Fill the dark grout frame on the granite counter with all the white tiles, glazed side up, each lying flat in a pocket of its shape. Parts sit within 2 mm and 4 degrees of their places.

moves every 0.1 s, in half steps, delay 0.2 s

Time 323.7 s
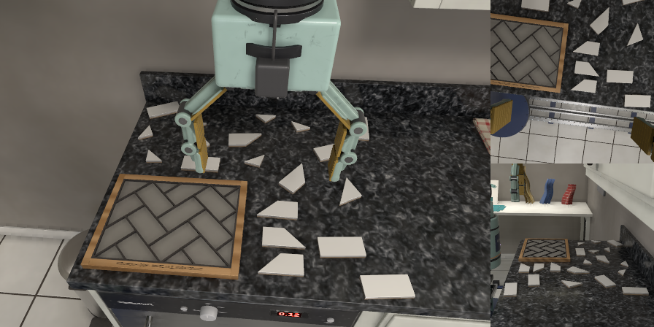C545 R507595341500600500600500490176e410458298

hold
R500504500
R500514500e500514500
R500528500e500528500
R500542500e500540500
R500550500e502544502
R500554500e504546502
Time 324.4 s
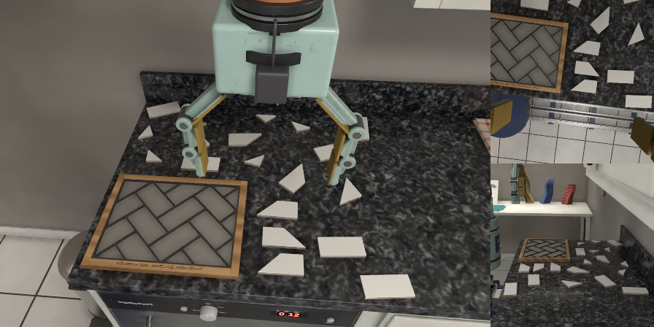C545 R507597341500600500600500490176e411460298

R500548500e502544500
R500542500e500542500
R500538500e498542498
R500540500e498542498
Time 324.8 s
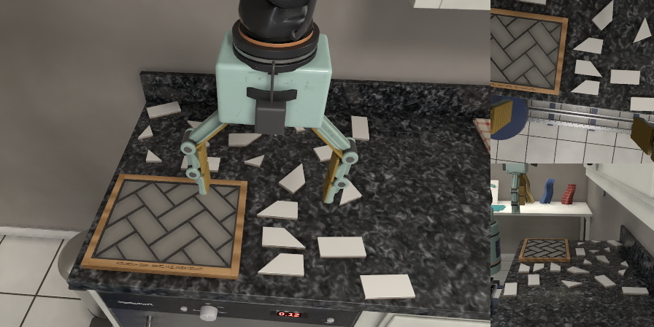C545 R507609341500600500600500490176e411470298

R500542500e498542500
R500542500e500542500
R500544500e500542500
R500544500e500542500
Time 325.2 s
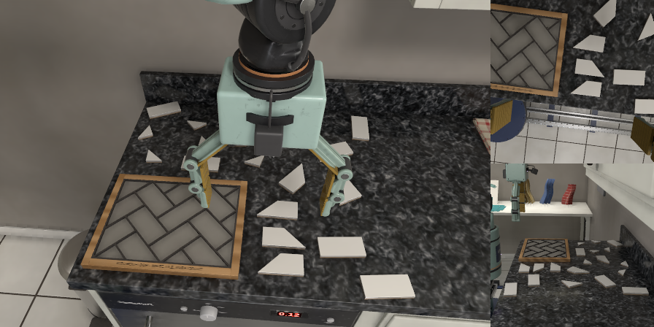C545 R507617341500600500600500490176e411478298

R500542500e498542500
R500540500e498542498
R500536500e496542498
R500526500e494538497
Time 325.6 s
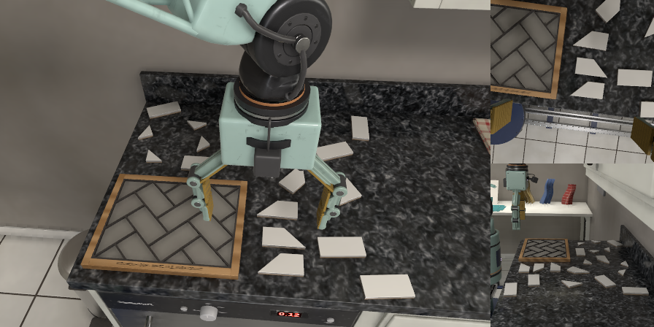C545 R507626341500600500600500490176e411487298

R500512500
hold
hold
hold
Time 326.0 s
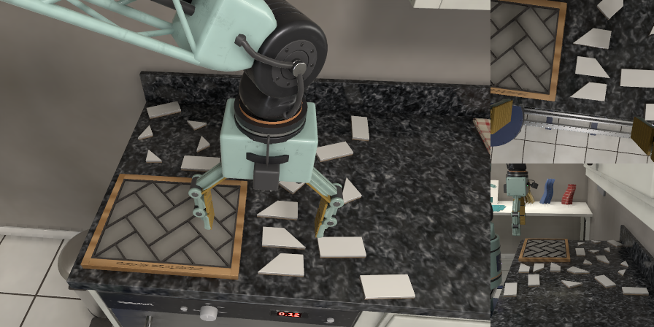C545 R507631341500600500600500490176e410494297

hold
R506502499500506500460
R516504497500512500460
R532508495500520500460
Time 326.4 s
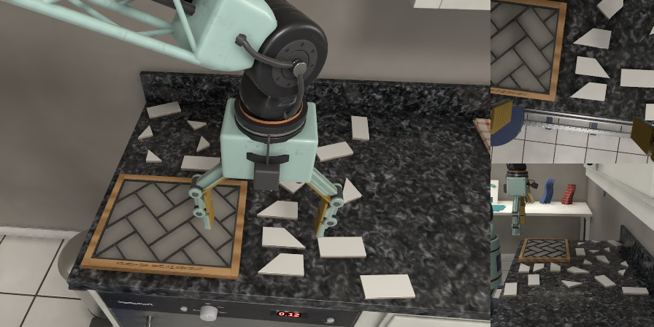C545 R507631341500600500600500490176e410494298

R544512494500526500500
R552518495500532500460
R556522495500536500460
R558522493500538498460
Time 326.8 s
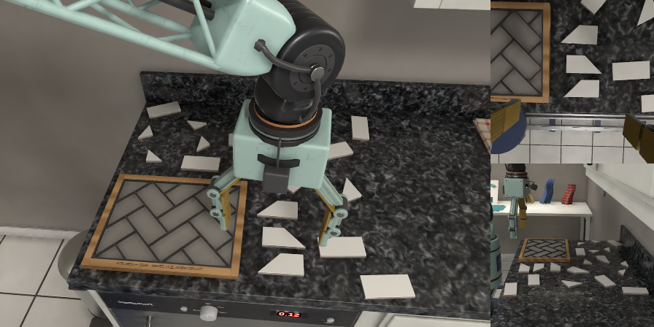C545 R511632340500600500598500480157e415496298

R560522493500538498460
R558524493500538498460
R560526495500538498460
R560528493500538496462
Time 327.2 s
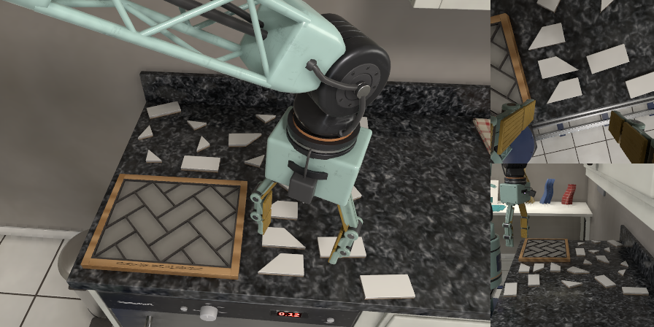C545 R524637338499600500588501452113e426501300

R560528493500538496500
R558530493500538496500
R558530495500538496500
R558530493500538498500
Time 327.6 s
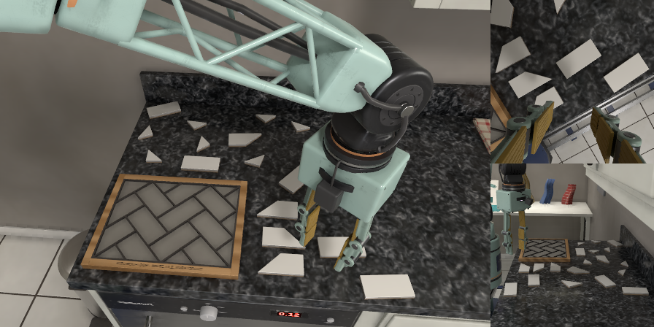C545 R536642337499600500571501430061e437508301

R558530493500538498500
R560532493500538496500
R558534493500538496500
R558534493500536496500
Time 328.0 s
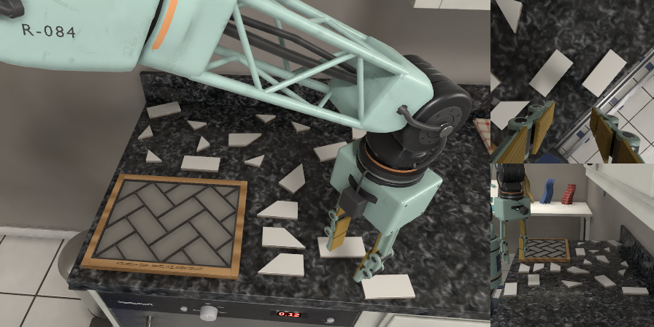C545 R547647336498600500552501415061e447515303

R558534493502536496500
R556532495502536496500
R552530493500534498500
R542526496500526498500
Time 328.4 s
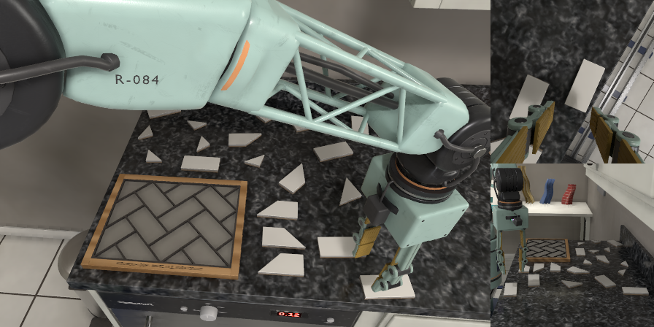C545 R560655334499600500524500403061e457524303

R530520495500518496500
R518510498500512496500
R510506501
R504502500500502498500
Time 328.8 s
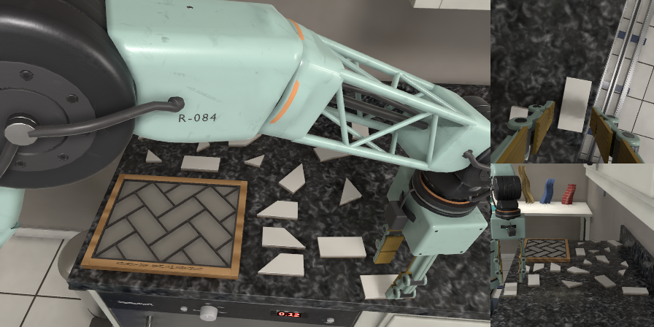C545 R569660333498600500506500400061e465531303

hold
R500498500
hold
R500504500
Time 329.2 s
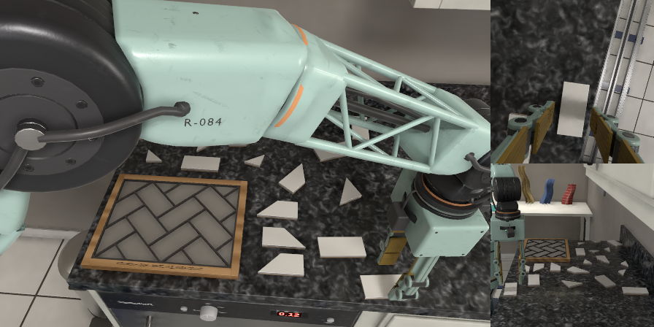C545 R570661333500600500501500400061e466532304

R500514498
R498524498
R498528498
R498524500
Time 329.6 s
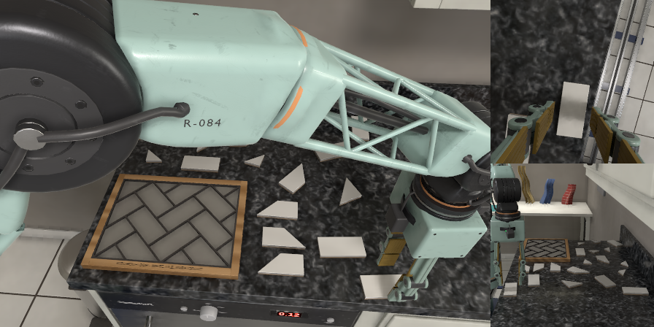C545 R570663333500600500501500400061e466532304

R500516500
R500510500
R500506500
R500506500
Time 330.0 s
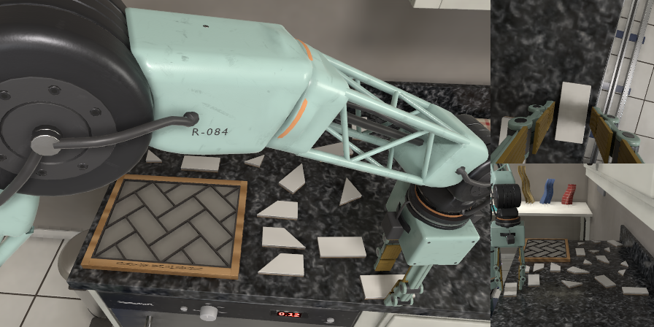C545 R570667333500600500501500400061e467533304

R500504500
R500502500
R500502500500500500481
hold
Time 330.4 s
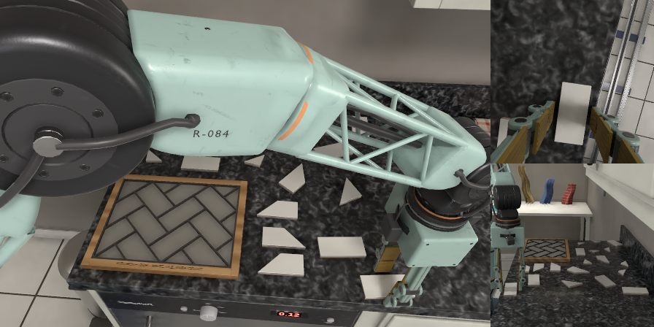C545 R570668333500600500501500400061e467534304

hold
hold
hold
hold
hold
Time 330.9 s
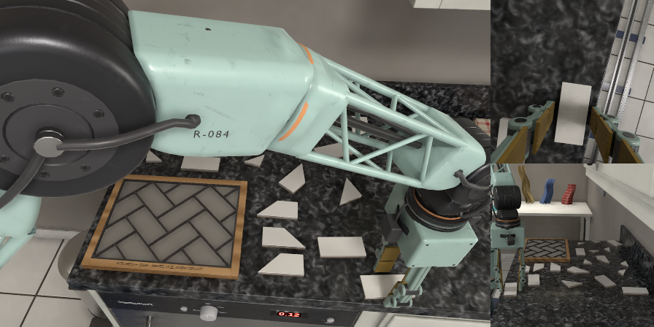C545 R570668333500600500501500400061e467534304

hold
R500498500
R500488500
R498478500
R486466503500498500500
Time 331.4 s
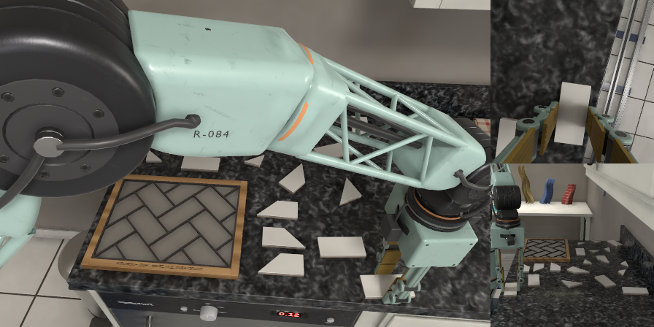C545 R570668333500600500501500400046e467534304

R469462509500494500500
R443464515500490500500
R419474519500486500500
R402484523500484502500
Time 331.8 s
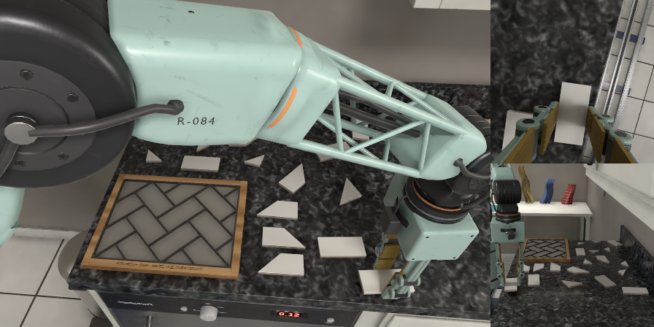C545 R567663333500600500503500400046e463530304

R392490526500482504500
R388496528498480504500
R388498528498480504500
R388498528500480504500
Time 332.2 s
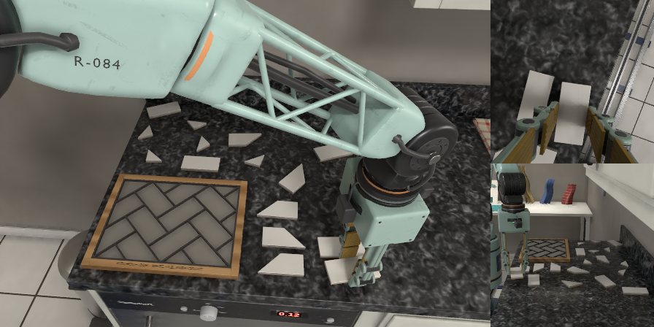C545 R552659337502600500513500401046e449517305

R388498526501480506500
R388498526501480506500
R388500528501480506500
R388498528498480504500
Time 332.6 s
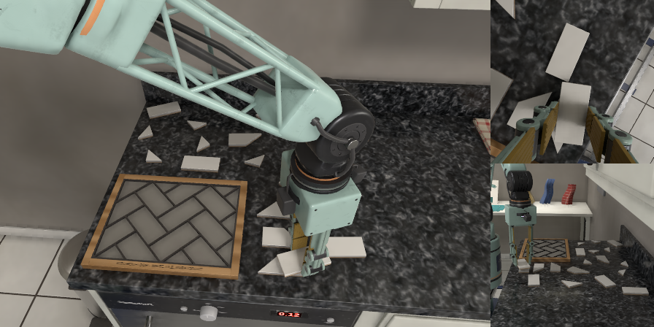C545 R525659344502600500528499404046e434507306

R388498528498480504500
R388498528500480504500
R388500526501480506500
R388498528501480506500
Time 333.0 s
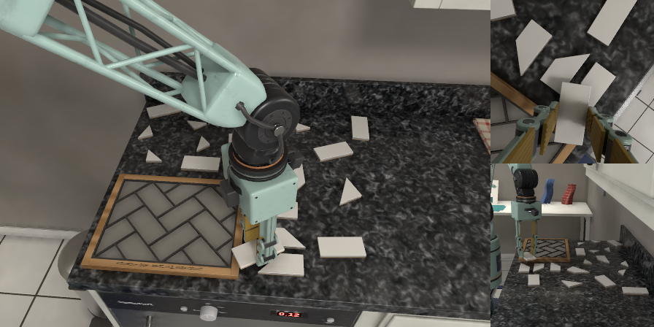C545 R502659349502600499542498409046e419500307

R390500528501480506500
R396502525501482506500
R406506524502484504500
R424510521502486504500
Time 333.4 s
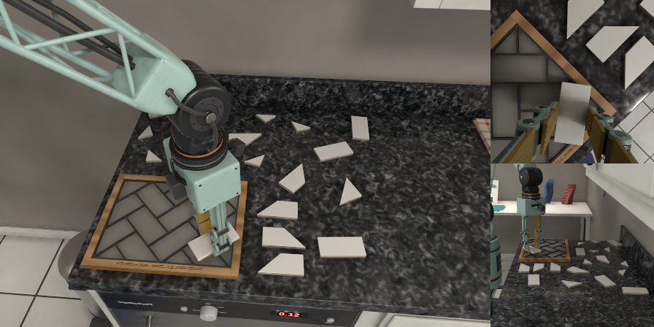C545 R482659354502600499553498415046e406494307

R441510515500490504500
R463512509501494506500
R480510506501496506500
R494506503
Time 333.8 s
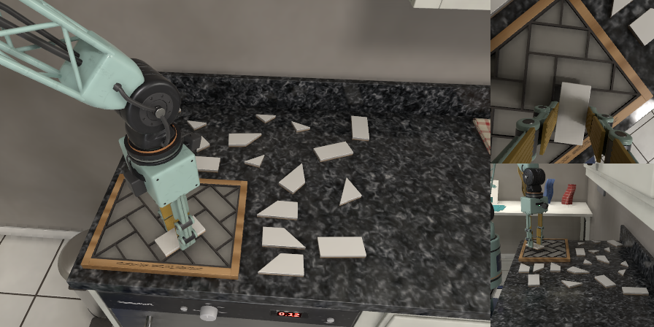C545 R464660359502600500562498422046e397491308

hold
R500500500
hold
hold
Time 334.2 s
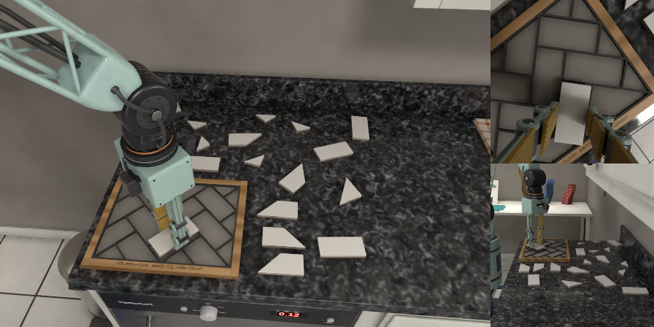C545 R460662360500600500564500423046e397492309

hold
R500504498
R500508496
R500514498
R500516500
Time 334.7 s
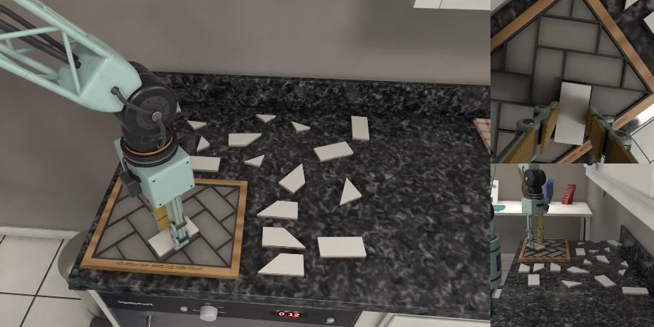C545 R460662359500600500564500423046e398492309

R500512500500500498500
R500504500500500498510
R500502500502500500506
R500502500500500500500
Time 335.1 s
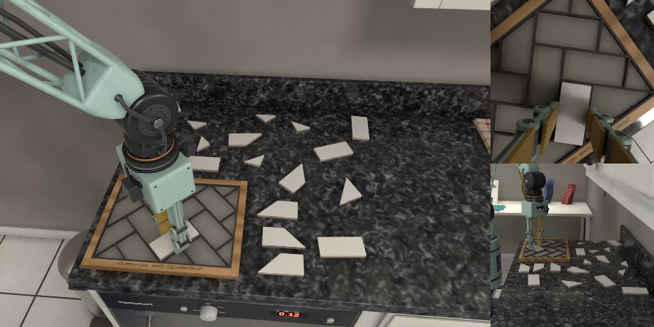C545 R460665359500600500564500423046e399493310

hold
R500500500
R500490500
R500482502
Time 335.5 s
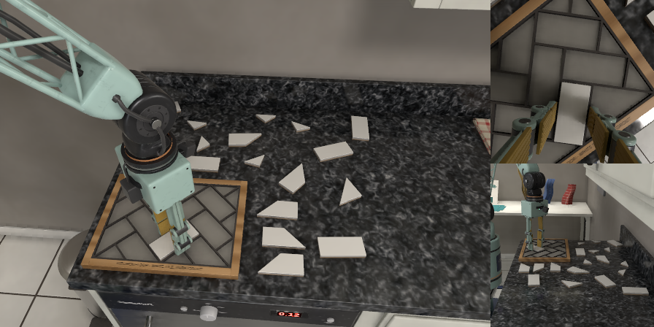C545 R460665359500600500564500423053e399492310

R509478513
R520482526500502500490
R536488547500506502500
R550490564500508500500
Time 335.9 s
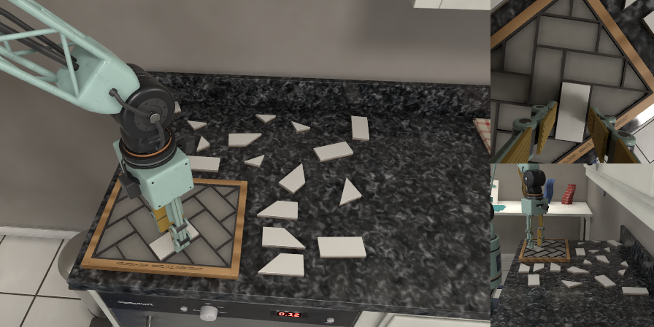C545 R461662360501600500564500423052e397492309

R563496581500510500500
R568498588500512500500
R570500592502512500500
R570502592502510498500
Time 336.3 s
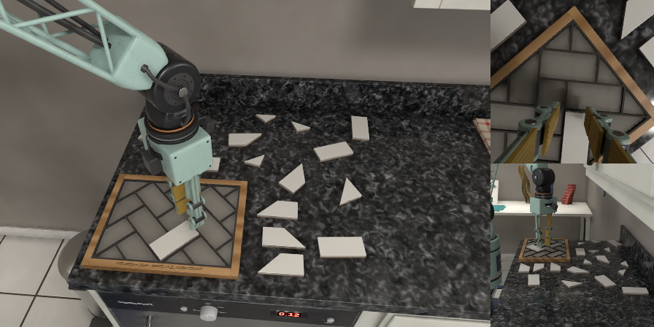C545 R470660372500600499560500420042e404496316

R570502592504510498500
R572502592504512498500
R572502592504512498500
R570502592504510496500
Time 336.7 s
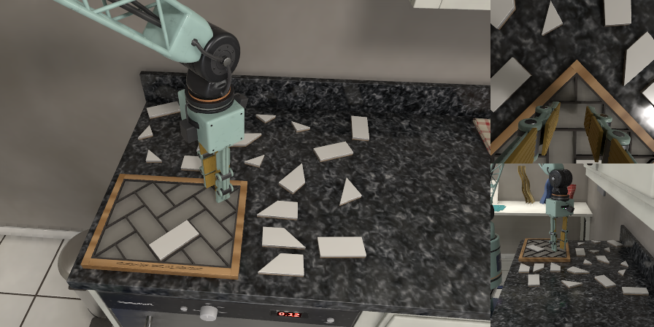C545 R484660391499600498553499415042e415505329

R566506587504510496500
R559508579504510496500
R550514564504508498500
R538516549504506498500
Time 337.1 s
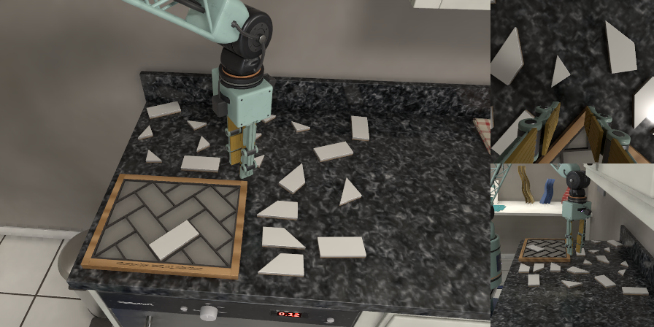C545 R497660407499600498547499412042e425516341

R525514530
R514512517504502496500
R506506505
R502502502
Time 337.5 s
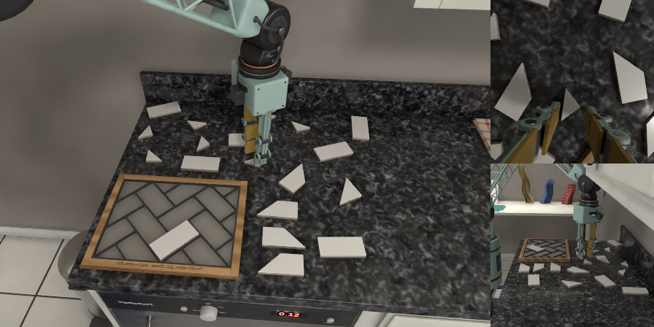C545 R507662420499600498542499409042e432524348

hold
hold
R500512498502500500500
R500522496
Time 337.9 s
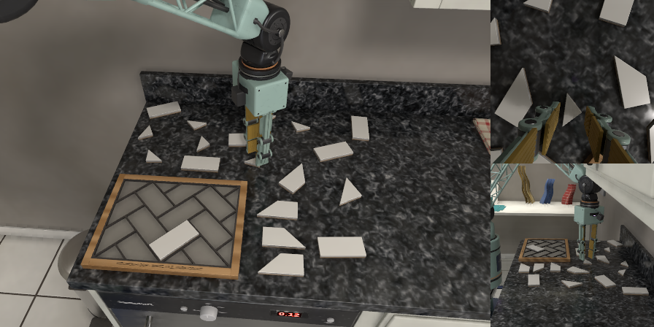C545 R507663421500600499542499409042e432525349

R502526496
R500518500
R500510500
R500506500
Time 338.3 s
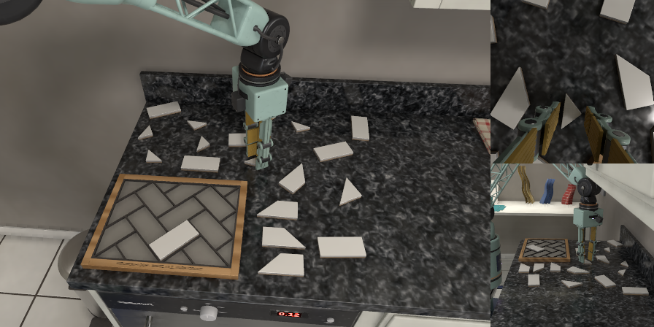C545 R507667420500600500542500409042e433525349

hold
R500500500500500500483
hold
hold
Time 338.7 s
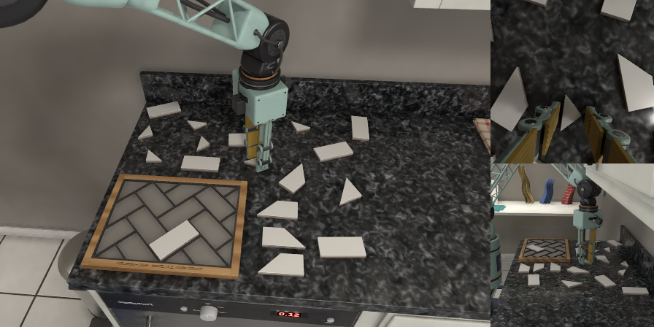C545 R508668420500600500542500409042e433526349

hold
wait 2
R500498500500500500495
R500490500
R498478498
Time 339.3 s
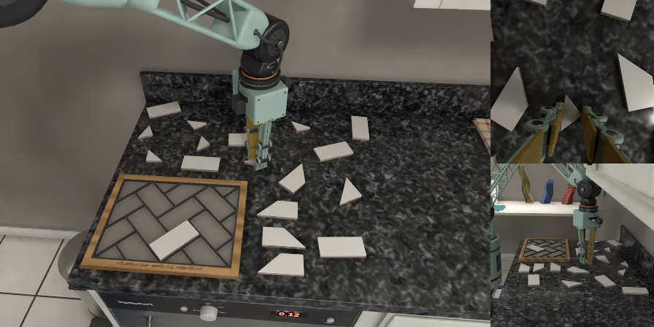C545 R507668420500600500542500409030e433526349

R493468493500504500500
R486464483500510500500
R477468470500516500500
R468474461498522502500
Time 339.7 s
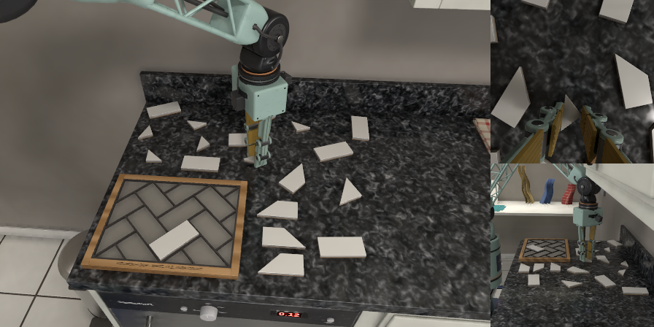C545 R507665420500600500542500409030e432524348

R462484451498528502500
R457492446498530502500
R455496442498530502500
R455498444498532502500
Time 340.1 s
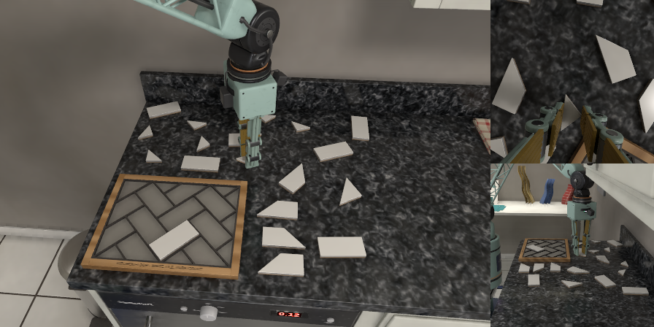C545 R501659412501600501527501404030e426516341

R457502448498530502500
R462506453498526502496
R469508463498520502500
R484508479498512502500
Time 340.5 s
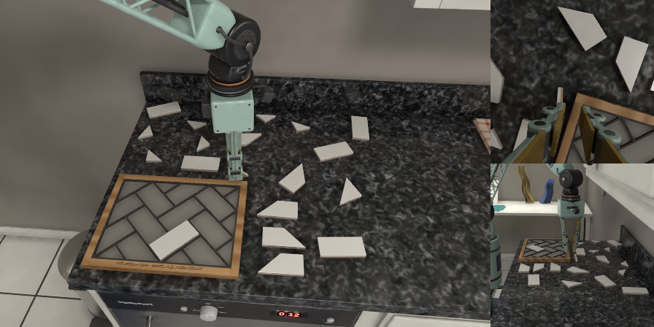C545 R492659401501600501505501400025e419509333

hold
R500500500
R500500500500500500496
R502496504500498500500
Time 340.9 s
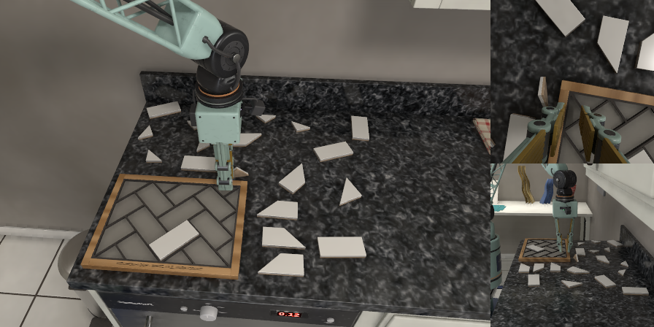C545 R488660396501600501495501400026e417506330

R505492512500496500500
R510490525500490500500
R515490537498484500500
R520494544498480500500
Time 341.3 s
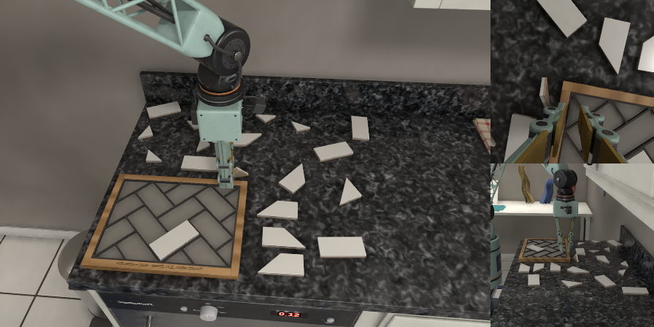C545 R488660397500600501496501400022e417507331

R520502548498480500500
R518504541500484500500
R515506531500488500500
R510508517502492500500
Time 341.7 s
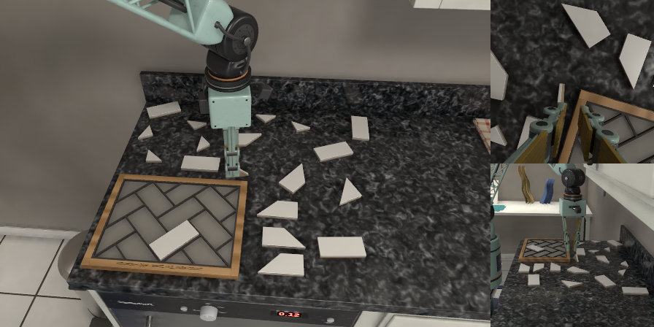C545 R492658405500600500509500400022e420511336

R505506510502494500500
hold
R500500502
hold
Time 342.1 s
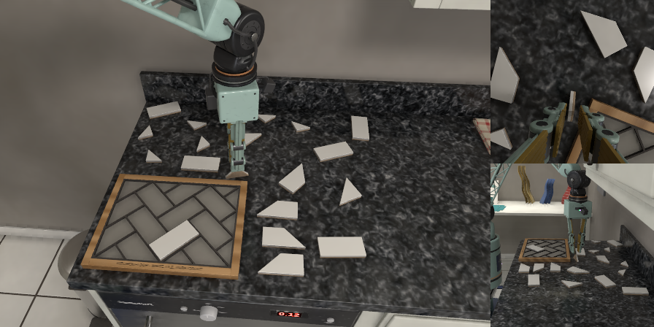C545 R494659409499600499515499401022e422514340

hold
R500510500
R500520502500498500500
R500526502
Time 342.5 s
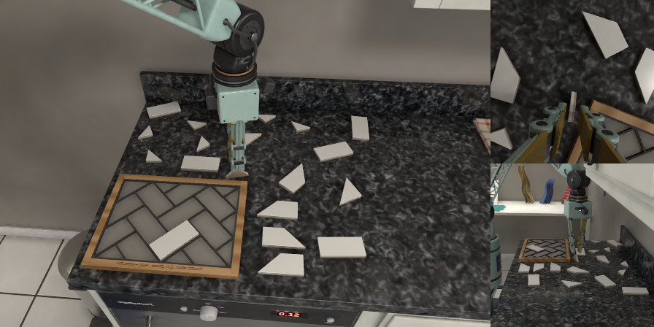C545 R494659410500600500516500401022e422513340

R500522500
R500514500
R500510500
R500508500
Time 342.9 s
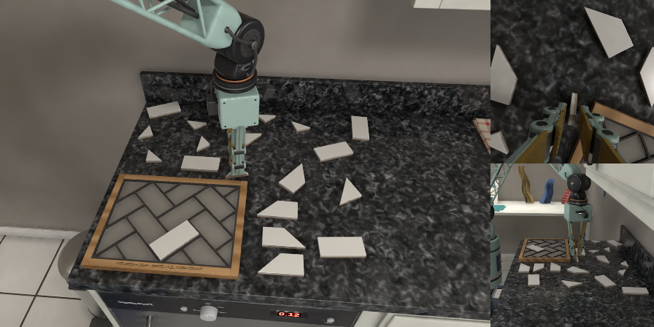C545 R494664410499600500517500401022e423515341

hold
hold
R500500500500500498485
hold
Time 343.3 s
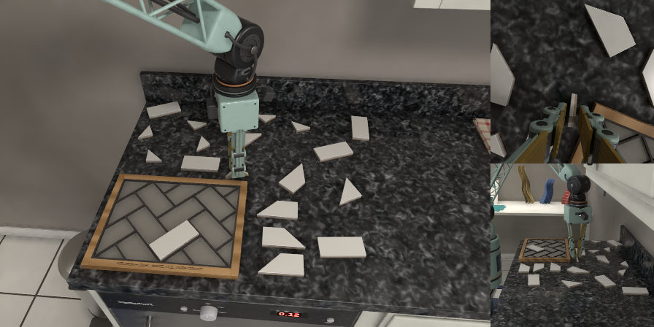C545 R494666410500600500517500401022e424516342

hold
hold
hold
hold
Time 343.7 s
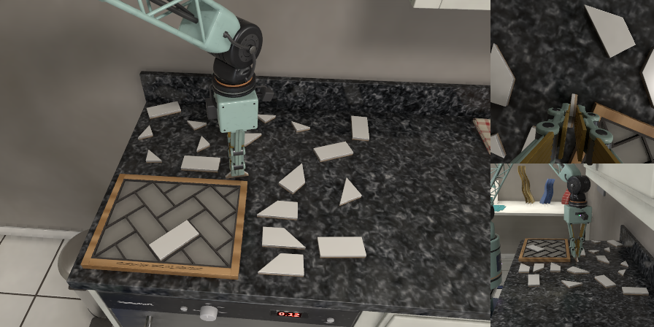C545 R494666410500600500517500401009e424515342

R500498500
R500496500
R500492500502500502500
R500492502506500501500
R505494506510500501500
R507498507516500503500
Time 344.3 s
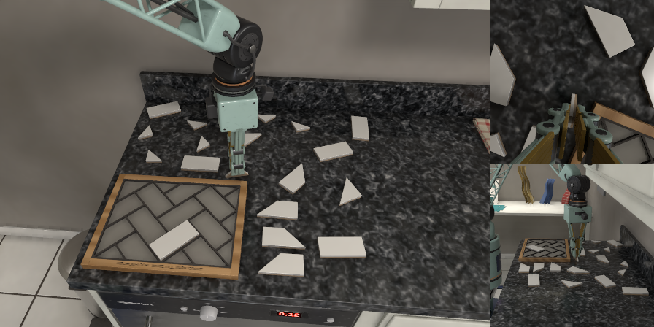C545 R494665410500600500517500401009e423515341

R509500509525500506500
R509502511533500507500
R511502513537500507500
R511504513537500507500
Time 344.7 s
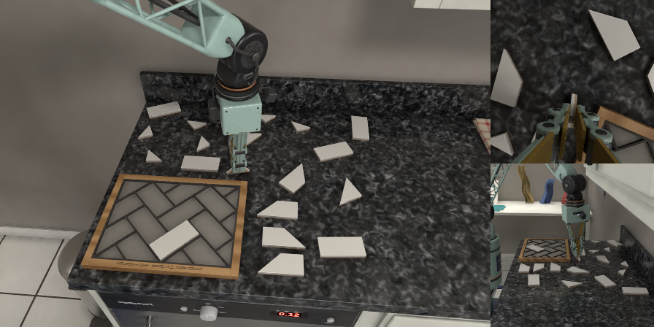C545 R495664411498599510517510402009e424514337

R511502511537500507500
R511502511539500507500
R511504507539500507500
R510504505537500505500
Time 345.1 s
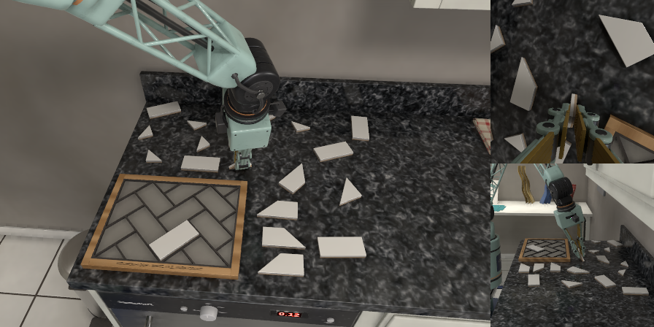C545 R497665414494594533516534407009e428512330

R508506505533500505500
R504504504527500506500
R506504501520500504500
R502502500514500503500
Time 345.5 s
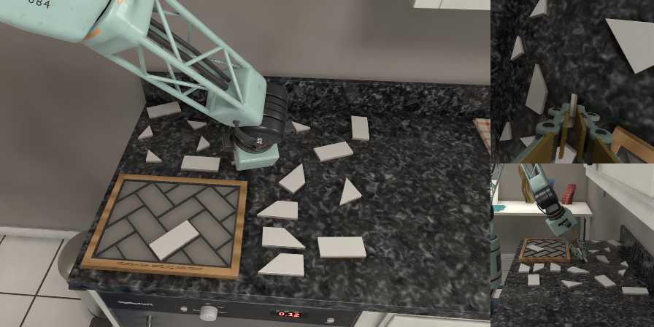C545 R499666416491583554515555418009e435514324

hold
R500502500504500502500
R500504500
hold
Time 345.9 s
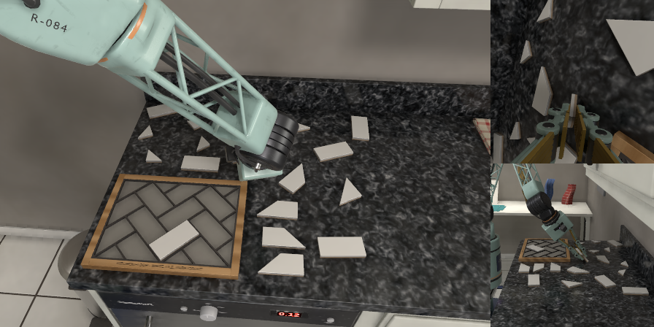C545 R500666416489577563513563424009e438515322

hold
hold
R500502500500500500508
R500500498
R500498496
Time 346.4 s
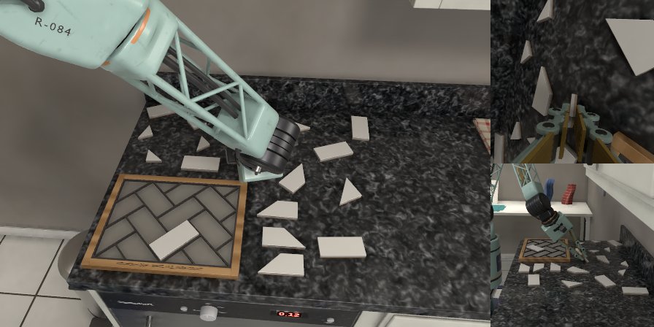C545 R500667416489577563513564424009e439516322

R501492492
R501490490
R503488486
R503488486
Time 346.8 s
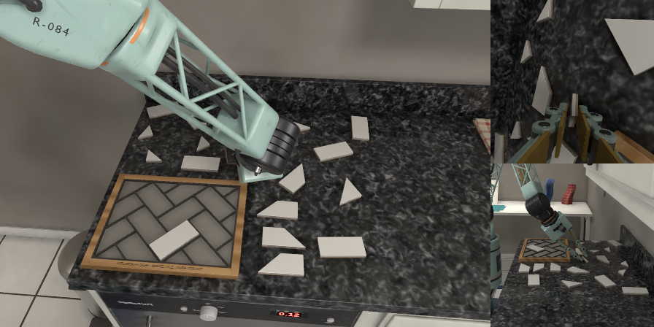C545 R500666415489577563513564425017e439515321

R503490488
R499494494496500500500
R500496500490500499506
R498496504482500498500
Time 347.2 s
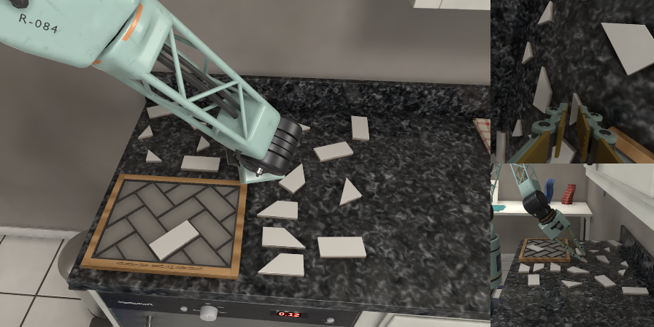C545 R500664413489577563513564425017e438514319

R499496506474500496512
R499494510469500493500
R499494510465500493508
R497496510463500493500
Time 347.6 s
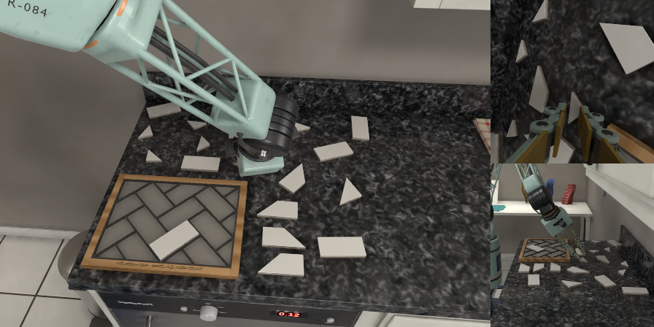C545 R500663413490583555514556418027e434513322

R499500512463500493506
R499502512463500491500
R501502512463500491500
R499504512463500491500
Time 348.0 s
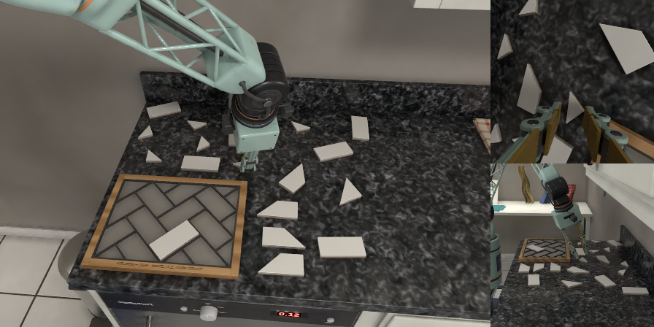C545 R500662414493593537516537409038e429513329

R499506510467500493500
R499504508473500494500
R501504506480500496500
R499504506486500497500
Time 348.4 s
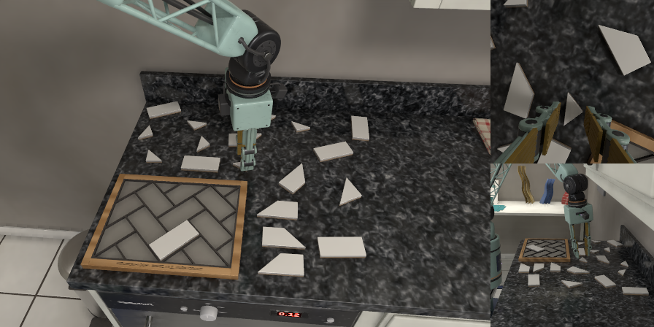C545 R499663417498599511517511402041e427517340

R500502502492500497500
R500500500
hold
hold
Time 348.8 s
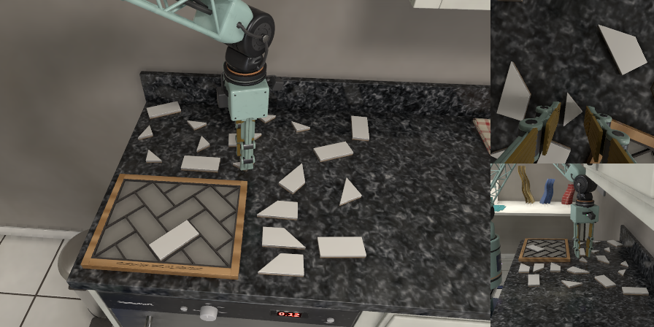C545 R499664417500600500517500401041e427520346

hold
R500510498
R500520496500498500500
R500524496
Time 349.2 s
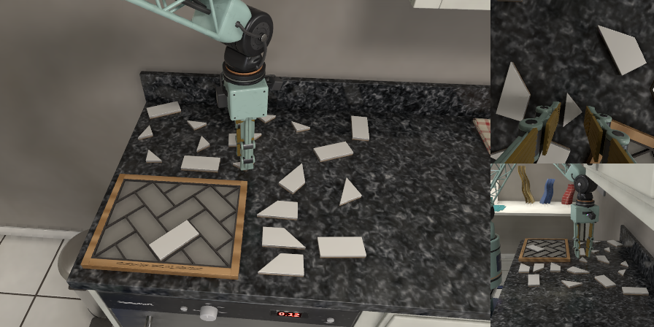C545 R499664418500600500517500401041e427520346

R500518498500498500500
R500510500
hold
hold
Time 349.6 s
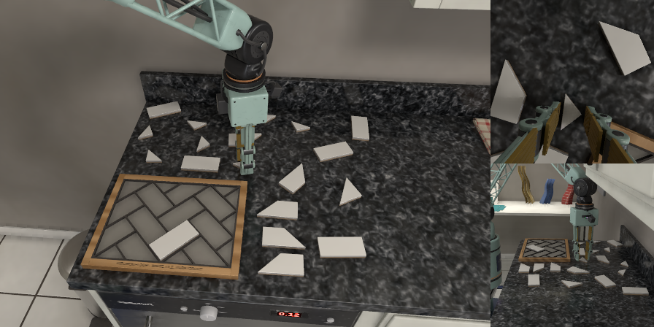C545 R499668417500600500518500402041e428521347

R500500500500500500484
hold
hold
hold
hold
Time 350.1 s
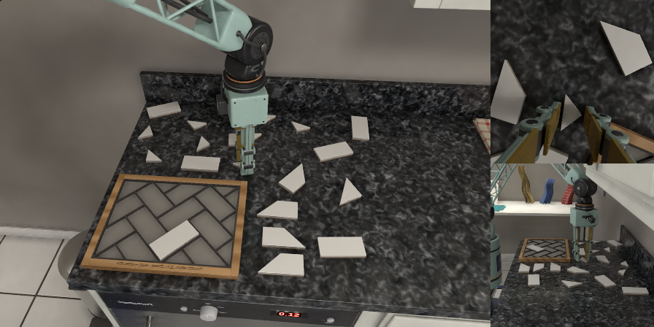C545 R499668417500600500518500402040e428521347

hold
R500494500500500500495
R500484500
R495472494500502500500
R490464483500506500500
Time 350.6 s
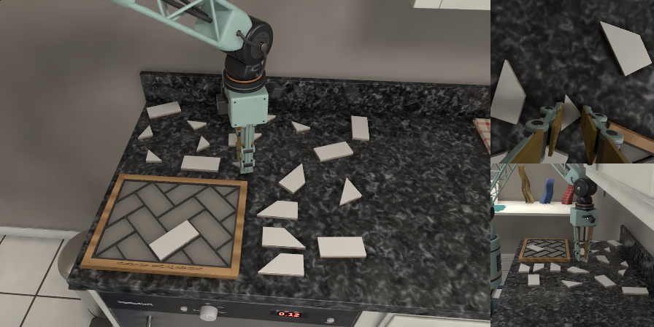C545 R499668417500600500518500402030e428521347

R481464464500512500500
R469470444500518502500
R462482433500522502500
R460492427498524502500
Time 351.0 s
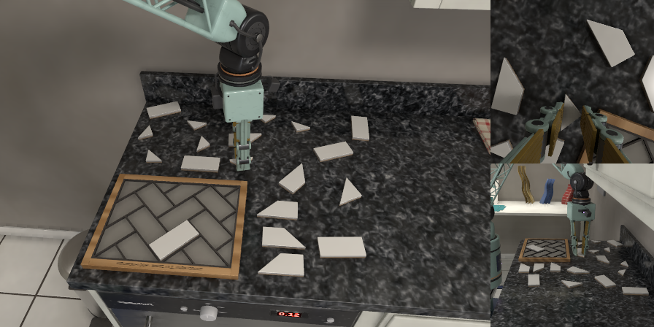C545 R497662413501600500514500401030e424516342

R462502433496524502500
R469508446496520502500
R479512464496512502500
R488512477498506502500
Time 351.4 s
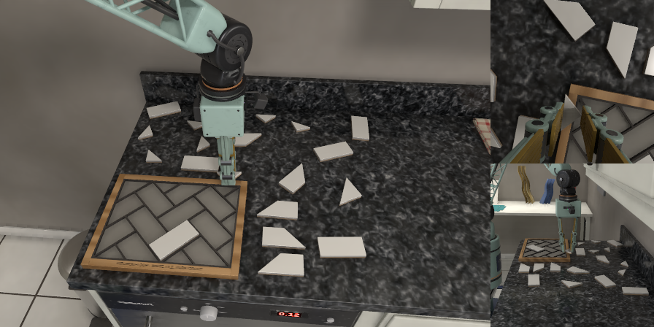C545 R489660398501600501496501400030e418508332

R495508488498504502500
hold
hold
R500506500
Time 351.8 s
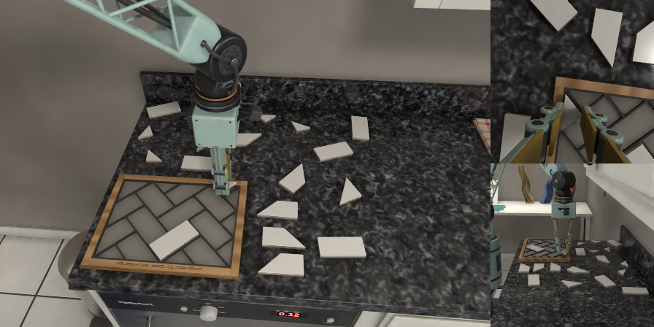C545 R486662394500600500491500400030e416506330

R500512500500498498500
R500516500
R500516500
R500512500
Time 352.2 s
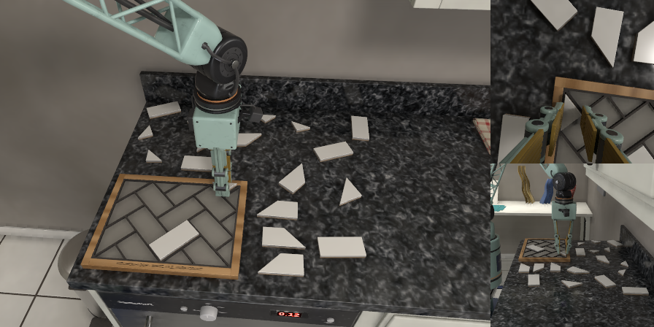C545 R486663394500600500492500400030e417507331

R500506500500500500510
R500500500500500500507
R500502500
hold
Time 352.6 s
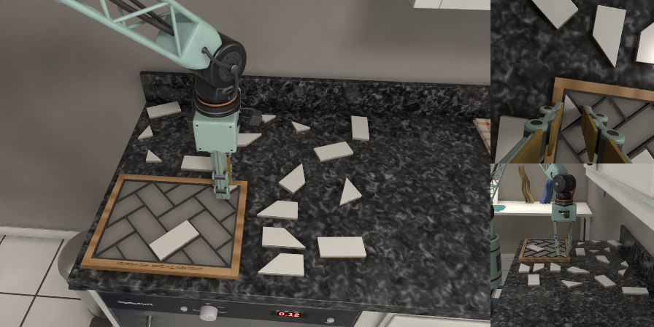C545 R486665394500600500492500400037e418507332

R500500500
R500492500
R498482502
R493478513
R490480529500502500506
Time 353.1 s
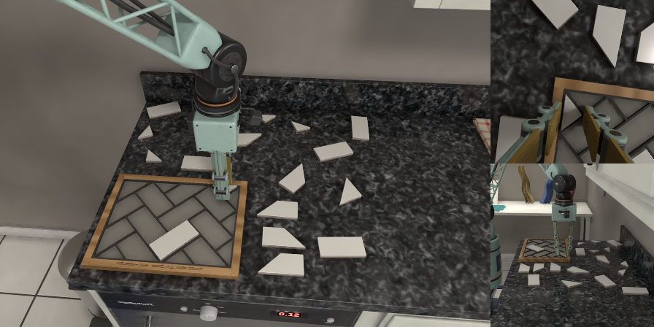C545 R486665394500600500492500400037e418507331

R482486552
R476490568500504500500
R469496583500504500500
R466498593500504500500
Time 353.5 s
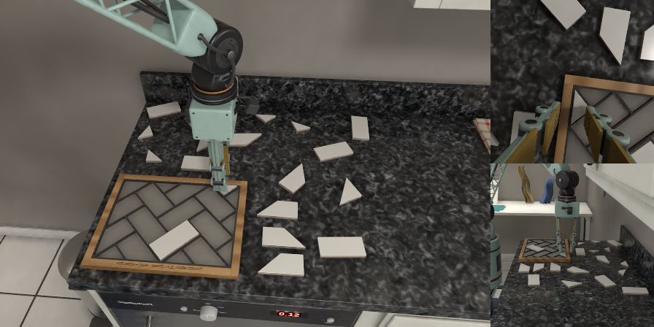C545 R484661399500600500491500400043e415507333

R464500597500504502500
R464500597502506502500
R466502595
R464502597504504500500
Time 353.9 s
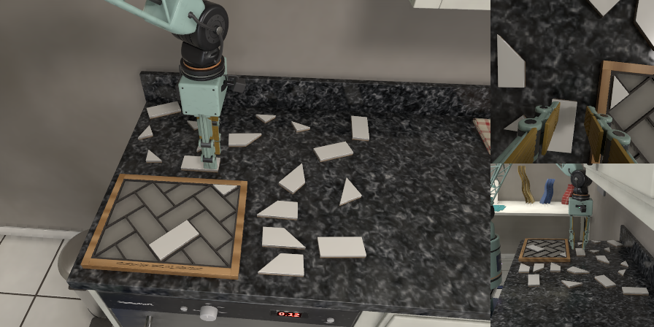C545 R477660418500600498488499401043e413511344

R464502597504504500500
R464502597504506500500
R468504591
R469508583504504502500
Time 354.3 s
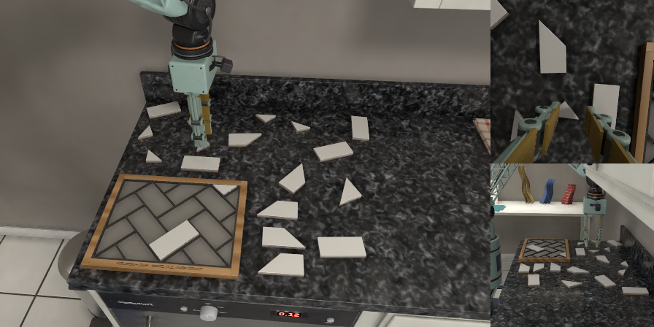C545 R470660438500600499484499401043e411517355

R476512566
R482514550504502500500
R491514531
R493512517
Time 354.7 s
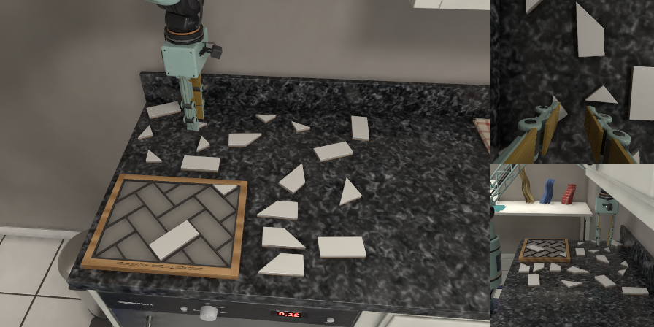C545 R464661453500600499481499402043e409524366

R499506508
hold
hold
hold
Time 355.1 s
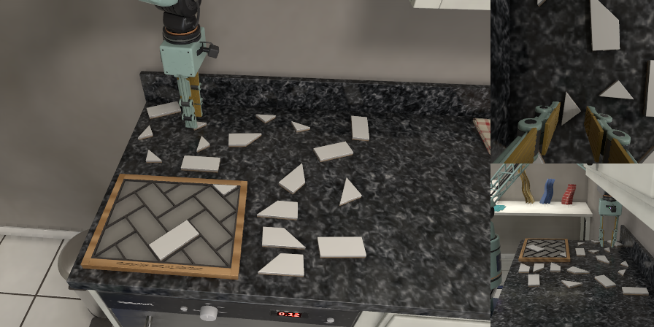C545 R462664459500600499481499402043e409526369

R502510498500502502500
R502520496
R504524498
R500518498
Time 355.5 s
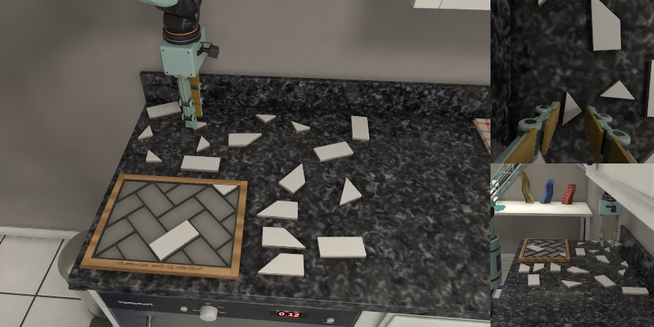C545 R462664459500600500480500402043e409526369

R500512500
hold
hold
R500500500500500500483
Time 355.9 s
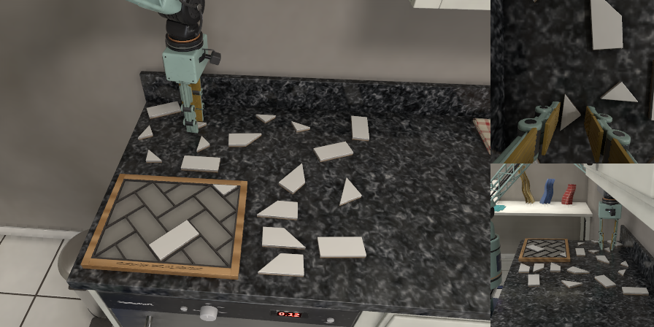C545 R463668459499600500480500402043e410528370

hold
hold
hold
R500498500
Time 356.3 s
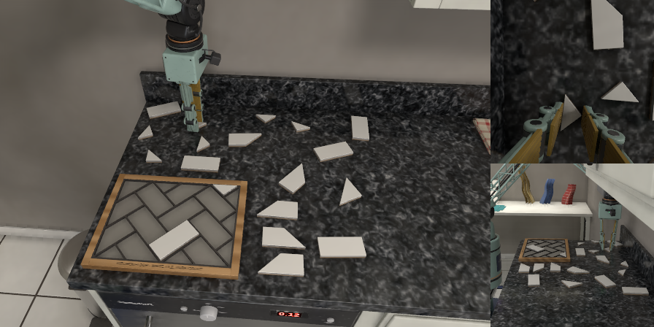C545 R463668459499600500480500402030e410528370

R500490500
R500478498500500500495
R497468486
R493464468500498500500
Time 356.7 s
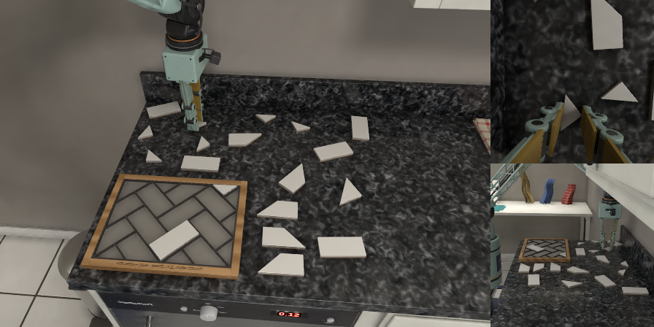C545 R463668459499600500480500402030e410527370

R487466443500496500500
R483472423500496500500
R480484405498496500500
R479490395498496500500
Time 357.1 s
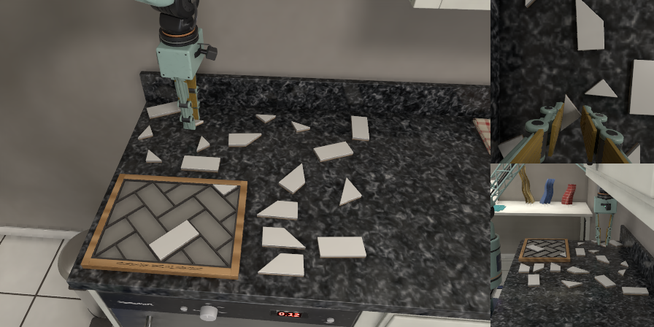C545 R461660451500600501482501402030e407521363

R478496391496494502500
R476496390496494502500
R476500390494494503500
R476498392
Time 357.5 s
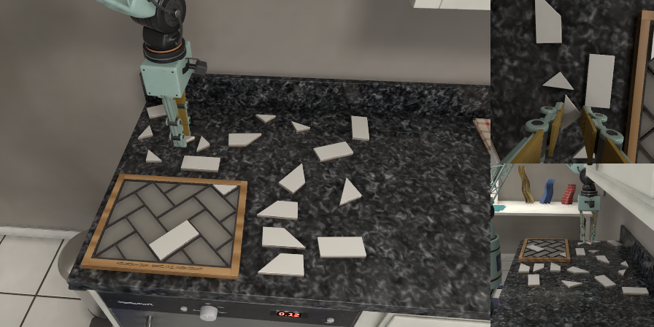C545 R457659430501600502485502401030e402509348

R479502399496496502500
R480506407496494500500
R485510423
R489512443494496501500
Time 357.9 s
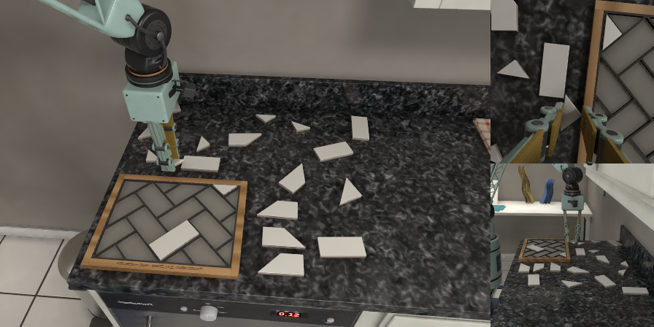C545 R452659408500600502488502401030e398501334

R493512464
R496510482
hold
R500502498
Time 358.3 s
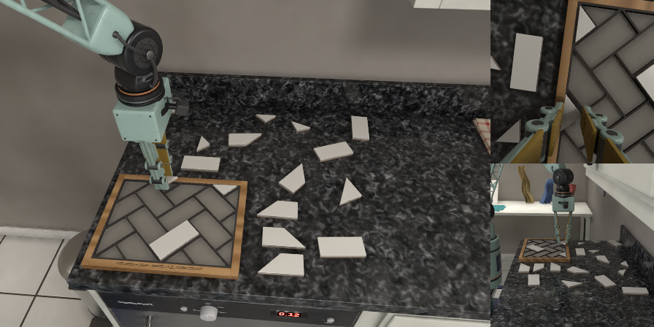C545 R450661397500600501491501400030e396497328

hold
hold
R502506502
R502514502
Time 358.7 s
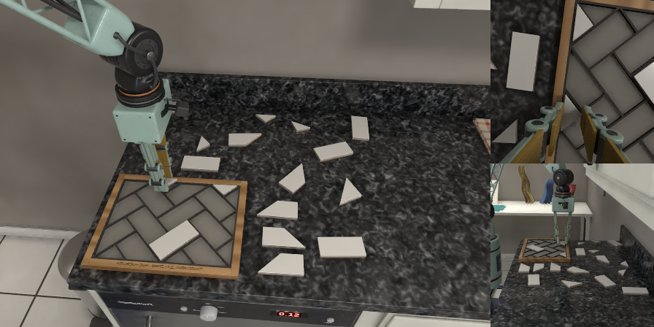C545 R449662397500600500491500400030e396498328

R502518500
R500518500
R500510500502500500500
R500506500502500500510
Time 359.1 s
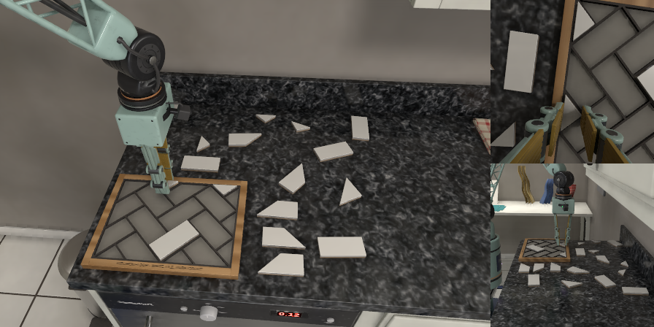C545 R450664397500600499491499400030e397499330

R500502500500500500507
hold
R500502500500500500500
hold
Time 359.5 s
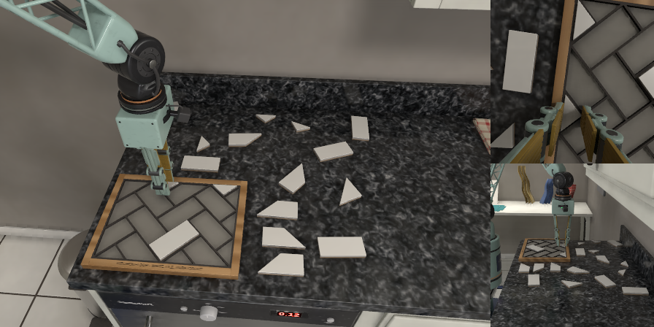C545 R450665397500600500491500400030e398499330

hold
hold
hold
R500500500
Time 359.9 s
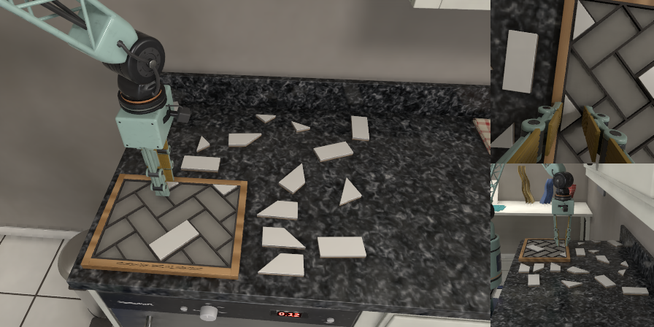C545 R450665397500600500491500400036e398499330

R500492500
R502482504
R511478513
R522482524500500500522
R538488545
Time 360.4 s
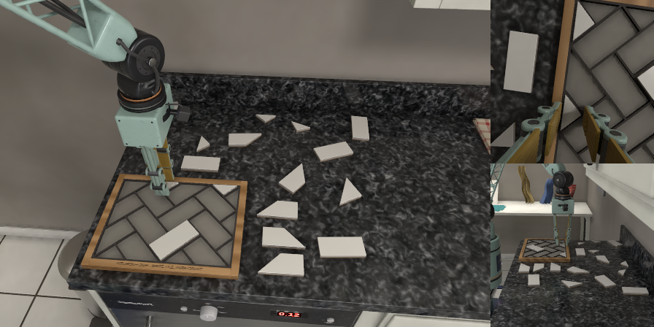C545 R450664397500600500491500400037e397498329

R552490562500502500500
R563498573
R562508571
R553512560
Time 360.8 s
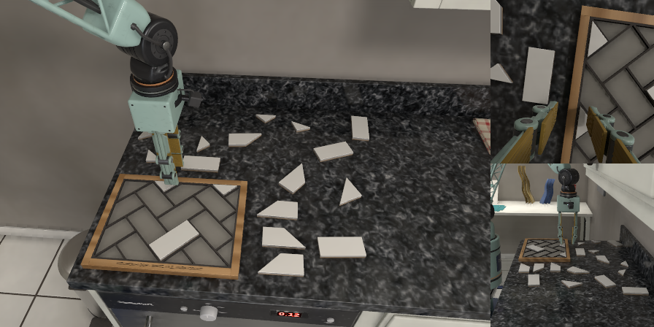C545 R457660405500600500491500400057e401501333

R540516547
R525514530
R514512517502502498500
R505506506
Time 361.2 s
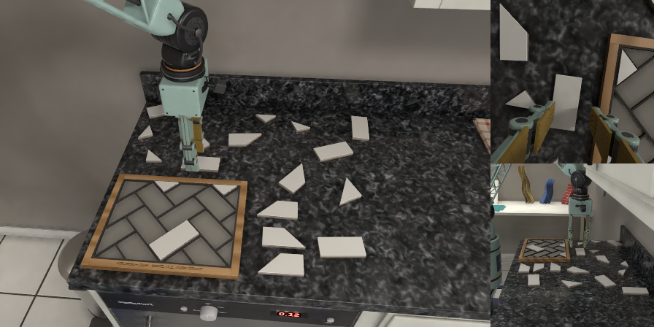C545 R468662418499600499490499400059e409509343

hold
hold
hold
R502510500502498500500
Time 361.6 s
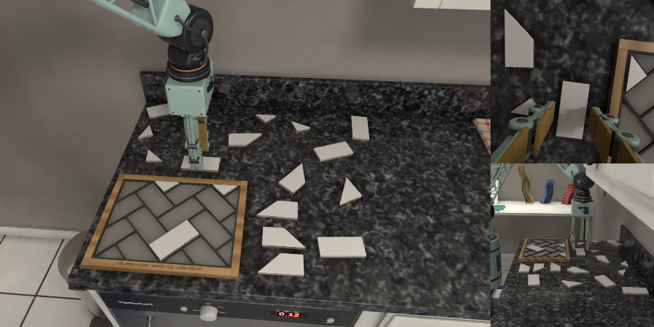C545 R470664420499600499489499401059e410511345

R504518500
R502522500
R500518500
R500510500
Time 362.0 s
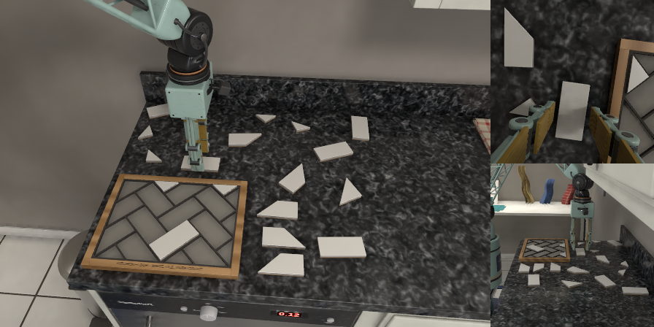C545 R470666420500600500490500400059e411511345

hold
R500500500
R500500500500500498483
hold
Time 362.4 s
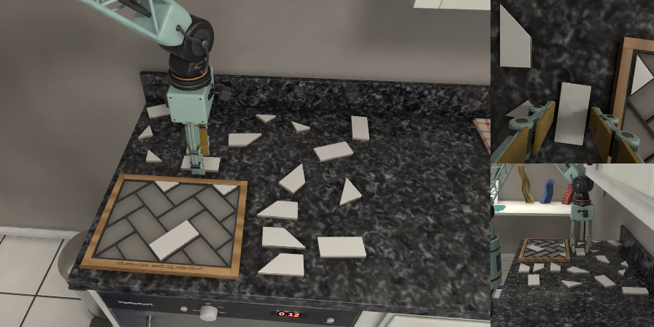C545 R470668420500600500490500400059e412512346

R500500500500500500500
R500500500
hold
hold
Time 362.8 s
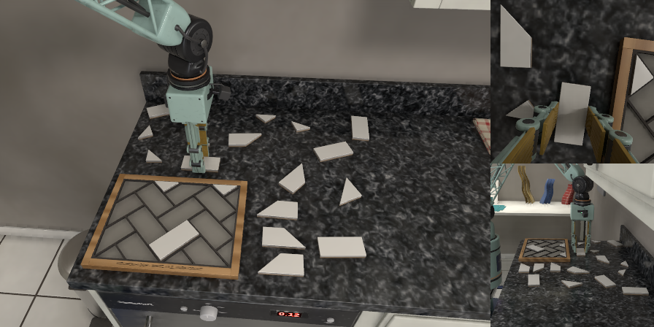C545 R470668420500600500490500400046e411512346

R500494500500500500495
R500484500
R497472494500502500500
R490466483500508500500
R481464466500516500500
R471468446500524500500
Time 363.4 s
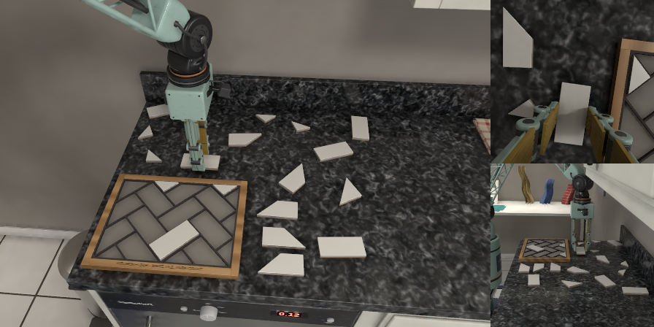C545 R470665420500600500490500401046e410511345

R462478429498530502500
R457488417498534502500
R454494414498538502500
R452498412498538502500
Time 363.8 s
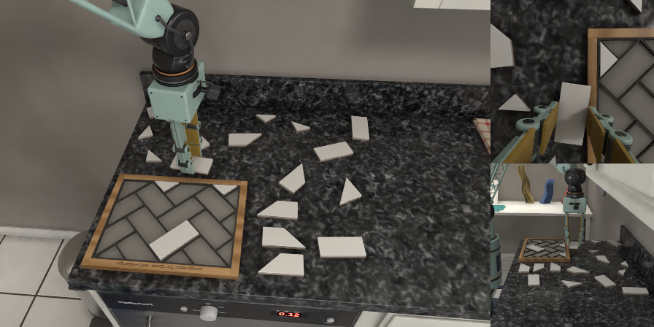C545 R465660412501600501477501403046e404503336

R452500412496538502500
R452500412496538502500
R454500416496538502500
R457502421496534502500
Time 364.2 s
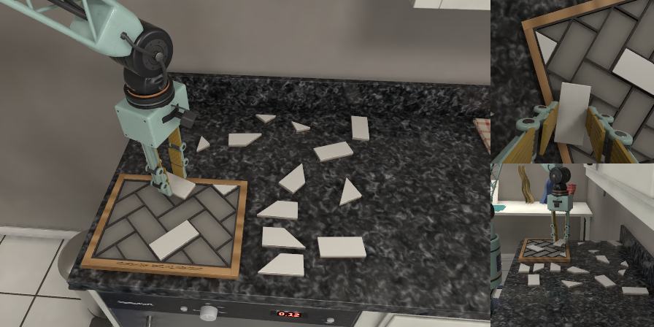C545 R455659392501600502449502414046e396496323

R464506433496530504500
R471510446496524502500
R481512464496516502500
R488510477496508502500
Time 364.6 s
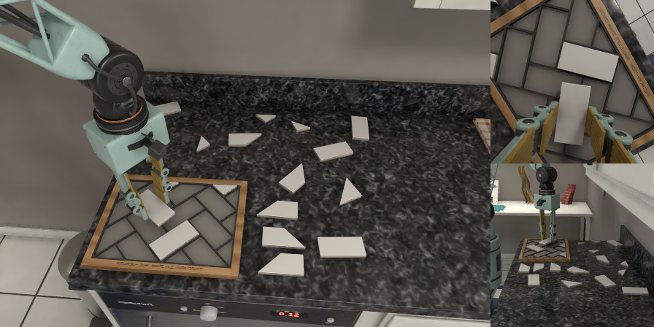C545 R446659375501600502429502429046e389491313

R495508490498504502500
R500504496498502500500
R500500500
hold
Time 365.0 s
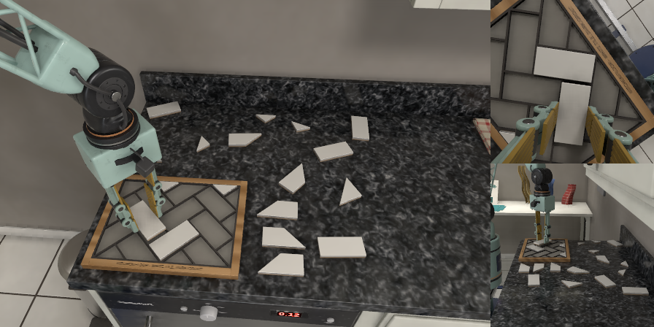C545 R443662370500600501424500435046e389490311

hold
R500506500
R500512500
R500516500
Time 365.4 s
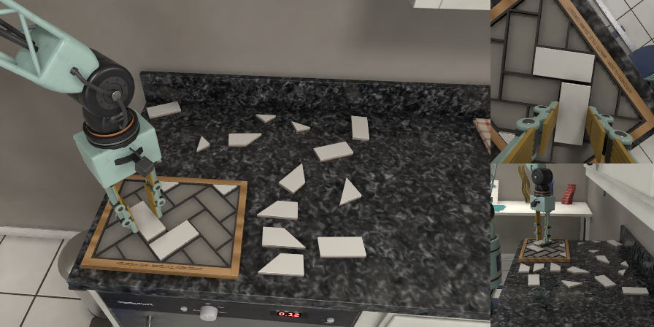C545 R443662370500600500423500436046e389490311

R500514500
R500510500
R500506500500502500510
R500502500500500500506
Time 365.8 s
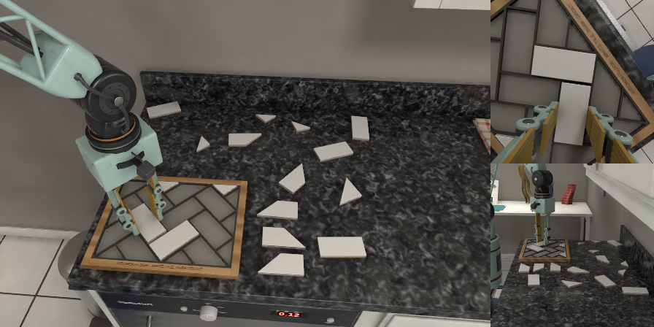C545 R443665370500600500424500436046e390491313

hold
hold
hold
hold
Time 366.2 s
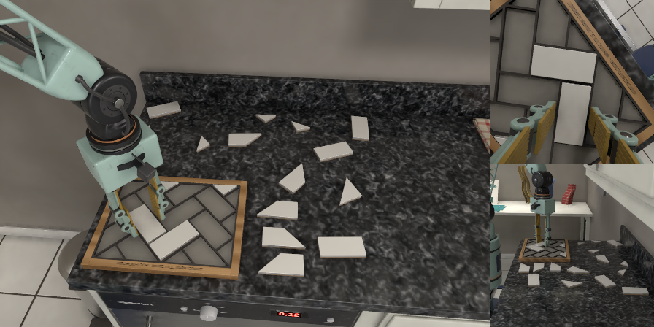C545 R443665370500600500423500436056e391491313

R500500500
R500492500
R502482500
R514478497500496500500
R530482495500490500500
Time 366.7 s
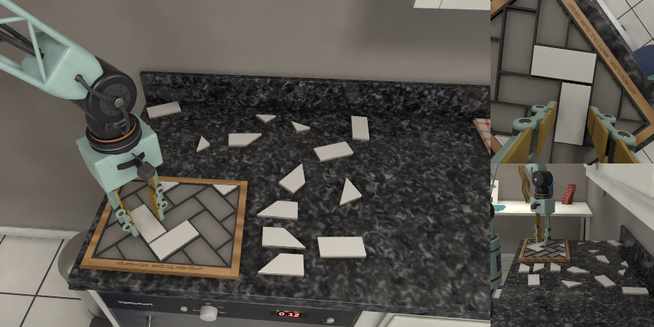C545 R443665370500600500423500436052e390491313

R556488495500484500500
R574490494500478500500
R591494490500472500500
R601498489500468500500
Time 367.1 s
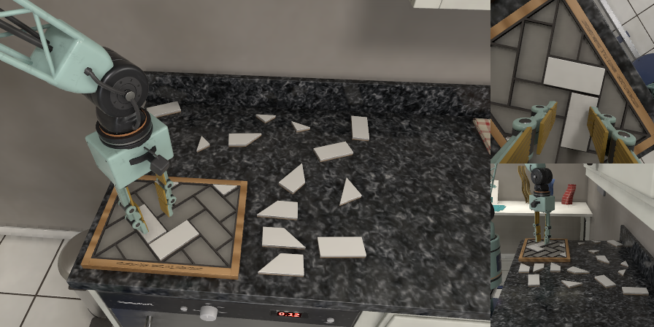C545 R451661369500600500429500429052e391491311

R607500489500466498500
R607502489500466496500
R605500489500466496500
R605502489498468496500
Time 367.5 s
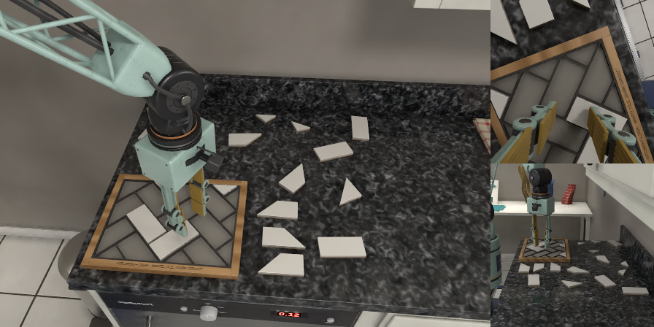C545 R471660367498600501447500415052e403495313

R605502489498468496500
R603502489500468496500
R599504489499468494500
R591508490499472494500
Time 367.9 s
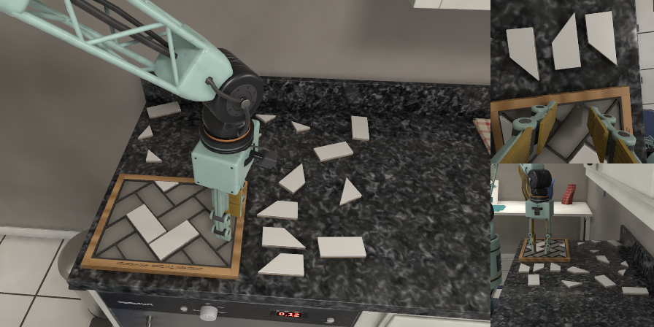C545 R493660364498600500469500405052e416500314

R574514494500478496500
R556516493500482496500
R536514497499488494500
R520510498499494494500
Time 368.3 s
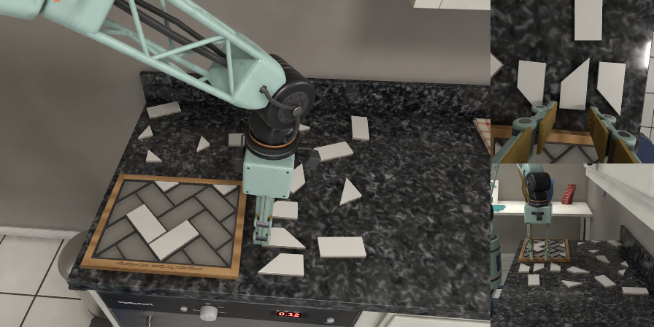C545 R510662362498600500487500401052e428507315

hold
hold
hold
hold
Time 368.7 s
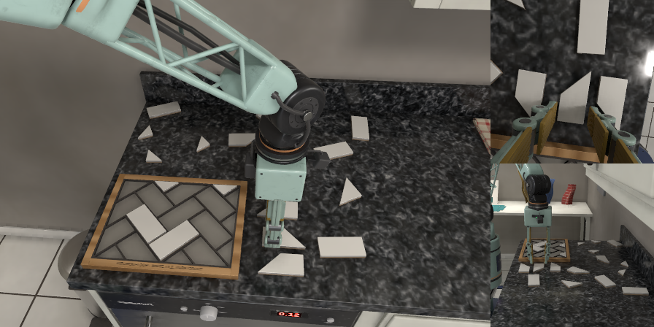C545 R514664362499600500492500400052e432509316

R500512502500500500503
R500522502
R502524502
R500516500
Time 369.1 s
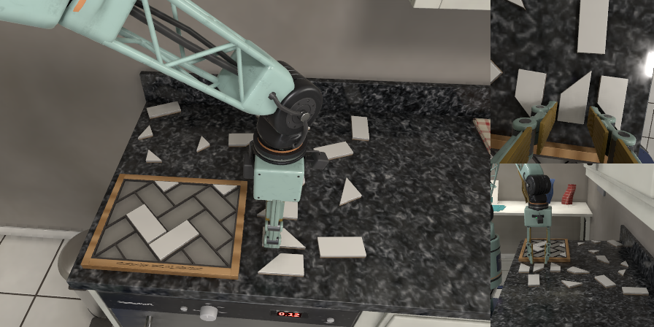C545 R514664362500600500491500400052e431509316

R500510500
hold
hold
R500500500500502500487
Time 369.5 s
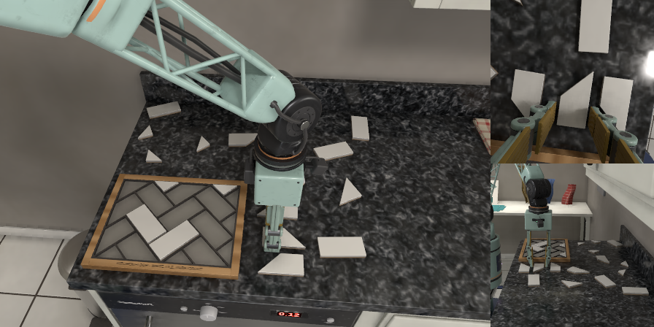C545 R514668362500600500491500400055e433510317

hold
R500500500500500500500
hold
hold
hold
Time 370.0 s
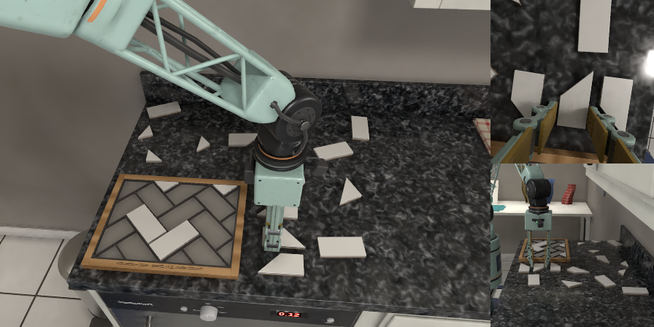C545 R514668362500600500491500400051e433510317

R500498500500500500495
R500490500
R498478500
R486468505500494500500
R471462515500488500500
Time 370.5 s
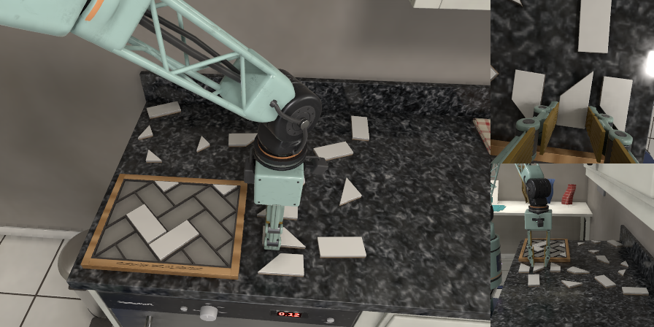C545 R514667362500600500491500400046e433510317

R450466526500480500500
R431474536500472500500
R416486546500466502500
R406492548498464502500
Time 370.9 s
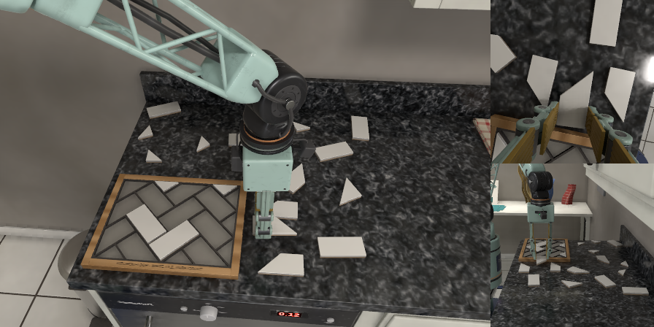C545 R507660366501600500502500400046e427506316

R402496551500462502500
R400498551500460504500
R402498551500460504500
R404500551500462504500
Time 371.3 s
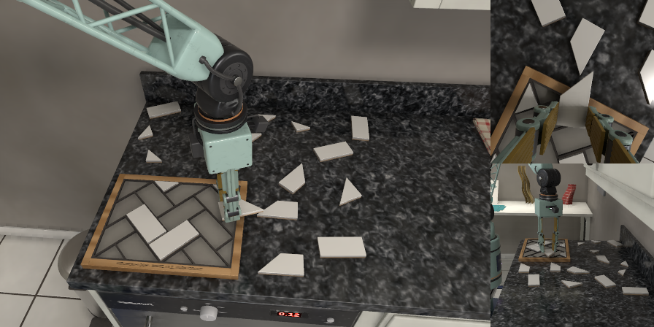C545 R487659376502600499528499404046e415501319

R408502546502464504500
R415506544503466506500
R433510536503472506500
R450514526500480504500
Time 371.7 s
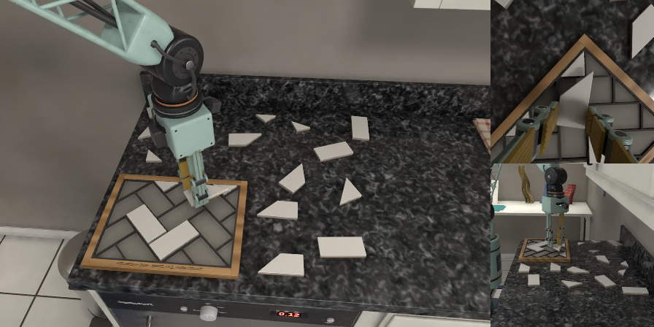C545 R468659386502600499553498415046e404498322

R469512515500488504500
R483510510502494504500
R492506505502498502500
hold
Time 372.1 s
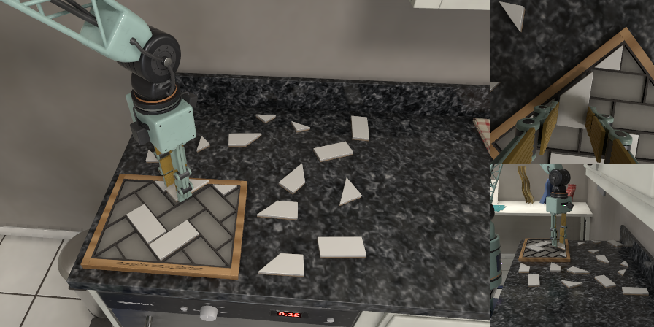C545 R459661391501600499563499423046e400498326

R500500500500500500500
hold
hold
R500504500500498500500
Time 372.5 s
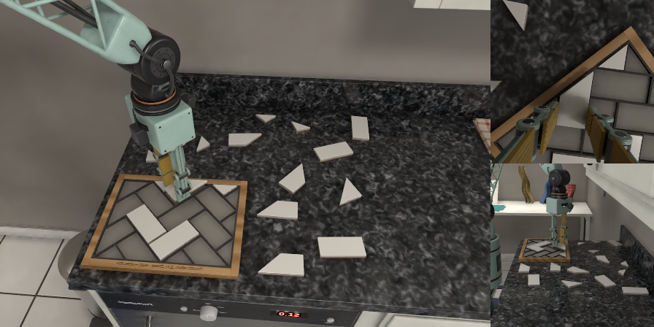C545 R458662391500600500564500423046e400498326

R498508498
R498510498
R500508500
R500506500
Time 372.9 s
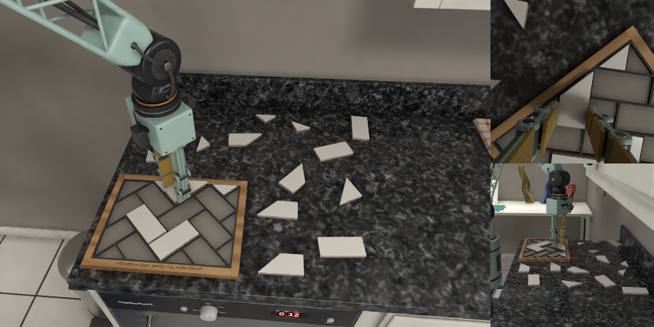C545 R458663391500600500565500424046e400498326

R500504500500500500510
R500500500500500500506
hold
hold
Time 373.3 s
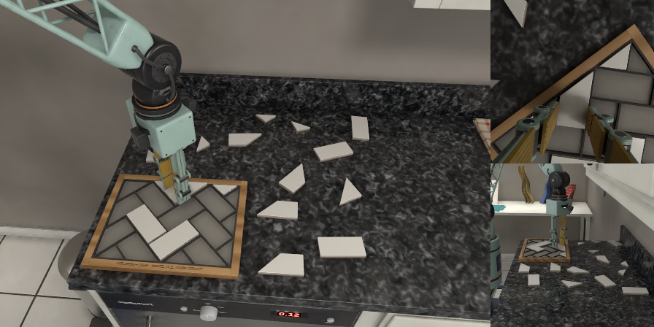C545 R458664391500600500565500424046e401499327

hold
R500492500
R498482502
R493480513500496500500
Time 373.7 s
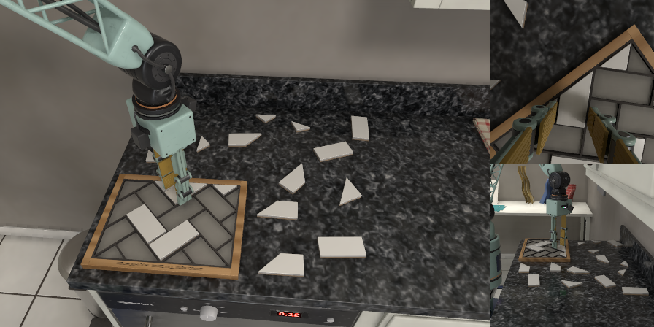C545 R458664391500600500565500424052e401499327

R485488529500492500490
R475494554500488500500
R464494573500484500500
R456496592500480500500
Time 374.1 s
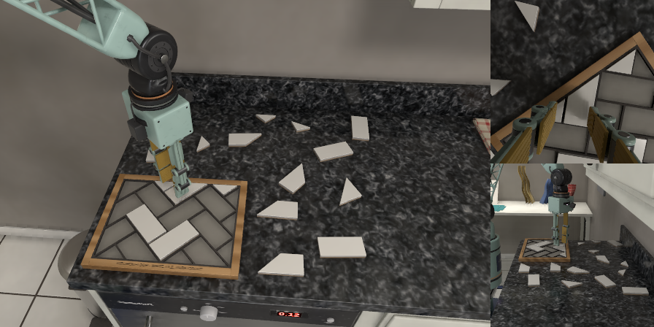C545 R456661395500600500567500426052e399498327

R451498601502478500500
R449500603502476502500
R449502605502476502500
R449502605502476502500
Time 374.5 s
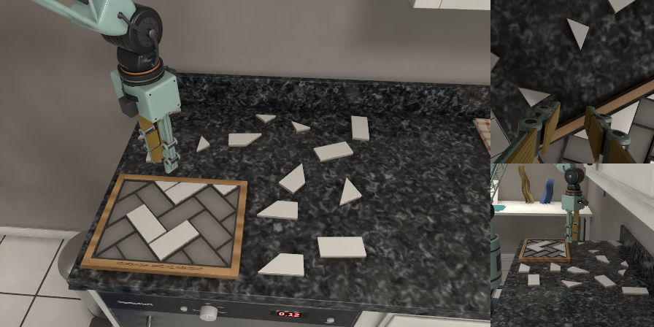C545 R447660414501600499577499436042e396501336

R449502605504476502500
R452504597504478502500
R458508590504480502500
R464512571504484502500
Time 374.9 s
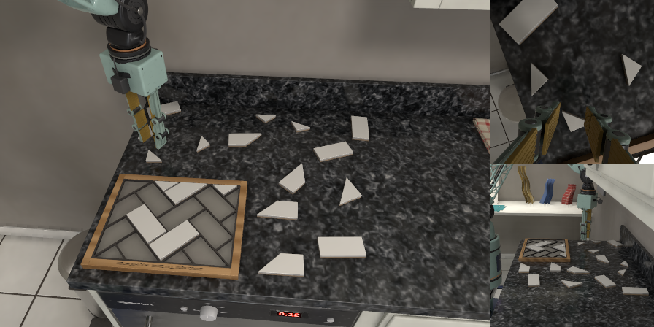C545 R436660435501600498587498451042e392506349

R475514554504486502500
R485514533
R492512521504496502500
R497504508
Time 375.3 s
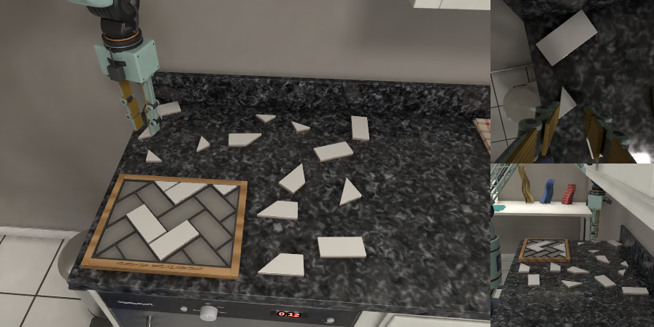C545 R430662449501600498592499461042e390512359

hold
hold
hold
R502512500
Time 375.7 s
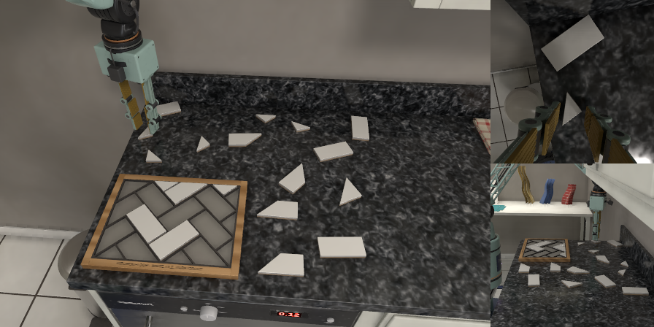C545 R429663451500600500592500462042e390513361

R504522500
R502526502
R500520500
R500512500
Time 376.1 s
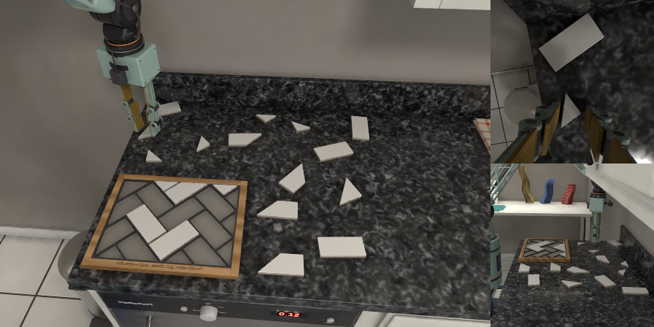C545 R429666451500600500592500461042e391514362

R500506500
hold
R500500500500500500483
R500500500
hold
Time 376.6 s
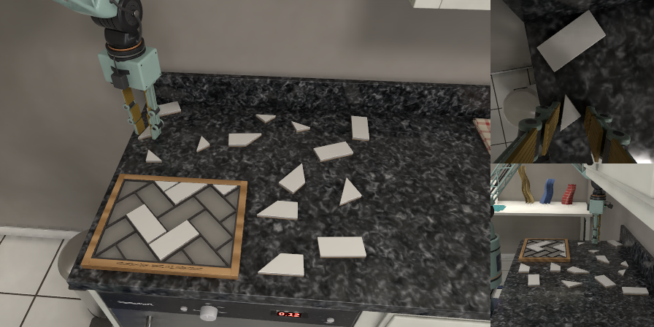C545 R429668451500600500592500461042e391515363

hold
hold
hold
R500498500500500500495
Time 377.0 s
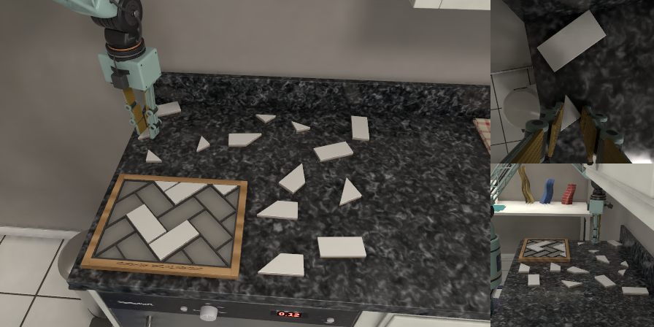C545 R429668451500600500592500461030e391515363

R500490500
R500478498
R499468490500496500500
R500464480500488500500
R501468464500480502500
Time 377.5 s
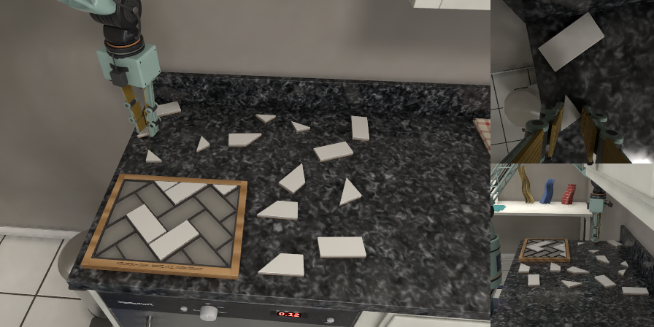C545 R429665451500600500592500462030e391514362

R500474450500474502500
R499484438498468500500
R498492432498464500500
R500498430498462500500
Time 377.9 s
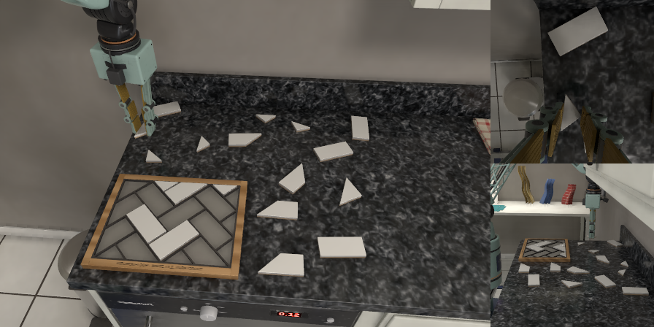C545 R429660442500600501597501476030e389509354

R500498430496462500500
R498498430496462500500
R498500428496462500500
R500500430498462500500
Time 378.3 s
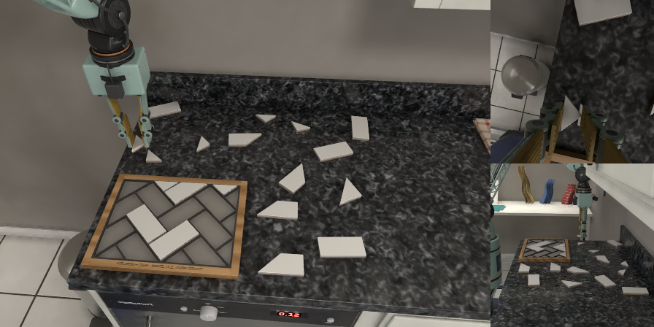C545 R429659430500600502600500500029e388503344

R500500430498462500500
R498500430498462500500
R498498430496462500500
R498498430496462498500
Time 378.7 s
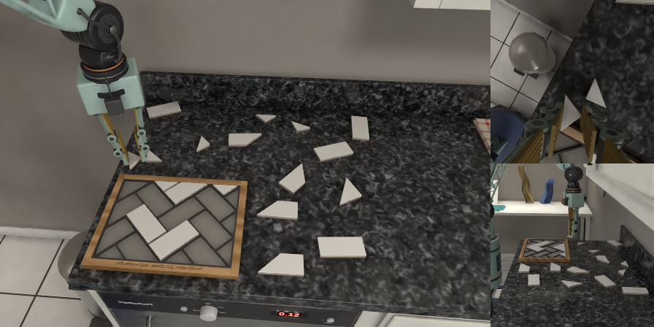C545 R429659415500600502596500528029e386498335

R500500430496462498500
R500500430498462500500
R500500430498462500500
R498500430498462500500
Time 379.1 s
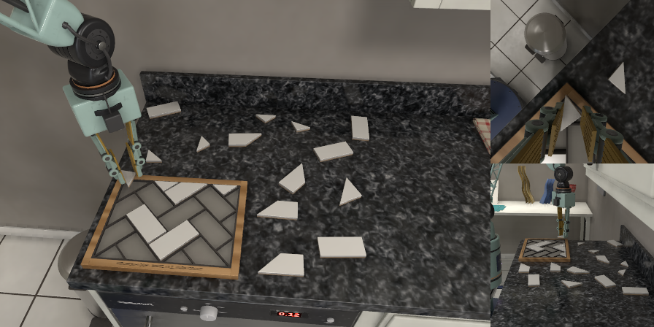C545 R428659401500600501585499553029e384494326

R498500430496462500500
R498498430496462500500
R500498430496462498500
R500500430498462498500
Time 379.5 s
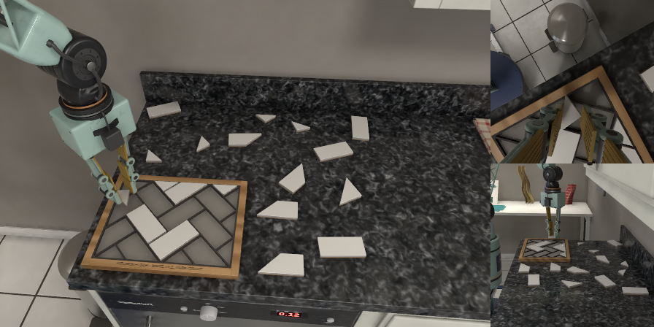C545 R428659386500600502567499574029e382490317

R500500430498462500500
R500500430498462500500
R498500430496462500500
R496502434496466498500
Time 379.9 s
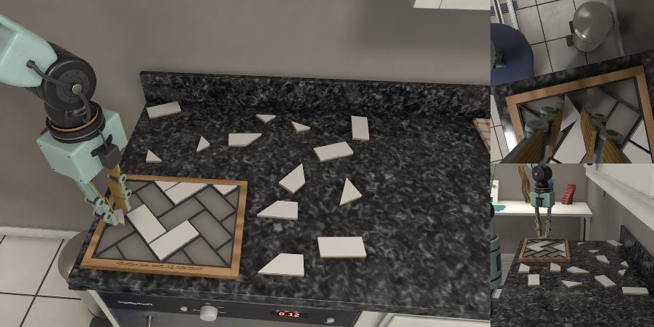C545 R428659370499600502541499591029e380487308

R499506442496468498500
R500510452496474498500
R501512464496480500500
R500510476498488500500
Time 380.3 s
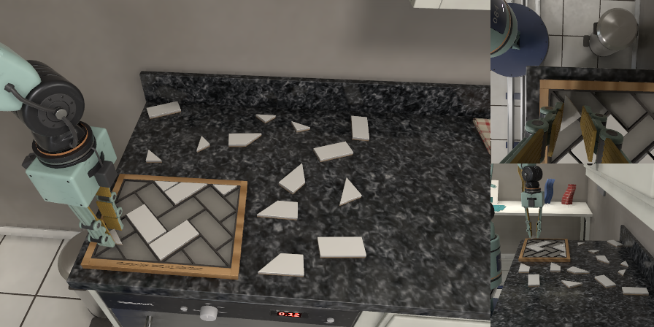C545 R428660357500600501517499599030e377485300

R499510486498494500500
hold
R500502500
hold
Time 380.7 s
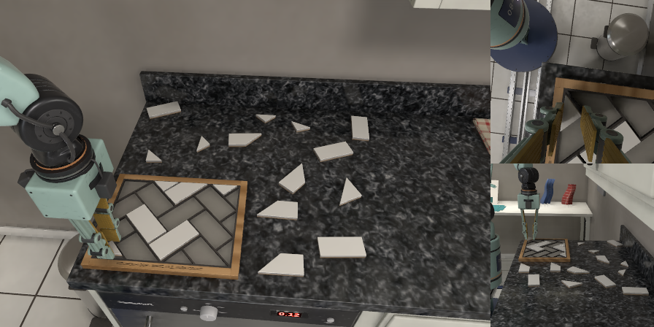C545 R427662352499600501509500600029e377485299

hold
R500504500500498500500
R500510502
R500516502
R500516500
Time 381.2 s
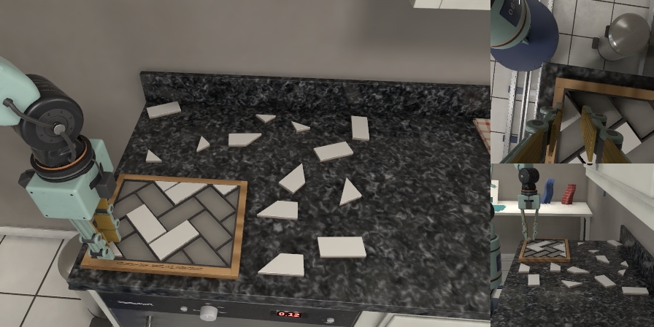C545 R427663353499600500508500600030e378485299

R500510500
R500504500502500498510
R500502500502500498507
R500502500500500500500
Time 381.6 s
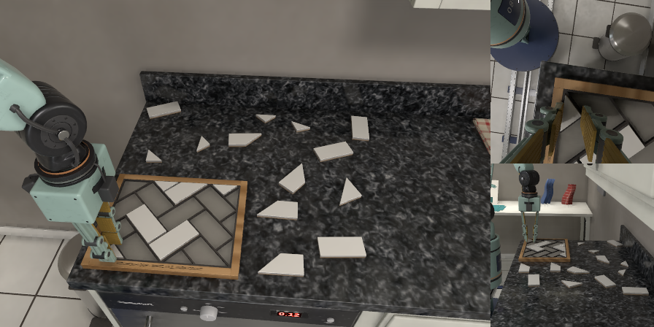C545 R427665353499600500508500600029e380486301

hold
R500500500
R500492500
R502482500
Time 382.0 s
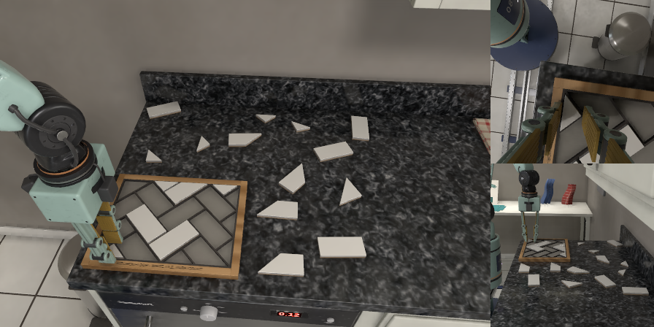C545 R427665353500600500508500600036e380486301

R511478509
R524482520500502500506
R542488539500506500500
R557490551500508500500
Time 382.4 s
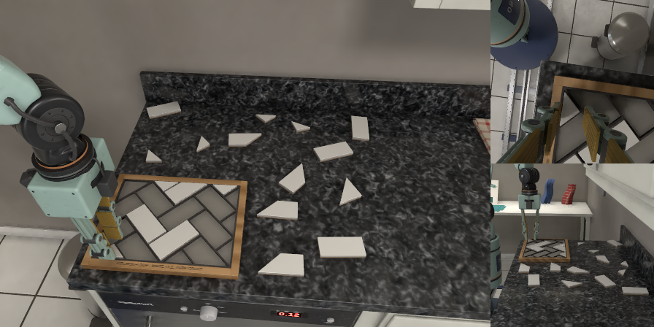C545 R429662354500600500508500600037e378485299

R570496566500508500500
R577498572500508500500
R581500575500508498500
R581500575502508498500
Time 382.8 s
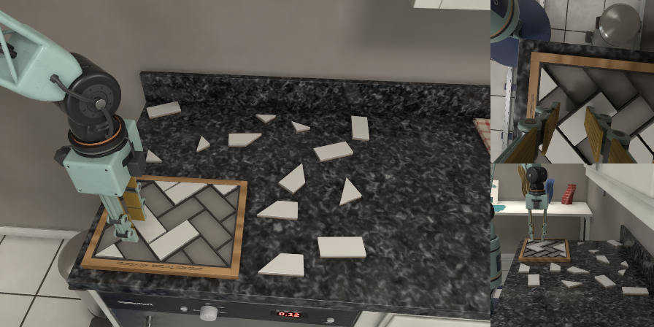C545 R441660365499600500514500599043e385488306

R579502575502508498500
R579502573502508498500
R581502575504508496500
R581500573504510496500
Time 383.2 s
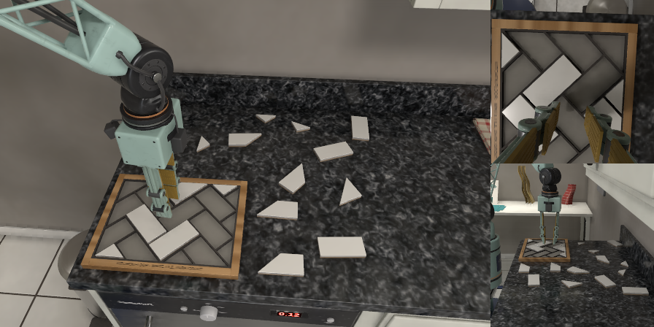C545 R455660378498600499519501598043e397494318

R581500573504510496500
R581502575504508496500
R581502575504508498500
R581500575504508498500
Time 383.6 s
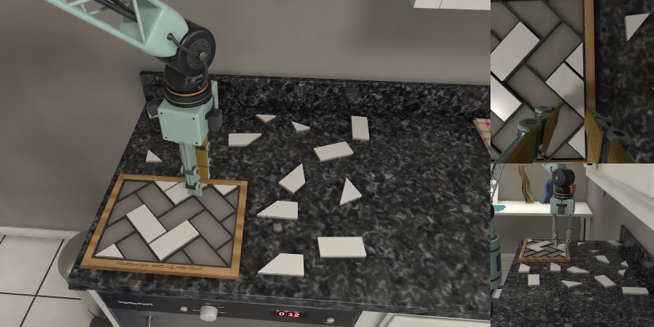C545 R474660396499600499526501597043e408502329

R581500575502508496500
R581502575502508496500
R581502575504510496500
R583502573504510496500
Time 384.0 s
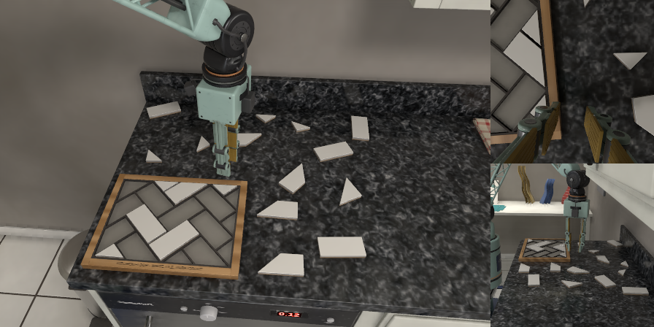C545 R488660409498600499530502595043e419512339

R581502573504508496500
R581504577504508496500
R581502575504508498500
R579500575504508498500
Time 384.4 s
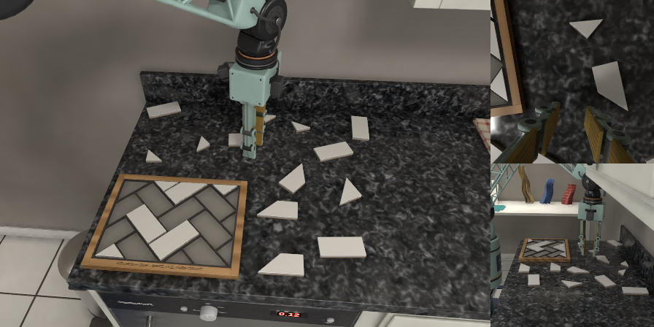C545 R507660426499600499537502593043e430525350

R581502575504510496500
R579504575504510496500
R577506572504508496500
R570510566504506496500
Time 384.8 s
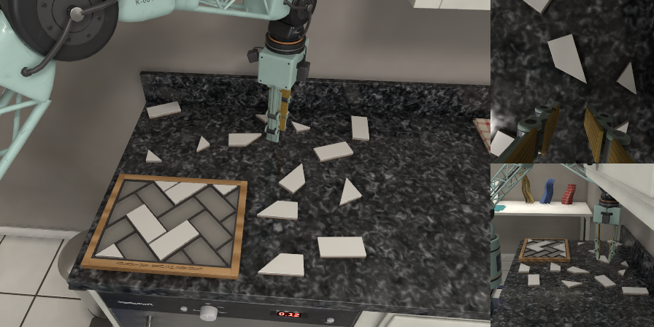C545 R521659439498600499542502591043e442542361

R557514553504506496500
R542518541
R526516526504502498500
R516512517
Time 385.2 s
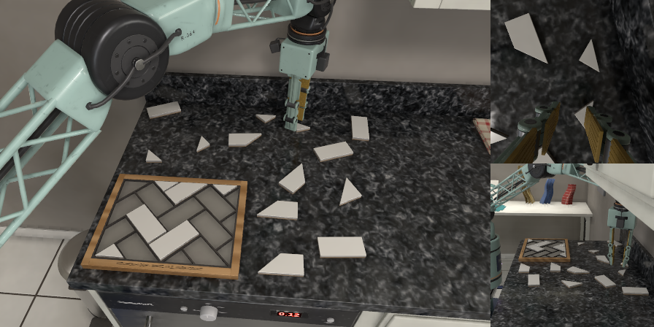C545 R536661453499600499548502588043e453563371

R509506507502502498500
hold
hold
hold
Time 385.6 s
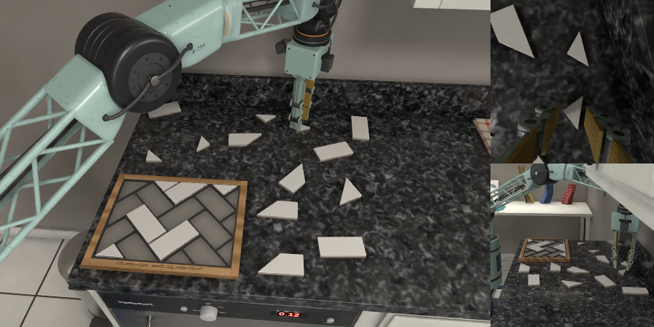C545 R539664456499600500549501587043e456571374

R500510500
R500520498
R502524498
R502518498
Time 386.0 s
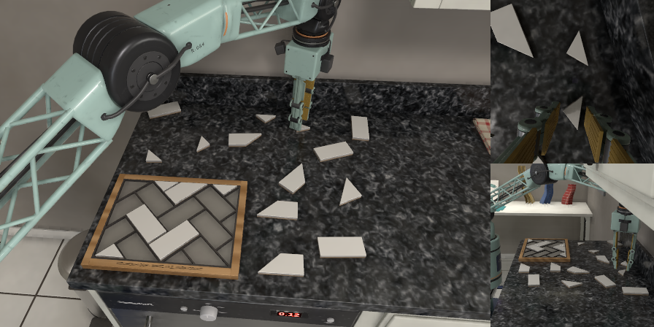C545 R539665456500600500549500587043e456571373

R500510500
R500506500
hold
R500500500500500500483
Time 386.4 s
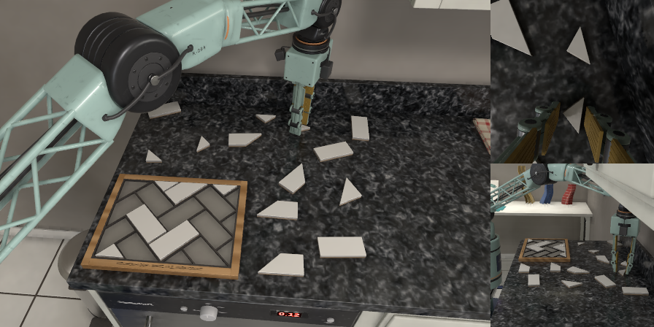C545 R539668456500600500549500587043e456571373

hold
hold
hold
hold
hold
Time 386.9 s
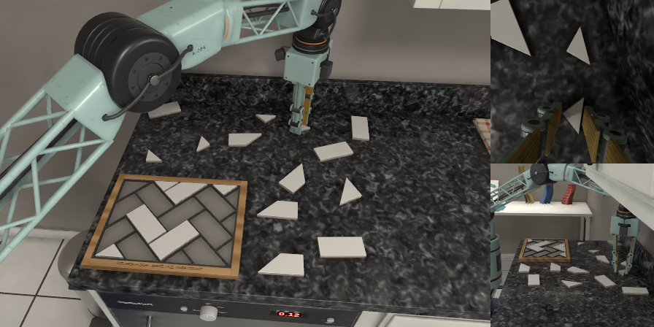C545 R539668456500600500549500587036e456571373

R500500500500500500495
R500490500
R500478498
R493466487500506500500
R483464471500512500500
R469466448500518500500
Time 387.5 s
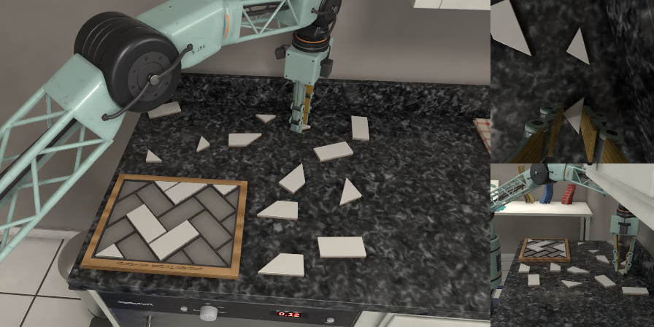C545 R539667456500600500549500587030e456570373

R460474431500526500500
R450482414500532500500
R446488406500536502500
R443494403498536502500
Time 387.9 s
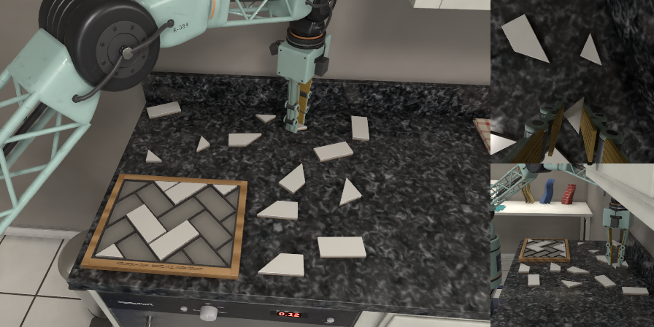C545 R534660446501600501559499580030e450554365

R443496403496536504500
R441498403494536505500
R443498403496538504500
R445498404496538502500
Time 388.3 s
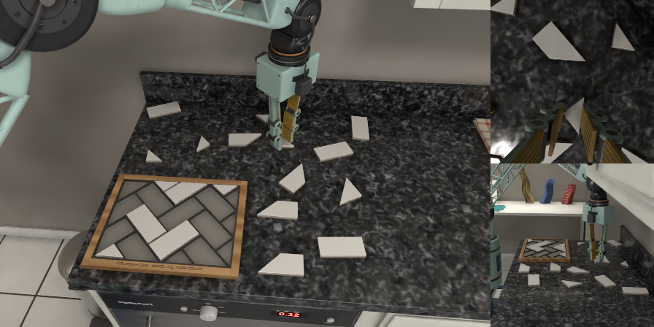C545 R524659429502600502576497565030e440532351

R445498402496536504500
R443498405496536504500
R445498402496538504500
R445498404496538502500
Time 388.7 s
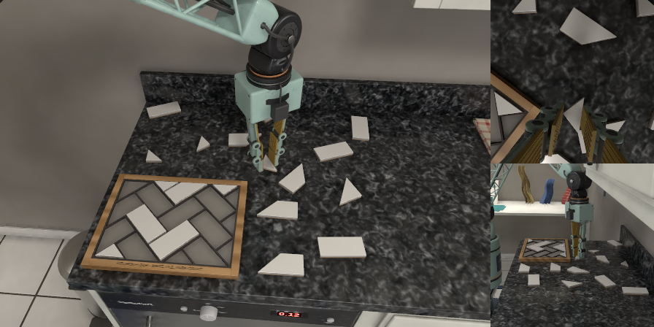C545 R512659409502600502591498542030e431518338

R445500404496536502500
R446502410496534504500
R453506418496532504500
R462510433494526505500
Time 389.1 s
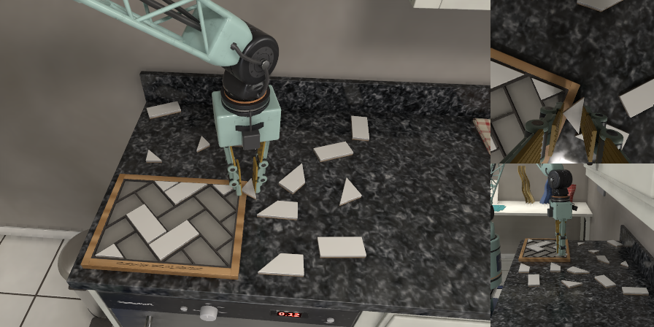C545 R499659387502600502599498513030e421507326

R472512450494518503500
R483512469496512502500
R492508483
R497506494498502502500
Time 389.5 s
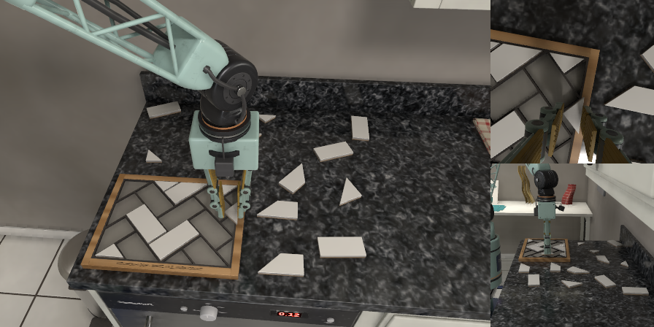C545 R491660374501600502600499496030e416501318

hold
hold
R500498500
hold
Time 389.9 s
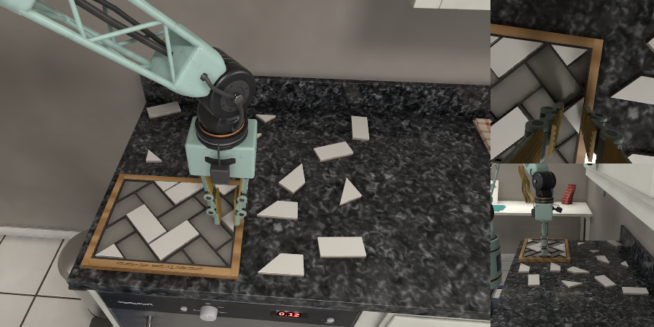C545 R489662370500600500600500491030e416501318

hold
R500506500
R498510500
R498516500
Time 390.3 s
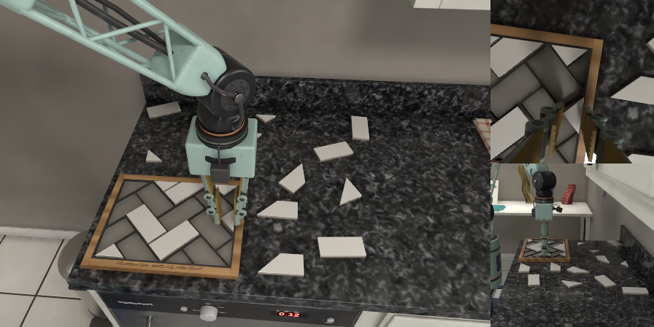C545 R489662370500600500600500492030e416501318

R498514500
R500512502
R500506500500500500510
R500502500500500500507
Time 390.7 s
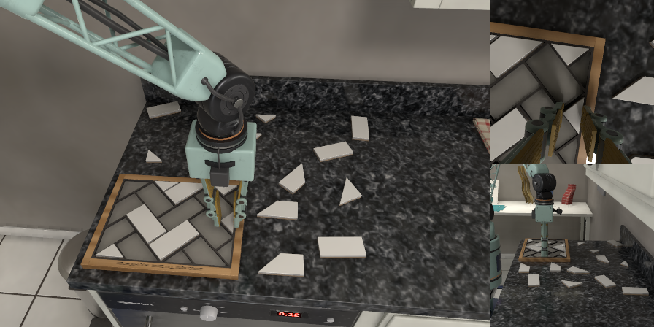C545 R489664370500600500600500492030e417502318

hold
hold
R500500500
R500492500
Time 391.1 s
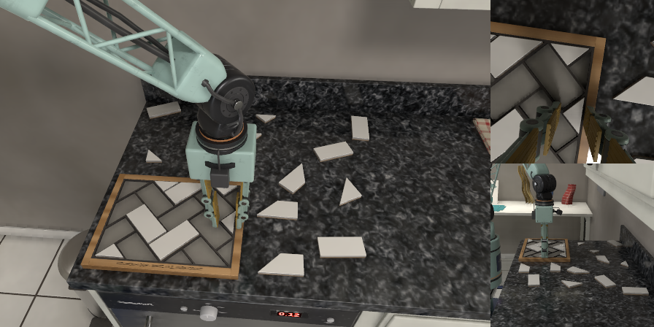C545 R489665370500600500600500492039e417502319

R502482502
R511478509500504500500
R526482520500508500521
R545488538500512500500
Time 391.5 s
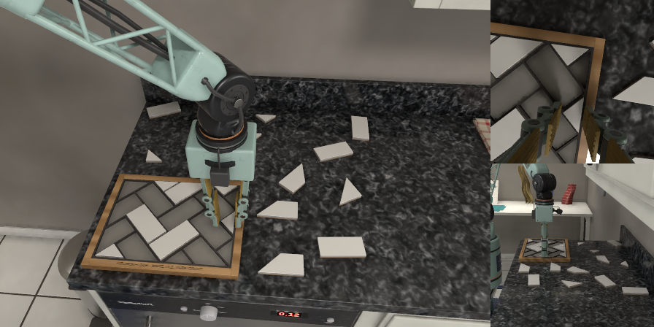C545 R489664370500600500600500492037e417502318

R563490553500516500500
R576494566500520500500
R584498569500522500500
R582504569502520498500
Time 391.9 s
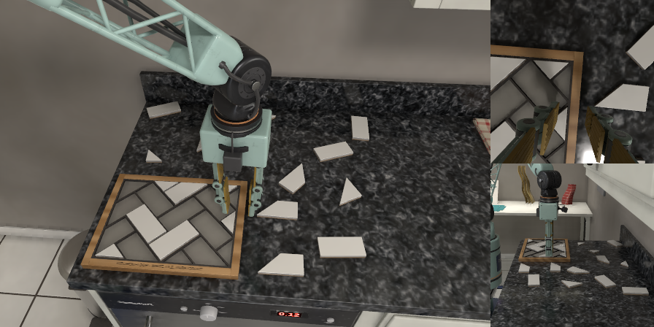C545 R497660377500600500599500483053e421505322

R576508564502518498500
R561508551502516496500
R549510538502512496500
R530510523504508496500
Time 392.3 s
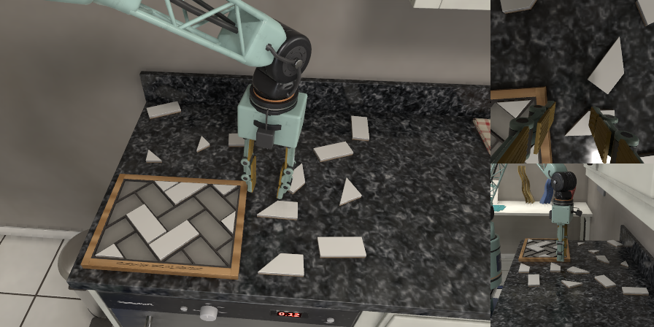C545 R513660391499600499595501470058e433516331

R517508515
R506504505502502498500
hold
hold
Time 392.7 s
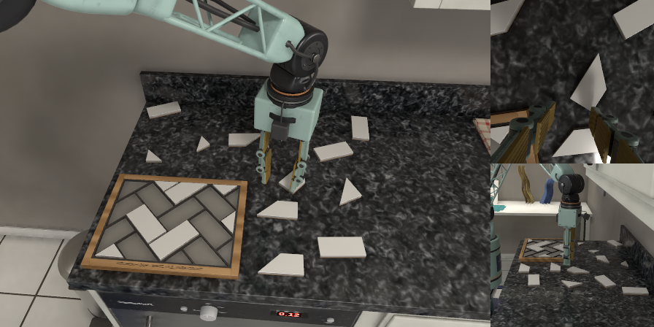C545 R521662397499600499593501464058e438521335

hold
B500499500
B500493500
B500480500
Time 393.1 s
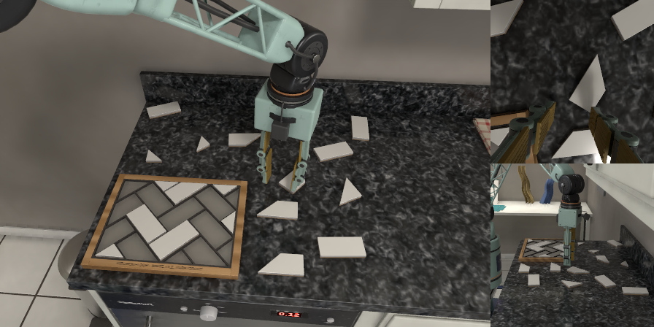C545 R521662397500600500593500463058e438521335

B500465500
B501453500
B501445500
B500441501
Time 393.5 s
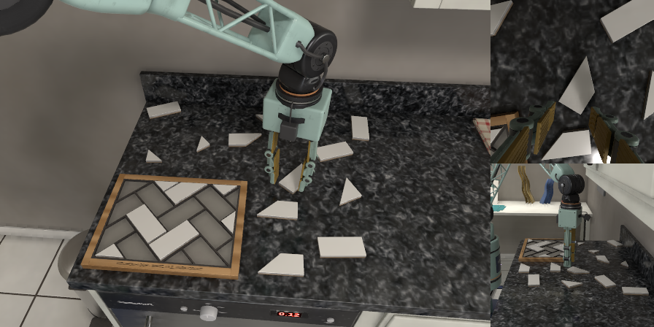C545 R528662396501600500593499463058e444521335

B500442501
B501447501
B501456500
B500467500
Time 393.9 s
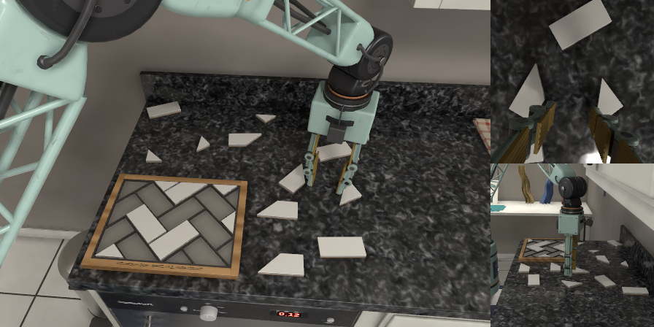C545 R548662395500600500593500463058e468521333

B500482500
hold
R498500500
hold
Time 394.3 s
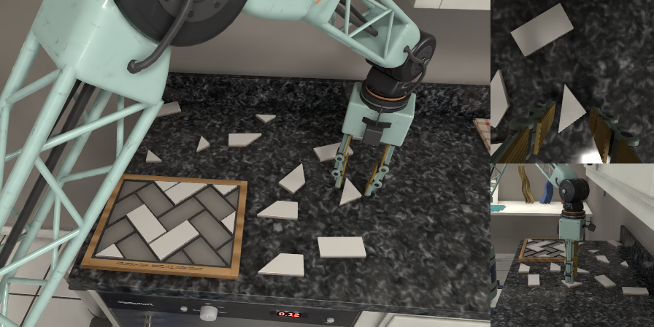C545 R565662393499600500593501463058e483521332

hold
hold
hold
R502514498
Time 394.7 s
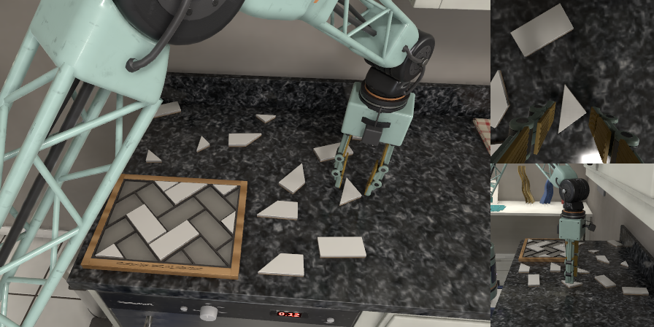C545 R565662393500600500593500463058e482521332

R504526496
R504532496
R502522498
R502512500
hold
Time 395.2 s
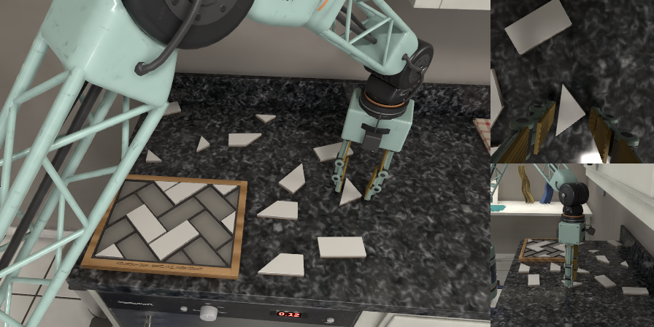C545 R566666393500600500593500463058e484523332

R500502500
R498500500500500500483
hold
R500500500
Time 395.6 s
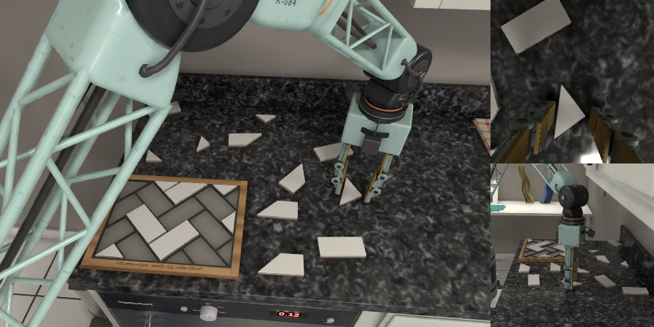C545 R566668393500600500593500463058e484523333

hold
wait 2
R500498500500500500495
R500490500
R498478500
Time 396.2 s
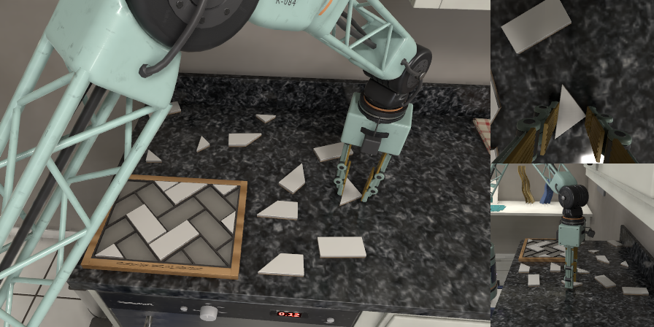C545 R566668393500600500593500463045e484523333

R490468501500494500500
R480462502500488500500
R464466501500480500500
R448474503500472500500
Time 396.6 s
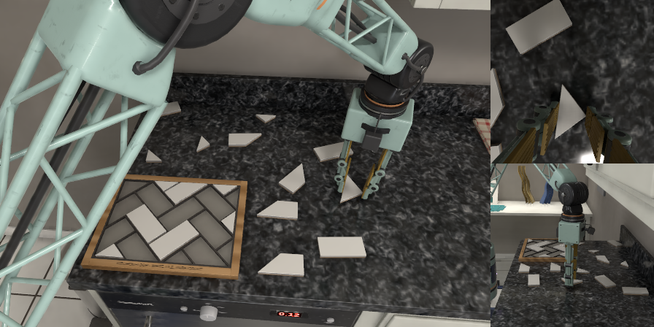C545 R565664393500600500594500465045e483521332

R436486504498466502500
R430492504498462502500
R428498502498462502500
R426498502500460502500
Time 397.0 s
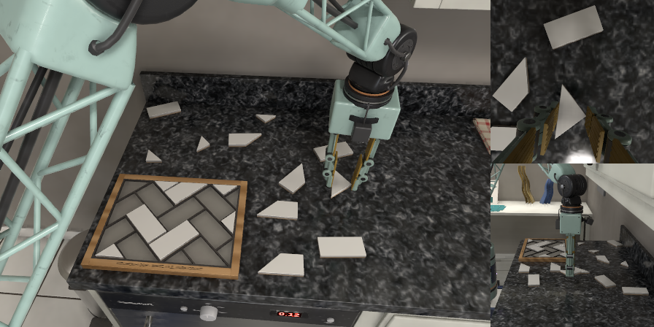C545 R555659393501600500598499483045e475515330

R426498502500460502500
R428498502498462504500
R428500502498462504500
R428500502498460504500
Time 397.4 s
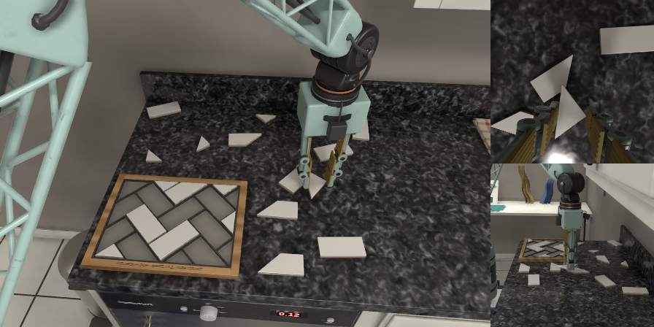C545 R542659394501600500600499508045e465509329

R426500502500460502500
R428498504500462502500
R428498502500462502500
R428498504500460504500
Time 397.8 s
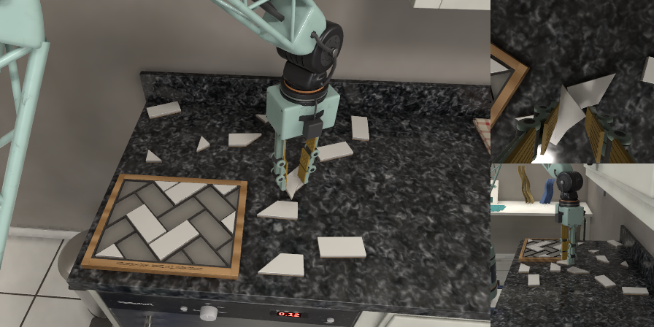C545 R526659395501600500592499539045e457505328

R426498502500460504500
R428500502500462504500
R428500502500462502500
R428500502498462502500
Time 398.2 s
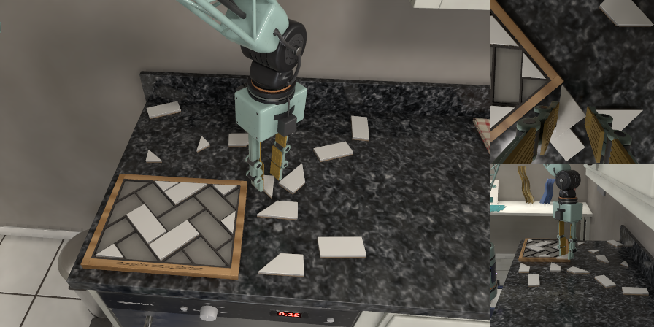C545 R511659395501600500578499563045e448501326

R428500504498460502500
R428498504500460504500
R428500502500460504500
R428500502500462504500
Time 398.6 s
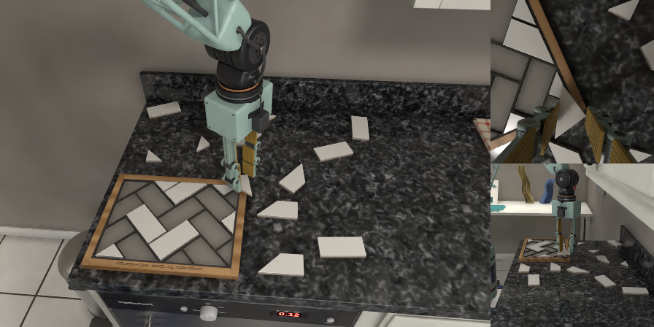C545 R496659396501600500557499582045e440497325

R426500502500462502500
R426500504500462502500
R428498502500460504500
R428498502498460504500
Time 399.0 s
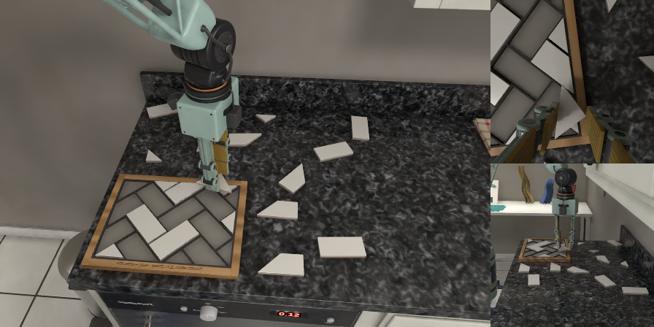C545 R481659396501600500532500595045e432495323

R428500502498462504500
R428500504500462502500
R428500502500460504500
R426498502500460504500
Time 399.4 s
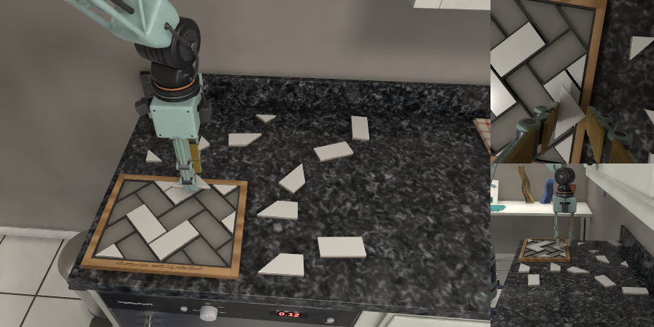C545 R466659397501600500504500600045e425493322

R428500504500462504500
R428500502500462504500
R428500504500462504500
R428500502500462504500
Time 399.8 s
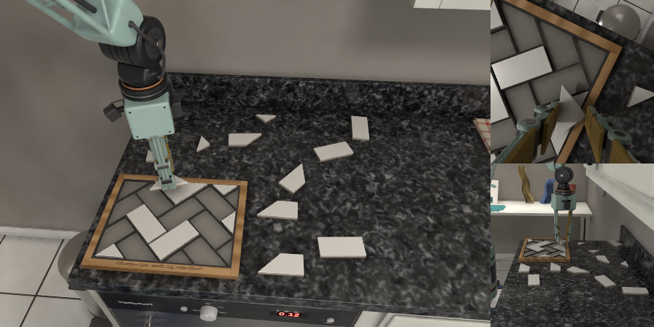C545 R453659398501600500479501598045e418491320

R432502502500462504500
R438506503500466504500
R450510504500474504500
R462512501498480504500
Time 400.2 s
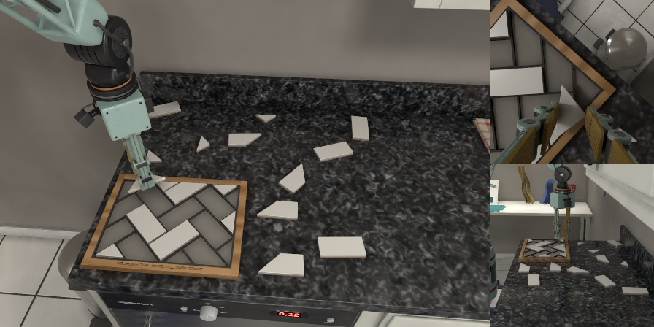C545 R436659398501600500450501586045e412490319

R476512500500486504500
R488510501
R496504500500498502500
hold
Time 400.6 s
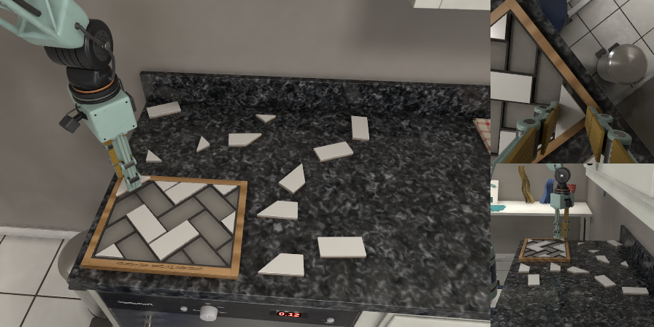C545 R428661399500600500436501577045e409490321

hold
hold
R500506502
R498512502
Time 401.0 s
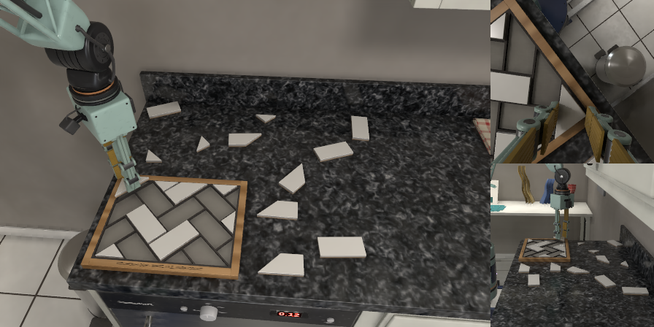C545 R427662399499600500436500577045e409490321

R498518502
R500516500
R500512500
R500506500502500500510
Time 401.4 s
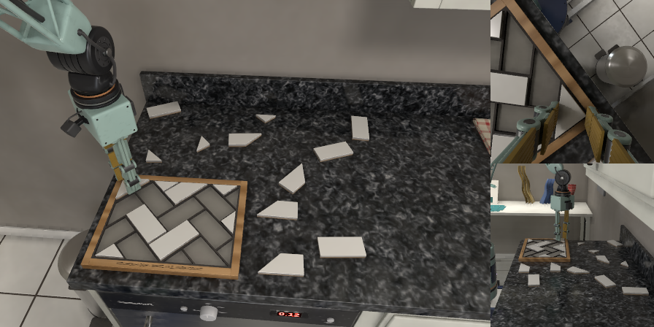C545 R427664399500600499436500577045e409491323

R500502500500500500507
hold
hold
R500500500
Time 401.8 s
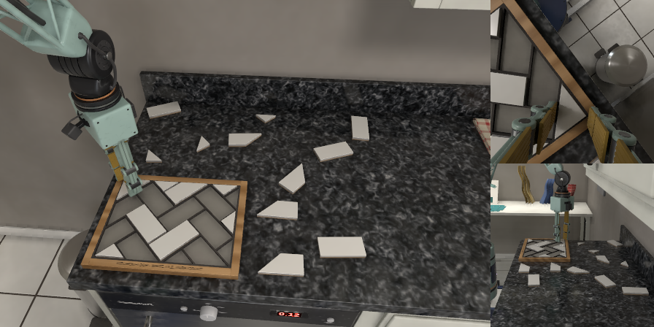C545 R427665399500600500436500577053e409491324

R500492500
R502482500
R513478507500504498500
R526482520502508500491
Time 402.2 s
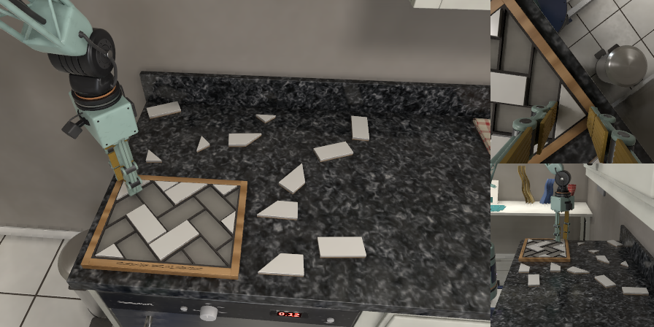C545 R427664399500600500436500577052e410491324

R545488538500512500500
R564490549500516500500
R578496563500520500500
R588498565500524498500
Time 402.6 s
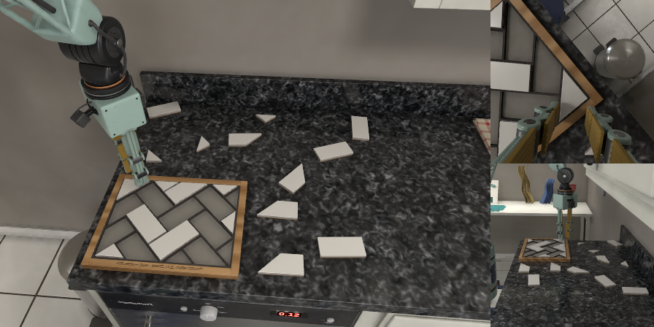C545 R434660404500600500441500581043e411491323

R590500570500524498500
R590500570502524498500
R590502570502524496500
R590502568502524496500
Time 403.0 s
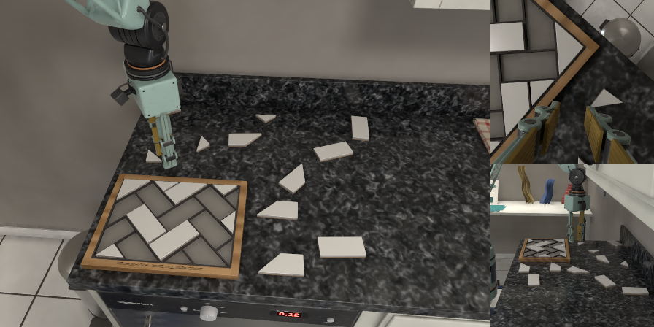C545 R451660418498600499455500589043e420497334

R590502570502522496500
R592500568504522496500
R590502570504524496500
R590502568504524496500
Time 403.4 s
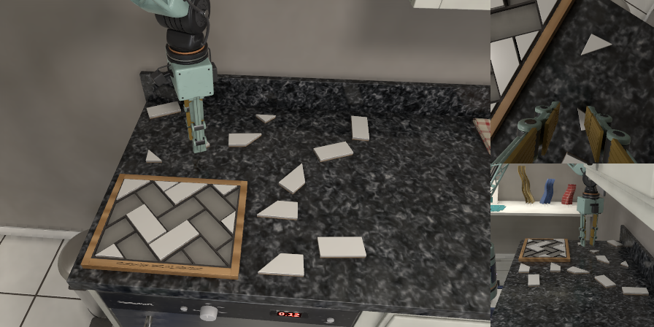C545 R470660432498600498470501595043e431505345

R590502570502524496500
R590502570502524496500
R590502570504524496500
R590504570504522496500
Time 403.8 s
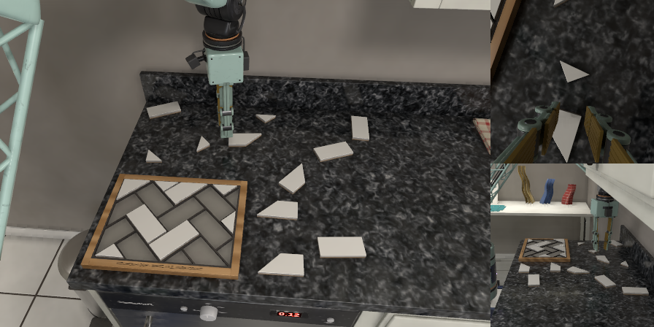C545 R488660446498600498487501599043e441514355

R586504565504522496500
R578510561504520496500
R560512549504516496500
R547516538504512498500
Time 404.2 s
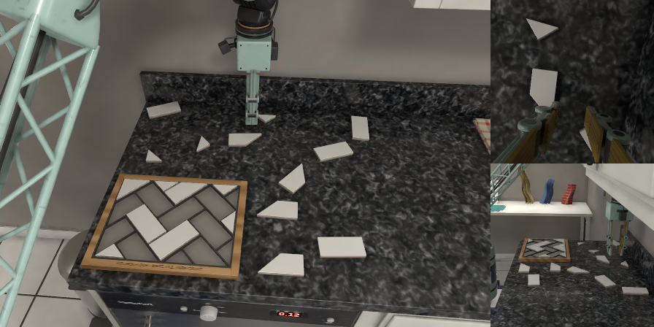C545 R506660459498600498503502600043e452527366

R528516526504508498500
R517512515
hold
hold
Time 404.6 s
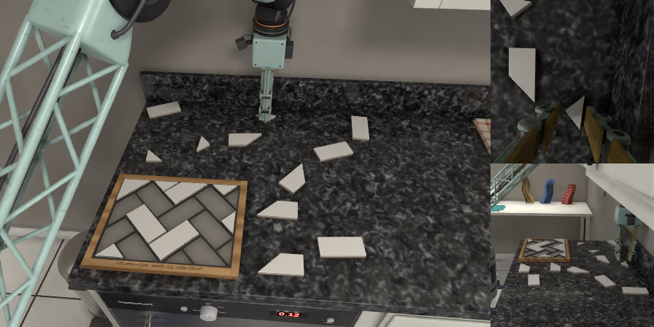C545 R515663466498600499511501599043e459536372

R498500500502500498500
hold
hold
R500510500
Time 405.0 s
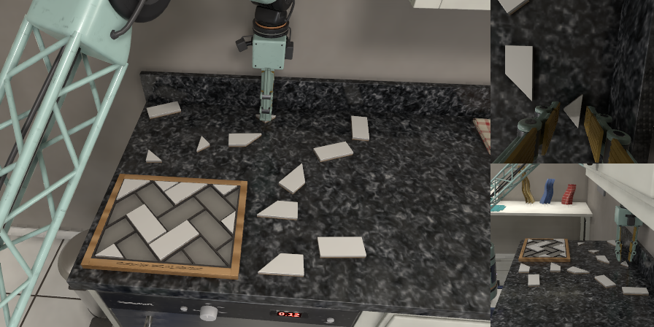C545 R516664467500600500511500599043e459536373

R498520498
R498524498
R500518500
R500510502
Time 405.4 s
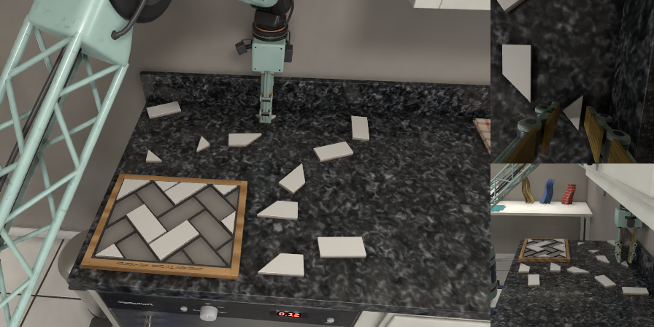C545 R515666467500600500511500599043e459537373

R500506500
hold
R500500500500498500483
hold
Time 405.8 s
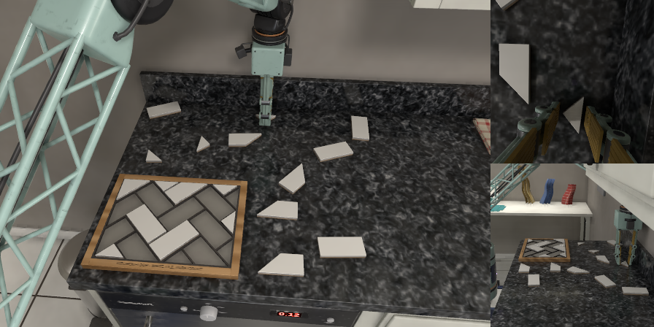C545 R515668467500600500511500599043e460537373

R500500500500500500500
hold
hold
hold
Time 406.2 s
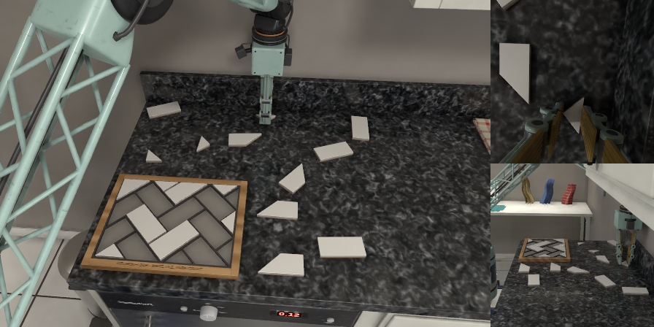C545 R515668467500600500510500599030e460537373

R500498500500500500495
R500490500
R500478498
R497468488500504500500
R494464472500512500500
R488466451500520500500
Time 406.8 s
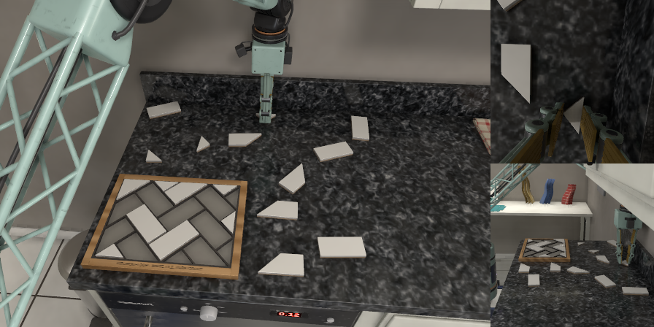C545 R515666466500600500511500599030e459537373

R484474431500526500500
R479484416498532500500
R478490408498536502500
R478496404496538502500
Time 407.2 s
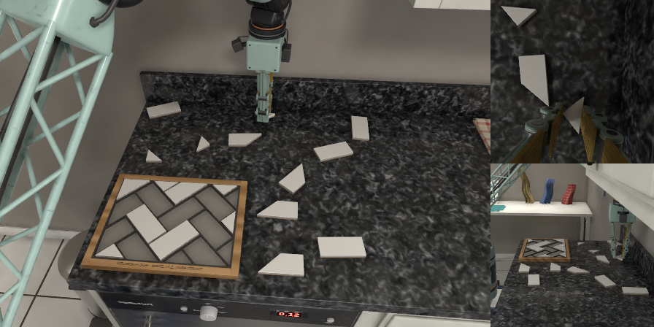C545 R514660460501600501520499598029e456527365

R477498402496536502500
R476500404496536502500
R475498402496538502500
R478498404496538502500
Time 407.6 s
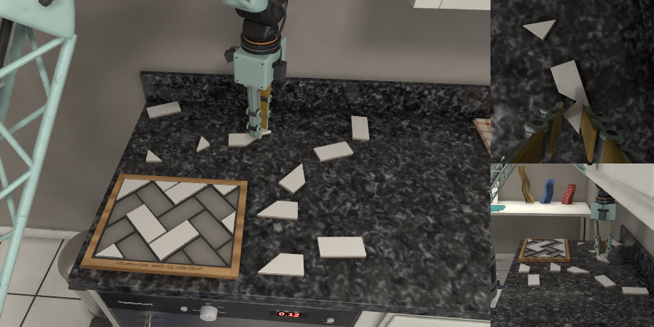C545 R509659441501600502545498589029e451515351

R478500404496538502500
R476500404496536502500
R476498404496536502500
R476498404496536502500
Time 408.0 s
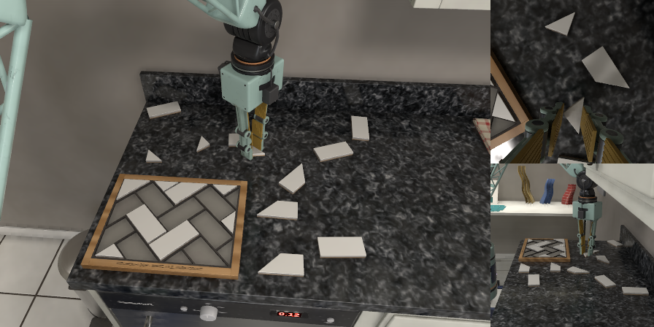C545 R503659418501600502570498572029e447506338

R478500404494538503500
R478500404494538501500
R478500404496538500500
R477498402496536500500
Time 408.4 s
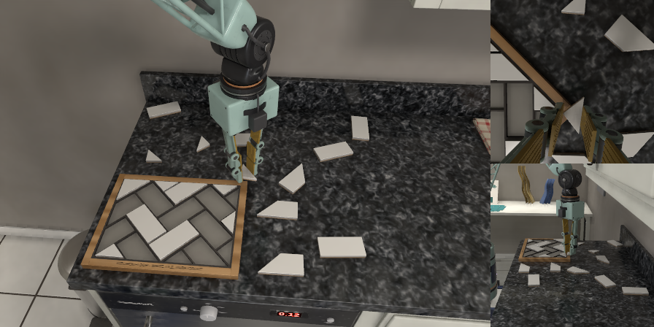C545 R498659398500600502586499551029e442499326

R478498404496536502500
R476500406496538502500
R478500406496538502500
R478502410496534500500
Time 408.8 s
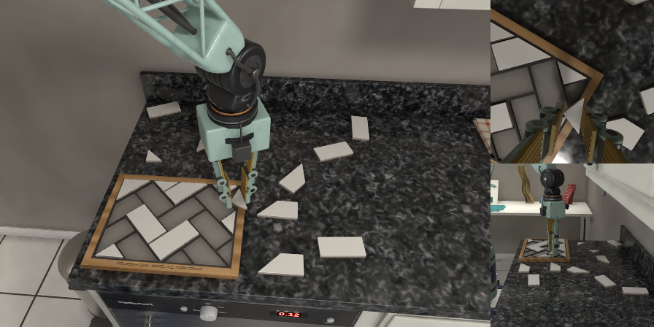C545 R494659378501600502596499526029e437493313

R481506417496530500500
R484510433496526500500
R488512451496520502500
R493512468496512502500
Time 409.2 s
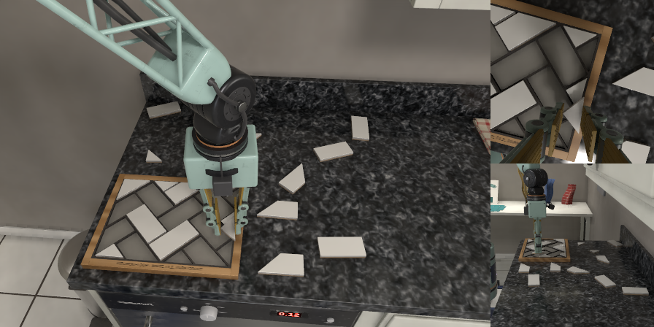C545 R489660360501600502600499501029e431488302

R497510484496506500500
R499504494
R500502498
hold
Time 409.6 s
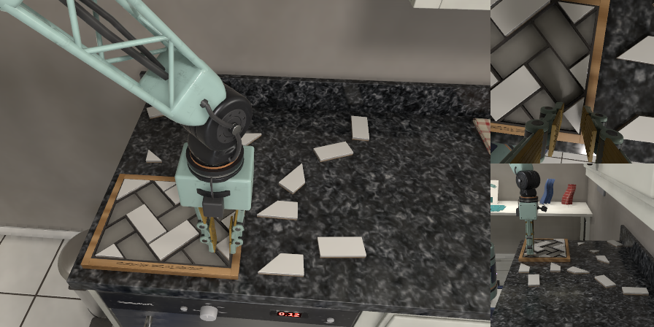C545 R487662352500600501600500491029e431488299

hold
R500504500
R502508500
R502514502
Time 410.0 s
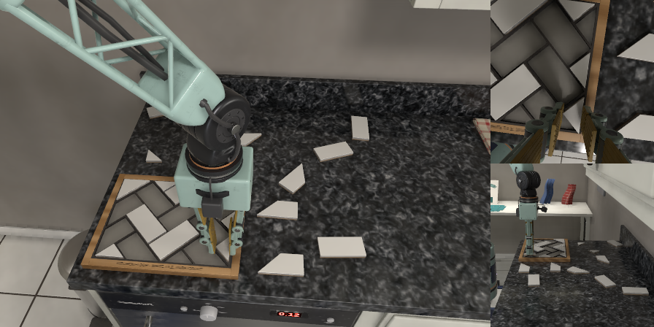C545 R487662352500600500600500491029e431488300

R500516500
R500514500
R500506500500500500510
R500500500500500500507
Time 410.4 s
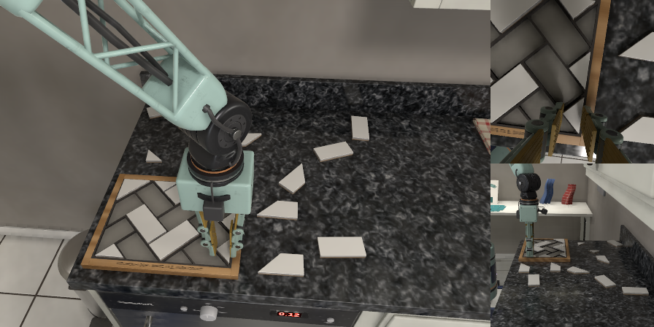C545 R487665352500600500600500491029e433488301

hold
hold
hold
R500490500
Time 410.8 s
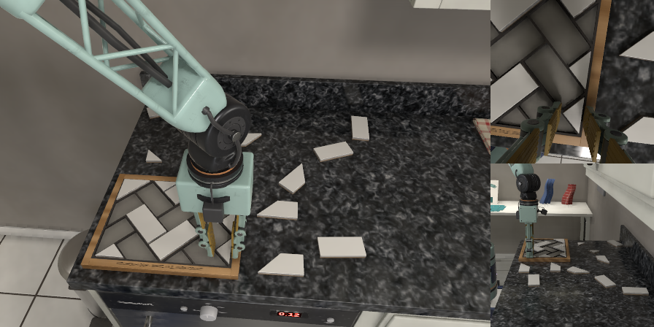C545 R487665352500600500600500491037e433489302

R502482502
R509478509500504500500
R518484523500508500522
R532488539500516500500
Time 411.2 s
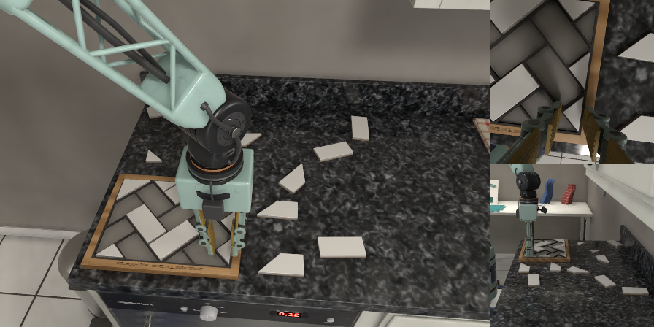C545 R488663352500600500600500491037e432488301

R545490554500522500500
R556494567500526500500
R561496573500528500500
R565500577500528500500
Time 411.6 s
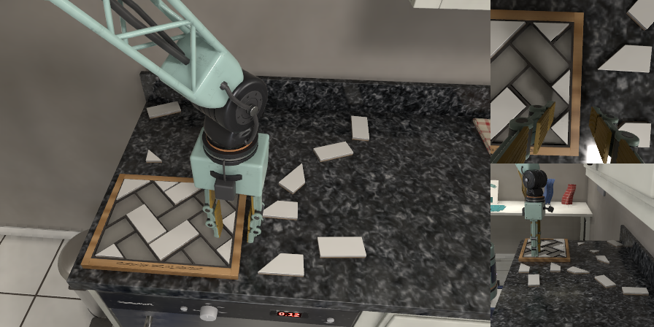C545 R495660361500600500598500478059e435490304

R565502575502530500500
R565502575502530498500
R565500577504530498500
R565502579504528498500
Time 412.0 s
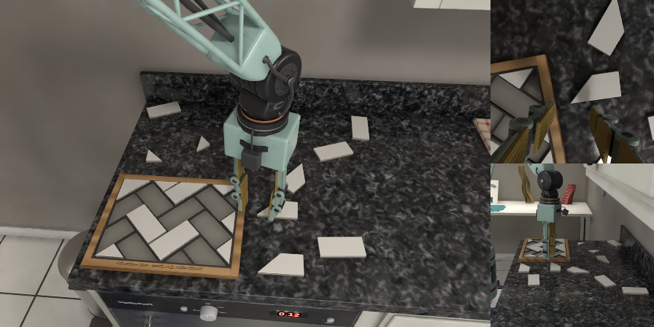C545 R508660376499600499591501458059e445495315

R563502575504528498500
R558504571502528496500
R554508566502526496500
R545512552504520496500
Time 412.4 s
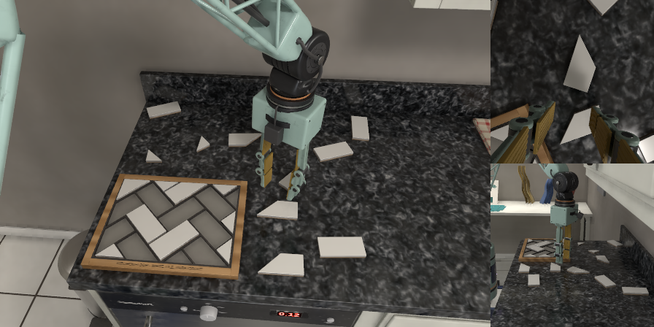C545 R519660390499600499582501443059e454503325

R534514539504516498500
R520514522504510498500
R513512515
hold
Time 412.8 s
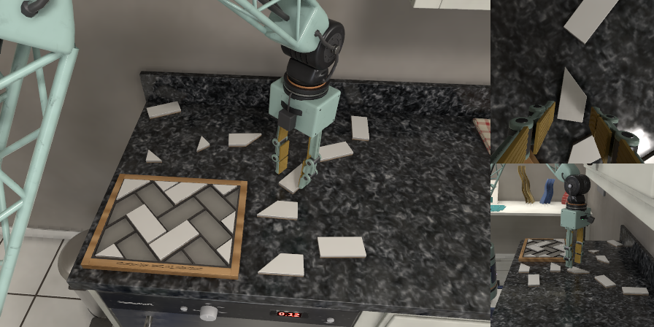C545 R529662402499600499571500430059e462510334

R500502502502500498500
hold
hold
hold
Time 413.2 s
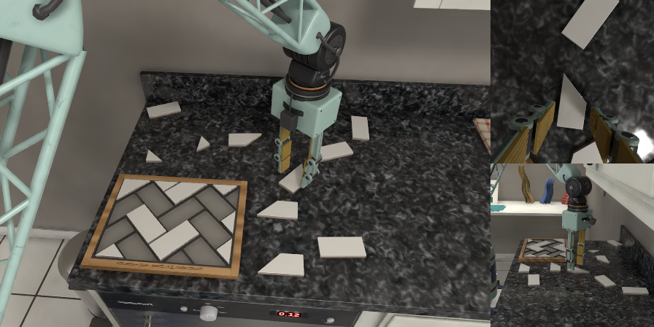C545 R530663403500600500570500429059e463511335

hold
R502510500
R502520500
R502526500
R500520500
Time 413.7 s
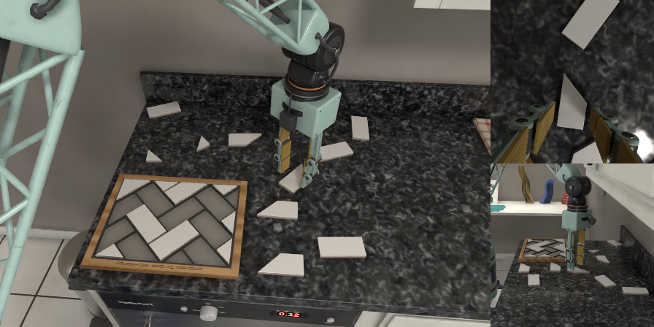C545 R530664403500600500570500429059e463511335

R500510500
hold
R500500500
R500500500500500500483
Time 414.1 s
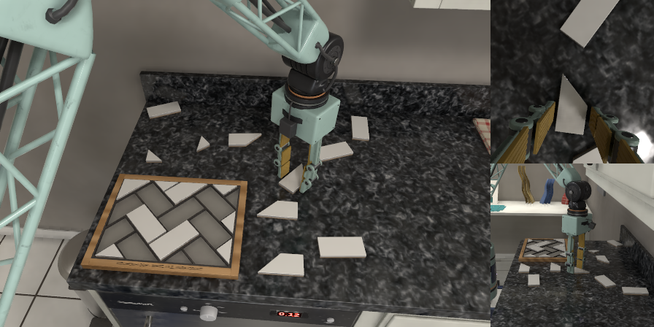C545 R531668403500600500570500429059e464513336

hold
hold
hold
hold
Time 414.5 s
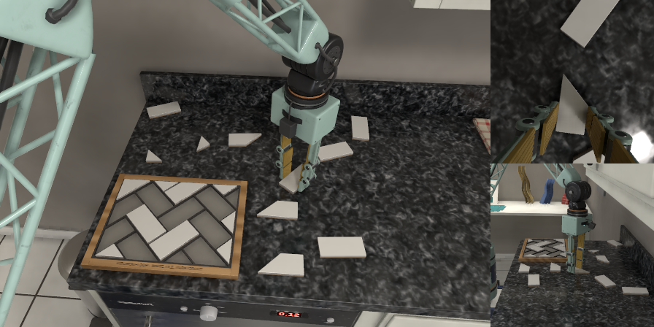C545 R531668403500600500570500429046e464513336

R500500500500500500495
R500494500
R500484500
R496472496500504500500
R491464491500508500500
R481464484500516500500
R472472474500524500500
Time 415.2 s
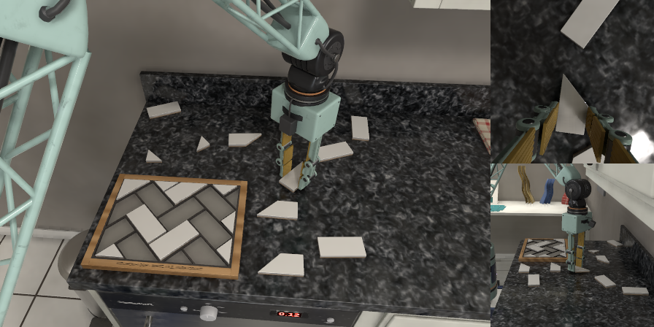C545 R531666403500600500570500429046e463511335

R463480465500530502500
R456488460498536502500
R454494458498538502500
R452498458498540502500
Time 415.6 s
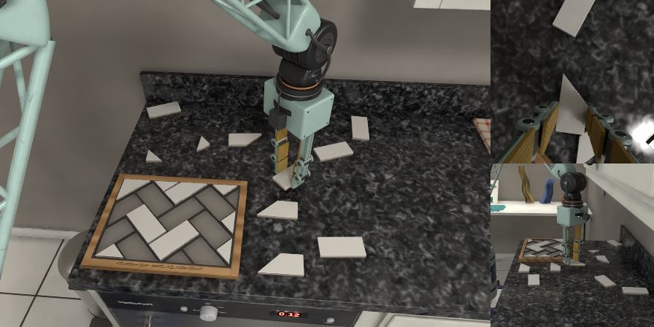C545 R526660399501600500560500420046e457506329

R454498456498540502500
R454498456498540502500
R454500456498538502500
R452500456498538502500
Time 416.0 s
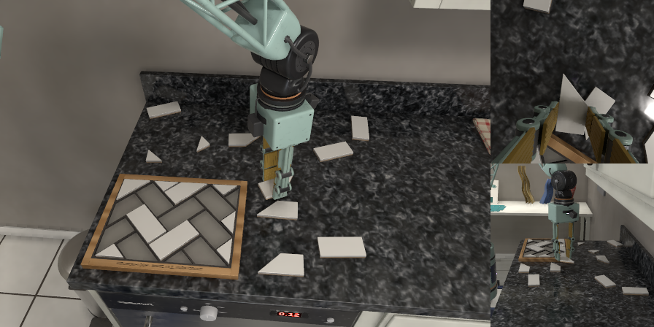C545 R515659389501600501532500405046e450500323

R452498458498540502500
R454498458498540502500
R454500458498538502500
R454500456498538502500
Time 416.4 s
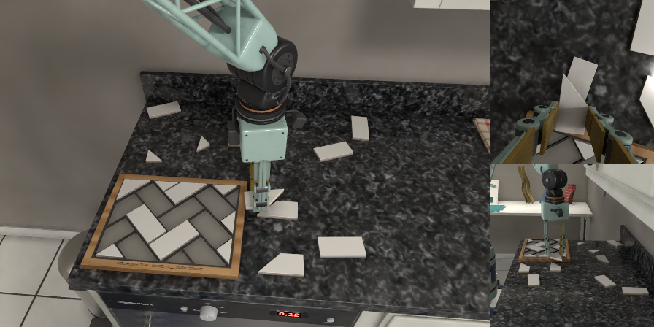C545 R506659380501600501504501400046e444496316

R452500456498540502500
R452498456498540502500
R452498458498540502500
R454498458498538502500
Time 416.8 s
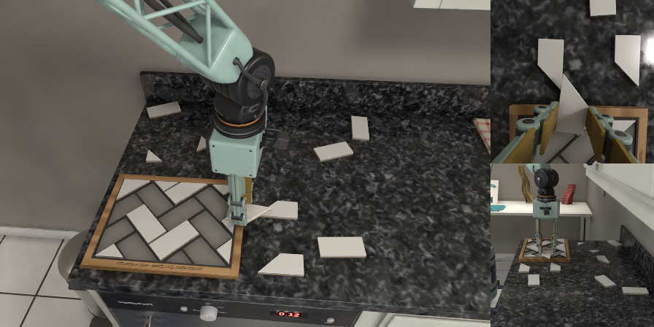C545 R496659371501600500476501403046e437492310

R454500458500538502500
R454500456500538502500
R454500456498538502500
R456504462498536502500
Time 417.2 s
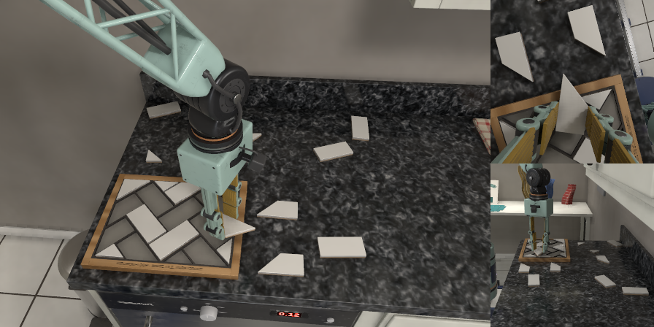C545 R487659363501600501450501414046e430488303

R463508467498530502500
R472512474498524502500
R480512482498516502500
R489510489498510502500
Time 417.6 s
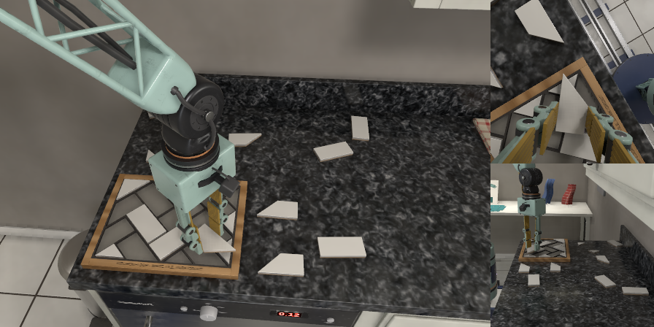C545 R478660355501600501429501429046e424486297

R494506495
R498502498
hold
R502500500500502500500
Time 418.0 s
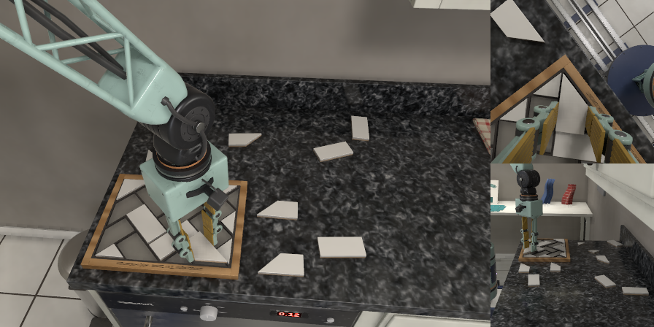C545 R475662352500600500424500436046e424486297

hold
R500500500
hold
hold
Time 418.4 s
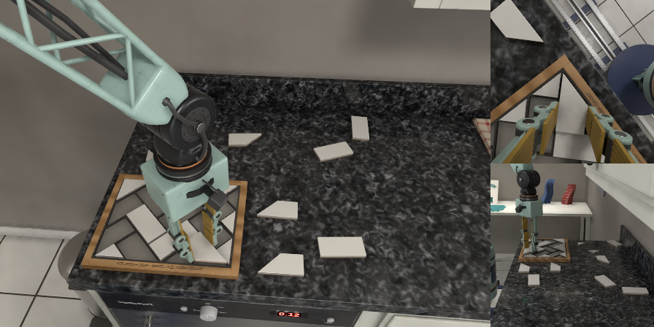C545 R475662352500600500423500436046e424486297

hold
hold
R498500500
hold
hold
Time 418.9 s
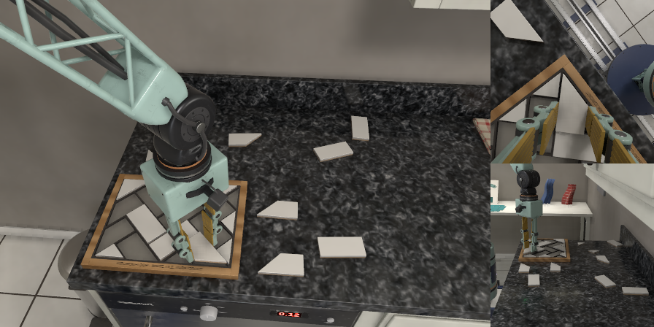C545 R475662352500600500423500436046e424486297

hold
R502504500
R504508500500498500500
R502514500
R500514500
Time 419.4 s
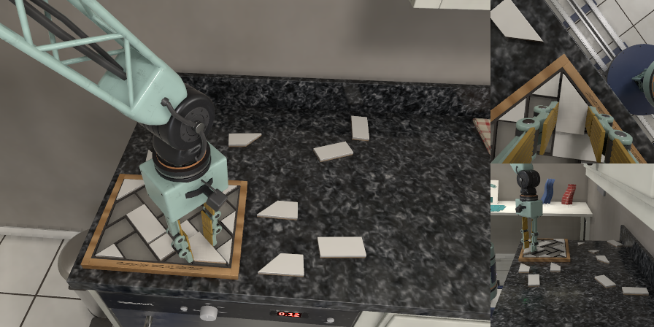C545 R475662352500600500423500436046e424486298

R500512500
R500506500500500500510
R500502500500500500507
hold
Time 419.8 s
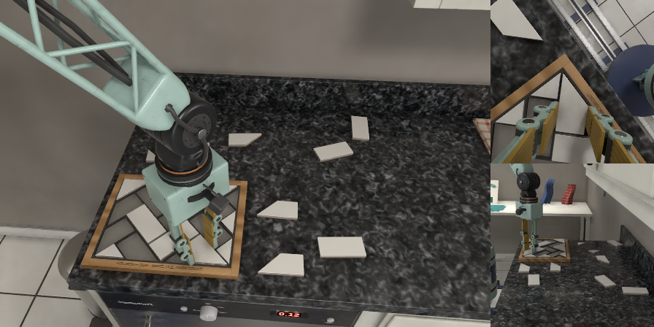C545 R475665352500600500424500436046e426487299

hold
R500498500
R500490500
R502482500
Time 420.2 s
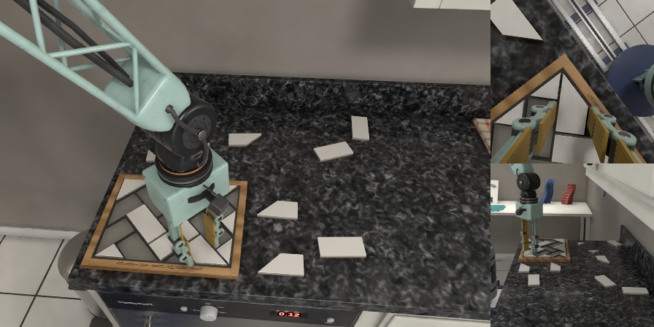C545 R475665352500600500424500436053e426487300

R514478499500496500500
R532482501500490500506
R558488503500482500500
R581492505500474500500
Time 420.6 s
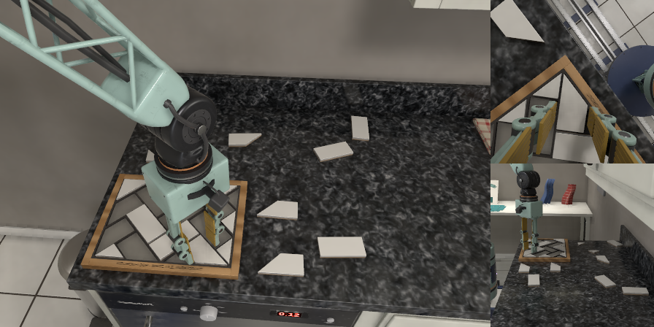C545 R476662352500600500424500435053e425486298

R601494505500468500500
R611498506500464498500
R615500506500464496500
R615500506500464496500
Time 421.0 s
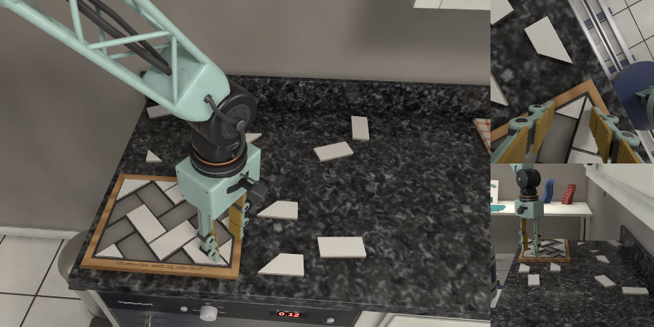C545 R491660353499600501436500423059e432488299

R615500504500464496500
R615502506500462496500
R615502506499462494500
R613502506499464494500
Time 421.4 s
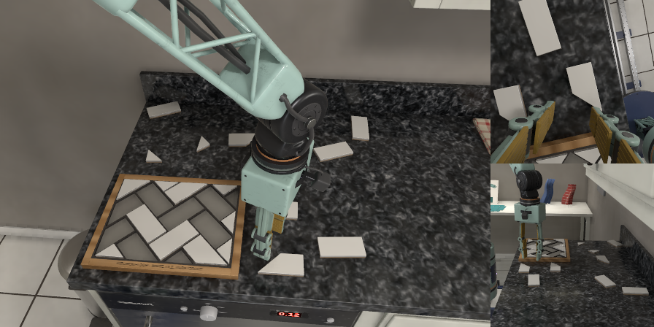C545 R514660354498600501459500409059e447493304

R607504505499466494500
R599508505499470494500
R581512505499474494500
R560516503500480496500
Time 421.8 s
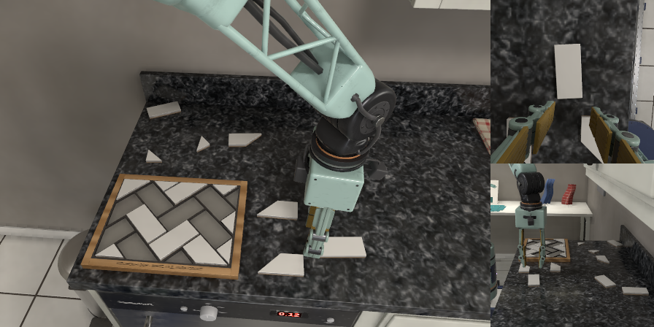C545 R537660355498600500484500401059e461500307

R536516503500488496500
R520512502500494496500
R508506501
hold
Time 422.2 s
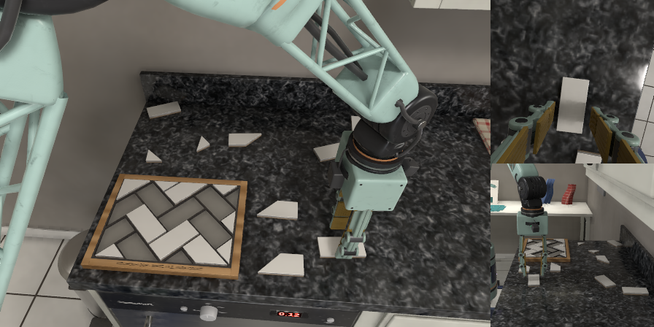C545 R551663355498600500499500400059e471505310

hold
hold
R500510500
R500520500
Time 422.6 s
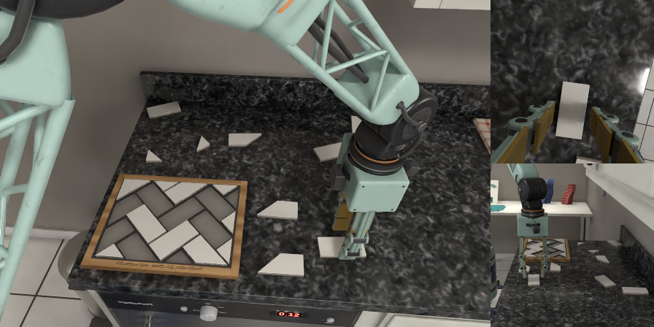C545 R552663356499600500500500400059e472506310

R500524500
R500516500
R500508500
R500504500
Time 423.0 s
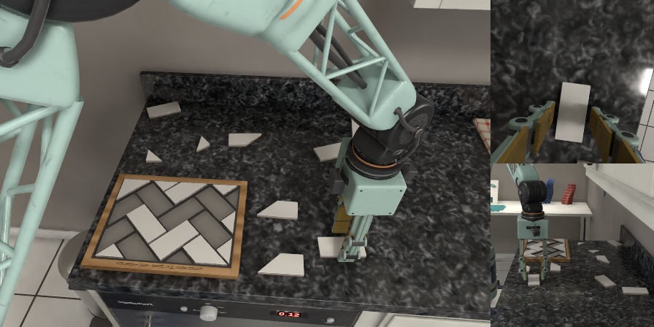C545 R552667356499600500500500400059e473507311

R498502500500500498500
R498500500500500498483
R500500500
hold
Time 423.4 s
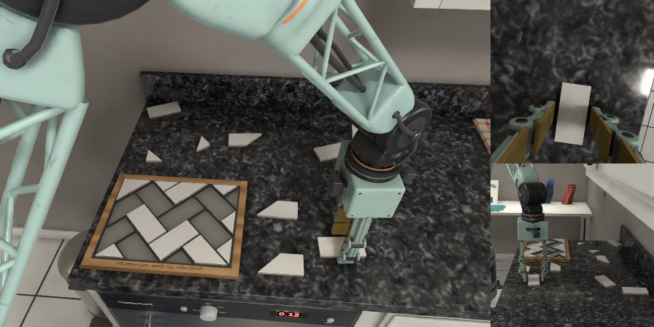C545 R552668356500600500500500400059e473507311

hold
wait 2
R500498500500500500495
R500490500
R498478500500502500500
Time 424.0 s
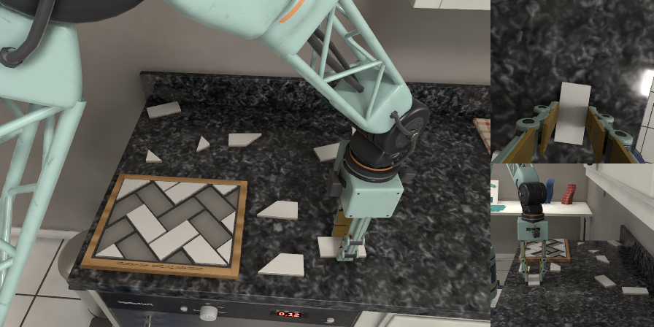C545 R552668356501600500500500400046e473507311

R486466501500506500500
R468462505500510500500
R443468509500518500500
R423476513500526502500
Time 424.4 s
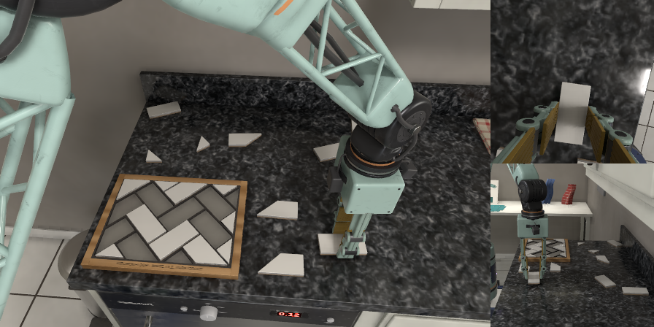C545 R551664356501600500498500400046e471505310

R407484514500532502500
R397490515500534502500
R393496517500536504500
R391500518500536504500
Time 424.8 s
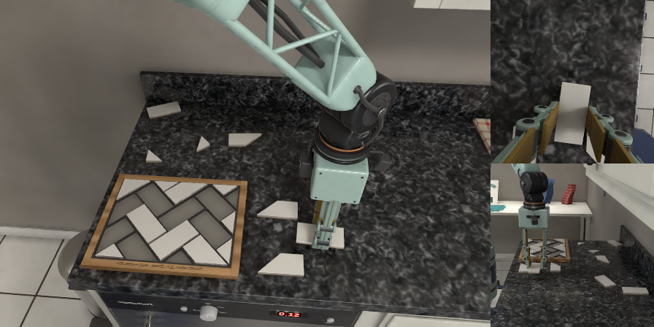C545 R536659358502600500480500402046e459499308

R393500517501536506500
R391500516501536506500
R393500515503536506500
R393500515502536504500
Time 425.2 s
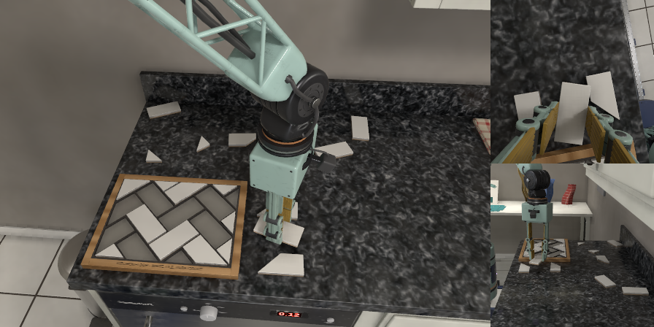C545 R514658361503600500456501410046e445493307

R399502515500534504500
R407506514501532506500
R425510513501526506500
R445512509503518506500
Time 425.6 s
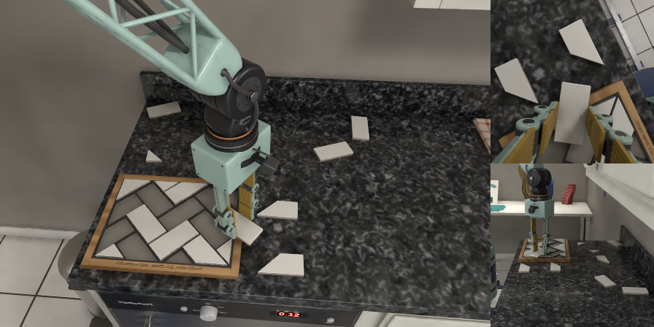C545 R493659365503600500435502424046e433490306

R466510505503512506500
R482510504
R492504503500502502500
hold
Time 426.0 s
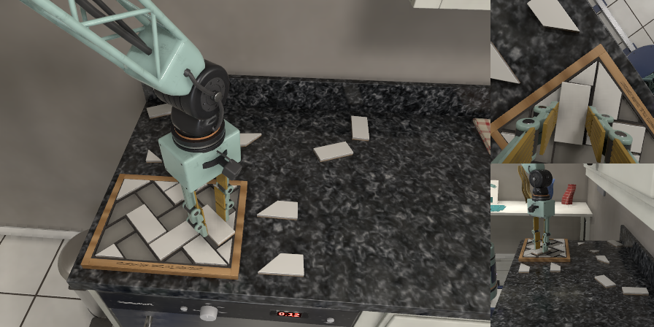C545 R480661366502600500424501435046e428489306

hold
R500500500
R500502500
R500506500
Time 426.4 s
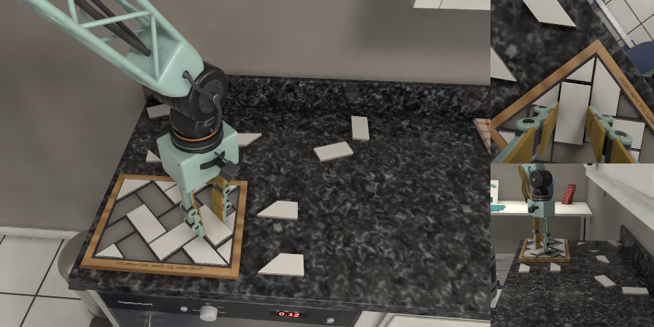C545 R479661367501600500424501436046e429489306

R500510500500502502500
R500512498
R500510500500500500500
R500506500
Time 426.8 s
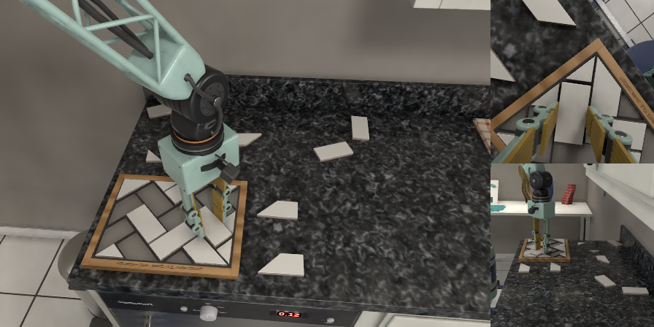C545 R479663367500600500423500436046e429489307

R500502500500500500510
R500502500500500500506
hold
hold
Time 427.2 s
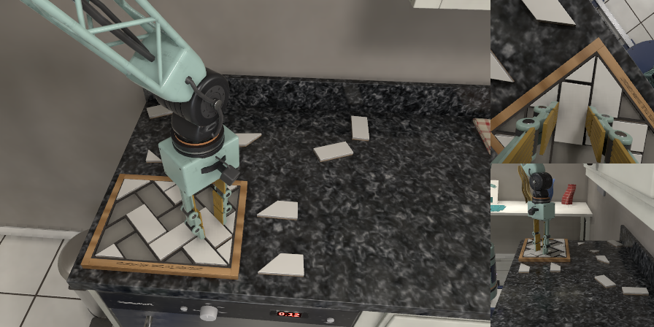C545 R479664367500600500423500436049e430489308

hold
R500494500
R502484500
R510482503500494500500
R523486508500488500506
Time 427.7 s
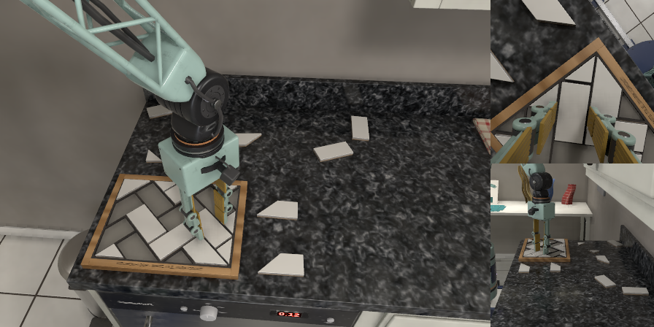C545 R479664367500600500423500436052e430489308

R539492515500480500500
R554494517500474500500
R566498520500468500500
R572500524500464500500
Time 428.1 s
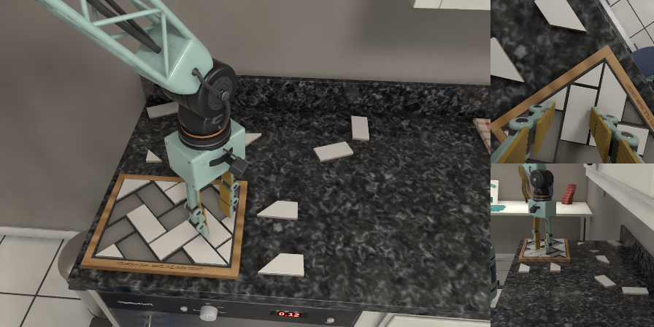C545 R484660368500600500429500430058e431489307

R577498525500462498500
R577500525500462498500
R577500525502462498500
R574502524502464496500
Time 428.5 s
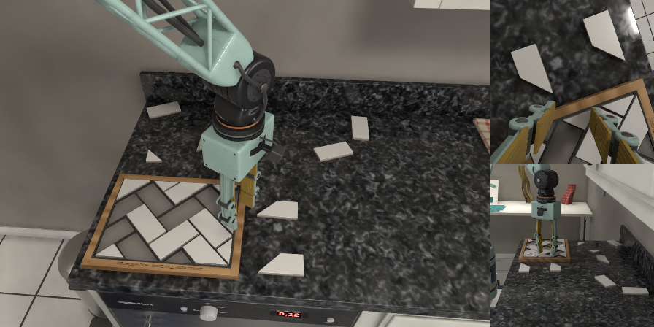C545 R498660373499600500448499415058e440493312

R570504522502466496500
R564508522500468496500
R554512517500474496500
R539514515502480496500
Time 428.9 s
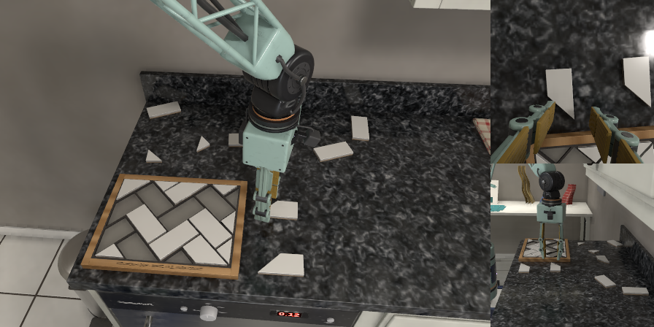C545 R511660377499600500469500405058e449498317

R523514506502488498500
R512510505502494498500
R504506502
hold
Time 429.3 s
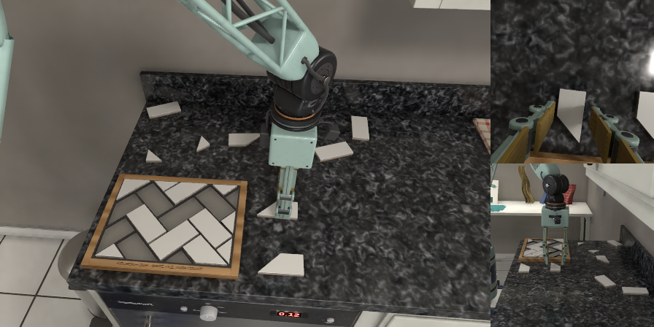C545 R522663381499600500487500401058e456502321

hold
hold
R502510502
R502520502
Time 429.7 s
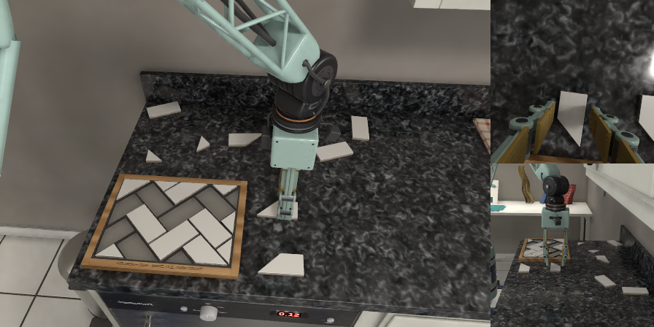C545 R522664381500600500488500401058e456502321

R502522502
R500516500
R500510500
hold
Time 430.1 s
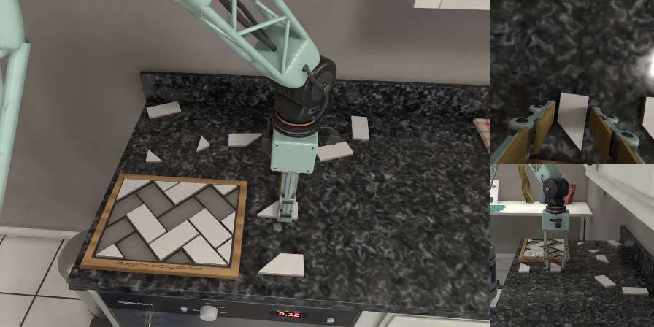C545 R523667381500600500488500401058e457503322

hold
R500500500500500500484
hold
hold
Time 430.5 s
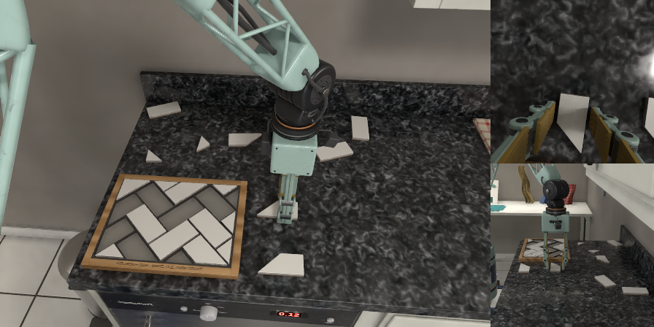C545 R523668381500600500488500401058e458503323

hold
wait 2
R500498500500500500495
R500488500
R498478500500498500500
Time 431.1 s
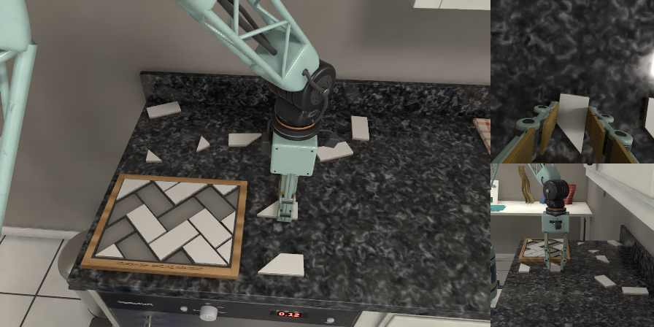C545 R523668381500600500488500401046e458504323

R486468497500496500500
R469464495500492500500
R443466491500486500500
R423474487498482500500
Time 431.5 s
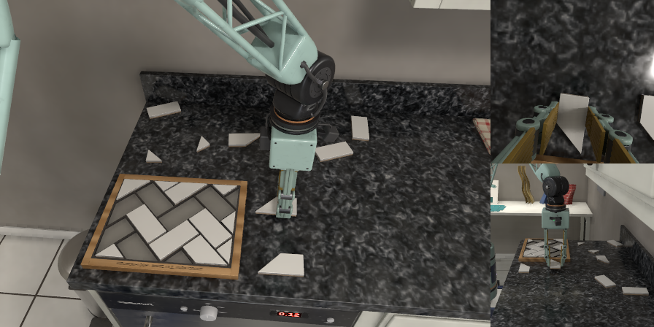C545 R522664381500600500490500401046e456502321

R404486486498478500500
R396492483498476502500
R392496481498474504500
R392498481499474506500
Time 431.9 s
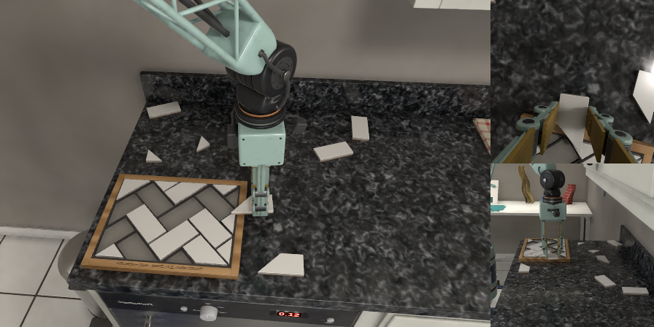C545 R504659378502600500504500400046e444496316

R392500483499472506500
R390500482499472506500
R390500482500474504500
R390500482500474504500
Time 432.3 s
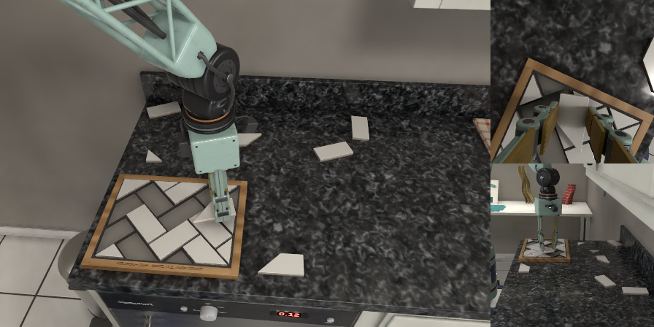C545 R485659375502600500521500402046e431490310

R392500481499474506500
R392500483499474506500
R392500481499474506500
R392500481499474506500
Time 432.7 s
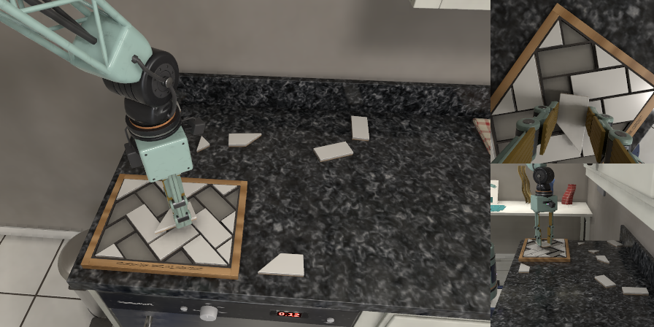C545 R463659371503600500539499408046e419486304

R398502483499474506500
R406506486501478508500
R423510489501482508500
R443512491499486508500
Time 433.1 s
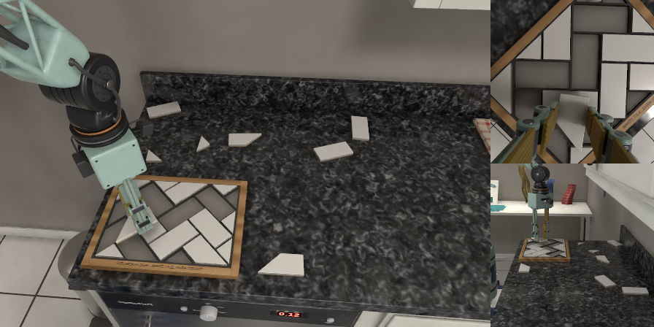C545 R439659367503600500557498418046e409484298

R465512495499490506500
R480510498
R492506499
R498502500500500502500
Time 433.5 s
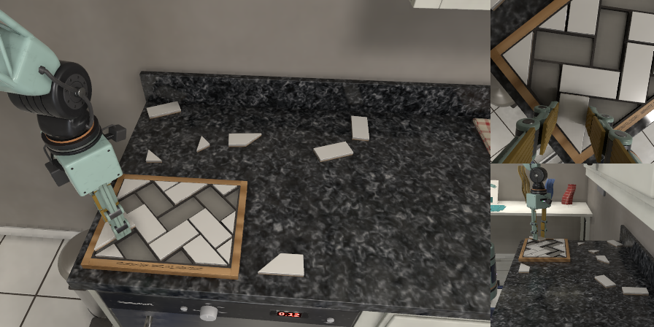C545 R428661366501600500564499423046e405483296

hold
hold
R498504500
R498510498
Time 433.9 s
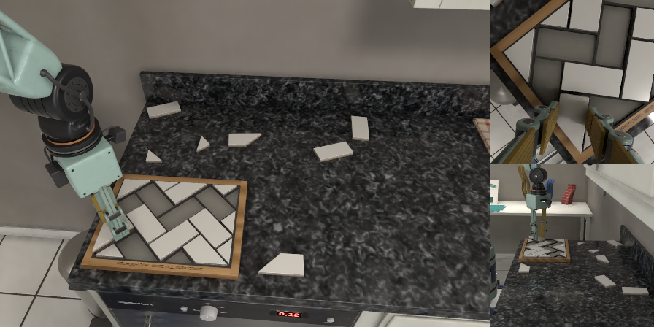C545 R427662365500600500564500423046e406484297

R498516498
R500516500
R500510502
R500506500500500500510
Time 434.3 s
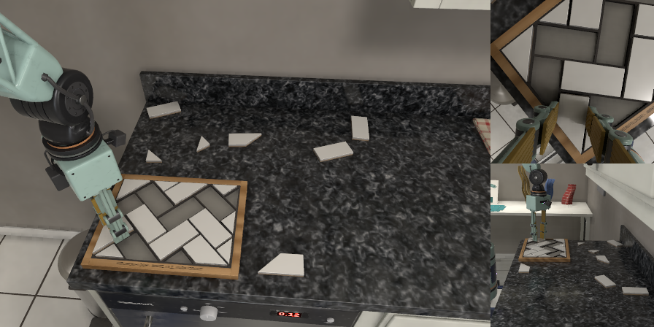C545 R427664365500600500564500423046e406484299

R500502500500500500507
hold
hold
R500498500
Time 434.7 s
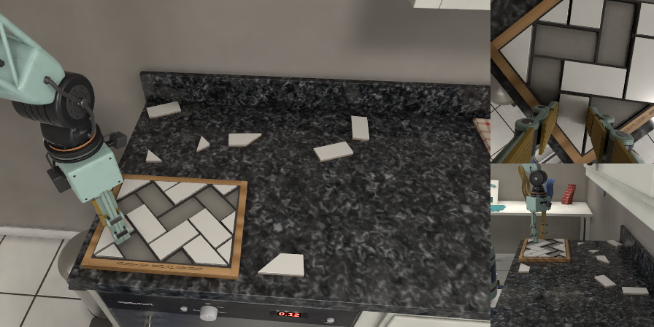C545 R427665365500600500564500423053e406484300

R500490500
R500482502
R501480514
R503482532500502500500
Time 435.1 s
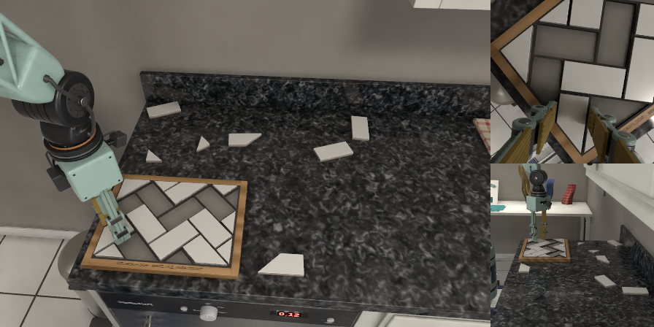C545 R427664365500600500564500423053e406484299

R505488556500506500500
R509490576500508500500
R510496595500508500500
R511498603500508500500
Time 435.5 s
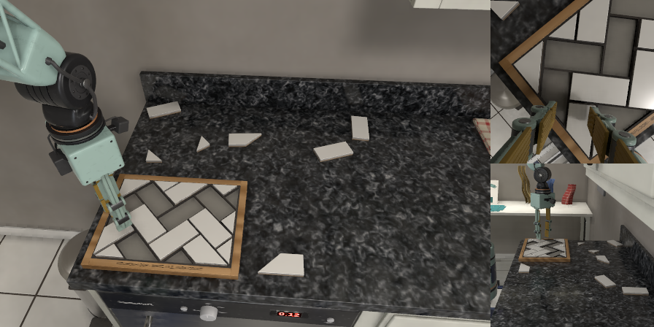C545 R428661371500600500563500422053e406484300

R511500607502510500500
R512500609504510500500
R511500607504510500500
R512502609504510500500
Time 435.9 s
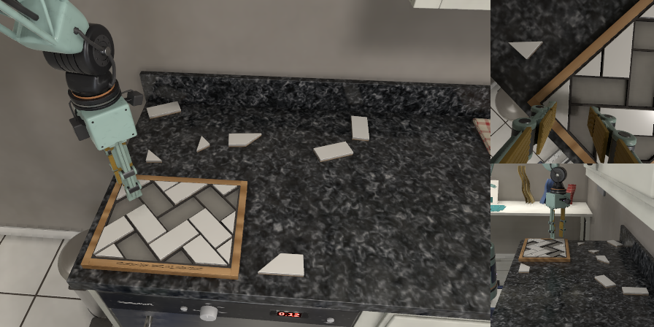C545 R430660394500600498557498418053e409488316

R512502609504510500500
R512500609504510500500
R514500609504510500500
R513502607506510499500
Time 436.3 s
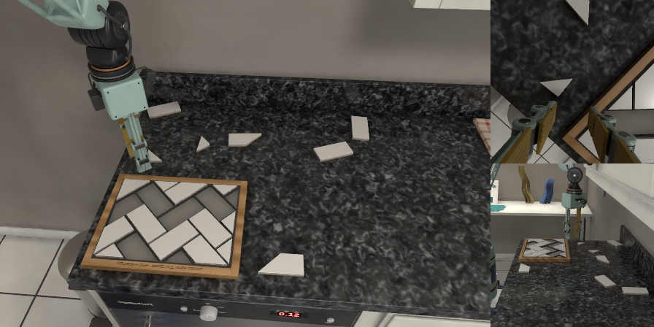C545 R432660417500600498551498414053e412495332

R511502607506510499500
R511500607506508499500
R512500609504508500500
R511502607504510500500
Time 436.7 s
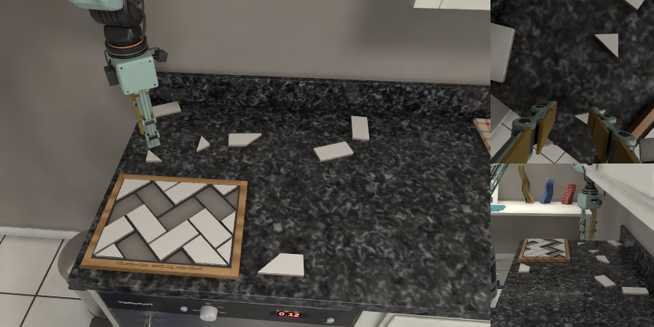C545 R435660436500600498545498411053e414503347

R511506601504510500500
R510508591506508499500
R509512576506506499500
R507514558506506499500
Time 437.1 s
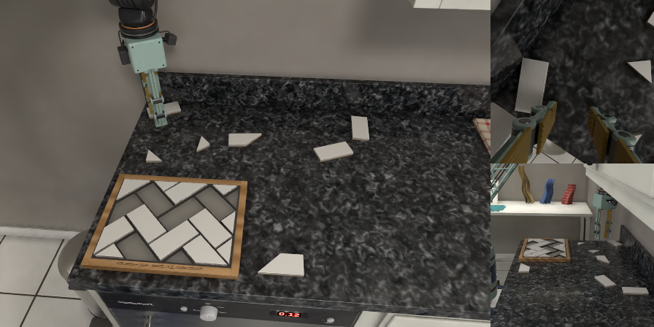C545 R437660460500600498538498408053e416513362

R505514536
R502512520
R501506508
hold
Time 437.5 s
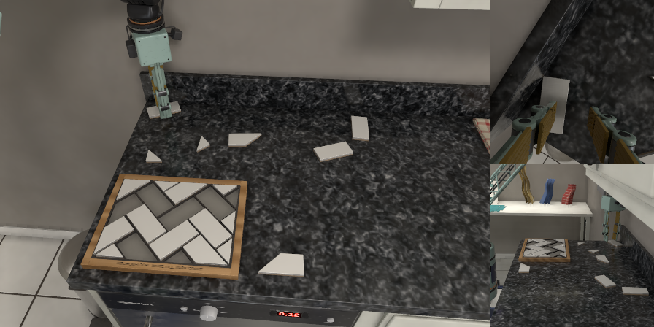C545 R439663471500600499535499406053e418520371

hold
hold
R500512500
R502522500500502500500
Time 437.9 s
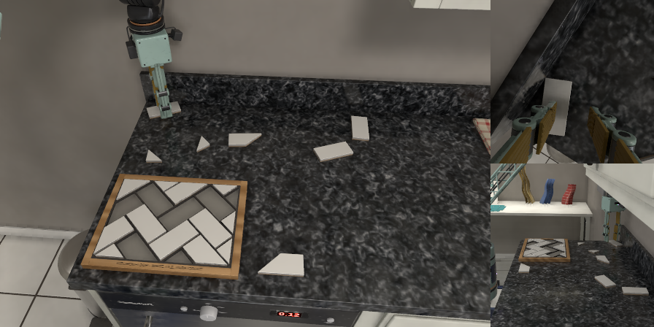C545 R439663472500600500535500406053e418520371

R502522500
R502512500
R500504500
R500504500
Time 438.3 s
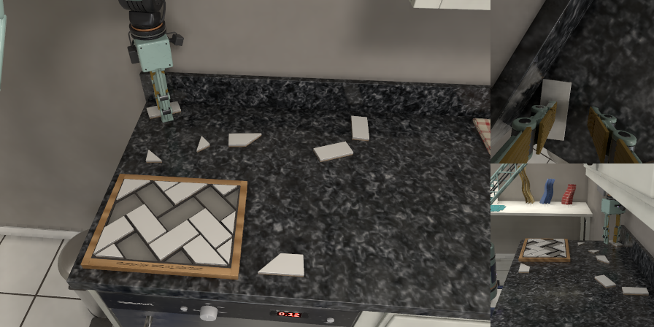C545 R439667471500600500534500406053e418521373

R500504496
R499504490
R498504480
R498504474
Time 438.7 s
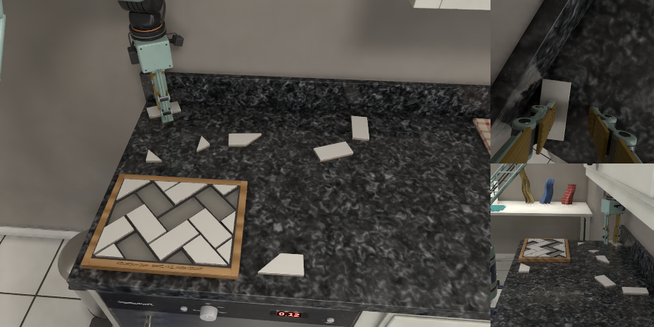C545 R439667471500600501534501406054e418521372

R498504474
R498504480
R499504486
R499502492
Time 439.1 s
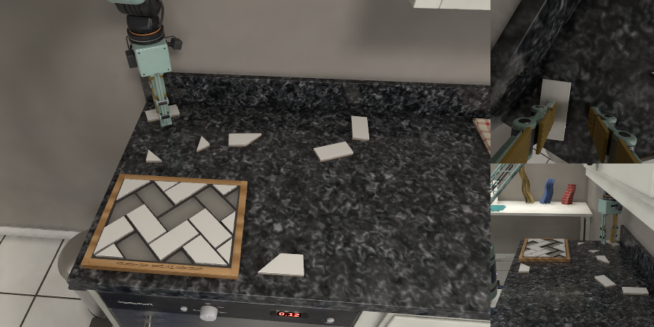C545 R438667467500600501534501406054e418518369

R499496494
R498490500
R495484510
R492484521498500498505
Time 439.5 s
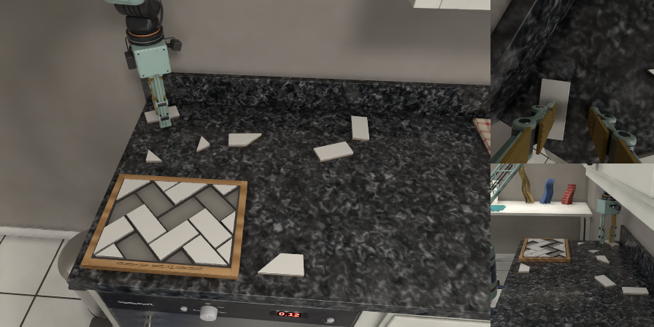C545 R438667465500600501534501406053e418517368

R488488529
R487494533500500500500
R490498527
R495500516
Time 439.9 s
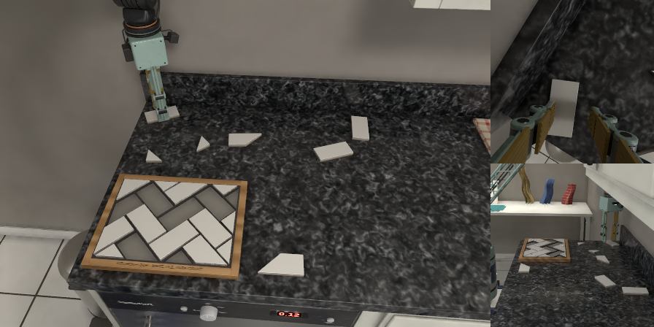C545 R436664470501600500534500406058e417518370

hold
hold
hold
hold
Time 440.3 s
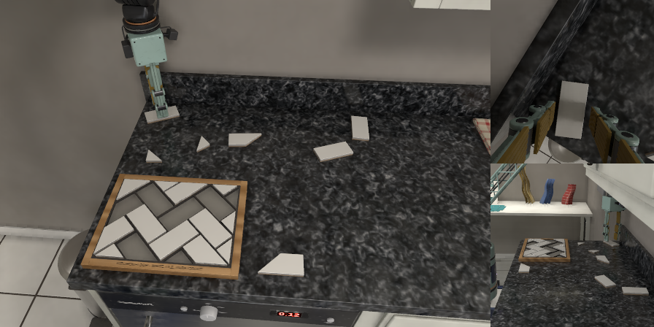C545 R436664473500600500534500406058e416520372

R500510502
R500520504500498500500
R500524504
R500518502
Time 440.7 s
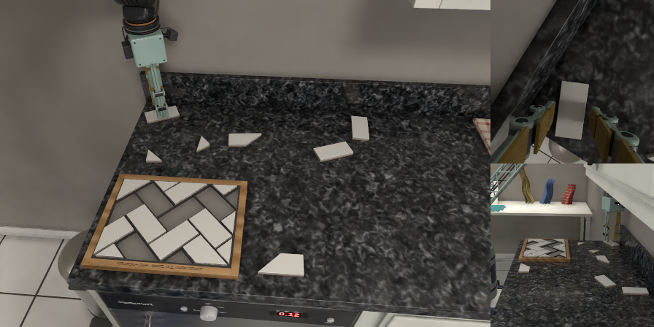C545 R436665473500600500534500406058e416520372

R500508500
hold
hold
R500500500500500500484
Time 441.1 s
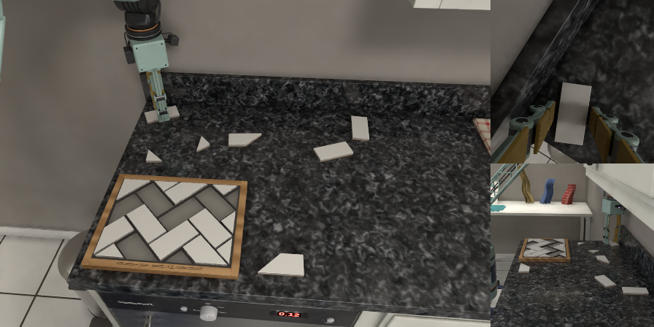C545 R436668473500600500535500406058e417522374

hold
hold
hold
R500498500
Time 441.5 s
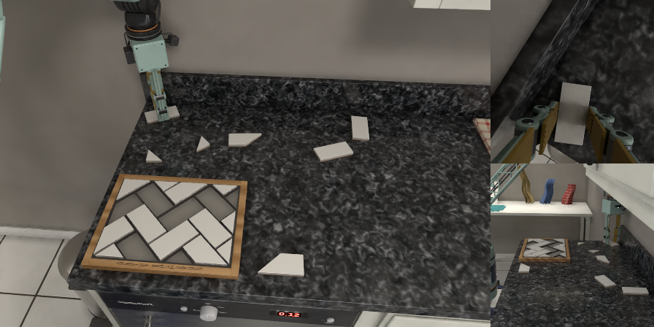C545 R436668473500600500535500406046e417522374

R500488500
R500478498500502500495
R501466488500506500500
R502464472500510500500
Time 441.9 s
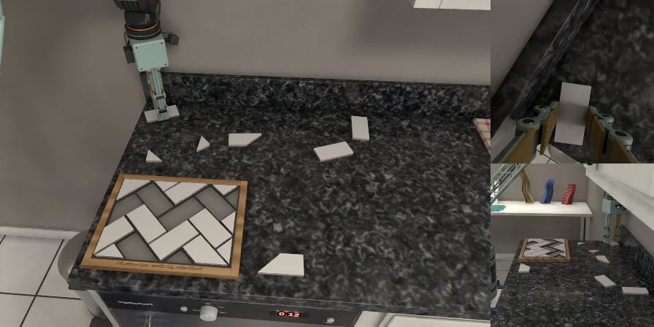C545 R436667473500600500535500406046e417522374

R506466449500520500500
R508474433500528500500
R509484415498534500500
R510490407498538500500
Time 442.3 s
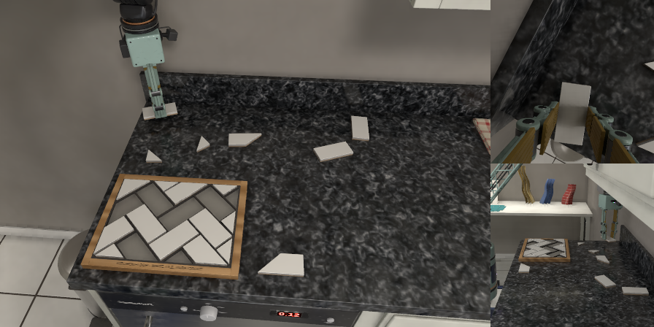C545 R436661468500600501528501404046e416516367

R510496403496540500500
R510496403496540502500
R510498405496540502500
R512498403496540500500
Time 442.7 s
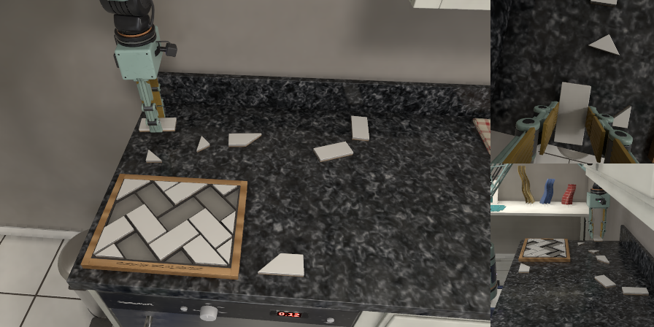C545 R438659450501600502501502400046e416507354

R512500403496538500500
R510500403496538500500
R510498405496540500500
R510498405494540501500
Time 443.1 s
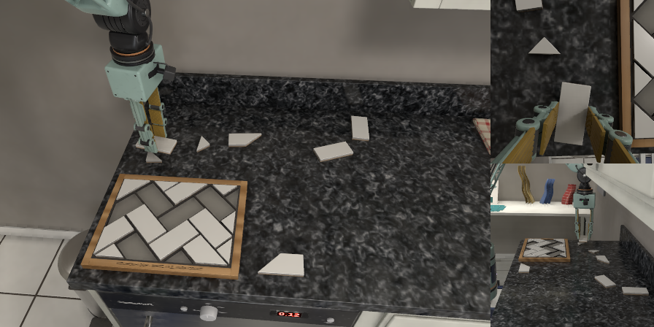C545 R440659427500600502470502405046e416499340

R512498403494540501500
R512500405496538500500
R510502409496536500500
R509506419496534498500
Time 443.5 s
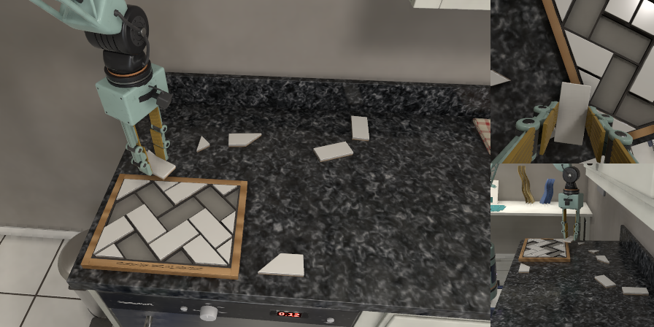C545 R442659410500600501447501415046e416493327

R508508435496528498500
R506510449496520498500
R503512470496512500500
R501510484496508500500
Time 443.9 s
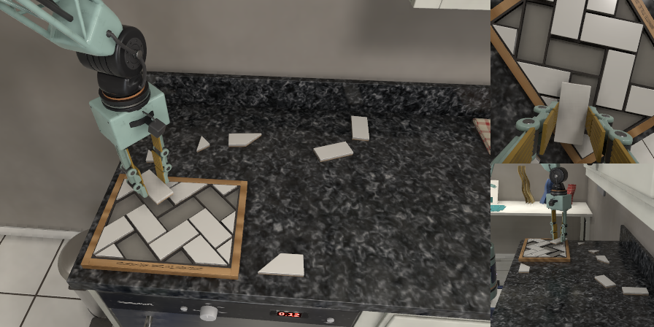C545 R444660392500600502427501432046e415489316

R501504494
hold
hold
hold
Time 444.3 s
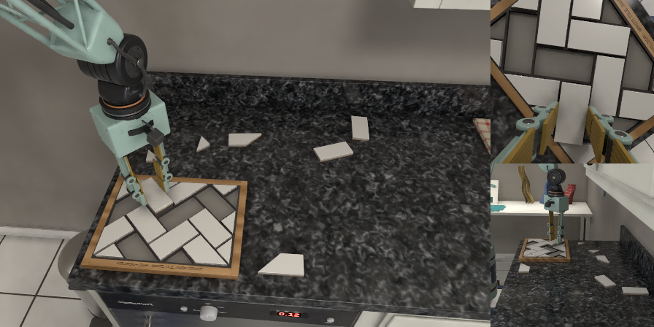C545 R444662388500600500423500436046e415489315

R500506500
R500510500
R500512500502500500500
R498508500
R498506498
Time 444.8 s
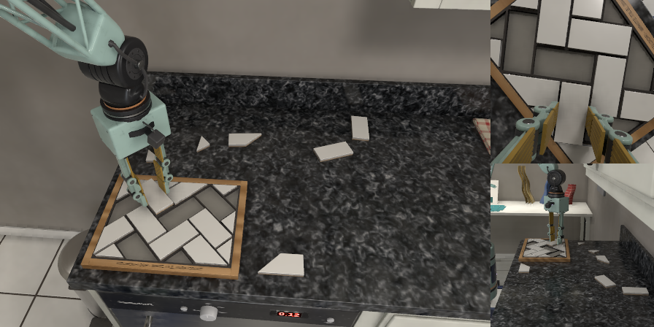C545 R445663388500600500424500436046e416489316

R500504500500500500510
R500502500500500500506
hold
hold
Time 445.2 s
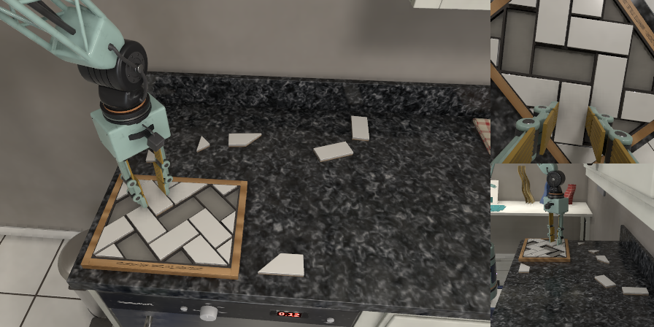C545 R444664388500600500423500436046e416490317

R500500498
R500492498
R500484502
R497482514
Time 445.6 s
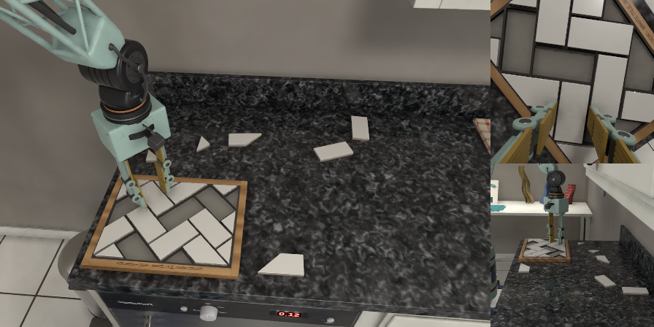C545 R444664388500600500424500436052e416490317

R492486529500498500490
R486492551500496500500
R482494572500494500500
R478498590500494500500
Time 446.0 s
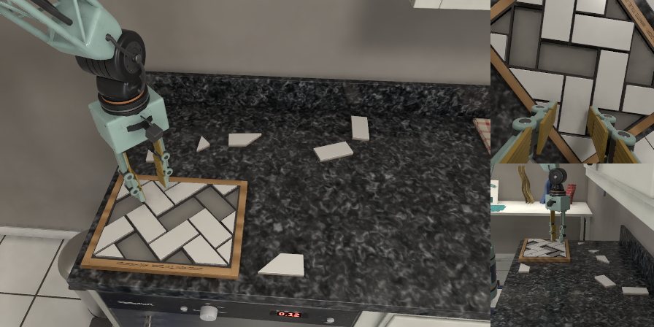C545 R443661392500600500424501435051e415489316

R476500596500494500500
R476504594500494502500
R478508588502494502500
R482512570
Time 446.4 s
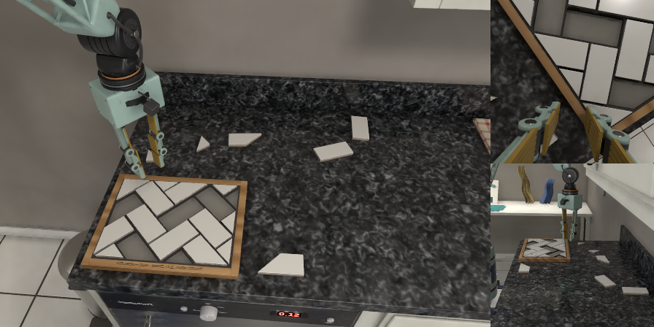C545 R439660410501600499427500432042e414493327

R486514551504496502500
R493514533
R496510518
R499506506504500500500
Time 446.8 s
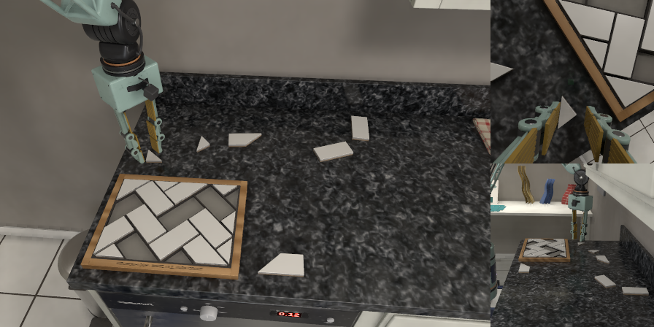C545 R435662423500600498429499430042e414498339

hold
hold
hold
R502508502
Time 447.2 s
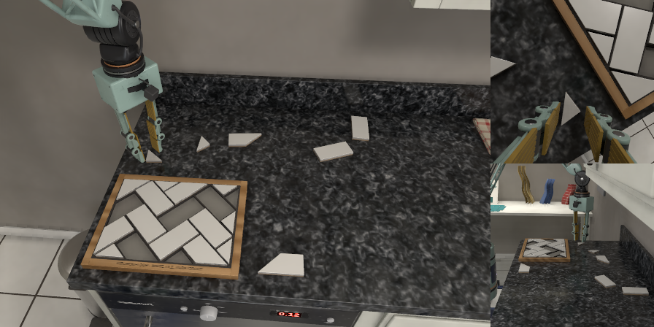C545 R435664425500600500429500429042e414499341

R502518502
R502522500
R502518498
R500512500
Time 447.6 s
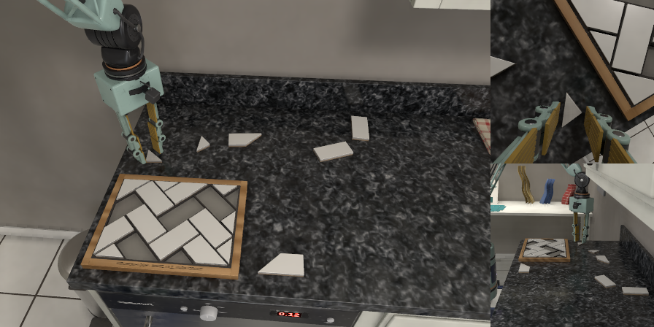C545 R435666425500600500429500429042e414500342

hold
hold
R500498500500500500483
R500500500
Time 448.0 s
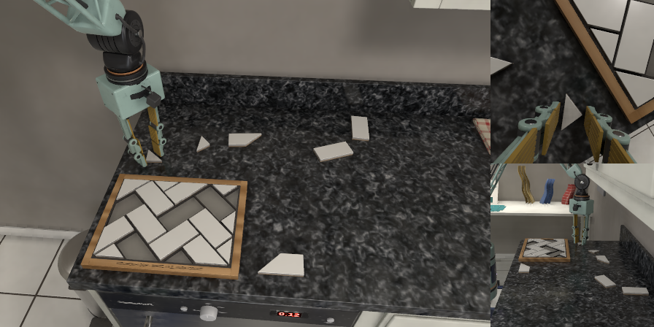C545 R435668425500600500429500429042e415501344

hold
hold
hold
hold
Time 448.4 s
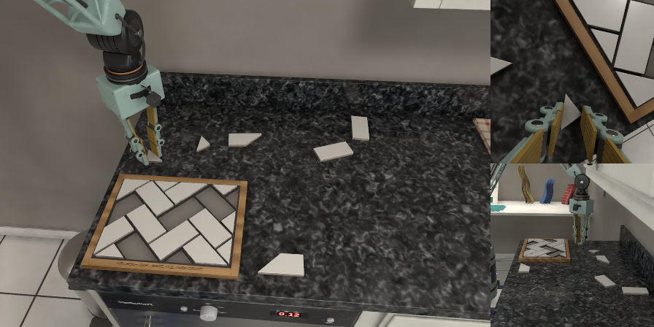C545 R435668425500600500429500429030e415501343

R500498500500500500495
R500490500
R502478498
R511468493500506500500
R525464484500512500500
R544468472500518502500
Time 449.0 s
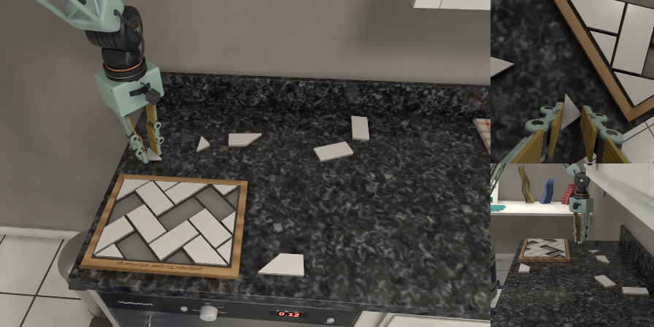C545 R436665425500600500429500430030e415500342

R559474463500526500500
R572486454498532500500
R578492447498536498500
R581498445498536498500
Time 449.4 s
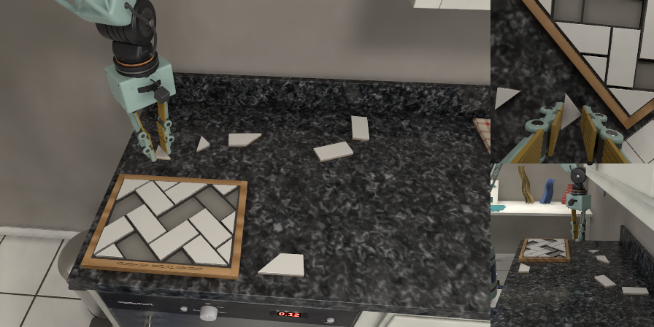C545 R443659420499600501421500439030e417497335

R581500445498536498500
R584502447498536496500
R584500447496538496500
R582500447498538496500
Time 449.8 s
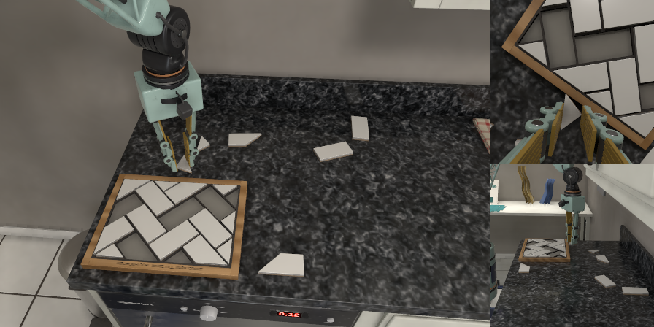C545 R460658409498600501408499461030e424495328

R582500447498538496500
R578504449498534496500
R570506454498532496500
R557510463496526496500
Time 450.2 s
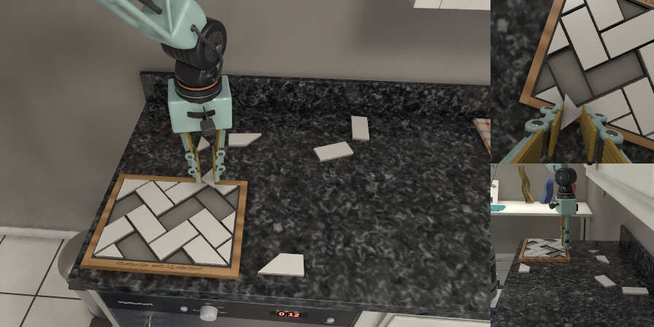C545 R476658398498600501401499487030e431494323

R544512472498520496500
R529514485498512496500
R515510491
R506506495498502498500
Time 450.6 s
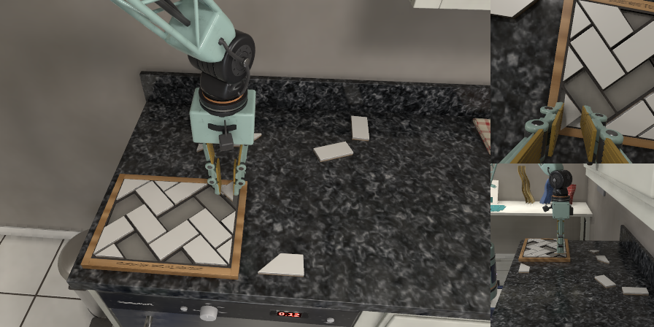C545 R490661390499600501400499507030e437495321

hold
hold
hold
R500504502
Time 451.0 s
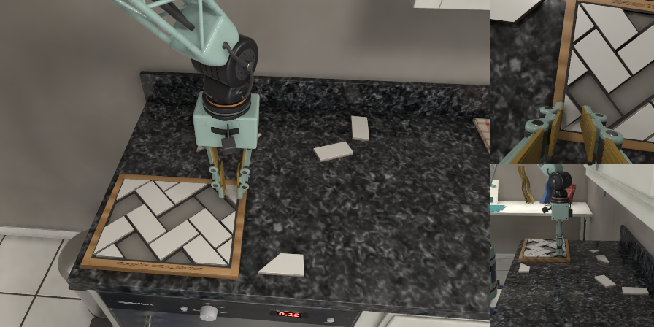C545 R491662389500600500400500509030e438496321

R498510502
R498512500
R500510500
hold
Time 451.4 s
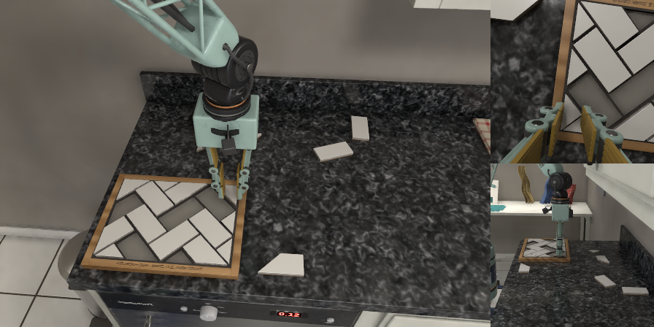C545 R491663389500600500400500509030e439496322

R500504500500500500510
R500500500500500500507
R500500500
hold
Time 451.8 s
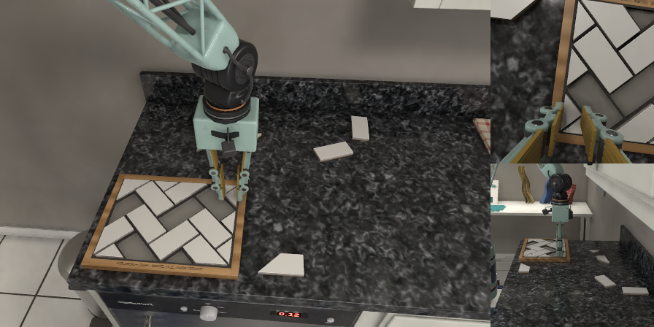C545 R491664389500600500400500509033e439497323

R500500500
R500490500
R502482502
R511480509
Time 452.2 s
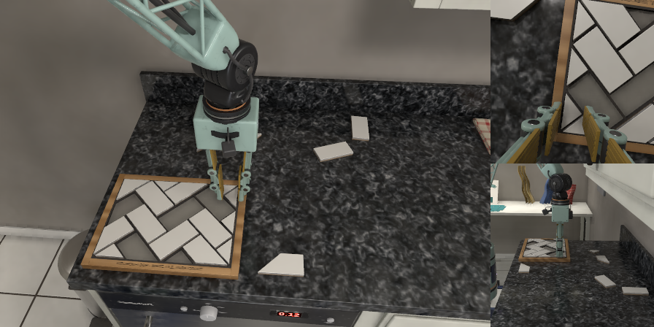C545 R491664389500600500400500509037e439496323

R524488520500500500522
R541494537
R558494549500502500500
R571498560
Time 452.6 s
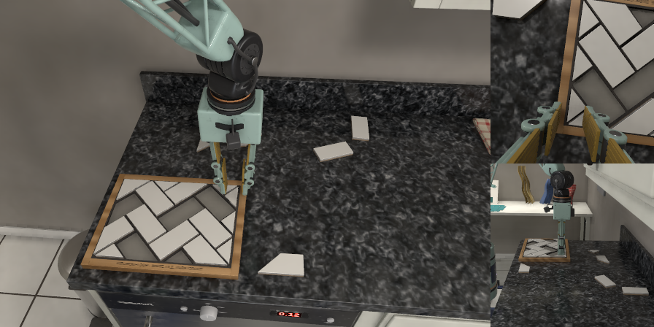C545 R494660391500600500400500509038e439496322

R580500565
R584502569502502498500
R584500569502504498500
R584500569
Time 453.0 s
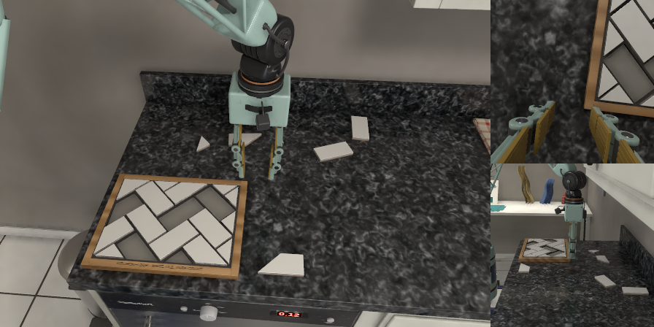C545 R509660404499600499400499510059e448503331

R584502569
R584502569504502496500
R584502569
R586502567502502496500
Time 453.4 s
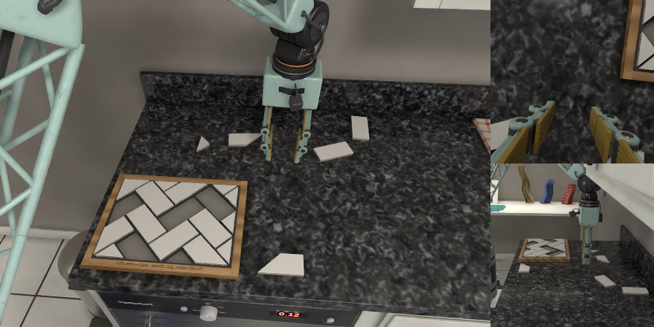C545 R526659418498600499401498512059e460513341

R588502567502502496500
R586504567
R586504565504502498500
R588510565504504498500
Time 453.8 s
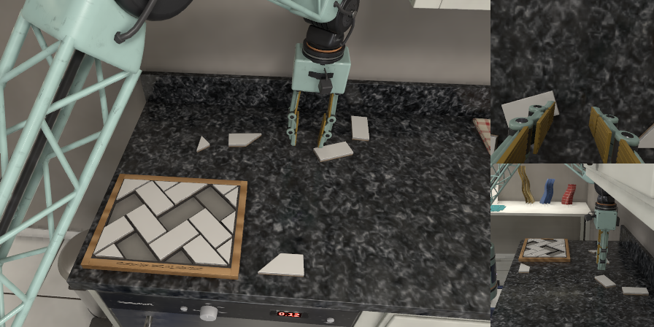C545 R543659432499600498401499513059e471525351

R590516564
R590522562504502496500
R592522560504502496500
R589516552
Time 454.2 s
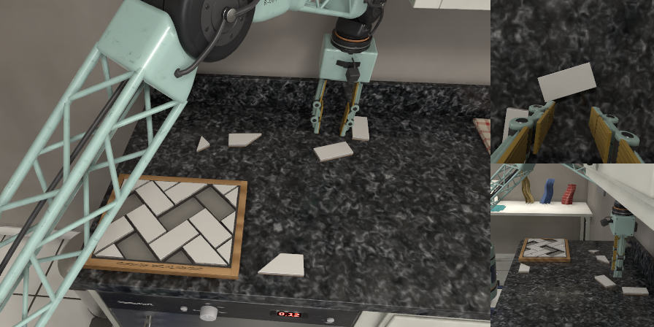C545 R559660443498600499401498515059e483543361

R582508545504502496500
R569504530
R554504515
R537506505
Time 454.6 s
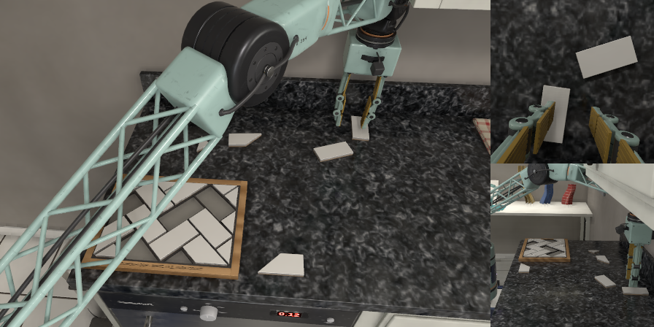C545 R578663455499600499401499516059e496566370

R522508500
hold
hold
hold
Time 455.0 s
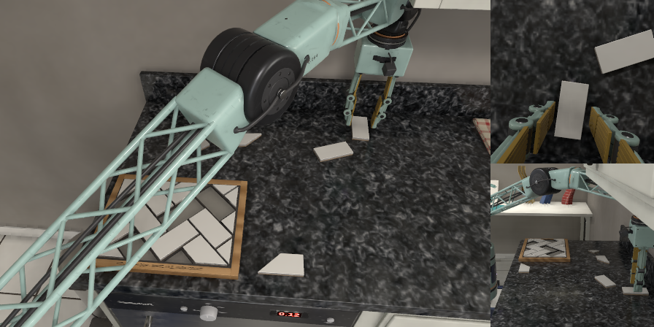C545 R584664456499600500401499517059e501577372

R500508500500502498500
R502516498
R500518498
R500512500
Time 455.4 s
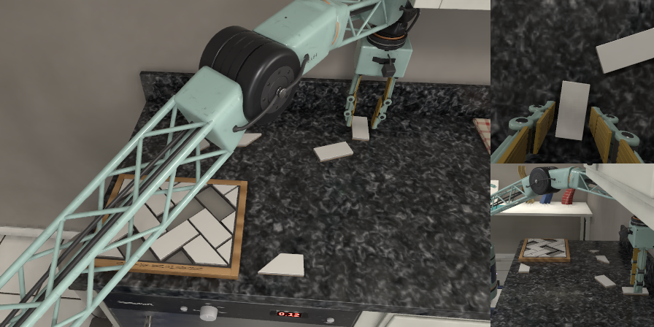C545 R585665455500600500402500517059e501576372

R500506502
hold
R500502500500500500483
hold
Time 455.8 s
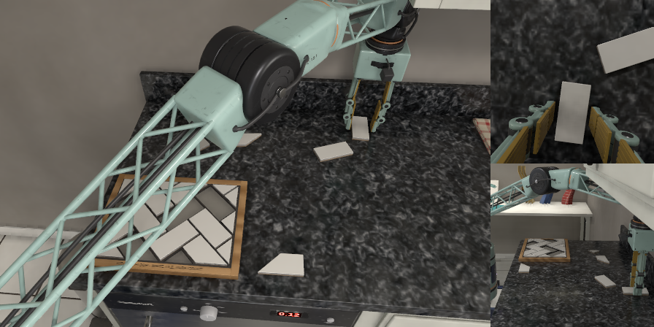C545 R585668455500600500402500517059e501576372

R500500500
hold
hold
hold
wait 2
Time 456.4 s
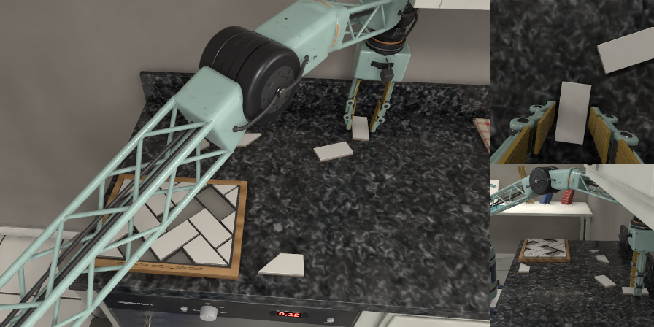C545 R585668455500600500402500517051e501576372

R500498500
R500490500500500500495
R498480500
R486476501500498500500
R472482500500494500500
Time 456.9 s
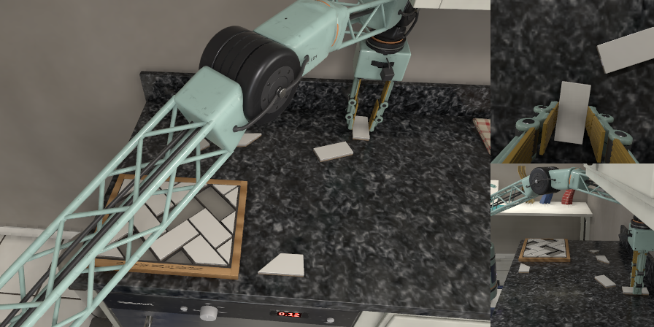C545 R585667455500600500402500517046e501576372

R449490490500490500500
R429494474500486500500
R416490457500482500500
R409484450500480500500
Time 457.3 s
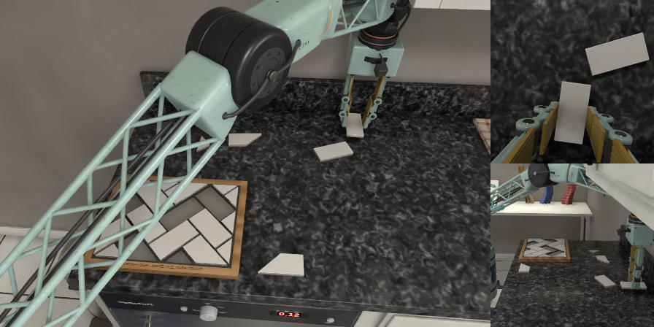C545 R578665454500600500401500512046e497568371

R409480444498478502500
R409474442496478504500
R412476439496480504500
R412480439496480504500
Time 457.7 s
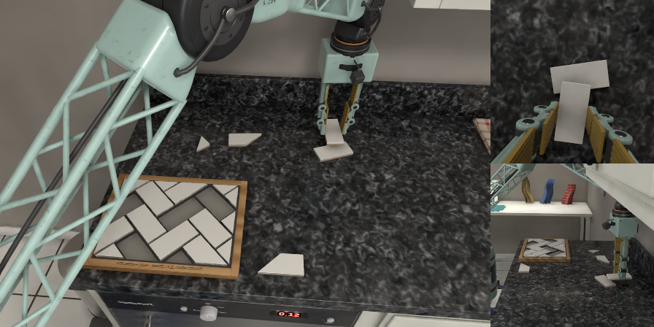C545 R559662444502600501400502497046e483543362

R412488439496480504500
R412494439496480504500
R414498437496478504500
R414498437496478504500
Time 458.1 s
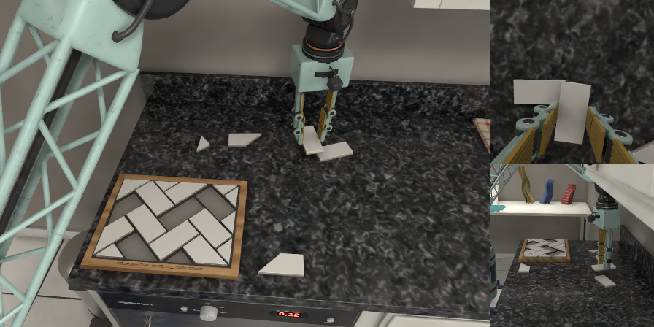C545 R541659432502600502401502483046e470525351

R416498437496480504500
R416498437496480504500
R416498435496480504500
R416498435496480504500
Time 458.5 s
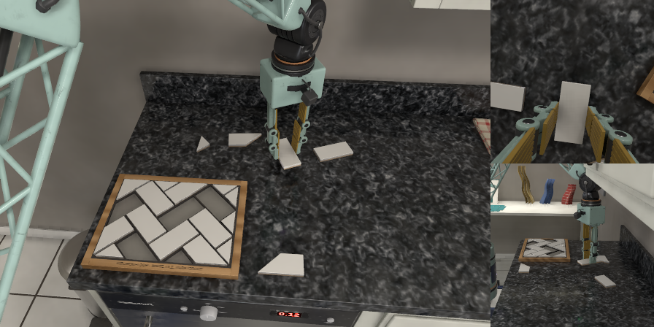C545 R523659419502600502405502468046e459513342

R416498437496480502500
R416498437496478502500
R416498435496478504500
R418500435496480504500
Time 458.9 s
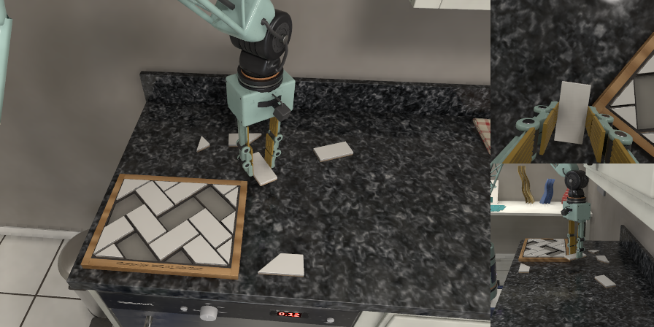C545 R508659407502600502410502456046e448503332

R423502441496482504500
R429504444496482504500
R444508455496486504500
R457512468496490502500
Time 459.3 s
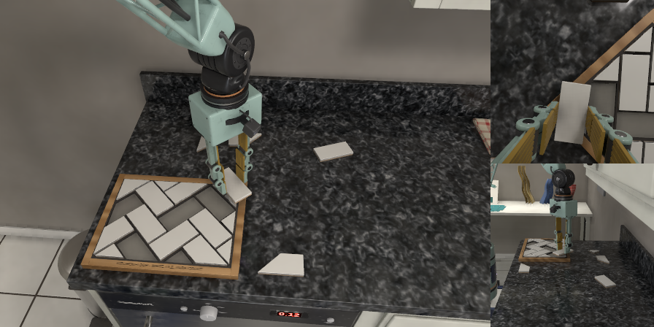C545 R491659394502600502417502444046e437496322

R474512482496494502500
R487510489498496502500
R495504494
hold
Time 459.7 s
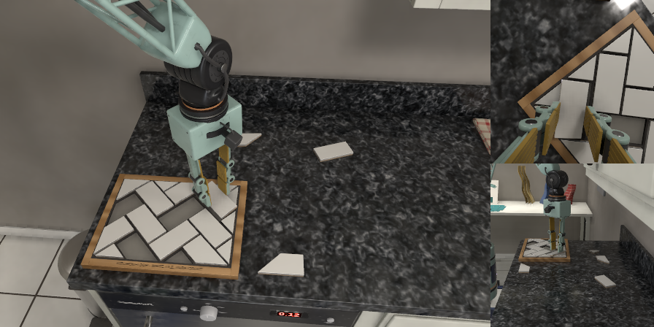C545 R481661386501600500423501437041e432493318

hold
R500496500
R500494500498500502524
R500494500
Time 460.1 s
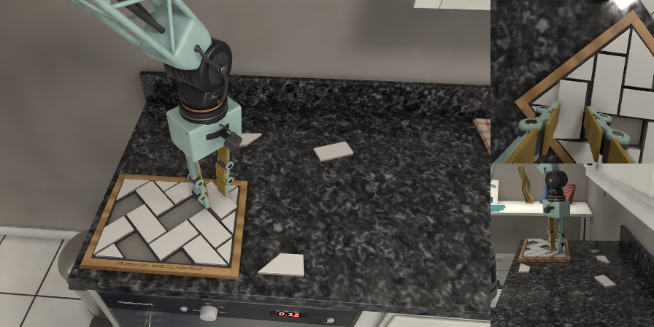C545 R481662385501600500423501436041e432493318

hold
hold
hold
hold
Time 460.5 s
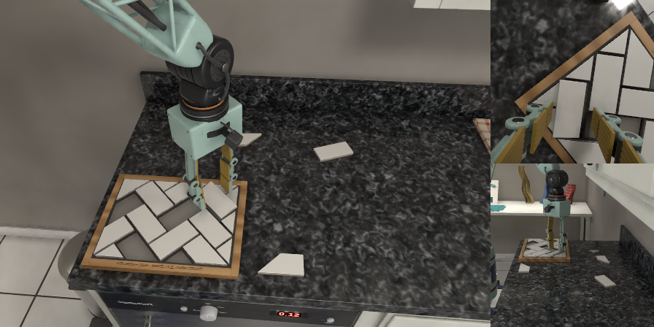C545 R481661385500600500423499436065e432493318

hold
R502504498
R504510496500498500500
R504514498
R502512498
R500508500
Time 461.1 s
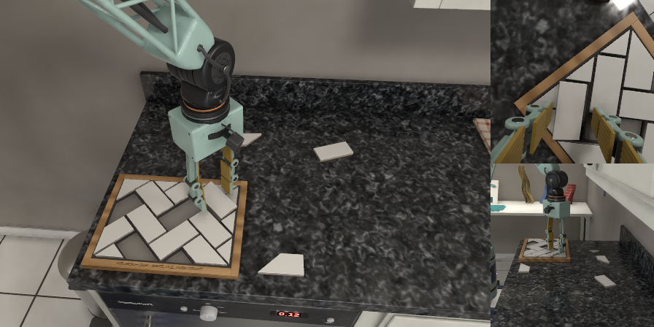C545 R481662385500600500423499436065e433493318

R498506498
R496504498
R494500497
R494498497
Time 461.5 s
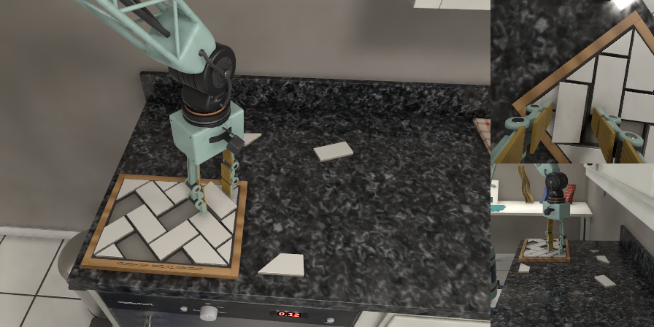C545 R481664385500600499423499436065e434494319

R494500495
R494502497
R494500497
hold
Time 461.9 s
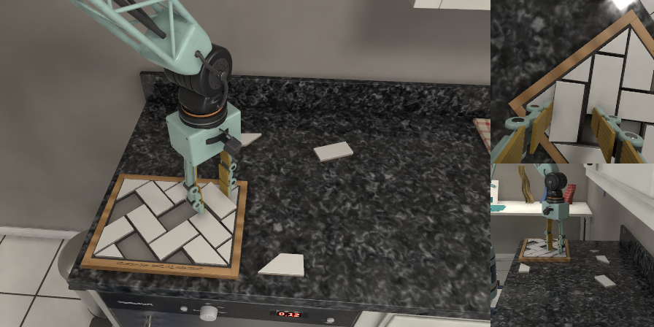C545 R480664384500600500423500436065e433493319

R498498498
hold
R500494502
R504488504
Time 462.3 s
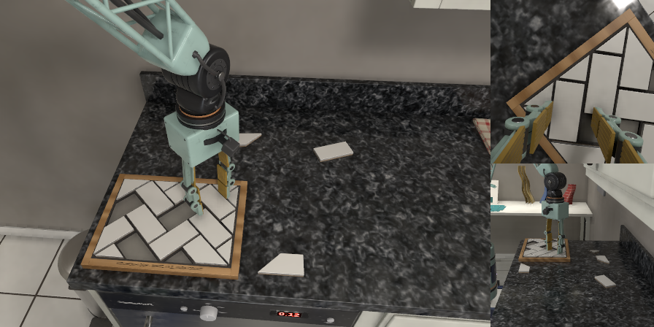C545 R479664384500600500423500436065e432493318

R506482505
hold
hold
R500500500
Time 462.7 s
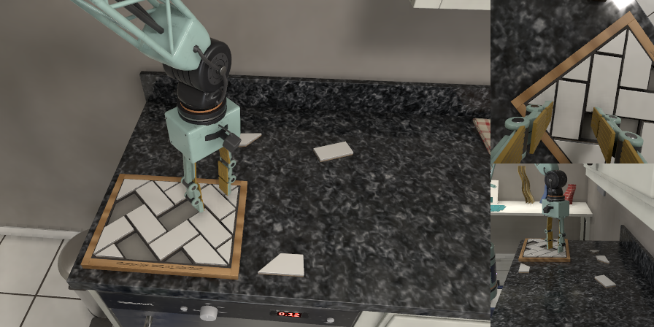C545 R480661384500600500423500436065e432493317

hold
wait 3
R502500500
hold
hold
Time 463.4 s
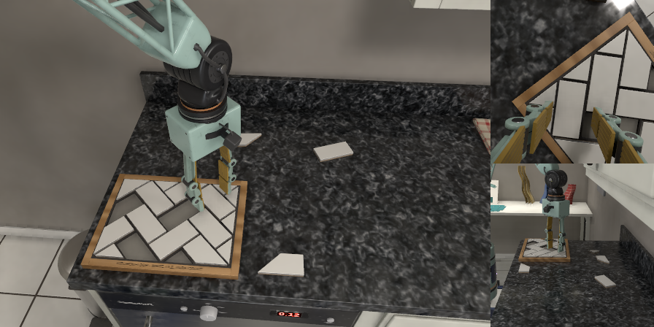C545 R480661384500600500423499436065e432493317

hold
R513500507502496500493
R527498516502490500500
R549496528500480500500
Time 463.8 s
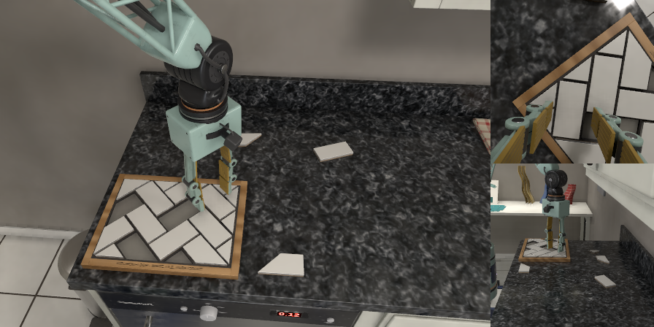C545 R480661384500600500423499436065e432493317

R564496539500472500500
R580500545500468498500
R589500548500466498500
R591502552500464498500
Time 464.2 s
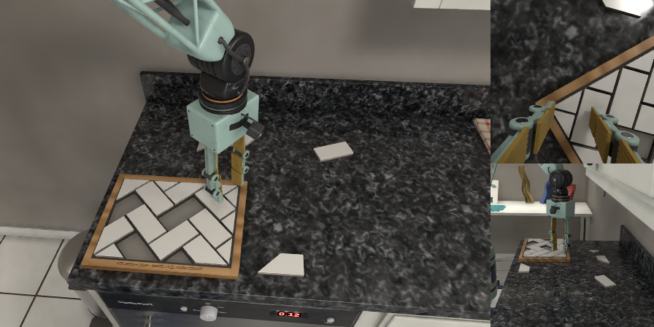C545 R491660391499600500434499424058e437495321

R593502554502462498500
R593502554502462498500
R591500554502462496500
R591502552502464496500
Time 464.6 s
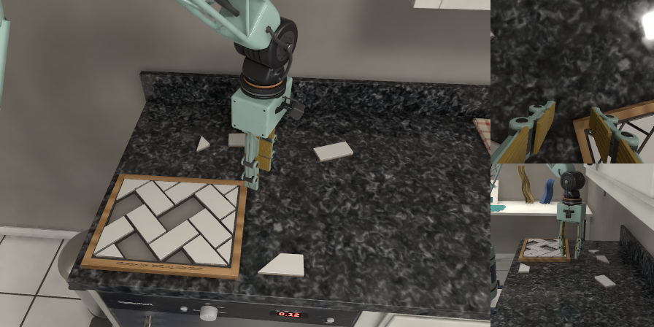C545 R510660401498600499457499410058e449502330

R591500552504464496500
R593502554504462498500
R591502554504462496500
R593502552502464496500
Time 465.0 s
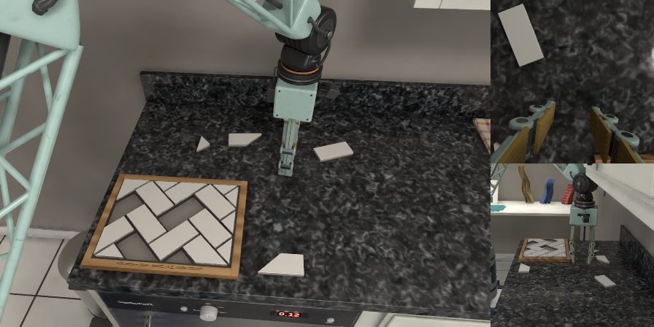C545 R526660411498600499479499402058e460512338

R591502552502464496500
R587506551504466496500
R578510547504468496500
R563512537504474496500
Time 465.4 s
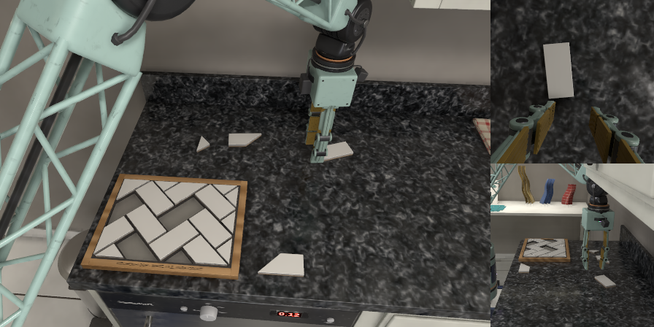C545 R547660423498600498509499400058e472523346

R549516530502480498500
R530514517502488498500
R517512513504494496500
R506506503
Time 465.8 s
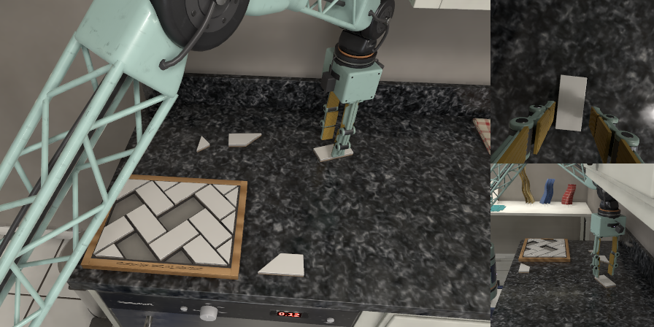C545 R559662430498600499526499403058e482534353

hold
hold
R498500500500500500500
hold
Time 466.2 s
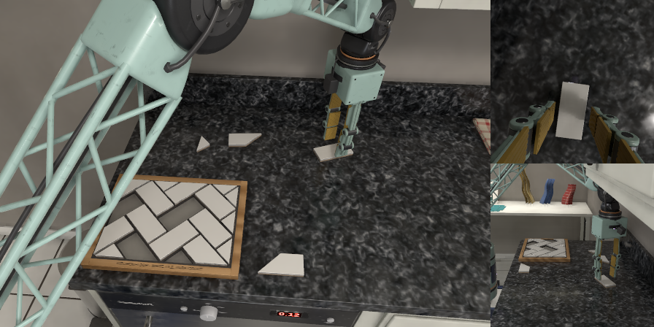C545 R561663431500600500527500404058e483536353

hold
R500512500
R500520500
R500524500
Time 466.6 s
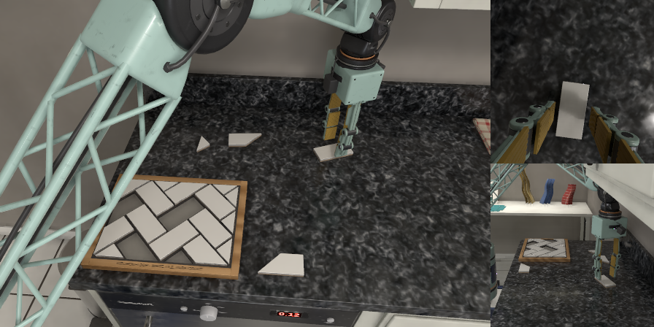C545 R561663431500600500527500404058e483536353

R500516500
R500510502
hold
hold
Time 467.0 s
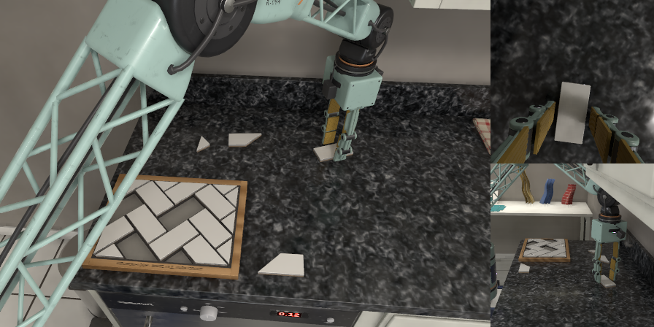C545 R561668431500600500527500404058e484537354

R500500500500500500484
hold
hold
hold
hold
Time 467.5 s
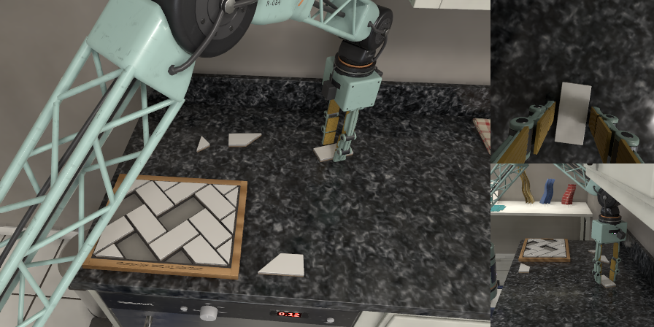C545 R561668431500600500527500404054e484537354

hold
R500498500500500500495
R500490500
R498478498
R487466493500498498500
R473462484500496500500
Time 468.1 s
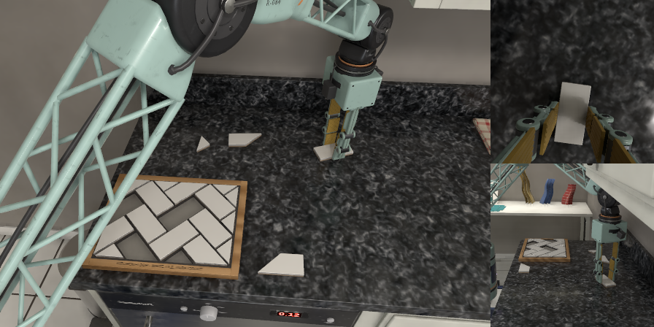C545 R561667431500600500527500404046e484537354

R447466472500494500500
R428474462500492500500
R411482452498490500500
R405488446498488502500
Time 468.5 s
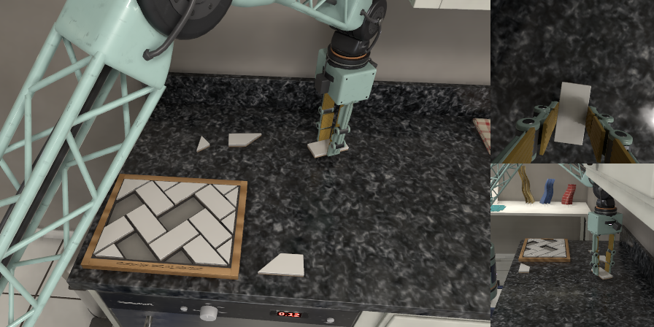C545 R553661427501600501530500405046e478530350

R399496445496488504500
R399498445496488504500
R399498445496488504500
R401498444496488504500
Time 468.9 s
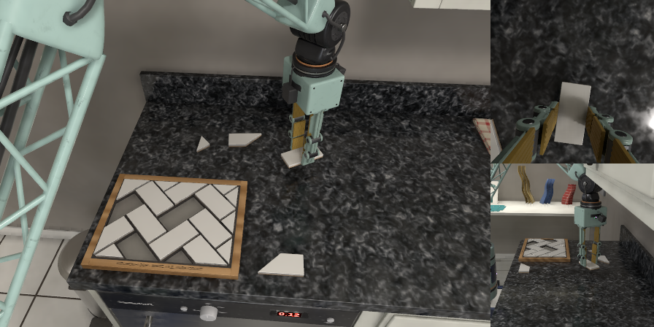C545 R533659416502600501538501408046e465515341

R399498445496488504500
R399500447496486504500
R399498445496488504500
R399498447496488504500
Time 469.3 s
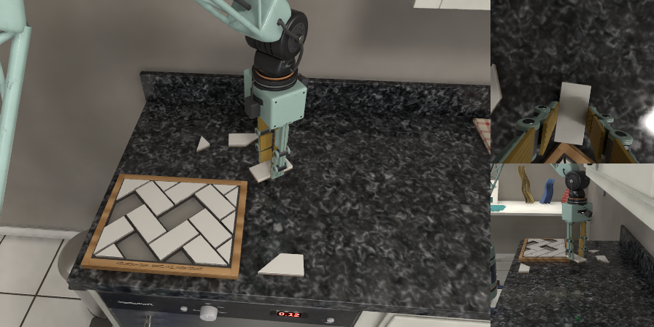C545 R513659405502600501546500411046e452505332

R401498444496488504500
R401500446496488504500
R399498445498488504500
R401500446498488504500
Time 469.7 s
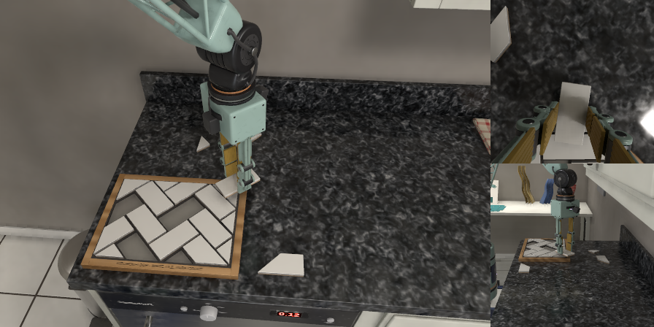C545 R495659395502600501553500415046e439497323

R407502448496488504500
R416506455497490506500
R430508462497492506500
R447510470498494504500
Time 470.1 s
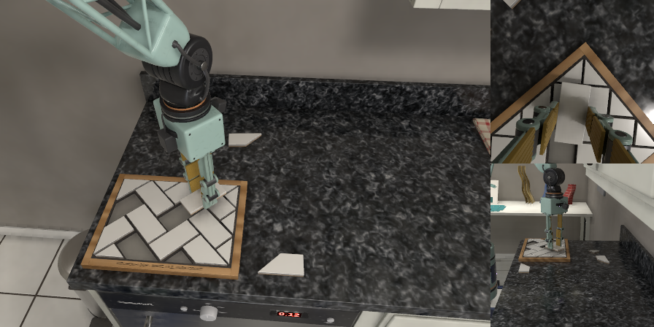C545 R472659383503600501561499421046e427490314

R466512483498496504500
R481510492
hold
hold
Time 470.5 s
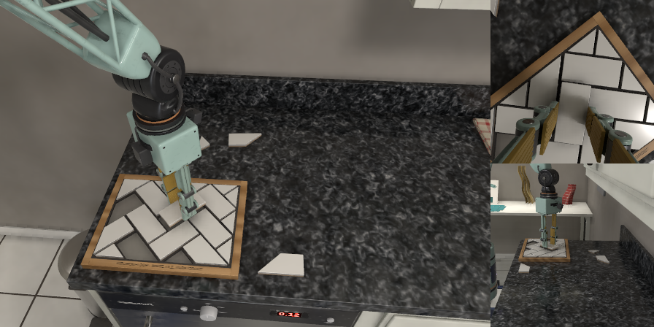C545 R462661377501600500564500423046e421488310

hold
hold
R498504500500498500500
R498508500
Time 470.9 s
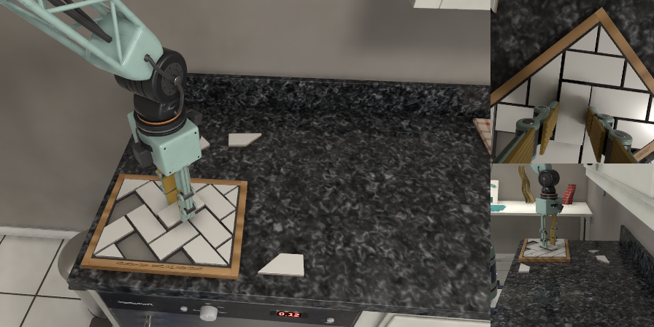C545 R462662377500600500564500423046e422489311

R498510500
R498508500
R500506500
R500504500500500500510
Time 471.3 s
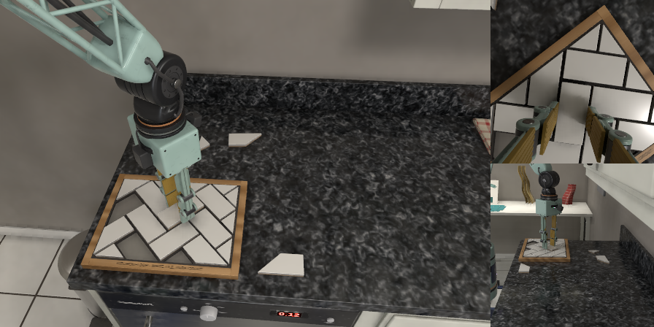C545 R462663377500600500565500424046e423489312

R502502500500500500506
hold
hold
R500500502
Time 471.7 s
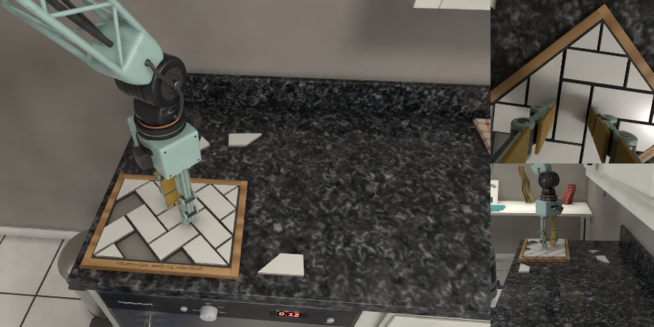C545 R462664377500600500565500424056e423489312

R500492500
R500482502
R505480514500504500500
R513488529500510500506
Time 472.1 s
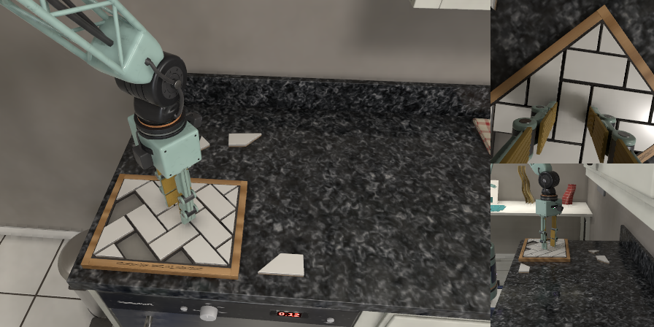C545 R462664377500600500565500424052e423489312

R526494550500516500500
R536494569500520500500
R544498587500524500500
R549502596500528500500
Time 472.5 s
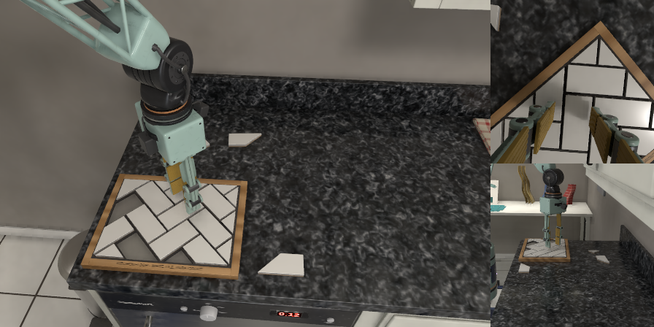C545 R465660385500600500558500419058e423490313

R551502598502530500500
R551500598502530498500
R549500598504530498500
R549502598504530498500
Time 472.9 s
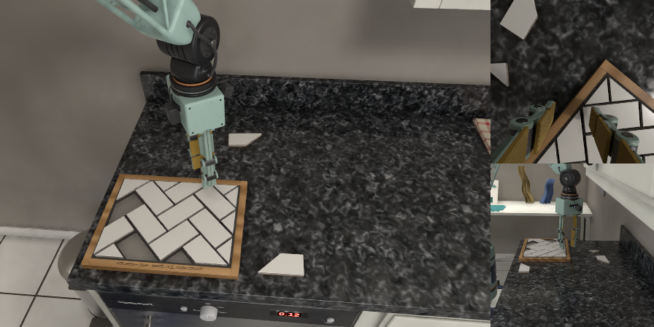C545 R474660402499600499543499410058e431496327

R551502598504530498500
R551502598504528498500
R548504592504526498500
R544508585504524498500
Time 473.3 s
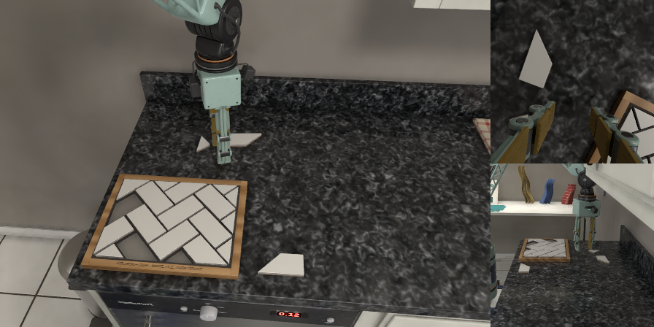C545 R485660424499600498520498402058e438504341

R534514569504520498500
R527516552506516497500
R517514531506510497500
R510510517504506498500
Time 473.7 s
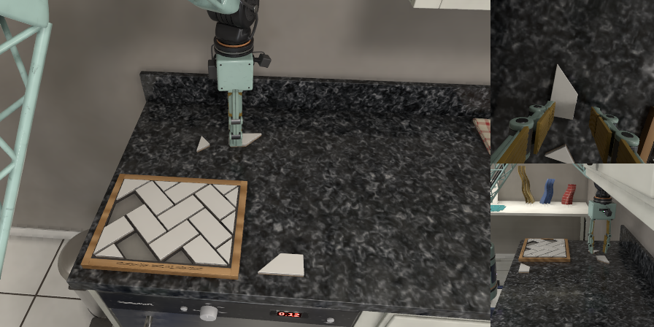C545 R494662440499600498504498400058e445514353

R503506508
hold
hold
hold
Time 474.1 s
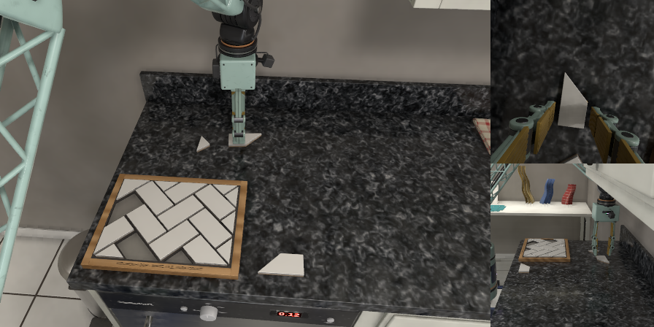C545 R495664444500600499500499400058e446517357

R502510498
R504520498502500500500
R504524498
R502518500
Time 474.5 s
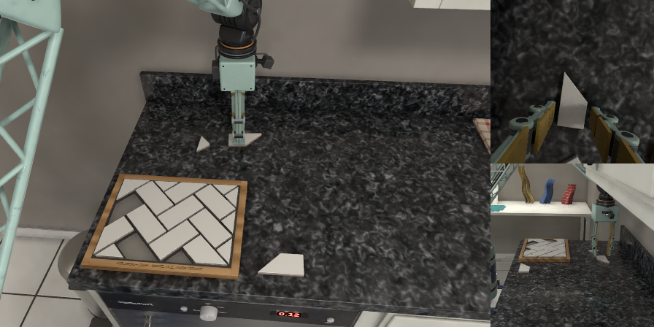C545 R495664443500600500500500400058e446517357

R500510500
hold
R500500500
R500500500500500500484
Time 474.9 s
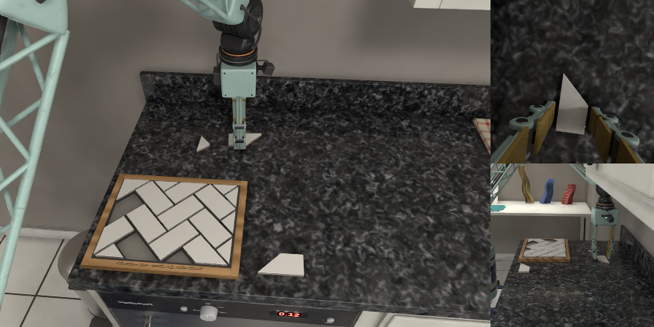C545 R496668443500600500500500400058e447518358

hold
hold
hold
R500498500
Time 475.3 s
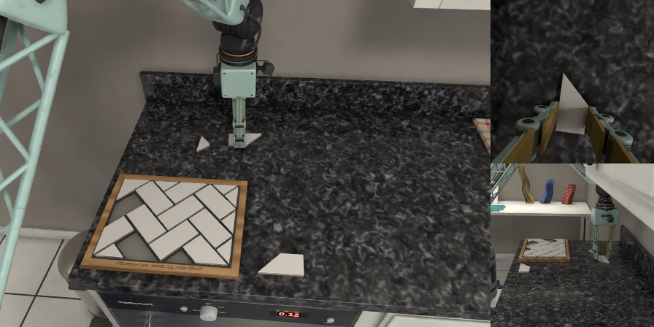C545 R496668443500600500500500400046e447518358

R500488500500500500495
R500478498
R493468489500504500500
R484464475500508500500
R470466454500514500500
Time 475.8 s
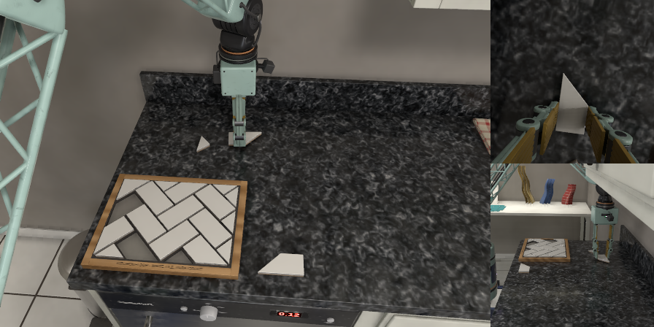C545 R496666443500600500500500400046e447517357

R458472435498518500500
R449484420498522500500
R442490413498524502500
R440496411498524502500
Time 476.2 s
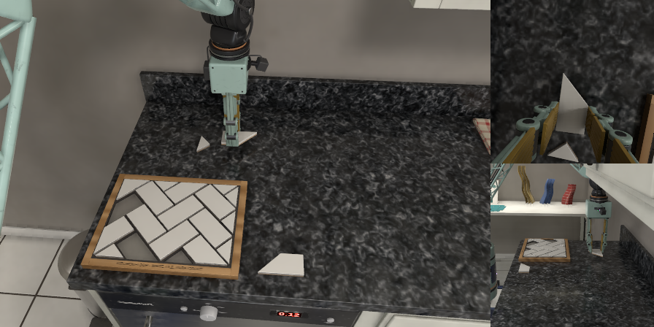C545 R490660435501600501491501400046e442509348

R442498411496524502500
R442500411494526503500
R442500411494526503500
R440500411496524502500
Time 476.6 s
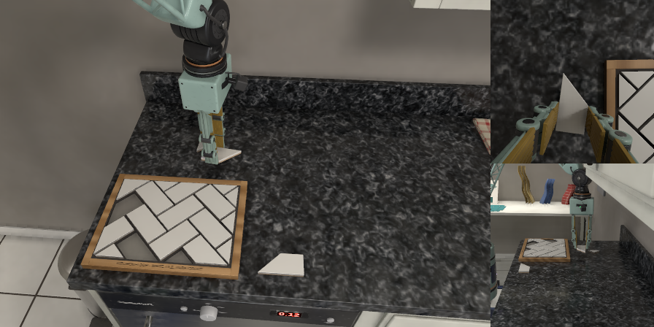C545 R479659417501600502474502403046e433500334

R442498409496524502500
R442498409496526504500
R442500411496526504500
R442500411496524502500
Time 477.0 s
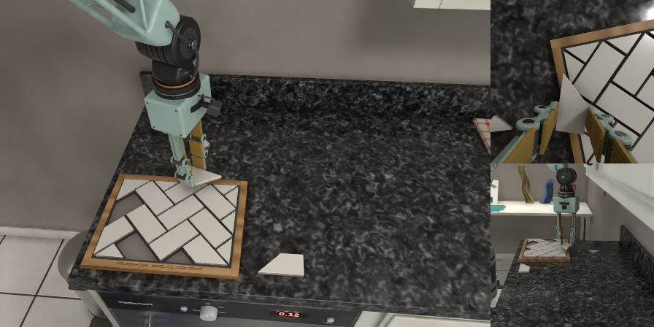C545 R466659398502600502457502410046e425493321

R442498411496524502500
R442498409496526502500
R442500411496526504500
R445502417496524502500
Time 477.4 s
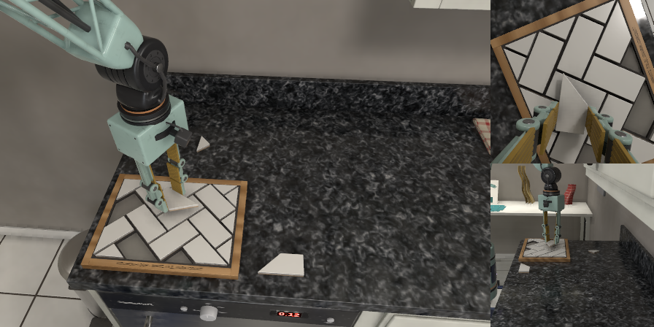C545 R456659382501600501443502418046e417487308

R449506424496520502500
R458510437496516502500
R470512454498514504500
R481510472
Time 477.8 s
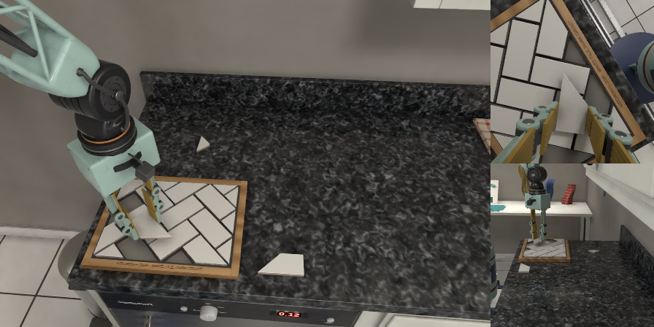C545 R443659362502600501428502430046e409483294

R491508485498504502500
R497504494
R500502498
hold
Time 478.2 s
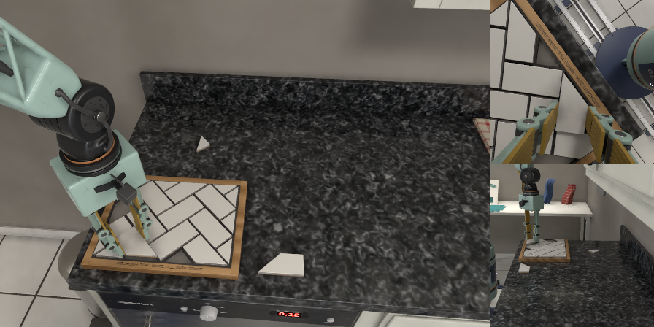C545 R438661355500600501424501435046e407483290

hold
R498504502
R498508504500502500500
R498510504
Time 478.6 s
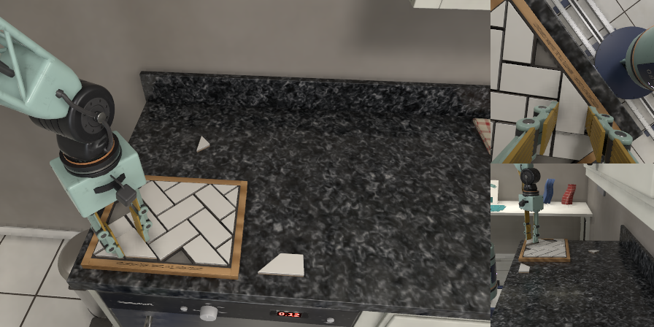C545 R438662355500600500424500436046e407483291

R500508500
R500506500
R500504500500500500510
R500502500500500500507
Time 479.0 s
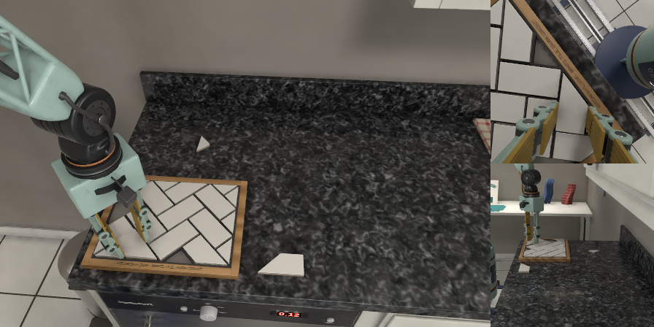C545 R438664355500600500423500436046e408483293

hold
hold
R500500500
R500492500
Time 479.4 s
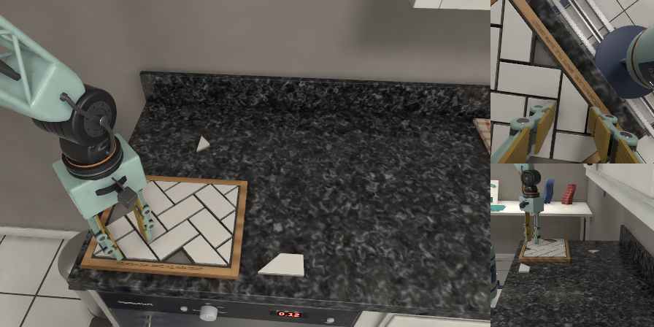C545 R438664355500600500423500436056e409483294

R502482498
R514480497500496500500
R530486497500490500505
R556494495500484500500
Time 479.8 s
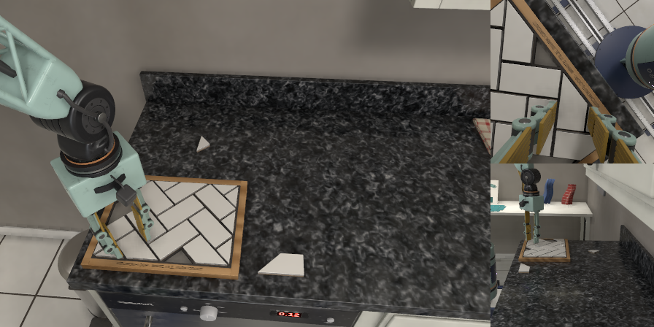C545 R438662355500600500423500436053e408483292

R575496489498480500500
R595498488498476498500
R605498489500472496500
R609500486500472496500
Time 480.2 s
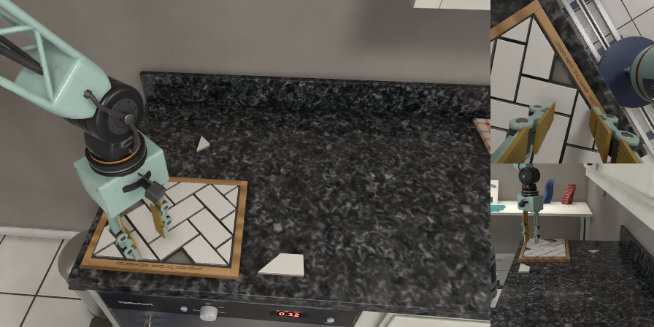C545 R451660354498600501432499427058e411483291

R609500486497472494500
R609500486497472494500
R609500486497470494500
R609502484497470494500
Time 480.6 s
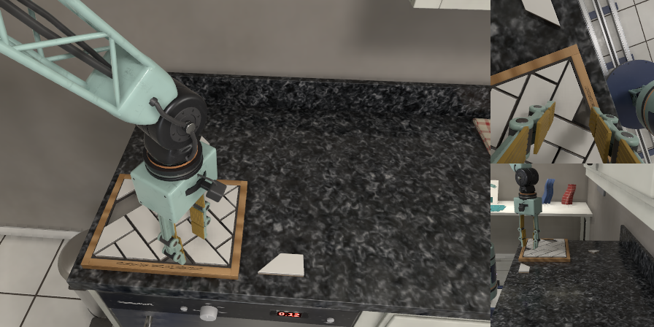C545 R473660351497600501448500415058e421485294

R609502486497470492500
R609500486497472492500
R607500487497472494500
R601506487497472494500
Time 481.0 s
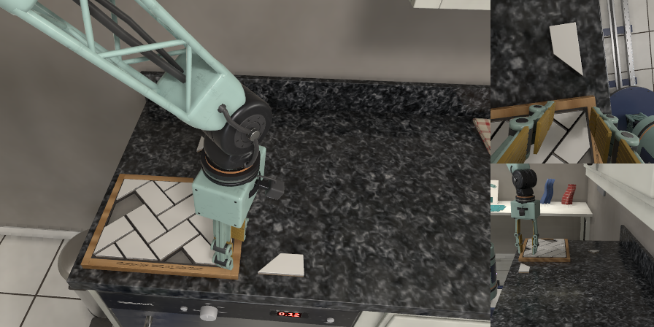C545 R492660349497600501465500407058e433488298

R593508488497476494500
R576512491497480494500
R558514493499484494500
R538514497499490494500
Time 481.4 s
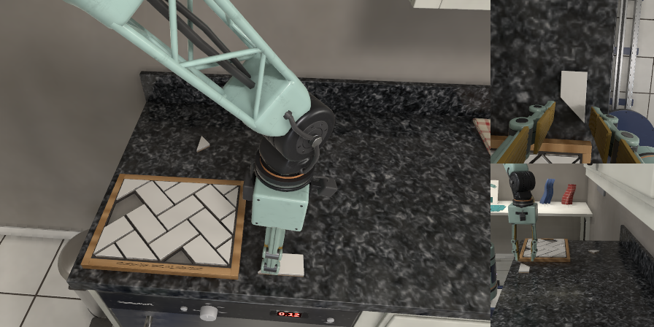C545 R515661346498600501485500401058e445492300

R522512498
R508508501498498496500
hold
R500498500
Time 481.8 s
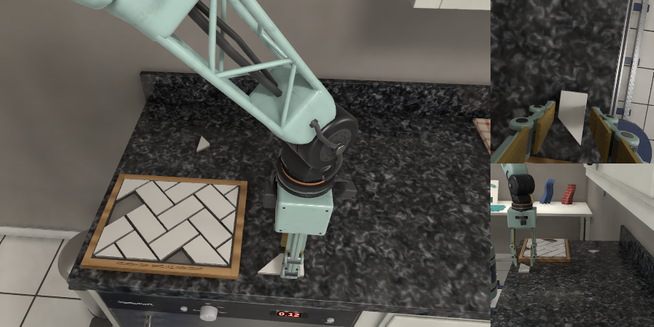C545 R522663345499600500491500400058e452494302

hold
hold
hold
R500510502
R500520502
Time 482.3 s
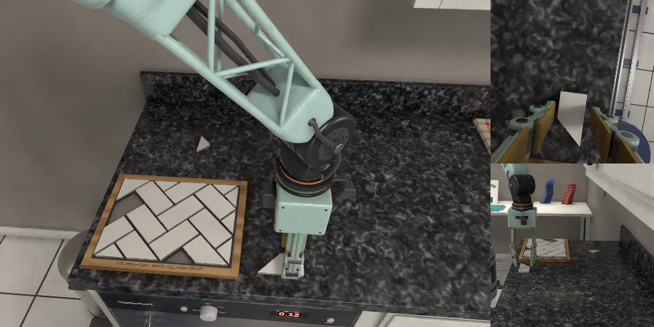C545 R522663345500600500491500400058e452494302

R500524502
R500518502
R500512500
hold
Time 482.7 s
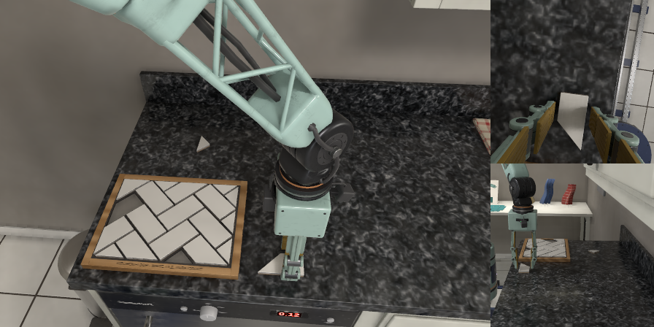C545 R522666345500600500491500400058e454495303

hold
R500500500502498500484
hold
R500500500500500500500
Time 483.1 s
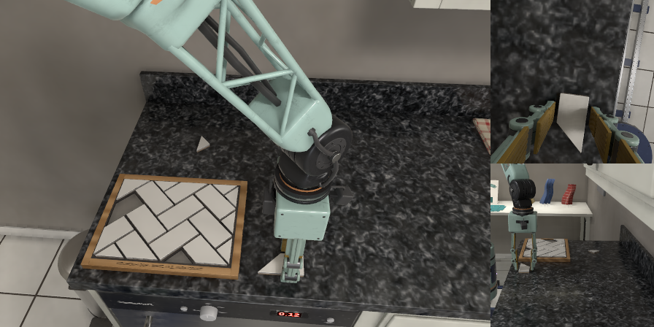C545 R522668345500600500491500400058e454496304

hold
hold
R500490500500500500495
R498478502
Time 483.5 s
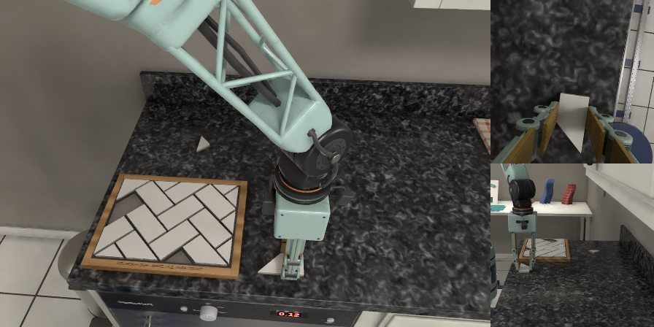C545 R522668345500600500492500400046e454496304

R486466505500496500500
R469464513500492500500
R446466523500486500500
R424474531500482500500
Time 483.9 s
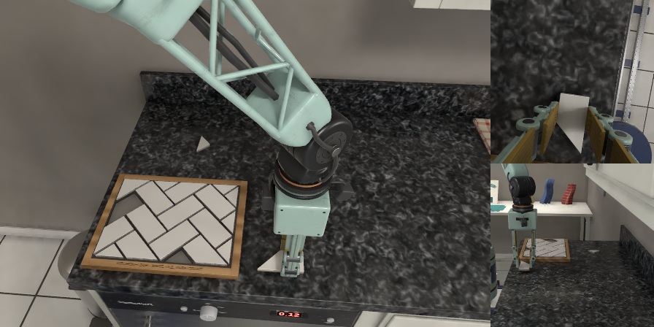C545 R521664346500600500493500400046e452494302

R407486538500478502500
R397492541500476504500
R395498543500476504500
R393500543503476506500
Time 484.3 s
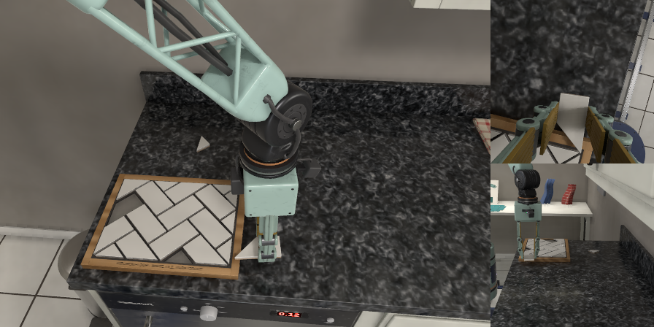C545 R507659352502600500505499400046e440490301

R393500543503474506500
R393500543503474506500
R393500543503474506500
R393500543503474506500
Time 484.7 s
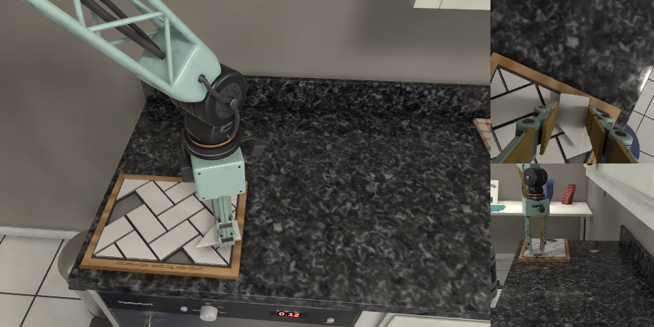C545 R485659361503600499522499403046e428488302

R393500543503474506500
R393500543501474506500
R393500543501474508500
R393500543503476508500
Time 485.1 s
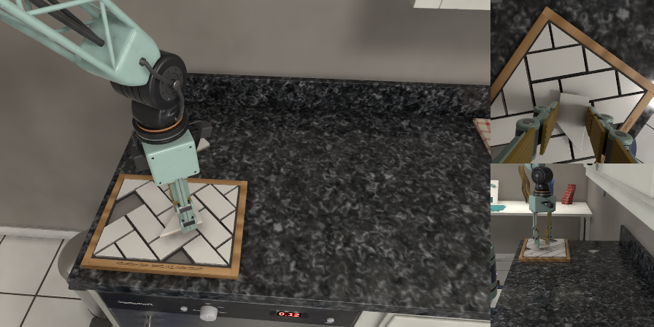C545 R463659370503600499540498408046e419486303

R399504543503478508500
R409506538503478508500
R426512531501482508500
R444512521503486506500
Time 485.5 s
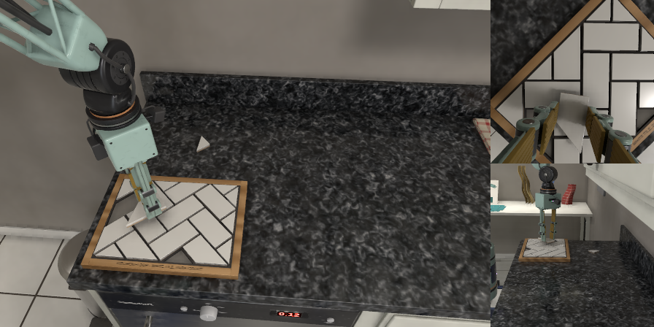C545 R445659377503600499553498415046e411486306

R465512515503492506500
R481510508
R492508505500498504500
hold
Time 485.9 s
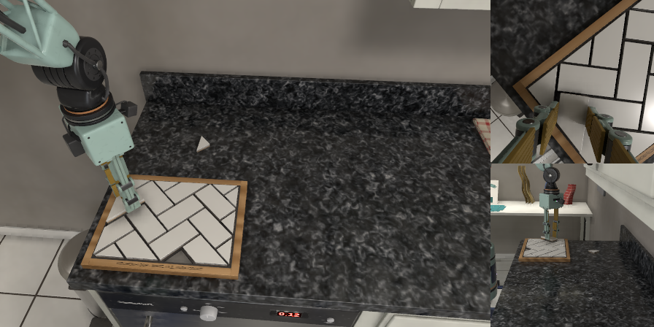C545 R430661383502600500564499423046e408487310

hold
hold
R500504500
R500508498
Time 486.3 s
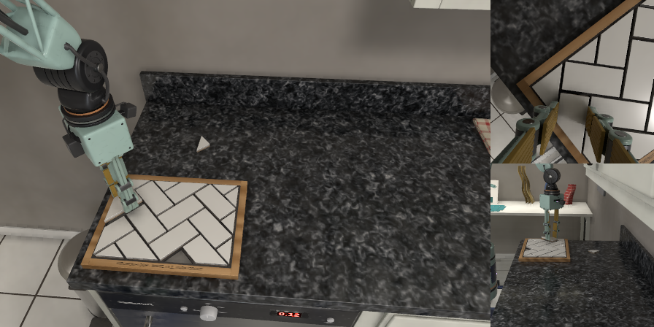C545 R429662384500600500564500423046e408487311

R500510498
R500508498
hold
R500502500500500500510
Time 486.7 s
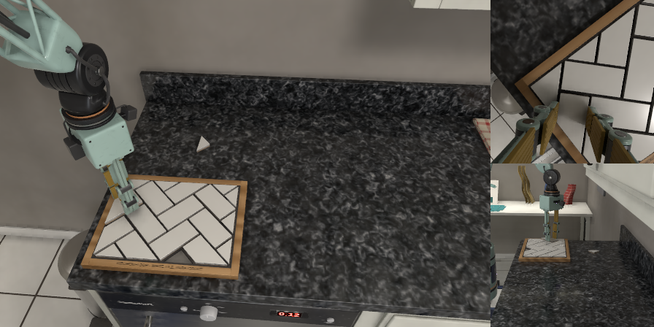C545 R429663384500600500564500423046e409487312

R500500500500500500507
hold
hold
hold
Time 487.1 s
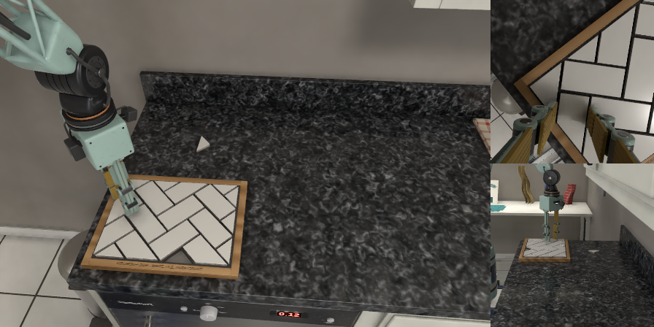C545 R429664383500600500564500423056e409487312

R500490500
R502482502
R509482511500496500500
R518488525500492500489
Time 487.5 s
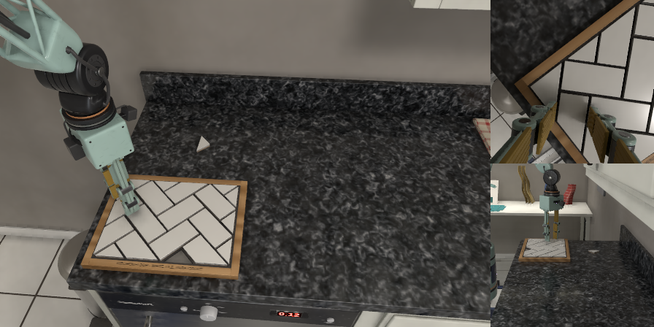C545 R429663384500600500564500423053e409487312

R532494543500486500500
R543494558500478500500
R554498572500474500500
R561500579500472500500
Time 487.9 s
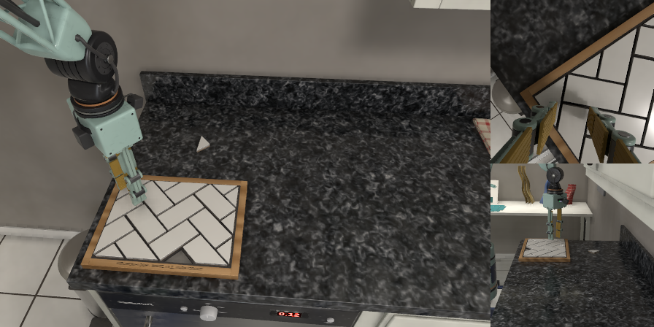C545 R432660388500600500568500427052e410488313

R563500583502470498500
R563500583502468498500
R563500581502468498500
R563502583504470498500
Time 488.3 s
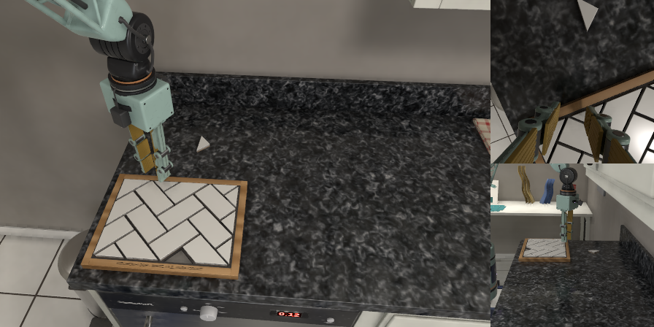C545 R444660404499600499582500442042e417493325

R563502583504470496500
R561500581504470496500
R559504579504472498500
R554508572504474498500
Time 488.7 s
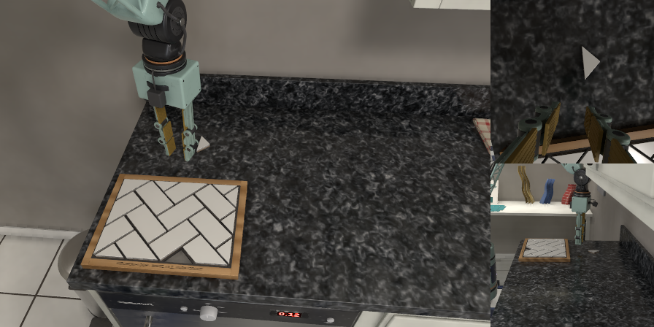C545 R459660423499600499593500465042e424499338

R545512558504480498500
R532514543504484496500
R520514526504490496500
R509512515504494498500
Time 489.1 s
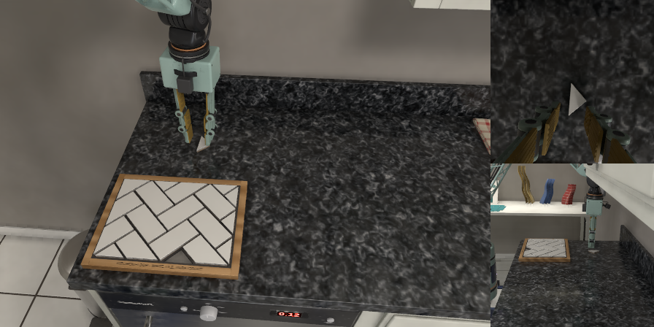C545 R469661436499600499598501481042e431507349

hold
R500502502
hold
hold
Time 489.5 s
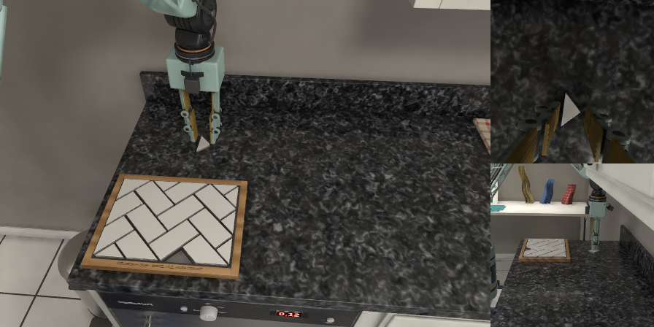C545 R471663439499600499599501485042e433509352

R498510498
R498520498
R498526500
R500518500
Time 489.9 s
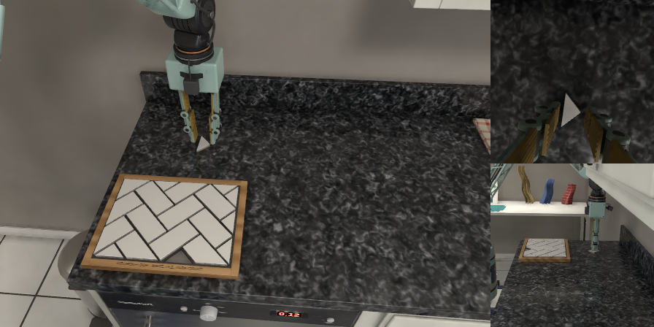C545 R471664439500600500599500485042e433509352

R500510500
hold
R500502500
R500502500500500500483
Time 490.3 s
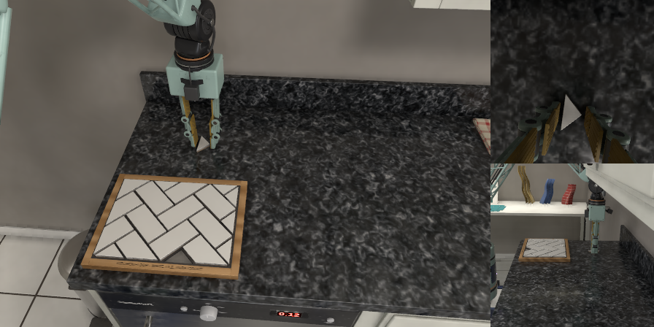C545 R471668439500600500599500485042e434510353

hold
hold
hold
hold
hold
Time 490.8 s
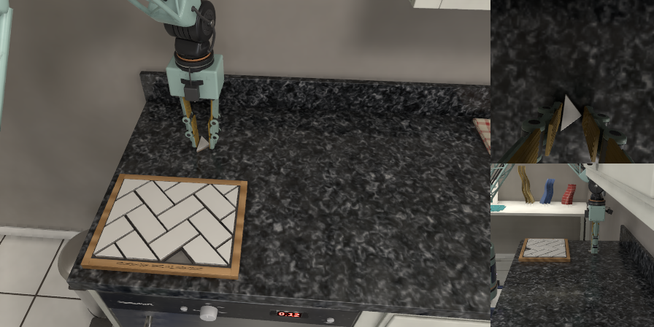C545 R471668439500600500599500485030e434511354

R500498500500500500495
R500488500
R500478498
R499468490500496500500
R498464480500488500500
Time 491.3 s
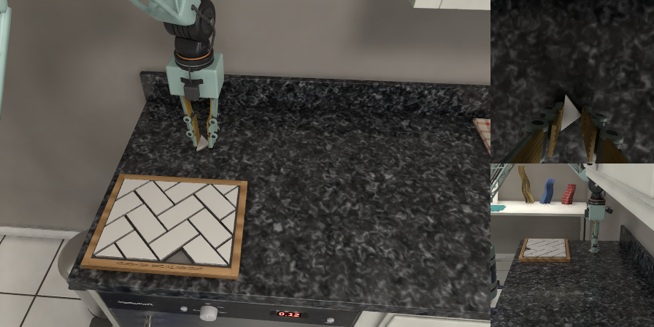C545 R471667439500600500599500485030e434510353

R497466462500480500500
R495474446498472500500
R496486434498466500500
R496492426498464500500
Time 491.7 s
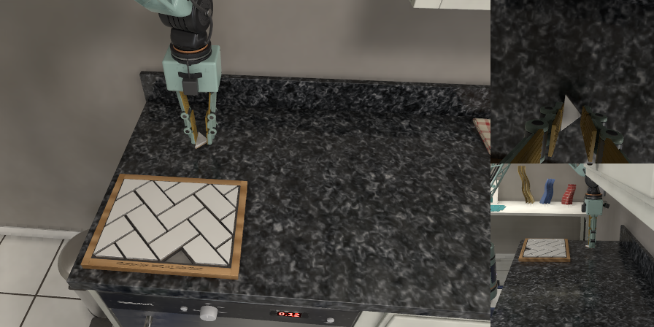C545 R470660433500600501600500495030e432506347

R495496424498462500500
R493498424496460500500
R493500424496460500500
R493500424496462500500
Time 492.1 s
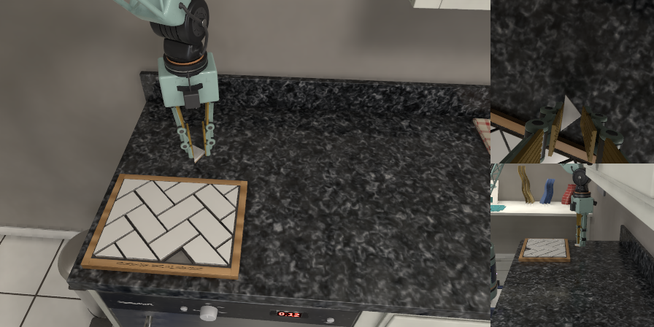C545 R469658418500600502598499522030e429500336

R493498424496462500500
R494500426496462500500
R494500426496462500500
R495500424498462500500
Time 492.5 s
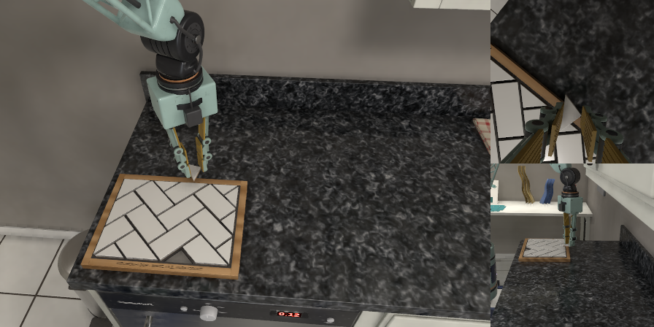C545 R468659403500600501588499548030e427495326

R495498424498460500500
R493500424496460500500
R493500424496462500500
R494500426496462498500
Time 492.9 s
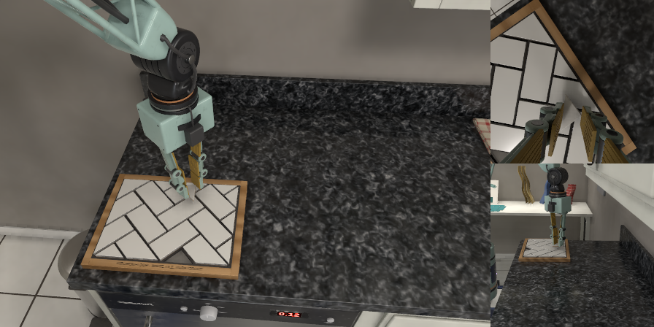C545 R467659387500600502570499571030e425491316

R495498424498462498500
R493500424496460500500
R495500424496462500500
R494500426496462500500
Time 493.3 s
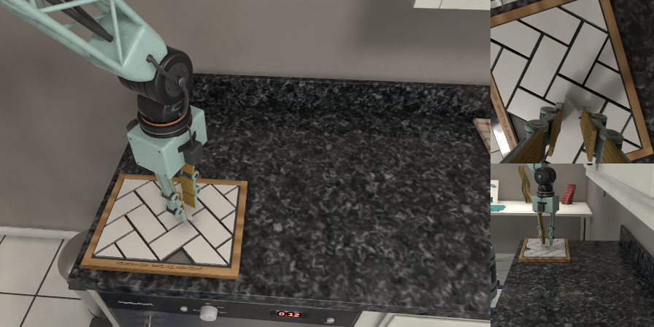C545 R465659372500600502548498588030e421487306

R494502430496464500500
R494506436496466498500
R497510448496474498500
R497510460498480500500
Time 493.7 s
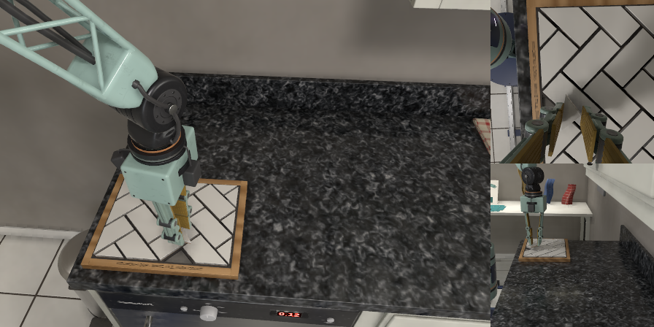C545 R464659359500600502526499597030e418485296

R500512476498488500500
R499510486496492500500
hold
R500502500
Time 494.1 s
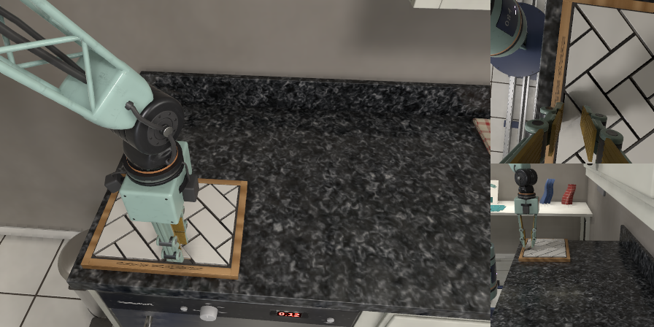C545 R464661350500600501510499599030e417484293

hold
R500500500502500500500
hold
hold
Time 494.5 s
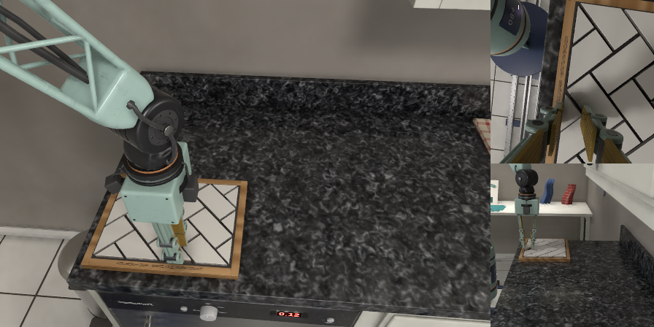C545 R464662349500600499509501600030e418484294

R502506500
R504510500
R504512502
R500508500
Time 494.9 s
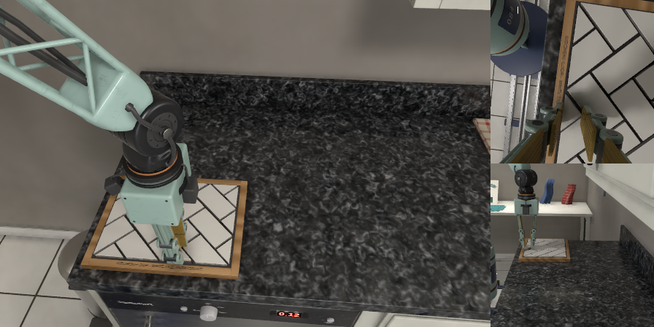C545 R464662349500600500509500600030e418484293

R500506500
R500502500500500498510
R500502500500500500507
hold
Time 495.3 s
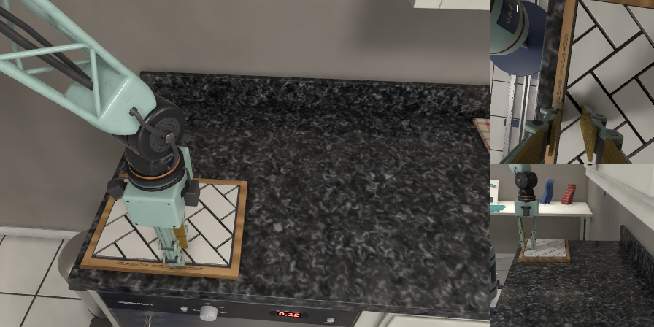C545 R464664349500600500509500600030e419485295

hold
R500500500
R500492500
R500482500500500500540
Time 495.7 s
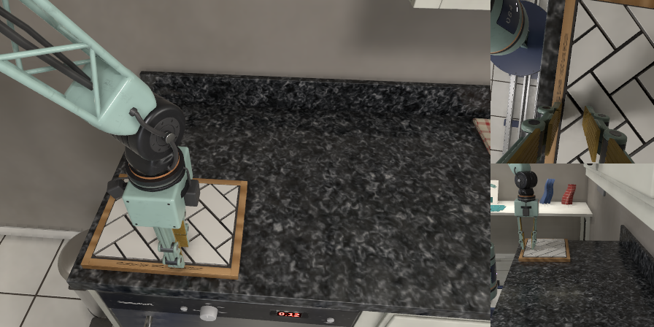C545 R464664349500600500509500600037e419485295

R500472502500500500540
R503466506500500500540
R505456514500500500540
R506446520500500500540
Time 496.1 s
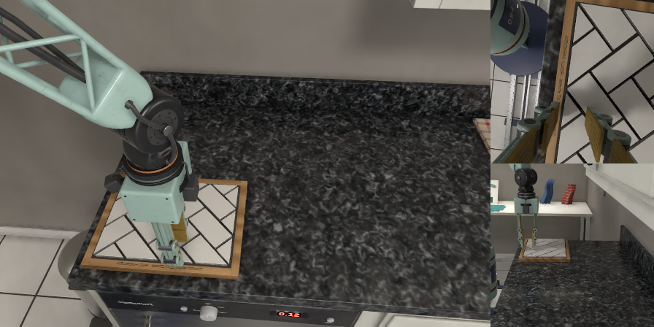C545 R464661349500600500509500600044e417484292

R510438527498500500540
R513434533498500500540
R515434537500500502540
R515438539500500502540
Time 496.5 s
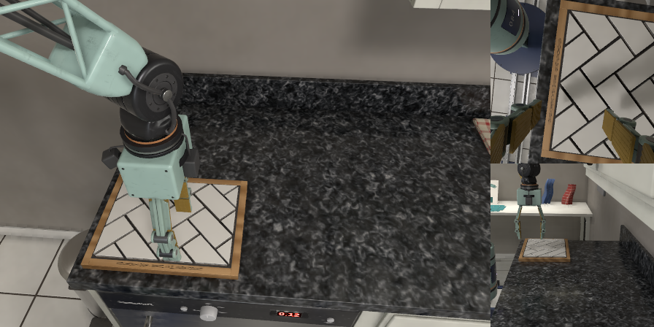C545 R466648354501600500509500600109e412483287

R516442543500500502540
R516442545500500500532
R516446543
R516452541
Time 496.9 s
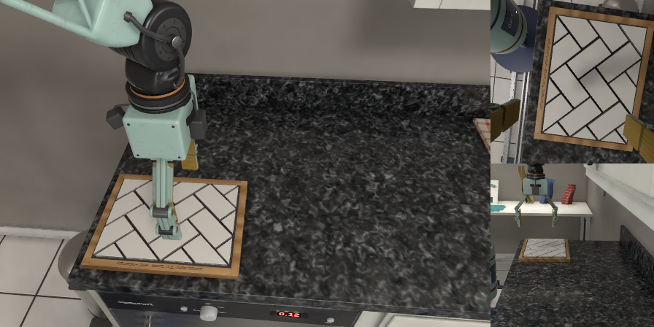C545 R469635362500600500509500600166e410482286

R513462535
R510472527
R508484517
R505492512
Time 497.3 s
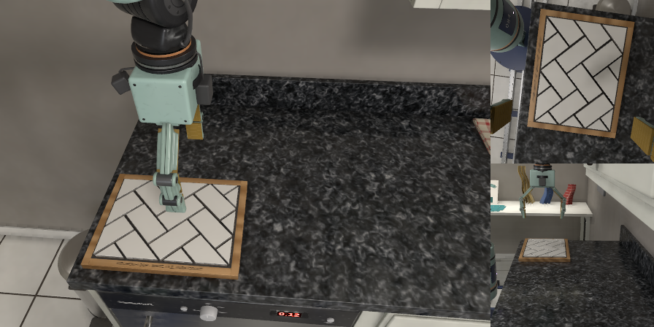C545 R472626370501600500509500600176e410482287

hold
hold
hold
hold
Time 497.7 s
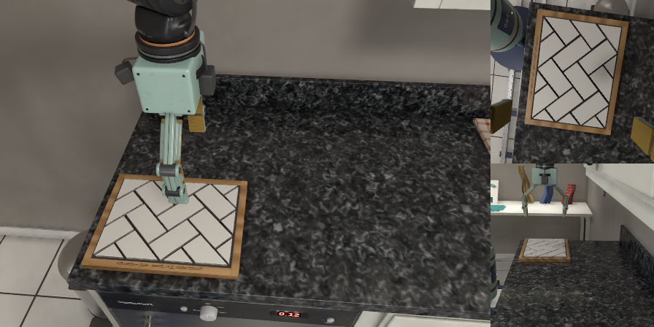C545 R472624372500600500509500600176e411483288

hold
hold
hold
hold
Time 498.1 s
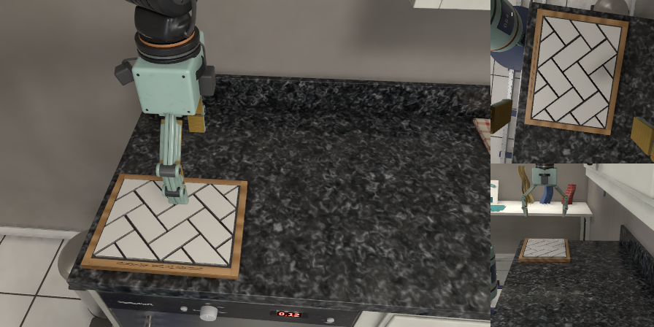C545 R472624372500600500509500600176e411483288

hold
hold
hold
hold
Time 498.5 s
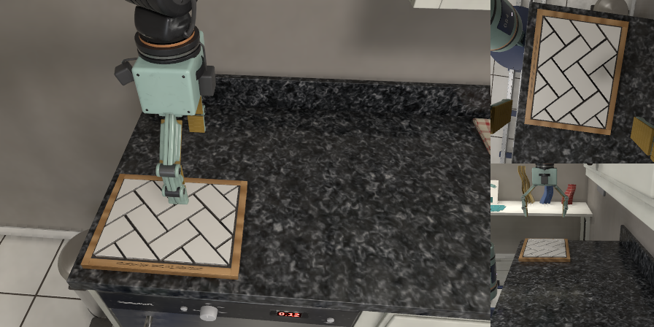C545 R472624372500600500509500600176e411483288

done
